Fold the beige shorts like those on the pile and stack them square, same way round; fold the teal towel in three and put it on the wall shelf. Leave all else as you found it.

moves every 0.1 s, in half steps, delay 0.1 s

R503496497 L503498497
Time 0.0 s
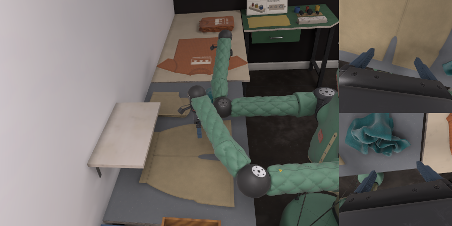C537 R564749694500600500503500600110e547746582 L509750541500600500503500600110e553712424

hold
R501498499
Re500506494 Le493506507
hold
Re500500492 Le493498504
Re500502492 Le493498504
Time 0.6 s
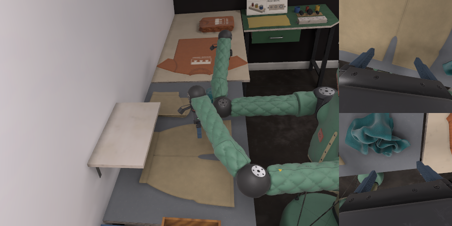C537 R564749694500600500503500600110e547746582 L509750541500600500503500600110e553711424

Re500498492 Le492494506
Re500500492 Le492496506
Re501496490 Le490492505
Re501496490 Le490492505
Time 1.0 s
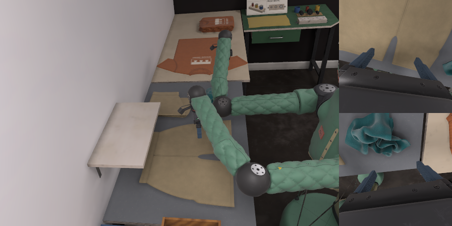C537 R564749694500600500503500600110e547744581 L509750541500600500503500600110e553708424

Re501494490 L501500499e490490505
Re501494490 Le492490503
Re502492489 Le493488504
Re502492489 Le493490504
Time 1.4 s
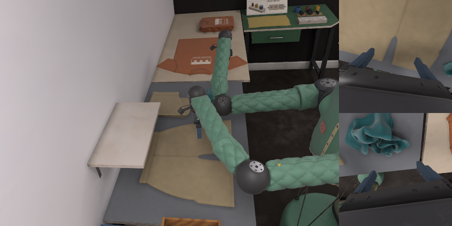C537 R564749694500600500503500600110e547741580 L509750541500600500503500600110e552704423

Re502492489 Le493492504
Re502492489 Le493492504
Re502494489 Le493492504
Re504494490 Le493490504
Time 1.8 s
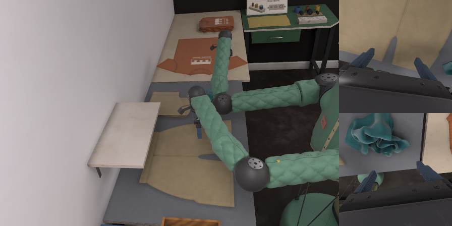C537 R564749694500600500503500600110e548738579 L509750541500600500503500600110e551700422

Re504490490 Le492488506
Re504488487 L503496497e492486506
Re504488487 Le492488506
Re505486489 Le493486507
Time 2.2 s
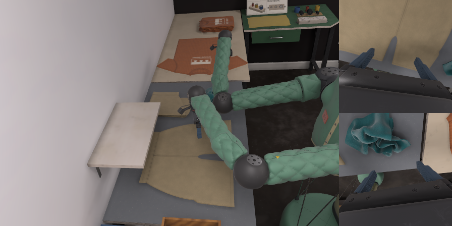C537 R564749694500600500503500600110e548734577 L509750541500600500503500600110e550695422

Re505486489 Le493486507
Re505486489 Le493486507
Re504490490 Le495490509
Re504492493 Le495494509
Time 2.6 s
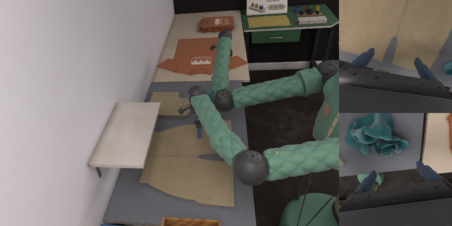C537 R564749694500600500503500600110e549730576 L509750541500600500503500600110e549691422

Re504494493 L501496499e495498509
R503492497e504494493 Le495498509
Re503496494
Re503498494 Le496502507
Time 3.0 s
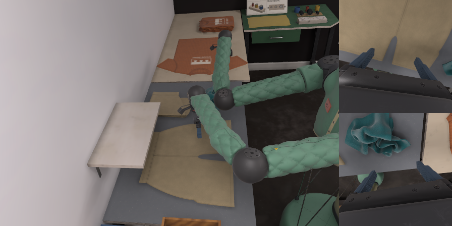C537 R564749694500600500503500600110e550727575 L509750541500600500503500600110e549688422

hold
hold
hold
hold
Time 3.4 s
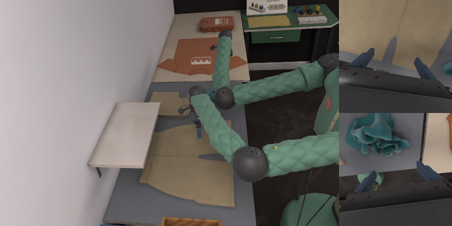C537 R564749694500600500503500600110e550727574 L509750541500600500503500600110e549687422

hold
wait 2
L504496496 B500499500
hold
L504496496 B501497501
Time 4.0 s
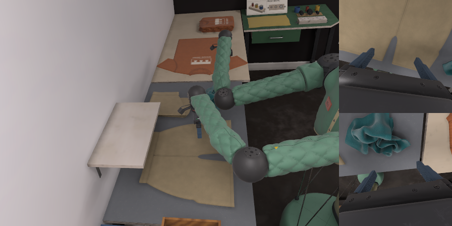C537 R564749694500600500503500600110e550726575 L509750541500600500503500600110e549687422

L504496496 B501496502
L503496494 B501495502
L505496494500502500500 B501495502
L508496491 B502494502
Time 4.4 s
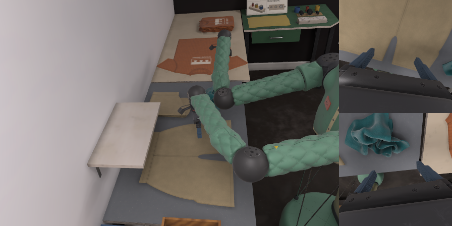C537 R563749695500600500503500600110e549727575 L509750542500600500503500600110e549687422

L507496490 B502493503
L507498490 B502492503
L507498490500502500500 B502491504
L510496490 B502491504
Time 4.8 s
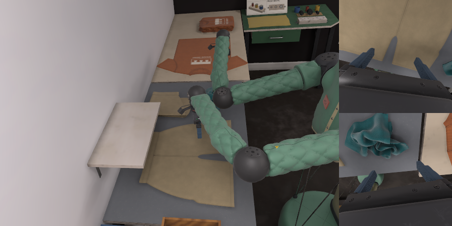C537 R560749697500600500502500600110e548726578 L509750541500600500503500600110e550687422

L508496488 B503490504
L508496486500502500500 B503489504
R501496499 L508498486 B503489504
L508498486500502500500 B503488505
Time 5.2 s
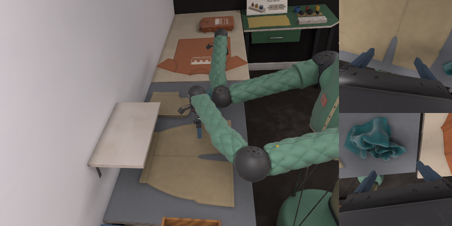C537 R557749700500600500500500600110e546726580 L509750541500600500503500600110e551687422

L511496486501502501500 B503487505
L509496484 B503486506
L511496486500502500500 B504486505
L511496483500504500500 B504485506
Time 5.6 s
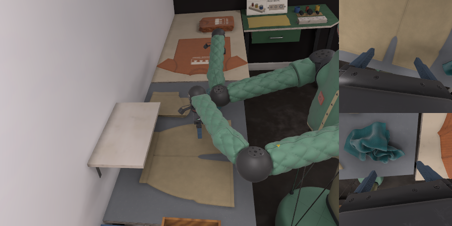C537 R554749703500600500499500600110e545726583 L509750541500600500502500600110e552687422

L511498483 B504485506
L511498483500502500500 B504485506
L511496483500502500500 B504484506
L511496483500502500500 B504483507
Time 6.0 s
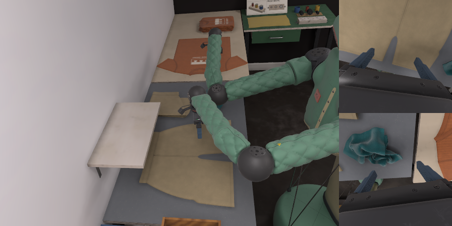C537 R549749707500600500497500600110e542727586 L509750541500600500503500600110e554687423

L512496481500502500500 B504483507
L512496481500504500500 B504483506
L512496481 B504483506
L512498481500502500500 B505483507
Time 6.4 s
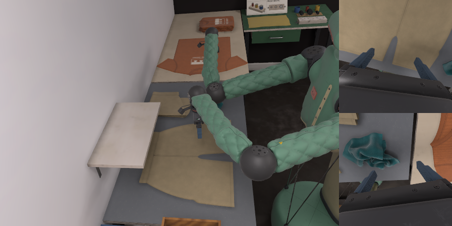C537 R544749711500600500495500600110e539726591 L509749541500600500503500600110e556687424

L512498481500502500500 B505482507
L511498480500504500500 B505482507
L514496480 B504482507
L512496481500502500500e507502487 B504482507
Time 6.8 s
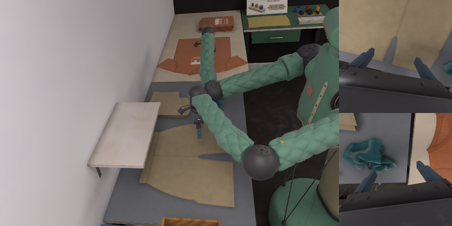C537 R538749715500600500493500600110e536726594 L509750541500600500503500600110e558687424

L512498481500502500500 B504482507
L512496481500504500500 B505482507
L512498481 B505483507
L512498481500502500500 B505483507
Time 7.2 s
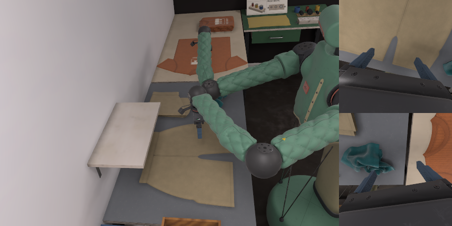C537 R533749719500600500491500600110e533726598 L509749541500600500503500600110e560687425

L512498478500502500500 B504482507
L512496481 B504483507
L512496484500504500500 B504484507
L512496484 B504483506
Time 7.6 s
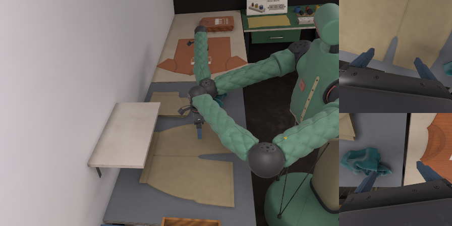C537 R527749723500600500489500599110e530726602 L509750540500600500503500600110e563687426

L511498483 B504484506
L511496483500502500500 B504484506
L511496483 B504485506
L511498486500502500500 B504485506
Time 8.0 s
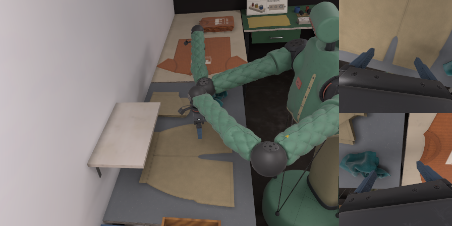C537 R522749726500600500488500599110e527726606 L509749540500600500503500600110e565687427

L510498487500502500500 B504486506
L509498484500502500500 B504486506
L510496487500502500500 B503487505
L510496487500502500500 B503487505
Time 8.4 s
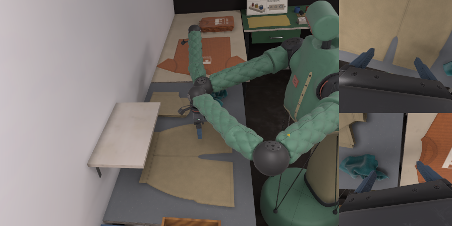C537 R517749730500600500486500599110e523726610 L509750540500600500503500600110e568688429

L511496488500502500500 B503488505
L508498488500502500500 B503489504
L508498488500502500500 B503490504
L508498488500502500500 B502490504
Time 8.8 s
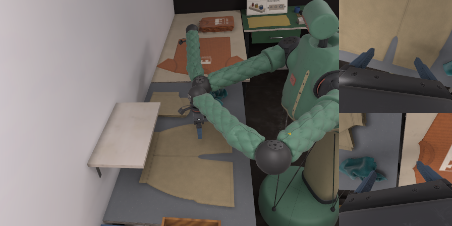C537 R514749732500600500485500599110e522726612 L509750540500600500503500600110e570688429

L507496490 B502491504
L507496493 B502492503
L507496493500502500500 B502493503
L505498494 B502493502
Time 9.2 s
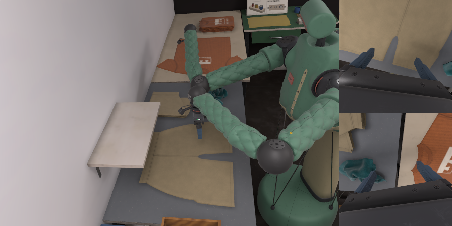C537 R511749733500600500484500599110e520726613 L509749540500600500503500600110e571688430

L507498496 B502494502
L506498497 B501495502
L504498496 B501497502
L504496496 B501497501
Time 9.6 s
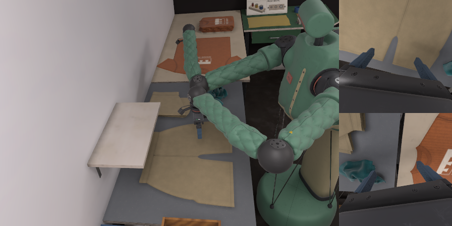C537 R509749735500600500483500599110e519726615 L509750540500600500503500600110e572688431

hold
hold
L503498500
Le495500506
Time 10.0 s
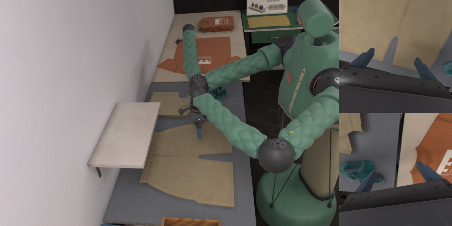C537 R508749735500600500483500599110e518726615 L509749540500600500503500600110e572688431

hold
hold
hold
L511506480500500500496
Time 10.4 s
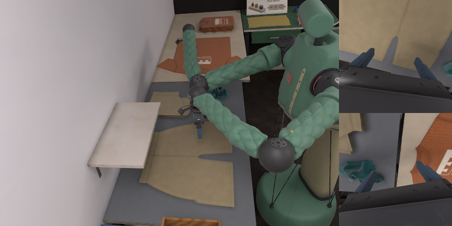C537 R508749735500600500483500599110e518727615 L509750540500600500503500600110e572687431

L517516458500502500492
L522524444
L524526440500502500488
L525526438500502500500
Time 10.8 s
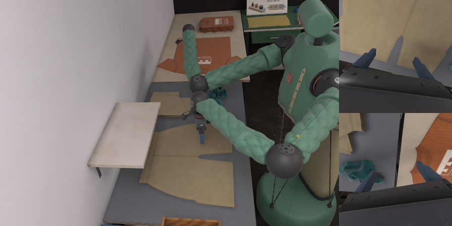C537 R508749735500600500483500599110e518727615 L512753532500600500504500600097e578689426

L525528436500502500495e544518465
L528530433500502500500e550518459
L528530430500504500495e553520462
L528530427e553520462
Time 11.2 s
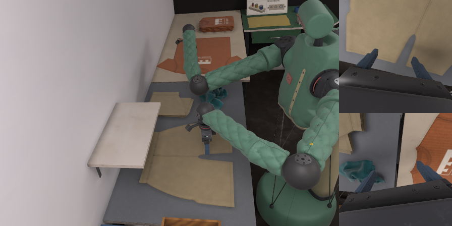C537 R508748735500600500483500599110e518727615 L517760518500600500505500600087e589693416

L530536424500502500494e558526464
L529528426499502501500e560518463
L530536424500504500494e557524469
L529530426
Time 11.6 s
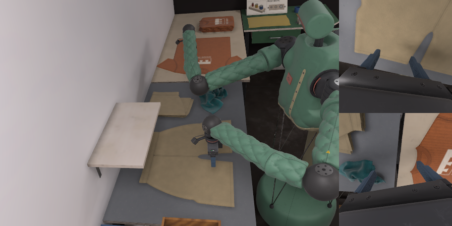C537 R509749735500600500483500599110e518727615 L523767503500600500507500600075e602697408

L530536424500502500495
L530536427497502500500
L526530428497504500495
L526528434
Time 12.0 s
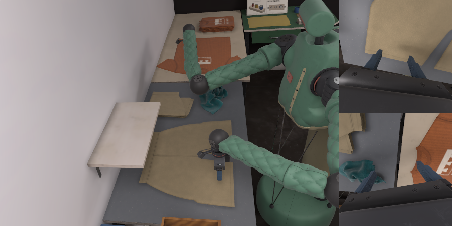C537 R509748734500600500483500599110e518726615 L529775487500600500510500600065e617700401

L526528437500502500496
L525526438500502500500
L522524441500502500496
L520522447500502500500
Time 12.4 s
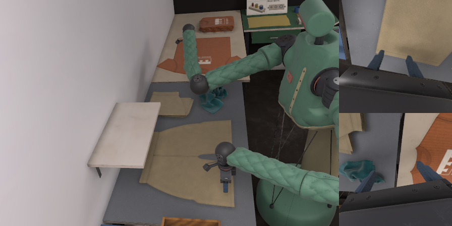C537 R509748734500600500483500599110e518726615 L533781473500600500512500599057e630702396

L518520454
L513510471
hold
hold
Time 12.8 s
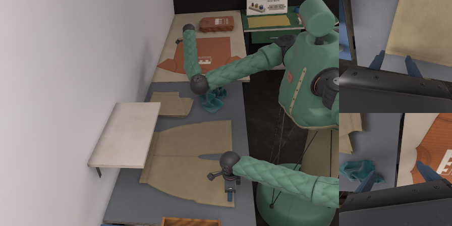C537 R509748734500600500483500599110e518726615 L536785465500600501512499599057e638703394

hold
hold
hold
L503494503
hold
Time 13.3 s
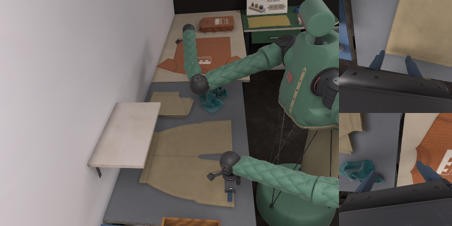C537 R508748734500600500483500599110e518726615 L536785465500600500512500599057e638703394

hold
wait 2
R500496503
R497490503501500501500
R493482507503498506500e501504496
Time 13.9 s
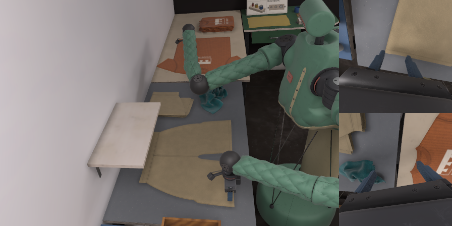C537 R508748735500600500483500599110e518726615 L537784465500600500512500599057e638703394

R489474509504498507500e501506499
R485466510506498508500e501508501
R480460509507496510500e501506499
R476452511509496511500e500504503
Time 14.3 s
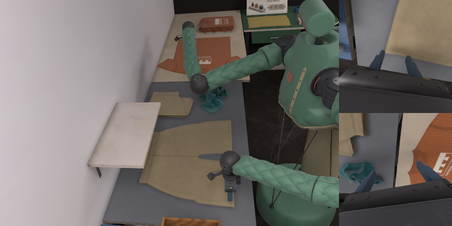C537 R505743736495600504482495598110e518726616 L537784465500600500512500599057e638703394

R473444511510496512500e500504503
R472434509512494514500e500504503
R468426508513492518500e500504506
R465418505515492519500e500506506
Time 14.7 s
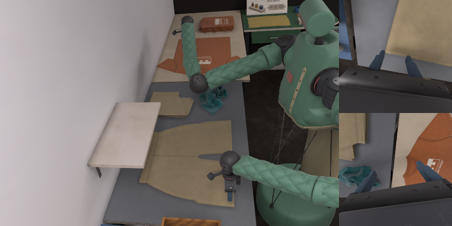C537 R499730737486598512479486597110e518726618 L537784465500600500512500599057e638703394

R463412501516490518500e500506506
R459404497518488519500e499502507
R456396491519486521500e499504507
R456390483520486522500e500506508
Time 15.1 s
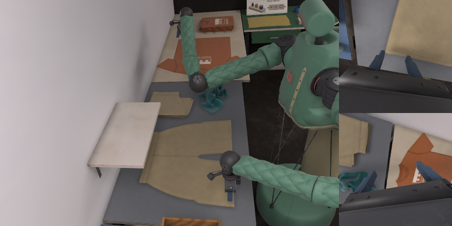C537 R491712737472594521474471592110e517726620 L537785465500600500512500599057e638703394

R455384474520484522500e500508508
R455380466522482523500e500506508
R453376456523478522500e499506510
R453374445526476522500e500508508
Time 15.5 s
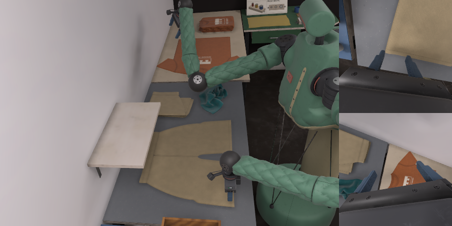C537 R481688730455584531470453583110e517726623 L537785465500600500512500599057e638703394

R454374432527476520500e500508511
R455374416527472520500e500508511
R459380404527470518500e500510511
R460382394527472518500e500510514
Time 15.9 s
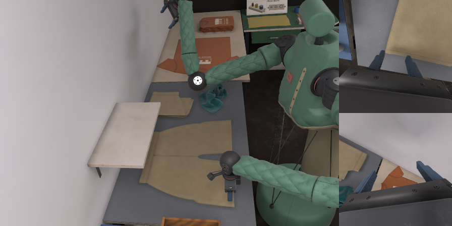C537 R472662714438570536463434566110e516726626 L537785465500600500512500599057e638703394

R463386394525478520500e499512524
R466390402516488526500e498512540
R468398417504496531500e496510560
R468416434494504530500e496506571
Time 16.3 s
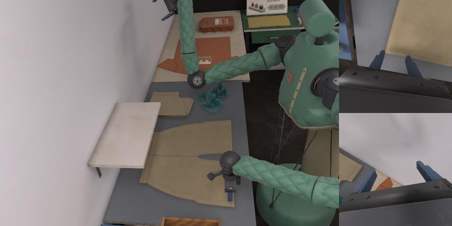C537 R464639693425554538468420550110e516727632 L536784465500600500512500599057e638703394

R469432440490506529500e499510574
R467442436488504527500e501506572
R471448432487502529500e502502574
R475442427485498530500e502494576
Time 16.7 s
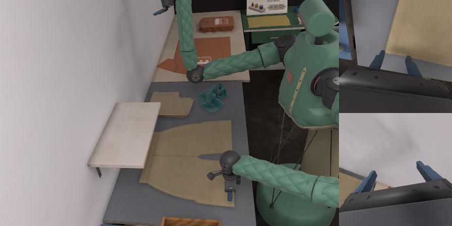C537 R457626679417541538485419556110e515727648 L537784465500600500512500599057e638703394

R482428426484494534500e504484583
R492418424483488539500e505474585
R499416419480484539500e507464583
R503424415477478536500e510460583
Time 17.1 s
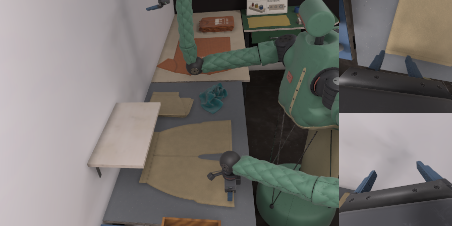C537 R453612662408523531502423564110e515722665 L537784465500600500512500599057e638703394

R504438411474476530500e512458583
R503458412472474523500e517458584
R500474418471472516500e521460586
R498486432471472514500e527462588
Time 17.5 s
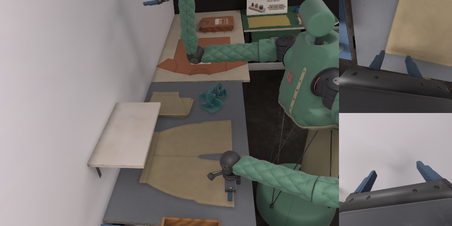C537 R453602643401509513504436577110e518712682 L537784465500600500512500599057e638703394

R493494455473476511500e532466594
R488496481479482508500e537462592
R487494490482486508500e538458585 Le486500503
R495492473486486506500e536444573 Le486498503
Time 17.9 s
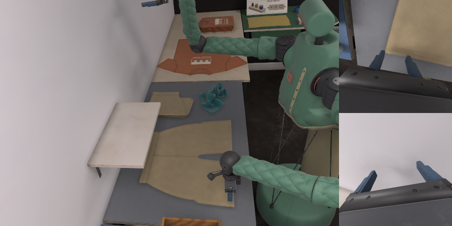C537 R451601634400504498497450587110e524703702 L537784465500600500512500599057e638703394

R506502447490486502500e530436553
R512508432494488497500e524432536
R514516430496488493500e519434523
R511524442494490492500e519442521
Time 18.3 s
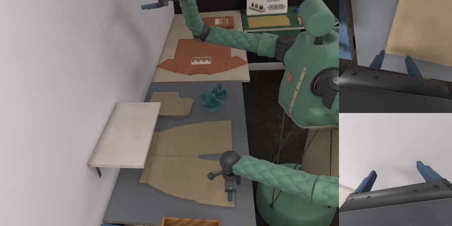C537 R451603623401503490490455589110e531690714 L537784465500600500512500599057e638703394

R509530456493492490500e522446523
R505538469491494489500e525446523
R502540477493496487500e526448525
R501544484491498486500e526450522
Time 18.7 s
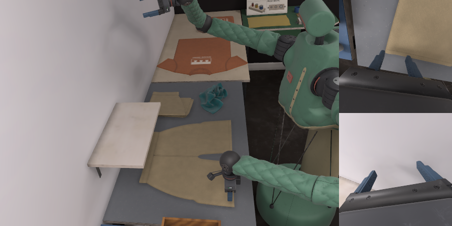C537 R451611613402510485483461590110e536678720 L536784465500600500512500599057e638703394

R500546494491500486500e525458520
R497548503491502486500e525464520
R496548510490502485500e525466518
R495548514490504485500e525466518
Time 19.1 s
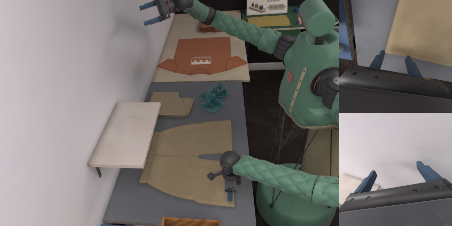C537 R451621612403518485480468593110e543668725 L537784465500600500512500599057e638703394

R496548521490504485500e525470518
R496548524488506486500e523472516
R497546527488506486500e522476515
R498544528488506486500e520480514
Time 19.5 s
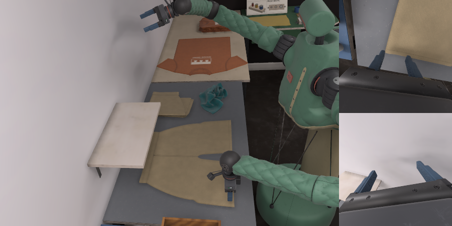C537 R449631616404526487481478596110e549661731 L537784465500600500512500599057e638703394

R497540530490506488500e519482512
R497538533490508488500e519484512
R498536531490508488500e516484509
R499534530491508489500e514486508
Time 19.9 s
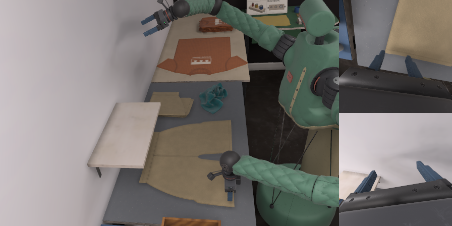C537 R448640621407534490484487598110e555656735 L537784465500600500512500599057e638703394

R499530530491508492500e513488507
R499528530491508492500e512492508
R502524527491506492500e509492505
R502522524493506493500e506494503
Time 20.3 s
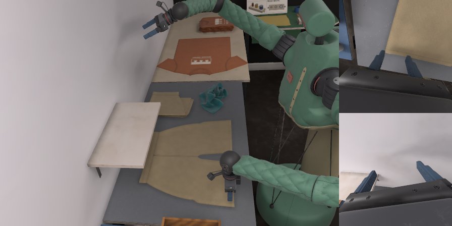C537 R447647627409540492489495599110e560653739 L537784465500600500512500599057e638703394

R502518521494504495500e503496500
R501516517494504495500e501496499
R502510516496504496500e500496497
R503506511e497498497
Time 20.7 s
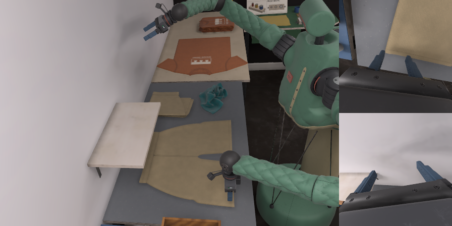C537 R447651630410543493492499600110e562652740 L537784465500600500512500599057e638703394

R503504508499502499500e494500495
hold
hold
hold
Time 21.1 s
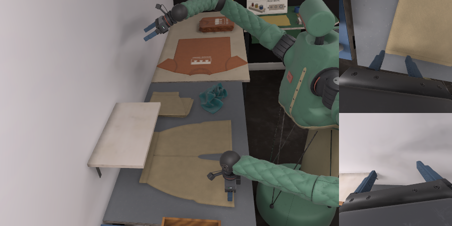C537 R447652632410543494493500600110e563652740 L537784465500600500512500599057e638703394

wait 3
R504496504
hold
R504494504
hold
hold
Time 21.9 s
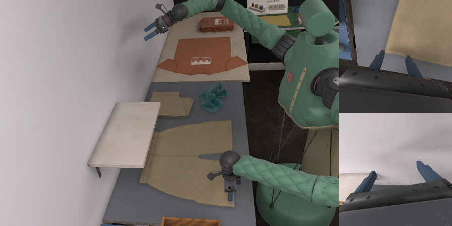C537 R447652632410543494493500600110e563652741 L537784465500600500512500599057e638703394

hold
R519512485500500497500
R534524466500502497497
R544532456501502496500
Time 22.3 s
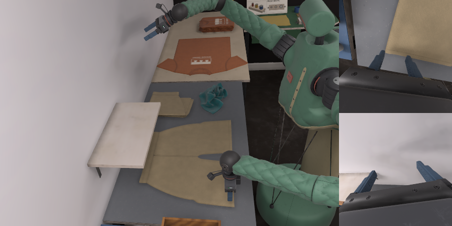C537 R449653631410544494493500600110e563652740 L537784465500600500512500599057e638703394

R544534453500502494495e478490477
R544536453e478488474
R544536453498502496500
R545540452500502494500
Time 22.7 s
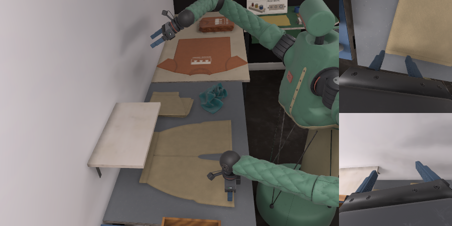C537 R457660621412547495495500600105e560650737 L536784465500600500512500599057e638703394

R542538449500502494497
R544542445500502494500e468490459
R542544446500502494500e466488454 L501496501
R544546445500502494500e463492452
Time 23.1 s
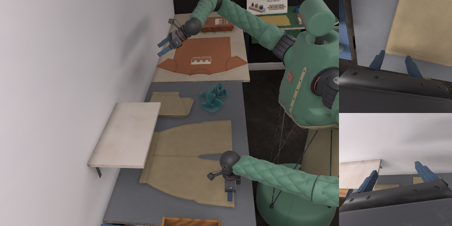C537 R465669610413550497497501600102e556649731 L536784465500600500512500599057e638703394

R542546444500504494495e459494447
R541550442501504493500e456496442
R535550442500502494497e457498440
R532552442500502494500e456500439
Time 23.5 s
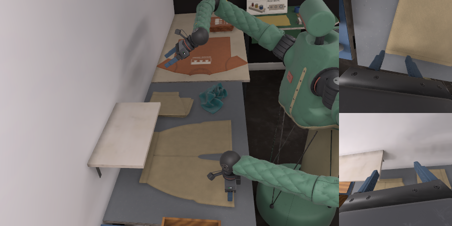C537 R474679598415553499499500600097e549646722 L537784465500600500512500599057e638703394

R531554441500502494500e454502435
R525554438500502494500e451506429
R522556436498502493495e451510424
R516558436500504492500e451514421
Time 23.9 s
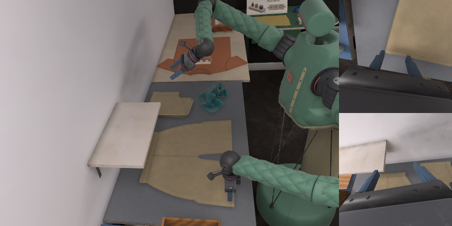C537 R480690585417556500500500600094e541646710 L537784465500600500512500599057e638703394

R514560436501504493497e451518418
R508562433500504494500e452520417
R502558436498502496496
R501562432498502496500
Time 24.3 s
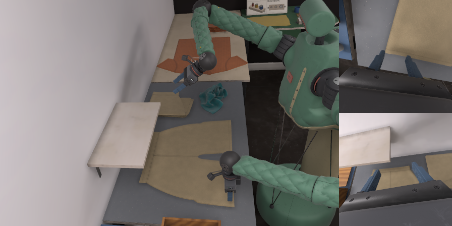C537 R482703571420561503503500600086e532648694 L536784465500600500512500599057e638703394

R499564431500502494496e456534409
R498568426500504494500e459534404
R498566426498504496495e463538402
R499570425498504496500e465546403
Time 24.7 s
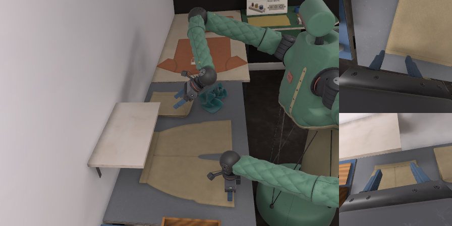C537 R481719554423564505506500600073e523655673 L536784465500600500512500599057e638703394

R496568425498502496496e468552406
R495566429500502497500e473550409
R494568431498502496497e477550407
R494564434498504496500
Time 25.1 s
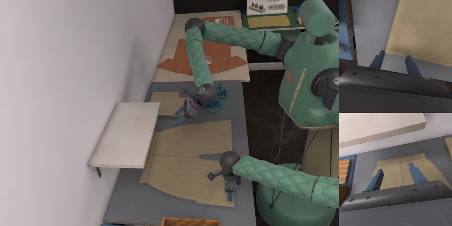C537 R480734539425566506508500600066e517663655 L537784465500600500512500599057e638703394

R494564439498504496497
R494566445
R491562451500502497500e491550431
R490558455498502496500
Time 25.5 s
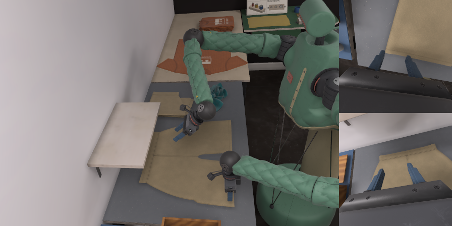C537 R478746527427568508511500599063e515671644 L537784465500600500512500599057e638703394

R490554461498502496497
R485552466
R475550471e497548451
R465548473500500500500e499546455
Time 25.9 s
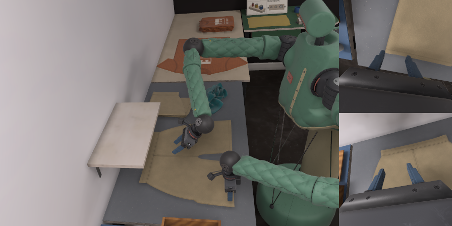C537 R475758518429570509512500599060e514679634 L537784465500600500512500599057e638703394

R455548474e500546456
R448544479499500499500e502544458
R443542482499500499497
R439540483
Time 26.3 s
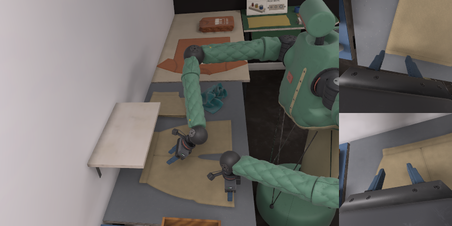C537 R466769513430570509513500599060e514686627 L537784465500600500512500599057e638703394

R437536485
R436536486e506544462
R436534489e506546459
R439532492500498500500e506542459
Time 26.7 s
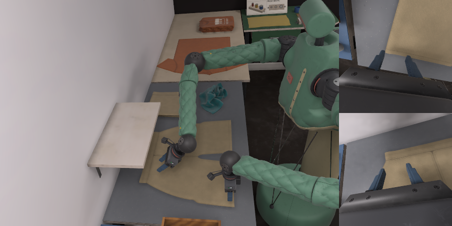C537 R453778509430571509513500599057e514694622 L536784465500600500512500599057e638703394

R442528495
R466518498499500499500
hold
hold
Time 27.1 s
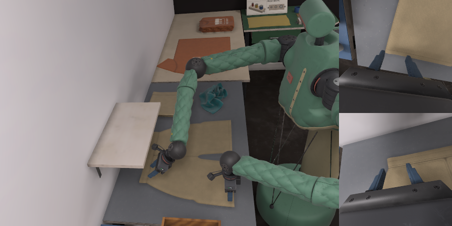C537 R442784507431571509512500599057e515700617 L536785465500600500512500599057e638703394

hold
hold
R492502503 L501504501
R483506506 L500512503
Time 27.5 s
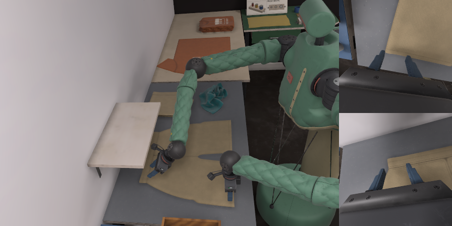C537 R441784507431571509512500599057e515700617 L537784465500600500512500599057e638703394

R478510509 L500516503
R478512509 L500518503
R476516508 L503520503
R478516506 L503522503
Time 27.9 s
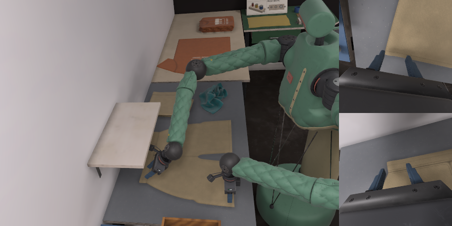C537 R437786508431572509512500599057e515702617 L536788465500600500512500599057e637704394

R479518508 L501522501
R480518506e508530471 L500520503
R482520505e509528470 L500518503
R485520505 L502518504
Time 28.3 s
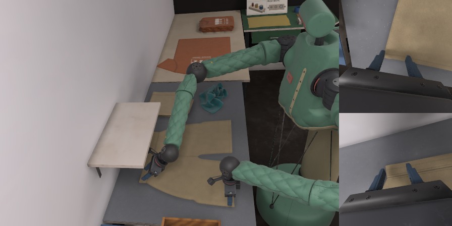C537 R432791509431572509512500599057e516706615 L536793465500600500512500599057e636706394

R487522505 L502518504
R492518503 L502514504
R497508503 L501506501
R500500503
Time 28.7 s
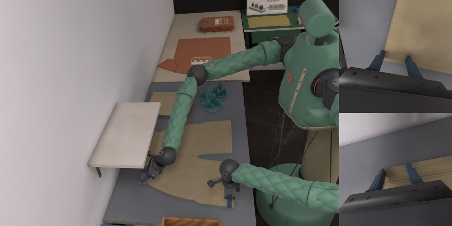C537 R429796510431572509512500599057e516709613 L536797466500600500512500599057e635707395

hold
hold
R500502503 L501500501
R500504503 L500502503
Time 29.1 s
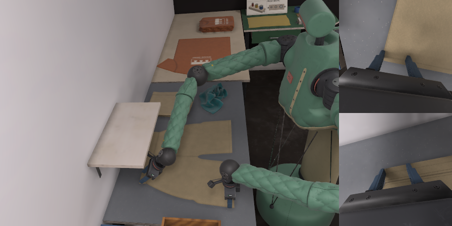C537 R429796510431571509512500599057e516710613 L536798465500600500512500599057e635707395

L501502501
L501502501
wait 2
R500504506500500500492 L502502504500500500492
R502504510500500500490 L502502507500500500490
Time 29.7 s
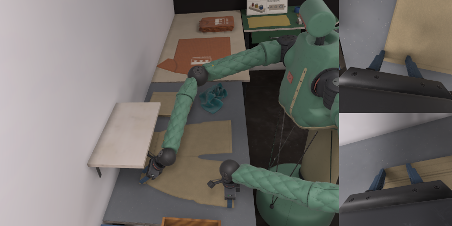C537 R429796510430571509512500599057e517710613 L536798465500600501512499599057e635707395

R503504511500500500490 L502502510499500501490
R503504511499500499490 L503502511497500500490
R502502513 L505502510499502499490
R500502511500500500490 L505502510500502500490
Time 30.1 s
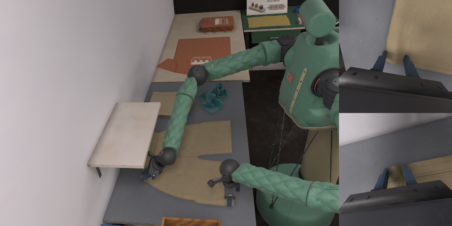C537 R429796511430571509512500599037e516710614 L536798467500600500512500599045e634708395

R500502511500500500490 L503502508500500500490
R502502510500500500493 L505502510500500500490
R502502513 L505502510500500500494
R502502513500500500493 L505502510499500499490
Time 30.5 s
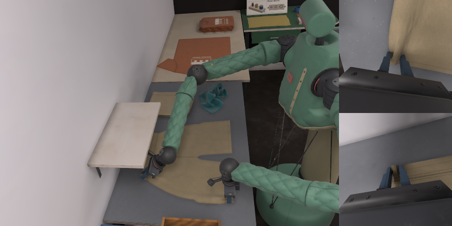C537 R429796512430571509512500599021e516709616 L536798468500600501512500599025e634708395

R502502513 L505502510
R500502511499500499494 L505502510500500500492
R502502513 L505502510
R502502513500500500495 L505502510500500500494
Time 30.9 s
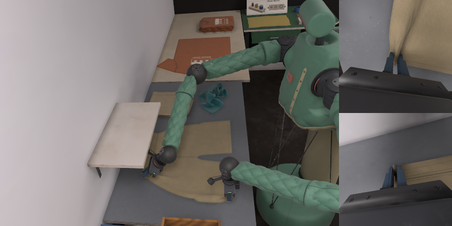C537 R429796513430571508512500599010e515709618 L537798470500600500512500599011e633708395

R502502513501500499495e504506487 L503502511499500499494
R500502511e504508484 L503502511499500499495
L503502508500500500495
R502502507 L504502504500500500495
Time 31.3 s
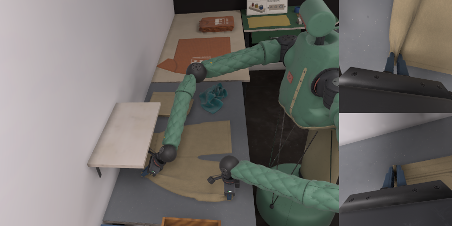C537 R430796515430571508512500599009e515708619 L537798471500600500512500599009e632708396

hold
L503502503
hold
hold
R500496506 L504488504
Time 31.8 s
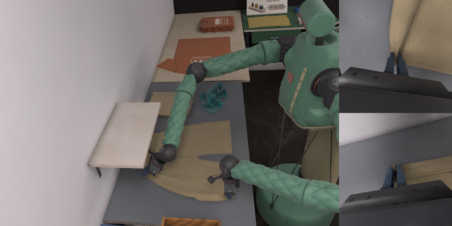C537 R430796515430571508512500599009e515708619 L537798471500600500512500599008e632708396

R500492506 L503474506
R500486508 L503462508
R502480510 L503456511
R503478511 L506454514
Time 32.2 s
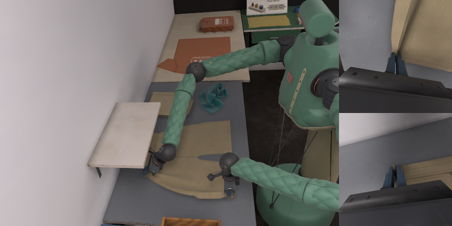C537 R429795516431572508512500599009e515707620 L537793472500600500512500599005e633707396

R503480511499502501500 L505454515
R503480511496500502500 L505452521497500500500
R503478514496500502500 L505450527494500500500e475486506
R502478518493500502500 L505450532492500500500e468482508
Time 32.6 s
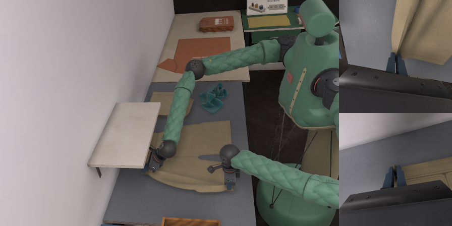C537 R430791518430571507512501599009e514705623 L538784475499600499512501599005e632705395

R502476521492500500500 L505448538489500500500
R502478527492500500500 L507448545489500500500
R505478527493500502500e498496520 L507450551489500500500
R504480531492500503500 L510450556490500502500
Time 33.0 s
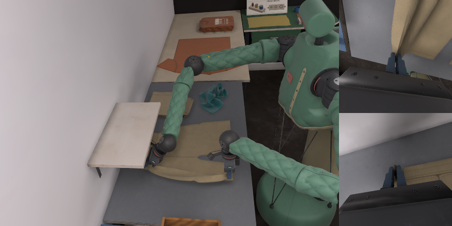C537 R430787523430571503512507599009e513702632 L539773485499600491512509599005e624700398

R505478532490500502500 L510450562487500502500
R505480541490500502500 L511452570487500502500
R507478542490500502500 L509454578487500502500
R507480545490500502500e500498541 L512458583489500500500e414480545
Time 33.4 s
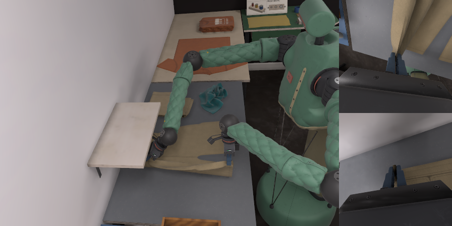C537 R431783529429570499512513598009e512700640 L540764496497599483512517598005e614697402

R506480547492500500500 L512462586489500500500e407478552
R507482548492500500500 L514464593487500502500e399478561
R506480549489500500500 L514466596487500502500
R509492555489500500500 L516478600486500500500
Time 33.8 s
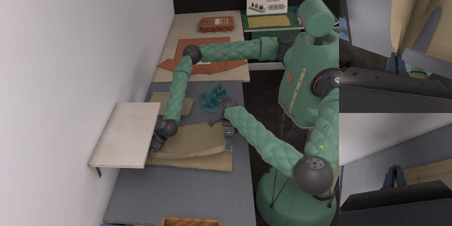C537 R432779538429570494512520597009e512696652 L542757514496597475512526596005e596692412

R507488556490502502500 L514478604487500499500e392462588
R506488555490500502500 L514484604489500500500e397442601
R507490554490500502500 L516488603487500502500e401432610
R509492555490500502500 L516496603487500502500e406438617
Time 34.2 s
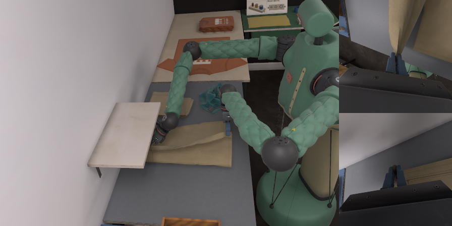C537 R433778549428569489512527596009e514696665 L545754534496594466512534593005e574683429

R510496553490500502500 L516500603487500502500e412452623
R507500554490500502500 L514508599489500500500e423448628
R507500551490500502500 L514512599487500502500e426458637
R507502548489500500500 L513516592487500502500e436486626
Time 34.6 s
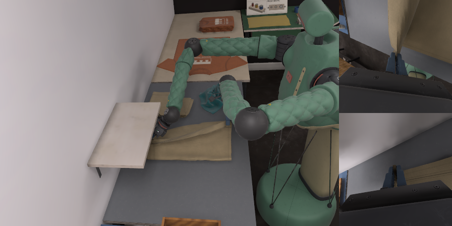C537 R435778561427567484511535593009e517697681 L548755558495590456511544589005e553667463

R508506546490500502500 L515522589489500500500e444490626
R507506542490500502500 L512524580490500502500e458470626
R508506538490500502500 L512528575489500503500e462486619
R505508535490500502500 L513532570490500502500e465516607
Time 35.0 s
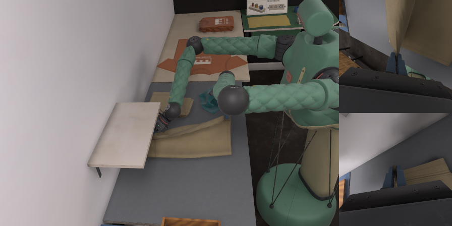C537 R436780569427565480511541591009e520700690 L549760573494586449511551585005e545664483

R505510532492500500500 L510536562490500502500
R505512527493500502500 L510538553490500502500
R505512524493500502500 L510540551490500502500e479532587
R505512521492500503500 L510540545490500502500e489500597
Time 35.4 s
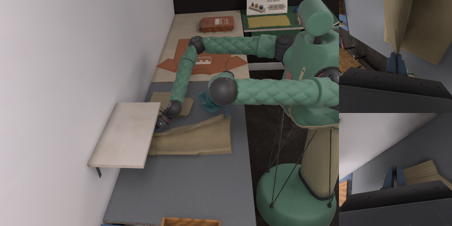C537 R437782576427563476511546588009e523703698 L551768586493582443510558581005e538667504

R503512520492502500500 L508542538490500502500e494492594
R506512517493500502500 L508542532492500500500e494510577
R505512513493500502500 L505542527493500502500e490534554
R502512510 L505538518e491538538
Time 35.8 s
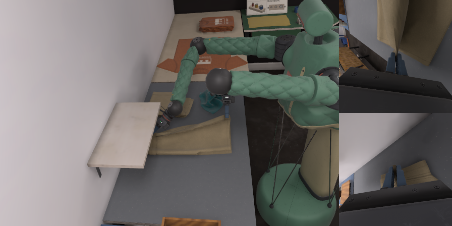C537 R438785580426561472510551585009e525707704 L552777594492577437510564577005e537667523

R500514506 L506540514e492540531
R502512504 L506538511e492540517
R503512503 L505536510e493540519
R501508501 L503534506
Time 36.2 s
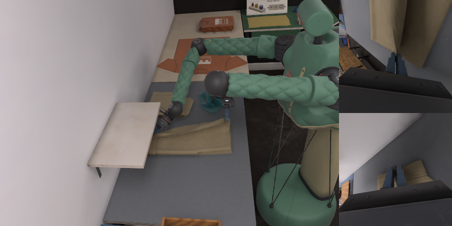C537 R438789582426561471510552585009e527710706 L553787597492576436509564576005e535675530

R501508501 L503532503
L503518500
hold
hold
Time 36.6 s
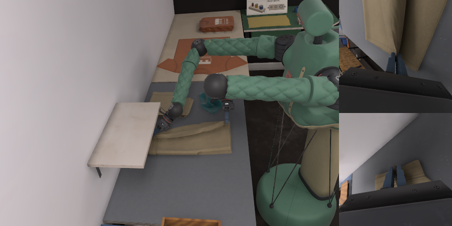C537 R438791582426561471510552584009e527711706 L553791598492577436509564576005e534678532

R503498497
L503498500499500499500
hold
hold
hold
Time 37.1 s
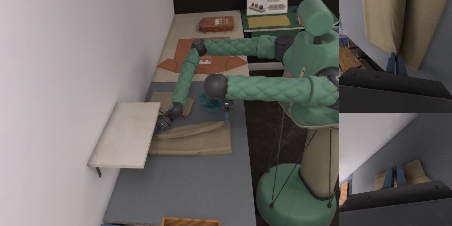C537 R438791582426561471510552584009e527712706 L553791598492576436510565576005e534678532

hold
R501496499507500498510 L504498498511500500510
R501496499514500500516 L503498500521500498520
R501494499518500498500 L503498497525500496500
R503496500518500498520 L503498497524500498512
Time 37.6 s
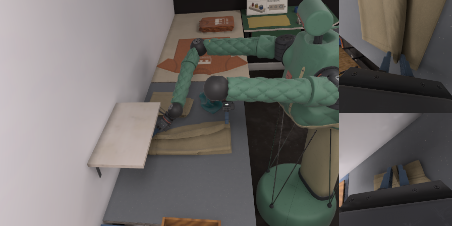C537 R438791582427564476511546588025e525709703 L553792598493583445511555583025e534679524

R501494501518502498500e485482469 L500498500524500498500
R503498500518500498512 L503498503524500498513
R503496500518500498500 L503498503525500496500
R503496503516500498500 L503498500523500497500
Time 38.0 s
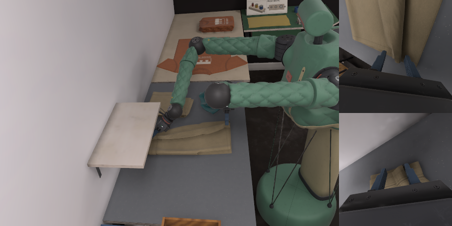C537 R438791582427567483511535593049e523705699 L553792598494591458511542590050e534680516

R503496500510500498500e491492478 L501498499514500497500
L503498500506500500500
hold
hold
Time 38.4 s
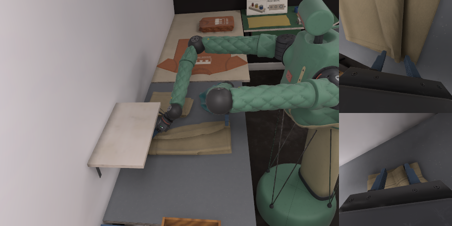C537 R438791583428568487512530595049e522702697 L553792598496594466512534593050e535681508

hold
hold
hold
hold
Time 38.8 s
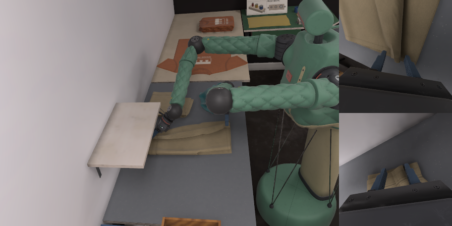C537 R438791583428568487512530595049e522702697 L553792598496594466512534593050e535681508

R501496496 L503498497
hold
R501496496 L503498497
L503498497
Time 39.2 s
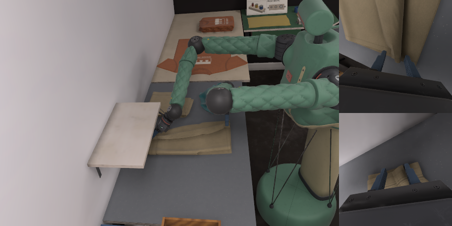C537 R437791582428568487512530595049e522702696 L553792598496594466512534593050e535681508

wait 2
R511490497501492499504 L500488494503492500503
R520482494503484497508 L495480490506484500506
R525478494503480494500 L494474486508482500500
R528478491504478493504 L494476486510480501504
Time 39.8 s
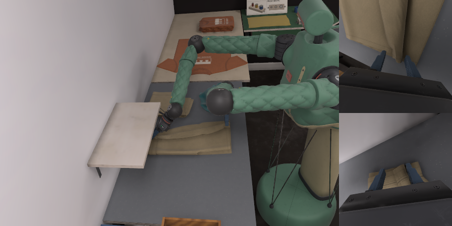C537 R439789582429569484507529596057e523701698 L552790597497595467507533594056e535681505

R528478491504478493500 L492476485510480501500
R527480492504478493505 L491476486510478501504
R527486492504476493500 L491478486510478501500
R528488491504474493505 L491484483510476501504
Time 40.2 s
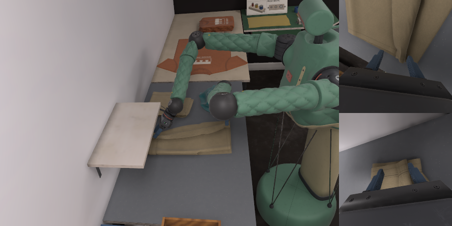C537 R444785580436573476493526596066e524696701 L550786594501597474493526596064e537680495

R528494491505472494500 L492488482510474501500
R525496491508472497506e498474490 L492494482507474501506
R525498491510472498500 L490496482506474503500
R528498488510472498506 L488498481507472504507e512512467
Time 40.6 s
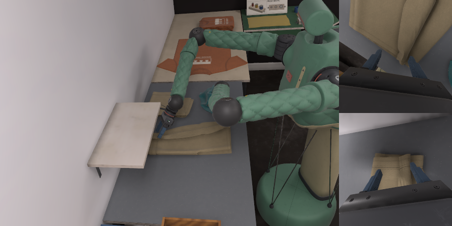C537 R449784579444576467476523594077e525690703 L548783591504598481475520595074e540681486

R528496488510470498500 L489496479506472505500
R528500488510470498507 L491500478504470504507
R525500488510470498500 L491502478504470504500
R525498488510470498506 L488500478507470504506
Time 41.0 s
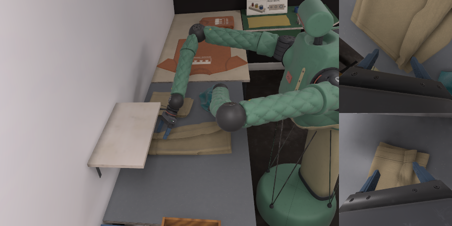C537 R455785576453579462457517589090e525684702 L546784587505599485456515589088e542682479

R526500486510470498500e492490479 L488500478506470505500
R526500486510470498505e494508489 L488500478504470504506
R525500488510468498500 L489500479504470504500
R525500488510468498504 L488502478506470505505
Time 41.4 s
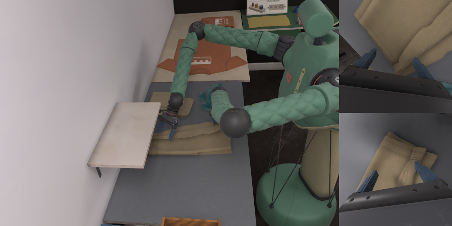C537 R459785574462583458439511578101e525681700 L543784583505599490438511578100e545683472

R525498488510470498500 L488500481506472505500
R526500486511470500503 L488502481506470505503
R525500488511470500500 L488502483504470504500
R524502489510470498500 L488502483504472504500
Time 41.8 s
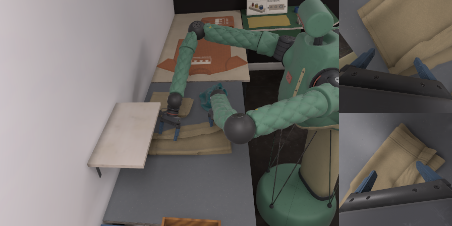C537 R464786572472586457423507564108e525678698 L540785579503600495422505563108e548685465

R521502492510472498500e490514482 L490502488504474504500e511510477
R521502492510472498500e490516482 L490504488504472504500e509512481
R521500492508472500500e491518483 L490504488504472504500e508514483
R520502494506474500500 L490506490503474503500e505514486
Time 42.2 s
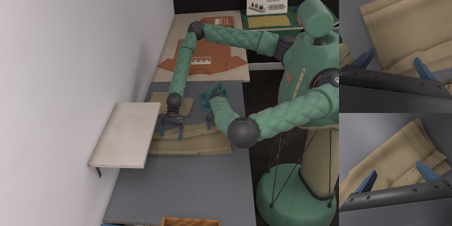C537 R468787570482589458412504546108e524678696 L537786576501600498411502546108e550686460

R518506495506474500500 L491510492501476501500
R518512495506476500500 L491514495500476500500
R515516495506476503500 L491518495500478500500
R514514494504478501500 L491518495500478500500
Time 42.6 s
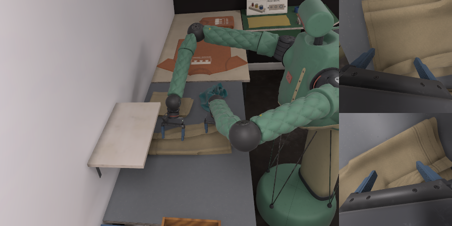C537 R471789569490591460404502529108e523681695 L535789574500600500404500529108e551688458

R515514495504478501500 L493518493500478500500
R514514497504480501500 L494518495501482501500
R508506497 L497510497501488501500
R506500497501496501500
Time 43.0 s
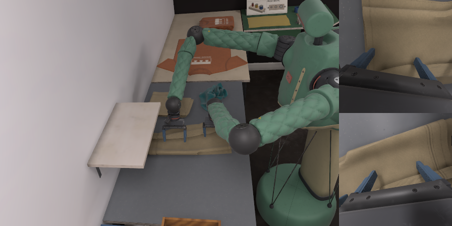C537 R474792568495592461401501513108e522686694 L532793573500600500401500513108e551692458

hold
R503498500
hold
hold
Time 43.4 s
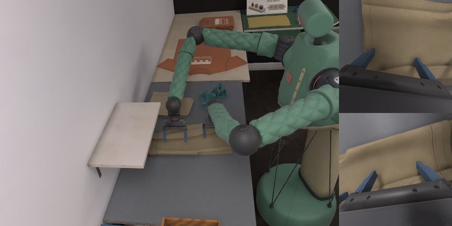C537 R474792568495592461401500512108e522685694 L532793573500600500401500512108e551692458

hold
R501498499
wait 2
R503496500
hold
R504500504 L503502503
R505506513e499512499 L503510511
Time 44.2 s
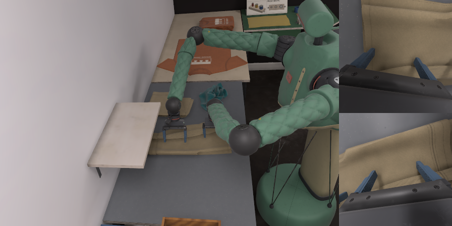C537 R474793569495592461401500513108e522686694 L532793573500600500401500512108e551692458

R505510521e502514507 L505512518
R504506525e503514511 L506506522
R505500530 L506498525
R507498531 L506498528
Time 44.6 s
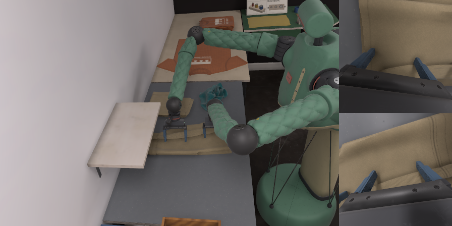C537 R474795572495592461401500513108e523686697 L533796577500600500401500512108e549694461

R507498531 L507498531
R505498532 L507498534e483508536
R505496535e508512521 L505496535e484504537
R507496537e509512522 L507496537
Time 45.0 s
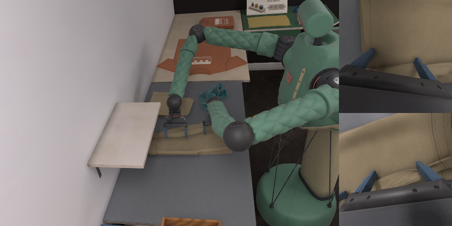C537 R475795579495592461401500513108e526686703 L534796583500600500401500512108e546694467

R505494538e511508524 L507496537
R507498539e512510525 L508498538
R505498541e512514525 L508498541
R507498539e512514525 L508498541
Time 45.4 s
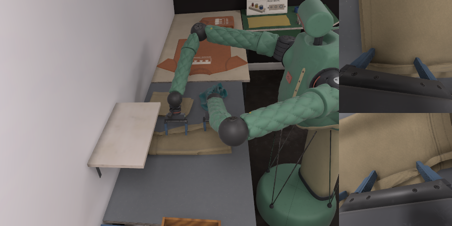C537 R476795587495592461401500513108e529686710 L534796591500600500401500512108e543695474

R507498539e514514526 L508498541
R505496541e513510524 L508498541
R505496541 L507496539
R507496542 L508496541
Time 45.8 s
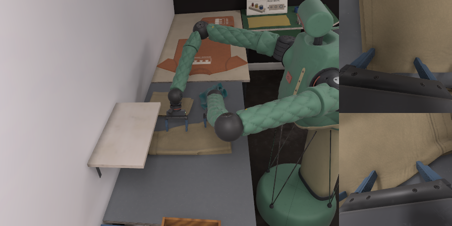C537 R476795596495592461401500513108e533686717 L536796600500600500401500512108e540696482

R507498542 L508496541
R506496544 L508496544
R505496541e515508522 L507496542
R507496539 L507496539
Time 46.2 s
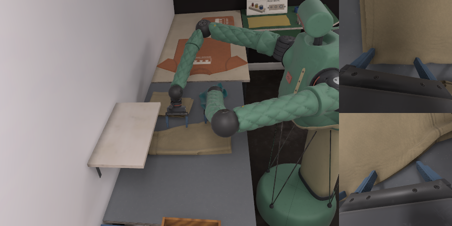C537 R477795605495592461401500513108e538687724 L537795609500600500401500512108e537697491

R507496537 L507496534
R507496537 L507496534
R507494531 L507496531
R505494527 L505496527
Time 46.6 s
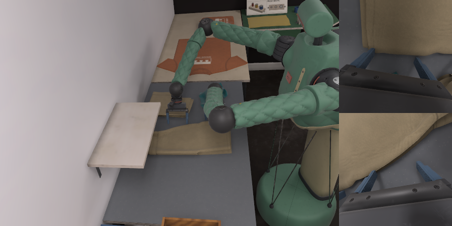C537 R478795614495592461401500513108e544688732 L538795618500600500401500512108e535698499

R505490521 L503490523
R508484518 L502482518
R508476515e506494505 L502476516
R506470514 L500472514
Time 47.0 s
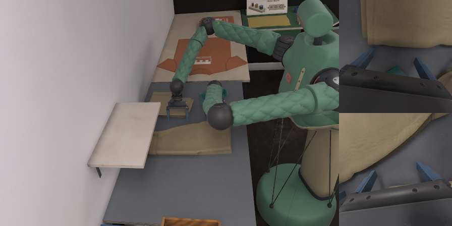C537 R479793619495592461401500513108e546688735 L538794622500600500401500512108e535698503

R505472510 L502476510
L502486504
hold
hold
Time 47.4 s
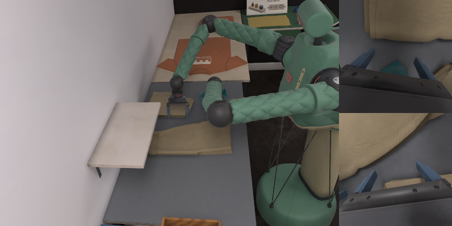C537 R480789621495592461401500513108e548686737 L538790624500600500401500512108e534696504

hold
hold
hold
R504494498
hold
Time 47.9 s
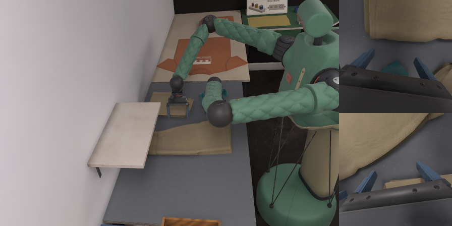C537 R479789621495592461401500513108e548686737 L538790624500600500401500512108e534696504

hold
hold
L498492482e502496489
L493488463497500500496
L490486449
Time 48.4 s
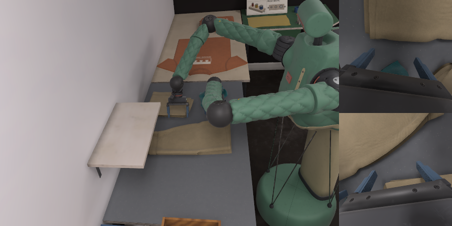C537 R480789621495592461401500513108e549686737 L538790623500600500401500512108e535695503

R503494497 L489486448500500500493
L487488447500500500500
R504496498500500500494 L484488444497500500495
R510492493497500500500 L484488444
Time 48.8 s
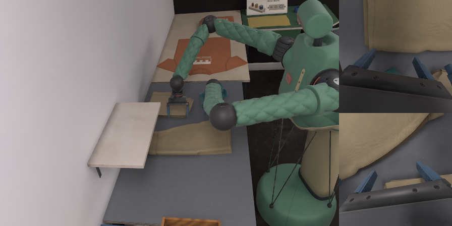C537 R480789621495592461401500513108e549686737 L535787613500600499401500512101e537693493

R517486488493500502488e499506501 L483490443497500500497
R522486482492500500500e497508500 L481492438
R526490481492500500496e499510501 L480492437499500501496
R529498481494500500500e496510496 L477496434499500501500
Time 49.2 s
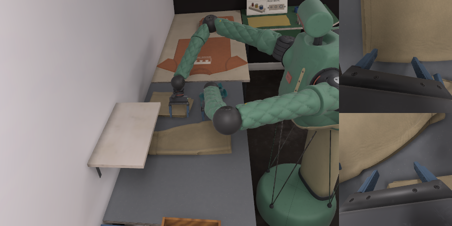C537 R482787619495591458401500513096e550686738 L531785601500600498401500512094e540690484

R529496481496500502496 L473496436497500500497
R532496478496500502500 L470498436497500500500
R533496479494500500496 L468498434497500500497
R536498479494500500500 L466498435
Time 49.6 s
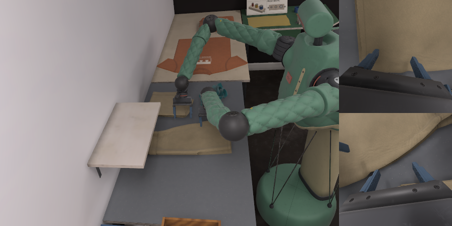C537 R488787615494589454401500513088e551686739 L525785588500600496401500512087e544689473

R538498478496500502497 L463498435497500500497
R539498476496500502500 L463500435
R538498478496500502497 L463500437497500503497e516500468
R536500479494500500500 L463500440e513498477
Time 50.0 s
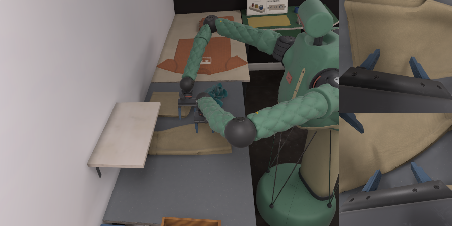C537 R496787610494587451401500513078e551687740 L516786573500600495401500513078e550688461

R535500478 L463498443497500500500
R533504479497498500500 L467502447
R532502478497498500495 L466502449497500500496
R533508479e485504486 L470506453
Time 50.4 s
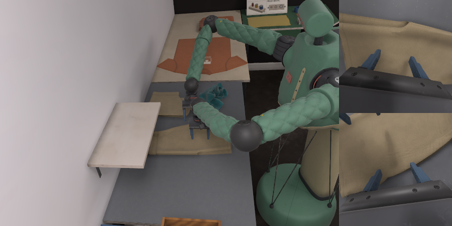C537 R502788606494586449401500512078e551688740 L509786563499600493401500513078e553687456

R532512481 L473508456
R522518485 L475518460
R515522490e488530492 L476530464
R508522494e491538495 L487538479
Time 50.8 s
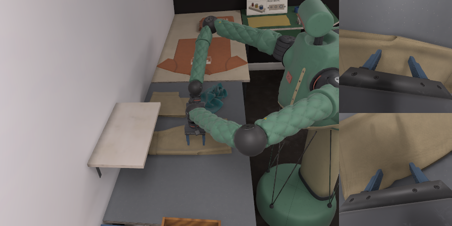C537 R507791603494585448401500512073e549688738 L503789554499600492401500512074e555689452

R504522498e494540497 L494536492
R503512500 L501524499
R503504500 L503508500499500501497
R501496499500500500497
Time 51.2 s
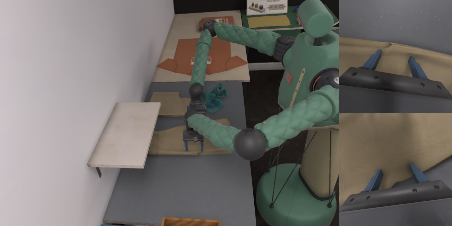C537 R508795602494585448401501512073e549695739 L501796552500600492401500513074e555693452

R503496497500500500496
R501498499500500500509
hold
R503498500
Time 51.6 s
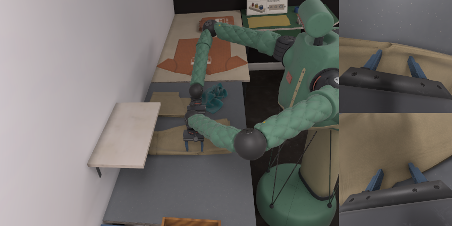C537 R508795602494585448401501512072e549695739 L501796552499600492401500513071e555693452

hold
hold
hold
R503498497 L503500497
R503500497
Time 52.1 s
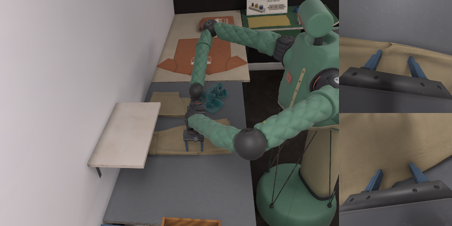C537 R508795602494585448401501512072e549695739 L501796552499600492401500513071e555693452

R501502499 L501502499
R501504499 L501502499
hold
hold
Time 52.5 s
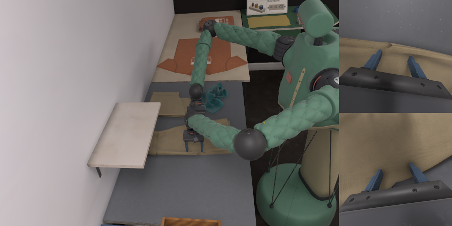C537 R508796602494585448401501512072e549695739 L501797552499600492401500513071e555693452

R503500500500502500493 L501500499500500500494
hold
R501500499500500500493
R503500497
hold
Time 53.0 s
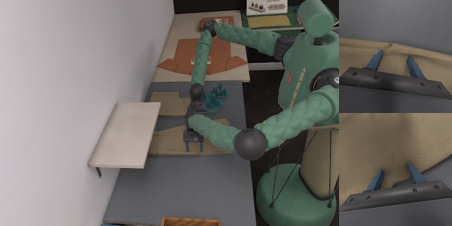C537 R508796602494585448401500512066e549695739 L501797552499600492401500513065e555693452

R503500497501500501493 L504500498500500500493
hold
hold
L501500499
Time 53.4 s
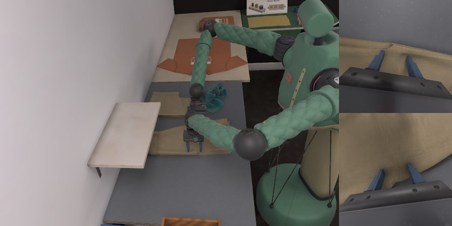C537 R508796602493585448401500512059e549695739 L501797552499600492401500513059e555693452

R503500500500500500493 L501500499500500500493
hold
hold
R503500497501500499493 L504500498500500500493
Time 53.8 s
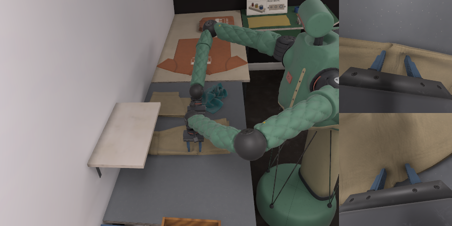C537 R508796602493585448401500512052e549695739 L501797552499600492401500513052e555693452

hold
hold
L501500499
R503500500500500500493 L501500499500500500493
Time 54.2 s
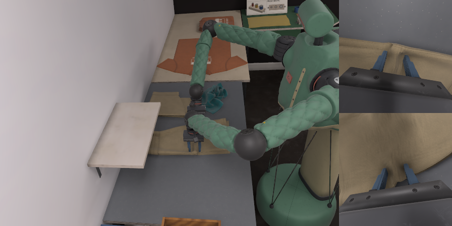C537 R508796602494585448401501512045e549695739 L501797552499600492401500513045e555693452

hold
hold
hold
R503500497500500500493 L503500497500500500493
hold
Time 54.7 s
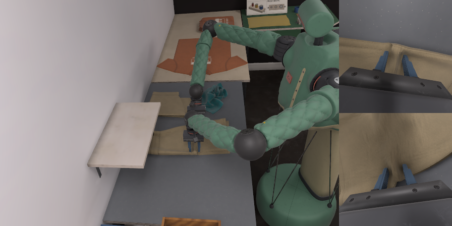C537 R508796602494585448401501512032e549695739 L501797552499600492401500513032e555694452

hold
hold
R504500498501500501493 L503500500500500500493
hold
hold
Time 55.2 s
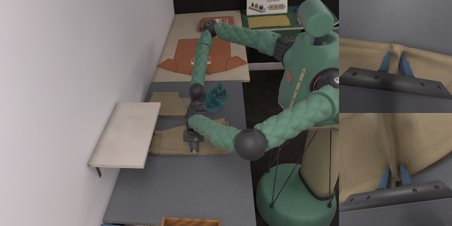C537 R508796602494585448401500512025e549695739 L501797552499600492401500513025e555694452

hold
R501500499500500500494 L503500497500500500493
hold
hold
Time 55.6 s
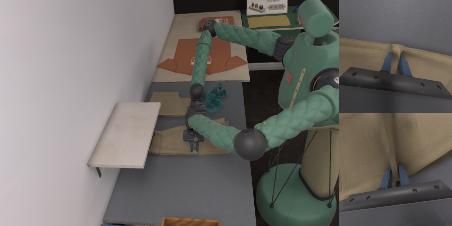C537 R508796602493585448401500512020e549695739 L501797552499600492401500513019e555693452

hold
R504500498501500499492 L501502499500500500493
hold
hold
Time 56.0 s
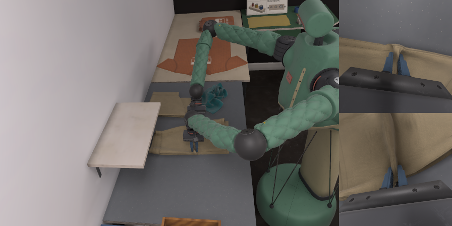C537 R508796602494585448401500512013e549695739 L501797552499600492401500513014e555694452

hold
R501500499500500500495 L504500498500500500494
hold
L503502497
hold
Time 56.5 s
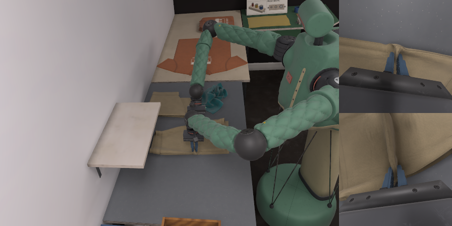C537 R508796602494585448401501512011e549695739 L501797552499600492401500513009e555694452

R503500500501500501494 L503502497500500500495
L503502497500500500495
R501502499500500500495
R501502499500500500495
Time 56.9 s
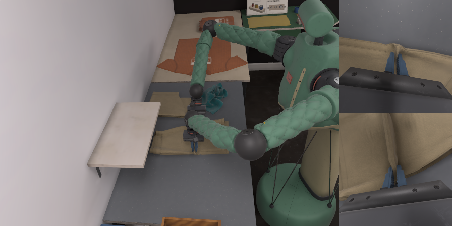C537 R508796602494585448401500512010e549695739 L501797552499600492401500513008e555694452

R501500499500500500495
hold
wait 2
R503488500 L501490499
R503476500 L501478499
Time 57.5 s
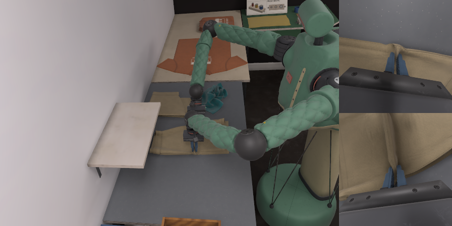C537 R508796602494585447401500512010e549696739 L501797552499600492401500513008e555694452

R501466499e496486493 L503466497
R504460498 L504458498
R504456498 L504456498
R504458498 L504458498
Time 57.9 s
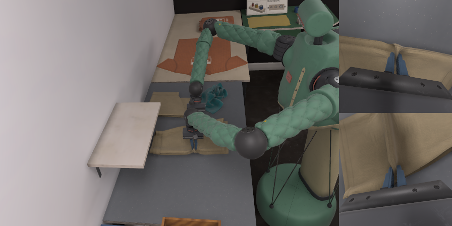C537 R507790602494585448401500512009e551692740 L501791552499600492401500513008e556690451

R501456499 L501454499
R503456500 L501456499e500482503
R501456499 L501458499e499480507
R501458499e498484496 L503460497
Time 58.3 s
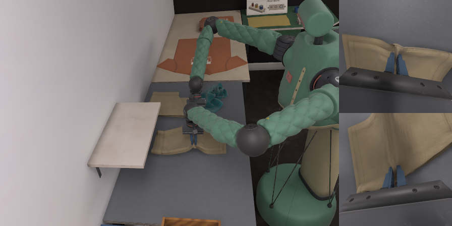C537 R508782602494585448401500512009e553690742 L501783552499600492401500513008e557686450

R504462498 L503462497
R504466498 L503466497
R504482498 L501480499
L501490499
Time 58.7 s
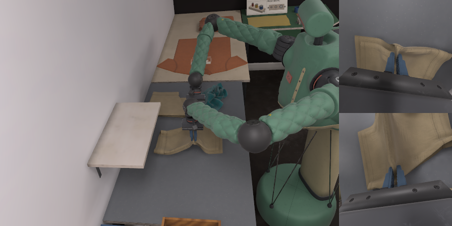C537 R508775602494585448401500512009e554687743 L501776552499600492401500513008e558681449

hold
hold
R503496500
hold
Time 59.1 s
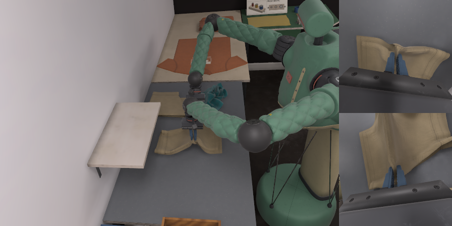C537 R507774602494585448401500512009e554686743 L501775552499600492401500513008e558681449

R503486500 L503486500
R501470499 L503470500
R501456499 L501456499
R504450498 L503450497
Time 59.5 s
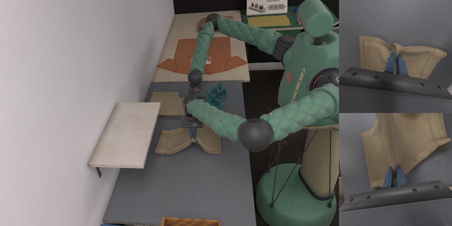C537 R507771602494585448401500512009e555686743 L501771552499600492401500513008e558680449

R504446498e501480499 L503446497
R503442500 L503444497
R501438499 L501440499
R501438499 L501438499
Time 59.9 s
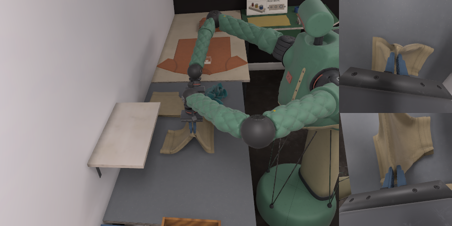C537 R508760602494585448401500512009e557682744 L501761552499600492401500513008e560675448

R501436499 L501436499e503474506
R503434500e501478496 L504434498e504474504
R504430498e501476496 L504432498e503474506
R504432498e500478494 L503432497e503476506
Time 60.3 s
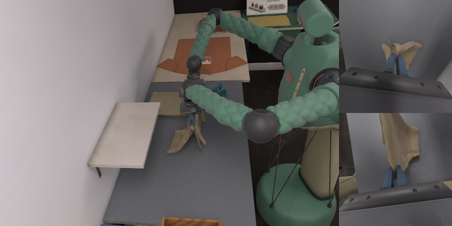C537 R507747602494585448401500512009e559678746 L501748552499600492401500513008e562668448

R503432497 L503432497e503478506
R501434499 L503432497e503476508
R501432499 L501432499
R503434500 L501434499
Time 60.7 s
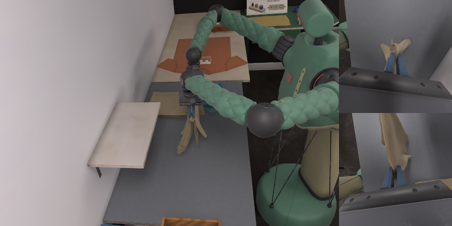C537 R507734602494585448401500512009e561673746 L501735552499600492401500513008e565662447

R501434499 L503436500
R504440498e498480493 L503438497
R503442497 L503440497
R501442499 L503442497
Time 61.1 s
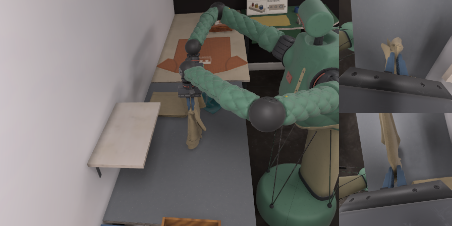C537 R507722602494585448401500512009e562669746 L501722552499600492401500513008e567656448

R501446499 L503448497
R503450500 L501452499
R504462498 L503464500e498486511
R503480500 L504480498
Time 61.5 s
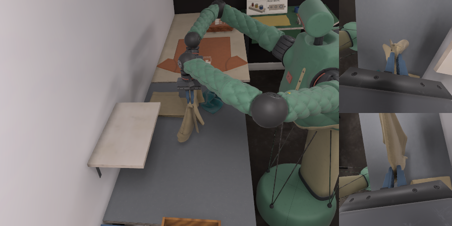C537 R507711602494585448401500512009e563666746 L501712552499600492401500513008e568652448

hold
hold
R503496497
hold
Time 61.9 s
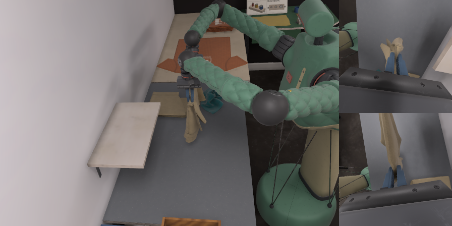C537 R507710602494585448401500512009e563666746 L501711552499600492401500513008e569650449

L503496497
R504496498
hold
hold
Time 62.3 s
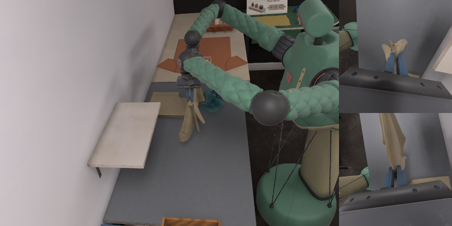C537 R507710602494585448401500512009e563665746 L501711552499600492401500513008e569650448

hold
hold
hold
hold
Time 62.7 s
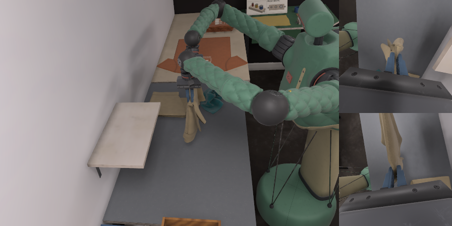C537 R507710602494585448401500512009e563665746 L501711552499600492401500513008e569650448

hold
hold
hold
hold
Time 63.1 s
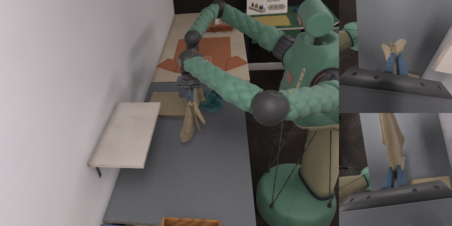C537 R507710602494585448401500512009e563665746 L501711552499600492401500513008e569650448

hold
hold
hold
hold
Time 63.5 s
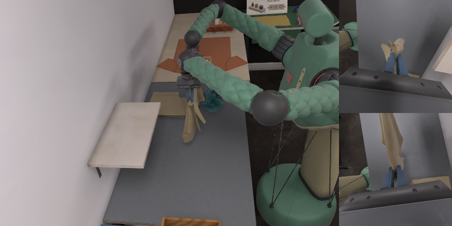C537 R507710602494585448401500512009e563665746 L501711552499600492401500513008e569650448

hold
hold
hold
hold
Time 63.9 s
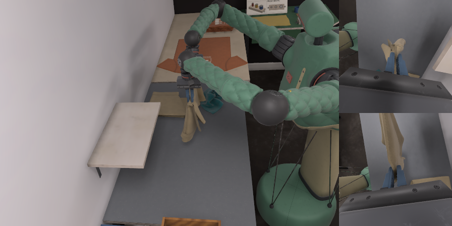C537 R507710602494585448401500512009e563665746 L501711552499600492401500513008e569650448

B500496498
B499489495
B498481491
B498473488
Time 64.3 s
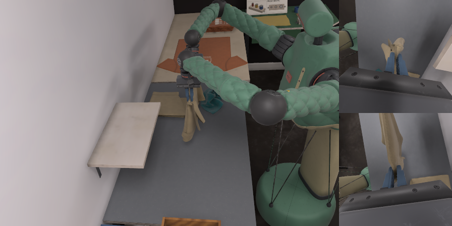C537 R507710606493585448401500513009e564665749 L500711555499600493401500513008e568650451

B498465484
B497458481
B496453478
B495449476
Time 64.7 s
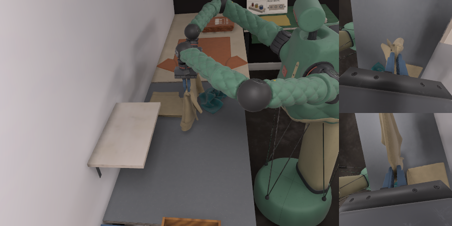C537 R507710629491585448402500518009e570666767 L498711579499600492402500518007e560650470

B495445474
B494442473
B495442473
B495442473
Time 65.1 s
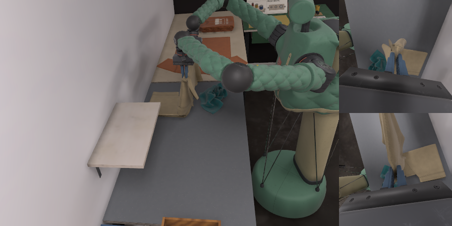C537 R509710665487585449403500525009e582666796 L496711615498600492403500525007e551650500

B495445474
B495447475
B495450477
B496456480
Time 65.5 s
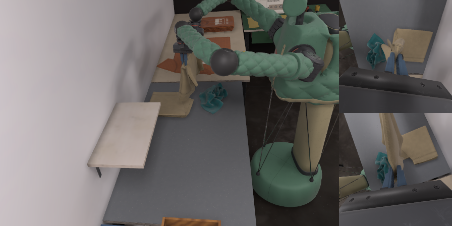C537 R514710699483585450405500532009e596665825 L497711651498600492405500532007e543650532

B497462482
B498469485
B498476489
B499485493
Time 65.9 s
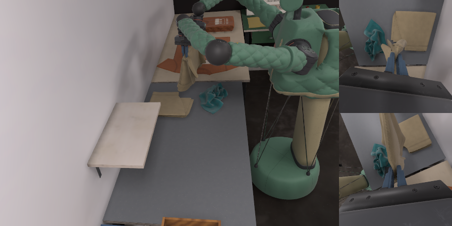C537 R518710722481585451407500536009e607665845 L499711675497600492407500537007e539650555

hold
hold
hold
hold
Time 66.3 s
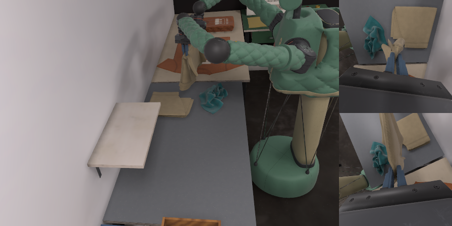C537 R519710725481585451407500537009e609665850 L499711678497600493407500538007e539650560

hold
hold
hold
hold
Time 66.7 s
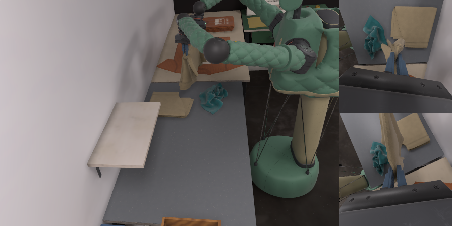C537 R519710726481585451407500537009e610666850 L500711679497600492407500538007e538650562

hold
hold
hold
L503496500
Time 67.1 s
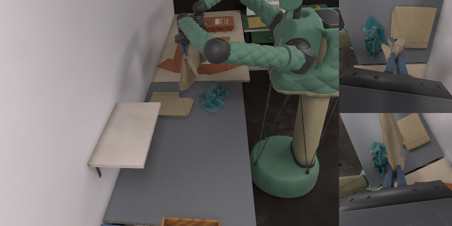C537 R519710725481585451407500537009e610665850 L499711678497600493407500538007e538650561

hold
hold
hold
R503496497
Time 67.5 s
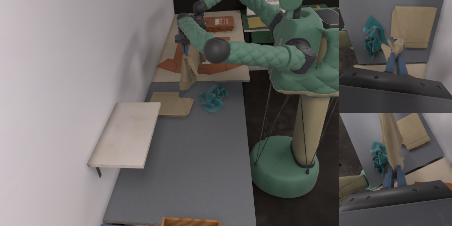C537 R519710726481585451407500537009e610665850 L500711678497600492407500538007e538650561

hold
hold
hold
hold
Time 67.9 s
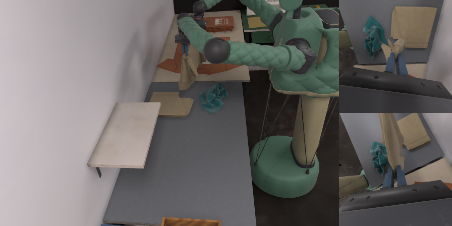C537 R519710726481585451407500537009e610665850 L500711678497600493407500538007e538650561

hold
hold
hold
R501498496500506500500 L492498500500506500500
R500500494500512500500 L480500503500512500500
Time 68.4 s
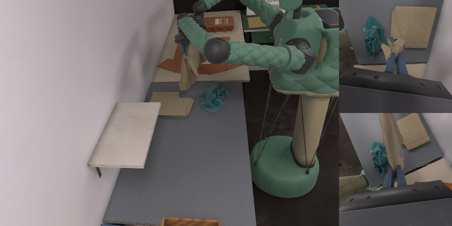C537 R519710726481585451407500537009e610665850 L500711678497600493407500538007e538650561

R498502493500518500500 L473502505500518500500
R500502492500520500500 L469502507500520500500
R500502489500522500500 L463504510500522500500
R498502487500524500500 L461504510501524501500
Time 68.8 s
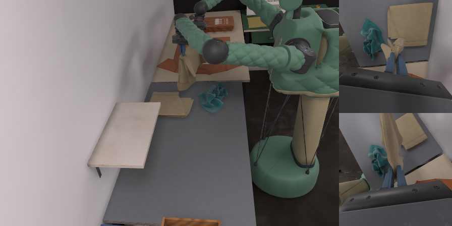C537 R518711725476585453412501547009e610664850 L494712680497600493412501547007e536652563

R495504487500526500500e484484488 L458504513500526503500
R495504485501528501500e480480484 L454504514500528503500
R494504483501530501500e475476480 L454506517500532500500
R492506482500532500500e472476477 L452506518500532500500
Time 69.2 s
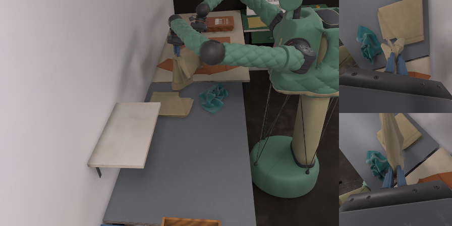C537 R517713722466585459424500565009e607659847 L484714683495600494424500565007e533657569

R489506479500532500500 L451506520500532500500
R489504476500534500500 L448506523501534501500
R488506475500534500500 L450506524501536501500
R486506474500536500500 L451506525501536501500e480520550
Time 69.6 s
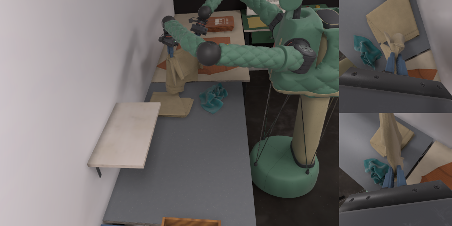C537 R514715719459585467438501579009e604655843 L474716688494600495438501579007e530660574

R484506471500536500500 L453506527499536501500
R482506472500536500500 L454504528499536501500
R481508471501536499500e445470448 L457506531501536501500
R478506471501534499500e445472445 L458506530501534501500
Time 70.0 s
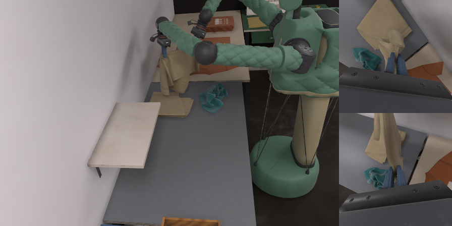C537 R510717713452585478460501592009e595649835 L464718694493600496461501592007e527662583

R476506470500534500500e443476444 L460506528501534501500
R478504471501532501500 L464506527500532500500
R478504474501530501500 L470504526500532500500
R478504474500530500500 L472502526501530501500
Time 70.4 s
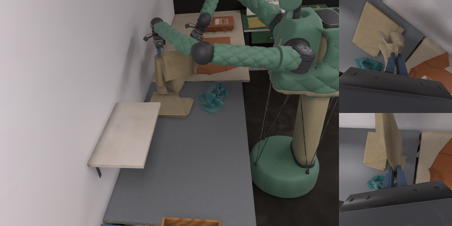C537 R504719707448585492486500599010e583642822 L454720701493600498486501599007e524667593

R479504475500528500500 L477502525501528501500
R478504477500524500500 L478504520501524501500
R480504478500522500500e460494452 L481502520500522503500
R481502479500520500500 L484500517500520503500
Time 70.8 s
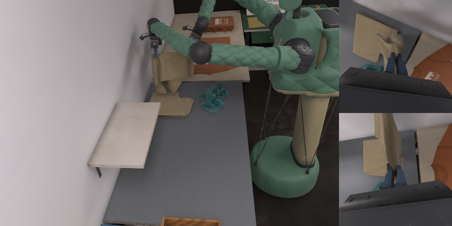C537 R500720703448585501503501600010e577640814 L449722705493600500504500600006e523669598

R484500482500518500500 L488500516500520500500
R488500486500514500500 L490500510500516500500
R493500490501510501500 L496498507
hold
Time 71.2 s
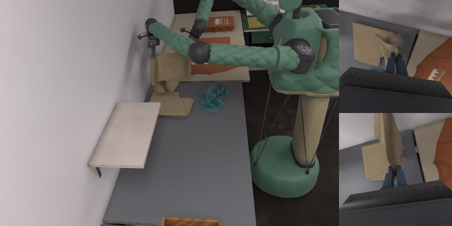C537 R496721700449586508516501599010e572638807 L446723709492600501517500599006e522670603

hold
hold
hold
hold
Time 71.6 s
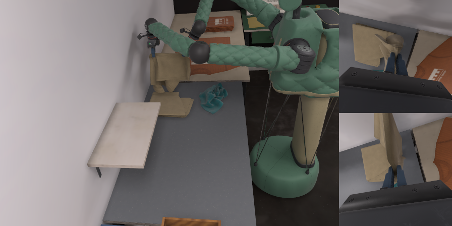C537 R496722700448585509518500598010e571637806 L446723709492600501518500598006e522670603

R500498500
hold
hold
R504496498
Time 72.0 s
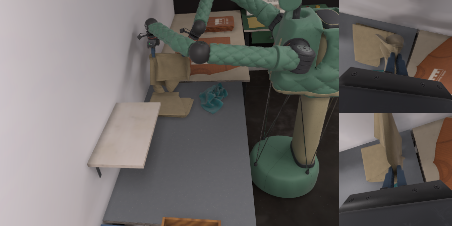C537 R495722700448585509518500598010e571637806 L446723709492600501518500598006e522670603

hold
hold
hold
L501496499
hold
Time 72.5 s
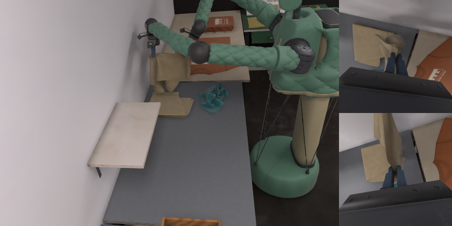C537 R495722700448585509518500598010e571637806 L446723709492600501518500598006e522670603

hold
hold
hold
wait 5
R503474497 L503474497
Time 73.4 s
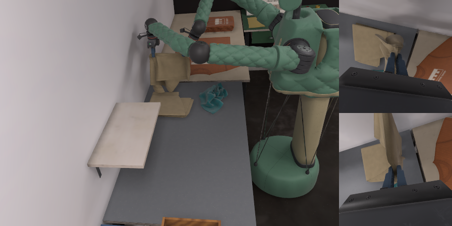C537 R495722700448585509518500598010e571637806 L445723709492600501518500598006e522671604

R503452497 L503450497
R503438497e508486500 L504434498
R504438498e508484497 L504436498
R503438497e508486497 L503438497
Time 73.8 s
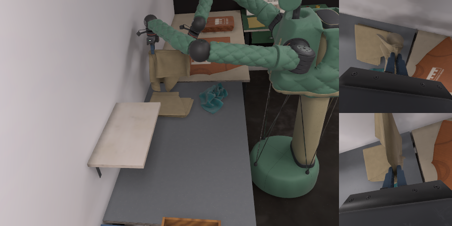C537 R495715700448585509518500598010e574635807 L445715709492600501518500598006e523667604

R503444497e506492500 L501444496
R507462501500494500500e506502508 L505462491500494500500
R513480507500486500500e508512521 L511480486500488500500
R519494509500482500500e509520528 L515492478500482500500
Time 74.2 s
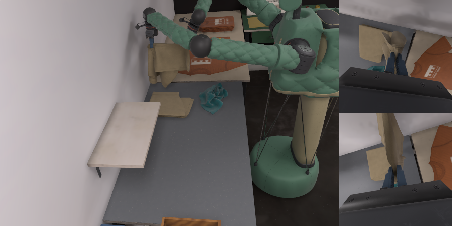C537 R496704701448585508516500599010e577631808 L446705709492600501516500599006e524662605

R521494509500478500500e511524532 L516492474500480500500
R523492513500476500500e515528539 L522490468501476499500
R524492515500474500500e518530542 L525490468501474499500
R525492518500472500500e521532545 L527490465500470500500
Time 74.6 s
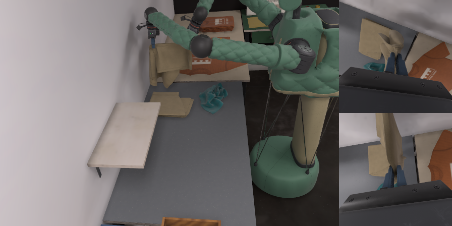C537 R499703703448585500501500600010e582633815 L449704704492600500502500600006e525661600

R525490518500468500500e524534545 L530490462500470500500
R525490518500466500500 L533488459500466500500
R522490518500464500500 L536490459500464500500
R520490519500464500500 L538490459500464500500
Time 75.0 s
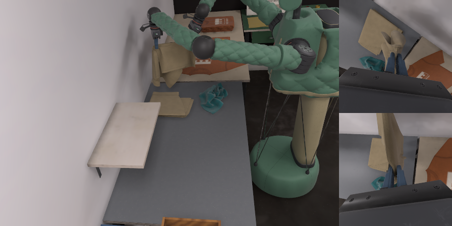C537 R504702708449585489479500598009e589639825 L454703697492600498480500598006e527658591

R519490521500464500500 L543488458500464500500e509490467
R519490518500462500500 L545488458500462500500e512488467
R519490518500462500500 L548486460500462500500e510492469
R515490517500462500500 L550490459501462499500e509498467
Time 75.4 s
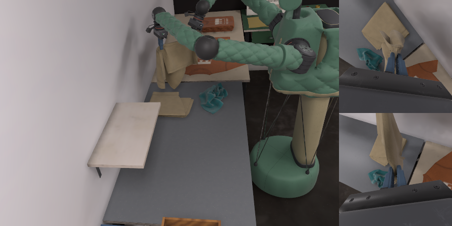C537 R508701713454585474451500587009e598648837 L464702688492600496452500588006e531654579

R512488517500462500500 L551488460501462499500e510492469
R509490514500464500500 L551490463500462500500
R509492514500464500500 L551488466500464500500
R507490510500466500500e499528510 L550488470500466500500
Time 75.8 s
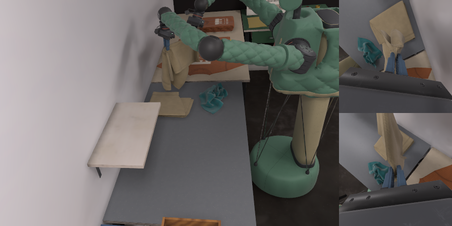C537 R510699716462585464432500574009e601653841 L473700682494600495432500574006e534651571

R506490508500468500500e497524509 L549490472500468497500
R504490507500470500500e492522503 L547490476500470497500
R503492506500472500500 L545490476500472500500
R503492503500474500500 L542492479500474500500
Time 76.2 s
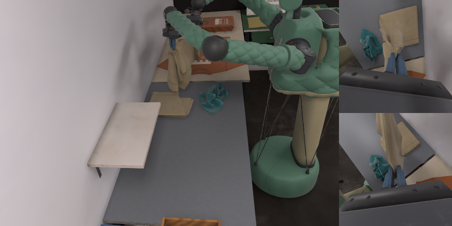C537 R511698718471585456417501556009e602658844 L482699676496600493418500557006e538649565

R504494501500478500500 L539492482500476500500
R503492500500480500500 L534492485500480500500
R503494500500484500500 L528492488500484500500
R501494499500490500500 L518494492500490500500
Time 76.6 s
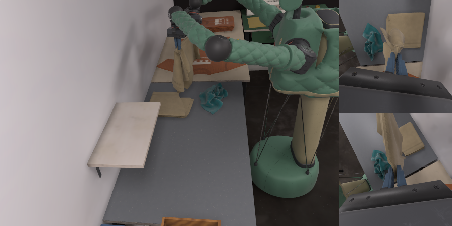C537 R511697719478585452409501541009e601661844 L490698673497600492409500542006e540647560

hold
R503496497
hold
hold
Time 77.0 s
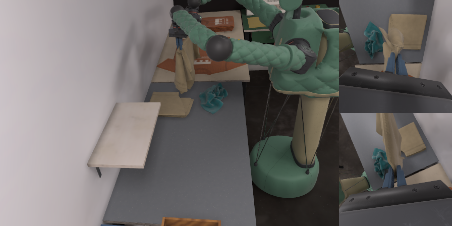C537 R511697720481585451407501537009e601662844 L492698672497600492407500538006e541646559

hold
hold
hold
B500501500
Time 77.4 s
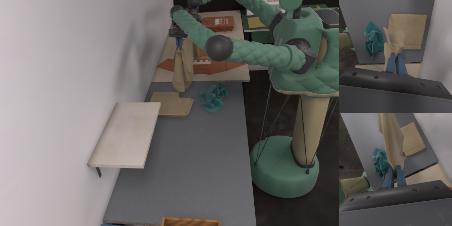C537 R511697719481585451407501537009e601662844 L492698672497600492407500538006e541646559

B500508503
B501518508
B502529513
B502539518
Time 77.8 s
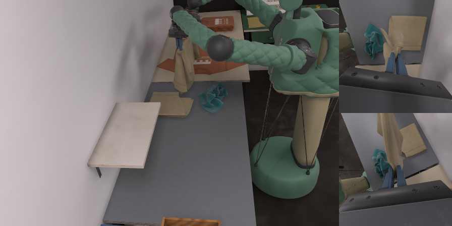C537 R510697716481584450407501537009e598662840 L491697669497600492407500537006e542646554

L501498487 B502548522
B502557526
B502561528
B502567531
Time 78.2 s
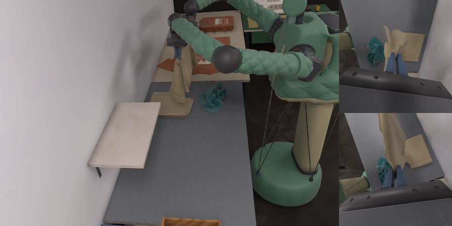C537 R505697685484585450405501531009e585661816 L489698637498600492405500531006e547647527

B502567531
B502567532
B502565531
B502561529
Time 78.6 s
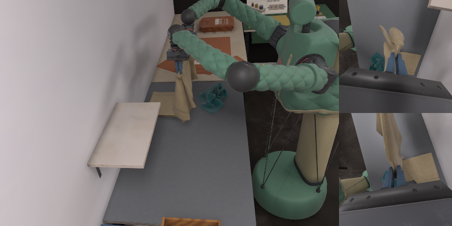C537 R502697643489585448403501522009e571662781 L490698594498600492403500523006e557646490

B502557526
B501547522
B501538518
R503496508500500500490 B501527513
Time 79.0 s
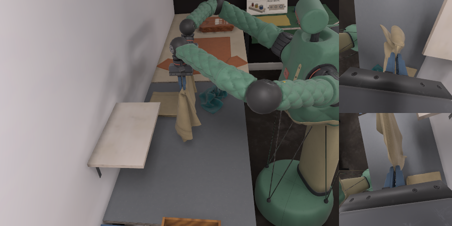C537 R501697607493585448401501515004e561662750 L494698556499600492401500516006e568646458

R502498510 B501516507
hold
hold
hold
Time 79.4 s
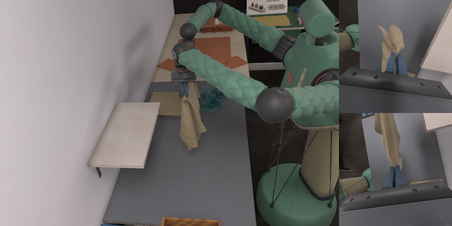C537 R502697595494585448401501513004e558662739 L495698545499600492401500513006e572646448

L503496497500498500500
L504496493
hold
hold
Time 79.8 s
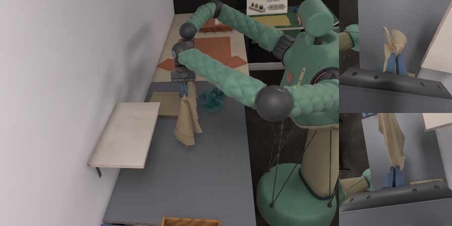C537 R502697596494585448401501513004e557662739 L495698545499600492401500512006e572646448

hold
hold
hold
R503496497
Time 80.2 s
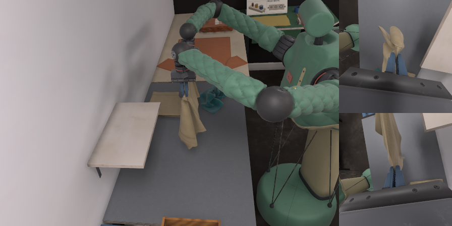C537 R502697596494585448401501513004e557662739 L495698545499600492401500512006e572646448

hold
hold
hold
hold
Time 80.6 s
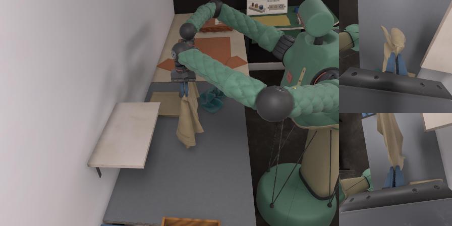C537 R502697596494585448401501513004e557662739 L495698545499600492401500512006e572646448

hold
hold
hold
hold
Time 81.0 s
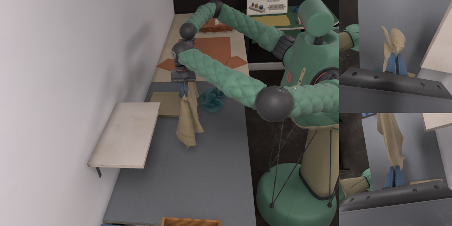C537 R502697596494585448401501513004e557662739 L495698546499600492401500512006e572646448

hold
hold
hold
hold
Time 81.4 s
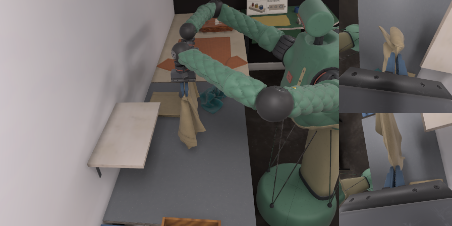C537 R502697596494585448401501513004e557662739 L495698545499600492401500512006e572646448

hold
hold
hold
hold
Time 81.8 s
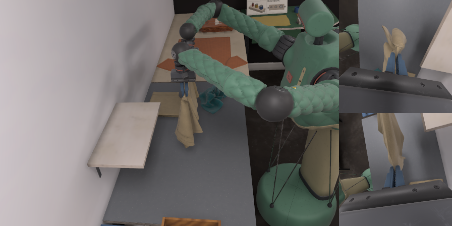C537 R502697596494585448401501513004e557662739 L495698545499600492401500512006e572646448

hold
hold
hold
R484506476 L484506476
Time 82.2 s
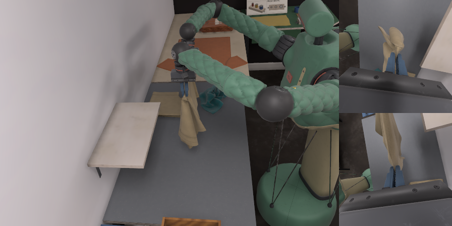C537 R502697596494585448401501513004e557662739 L495698545499600492401500512006e572646448

R463514454 L463514454
R454524441 L453524439
R456528442e449502441 L456526442
R465530450e456504448 L466530449
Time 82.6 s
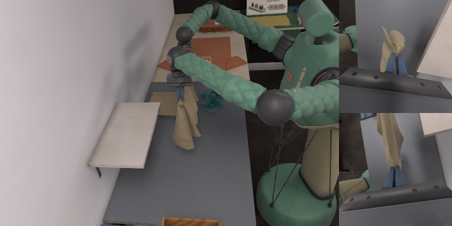C537 R496700589494585448401501513004e551662732 L489701538500600492401501512006e572650446

R475532457e459510453 L475530457
R482538464e460516454 L482536461
R488544469e466518463 L489544468
R497552477e472524471 L498552476
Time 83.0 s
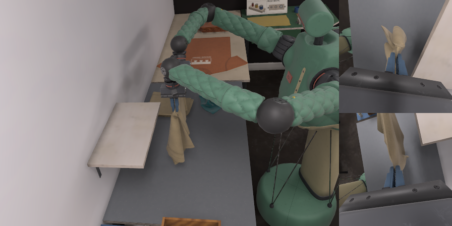C537 R489708579494585448401501513004e544662724 L482708529499600492401500512006e572654443

R508558483e478528482 L507556484
R522564488e483530489 L521564489
R534570493e486534495 L534572493
R542574496e489532498 L541574495
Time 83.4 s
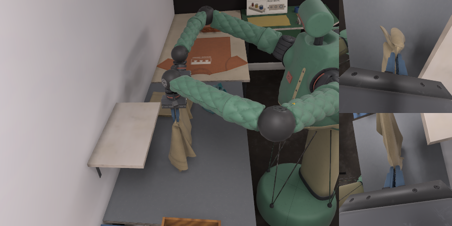C537 R490720575494585448401501513004e541666722 L483721525499600492401500512006e573660439

R544572497e490528496 L542572496
R544572497500500503500 L544570497500500503500
R547570497 L545570499e504532484
R551568498500500503500 L550568500500500503500
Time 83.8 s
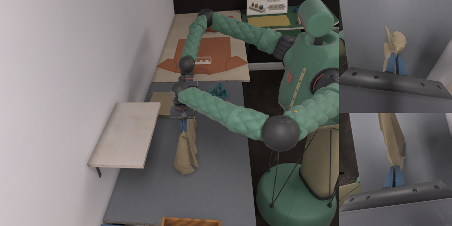C537 R498736575493585448401500513004e541671723 L491737524498600491401499513006e575667434

R555568500 L554568501
R555566503502500504500e491526497 L555566500501500501500
R557564501e490522493 L558566500503500503500
R558564500e488524492 L558564500
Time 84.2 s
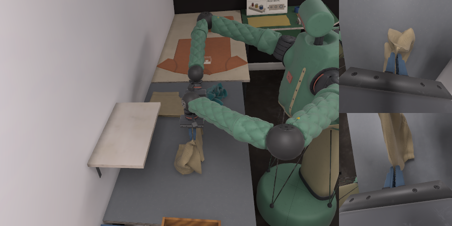C537 R508750575491585448401498513004e540675724 L501751525497600492401498513006e578673430

R558564500501498501500e487530490 L558562500500498503500
R557560501502498504500e487534488 L555562503500500503500
R555560503502500507500e487536490 L555560503500500506500
R555560503500500508500e487542488 L554558501502500510500
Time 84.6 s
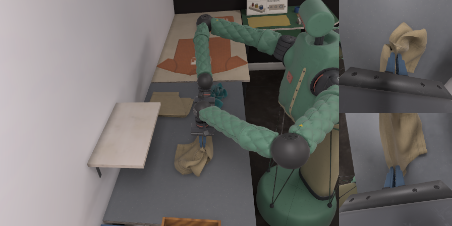C537 R521765575489585449401495513004e538682723 L514767525494600492401495513006e582680424

R555558503500500511500e487546488 L554556504502500513500
R554556504502500513500 L554556504502500513500
R553552506502500513500 L551552504503500511500
R551548504502500513500 L551548504503500511500
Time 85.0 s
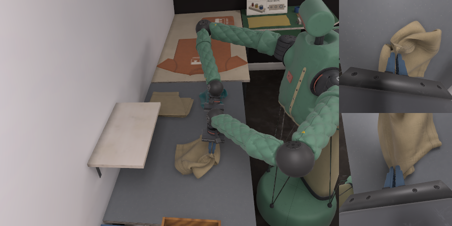C537 R530776575483584449402488513004e537688722 L523777525487599493402488513005e585685421

R551542504502500513500 L551542504500500511500
R552536503502500513500 L551536504500500511500e508526491
R554534504502500513500 L551532504502500513500e511528491
R554530504503500511500 L553528506503500511500e512526490
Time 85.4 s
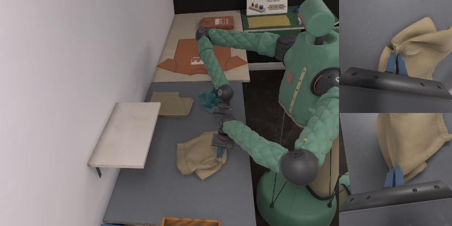C537 R542787576475583450403479513004e535703721 L535788526478597494403478513005e589692418

R550524503502500510500 L550524503502500510500
R531512502 L531512502
R511504502500500503500
R501498501 L503498503500500500500
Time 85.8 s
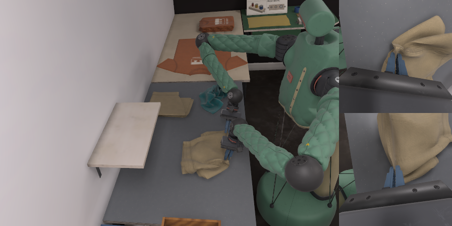C537 R550791577471582451404473513004e535709719 L543792527472596496405473512006e591695416

hold
hold
hold
R501494501500500500514 L504496498500500500512
R501490501500500500532 L506492500500500500530
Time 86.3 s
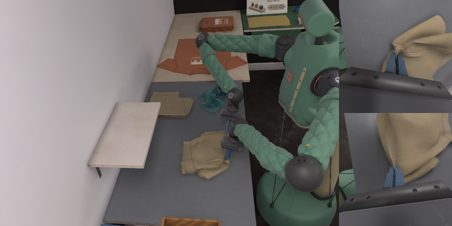C537 R550791577471582451404473512004e535709719 L543792527472596496405473512006e591696416

R500486500 L508488500
R500486500500500500524e497484494 L508488500500500500539
R500486500 L508488500
R501486501 L507488501
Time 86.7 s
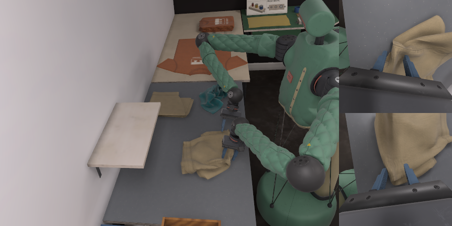C537 R549789577471582451404473512053e535707719 L544790526472596496405473512053e592695415

hold
L504496501
hold
hold
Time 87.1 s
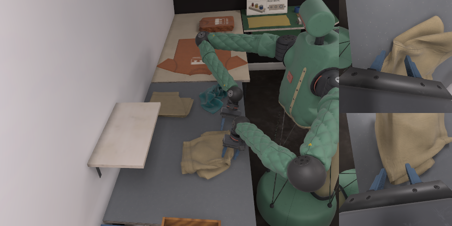C537 R549788577471582451404473512053e535706720 L544789527472596496405473512053e592694415

hold
hold
hold
L502498504
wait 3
R499484501501502496500 L503468500497504494500
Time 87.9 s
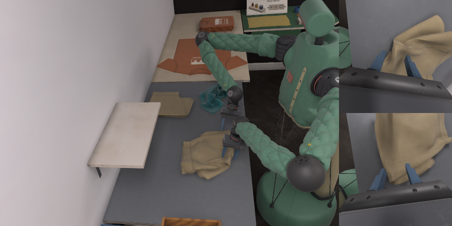C537 R549788577471582451404473512053e535706720 L544789527472596496405473512053e592695415

R494470503502506489500 L503440500495510487500
R492462506504508484500 L501428501495512485500e496444507
R493464507505508483500 L501442501492514485500
R489464509504508481500 L499462501491518489500
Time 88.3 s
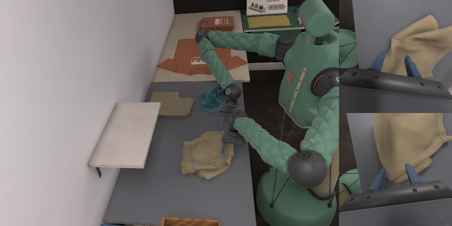C537 R548783577476585454403481516053e535698720 L545779527480598495404481519053e591685416

R488466510504510481500 L493482502490520496500
R488470513504512481500e507460507 L487492505489522500500
R486472515504514484500 L482494508489524500500
R481476520502518489500 L478494512489526500500
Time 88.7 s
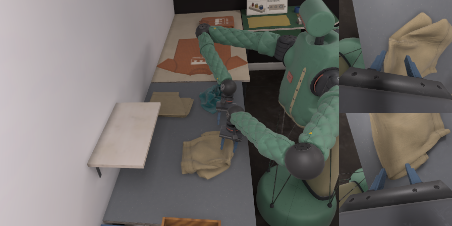C537 R545777579483589457403492522053e536692722 L543775527482598491406486532053e589682418

R478480529500522494500 L475494515487526502500
R474480539499524499500 L471492519486528503500
R474482545499526499500 L468492522487528502500e460482537
R470482552499526499500 L464494524489528503500e460482539
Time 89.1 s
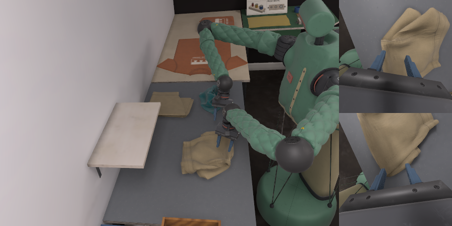C537 R540772586481590460408497538053e542689730 L537775530478596485416489553053e580678426

R469484556500526497500 L463494525489528503500
R468484558500528497500 L461496527486528503500
R468486558500528497500e541498547 L460496525486528503500
R469488556499528499500e539498540 L460496525487530502500
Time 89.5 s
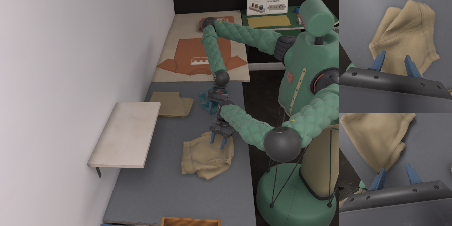C537 R534770596476590463415499553053e549690738 L529774535474595482427493568053e575675432

R470488552499528499500 L461496527487530502500
R472490542500528500500 L463496525487528505500
R473490535500526500500 L465496522490528507500
R474492528499526501500 L465498522493530510500
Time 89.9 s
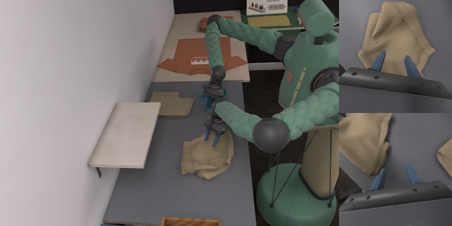C537 R527768607470590468427501569053e558690746 L521774541469593479442499582053e568672441

R475492523499528504500 L467502524495530511500
R474492522499528504500 L468504525496528513500
R474492522499526504500 L468506525498528514500
R477492522499526504500e500498500 L470510526499526513500
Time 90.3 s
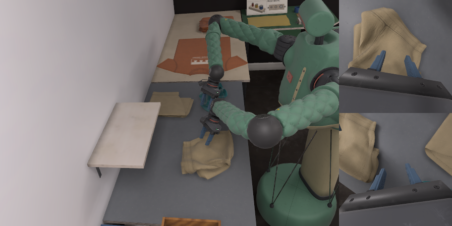C537 R521767613463589473442500582053e560691749 L513775546458589483461499592053e564672445

R479494519499524504500 L470512526499526513500
R481492518499524504500 L470512526498526511500e482510522
R481494515499524504500 L472512526498526511500
R482494513499522504500 L474512525498524511500
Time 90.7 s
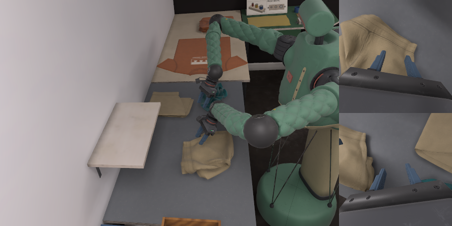C537 R516766618456587480459500591053e561691750 L506778552447584491481498598053e561673449

R485494510500522503500 L475514523498524511500
R486494509500522503500 L475514523498522511500
R486496506499520504500 L477514522499520510500
R487498505499518504500 L479514522499520510500
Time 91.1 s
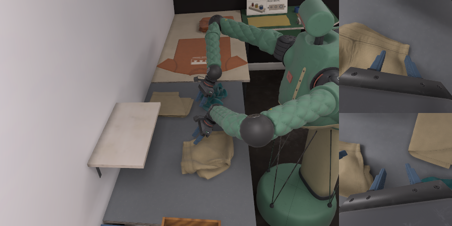C537 R512765620452587486472500596053e560692749 L501781557440580498495499600053e559676450

R489496503500516503500 L482512519499518510500
R493496502499510501500 L490506510499512507500
hold
L503496500
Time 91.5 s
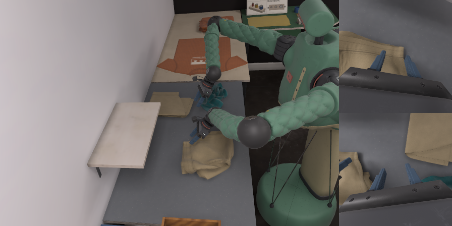C537 R510765621449585491483501599053e559692747 L497784561436576504508501600053e558679452

R504496498
hold
hold
hold
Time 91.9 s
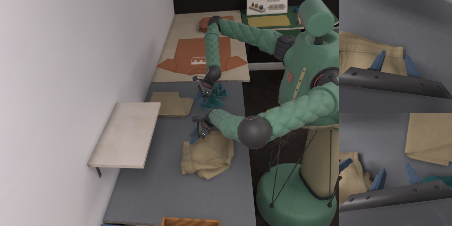C537 R510765621449585490483501599053e559692748 L497783561436576505508501600053e558679452

L501496496
hold
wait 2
L493502504
L483506509500498500500
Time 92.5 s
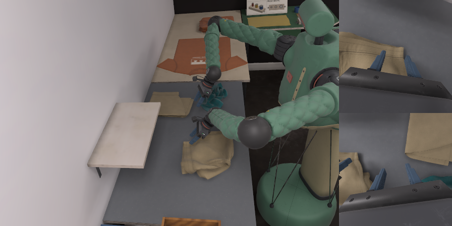C537 R510765621449585490483501599053e559692748 L496783561436576505508500600053e558679451

L478510512500496500500
L478512512500496500500
L480516509500496500500
L485520508500496500500e481518526
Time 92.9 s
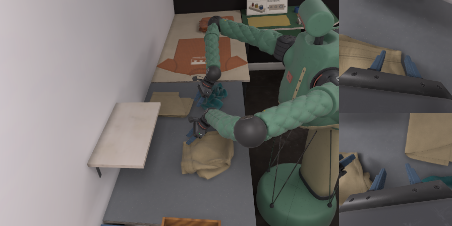C537 R510765621449585490483501599053e559692748 L492786563436577503506501600053e555680455

L487522505500496500500
L492522503
L493522499
L496524499
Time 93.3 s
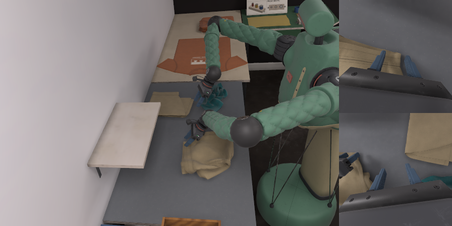C537 R510765621449585490483501599053e559692748 L489791564436577502503501600053e552684459

L499526499
L500522500
L500512500
L503502500
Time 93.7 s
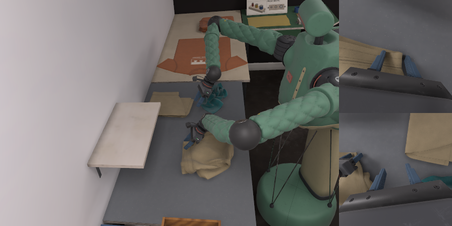C537 R510765621449585490483501599053e559692748 L488796564436577502503501600053e551688459

hold
hold
L503502497501500499492
L503502494501500499485
L503500491
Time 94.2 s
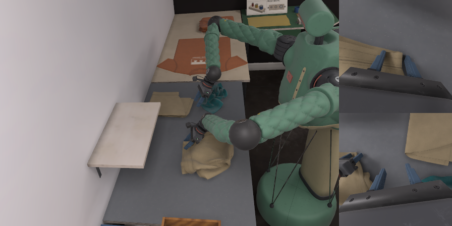C537 R510765621449585490483501599053e559692748 L488796564436577501503501600052e551688460

L503500491503500500488
L503502491
L503502491500500500490
L502502489500500500490
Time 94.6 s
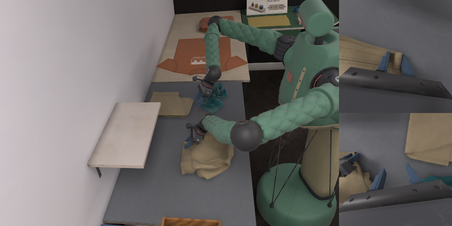C537 R510765621449585490483501599053e559692748 L488796563435576502503500600022e552688458

L503502491501500499493
L502502489
L501502490500500500495
L502502489
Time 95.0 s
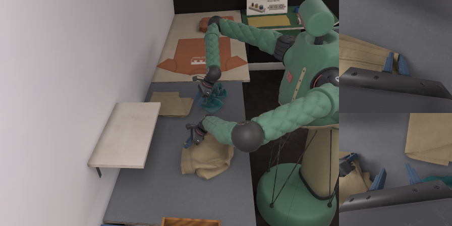C537 R510765621449585490483501599053e559692748 L488796561436576502503500600010e553688457

L503502491500498500495
L501502490501498499495
L503502491
L503502491
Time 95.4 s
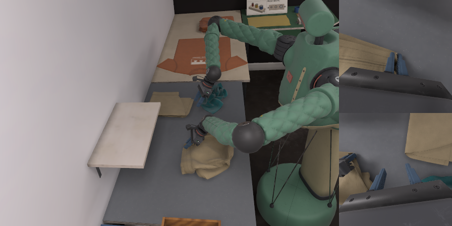C537 R510765621449585490483501599053e559692748 L488796560435576502503500600008e554688456

hold
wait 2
L503498497
L501480496499500501500
L501458493e504472498
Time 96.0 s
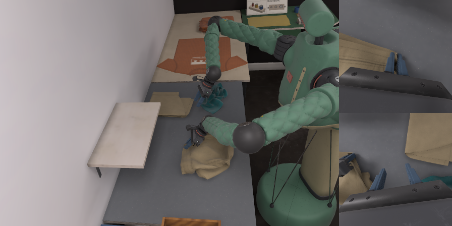C537 R510765621449585490483501599053e559692748 L488796560436576502503500600008e554688455

Re493496493 L501440490500500503500e508460497
L502436489500500503500
L500434486499500504500
L498438482500500503500
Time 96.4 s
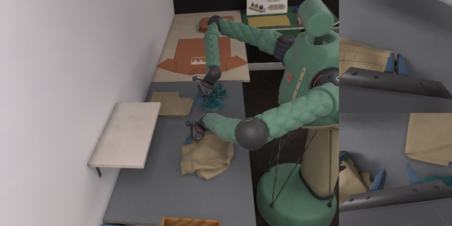C537 R510765621449585490483501599053e559691748 L488785558434575501503500600008e557679452

L499438480502500504500
L501438476502502504500
L501438470499502504500
L500440465500504503500e530464474
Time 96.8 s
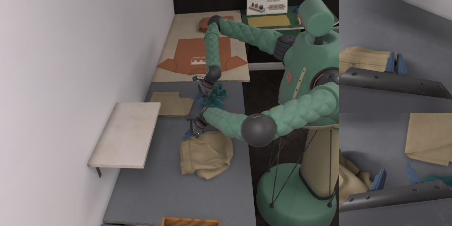C537 R510765621449585490483501599053e559692748 L487774554432574502503500600008e561673448

L500440456500504503500e537464466
L501444449500504503500e543470461
L502442439500506503500e551472455
L501446435500506503500
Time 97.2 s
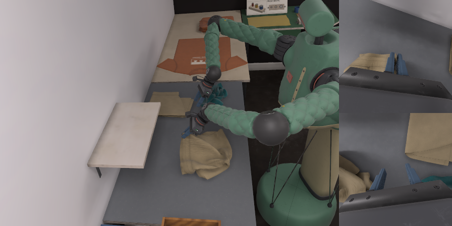C537 R510765621449585490483501599053e559692748 L487762546431572504506500600008e570665440

L499448431500504503500
L501452429500504503500
L501454429500506503500
L501460429e559522443
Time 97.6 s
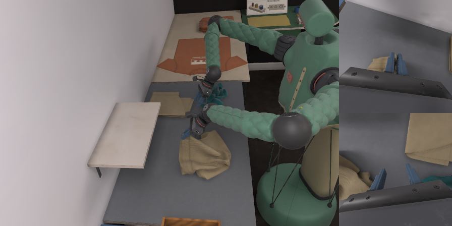C537 R510765621449585490483501599053e559692748 L486752532430571507510500600008e583660429

L501464432500504503500
L502470431
L502470433
L504474435
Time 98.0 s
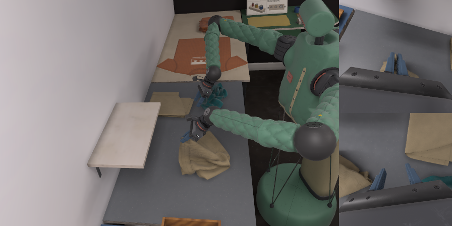C537 R510765621449585490483501599053e559692748 L486745518429570509513500599008e597663418

L502476436
L501478438e539514473
L501482441e536532471
L503486442
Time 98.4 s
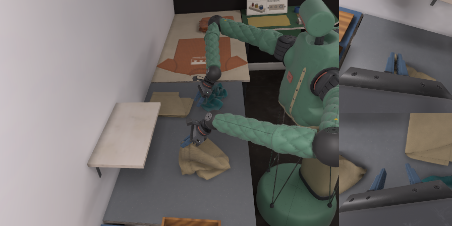C537 R510765621449585490483501599053e559692748 L486741505429570509513500599008e608664411

L503488445
L504488452
L503492470
hold
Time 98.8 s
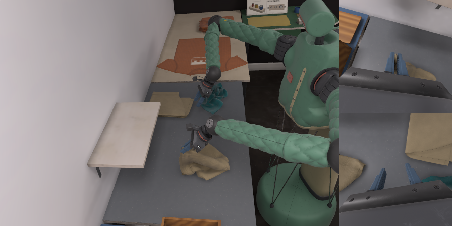C537 R510765621449585490483501599053e559692748 L487738494429570509513500599008e616668406

hold
L501496501
hold
hold
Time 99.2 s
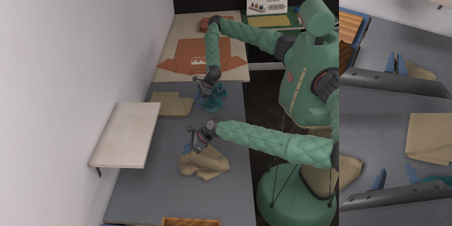C537 R510765621449585490483501599053e559692748 L487738492429570509513500599008e617668405

hold
L503496503
L503496503
hold
hold
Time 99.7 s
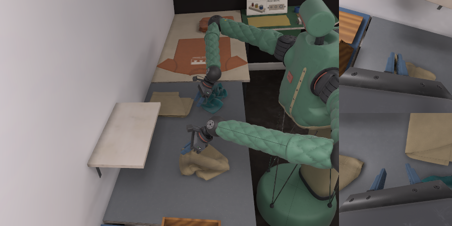C537 R510765621449585490483501599053e559692748 L487738492429570509513500599008e617668405

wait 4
L506496500
L518498495
L535500489
L549500486
L553500487e534510485
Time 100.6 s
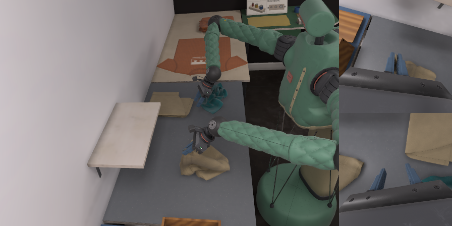C537 R510765621449585490483501599053e559692748 L491739491429570509513501599008e623671403

L558502486e539508485
L557502483e545516482
L560504483e549542477
L562502484e553548476
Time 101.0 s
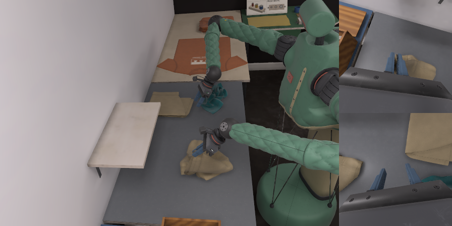C537 R510765621449585490483501599053e559692748 L502739488429569509513500599008e634675398

L563506483
L560502483
L558502486
L553502487
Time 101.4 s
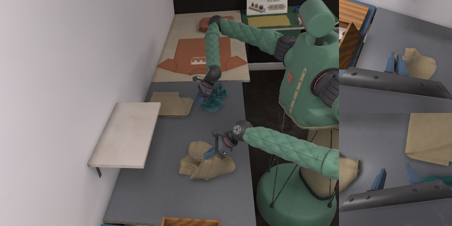C537 R510765621449585490483501599053e559692748 L513741484429569509513500599008e644681395

L548502487
L542500490
L528498494
L513498498
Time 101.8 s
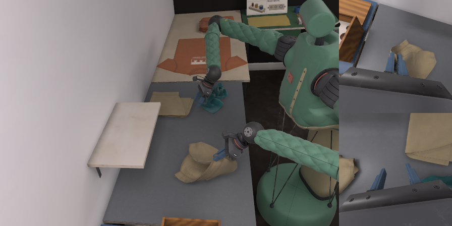C537 R510765621449585490483501599053e559692748 L523742482429570509513500599008e655687393

hold
hold
hold
hold
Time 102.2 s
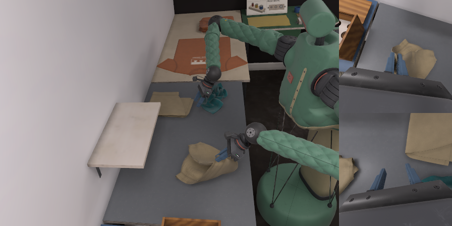C537 R510765621449585490483501599053e559692748 L524742481429570509513500599008e657688392

hold
R492492479501496499500
R482488455501492499500
R476488438501490499500e443486444
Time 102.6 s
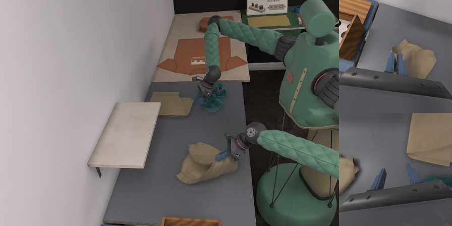C537 R509764618450586490481501598053e558692746 L525742481429570509513500599008e657688392

R474488437500490500500e446486441
R474488434500488500500e447486442
R475488433500486500500e449492438
R475488430499486499500e450492434
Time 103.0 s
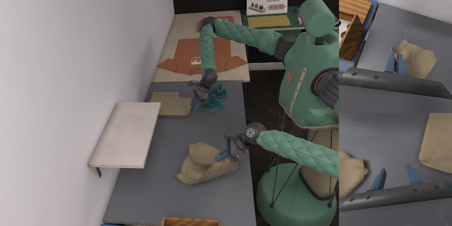C537 R503763604451586487474500596053e547689736 L524742481429570509513500599008e656687392

R474490426499486499500e450494431
R472492424501486499500e450492431
R474492423501486499500e451496429
R475494422499484499500e455500428
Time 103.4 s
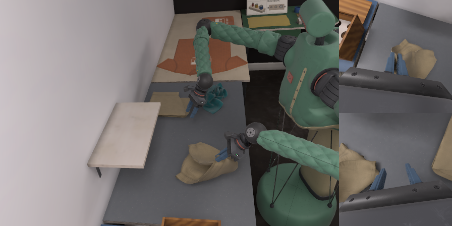C537 R497761589454587483464500593053e537686723 L524742481429570509513500599008e657687392

R476494417499484499500e457500429
R478494419500484500500e458500422
R479496417501484499500e459502421
R481496416499484499500e462502418
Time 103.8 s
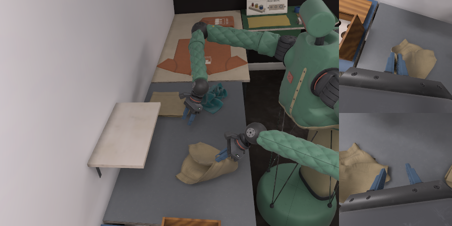C537 R491761569457588477453500588053e527685705 L524742481429570509513500599008e657687392

R482498414499484499500
R485498417500484500500
R486502418500484500500
R486508418499484501500e474514426
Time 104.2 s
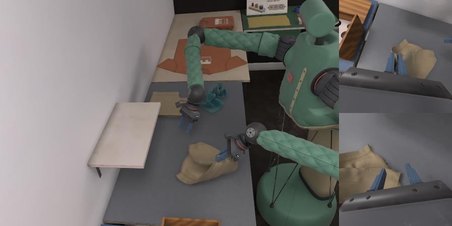C537 R488761553461588473444500583053e522685693 L524742481429570509513500599008e656687392

R486516418499484501500e475516422
R488522420500484500500e476522420
R489526424500484500500e479526423
R491530425499484501500e482530428
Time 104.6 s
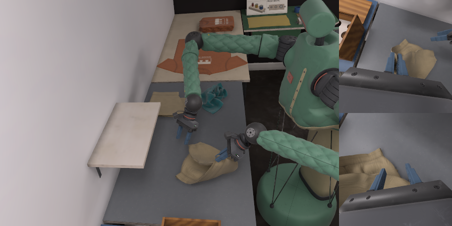C537 R484765536464588469435500576053e517687678 L524742481429570509513500599008e656687392

R492530429499486501500e485532431
R492534432500486500500e487538427
R494534434500486500500e490536432
R495532438499488501500e492534435
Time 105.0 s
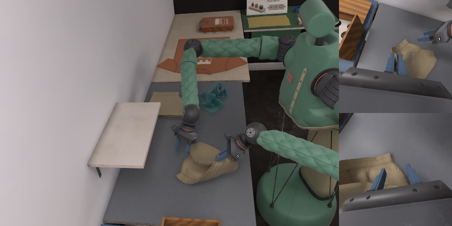C537 R482773521468588466427500569053e514693664 L524742481429570509513500599008e656687392

R497534439499488501500e494534434 Le492494500
R497532445499488501500e495534438
R498526449499490501500e498532441
R502520472500494500500e499528460
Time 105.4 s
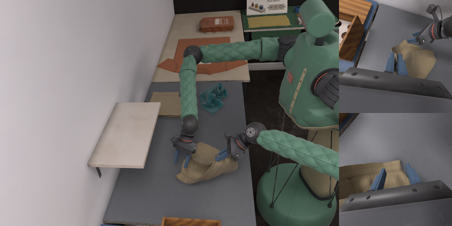C537 R481781507471588462421500562053e513699650 L524742481429570509513500599008e656687392

Re499514477
hold
hold
hold
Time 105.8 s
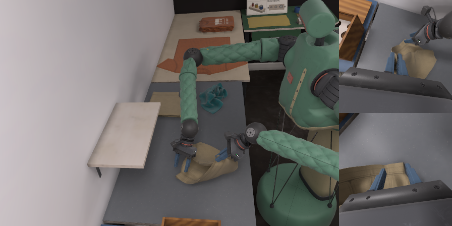C537 R481782506471588462421500561053e513700649 L524742481429570509513500599008e656687392

hold
R500498503
hold
R502496504
hold
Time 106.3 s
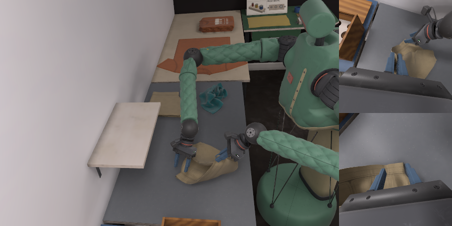C537 R481782506471588462421500561053e513700649 L524742481429570509513500599008e656687392

hold
hold
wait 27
R500506500
R500518500
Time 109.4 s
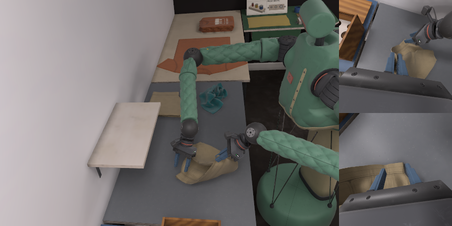C537 R481782506471588462421500561053e513700649 L524742481429570509513500599008e656687392

R501526499
R500528497
R500530497
R500530500e501524482
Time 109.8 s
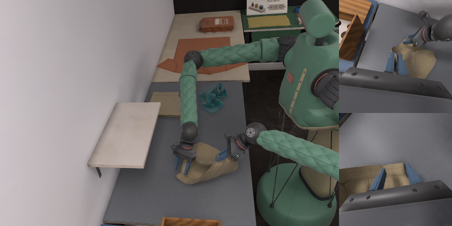C537 R481788505471588462421500561053e513703648 L524742481429570509513500599008e656687392

R501528501
R501528501
R501528501
R501522501
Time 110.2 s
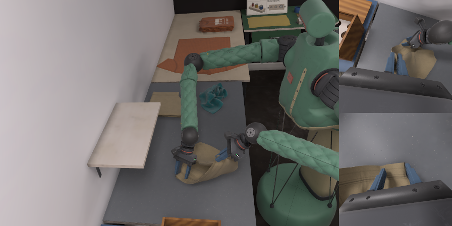C537 R481794505471588462421500561053e513707646 L524742481429570509513500599008e656687392

R503512503
hold
hold
hold
R501500501500500500490
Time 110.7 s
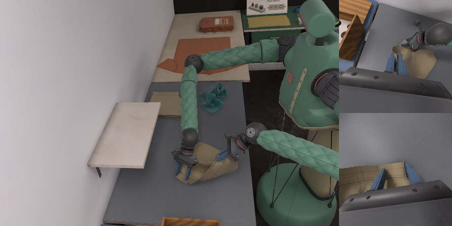C537 R481797505471588461421501561053e513709646 L524742481429570509513500599008e656687392

R504500501500500500490
R506500500500500500490
R507500498501500501493
R508500497501500501490
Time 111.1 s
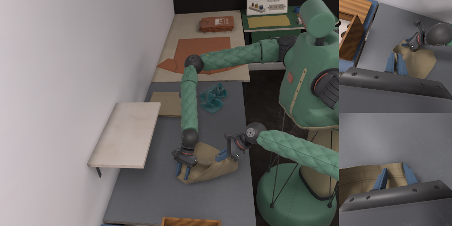C537 R481797505472588461421501561037e513709646 L524742481429570509513500599008e656687392

R508500497501500501493
R508500497500500500490
R510500498
R510500498500500500490
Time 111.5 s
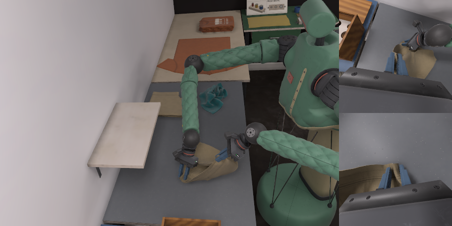C537 R482797504471588461421501561023e513709645 L524742481429570509513500599008e656687392

R508500497500500500490
R508502497500500500495
R508502497
R508500497501500501493
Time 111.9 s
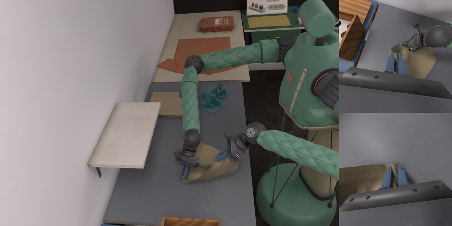C537 R483797503471588461421501561010e513710645 L524742481429570509513500599008e656687392

R508502497501500501495e501502479
R508504497
hold
R503502500
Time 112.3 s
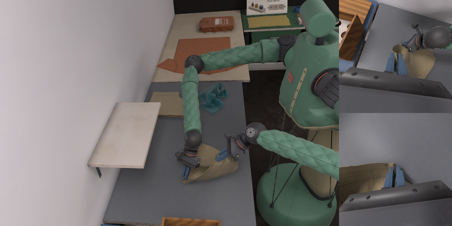C537 R485796502471588462421500561006e513708643 L524742481429570509513500599008e656686392

hold
hold
hold
R506478505499502499500 L503482503
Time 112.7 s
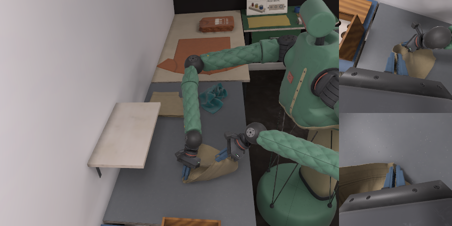C537 R485796502471588462421500561006e513709643 L524742481429570509513500599008e656686392

R506452511500506497500 L503470503500500497500
R508434515500508500500e499468507 L504462501
R510430515500508500500e499464507 L506460503
R512426517500508500500e497464506 L506456503499500499500
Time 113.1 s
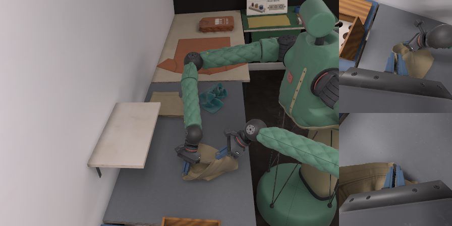C537 R486788504470588463423501564006e513705646 L524737481430571509513500599008e657685392

R513430518500508500500e499468507 L506460503498500496500e493496502
R512424519500510500500e502462507 L504456501e492486503
R516426521501510499500 L507458501500500497500e494488503
R518420522500510500500 L507456501e499486501
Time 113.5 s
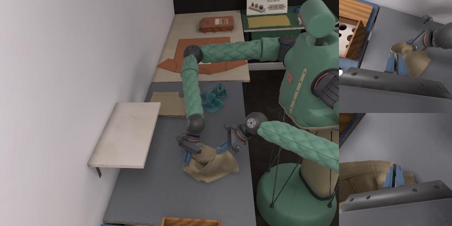C537 R488771508467588465428501570006e513693650 L525728481431572509513500599008e658683393

R522422523500510500500 L510456501500500497500
R523422525500510500500 L509456503
R523422525500510500500 L509454503498500496500
R523420525500512500500e506456508 L511454502
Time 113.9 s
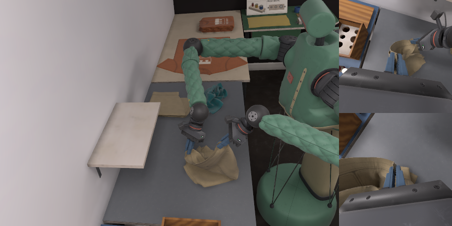C537 R492758512465588467433501574006e514686654 L527721481432573509513500599008e658682393

R526422528501512499500e507452507 L511454502500500497500
R529420527500512500500 L514454502500500497500
R532420527500512500500 L514454502498500496500
R532422530500512500500 L513454504
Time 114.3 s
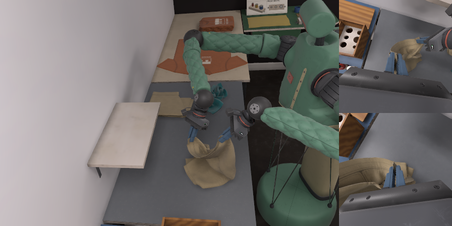C537 R498740517462588470440501580006e516674659 L529711481434575508513500599008e659679393

R531424532500512500500e510458512 L511456502500500497500
R535426533500512500500e512456511 L514456502500500497500
R536424531501514501500e513454510 L516454501498500496500
R539426534501516501500e513458507 L517456502
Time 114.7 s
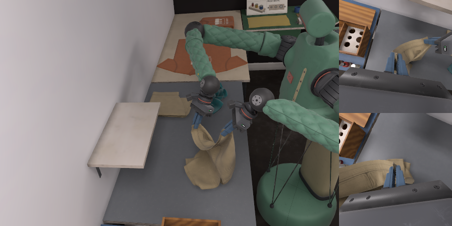C537 R504727523460588473446501584006e518666663 L531703481436576508513500599008e660678393

R541424536499518501500e514458508 L517456505500500497500
R545424537499518501500e516454509 L519456509500500497500
R551426540500518503500 L522456512498500496500
R554428539500518503500 L524456515
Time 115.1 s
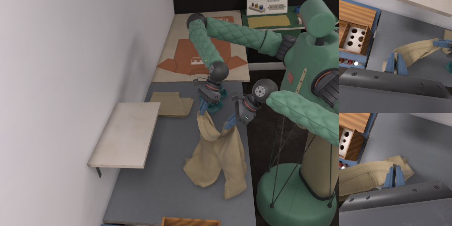C537 R514710530455587479458500591006e523653667 L535694482438578508513500599008e660674394

R556428539500518503500 L527456515500500497500
R558430541500520500500e523452508 L529458516500500497500e499482504
R561430541500520500500 L530458517500500497500e499482504
R562434542500518503500 L532460522500500497500e496482504
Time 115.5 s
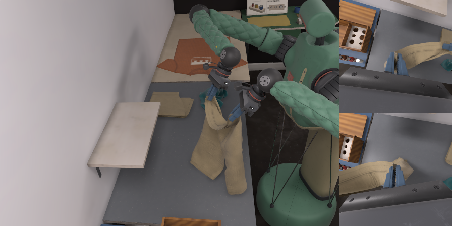C537 R525697538451586485471500596006e528642671 L540686484439579508513500599008e661671394

R562436542500518503500 L532462522498500496500e497480503
R562442542500518503500 L532462522
R562446539499516501500 L532464522500500497500
R563448538499516501500 L532468522500500497500
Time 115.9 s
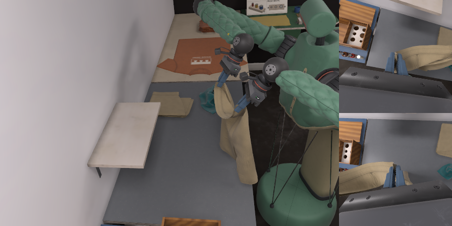C537 R536686545448585490481500598006e533634673 L546679488440580507513500599008e661668395

R562454539501516501500 L533470520
R562458539501516501500e527460503 L532472519500500497500
R561462538500516500500e528460505 L530474517500500497500
R561464538499516501500e526464505 L530476517
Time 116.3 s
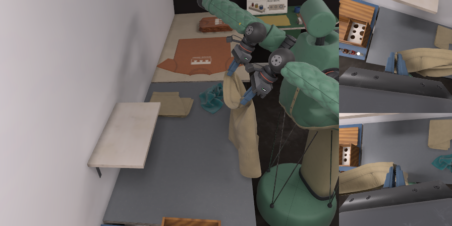C537 R549677553446584495492500600006e539625675 L552674491442581507512500599008e662666396

R558466538500516503500 L530476517499502499500
R556472537501514501500 L532480516498502496500
R556474534500514500500 L530480515
R558478535500514500500 L530482515
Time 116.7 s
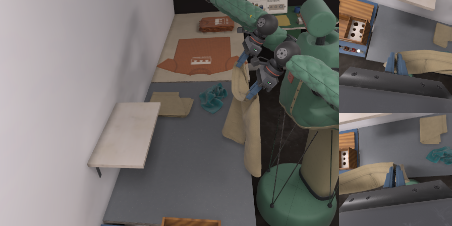C537 R560671560445584501502500600006e545617676 L558670494443582507513500599008e662664396

R558480535500512503500e528468502 L532482513
R556482534501512501500e545454507 L532486513
R552484530500510500500e557446510 L529488513500500497500
R533490520500508500500e538464506 L519490509
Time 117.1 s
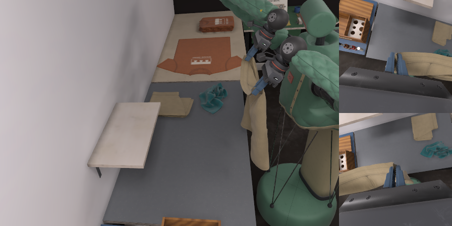C537 R571668566444583506511500599006e553609678 L564668496444582507513500599008e664663396

R513494510 L509492505
hold
hold
hold
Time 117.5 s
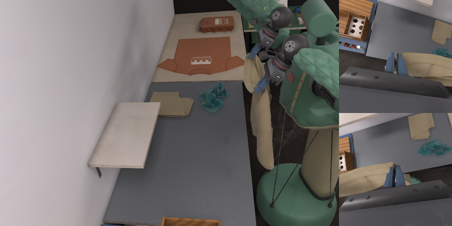C537 R574667567445583507513500599006e559604679 L565667497445583507513500599008e664663397

hold
R509496505 L507494507
R509496505 L507496507
hold
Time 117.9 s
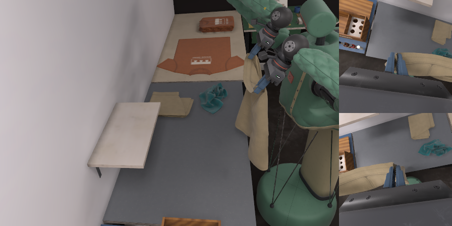C537 R575667568444583507513500599006e559604679 L566667497444583507513500599008e664662397

hold
hold
L502496504
hold
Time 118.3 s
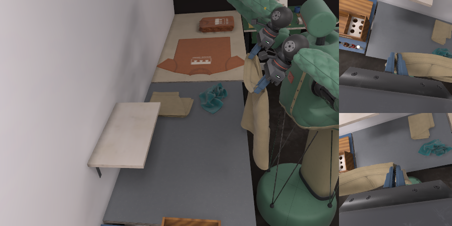C537 R574667568445583507513500599006e559604679 L566667497444583507513500599008e664663397

hold
hold
hold
hold
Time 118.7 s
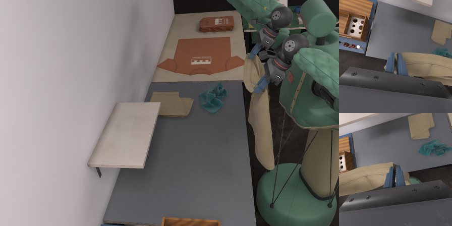C537 R575667568444583507513500599006e559604679 L566667497444583507513500599008e664662397

hold
hold
L503496503
hold
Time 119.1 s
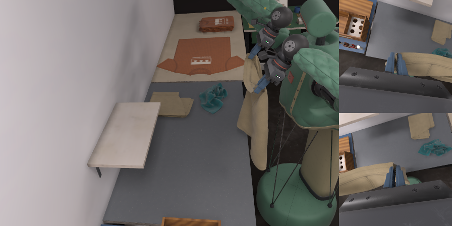C537 R574667568444583507513500599006e559604679 L566667497444583507513500599008e664662397

hold
hold
hold
hold
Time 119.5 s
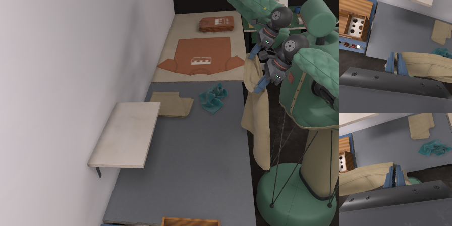C537 R575667568444583507513500599006e559604679 L566667497444583507513500599008e664662397

hold
hold
hold
hold
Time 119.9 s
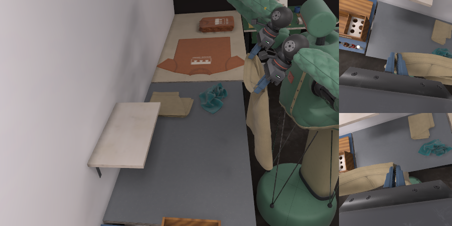C537 R574667568444583507513500599006e559604679 L566667497444583507513500599008e664662397

hold
hold
hold
hold
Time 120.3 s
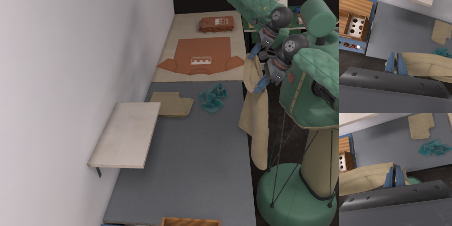C537 R574667568444583507513500599006e559604679 L566667497444583507513500599008e664662397

hold
hold
hold
hold
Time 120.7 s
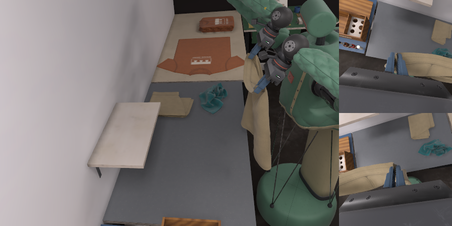C537 R574667568444583507513500599006e559604679 L566667497444583507513500599008e664662397

hold
hold
hold
hold
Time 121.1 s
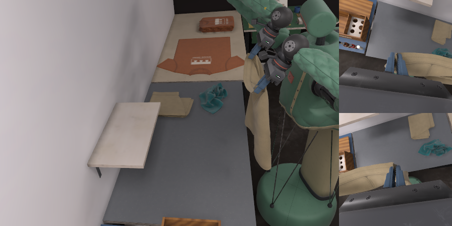C537 R574667568444583507513500599006e559604679 L566667497444583507513500599008e664662397

hold
hold
hold
hold
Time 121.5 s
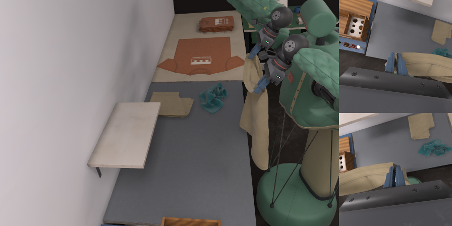C537 R574667568444583507513500599006e559604679 L566667497444583507513500599008e664662397

hold
hold
hold
hold
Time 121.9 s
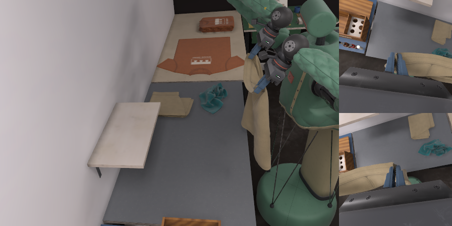C537 R574667568444583507513500599006e559604679 L566667497444583507513500599008e664662397

hold
hold
hold
hold
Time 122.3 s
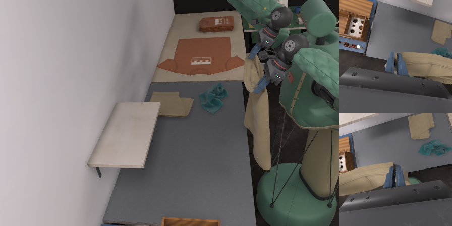C537 R574667568444583507513500599006e559604679 L566667497444583507513500599008e664662397

hold
hold
hold
hold
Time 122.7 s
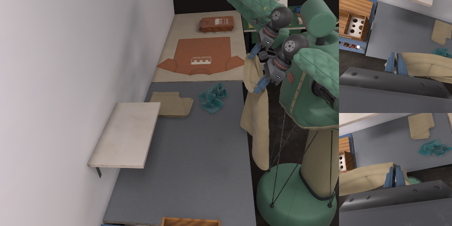C537 R574667568444583507513500599006e559604679 L566667497444583507513500599008e664662397

R502500504 L500500503
R492518506 L490516502
R480536509 L479536499e494510497
R472550512 L470548499
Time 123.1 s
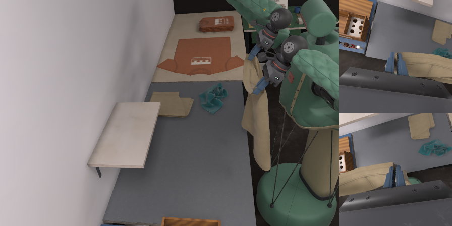C537 R573670568444583507513500599006e558604680 L564669497444583507513500599008e663663396

R466552512 L466552501
R466552512 L465552502
R465552511 L463550504500500503500
R462552511500500503500 L462550505
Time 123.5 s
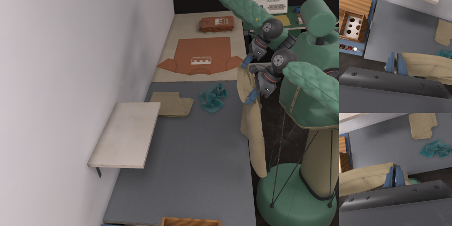C537 R566681570445583507513500599006e553611681 L556681497445583507513500599008e661665396

R459554511 L458552507e473502502
R454554511500500503500e472540506 L452554507500498503500e469496504
R451556511e471542508 L449554510
R449554510500500503500e469542507 L449554510500500503500
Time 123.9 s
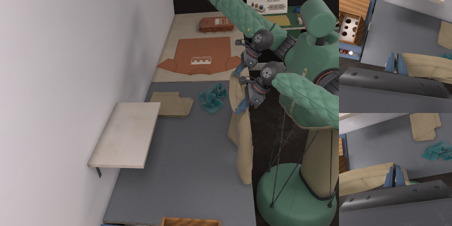C537 R556693572443582508513500599006e547618683 L547692497443582507513500599008e656665396

R447558510e466548507 L445558509
R444558510500500503500e466550509 L444558507500500503500
R442560512e468550511 L442558509499500504500
R441560513500500503500 L442558512
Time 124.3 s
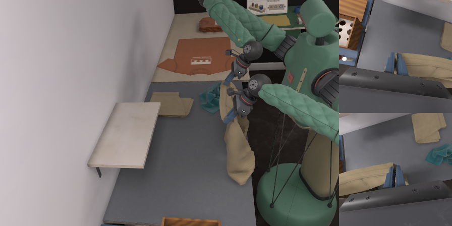C537 R545705573442581508513500599006e541626685 L535705499442581508513500599008e648665397

R441560513499500504500 L442558512500500503500
R440560512 L438560510500500503500
R440562512500500503500 L437562509500500503500
R438562510502500504500e476548505 L437562509500500506500e435504516
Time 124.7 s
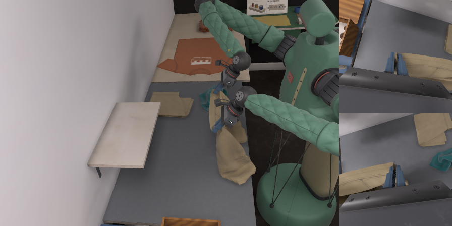C537 R530720575441580508513500599006e535639688 L520720501440580507513500599008e633666400

R437562512e479546505 L438560510
R437560512500500506500e479548505 L438558510500500506500
R437560512e479550505 L437558512
R434562512499500504500e480550503 L432560510499500504500
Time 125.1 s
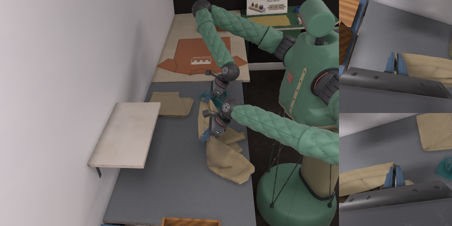C537 R518732577438578508513500599006e532645689 L508732502438578508513500599008e625666403

R432560510499500504500 L432560510500500506500
R432560510500500506500 L434560512
R435560510 L434560512502500504500
R437560512500500503500e483546495 L435558510
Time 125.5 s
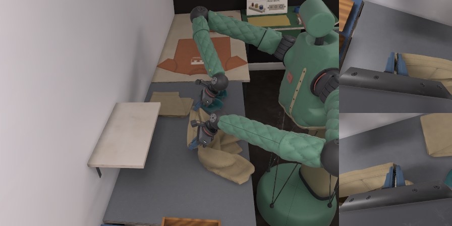C537 R502747579436577508513500599006e528657691 L492747504436577508513500599008e608671409

R437560512500500503500e484542493 L437558509499500504500
R438556510500500506500e484542491 L438556510499500504500
R441558510e483550492 L440558512500500506500
R440558512e484548493 L438556510
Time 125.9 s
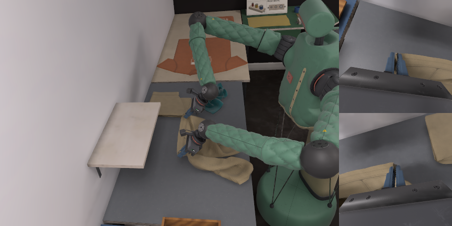C537 R490758580434575509513500599006e526663691 L480758506435575508513500599008e599675413

R438558510500500503500e484546491 L439556509500500503500
R441554510e486542489 L441554507500500503500
R442554509500500503500e485544486 L442554509
R442550509499500504500e485546486 L442552509500500503500
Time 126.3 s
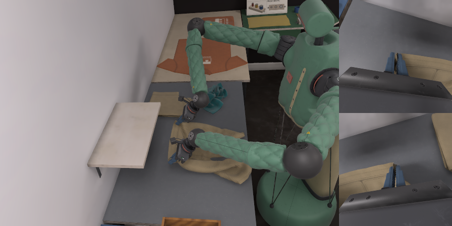C537 R477771582434574509513500599006e523670690 L467770507433574509513500599008e589682418

R444550510e487544488 L445548512500500503500
R447548510500500503500e487542485 L445546512500500503500
R447546510e487542479 L445544509
R448540509e488538481 L448540509
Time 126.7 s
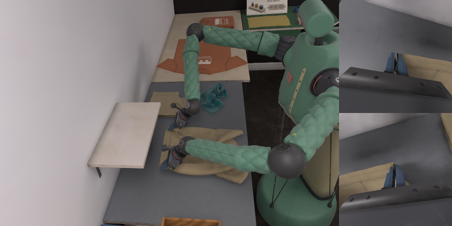C537 R465782584432573509513500599006e521678688 L455781509432573509513500599008e579688425

R448540509e488538478 L451538509
R451536509e490538482 L451536509
R451534509e489534479 L449532507
R451530511 L451530509
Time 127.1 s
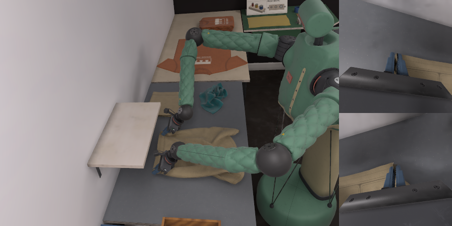C537 R453791585432573509513500599006e520685685 L443791511432573509513500599008e570695434

R454526508 L454524508
R470514505 L472514506
hold
R501496501 L503496500
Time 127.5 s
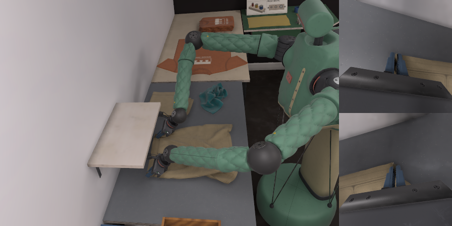C537 R446795586432573509513500599006e519688684 L436795512432573509513500599008e566697439

hold
L501496501
hold
R500498500 L500498500
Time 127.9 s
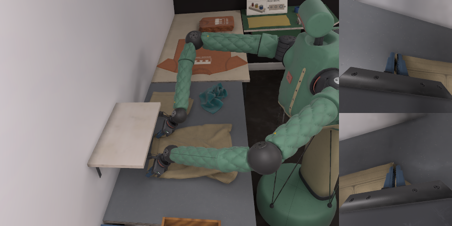C537 R446795586432573509513500599006e519688684 L436794512432573509513500599008e565697439

R499500499 L499500499
hold
R500498500
hold
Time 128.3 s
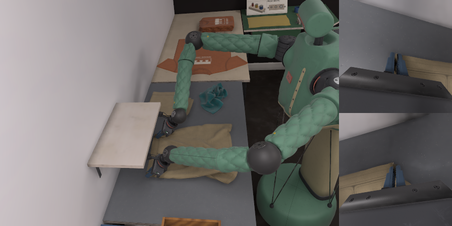C537 R446795586432573509513500599006e519688684 L436795511432573509513500599008e565698439

hold
R500498503500500500510 L501496501499500501510
R502498507 L501496501499500501507
R502498513500500500521 L503496500500500500522
R505498515 L503494500
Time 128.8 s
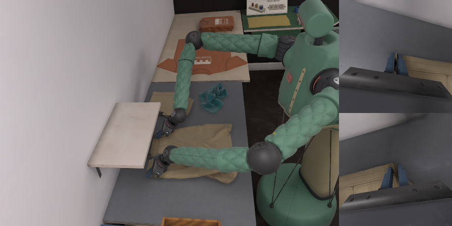C537 R446795587432573509513500599026e519688684 L435795511432573509513501599008e565698439

R505496515500500500515e498504496 L501492499500500500536
R503496517 Le488498516
R503496517 L503492497500500500510
R506496528 L504482498
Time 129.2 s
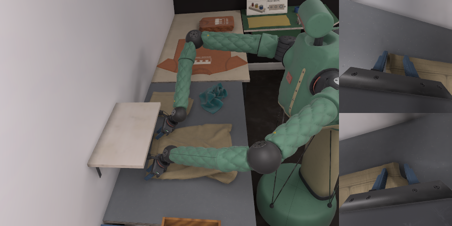C537 R446795590432573509513500599046e520687686 L435794511432573509513500599046e565697439

R507494537e508520532 L506468497
R507496545 L508462497
R508498546 L510464498500500500504
R507500545 L510468498
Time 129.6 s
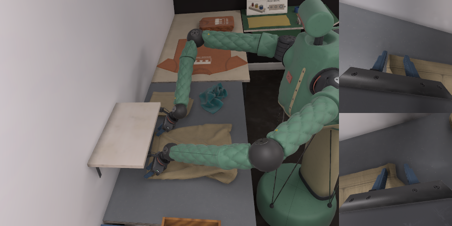C537 R447795597432573509513500599046e522689694 L436788510432573509513500599050e566692438

R505498541e509504522 L507468496
R505498527 L504476496
R505496510 L504490498
R501496501
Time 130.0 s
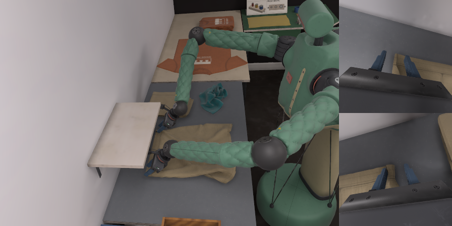C537 R448795604432573508513500599046e525689700 L437784509432573509513500599050e568689436

hold
hold
hold
L504496501
R503494500
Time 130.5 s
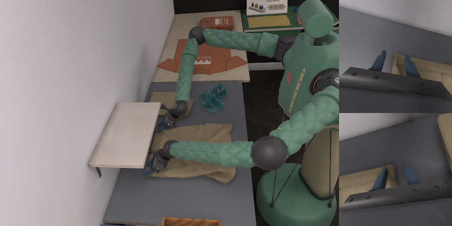C537 R448795604432573509513500599046e525689701 L437784509432573509513500599050e568689436

L504496501
hold
hold
R501498501
R509488503500496500505 L511494500
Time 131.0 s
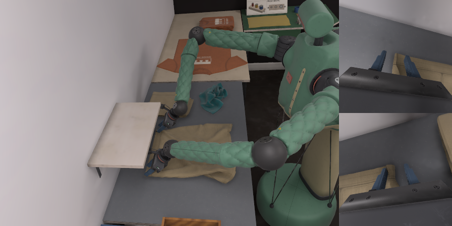C537 R448795604432573509513500599046e525689701 L437784509432573509513500599050e568689436

R523470505500490497500 L527486498498500496500
R534454507498484496511 L542480496498500493500
R540448507500480494500e523496546 L548476496498500493500
R540454504500478494516e523508546 L551482496498500493500
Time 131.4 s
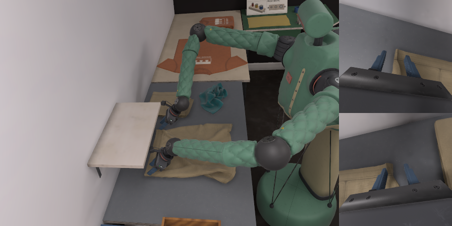C537 R453787605434575502503500600046e529685709 L444781508434575508513500599050e572686433

R542468502501478493500 L551482496500500492500
R542478499503478491518 L551482496500500492503
R545484496504478490500 L554482496500500492500
R549486494505476489505 L559482495498500490500
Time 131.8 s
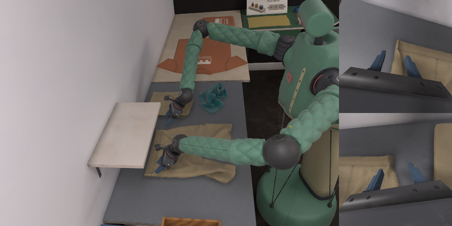C537 R461783605438578494489499599068e533684715 L453778508438578508513500599053e576682429

R552486494505476489500e507478507 L562480495498500490500
R555486494505476489505e506478503 L564482497498500490500
R556488496505474489500e507476504 L565484498498500490500
R556490496507474487505e507490510 L565488498500500489500
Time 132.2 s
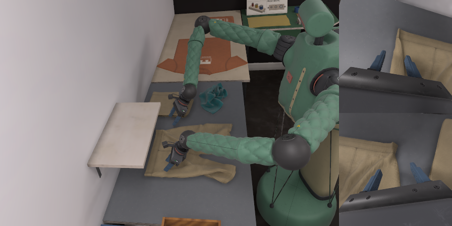C537 R471780604446583487472497596078e536679719 L465774507443582507513501599053e582678425

R558490494507474487500e509508517 L565492498498500487500
R559492495507474487505e508516515 L566492497498500487500
R561494497505472486500e507506513 L569494499497500486500
R561490494505472486504e504488504 L572492499498500484500
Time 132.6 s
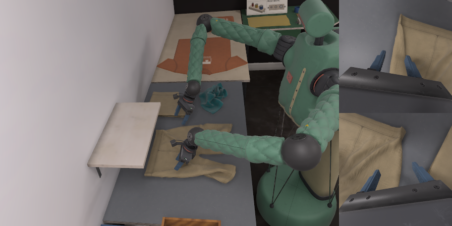C537 R485779602458589480452496587088e540678724 L481773506451587506513501599053e589674420

R562492495507472487500e501484496 L574494501498500484500
R563494494507472487504e500486494 L575496499498500484500
R561494494507474487500e498490496 L574496501498500484500
R561498494507474487503e495486490 L575496502498500484500
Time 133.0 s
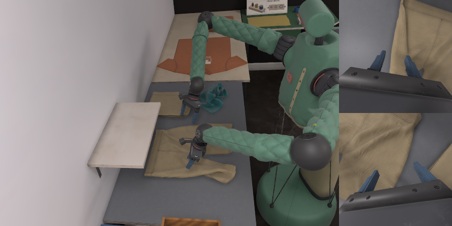C537 R497778601471593478435498576096e542675726 L496772506461592505513500599053e595671417

R559498495507472487500 L574496503498500484500e515516487
R561498497507472487503e496502493 L572496505498500484500e518528481
R558498497508472491500e494524497 L572498502498500484500
R556504496510472493500e490528496 L571496504498500487500
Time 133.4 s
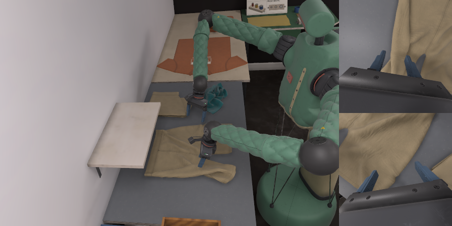C537 R509778600482596478422500562102e542674726 L510772507471596504513500599053e600674413

R556506496511472494500 L569496505498500487500
R552508494510474495504 L567496505498500484500
R552512494510474495500 L567498505498500484500
R549514494510476495500 L562498504498500487500
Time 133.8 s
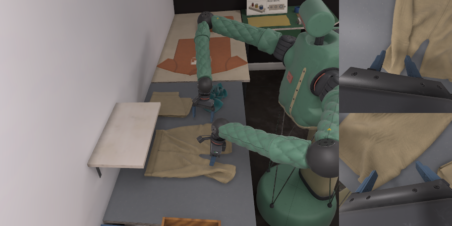C537 R518780599489598482412499548106e540675724 L522772508479598502513500599053e603673411

R547516494510476495500 L560498504498500487500e503496500
R547516494510476495503 L558502505498500487500
R544516494510478495500e476498464 L555508508497500486500
R542518496508480497500e478498462 L554514507498500484500
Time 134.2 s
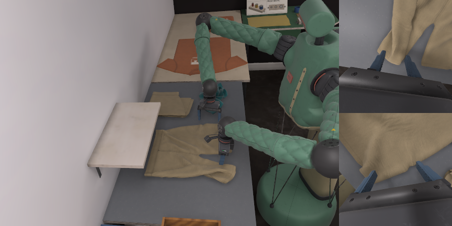C537 R529784598495599488405499530109e536675718 L535773509489599501513501599053e606673409

R539518493508480497500 L551516507500500486500
R538518495508480497500 L548520507498500487500
R538516495508480497500 L547518509497500489500
R530514498506486497500 L536514509500500492500
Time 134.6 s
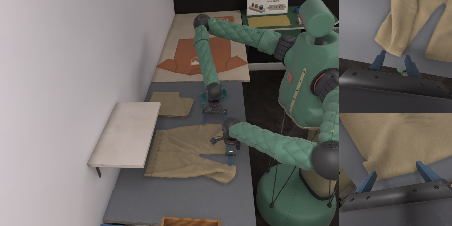C537 R535788597498600493402500518109e533675713 L544777510497600500513500599053e606674409

L520506505
hold
R501496501500500500500
hold
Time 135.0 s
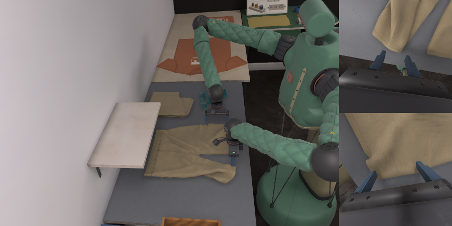C537 R538789596500600495401500514109e532675711 L547778510500600500513500599053e606675409

R501498501
hold
R500500503 L499498501
hold
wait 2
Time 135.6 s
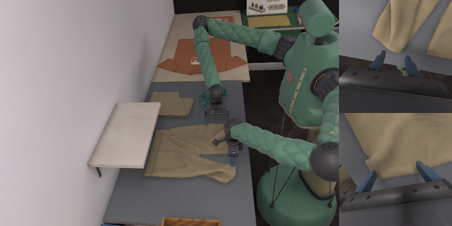C537 R538789596500600495401500513109e532676710 L547778510500600500513500599053e606676409

R502506504
R502512507
R500518508503500500500
R502520507e493532496
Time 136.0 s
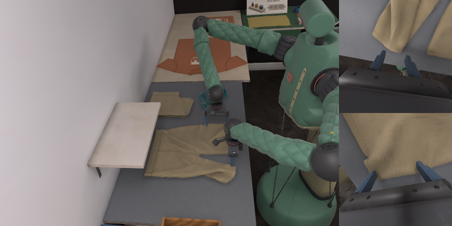C537 R538791597500600495401501514109e532677711 L547778510500600500513500599053e606676409

R502522504e494544503
R503522506501500499500e496546504
R501518501e494532500
R503516503
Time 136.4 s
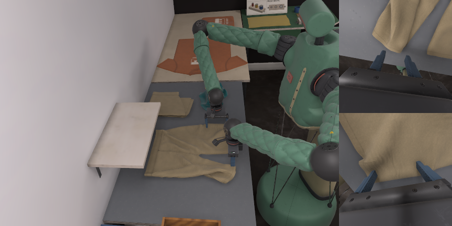C537 R538796598501600497401501513109e531683712 L547778510500600500513500599053e606675409

R503508508
R503502517500502500500
R503502523500504500500
R504500525500506500500
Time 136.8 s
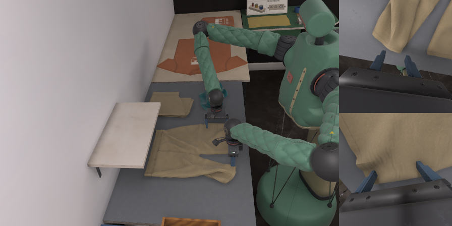C537 R538798599500600497401501514109e531685713 L547778510500600500513500599053e606675409

R504500525500506500500
R505500527
R505500527500504500500
R504500528500506500500
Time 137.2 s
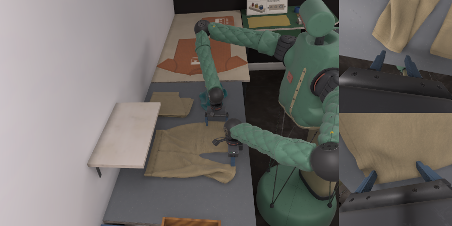C537 R538798604500600497401500517109e534686718 L547778510500600500513500599053e606675409

R502500527500506500500
R504500525e516524526
R503500523501504499500e515528528
R503498523499504499495e519530529
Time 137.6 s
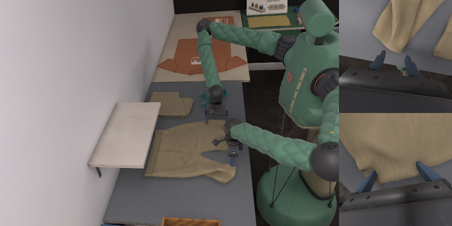C537 R539798609499600497402500520109e538687724 L547778510500600500513500599053e606676409

R500482514497504500500
R499464507496502502490
R496452502493500502500
R496456502493500502500
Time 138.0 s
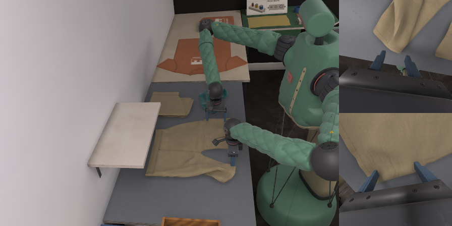C537 R538793611499600494402500522097e542689730 L547778510500600500513500599053e606675409

R496470502
R500486500
hold
hold
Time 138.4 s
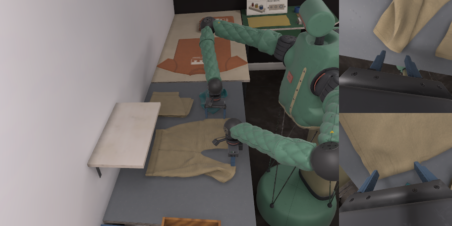C537 R537788611498600492402500522097e545687733 L547778510500600500513500599053e606675409

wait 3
R503498500
hold
R503498500
hold
hold
R490488490496508502497
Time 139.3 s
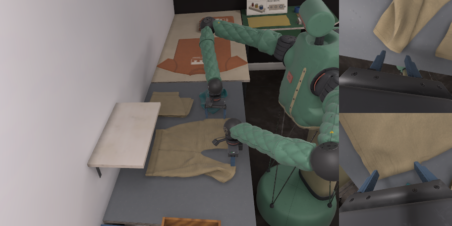C537 R537789611499600492402500522097e545687733 L547778510500600500513500599053e606675409

R477478481493516504493
R468472473492520506500
R467472471492520506495e487492479
R464472469492522506500
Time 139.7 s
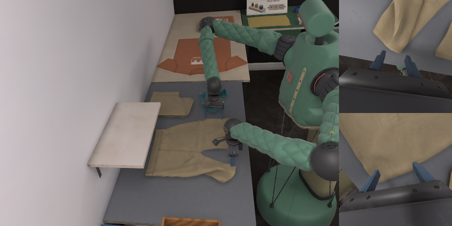C537 R533785608495599488405499531090e544687732 L547778510500600500513500599053e606675409

R462470464492524506495
R461470463489524506500
R459472462489524506495
R456472459490526507500
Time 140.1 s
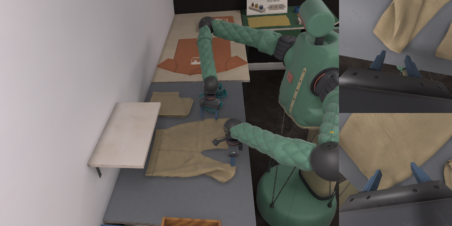C537 R525780601489598483411498546080e542685729 L547778510500600500513500599053e606675409

R456474453490526507496e474496467
R455476452487526507500e476498464 Le489496506
R453478450487528507496e472502457
R452482449487528507500
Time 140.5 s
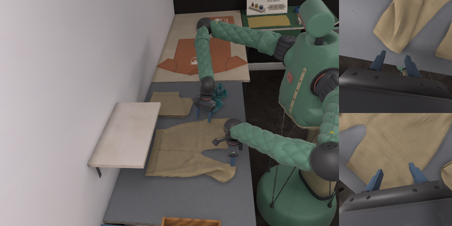C537 R516775591481596479421498562071e538685723 L547778510500600500513500599053e606675409

R452486446489528509500
R449490444490530510500
R449492441490530510495e463512437
R447494434490530513500e460512426
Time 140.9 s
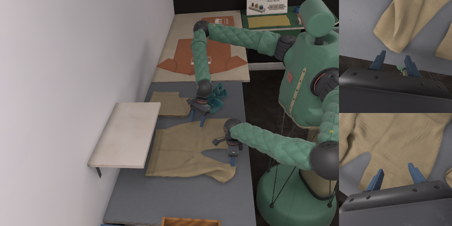C537 R505772580471593477436500577067e532686714 L547778510500600500513500599053e606675409

R448496432495528514497e458514416
R450496428496528516500e458516411
R448496424495528514500e460516405
R448496421495528514500e462518395
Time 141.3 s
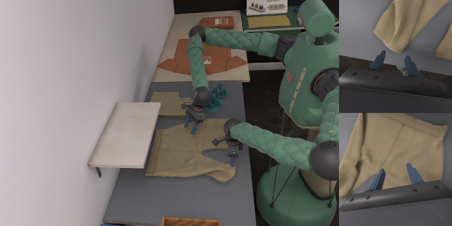C537 R494772566459589480453498588059e524687698 L547778510500600500513500599053e606675409

R448496418495528514496e466520396
R450496419495528514500e470520392
R450498425496526513500
R447492425496526516500
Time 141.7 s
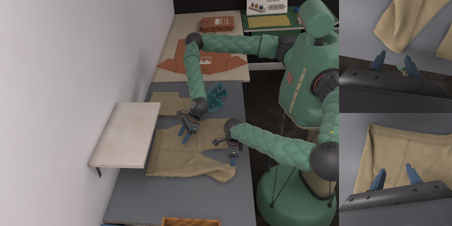C537 R483773549447584487472498596055e517690677 L547779510500600500513500599053e606675409

R448498429498526514500
R449498435496526513500e487524397
R447498439496526513497e492522404
R449500449496522513500e496518414
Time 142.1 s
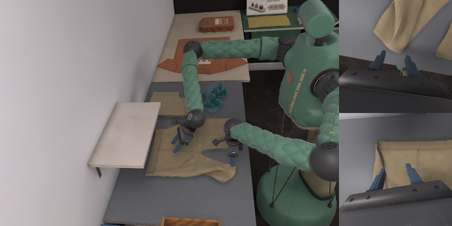C537 R472772533438578496491498600055e514693657 L547778510500600500513500599053e606675409

R452504455496518510500
R448508459497514506500
R449512463500512503500
R450524469500510503500e502532431
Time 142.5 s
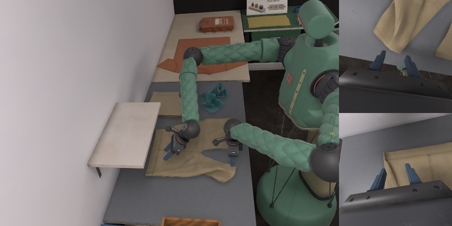C537 R460773523433574503505501600052e513696642 L547778510500600500513500599053e606675409

R450528469500508503500
R453530475500506503500
R457530479500506503500
R473514488
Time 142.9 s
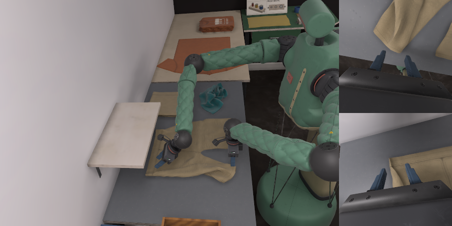C537 R450779516432573508512500599052e514702631 L547778510500600500513500599053e605675410

hold
hold
hold
hold
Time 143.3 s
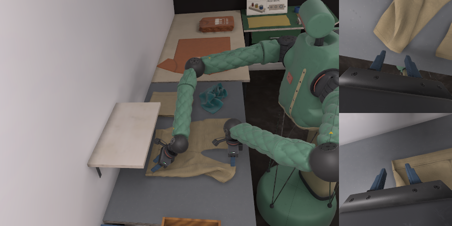C537 R446782514432573509513500599052e514704628 L547778510500600500513500599053e605674410

hold
R489502500 L503508503e492516500
R477506501500500500496 L507518504499500499497e487530502
R470512502 L509526505
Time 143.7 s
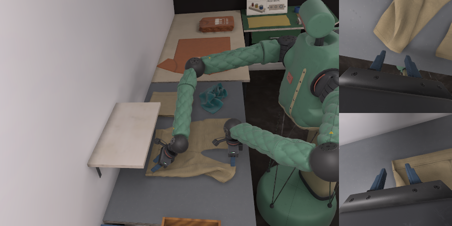C537 R445782514432573509513500599052e514704627 L547779510500600500513500599053e605675409

R470516502499500499494 L509530505
R470516502e506524476 L507532507
R477520501e506524467 L506534505
R486524500 L504534504
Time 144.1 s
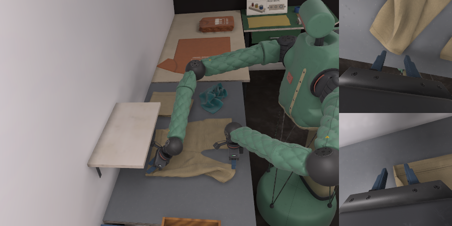C537 R438786514432573509513500599046e515708624 L548786511501600500513500599050e602681410

R493526502 L504534501e492544500
R496526502 L504532501e500554492
R499526501 L504532501e497552497
R501528501 L503528503e490528502
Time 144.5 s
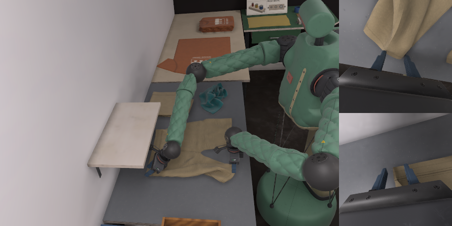C537 R436791514432573509513500599046e515710623 L549793511501600500513500599050e602687409

R502526504 L502524504
R500512503 L500510503
R502504504 L501506501
hold
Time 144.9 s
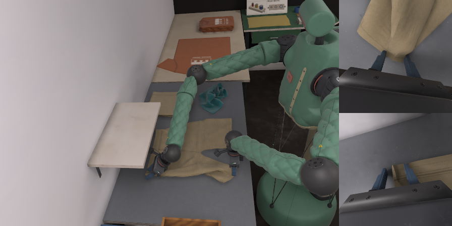C537 R436796514432573509513500599046e516713622 L549798511501600499513500599050e601690410

hold
hold
R502502504500500500494 L501502499500500500490
R503502506500500500487 L501502496500500500490
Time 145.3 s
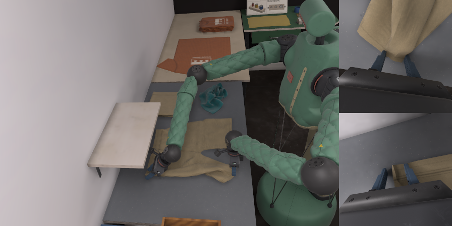C537 R436796514432573509513500599046e516713621 L549798511500600499513501599050e601690410

R502502507 L500502494501500501490
R502502507499500499481 L501502496501498501490
R502502507 L501502496
R502502507499500499474 L501502496500500497490
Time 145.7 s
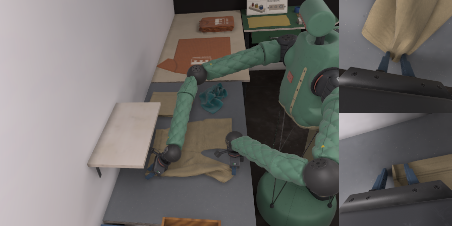C537 R436796514432573509513500599046e516713622 L549798510499600500513500599030e602691409

R502502507 L501502493
R502502507497500500482 L500502494500500500493
L501502493
R502502504500500500494 L503502494500500500495
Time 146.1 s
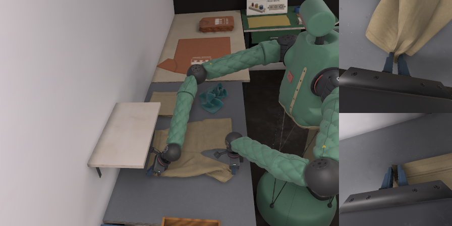C537 R436796515432573508513501599014e516713623 L548798508500600499513501599013e604691408

R503502506 L503502494
L500502494
R502502507 L500502494
L501502493
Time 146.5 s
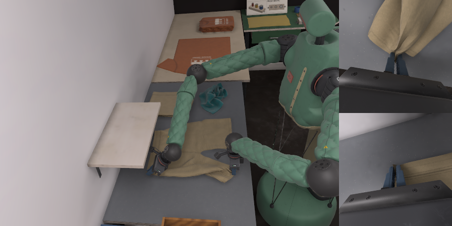C537 R436796516432572509513500599007e516713624 L548798507500600500513500599008e605691407

R502502504499500499495
hold
hold
R502494504 L503482500
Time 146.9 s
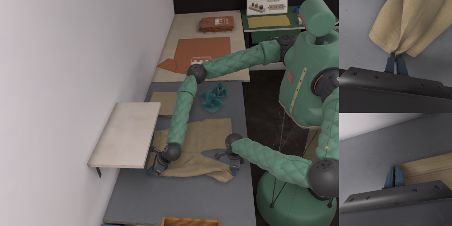C537 R436796516432573509513501599004e515713624 L548798506500600500513500599008e605691407

R502486504 L503460500
R502478504 L501444501500500500495
R503470506 L500438503e508476500
R504468507e500494492 L499436501e508472500
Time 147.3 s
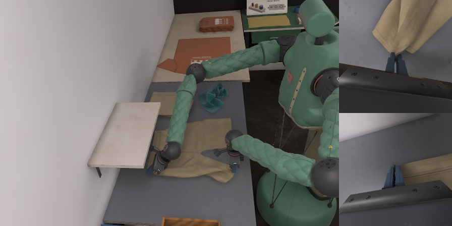C537 R436794516432573509513500599004e515712625 L548790506500600500513500599004e608688406

R503472508 L499434501e510474498
R502472507 L497432503e508474497
R502476510 L496432504e506476500
R503472514499500501500 L492426509497500500500e497472506
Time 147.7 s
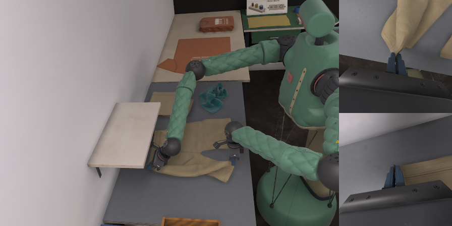C537 R436789518432573509513500599004e515708627 L547777506500600500513500599004e611682405

R505472521497500500500 L489420514e492466512
R505470530494500500500 L485416522497500500500
R505472538 L484414526497500500500
R507474542496500502500 L484418534494500500500
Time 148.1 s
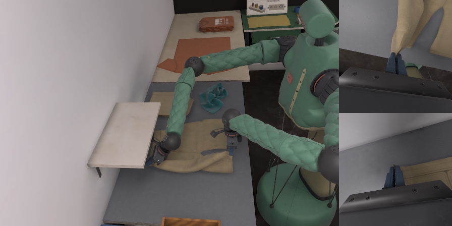C537 R437783522432573507513503599004e514706633 L544761509500600498513502599004e611675407

R508476546e498492537 L487424540494500500500e461458529
R507480551494500500500e498492542 L491436544494500500500e457458534
R509484555493500499500 L497448547493500502500e454464537
R509488563492500500500 L500456561490500502500e439462550
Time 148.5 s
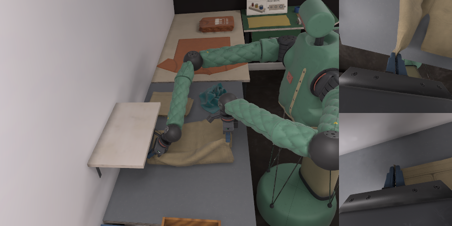C537 R438779532431573505513506599004e513702644 L542747516500600494513506599004e604665412

R511490570490500502500 L504462575484500502500e423452567
R511490579487500502500 L504466586483500503500e413454580
R511492585487500502500 L506470596484500502500e408454595
R512492580487500502500 L507476597484500502500e410458602
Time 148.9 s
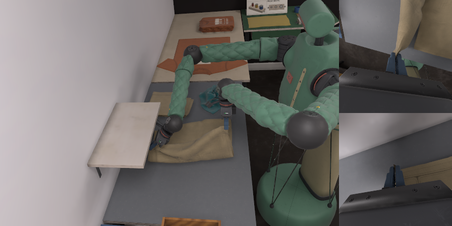C537 R440778549431572498513515598004e514701666 L542739534498598483513517598004e586652430

R513494573487500502500 L508486596484500502500e413462607
R512498566487502502500 L510496589484500502500
R509500561487500502500 L511506585484500502500
R509504555487500502500 L515522580484500502500
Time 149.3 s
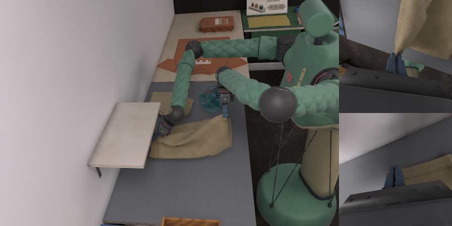C537 R442777561430571493513522597004e517701679 L543738551497596473512527596004e574645447

R509504552487500502500e517518555 L519534579483500503500e426498614
R508506546487500502500 L524544577483502503500e429504620
R507506545487500502500 L526550574486502503500e434514617
R507510542487500502500 L526556569487500502500e438528615
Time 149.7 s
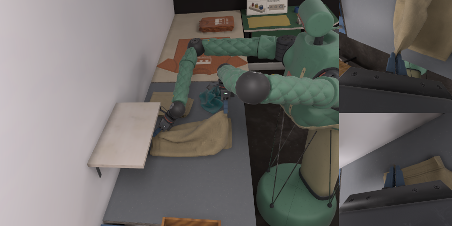C537 R444779572429569487513531594004e521704692 L547746567495592462512538592004e559643470

R508510538487500502500 L523554563487500502500
R508510535490500502500 L524554559486500503500
R507508534490500502500 L523552555487500502500
R508510532490500502500 L521552550487500502500
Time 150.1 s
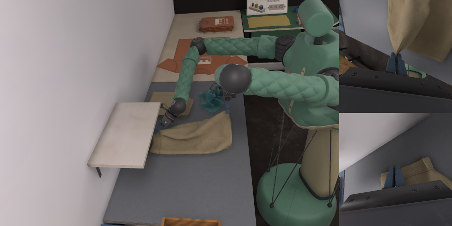C537 R444781580428567481512538592004e526708703 L551758580494588453511547587004e548647494

R507512534490500502500e516520529 L521552547487500502500
R505512530490500502500 L520554546489500503500e473540593
R505510527492500500500 L518554542490500502500e477542586
R506512525493500502500 L518554539490500502500
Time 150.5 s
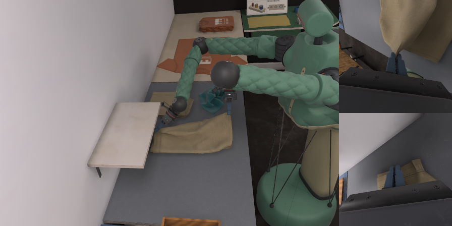C537 R445785587428565477512545589004e530711711 L555769590493584446511555583004e542654514

R506510525493500502500 L517552535490500502500
R506512522493500502500 L515552534490500502500
R505510521493500502500 L514548532492500500500
R506512522494500500500 L512546531493500502500
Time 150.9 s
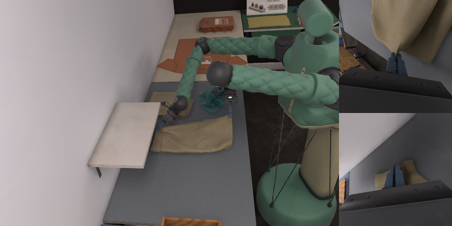C537 R446787592427563474512549586004e533714716 L558780598492579440510561579004e538662530

R505514521494500500500 L509544528
R503512520496500502500 L506540525496500502500
R503512517e507508510 L506536522496500502500
R505506510499500501500 L505522513
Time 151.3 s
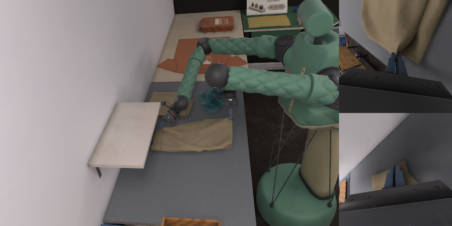C537 R447791597427562472511552585004e537717721 L559790604492577437510564576004e537671541

hold
L501498499500500500500
hold
hold
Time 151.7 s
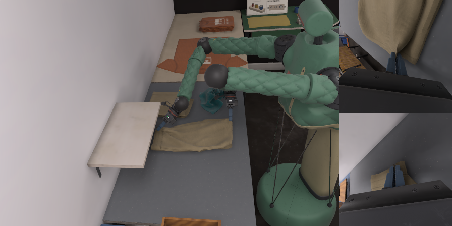C537 R447791597427562471511553584004e537717722 L559792605492576436510564576004e537673544

hold
R501496499 L504496498
L504496496
hold
hold
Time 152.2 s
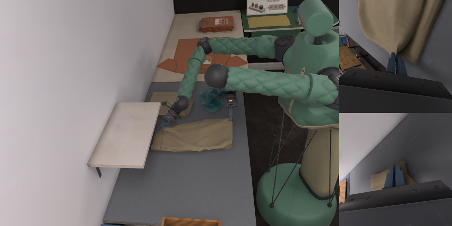C537 R447791597427562471511553584004e537717722 L560792605492576436510564576004e537673544

hold
R501496499
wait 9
R503496503 L503498508
R503496506 L505498515
R503496508 L506500520
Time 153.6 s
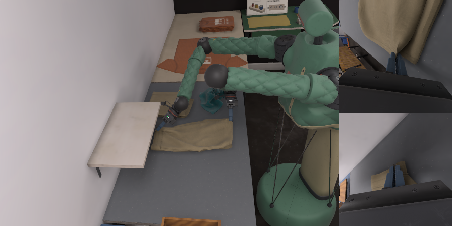C537 R447791598427562471511552584004e537717722 L560792606492576436510564576004e537673544

R503496508500500500510 L505500518500500500510
R504496507501500499508 L505496513503500500508
R503494503503500500520 L503494506507500498519
R503492500506500500500 L503494503510500498500
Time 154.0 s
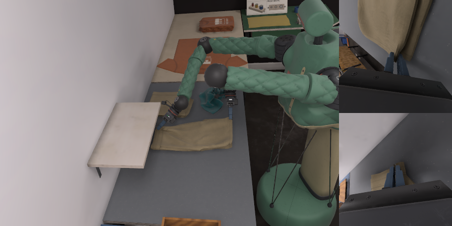C537 R447791599427562471512552584012e538717723 L560792609492577436510564576014e537675547

R503492500506500500523 L501494501510500498519e498500484
R503492503504500498500 L503492503508500500500
R503492503504500498500 L503492503508500500500
R501492501503500500500
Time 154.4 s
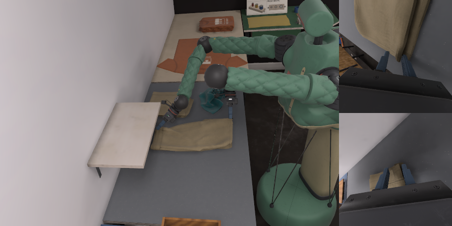C537 R447791600427564474512549586035e538715723 L560791610493581442510559580035e537673544

L501498499503500500500
hold
L503498500
hold
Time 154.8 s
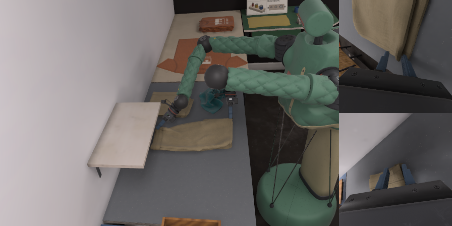C537 R447790600428564474512548587035e538715723 L560791610493582444511557582035e537673542

hold
hold
R503496497
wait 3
R507484510504494498505 L503486511506496500505
R512472522508488497509 L505476524511490500509
R514464526510484495500e511456521 L504472528514486500500
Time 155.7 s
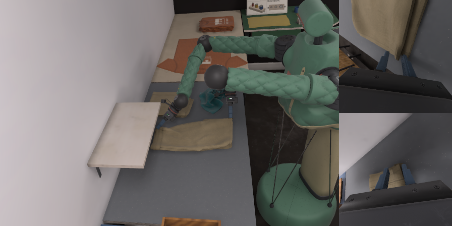C537 R448789602429565474510547588035e538714724 L560790612494584445509555583035e537673542

R515468522511482494513e508456515 L503476523514484500512
R513472518510480495500e506458511 L500478511513484501500
R517480514510480495504e509470514 L499480501511482502504
R517482511508478497500e509472511 L498482493510480504500e499504480
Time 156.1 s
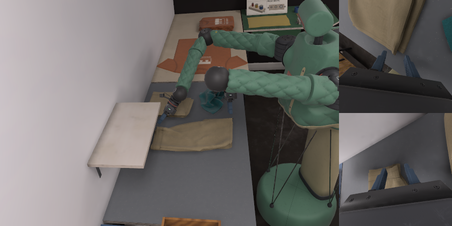C537 R450783606434569469500540591052e541704729 L561785616500588453500547588052e536672537

R519482512508478497504 L495482490510478504504e497500459
R520482511508476497500 L495482487511478502500
R524484509508476497504 L492480482511478502504
R523482508508476497500e506464505 L489480476513478504500
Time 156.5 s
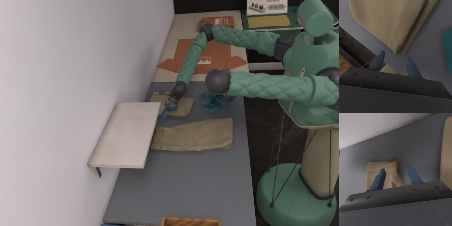C537 R454780609442572463485535593060e544698732 L559782614504592460484540590060e536671529

R524486509508474497505e506462505 L486482474511476505504
R527486509508472497500 L485484472511476505500
R530486509510472495504 L484484471513476504504
R531488505511474497500 L482488467513476504500
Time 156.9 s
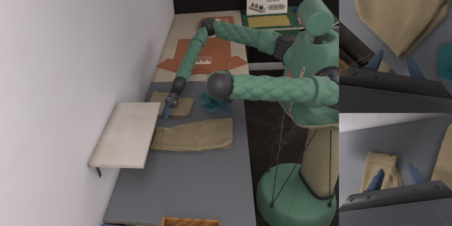C537 R459777611452576457467529590069e547689736 L555779608508595470466530589068e537669513

R533488503511474497504 L478486462513474504504
R534492505511472497500 L478488462513474504500
R533492503510472495504e501478499 L478490462513474504504
R537496502510472495500e497480492 L476492464511474505500
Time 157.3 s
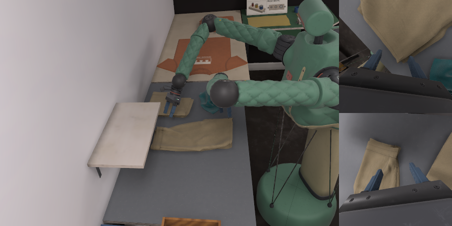C537 R465776612461580455452524584077e548684737 L551777602510597480451522584076e539668501

R537494499510472498504 L475494463511474505504
R540496499508472500500 L475494463509474505500
R541498497509470503504 L472496463504472504504
R544498494509470503500 L468498461502472507500e512502464
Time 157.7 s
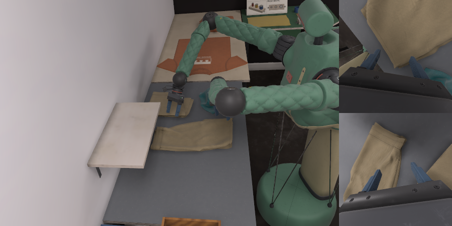C537 R472776613471583453436520575085e550681737 L545776594509599488436515575084e542669488

R544498494507472504503 L465500459499472507504e512498467
R546500492507472504500 L466500457499474507500e512500467
R549502491507472504504 L462502456500474506504e513504463
R549500489507474504500 L460502454502474507500
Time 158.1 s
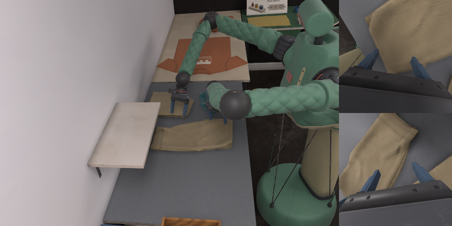C537 R481776612478585452422514561092e552681739 L538776586507599490422512561092e546668479

R551500490506474505503 L459502453502474507503
R553502490506474505500e496506496 L458502455499474507500
R553504490506474503503e494500495 L456504456499476507503
R552504489506476503500 L458506457500476506500
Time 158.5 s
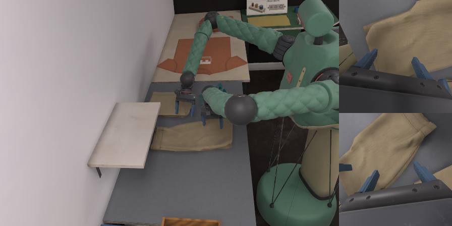C537 R492777609485587453410508543098e553681740 L528778576504600491410507543098e550667470

R552504486507476504503 L459508456500476506503
R552504486506476505500 L456506456500476506500
R552506486506478503500 L456506456500478506500
R551506487506480503500 L459506459500480506500e505510486
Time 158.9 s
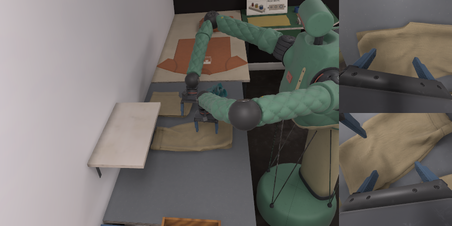C537 R501779607489588454405504530101e552681740 L520779568502600492405504529101e552668465

R549506486504480504505e490512493 L461508460500480506505
R548506487504480504500e490516493 L462508462500482506500
R545506487504482501500 L465508464499484504500
R528502491 L478504477500490503500
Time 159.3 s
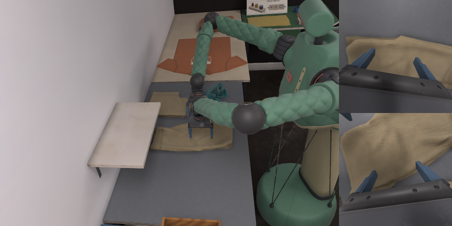C537 R511780605494589456401501516106e552682740 L511782560500600492401501516106e554669461

R511500494501496501500
hold
hold
hold
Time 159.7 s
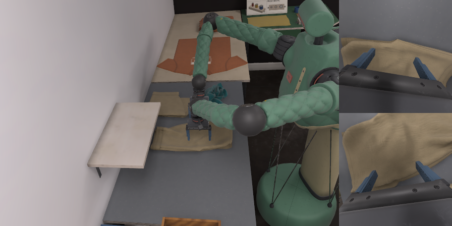C537 R513781604495590456401500513106e551683739 L509782558499600492401500513106e555670459

R503496497 L503496497
R503496494 L503496494 B500499499
R503496491 L503498491500498500500 B500498499
R502498489 L504498490 B500497499
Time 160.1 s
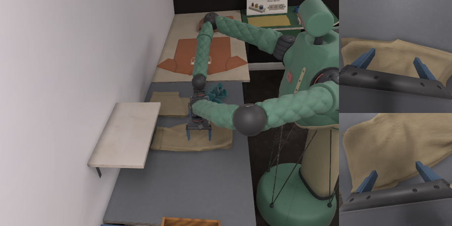C537 R513781604494590456401500513106e551683739 L509782558499600492401500513106e555670459

R502498486500498500500 L504498487 B500496498
R502498483 L505496483 B499495497
R504496481 L505496480 B499494497
R505496480 L506496479 B500493497
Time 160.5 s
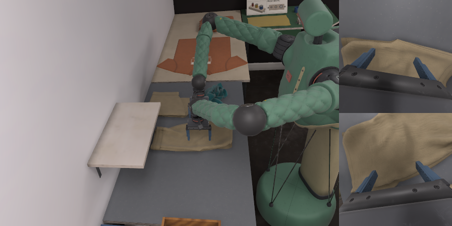C537 R513781604495590456401501513106e550683739 L509782558499600492401501513106e555670459

R504496476500498500500 L505498477500498500500 B500493497
R502500474e475498471 L503500473 B499492496
R503500470500498500500 L506498470500498500500 B499491496
R505496469 L509496467 B499490496
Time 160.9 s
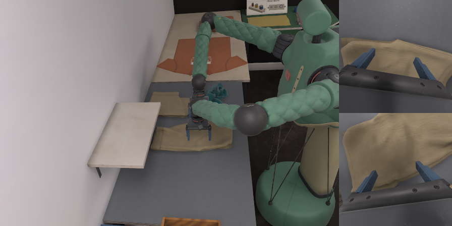C537 R513781604495590456401501513106e548682740 L509782558500600492401501513106e556670460

R505494466500498500500 L506496467499498501500e509500484 B499490495
R505498466500498500500 L506498464500496500500 B499489494
R503498462 L507496463 B500488494
R503498462500498500500 L509498459500498500500 B500487494
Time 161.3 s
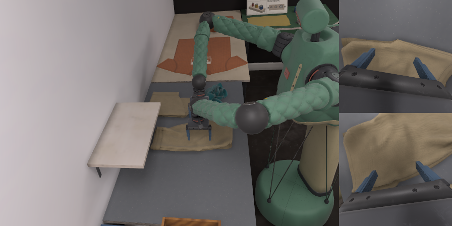C537 R513781604495590456401501513106e545681740 L509782558499600492401500513106e557669461

R504496457500496500500 L507498457500498500500 B499487494
R504496455e466498451 L509498456500498500500 B499486494
R504496455 L510496454500496500500 B499486493
R504496452501498501500 L509496453e520504473 B499485493
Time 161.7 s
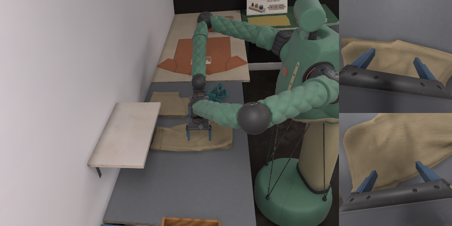C537 R513781603495590456401501513106e541681740 L509782558499600492401500513106e560670461

R506498453500496500500 L507498452e520504473 B499485493
R504498449 L508498450500498500500e523506470 B499484493
R503498450500496500500 L510498449500496500500e525510468 B499484492
R504498449 L510498449499496501500e525510468 B498483492
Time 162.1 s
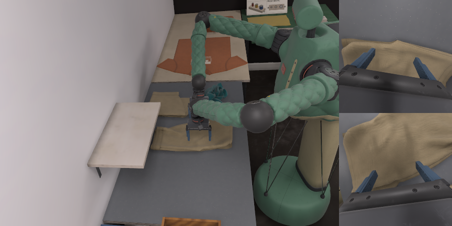C537 R513781603495590456401501513106e538680740 L509782558500600492401501513106e562669463

R506496447499496501500 L510496446499496501500e527510465 B498482492
R507498446 L511496444500496500500e529510467 B499482492
R506498447500496500500 L511496447500496500500e529510467 B499483491
R504498446 L508498445e527506471 B499482491
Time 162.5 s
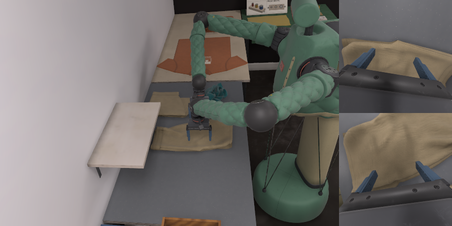C537 R513781603495590456401501513106e535680741 L509782557499600492401500512106e566670464

R504498446500496500500 L510498446500496500500 B499482491
R505496445 L508496445 B499481492
R504496446499498501500 L510496446500496500500 B498482492
R505496445499496501500e473508439 L511498444 B498482491
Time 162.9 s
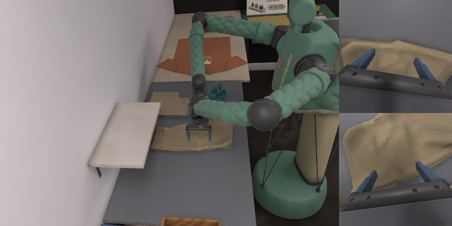C537 R513781603495590456401501513106e532680741 L509782557499600492401500513106e570670466

R507498446500496500500 L511498444500496500500 B499482491
R504496446500496500500 L510496446 B499482491
R503500445 L508498445497496500500 B499481491
R506498447500496500500 L508496447497496500500e528506477 B498482491
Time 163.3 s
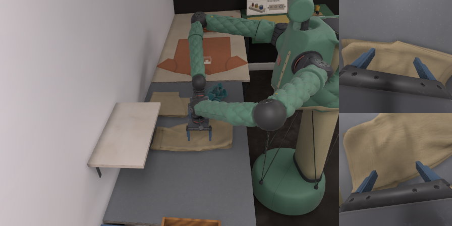C537 R513781603495590457401501513106e531680742 L509782557499600493401500513106e575672468

R506496447 L511496447e529504478 B498482492
R506496447499496501500e480512443 L511496447500496500500 B499482492
R505496445e481510447 L510496446 B499482492
R503496450500498500500e483512451 L510496449500496500500 B499483492
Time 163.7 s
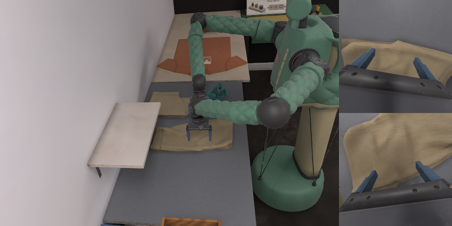C537 R513781603495590456401500513106e530681742 L509782557499600492401500513106e581673472

R504498452500498500500e483516448 L510498449 B499483492
R506496450500496500500e483514445 L508496450500496500500 B499483492
R504496455499496501500e486512451 L507496455 B498484492
R506498453 L510496454499498501500 B498484492
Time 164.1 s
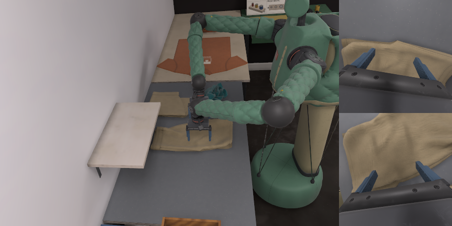C537 R513781603495590457401501513106e529681742 L509782557499600492401500512106e585675474

R504496455500498500500 L510496454499498501500 B499485493
R504496457500496500500 L509496456500496500500 B499485493
R503498459 L507498457 B499486493
R502498460 L509498459499496499500 B499486493
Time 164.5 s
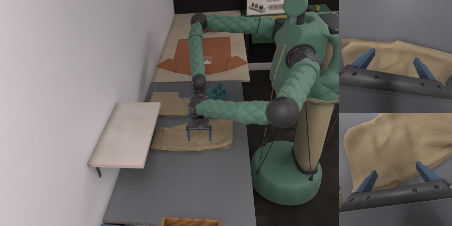C537 R513781603495590457401501513106e530683744 L509782557499600492401500513106e591679478

R506496462500498500500e490512455 L509496462e515506490 B499487494
R505498463e492512456 L507496463e515504490 B499487494
R505496466499498501500e492514459 L507494466500498500500e514506491 B499488495
R505496469499498501500e492520465 L508496469 B500489495
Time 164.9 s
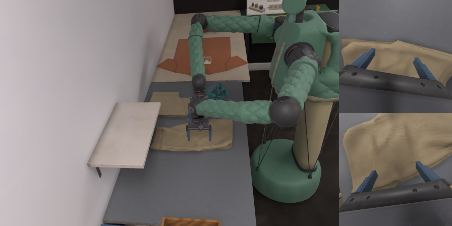C537 R513781603495590457401501513106e531683743 L509782558499600492401500513106e594680480

R502496472500498500500e493514466 L506496470499498501500 B500490495
R502498472500498500500 L506498473499498501500 B499491495
R504498476500498500500 L506498476500498500500 B499492496
R504494479 L506494479500498500500 B500492497
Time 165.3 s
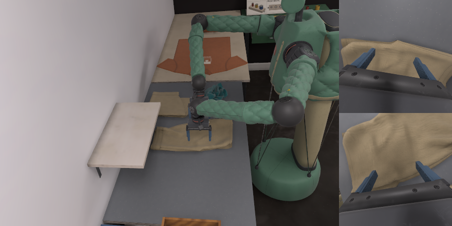C537 R513781603495590456401501513106e531684744 L509783558499600492401500513106e597682482

R505496480 L505496480 B500492497
R502498483500498500500 L504496484 B499494497
R502498486 L505496486 B499495497
R502496489 L504496487500498500500 B500496498
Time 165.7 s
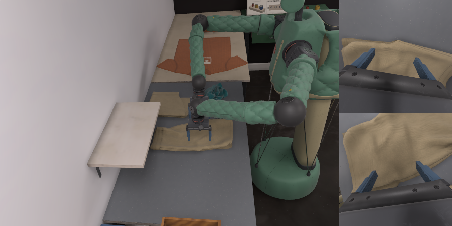C537 R513781603495590457401501513106e532685744 L509782558499600492401500513106e600684484

R504496490 L504496490 B500496498
R503498494 L504496493 B500497499
R503498497 L503496497
L503496497
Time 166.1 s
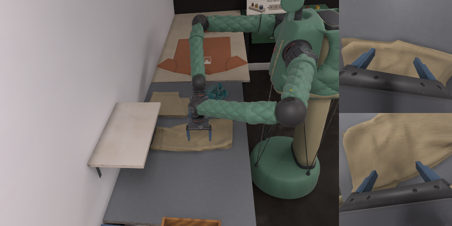C537 R513781603495590457401501513106e532686745 L509782558499600492401500512106e601685485

hold
hold
R501496501
hold
hold
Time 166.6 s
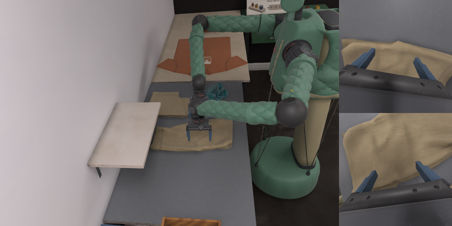C537 R513781603495590457401501513106e532686744 L509782557499600492401500512106e601685485

hold
R503504503 L500504506
R502514504500500500503 L496512510e473508511
R500520506 L495518511e473514511
R500522506500500500504 L495522511500500500504e475516509
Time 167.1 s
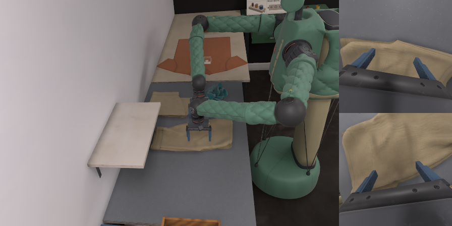C537 R513782603495590457401501513106e532687744 L509784558499600492401500512106e600685485

R500524506 L495522509e472516512
R502524504 L495522509e473514511
R504526504 L499524507e479518508
R503526503 L502524504e482520508
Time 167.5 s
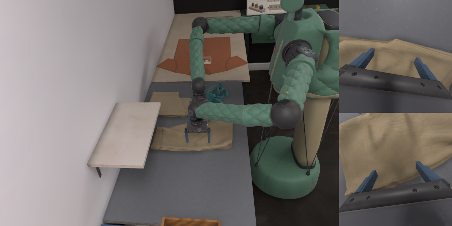C537 R512788604495590457401501513109e532690744 L507789560499600492401501512110e597688486

R503524503 L503524503e482520508
R503524503 L501524501e482518508
R501518501 L501520501e482516508
R501520501 L503518503e487518505
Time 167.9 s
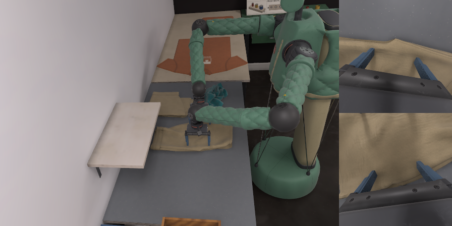C537 R513793604495590457401501513110e531693743 L507794560499600492401500512110e596692487

R501510501 L504510501e490516505
hold
hold
L501500501
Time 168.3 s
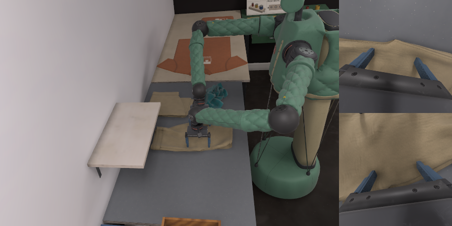C537 R513796604495590457401501513110e531695743 L507797560499600492401500512110e596695487

R501500501500500500490 L501500501500500500490
hold
hold
hold
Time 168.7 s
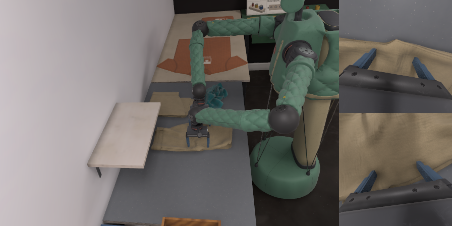C537 R512796604495590457401500513102e531695743 L507797560499600492401500512100e596695487

R504500501500500500490 L503500500499500499490
R504500501500500500490
hold
hold
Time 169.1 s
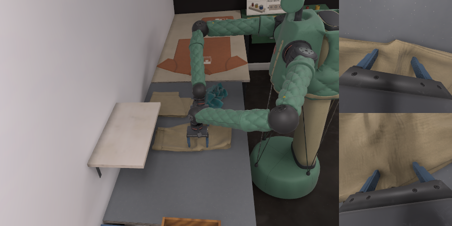C537 R512796604495590457401500513090e531695743 L507797560499600492401501512091e595695487

R503500503500500500490 L504500501500500500490
R503500503500500500490 L504500501500500500490
hold
hold
R501500501501500499491 L501500501500500500490
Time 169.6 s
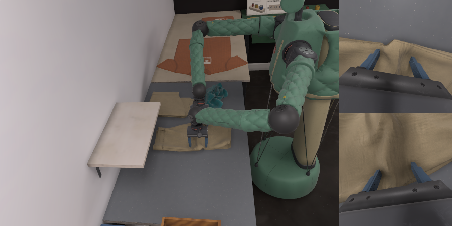C537 R513796604495590457401500513081e531695743 L507797560499600492401500512081e595695487

L501500501500500500490
R503500503500500500500 L503500500500500500490
hold
hold
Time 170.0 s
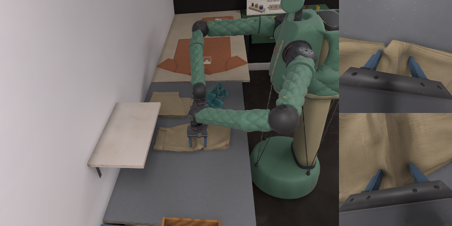C537 R512796604495590457401501513072e531695743 L507797560499600492401500512071e596695487

hold
R501500501500500500490 L503500500499500499492
R501500501500500500490
hold
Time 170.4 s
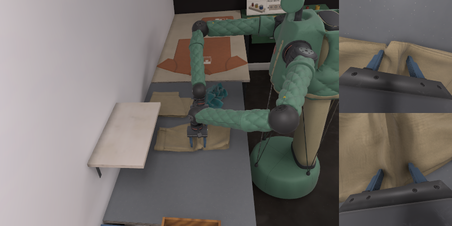C537 R512796604495590457401500513062e531695743 L507797560499600492401500513063e595695487

hold
R504500501500500500492 L504500501500500500490
L504500501500500500490
hold
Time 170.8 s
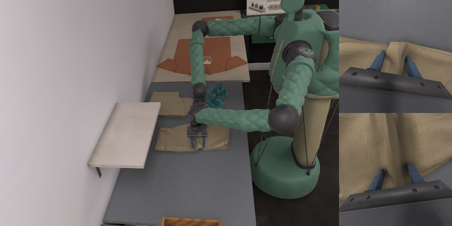C537 R513796604495590456401500513054e531696743 L507797560499600492401500513054e595695487

hold
R501500501500500500490 L501500501500500500490
R501500501500500500490 L501500501500500500490
hold
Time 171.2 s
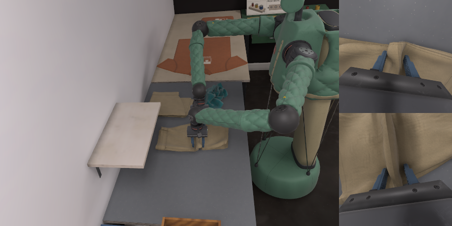C537 R512796604495590456401500513045e531696743 L507797560499600492401500513044e596695487

L504500501
R503500503501500499490 L504500501497500500490
R503500503500500500490 L504500501497500500490
R503500503500500500500 L503500500500500500500
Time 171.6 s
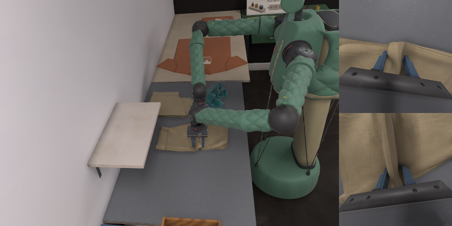C537 R512796604495590457401501513035e531696743 L507797560499600491401500513043e595695487

hold
L503500500
hold
R501500501500500500490 L501500501499500499492
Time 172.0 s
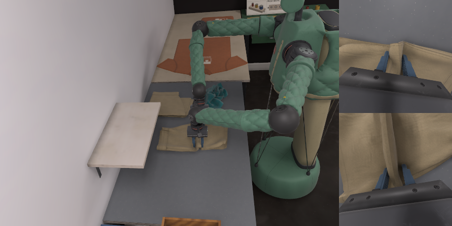C537 R513796604495590457401501513035e531696743 L507797560499600492401500513034e596695487

R501500501500500500490
hold
hold
R501500501500500500492 L504500501500500500490
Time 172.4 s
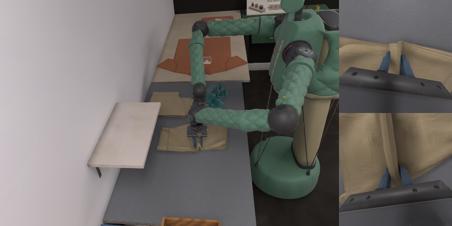C537 R512796604495590456401501513025e531696743 L507797560500600492401501513027e595695487

L504500501500500500490
hold
R504500501
R504500501500500500491 L503500500500500500491
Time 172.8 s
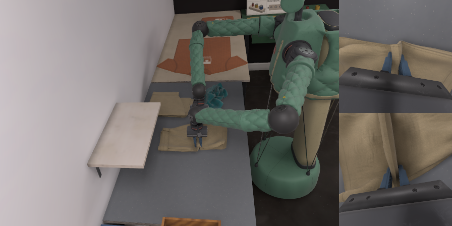C537 R512796604495590456401501513018e531696743 L507797560499600492401500513018e595695487

hold
hold
L504500501
hold
R503500503500500500496
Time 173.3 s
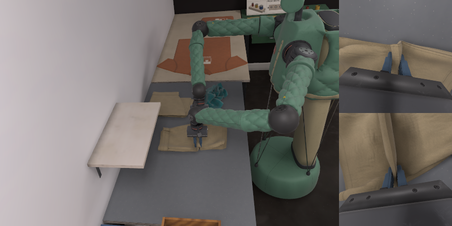C537 R512796604495590456401501513011e531696743 L507797560499600492401500513018e595695487

R503500503500500500508
hold
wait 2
R501496501 L501496501500500500500
hold
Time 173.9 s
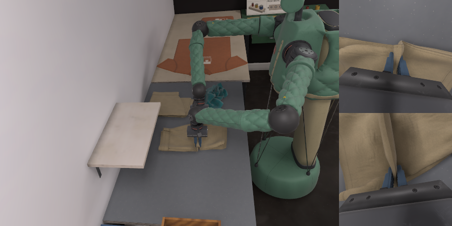C537 R512796604495590456401501513011e531696743 L507797560499600492401500513011e596695487

hold
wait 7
R503500503500500500490 L504498501500500500495
hold
L501498501
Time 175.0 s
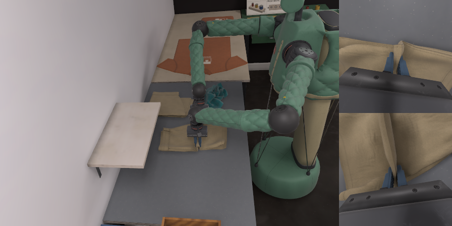C537 R512796604495590456401501513011e531696743 L507797560499600492401500512011e596695487

R503498500 L501498501500500500495
L501498501500500500495
hold
hold
R501496501 L504494501
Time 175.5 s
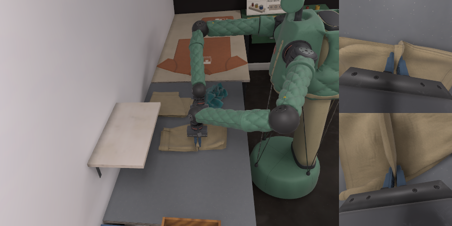C537 R512796604495590456401501513008e531696743 L506797560499600492401500512009e596695487

R503474503 L504474501
R504450501 L501448501
R503430500e501474501 L501430501
R504426501e503466503 L504426501
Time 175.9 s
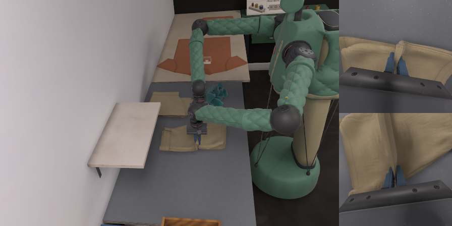C537 R512790604495590457401501513008e531693745 L506790560499600493401500512008e597694486

R503422503e503470503 L504422501
R503422503e503476503 L503422503
R501418501e504470504 L500418503
R501414501e506466503 L501416501
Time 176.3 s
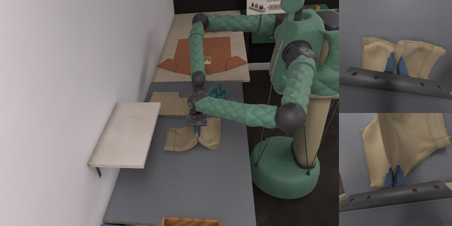C537 R513774604495590457401501513008e533684747 L507775560499600493401500513008e601691484

R504414501e506470503 L501412501
R503408503e506470505 L503408503
R504408507500502500500e507468507 L502408507499504499500
R505404510500506500500e509464508 L498404511499506499500
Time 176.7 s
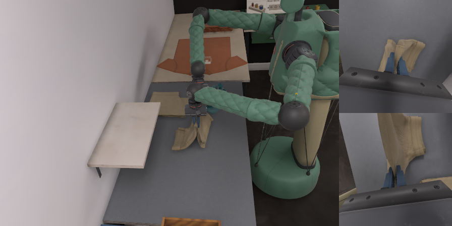C537 R513757604495590457401501513008e534675749 L507758560499600493401500513008e604689484

R507404513500510500500e512458508 L492404517500510500500
R509404517499512501500e514452511 L488404522500512500500
R511406524499516501500e519448515 L485404527500516500500
R512408528499520499500e522446518 L480406536500520500500
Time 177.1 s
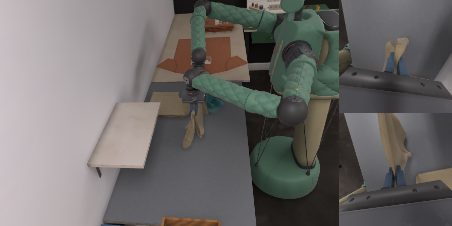C537 R514738607491590457402500520008e538663753 L504739564499600493402500520008e602683485

R514422538499526499500 L473424552500526500500
R511438549500532500500 L465438566499532501500e435452543
R509458561500536500500 L460456580499536501500
R505468568500536500500 L456466590500536500500
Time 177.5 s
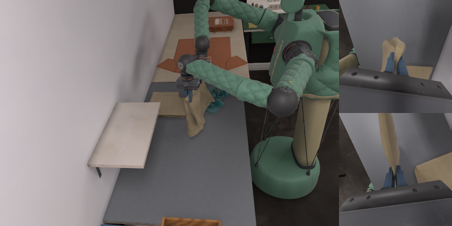C537 R516724615483590459408501539008e544650759 L498724574497600493408500539008e593675491

R502476571500534500500 L456478596500536500500
R499482568500534500500e526470533 L458482597500534500500e420470565
R496484568500534500500e526470533 L456484599501534501500e420470570
R496484568500532500500e525476532 L459484599500532500500
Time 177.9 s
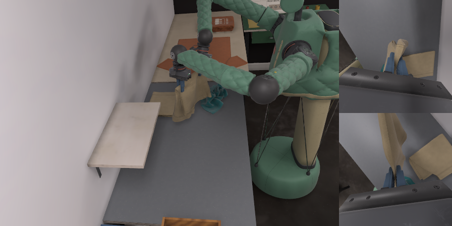C537 R515720629474590464420501560008e551641769 L488720594496600493420500560008e578667502

R495488569501532499500e522484535 L461486600500532500500
R494488568500532500500e521488531 L459488602500530500500
R491492565500530500500e519490529 L461490600501530501500
R489492564500530500500 L462492602501530501500
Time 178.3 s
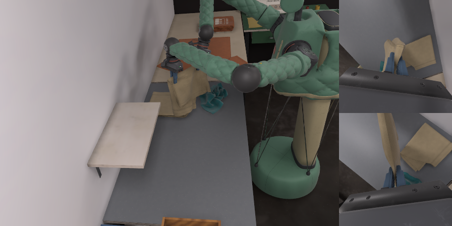C537 R514718643467590471436501577007e558635777 L479718614495600495435501576008e563661517

R489494564500530500500 L463494600500530503500
R488494563500528500500 L465494599499528501500
R485494563500528500500e513496524 L466496600500528500500e438500590
R486496561500528500500 L468498601500528500500e440498592
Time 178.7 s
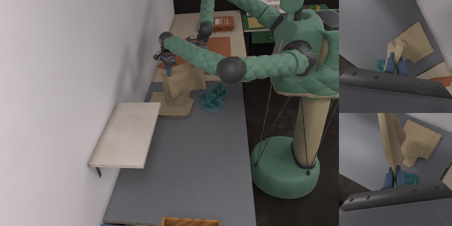C537 R510717656462590478452502588007e563632784 L471718635493600496452501588008e551660532

R485498560501528501500 L469498597501528501500
R483500559501526501500 L469498594501526501500
R482502557500526500500 L470498593501524501500
R482502557500526500500e506508520 L470500593499524501500
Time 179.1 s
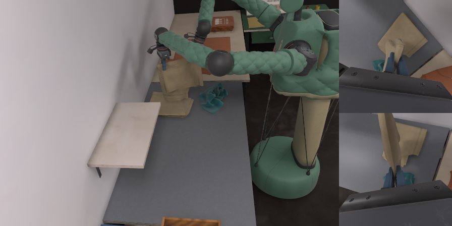C537 R506718668458590486470501595007e568630789 L464718655493600498470500595008e541659549

R480502556500524500500e506506517 L472504591499524501500
R480502556500522500500e505508515 L474502588501524501500
R479502554500522500500 L476502587501522501500
R479504552500522500500 L476504584500522500500
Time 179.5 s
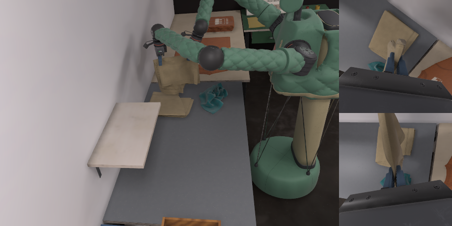C537 R502719679457590493486501599007e571630794 L458720673493600499486500599008e533660566

R479506549500522500500 L477506583500522500500e469522594
R479506549501520501500 L477506577501520501500e474518588
R477504547501518501500 L480506574500518503500
R480506544500518500500 L479506571500518503500
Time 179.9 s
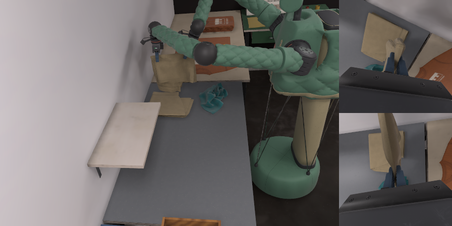C537 R496721691456590500502501600007e573631799 L452722692492600500502500600008e527663586

R480508542500518500500 L481506567500516500500
R480508542500518500500e495514506 L482506566500516500500
R480508539500516500500 L483508561501516501500
R481506535501514501500 L486508556501514501500
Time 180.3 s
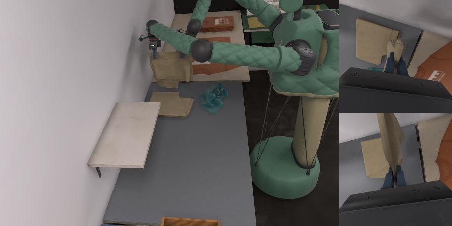C537 R491724700457590505514501599007e574633802 L447724706493600501513500599008e524666601

R489502520501508501500 L492502531501508501500
L499498510
hold
L503496494500502500500
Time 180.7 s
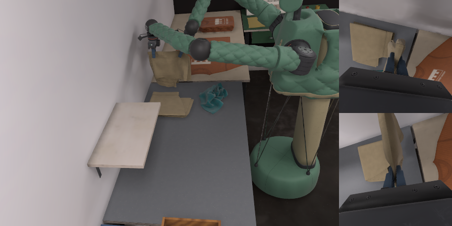C537 R490724703457590507517501599007e574633803 L446725711492600501517500599008e524667605

hold
hold
L503496500
hold
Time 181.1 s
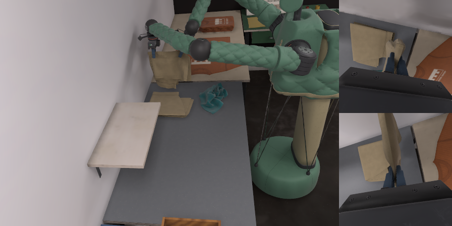C537 R490724703457590507517501599007e574634803 L446725711492600501517500598008e524668606

hold
L503494494
hold
hold
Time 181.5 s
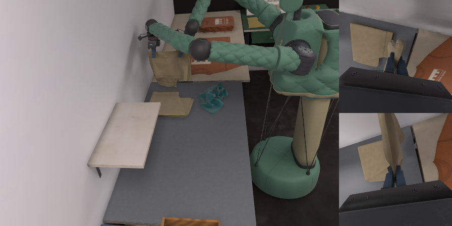C537 R490724703457590507517501599007e574633803 L446725711492600501517500598008e524667605

hold
hold
hold
hold
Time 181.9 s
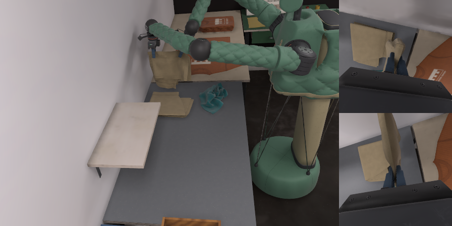C537 R490724703457590507517501599007e574633803 L446725711492600501517500598008e524667605

hold
hold
hold
hold
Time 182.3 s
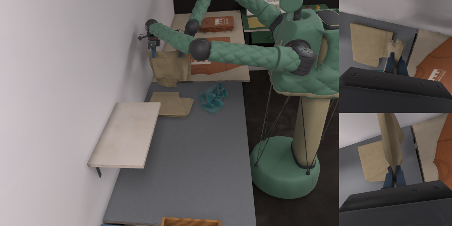C537 R490724703457590507517501599007e574633803 L446725711492600501517500598008e524667605

hold
hold
hold
hold
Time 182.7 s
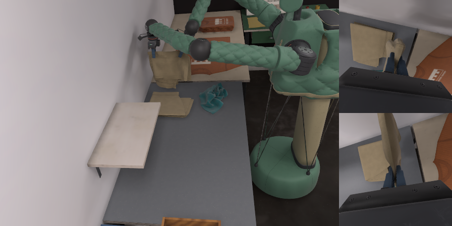C537 R490724703457590507517501599007e574633803 L446725711492600501517500598008e524667605

hold
hold
hold
R501508490 L502508489
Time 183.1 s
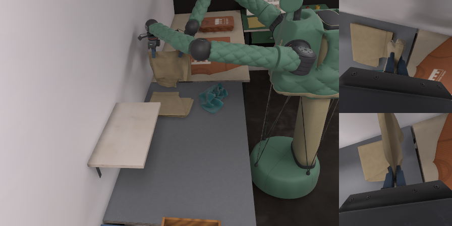C537 R490724703457590507517501599007e574633803 L446725711492600501517500598008e524667605

R499522480 L501520482
R498530473 L498530473
R498530473e467520471 L498530473
R498530473e468518470 L496532472
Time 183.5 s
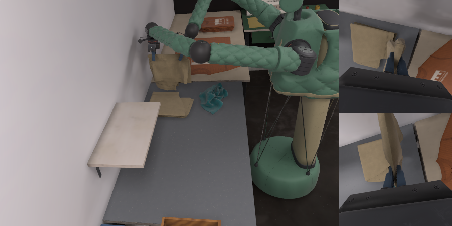C537 R489730699457590507517501599007e570635799 L445731707492600501517500598008e523670601

R499532472e464522469 L498530470
R498532468499502501500e461526466 L499532469
R498534465e459528464 L498532468
R496536466e461530466 L496538466
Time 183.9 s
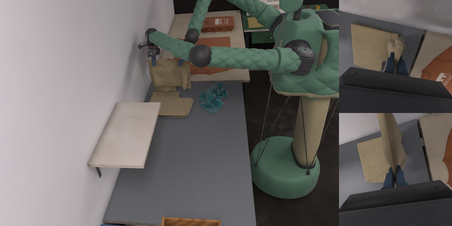C537 R488737694457590507518501598007e566637794 L445737702492600501517500598008e523673598

R496538466e461530466 L496538466
R498542468e461532463 L498542468
R498544468e461534463 L498542468
R498542468e461536463 L496542466
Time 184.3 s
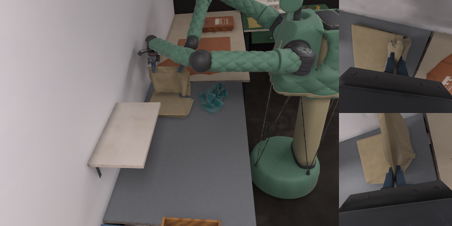C537 R487746687457590507518501598007e560641788 L443746695492600501517500598008e523677592

R496542466e461538460 L496542466
R496542463503500500500e460536454 L496540463
R496544461e460536449 L496540461503500500500
R495538459508500500500 L495540459510500498500
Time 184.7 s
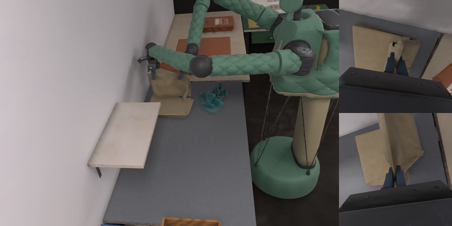C537 R486755680457590508517500598007e554645780 L442755688492600501517500598008e523682587

R495538459514500497500 L496542458516500498500
R496538458517500497500 L494538456517500497500e502548466
R494536456518502498500 L496536458517502497500
R496536458517502499500 L495534459517502497500
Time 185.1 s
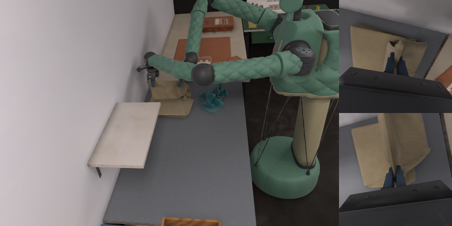C537 R484764672459590516517491598007e547649767 L440765679494599511517490598008e524688577

R496534458517500497500e465532412 L493534458518500498500
R495532459517500497500e469532413 L495534459517500497500
R495532459516500498500e472536413 L495532459517500497500
R495532459516500498500e475542419 L495530459516500498500
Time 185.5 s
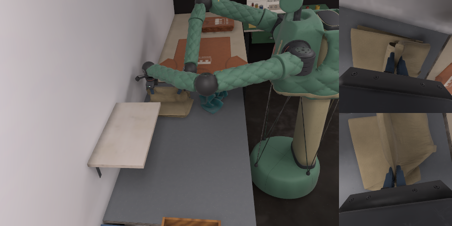C537 R482773662461588528517477596007e540654746 L439773670497597525517476596008e527698565

R495528459516500498500e478542419 L495528459516500498500
R495524462516500498500e481542421 L495526462516500498500
R496524463516500498500e484544427 L495524462516500498500
R495524462516500498500e485546425 L495522462514500497500
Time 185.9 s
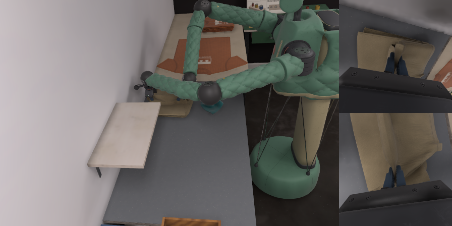C537 R481778654462585536517468593007e538658734 L437779662498594534516467593008e529703558

R495520462513500498500 L496520463514500497500
R496518463513500498500e484564447 L496518466513500498500
R496516466513500498500e483574459 L496518466513500498500
R495516468511500500500e486572457 L496514466513500498500
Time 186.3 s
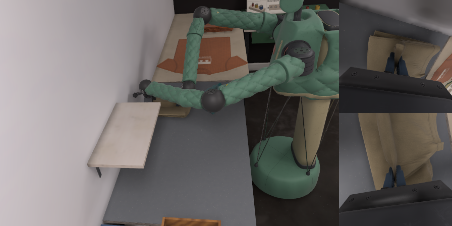C537 R479783646464582545516458590007e536664722 L436784654500590543516458589008e532710551

R496512469510500498500e489566459 L496512469510500498500
R499506480506500500500e492550473 L499508480506500500500
L501498493
hold
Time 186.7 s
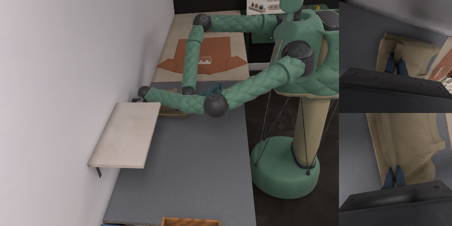C537 R478786641464579550516453587007e534674716 L435786649501587549515452586008e535715547

hold
L501498501
R504498498 L503498500
R508498497 L510498498
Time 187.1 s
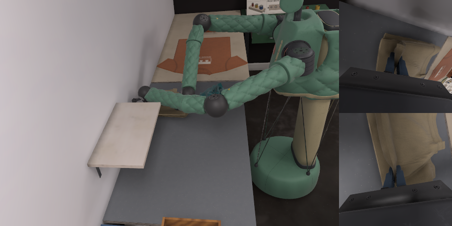C537 R478786641464579549516453587007e534674716 L435786649501587549515452586008e535715547

R510496495500500500510 L510496495497500500510
R507492493499500499506 L507492493497500500505
R503490491497500500519 L503490491497500500516
R500490492 L500490492497500500500
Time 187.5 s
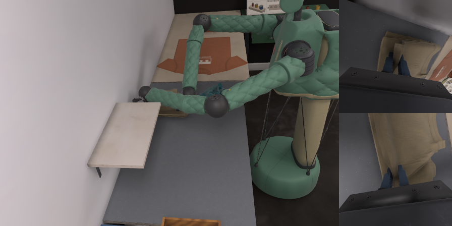C537 R479785639465580549515453587014e534674715 L436786647501588548515453587013e536714545

R500490492496500502526 L500488492497500500521
R501490490 L500488492497500500500
R501490490494500500505 L500488489496500502500
R499490483490500502500 L498490482490500502500
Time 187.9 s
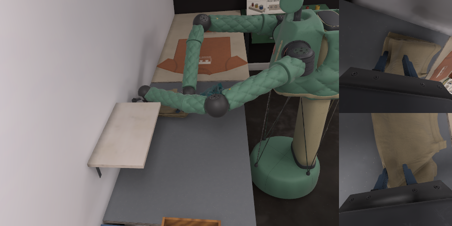C537 R479784637464581547516455588042e534674715 L435785645501589546515454588040e536713545

R497490477489500503500 L498490476487500502504
R496490475489500503500 L498490476486500503500
R498490473487500502505e498516493 L498490473486500503500
R498490476486500503500 L498488473486500503500
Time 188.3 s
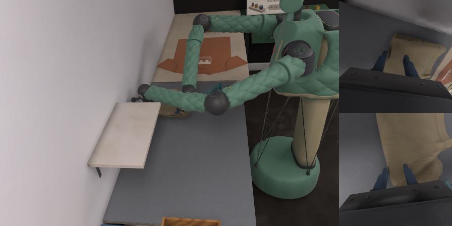C537 R478783632463583541516463591047e534675716 L434783640499592538516462591044e536710544

R499484477486500503500 L499484477486500503503
R501476482484500502500 L504476481484500502500
R504468484483500503500 L505466486484500502500
R505466486483500503500 L505464486483500503500
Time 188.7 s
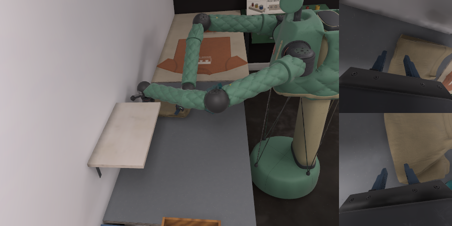C537 R477779627461587531517474595047e534673719 L434779635497596528516473595047e536704544

R507464484483500503503 L504464484483500503500
R504464484483500503500e499500513 L504464484483500503500e489474520
R504472490487500502500 L505472489487500502500
R503484494493500502500 L504484496493500502500
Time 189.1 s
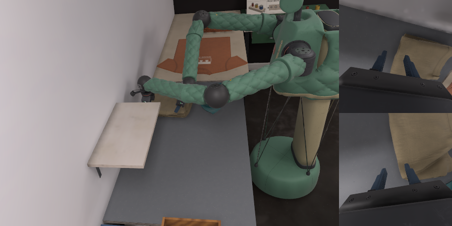C537 R478773624459589522517484597050e534671722 L435773632495598518517483597047e536698544

L503494500
hold
hold
R503496503
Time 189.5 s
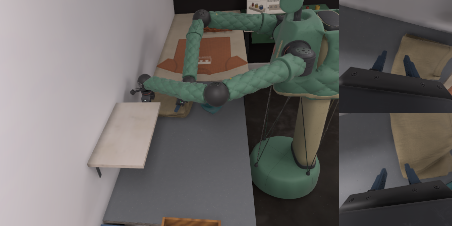C537 R478772623459589520517486597050e534670723 L435773631495599516517485597047e536696544

hold
hold
hold
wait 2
R503498503 L503498503
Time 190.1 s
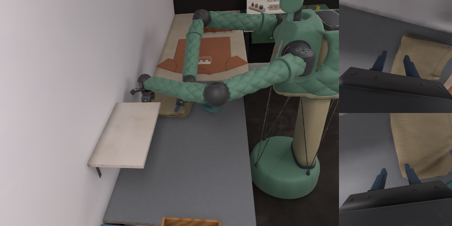C537 R478772623459589520517486597050e534670723 L435772632495599516517485597047e536696544

R503498506 L502498504
hold
hold
hold
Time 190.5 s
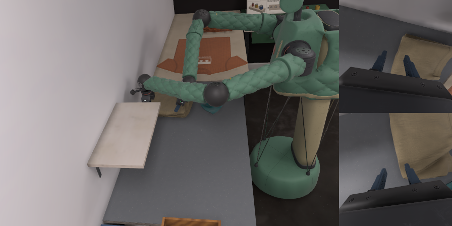C537 R478772624459589520518486597050e534670724 L434773632495599516517485597047e536696544

R516492515498492496500 L515492495499492499500
R532488530498486493500 L527488489497484497503
R541484541497484492500 L532486486496478499500
R544484544497482489500e502500557 L535486489494476497500
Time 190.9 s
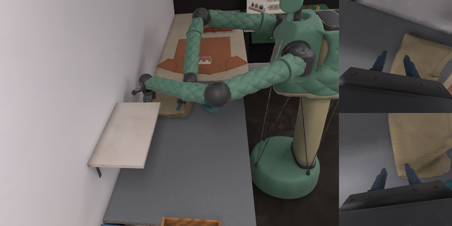C537 R483771629461591516509486599050e534668732 L438772630495599514507486599048e537694541

R542486545498480487500 L535486486496476496500
R545486545498478487500 L536486485496474496500
R548488545498478487500 L541488483496472496500
R548486548497478486500 L545486485496470496500
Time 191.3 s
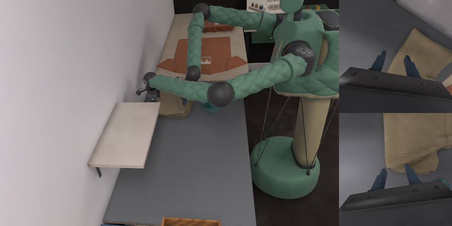C537 R491769636466594510495488599050e536666742 L445770627495599510491489599050e540692538

R548486551497476486500e508508568 L546486486496470496500e510490490
R548486551495474485500e510508568 L548486487496468496500
R548488551497474483500 L551486487494466495500
R545490551497474483500 L552490489494466495500
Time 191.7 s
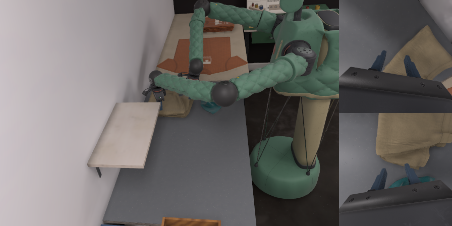C537 R500766646475597502477492597050e538665758 L454768624496600506469493595050e544689532

R541490550498472484500 L553490490494466495500
R537492548498472484500 L555492491494464495500
R534494549498472484500e514520555 L558494494494462495500
R530496547497474486500 L559494498496464496500
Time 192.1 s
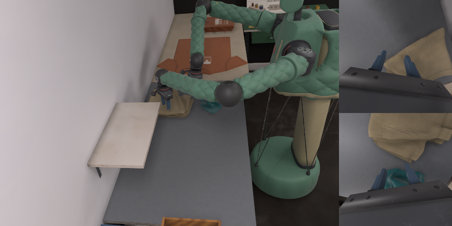C537 R508765656486599497457497590050e542667773 L465766622498600501446498584050e547686527

R524498547498476490500 L562496498497462497500e510494490
R521500547503476494500 L565496501499460499500
R520500549504478496500 L568498504500460500500
R518500548503478497500e512508531 L569498505500460500500
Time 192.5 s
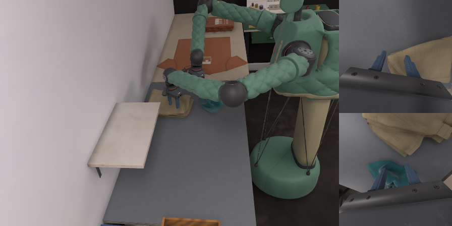C537 R513765666493600495442500581050e546669784 L477766621500600499424500565050e551684523

R517502546503478497500 L570502508501460499500
R514502546504478498500 L572502511501460499500
R515506545504478498500 L574502509500458500500
R515504542503478497500 L571500512500460500500
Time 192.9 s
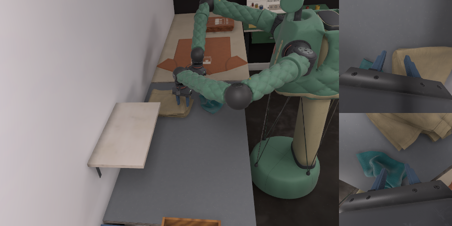C537 R516766676495600497428499570050e551670793 L493767623499600500408500538050e557684517

R514506541503478497500 L570502514500460500500e505500494
R511506538503478497500 L568504515500460500500
R511506535503478497500 L566504515500460500500
R511506532503480497500 L564504514501460499500
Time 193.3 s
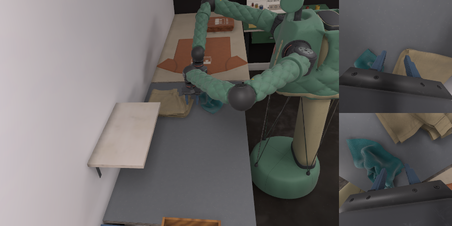C537 R518768683498600498419500559050e553671798 L505768625499600500401499514050e559684515

R511506529503480497500e506510514 L558504514501462499500
R509506525503480500500e505506510 L554504515499464499500
R508506521503482500500 L551506515499464499500
R509508520501484499500 L546506516500464500500
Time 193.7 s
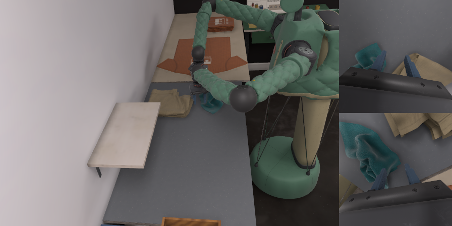C537 R520770689499600500411499546050e556672803 L518770628500600500401500484050e560685513

R508510518501486499500 L542510517500464500500e490504507
R508512515500488500500 L539516520500466500500e485504513
R506514514500488500500 L537520522500468500500
R507514513500488500500 L536522523500470500500
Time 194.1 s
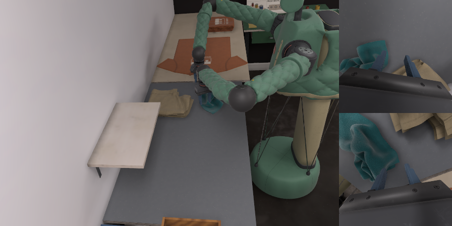C537 R521772692500600500408500538050e557673805 L525773631500600500407500463050e559685514

R506514511500490500500 L532522522500472500500
R505516510500490500500 L530524523500472500500
R505516510500492500500 L528524523500474500500
R504516507500492500500 L525524523500476500500
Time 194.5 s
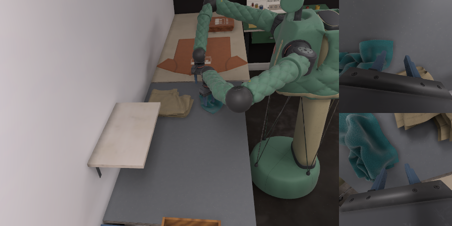C537 R521776694500600500405500531050e557676806 L531778635500600500417500444050e556688517

R504514507499492501500 L522522521500476500500e478510523
R503512506499492501500 L519520518500480500500e481510520
L513510512500488500500
hold
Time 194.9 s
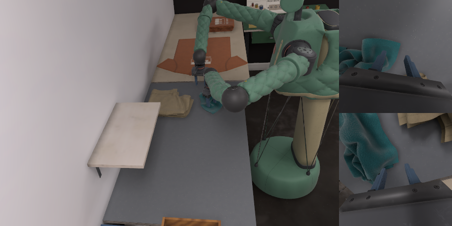C537 R522779695500600500403500525050e558678807 L535783639500600500426500432050e553690520

R503496500
hold
L503498500
R501500501500500497500 L503502500
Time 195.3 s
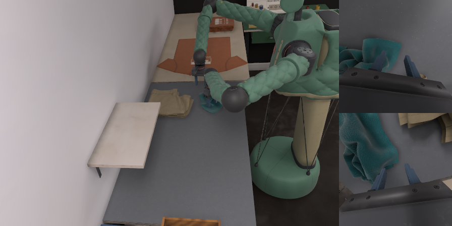C537 R522779695500600500403500525050e558678807 L535783639500600500427500432050e552690521

R499500501498500493503 L503506503
R499502501498500490500 L503510503
R500504500495500487500e493516493 L503516503
R501512499495500485500 L504520501
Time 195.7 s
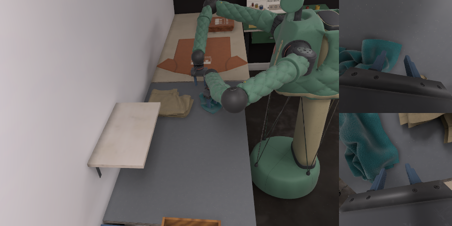C537 R521780695505600499403505525053e557679807 L535785639500600500427500432050e552691521

R501516501495500482500 L504524501
R504524501495500482500 L503524503
R504528501494500480500 L503526503
R506532500494500480500 L503524503
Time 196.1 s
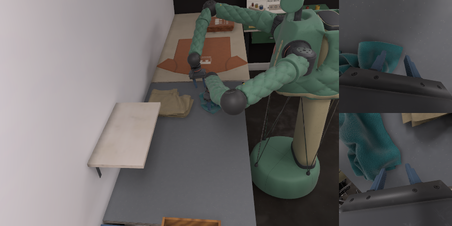C537 R522784694518598495405518525053e556684807 L536791639500600500427500432050e551694522

R506532500495500482500 L504526501
R506534500497500489500e488534489 L503522500
R507534501 L503518500
R507528501 L501512501
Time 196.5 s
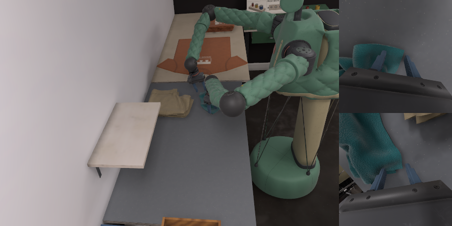C537 R522792694528596492408530524053e555691806 L536796639500600500427500432050e550698522

R507522501 L503510503
R504512501
hold
hold
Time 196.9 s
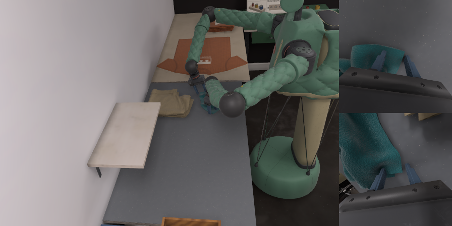C537 R523796694528596492407529524053e554694806 L536798640500600500427500432050e550699523

R499500501500500500494 L503502503500500500495
R497500500500500500487 L504502504500500500488
R496502502 L506502505
R497500503500500500492 L509502505499500501485
R497500503 L507502504
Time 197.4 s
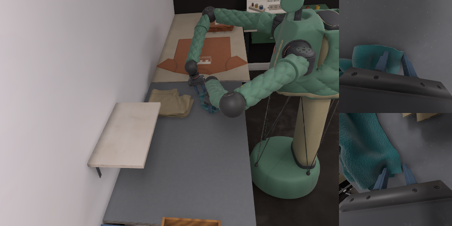C537 R522796694528596492408529524039e554694805 L536798640501600500427501432038e550699523

R496500502500500500494 L507502504499500501493
R496500502 L509502505
R496500502500500500493 L509502505500500500494
R496500502 L509502505e492502512
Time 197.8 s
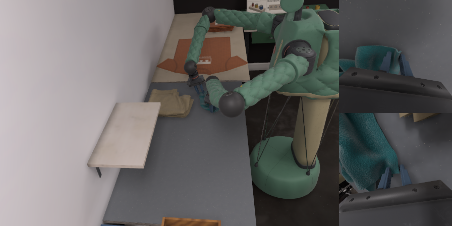C537 R521797694529596493408530524025e554695805 L537798641500600500427500432024e549699524

R497498503499500501494 L506502505500500500494e490498513
R496500502 L507502507e490502513
R497500503500500500495 L507502507499500501496
R499500501 L509502505
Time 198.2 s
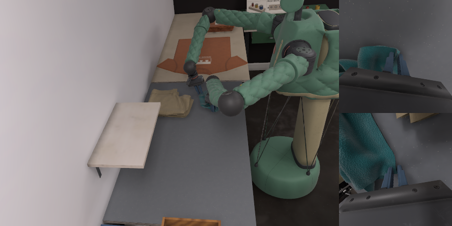C537 R520797695528596492408529524006e554696805 L538798642500600500427500432008e548698525

R497500503 L507502504
R496500502e494504492 L506502505
R496500502e494504492 L507502507
Re494508492
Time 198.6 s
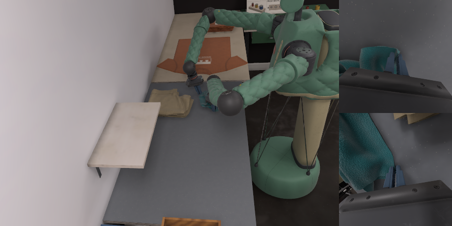C537 R519797695529595492408530524006e553696805 L539798642500600500427500432008e548698525

hold
R500502503
hold
hold
R499502501502500507500
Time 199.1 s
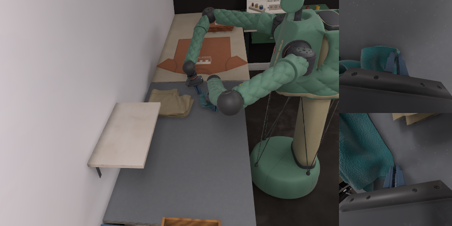C537 R519797695529595492408530524006e553696804 L539798643500600500427500432008e548698526

R497502503502500513500
R497502503503500517495
R497502503505500518500
R497502503505500518500e494484489
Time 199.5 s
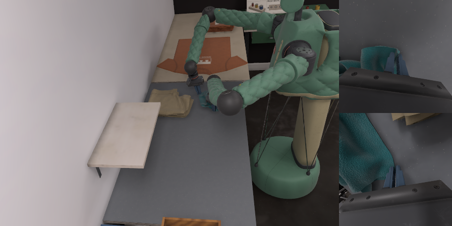C537 R518798695519598494405520525002e554693805 L539798643500600500427500432008e548698526

R496502504506500520500
R489502506506500520500
R482502508505500518500
R473502508503500517500
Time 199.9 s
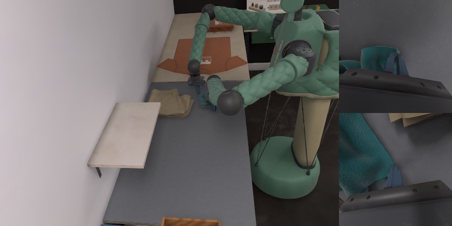C537 R516798695508600498404509525000e553690804 L539798643500600500427500432008e548698526

R472502509503500514500
R480502506502500510500
R492502506
hold
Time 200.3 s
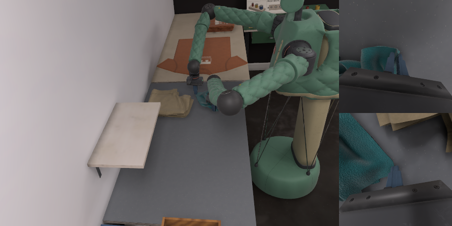C537 R512798696500600499403500525000e553688803 L539798643500600500427500432008e548698526

hold
hold
R503494503501500501510
R503486503501500501514
R504478501
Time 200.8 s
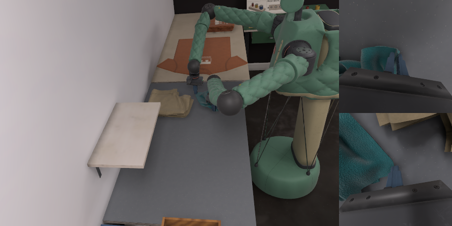C537 R512797697500600500403500525004e553688803 L539798643500600500427500432008e548698526

R507476501500500500518
R511476500
R518480498500500500519e498492496
R521482498
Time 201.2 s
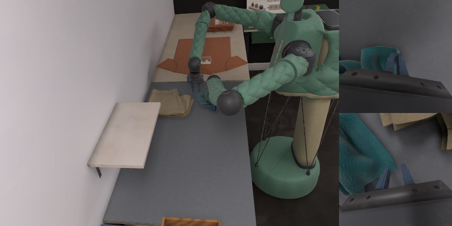C537 R513793696500600500403500525042e554686804 L539798643500600500427500432008e548698526

R521486498
R514490500
hold
R503498500
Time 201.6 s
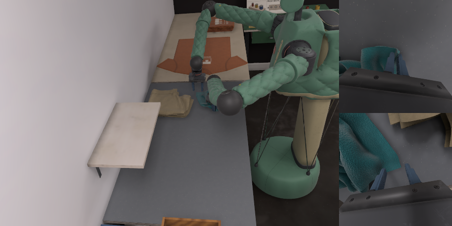C537 R516791696500600500403500525051e555684805 L539798643500600500427500432008e548698526

hold
hold
hold
R503506500
R504516498500498500500
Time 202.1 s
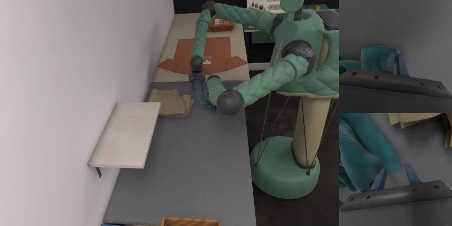C537 R516791696500600500403500525051e555684805 L539798643500600500427500432008e548698526

R504524498
R503524497500496500500
R503522497
R504520498499496501500
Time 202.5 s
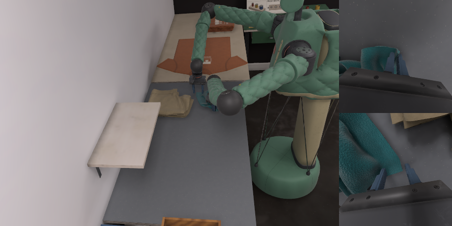C537 R517796695500600500403500523051e554687803 L539798643500600500427500432008e548698526

R503512500
R501506501500500500494
R504506501e494504492
R507506501500500503487
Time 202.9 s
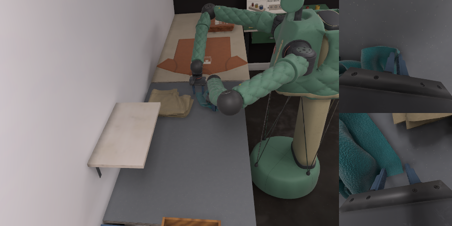C537 R517797695501600500402501522045e553688803 L539798643500600500427500432008e548698526

R507506501500500503500
R507506501500500503493
R508506500
R508506500500500500494
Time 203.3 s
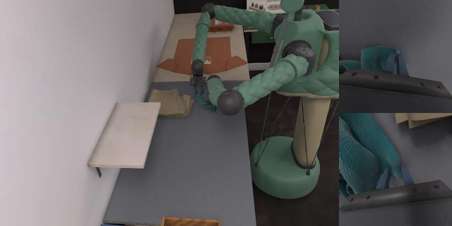C537 R518797694500600500402500522030e553687803 L539798643500600500427500432008e548698526

R510506501500500500500
R510506501499500501494
R511506500
R510506501501500501494
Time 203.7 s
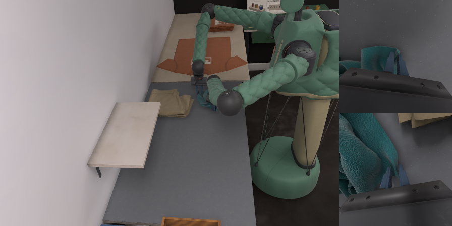C537 R519797694500600499402500522018e553687803 L539798643500600500427500432008e548698526

R510506501
R508506500500500500496
R510506501
R510506501
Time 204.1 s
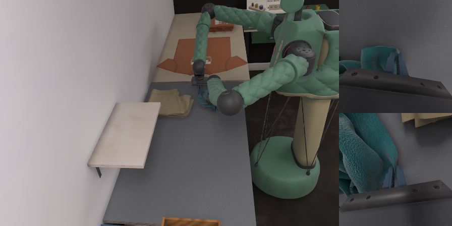C537 R520798694500600500402500522008e553687803 L539798643500600500427500432008e548698526

R510506501
R510506501
hold
hold
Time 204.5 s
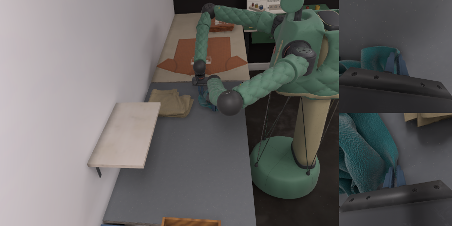C537 R521798694500600500402500522008e553688803 L539798643500600500427500432008e548698526

hold
R507484504500498500500e499492499 L501482501500506500500e497488503
R510462507500496500500 L500458500500512500500e501474499
R510442507501494501495 L499440499500516500495e505466494
R512436508500494500500 L499434499500518500500e508470491
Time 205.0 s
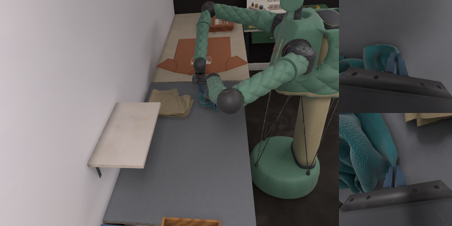C537 R522793694500600500402500520007e554685804 L539793643500600500423500436007e548695525

R510426507500494500500 L497428497500520500500e510464490
R512426508500494500500 L497426497500522500500e508460497
R514422508499494501500 L497422497499524501500
R517420508500496503500 L496420496499526501500
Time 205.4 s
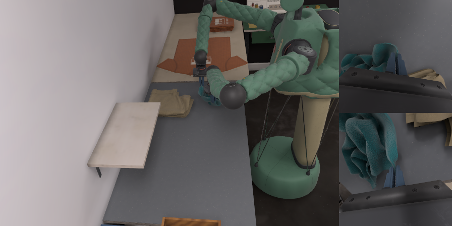C537 R524779696500600500401500516004e557677807 L538778642500600500415500448004e551687523

R521414506500496503500e522460515 L496414496499526501500
R524414509501496501500e523456513 L496412496500528503500
R527408509500496503500e527458518 L497408494499530504500
R529406508500496503500e527458515 L496406493499530504500
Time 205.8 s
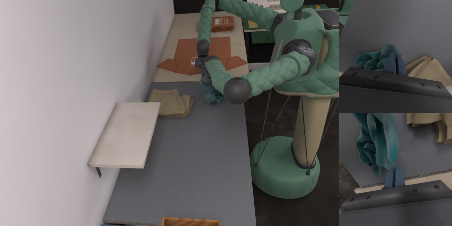C537 R528762697498600500401498513004e563667811 L537761641498600500406498465004e555679520

R527406506500496503500e527460515 L494406495497530503500
R524404506500496503500e527460512 L493404496499530501500
R519400507500496503500e527460509 L494400497499530501500
R513398504500496503500e526458505 L494398497499528504500
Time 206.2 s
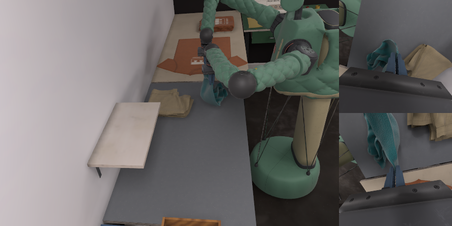C537 R533742698495600500401495511004e570657815 L535742639496600500401496486004e559670517

R507398504502498504500 L494398497499520504500
R504398501500498506500 L494398497500510506500e516462501
R501398501500500506500 L491398497499506507500e514460502
R501402501502500507500 L493402499499506507500e513462504
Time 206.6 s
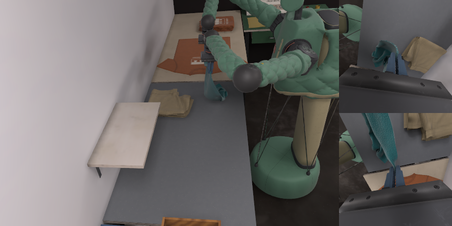C537 R534721698492600500401492509004e577648817 L534721638492600500400492498004e564662516

R501404501502500507500 L493404499500506506500
R501406501500500506500e518466495 L493404499500506506500
R501406501500500506500e518466495 L493406499500506506500
R501406501500500506500e517468494 L494406500499506507500
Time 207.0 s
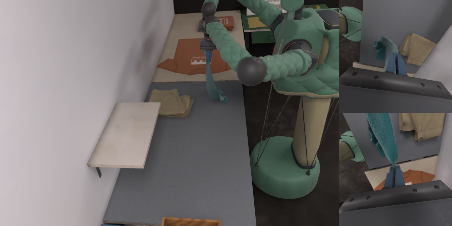C537 R534702699488599501401488510004e582639817 L532701638488599501401488502004e568654516

R504412501500500506500e515474492 L494412500499504507500
R503416503500500506500e514474491 L493416502500504506500
R501420501500500506500e511476491 L493418502500506506500
R500422503500500506500e510478490 L494422500
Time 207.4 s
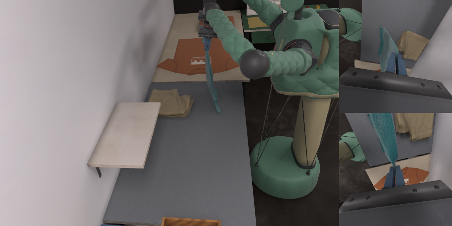C537 R534684699484599501402484510004e587632816 L530684638485599501401485505004e571647517

R501430501502498504500e507480490 L496428502499504504500
R501432501502498504500e507482490 L496432502499504504500
R501438501502500504500e504484490 L496436502500504506500
R503442503500500506500e504488493 L496444502500504506500
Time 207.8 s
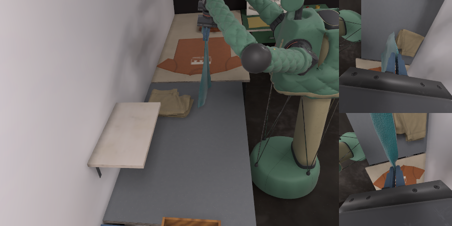C537 R534670699482598501402482509004e591626815 L528669638482598501402482508004e572641518

R501464501e500494494 L499466501
L501486501
R501498501
hold
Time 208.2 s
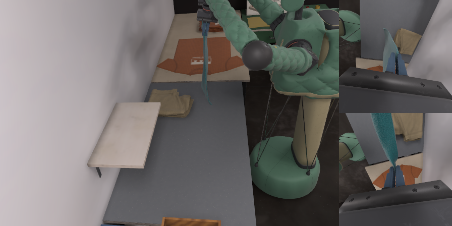C537 R534664699480598501402480509004e592624814 L528664637480598502402480509004e573639519

hold
hold
hold
R506498503
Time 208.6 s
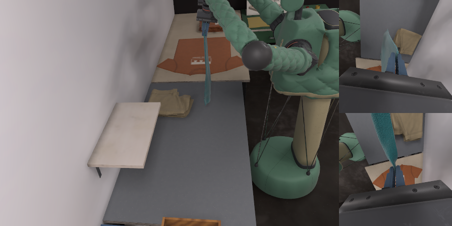C537 R534664699480598502402480509004e593624814 L528664637480598502402480509004e573639519

hold
hold
hold
hold
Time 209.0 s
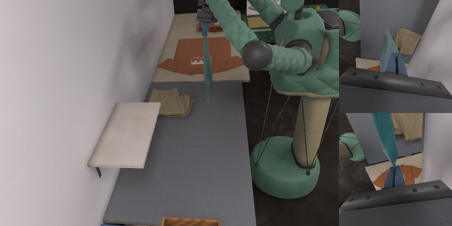C537 R534664699480598501402480509004e593624814 L528664637480598502402480509004e573639519

hold
hold
hold
hold
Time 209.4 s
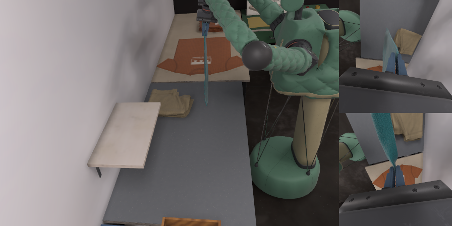C537 R534664699480598501402480509004e593624814 L528664637480598502402480509004e573639519

hold
hold
hold
hold
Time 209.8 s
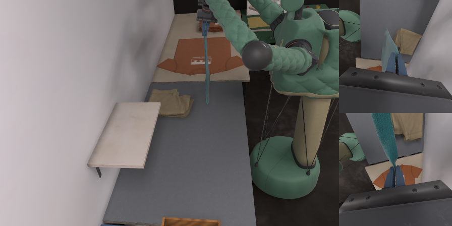C537 R534664699480598501402480509004e593624814 L528664637480598502402480509004e573639519

hold
hold
hold
hold
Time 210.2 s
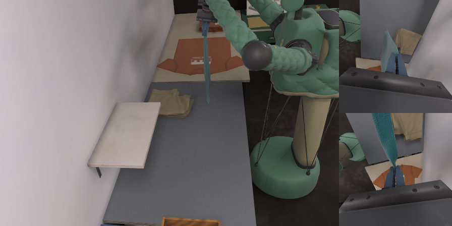C537 R534664699480598501402480509004e593624814 L528664637480598502402480509004e573639519

hold
hold
hold
hold
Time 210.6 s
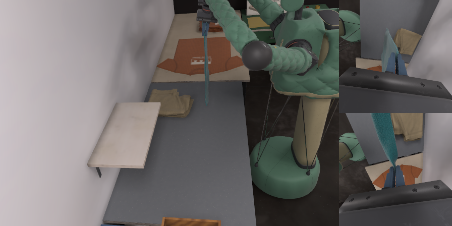C537 R534664699480598501402480509004e593624814 L528664637480598502402480509004e573639519

hold
hold
hold
hold
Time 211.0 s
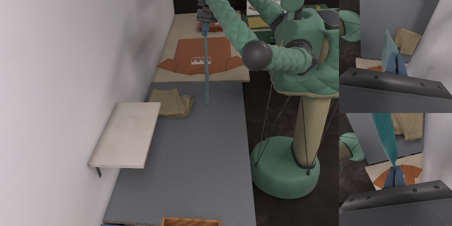C537 R534664699480598501402480509004e593624814 L528664637480598502402480509004e573639519

hold
hold
hold
hold
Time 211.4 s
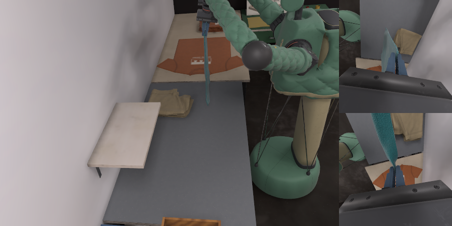C537 R534664699480598501402480509004e593624814 L528664637480598502402480509004e573639519

hold
hold
hold
hold
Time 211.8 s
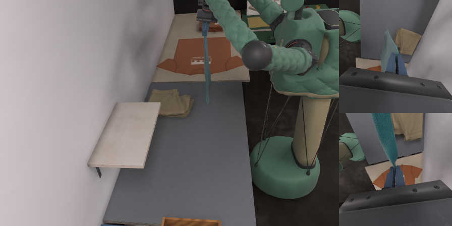C537 R534664699480598501402480509004e593624814 L528664637480598502402480509004e573639519

hold
hold
hold
hold
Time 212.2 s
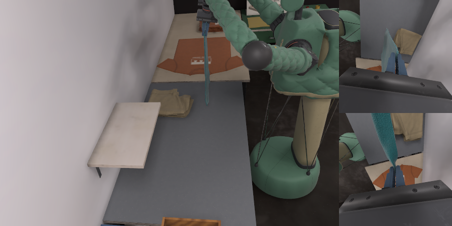C537 R534664699480598501402480509004e593624814 L528664637480598502402480509004e573639519

hold
hold
hold
hold
B499502500
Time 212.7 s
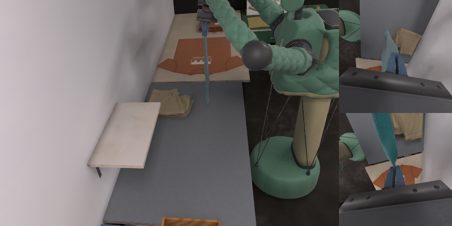C537 R534664699480598501402480509004e593624814 L528664637480598502402480509004e573639519

B498506500
B496511499
B493516499
L504496496 B491522499
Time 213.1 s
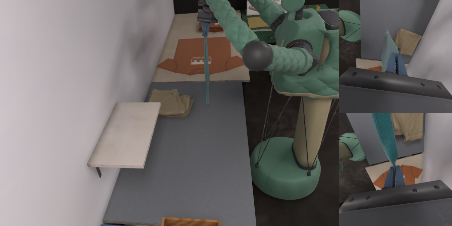C537 R535664697480598501402480509004e593624812 L528664635480598501402480509004e574639517

B489527500
B488530499
B486535499
B484539499
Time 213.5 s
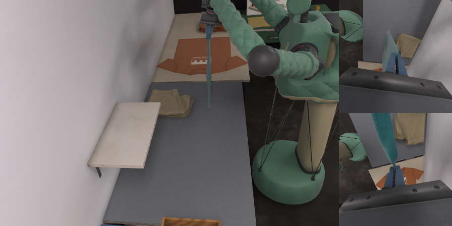C537 R539664685480598502402480509004e597624801 L532664623480598502402480509004e577639507

B482543499
B480548498
B479551498
B478553499
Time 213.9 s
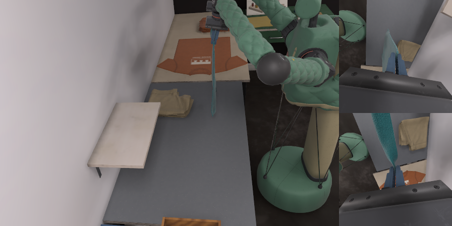C537 R544664667480598501402480510004e603624783 L538664606480598501403480510004e581639489

B477556499
B476559498
B476561498
B475563498
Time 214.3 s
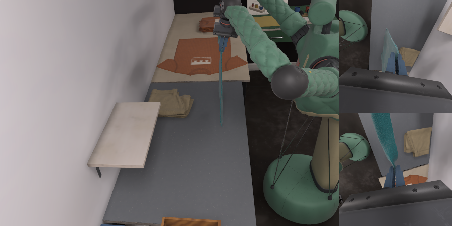C537 R553664639480598502403480510004e613624754 L546664578480598502403480510004e589639460

B473566498
B473566498
B473566498
B472568498
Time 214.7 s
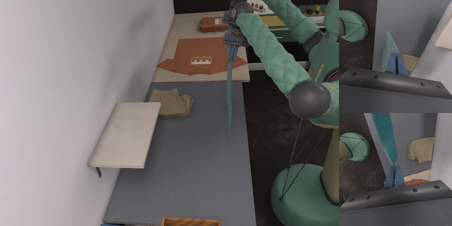C537 R561664612480598502403480511004e622624726 L554664551480598502403480511004e597639432

B473567498
B473566498
B474564498
B474564498
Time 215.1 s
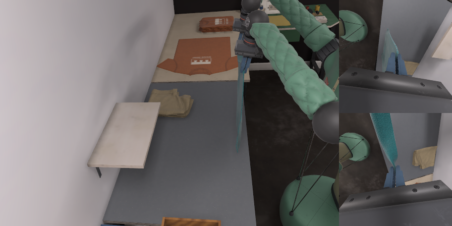C537 R568664588480598502403480511004e629624705 L560664527480598502403480511004e602639411

B475562498
B476559498
B476558498
B478554498
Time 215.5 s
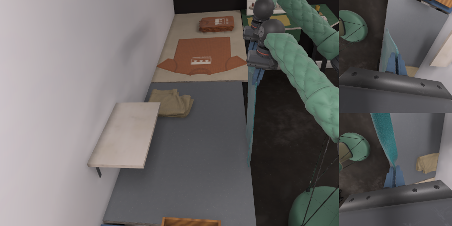C537 R576664563480598502403480512004e637624679 L567664502480598502403480512004e609639386

B479552499
B481547499
B482544498
B484540498
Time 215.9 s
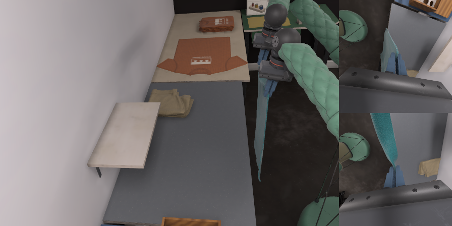C537 R582664542480598502403480512004e644624657 L573664481480598502403480512004e614639364

B485536499
B487531499
B489527499
B491523499
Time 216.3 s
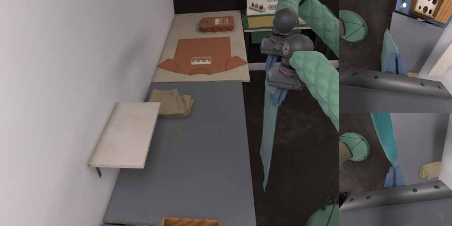C537 R586664528480598502403480513004e649624642 L577664467480598502403480513004e617639349

B493518500
B495512500
B497506500
hold
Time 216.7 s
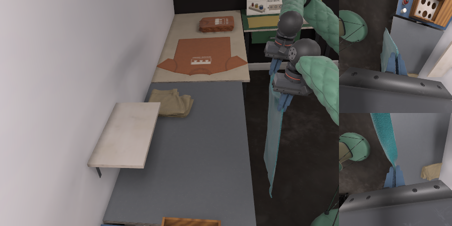C537 R588664520480598502403480513004e651624634 L579664459480598503403480513004e619639341

hold
hold
hold
hold
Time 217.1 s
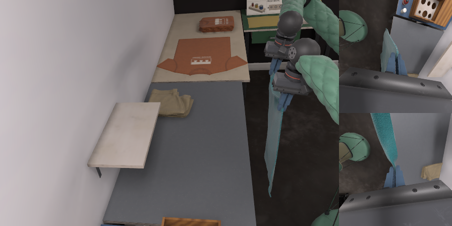C537 R588664521480598502403480513004e651624634 L579664460480598502403480513004e620639340

hold
hold
hold
hold
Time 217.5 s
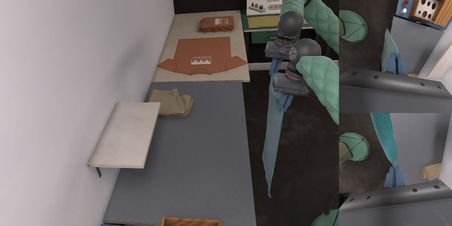C537 R588664520480598502403480513004e651624633 L579664460480598502403480513004e620639340

hold
R503498503
hold
hold
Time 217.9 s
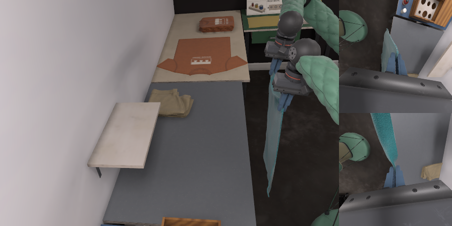C537 R588664521480598502403480513004e651624634 L579664460480598502403480513004e620639340

R496498504 L496498504
R486498509 L486498509
R475498515 L474498514
R465498519 L465498517
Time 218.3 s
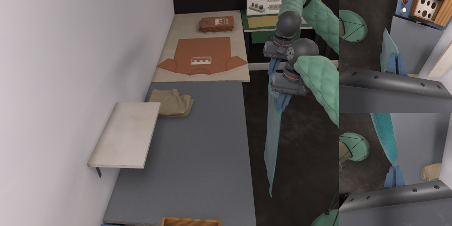C537 R586664522480598502403480513004e651625634 L577664461480598502403480513004e619639341

R454498523e482516499 L455498521
R444498527e480516498 L444498524
R436500530e477518495 L436500527
R427502533e473522494 L429502529
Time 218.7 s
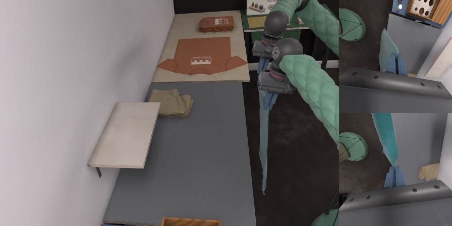C537 R575664527481598502403480513004e648627634 L566664465481598502403480513004e614639346

R419504536e467524491 L420502532
R413502539e466522490 L415504535
R408504540e461524486 L408506537
R405506540e460524481 L406508538
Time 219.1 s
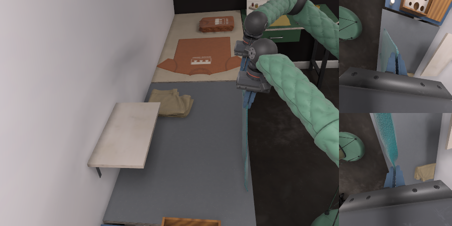C537 R557666534481598502403481513004e644631633 L549665472481598502403481513004e607639355

R401508541e457524476 L401508538
R401508538500500503500e454524473 L401508538
R401508538500500506500e451524470 L399510537500500506500
R399512537e450526469 L401512535
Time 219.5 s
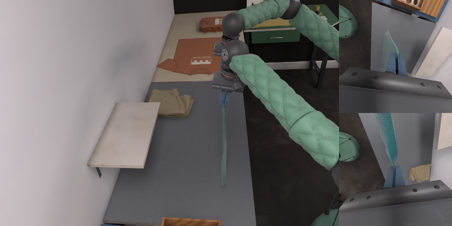C537 R536668542480598502403480513004e638634630 L528668479481598502403481513004e599640367

R406514535502500507500e449526466 L406514532500502506500
R409516532e449528463 L409516532500502506500
R416516528e449528460 L417516529
R422514525502502504500e449528460 L423514526500500506500
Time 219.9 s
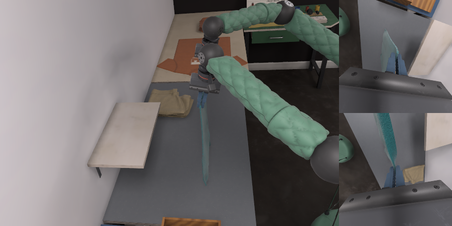C537 R516672550478598502403478512004e630638625 L508672487478598502403478513004e591642381

R431514523e454526462 L430514525
R440512520500500506500e457526464 L437512520502500504500
R450512516e459524464 L450512516502500504500
R459508511 L461506512
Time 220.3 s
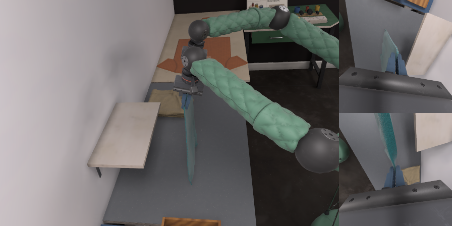C537 R502676555476597502404476513004e623642620 L493676492477597503404476513004e586645392

R471504508 L472504509
R482502505 L480502506
R492500500 L490500502
L499498499
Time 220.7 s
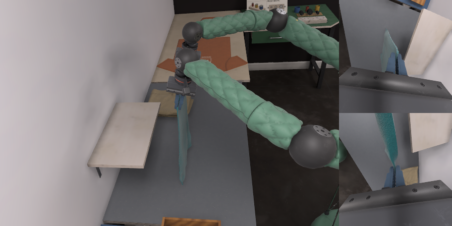C537 R496677557476597502404476513004e620644617 L487677494476597503404475513004e584647398

R503494497501500501500
R504494498
hold
hold
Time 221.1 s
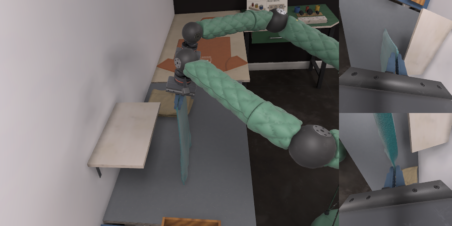C537 R496677557475597503404475512004e620644616 L487677494475597503404475513004e584647398

R500498497 L503498497
L503496494
R501496496 L503496494
hold
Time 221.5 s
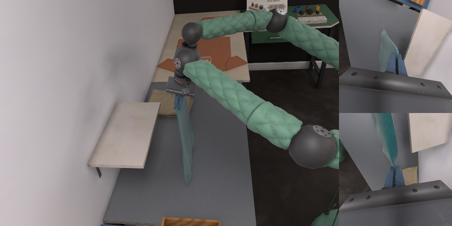C537 R495677557476597503404475513004e620644616 L487677493475597503404475513004e584647398

hold
hold
R511508497500500500500 L511508497
R521518495500500497500 L521518495499500499500
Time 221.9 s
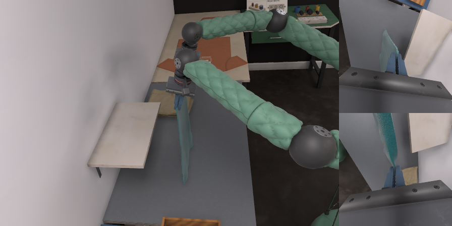C537 R496678556476597503404475513004e620644616 L488678493475597503404475513004e584647397

R530526495 L531526493498500496500
R537526493498500496500 L535526495500500494500
R547526494500500494500e499516510 L544526494500500494500
R554524493498500493500e500512511 L552524491500502494500e497514486
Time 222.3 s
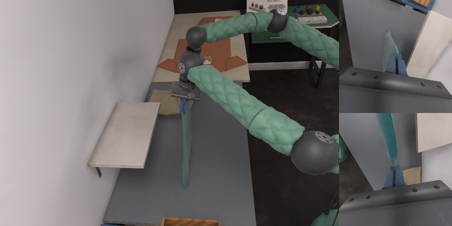C537 R501683555478598502403478513004e621646620 L493683492478598502403478513004e584648394

R561524491498500493500e505512515 L562524490498502493500
R568524490498500493500e506516520 L568524490500500492500
R572528488500500492500e506518520 L573530489500500492500
R570530489498500490500e506518520 L572532488500500492500
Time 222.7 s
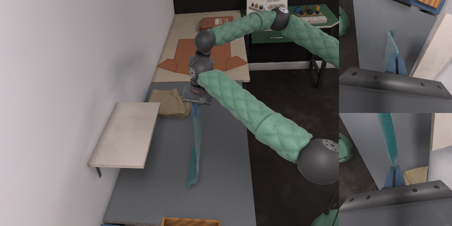C537 R514689554483598502402482513004e626646626 L505689491483598502402483513004e586649386

R573538489498500490500 L575538488498500490500
R576542489498500490500 L573542489498500490500
R573546489498500490500 L573544489498500490500
R573548489498500490500e506522520 L573550489498500490500
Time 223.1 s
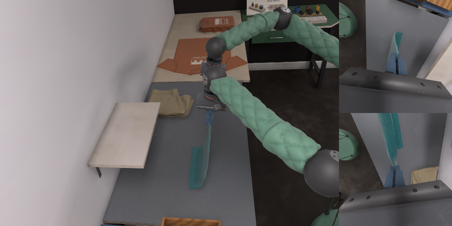C537 R528698552489599501401489513004e631649633 L520697489488599501402488513004e588652378

R572552488500500492500e506520517 L572554488500500492500
R570554489500500492500e505526518 L570556489500500492500
R570560489500500492500e502532518 L570560487500500492500
R568560490498500493500e503530517 L568560490500502492500
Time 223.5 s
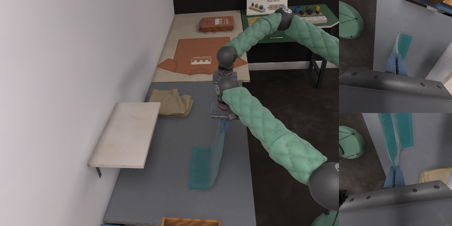C537 R543709550494600501401494513004e635652639 L534709487494600500401494513004e589656371

R565562490498500493500e500530514 L565562490500500492500
R563560491500500492500e499530513 L563560491498500493500
R561556491498500490500e496530510 L559556493498500493500
R558554491498500490500e496532510 L555554491498500490500
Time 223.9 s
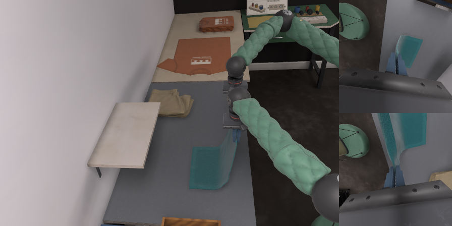C537 R556722548499600500401499513004e638657644 L547722485498600500401498513004e590661366

R554552493500500492500e496526507 L552552491498500490500
R549550491498500493500 L549550491500500492500
R544546492498500493500 L546546492500500494500e494526497
R542544493498500493500 L542544493498500493500e493524499
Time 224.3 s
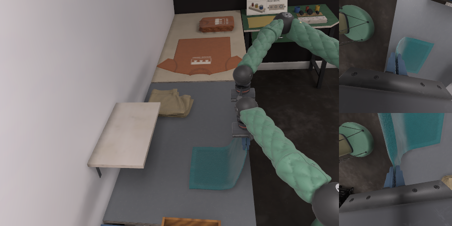C537 R567735546504600499401505513004e640663648 L559735483504600499401504513004e590667363

R538538495500500494500 L537540493498500493500e492524503
R532534495500500494500 L532536495500500494500e492528503
R527530495500500494500 L527530495501500496500e494522500
R523524497 L524524495501500496500
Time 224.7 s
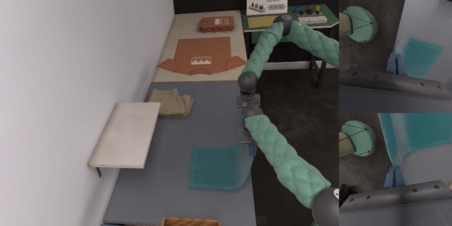C537 R573742546508600498401508513004e640665649 L564742483507600498401508513004e590670362

R516514498500500497500 L515514495
R508504497500500497500 L507504498499500499500
L501496499499500499500
R501496499
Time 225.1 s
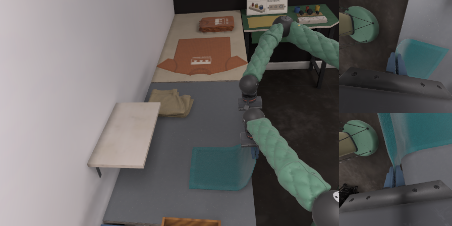C537 R575745545510600498401510513004e640667649 L567745482509600498401509513004e589671361

L501496499
hold
hold
hold
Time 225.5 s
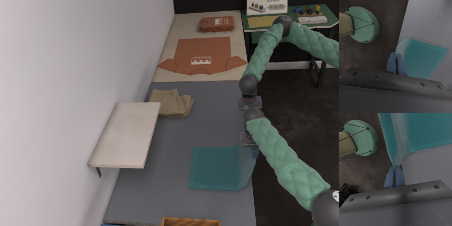C537 R575745545510600498401510513004e640667649 L567745482509600498401510513004e589671361

hold
hold
hold
hold
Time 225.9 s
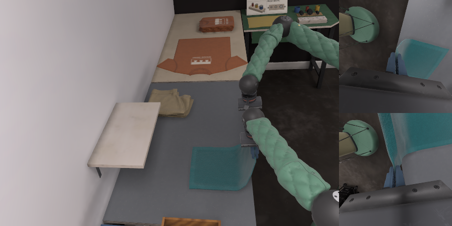C537 R575745545510600498401510513004e640667649 L567745482509600498401510513004e589671361

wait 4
R513502495 L513504495
R524510495 L524510495
R535518492500500503500 L535518492500500503500
R542522490500500506500 L544522492502500504500
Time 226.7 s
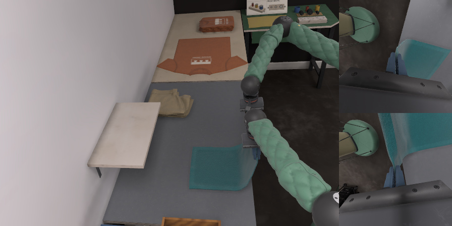C537 R578747545509600498401509513004e640668650 L569746482509600498401509513004e590672361

R551526490500500506500e504512507 L549528489500500506500
R556532490502500504500e503512506 L555532488500500506500
R555534491502500504500e500514503 L555536488500500506500
R555536491500500506500 L556538490502500504500
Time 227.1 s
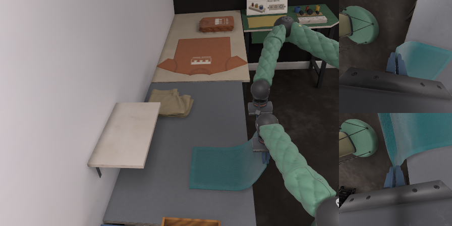C537 R589754543504600499401505513004e643670653 L581754480504600499401504513004e591675357

R549532491500500506500 L549534491502500504500
R544530492502500504500 L544530494502500504500e497514500
R535526495500500503500 L535524495502500504500
R527518498500500503500 L527516495500500503500
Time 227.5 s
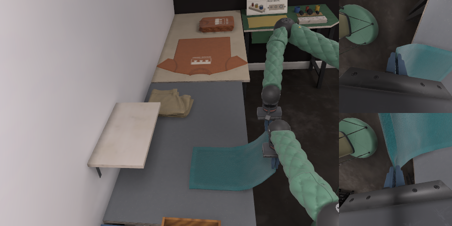C537 R597760541501600499401501513004e644672654 L589760479501600500401501513004e591677356

R516510498 L517510497
hold
hold
hold
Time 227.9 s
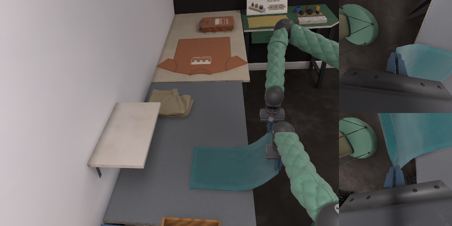C537 R600762541500600499401500513004e644674655 L591762478501600500401501513004e591678356

hold
R504496498 L501496499500500503500
hold
hold
hold
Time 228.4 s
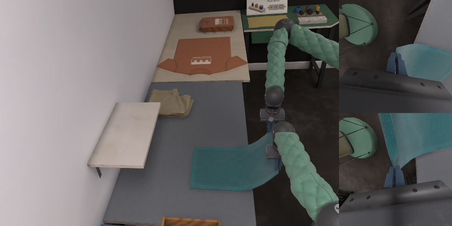C537 R600762541500600499401500513004e645674655 L591762478499600500401500513004e591678356

R510498498 L511498497
R520498497 L520498497
R525496496 L525498496
R524496495 L524498495
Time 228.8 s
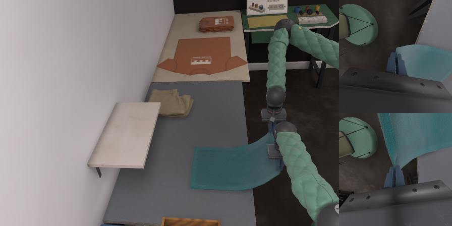C537 R602762541500600499401500513004e645674655 L594762478499600500401499513004e591678356

R516498498 L517498497
R504498498e494498495 L504498498
R489498500e490496490 L489498500500500497500
R476498502500500497500 L476498502498500496500
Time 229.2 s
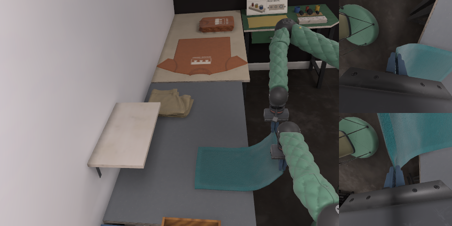C537 R604762541500600499401500513004e646674655 L596762478500600500401500513004e591678356

R466498504500500494500 L466498504500500494500
R461500504500500494500 L461500504500500494500e493506510
R455502504498500493500 L455502504498500493500e490508513
R453502506500500492500 L453502506498500493500e489510514
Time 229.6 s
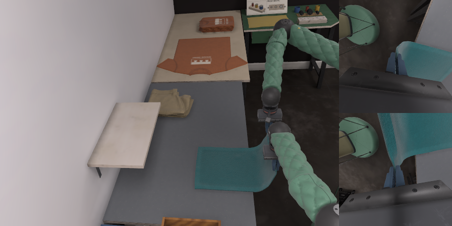C537 R597763542504600499401504513004e643674654 L588763479504600499401504513004e591679356

R451504506498500490500 L451506506498500490500e488516513
R452506504498500487500 L451506506498500487500e486516515
R452508504498500482500 L451508506498500482500e482522525
R453512506498500479500 L453510506498500479500e481524529
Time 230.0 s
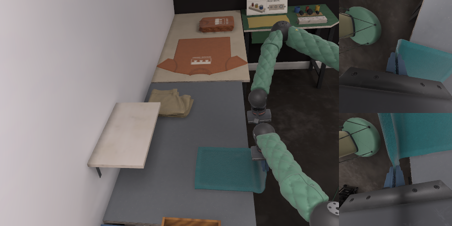C537 R586764543512599498402513513004e639675651 L578764480512599498402512513004e589680359

R455514504498500476500 L456514506498500476500
R458516504496500475500 L458518504496500475500
R456520506496500472500 L458520504496500472500
R456524506496500472500e451534462 L456524506496500472500
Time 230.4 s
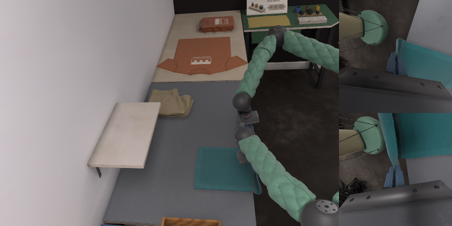C537 R576768544530595496405530512004e632679646 L568768481529596496405530512004e585685364

R456526506496500475500e449534458 L456526506496500475500
R458528504496500475500e449538455 L458530504496500475500
R458536504498500473500e446544449 L458534504496500475500
R458538504498500476500e448548448 L458540504496500475500
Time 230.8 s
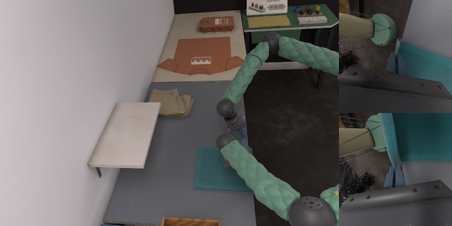C537 R567774546547588493413548511004e624685639 L558774483547588493413547511004e581691372

R461542504498500476500e449550446 L461540504498500476500
R463542504497500477500e450552445 L466544504497500477500
R469540504498500482500 L468540502497500483500
R473538502498500487500 L472538504497500486500
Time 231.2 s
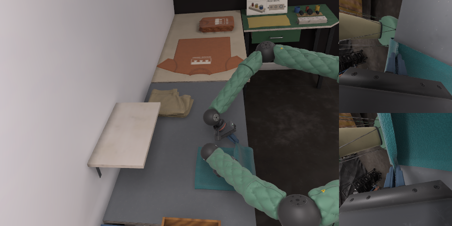C537 R558783547561579491422562510004e615693631 L550783484561579492422562510004e577700381

R477536503500500492500 L476534502498500490500
R480532503500500494500 L480530501500500494500
R483528501500500494500 L483528501500500494500
R487522499500500494500 L486524500
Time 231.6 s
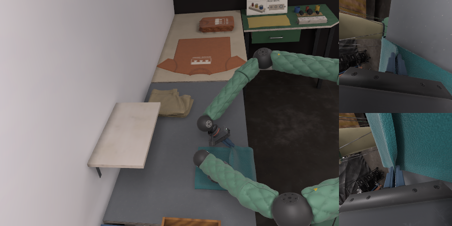C537 R553791547566575491426567509004e611700625 L545791484566575491426567509004e575707388

R492512500 L493512502
hold
hold
hold
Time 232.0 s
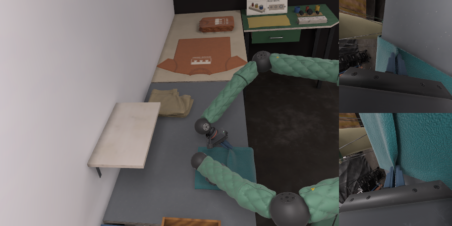C537 R551794548567573490427568509004e609703623 L543794485567574491427567509004e575710391

L501498499500500497500
hold
hold
hold
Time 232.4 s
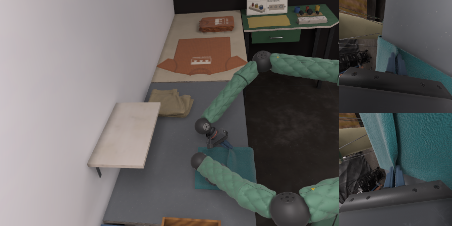C537 R551794548567573490427568509004e609703623 L543794485568573491427568509004e575710391

hold
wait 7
R507496498500498497500e490506482 L507498498
R511498500 L510498498500500497500
R513498498500500494500 L513498498500500494500
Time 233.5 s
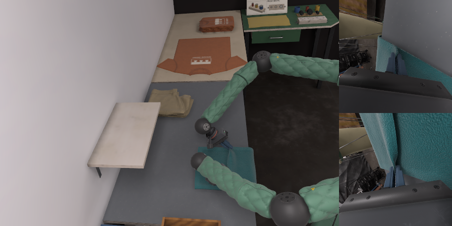C537 R552794547568573491428569509004e609702622 L544794485568573491428568509004e575709391

R511500500 L513500498
L507496498500500497500
hold
R504496498
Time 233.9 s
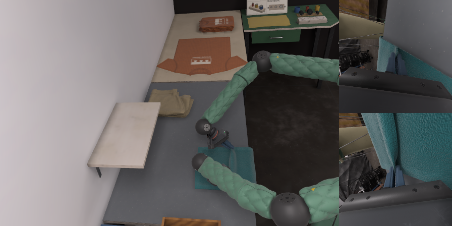C537 R553794548569571491429570509004e609703623 L545794484569571491429570509004e575710391

hold
hold
hold
R500494500500500497510 L500496500499500499510
R500492500500500500518 L500492500500500500518
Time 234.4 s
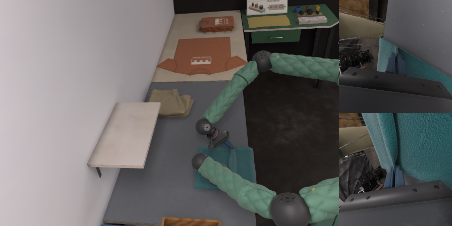C537 R553794548569571491429570509004e609703623 L545794484569571491429570509004e575710391

R499490499500500500500 L499490499
R499490499 L499490499
L500492500
R497494500500500500504 L497494500500500500504
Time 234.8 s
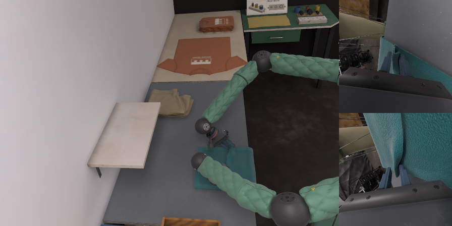C537 R553793548570571491430570509022e609702622 L544793485569571491429570509022e575710391

R484494502500500503500 L484494502499500501500
R468490505500500506505 L468492502499500504505
R453486506502500510500 L455486507502500510500
R449482507502500513505e479496467 L449482507503500514505
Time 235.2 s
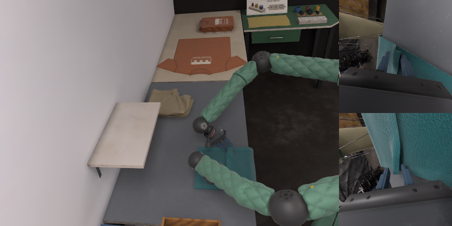C537 R548792548568573490428569509031e608702621 L539792485568573490428569509031e574709393

R446476507503500520500e479488469 L446476504503500520500
R446470507505500527505e485480478 L445470503504500525505
R446466504504500531500e490482485 L446466502504502531500
R445464506504500534504e495476490 L446464504504502534504
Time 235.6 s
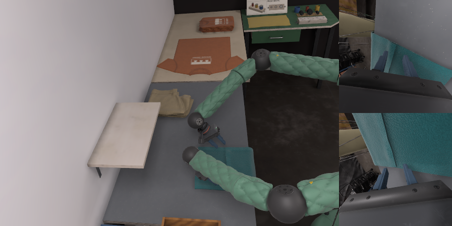C537 R536787550556582492418557511041e607698619 L528787487557582493419557510041e573705395

R445474509504500534500 L445476503505500535500
R445486509505500535500 L444488504505500535500
R444494507505500535500 L444494504504500534500e498486514
R446500507505500535504 L445500506504500534504
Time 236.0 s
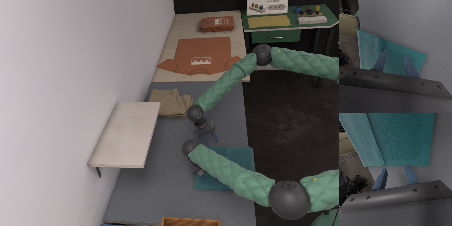C537 R525783552535594495407535512045e608692620 L516783488535594495407535512045e574699393

R454504508504500531500 L452504504505500532500
R458506507502500530500 L459506503504500531500
R462506505504500528500e490510488 L463506501504500528500
R469510504504500525500e490510488 L468508502504500525500
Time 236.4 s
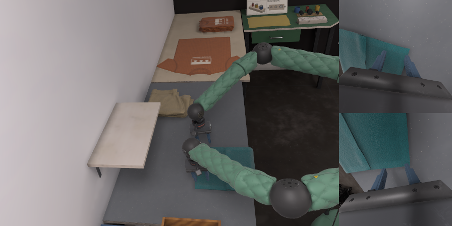C537 R514785553512599498401512512049e609690622 L505785489511599498402512513049e574695392

R475510501503500520500e490510485 L472510501503500520500
R480508501502500516500 L482508502502500516500
L492506500
R497498500 L497498500502500504500
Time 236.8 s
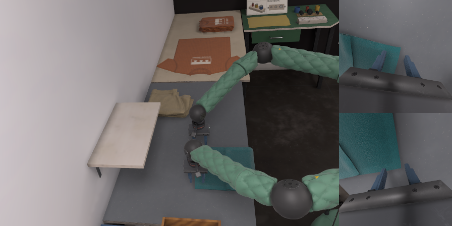C537 R509787554501600499401501513049e609689622 L500787489500600499401500513049e574695392

L501496499
hold
R506496497 L506496500
R517502494500500503500 L517502502
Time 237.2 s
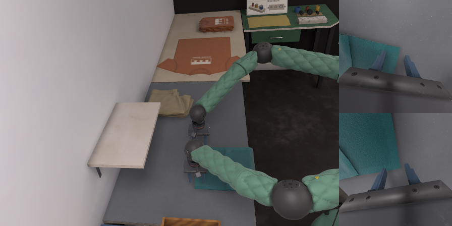C537 R509787554500600499401500513049e609689622 L500787489500600500401500513049e574695391

R532508489 L531508505500500503500
R546514483500502503500 L548514507
R553516479500502503500e500512503 L560516510500500503500
R559520473502500504500e500506500 L565520512500500503500
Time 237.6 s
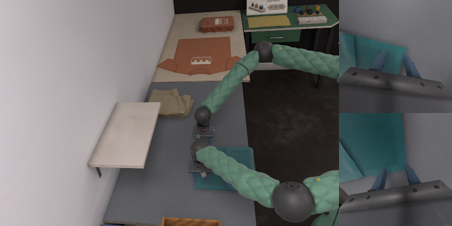C537 R516790551498600499401499513049e611689624 L507790490498600500401498513049e575695389

R560520471 L567522514500500503500e500514500
R560522469500500503500 L565524512500500503500e499512504
R554516472500500503500 L560516512502500504500
R553516479500500503500 L554516507
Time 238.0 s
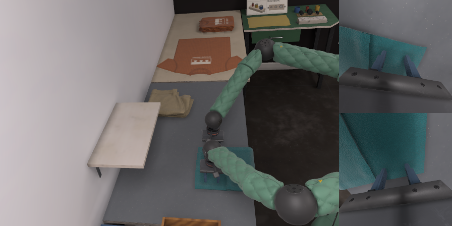C537 R529795545496600500401496513049e613688628 L522795494495600500401495513049e576695386

R545504487 L545506499
R534500493 L535500495
R524498495 L525498496
R521496495 L521496498
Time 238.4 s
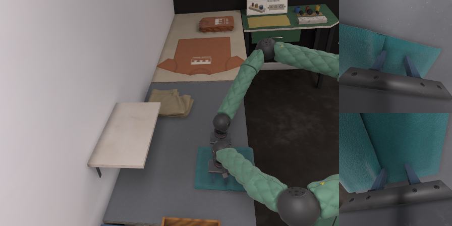C537 R535796543495600500401495513049e615688630 L529796493495600500401495513049e576695384

R520496497 L518498498
R513498498 L513498498
hold
hold
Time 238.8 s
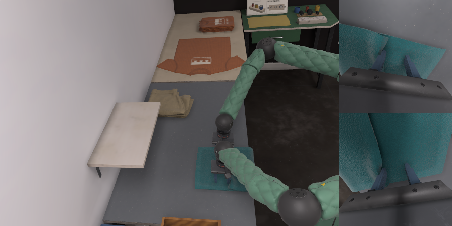C537 R538796543495600500401495513049e616688631 L531796493495600500401495513049e577695383

L501496499
R501496499
R497490500 L496490499
R492486503 L490486499
R483482506 L483482498
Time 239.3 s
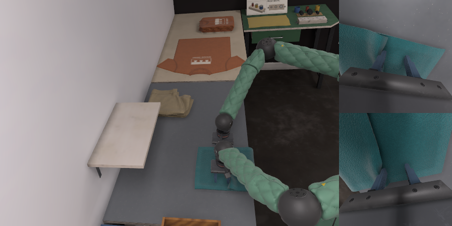C537 R537795543495600500401495513049e616688631 L531795493495600500401495513049e577694382

R479482508500500497500e487504485 L479484496499500499500
R473480511e484502479 L470482494500500497500
R468482517498500496500 L464482494498500496500
R465486519500500494500 L460484490500500494500
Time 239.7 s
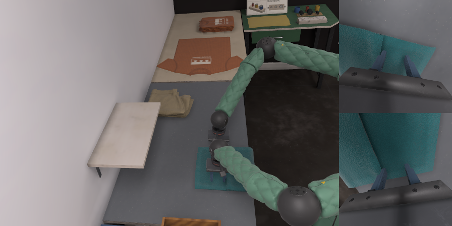C537 R532792545496600500401497513049e615686630 L525792492497600500401497513049e577693383

R458484521500500494500 L456482491e492506523
R455490521 L452492490500500497500
R453496521 L450498492
R451506523 L449506493
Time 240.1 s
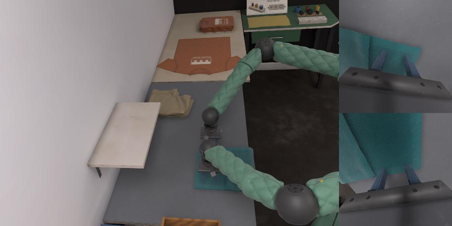C537 R523790550500600499401500513049e613687628 L515790491500600500401500513049e576693386

R450506521 L449504493
R457508517 L456508494
R469510512 L466510495
R479514508 L479514496
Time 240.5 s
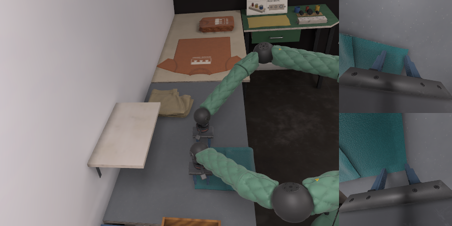C537 R513793554500600499401500513049e611691624 L505793490500600500401500513049e575696390

R489516503e478524471 L489516498
R494518500 L496518499
R496514499 L497516500
R500508500 L500510500
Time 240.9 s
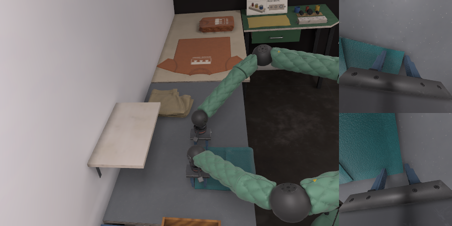C537 R511797555500600499401500513049e609693622 L502797490500600500401500513049e574700392

hold
hold
R501502499
R501500499500500500495 L503500500500500500494
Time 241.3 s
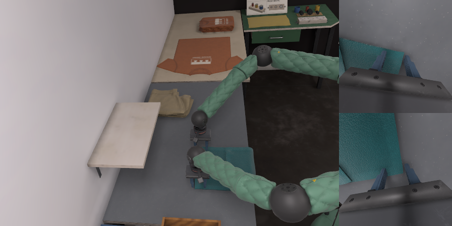C537 R510797555500600499401500513049e609694622 L502797490500600500401500513049e574700392

R504500498 L506500500
R507500498500500500489 L507500498500500500490
R510500498 L510500498
R510500498501500501492 L510500498500500500490
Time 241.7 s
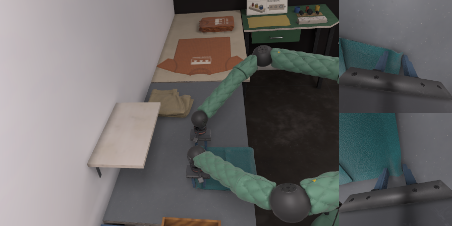C537 R511797555500600499401500513038e609694622 L503797490500600499401500513039e574700392

R510500498 L510498498500500500490
R507500498500500500494 L507500498501500501496
R510500498 L507500498
R510500498500500500494 L508500497500500500493
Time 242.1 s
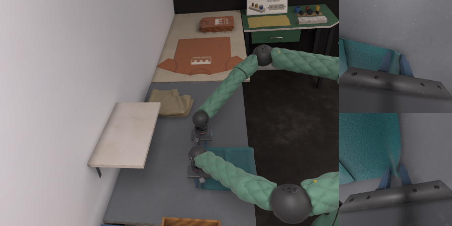C537 R512798554500600499401500513024e609694623 L504798490500600500401500513025e574700391

R510500498 L510500498e496508516
R507500498500500500494 L508500497500500500494
R510500498 L510498498
R510500498500500500496 L508500497500500500495
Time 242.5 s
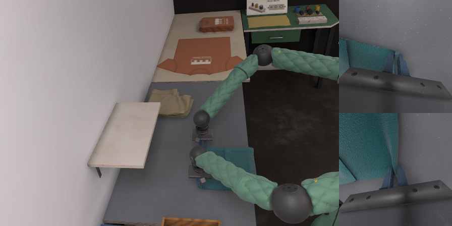C537 R513797554500600499401500513012e610694623 L505798489500600500401500513012e574699391

R510500498 L508500497
R508500500 L508500497
R510500498 L508500497
R510500498 L508500497
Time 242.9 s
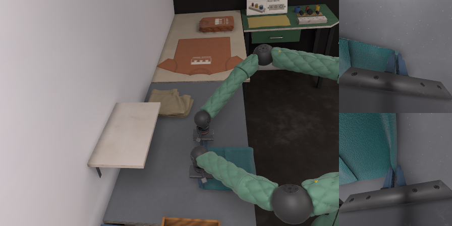C537 R515798554500600499401500513008e610694624 L507798489500600500401500513007e574699390

hold
L506500497
hold
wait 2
R506486500501500501500e493498487 L504486498499500501500
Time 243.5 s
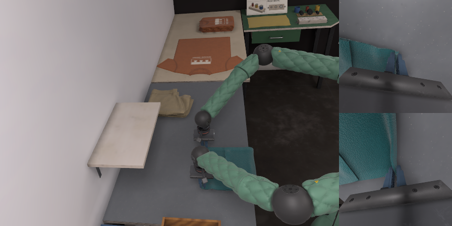C537 R515798554500600499401500513008e611694624 L507798489500600500401500513007e575699390

R506472500500500503500 L507470498500500503500e497498506
R510456498500500503495e499488499 L510456498502500504500e501486501
R513448498502500504500e501488501 L511448497502500504500
R520450497502500504500 L518452498499500504500
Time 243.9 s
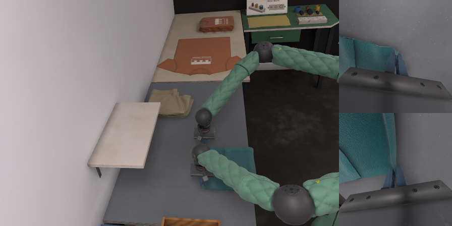C537 R516793554499600500401499513007e612689625 L508793489498600500401498513006e575696388

R518446498500500506500 L517448497500500506500
R523446497500500511500 L524446495502500510500
R531450496502500516500 L531448493502500516500
R546448492503500520500e525470523 L545448496503500520500e512468470
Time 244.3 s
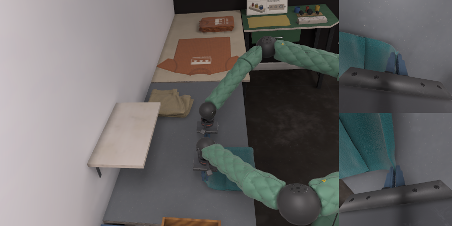C537 R520783554494600500401494513004e616684630 L511783488493600500401493513006e577690383

R558446491503500523500e531466529 L554448493503500523500e516464466
R565454490504500525500e533472532 L563454491502500524500
R568466490504500525500e533484532 L566466491504500525500
R563482491504500525500e529494527 L565482492504500525500
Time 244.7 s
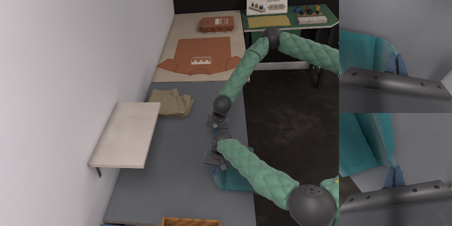C537 R530773552478598502403478513004e624676638 L522773487478597502403478513006e581681374

R559496490502500527500e523502522 L559496493504500525500
R558502491504500528500e520512522 L556502493504500528500
R559506493504500528500e518518519 L558506491504500528500
R556508493504500528500 L558508491502500527500
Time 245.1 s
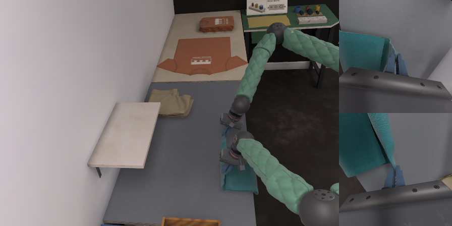C537 R543771550460591505409460512004e632674645 L534771486459591505410459512006e585678367

R554510493504500525500 L555510491504500525500
R551514493504500525500 L551514493503500523500
R549520491503500523500 L548522493502500521500
R545528493503500520500 L544528494502500518500
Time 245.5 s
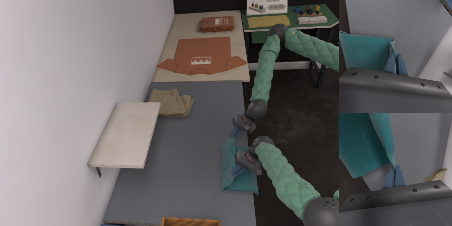C537 R554773549444582507418443511004e636679650 L545773484444582507418443511006e586682363

R538532495502500518500e494538500 L539532493503500517500
R537534493502500516500 L537536493502500516500
R531532493502500516500 L531534493502500516500e492536512
R528530494502500513500 L527530495502500513500
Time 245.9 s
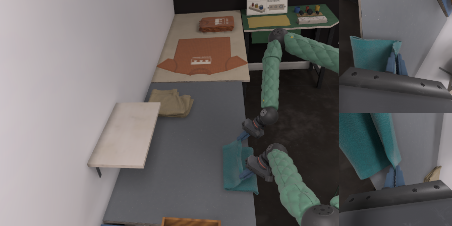C537 R562780548434574508426433510004e637686651 L553780483434575508426433510006e585690363

R523526497502500510500 L523524497502500510500
R514514497 L516514498
R507504498500500503500 L507504498
R501496499
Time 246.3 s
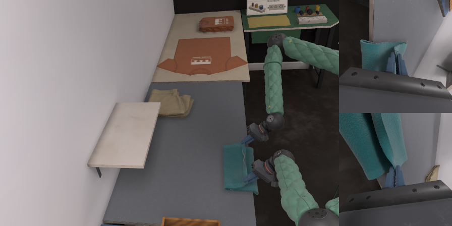C537 R566786547429570509431429509004e636692651 L558786483429570509431428509006e584695364

hold
hold
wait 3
R506500497500500503500 L507500498500500503500
R511504497502500504500 L511504497502500504500
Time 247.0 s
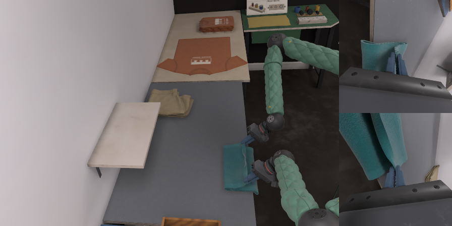C537 R566786547429570509431428509004e636693651 L557786483429570509431428509006e584695364

R516508498502500507500 L516508498500500506500
R516510498502500507500 L517512497500500506500
R517512497500502506500 L517514497500500506500
R517514497 L515514495502500504500
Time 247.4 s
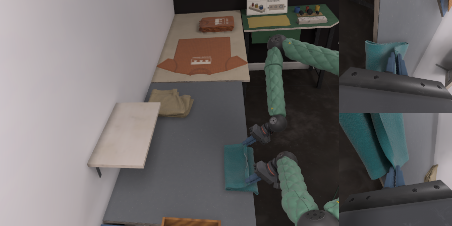C537 R568788547426567509434426509004e636695652 L560788483427567509433426509006e584697365

R514512497500500503500 L514512497
R511510497 L511510497
R507504498 L507504498
R504500498
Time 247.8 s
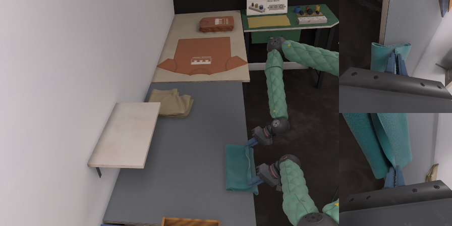C537 R571791547425566509435425509004e636699652 L562791482425566510435425509006e584701365

hold
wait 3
R501496499500500500510 L501498499500500500506
R499492499500500500507e494494495 L499494499
R494490500500500500519e494492495 L496490499500500500517
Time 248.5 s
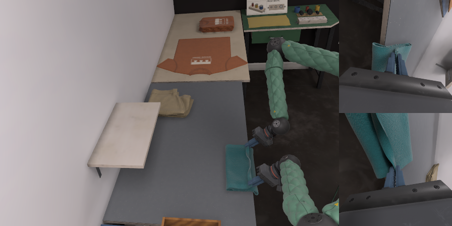C537 R571791547426566509435425509004e636699652 L563791482426566510435425509006e584701365

R494488500e496492496 L494486500
R494488500501500501522e494496495 L494488500500500500512
R494486500e496494496 L494488500e497498503
R493486499500500500511 L494488500500500500512e499492501
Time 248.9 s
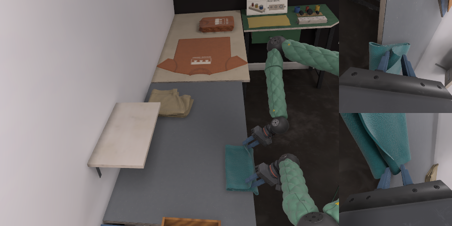C537 R570789547425566510435425509035e636696651 L561789482426566509434425509035e584699365

R493488499 L494490500e499492501
R496484499500500500506 L494484500501500501505
R504490498 L504490498
R513488498500500500508 L511488497499500501508
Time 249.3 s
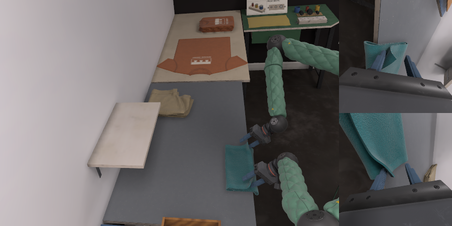C537 R568787547426566510435425509052e636695651 L560787482426566510434425509052e584697365

R520488497 L518488498
R523488497500500500509 L521488498500500500510
R524490495 L525490496
R525492494500500500512 L527492495500500500512
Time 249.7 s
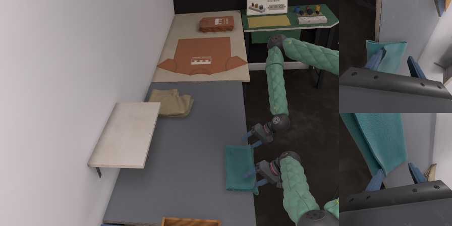C537 R571785547426566509434425509069e637694652 L563785482425566510435425509070e584697364

R528496491 L531496496
R532500489500500500510 L534500499500500500510e496508507
R531506488 L531506499e495510509
R524508489501500501506 L524508498500500500505e496510507
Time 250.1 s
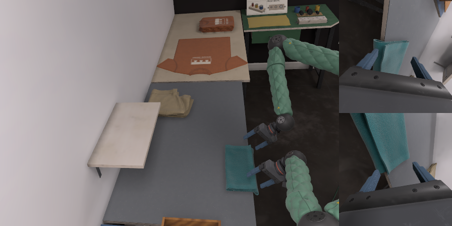C537 R577785545426566509434425509091e637696652 L569785482425566510435425509092e584698364

R511512491 L514512500
R504516493500500500503 L506516500500500500503
R498518496e487510490 L499520501
R496520496e486506489 L496520502
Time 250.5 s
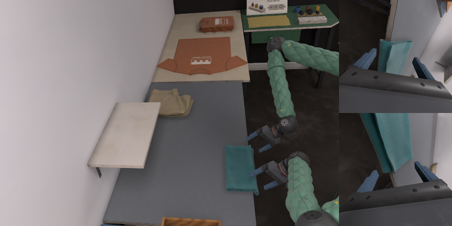C537 R580788544425566509435425509100e636699651 L571788482425566510435425509100e584700366

R494520497 L496520502
R494516497 L493516502
R496506499 L496508502
L500502500
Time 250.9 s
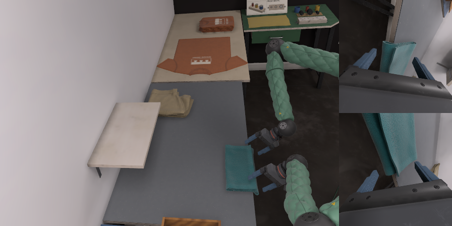C537 R578792543426566509434425509100e634700650 L570792482425566509435425509100e583703367

R501498499
hold
R501498499500500500503 L501498499500500500503
R494504500 L497504500
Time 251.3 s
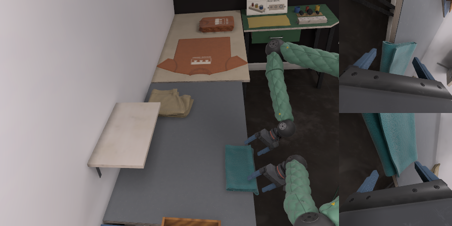C537 R578793543426566509435425509100e634701649 L570793483425566509435425509100e583703367

R489510500 L490510502
R482516502 L483516501
R476516502 L477518501e497504506
R472516504 L473518502
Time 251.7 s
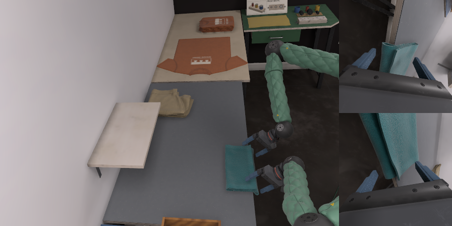C537 R575796544426566509434425509103e633702649 L567795483426566509435425509103e583704367

R470516502501500501503 L472514504
R468516502 L469514504
R468510502 L469510504501500501503
R473506502 L473508502
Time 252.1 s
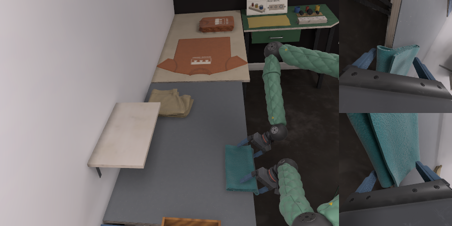C537 R568799544425566510435425509106e632703648 L561799484425566509435425509103e583705368

R482504502e490500490 L480504501
Re491496492 L489500500e496496507
R497498500500500500496 L497498500500500500496e496496510
R504492498 L504492498
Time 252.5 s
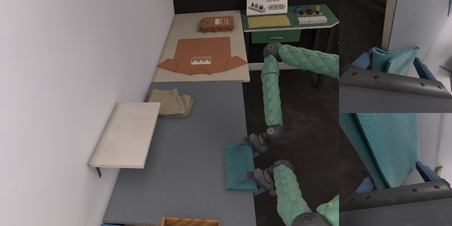C537 R564800545425566510435425509106e630703647 L557800484425566510435425509106e582705369

R507492498500500500491 L508492497500500500491
R510488498 L510490498
R511488497500500500493 L511490500500500500493
R513490498 L513490498
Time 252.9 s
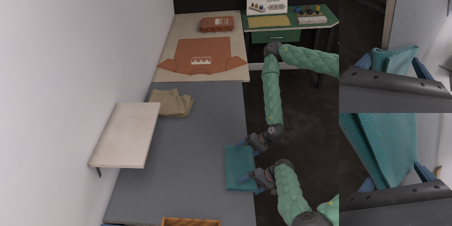C537 R566799545425566510435425509090e631702647 L558799484425566510435425509090e582705369

R514490497500500500494 L514490497500500500494
R514490497 L514490497
R515488495500500500489 L514488497500500500490
R514488497 L514488497
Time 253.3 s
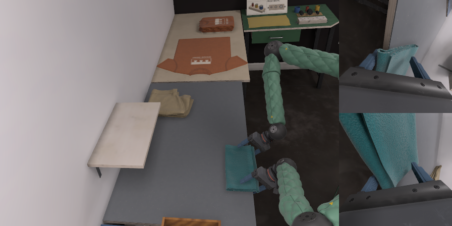C537 R568798544426566509435425509075e632702648 L560798484425566510435425509075e583704368

R513486498500500500488 L514488497500500500487
R511486497 L513488498
R508484497501500501488 L511486497500500500489
R511488497 L510486498
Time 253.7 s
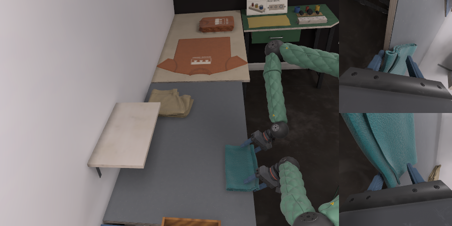C537 R571796544426567509434425509053e633701649 L563795484425566510435425509052e583704368

R507484498500500503493 L508486497500500500493
R504490498 L504490498
R501492499500500500500 L501492499
hold
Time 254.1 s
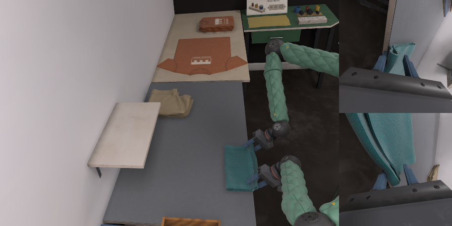C537 R571794544425566509435425509043e633701649 L564794483426566510435425509043e583703367

R501496499
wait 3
R504500498500500500494 L503500500500500500494
R504502498500500500488 L506502500500500500487
R507502498 L507502498
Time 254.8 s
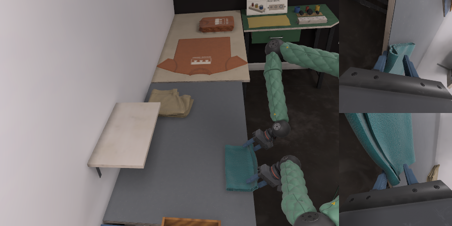C537 R571793544425566510435425509042e633700649 L564793483426566510435425509043e583703367

R507502498500500500492e494502495 L507502498500500500489
R507502498500500500494e494500495 L506502497e499504504
R506502497500500500495 L507504498500500500493e496498507
R506502497 L507502498e497500506
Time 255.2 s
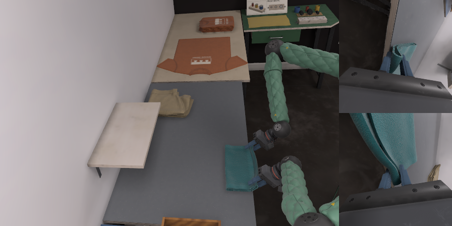C537 R572795544426566510434425509023e633701649 L565795483426566509434425509024e583704367

R507504498500500500492 L507504498500500500494
R507502498 L506502497
R506502497 L506502500
L504502498
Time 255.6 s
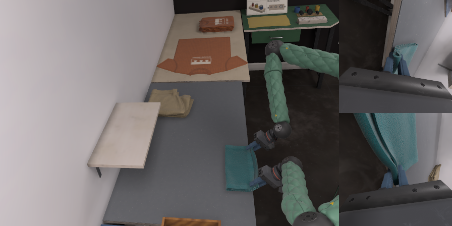C537 R573796544426566509435425509015e633702649 L566795483426566509435425509013e583704368

hold
L501498499500500500496
R503496500500500500490 L503498500500500500490
L503498500500500500495
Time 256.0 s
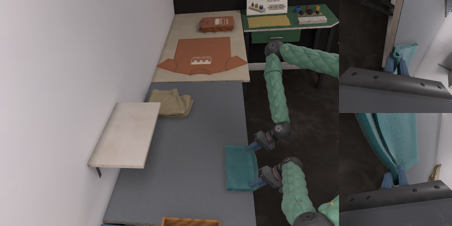C537 R574796544426566509435425509015e633702649 L566796483425566509435425509010e583704368

R501498499
R501498499500500500494
R501498499500500500494 L503500497
R501498499500500500494
hold
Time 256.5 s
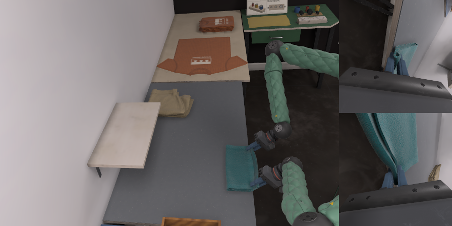C537 R574796544425566509435425509012e633702649 L566796483425566509435425509009e583704368

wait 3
R487478502 L487480502
R472456504 L470458505
R462442505e501456501 L459444505e501458493
R461440504e499454499 L458438504e504456493
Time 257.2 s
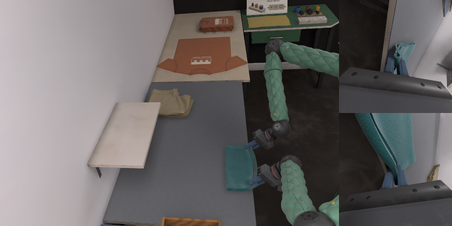C537 R571792544425566509435425509011e633699649 L563792484425566509435425509008e583702367

R458436504e500456497 L456434503e504454493
R456436503500500503500e500464497 L455436501500500503500e505458491
R452430504502500504500e498462496 L452430501502500504500e508460491
R451428503502500504500e497462494 L451428503502500504500e508460491
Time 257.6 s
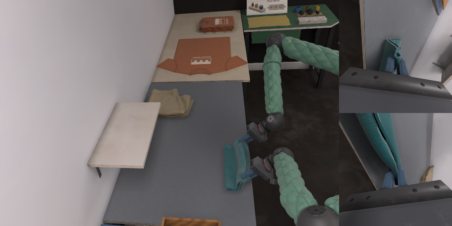C537 R562780545425566509435425509011e634690650 L554780485425566509435425509008e584692365

R449426502502500504500e497462492 L449426502500500506500e506458497
R445420500500500506500e495460490 L446422502500500506500e507456496
R446420502500500506500e495462490 L446420502500500506500e508460494
R443418502500500506500e495462487 L443416502e507462498
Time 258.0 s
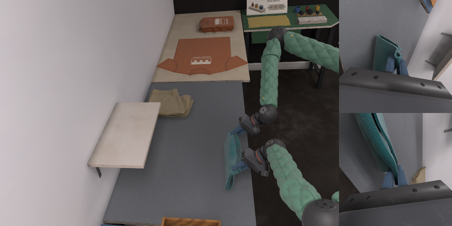C537 R551765546423563510437423508011e635681649 L543765485423563510437423509008e586682363

R442412500e494460486 L442412500502500504500e510460498
R442410500502500504500e492460485 L442410500500500506500e510460498
R443406499500500506500e492460482 L443408499500500506500e508462500
R442404497500502506500e491460480 L443406499500500506500e507462501
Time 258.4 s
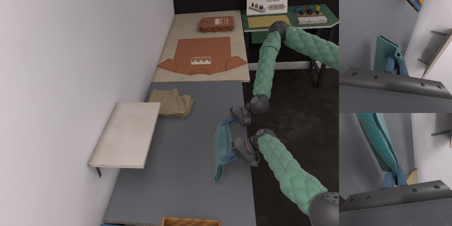C537 R539748546422561510439421508011e635672647 L531748486421561510440421508008e589673362

R442404497500500506500e488462478 L442402497503500506500e509462503
R440402496500500506500e488464478 L440402496502500507500
R439400498500500506500e486464474 L438400496
R440404496502500504500e484466471 L439404498500500506500
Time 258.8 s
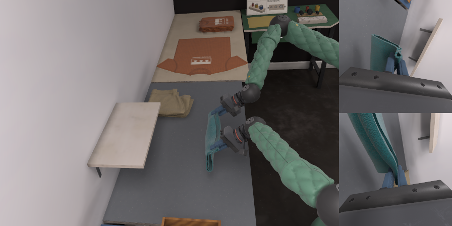C537 R526729546419558510442419508011e635662644 L518729485419558510442419508008e591663361

R436404498500500506500e481468468 L436404498
R433404498500500506500 L435406496500500506500
R432414496500500506500 L432412496500500506500
R426412497502500507500 L426412497502500507500
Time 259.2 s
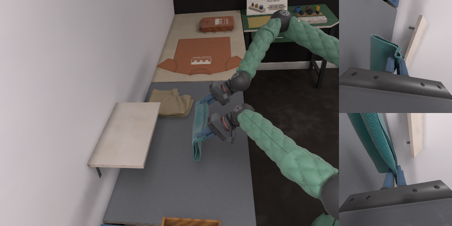C537 R512710546418556510444417508008e633654639 L505710485418556510444417508008e593656362

R423414497502500507500e466478454 L423414497503500508500e491484530
R422418495502500510500e466480451 L423418497502500510500e488484533
R418414494502500513500e460486449 L416414495502500513500e485490536
R414416495502500513500e456494445 L414416495500500514500e481496540
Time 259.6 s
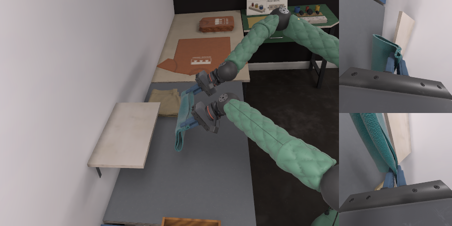C537 R496693545415552511448415507008e629648631 L488693485415552511448415507008e593651366

R411424496502500513500e453498442 L411422496502500513500e479500546
R409436497502500513500e450506439 L411436496502500513500e475506550
R407452500502502513500e446514438 L408452498502500513500e470514555
R408468501500502514500e444524437 L408470501502500513500e465522558
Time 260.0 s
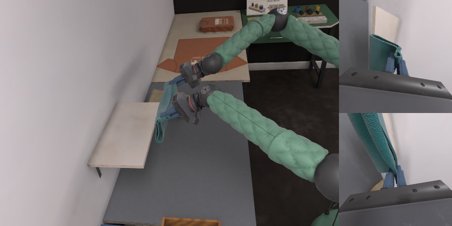C537 R477678544412545511455411506008e622646622 L469678484411545511455411506008e591649373

R410486503502500513500e442532437 L408484504502500513500
R407496506500500511500e440540432 L405494504500500511500
R408500507502500510500e440544430 L408500507502500510500
R408502507502500510500e437550424 L408500507502500510500
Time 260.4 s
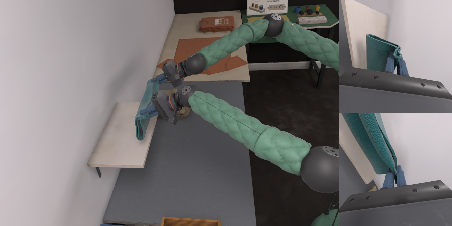C537 R457674544409539512461408506008e613648611 L449674484408538512462408505008e586652383

R414500507500500511500e441550423 L415504508502500510500
R417504507500500511500e441554417 L418504508500500511500
R422506509 L422508509
R428512509502500504500 L428508509
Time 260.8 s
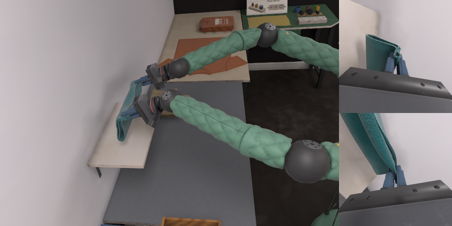C537 R438675546406533512467406505008e604655598 L430675485406533512467406504008e580657396

R432518510 L432518510
R437524509 L438522510
R442528509 L444528510
R452526507 L452524510
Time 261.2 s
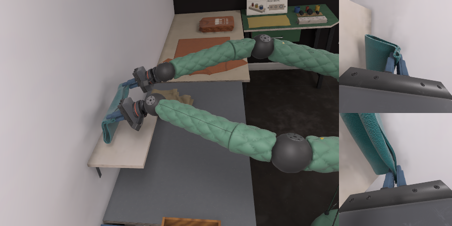C537 R423679548406532512468405505008e596663584 L415679487406532512468405505008e575664411

R475518506 L473516508
L497504503
hold
R513492498
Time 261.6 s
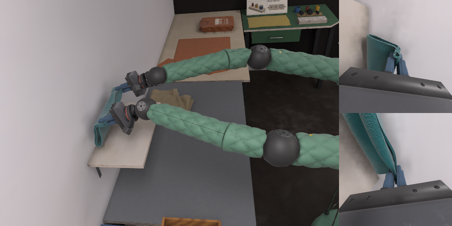C537 R415683549406532512468405505008e592669575 L407683488406532512468405504008e573669421

hold
R506502497 L507502501
R507512498 L507514501
R513522498 L511522500
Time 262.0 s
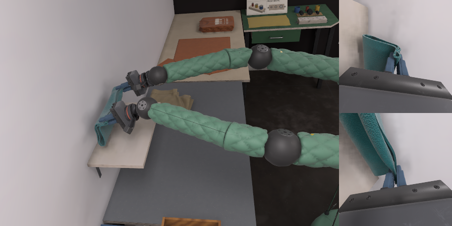C537 R415683549406532512468405505008e592670574 L407682488406532512469405504008e573669421

R523532499e491528489 L520532497
R528536496500500500500 L528534496500502500500
R538536497500500497500 L538538495500500497500
R547540494500500494500 L547540494500500494500
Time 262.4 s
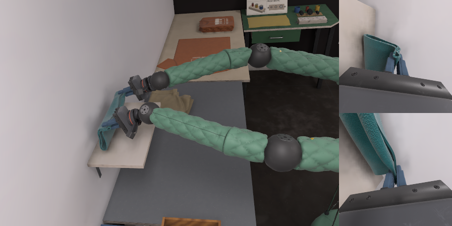C537 R417690549406532512468405505008e593669579 L410689488406532512469405505008e573671416

R551544496498500493500 L552544494498500493500
R554546493498500493500 L552544494498500490500e499516483
R549542494498500490500 L548540496498500490500
R545538496498500490500 L545536493498500490500
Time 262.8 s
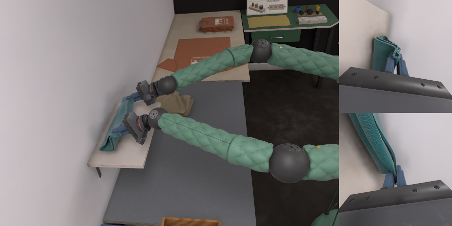C537 R428700547408537512463407505008e597669592 L420699487408537512463407505008e575670403

R537530496498500490500 L538530495498500490500
R530522498500500492500e494516492 L530524495500500492500
R518512498e491514483 L520514499
hold
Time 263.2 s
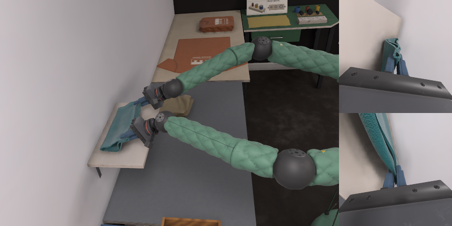C537 R434706546410542512458409506008e599669596 L426705486410542512458409506008e576670399

hold
R504496501499500499500 L503496500499500499500
hold
hold
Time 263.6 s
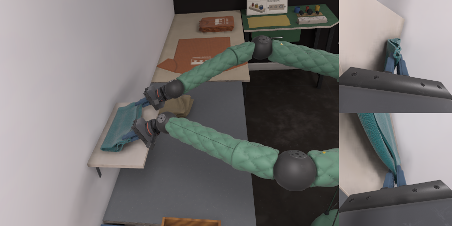C537 R435706546411543512457410506008e599668596 L427706486410543512458410506008e576670398

hold
hold
hold
R504496501 L504498501
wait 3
R511498500 L511498500
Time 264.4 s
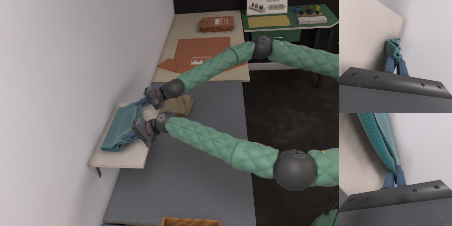C537 R435706546411543512457410506008e599668596 L427706486410543512457410506008e576670399

R520500499 L517500499
R523502499 L521502498
R523506499 L523504499
R520510499 L520510499
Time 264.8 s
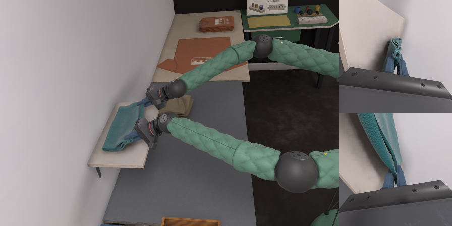C537 R438707546411543512457410506008e600667599 L430707486410543512458410506008e576669396

R517512499 L516514501
R511514500 L511516500
R508514500 L510512498
R507508501 L508506500
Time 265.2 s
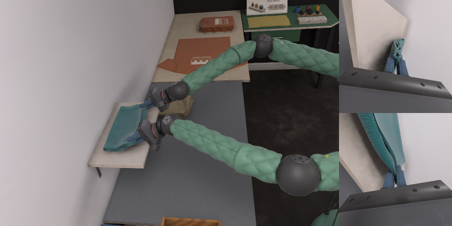C537 R440710546411543511457410506008e601668601 L432710486410543511457410506008e576670394

L506498500501500499500
hold
hold
hold
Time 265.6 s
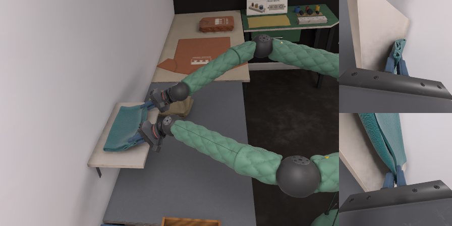C537 R440711546411543512457410506008e601669602 L433711486411543512457410506008e577671393

R504504501 L503504500
R506510500 L506512500
R506516500 L506516500
R506514500 L506512500
L506506500
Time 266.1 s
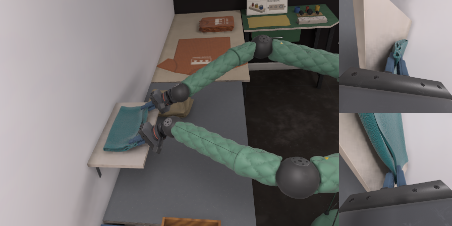C537 R441714546411543512457410506008e601671602 L433713485411543512457410506008e576673393

hold
hold
hold
R503494500500500500503 L501494501500500500503
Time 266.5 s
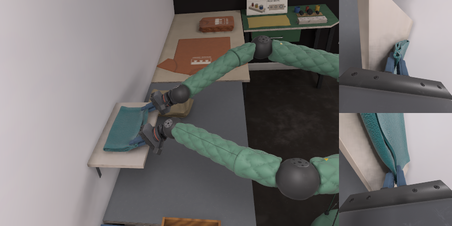C537 R441714546411543512457410506008e601671602 L433714485411543512457410506008e576673393

R500490500500500500514 L499490501500500500514
R497486500 L499486501
R499486501500500500516e486506471 L499486501500500500525
R499486501e486508471 L500486500
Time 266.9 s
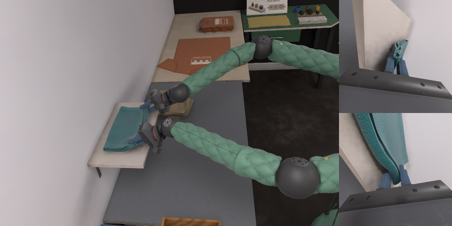C537 R440713546410543511457410506031e601670602 L432713486411543512457410506008e576672393

R500490503501500499511 L500486500500500500536e491504533
R499488501 L497486500e491506533
R501492501 L499486501
R501492501 L501494501
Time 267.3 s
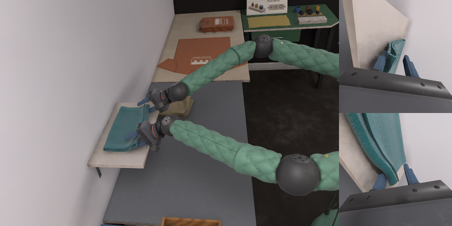C537 R439711546411543512457410506045e601668600 L431710486411543512457410506044e576671395

R503494500
R510494498 L511496500
R521494498499500501505 L520496497500500500505
R532494498 L532494495
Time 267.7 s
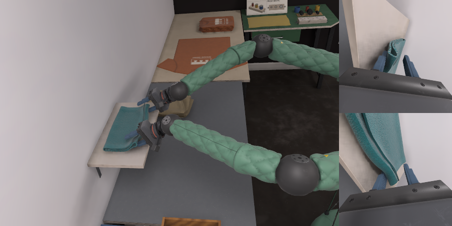C537 R440710546411543512457410506045e601668600 L432710486411543512457410506044e576670394

R541492497500500500504 L541492495500500500508
R548492493 L548492496
R554492493500500500505 L555492494500500500504
R561492494e509502520 L559492493
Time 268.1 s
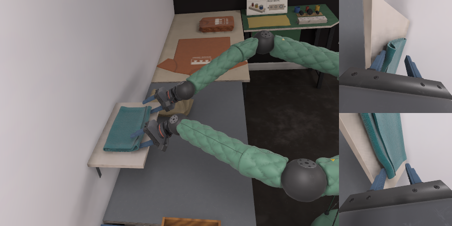C537 R448709545411543512457410506058e604666606 L440709484411543512457410506057e578669388

R562490493499500499504e512492517 L562488493500500500505
R563486494 L565486492
R563484491500500500504 L565484492499500499504e509492481
R559484493 L559484493e508490486
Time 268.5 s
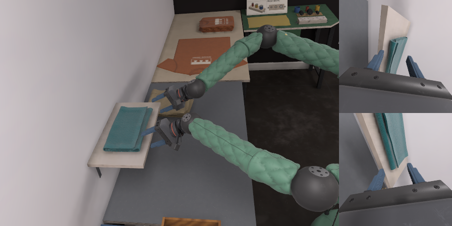C537 R462707543411543511457410506066e611662615 L454707483411543512457410506066e583666377

R556482493500500500503 L555480494500500500503e508492486
R549480497 L549484494
R541484495 L541484497
R531486496 L531486496
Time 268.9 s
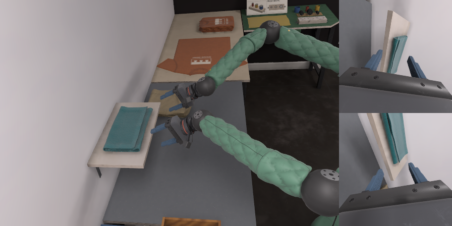C537 R471704542410543511457410506069e614659619 L463704481411543512457410506069e586663373

R523488499 L523488499
R514492500 L513492498
hold
hold
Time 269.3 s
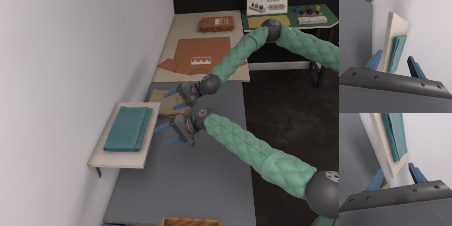C537 R475703542411543511457410506069e616658622 L467703481411543512457410506069e587662370

L503498500
R506498500500500500505 L506498500500500500505
R520496499500500497500 L521496498499500499500
R541496500500500497511 L539496493500500497512
R566496499500500494500e515494517 L563496488500500494500e511496483
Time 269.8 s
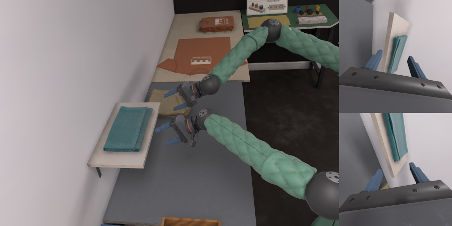C537 R477703541411544511456410506082e618658623 L469703481411544512456410506081e589662368

R588498500498500493509e523490525 L584496486498500493509e516492474
R600496498500500492500e528490529 L600494484497500492500e520490467
R605498500498500490507e529494533 L604500483498500490507e520494467
R602500500498500490500e529494530 L600500484498500490500e522494468
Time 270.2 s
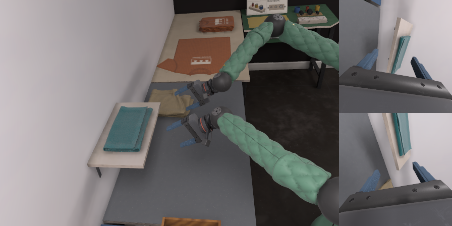C537 R492703541413548511453412506091e624655629 L484703478413548511453412507090e593659361

R593500500498500490504e528496526 L590500486500500492504e518496473
R574502501e519500518 L570502487498500493500e512500481
R552500500500500494500 L551500490500500494500e507500490
R528500502 L527500495e500502500
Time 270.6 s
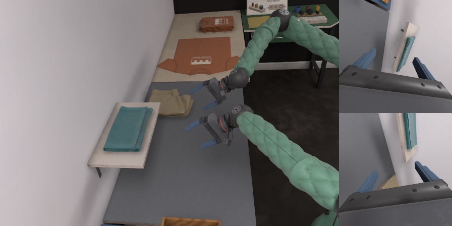C537 R511703541416553510448415507101e631652636 L502703475416552511448415507101e599657353

L511498500e493504507
Le490506510
hold
hold
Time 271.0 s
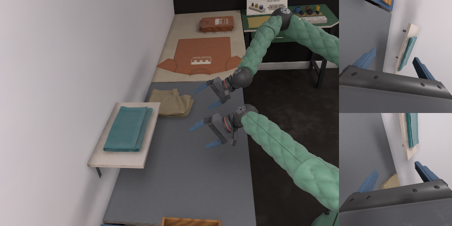C537 R514703541416554511447416507101e633651637 L505703474416554511447416507101e600656352

hold
hold
hold
hold
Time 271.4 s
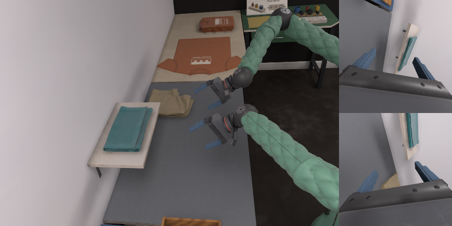C537 R514703541416554511447416507101e633651637 L505703474416554511447416507101e600656352

hold
hold
hold
L504496501
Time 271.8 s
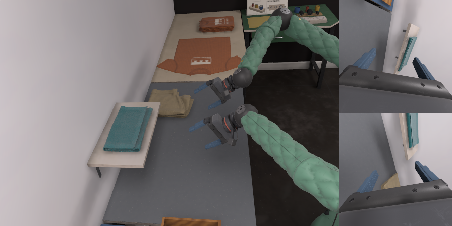C537 R514703541416554511447416507101e633651637 L505703474416554511447416507101e600656352

hold
hold
hold
hold
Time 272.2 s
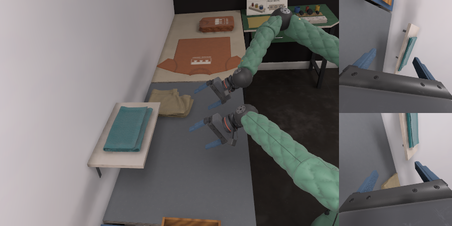C537 R514703541416554511447416507101e633651637 L505703474416554511447416507101e600656352

done
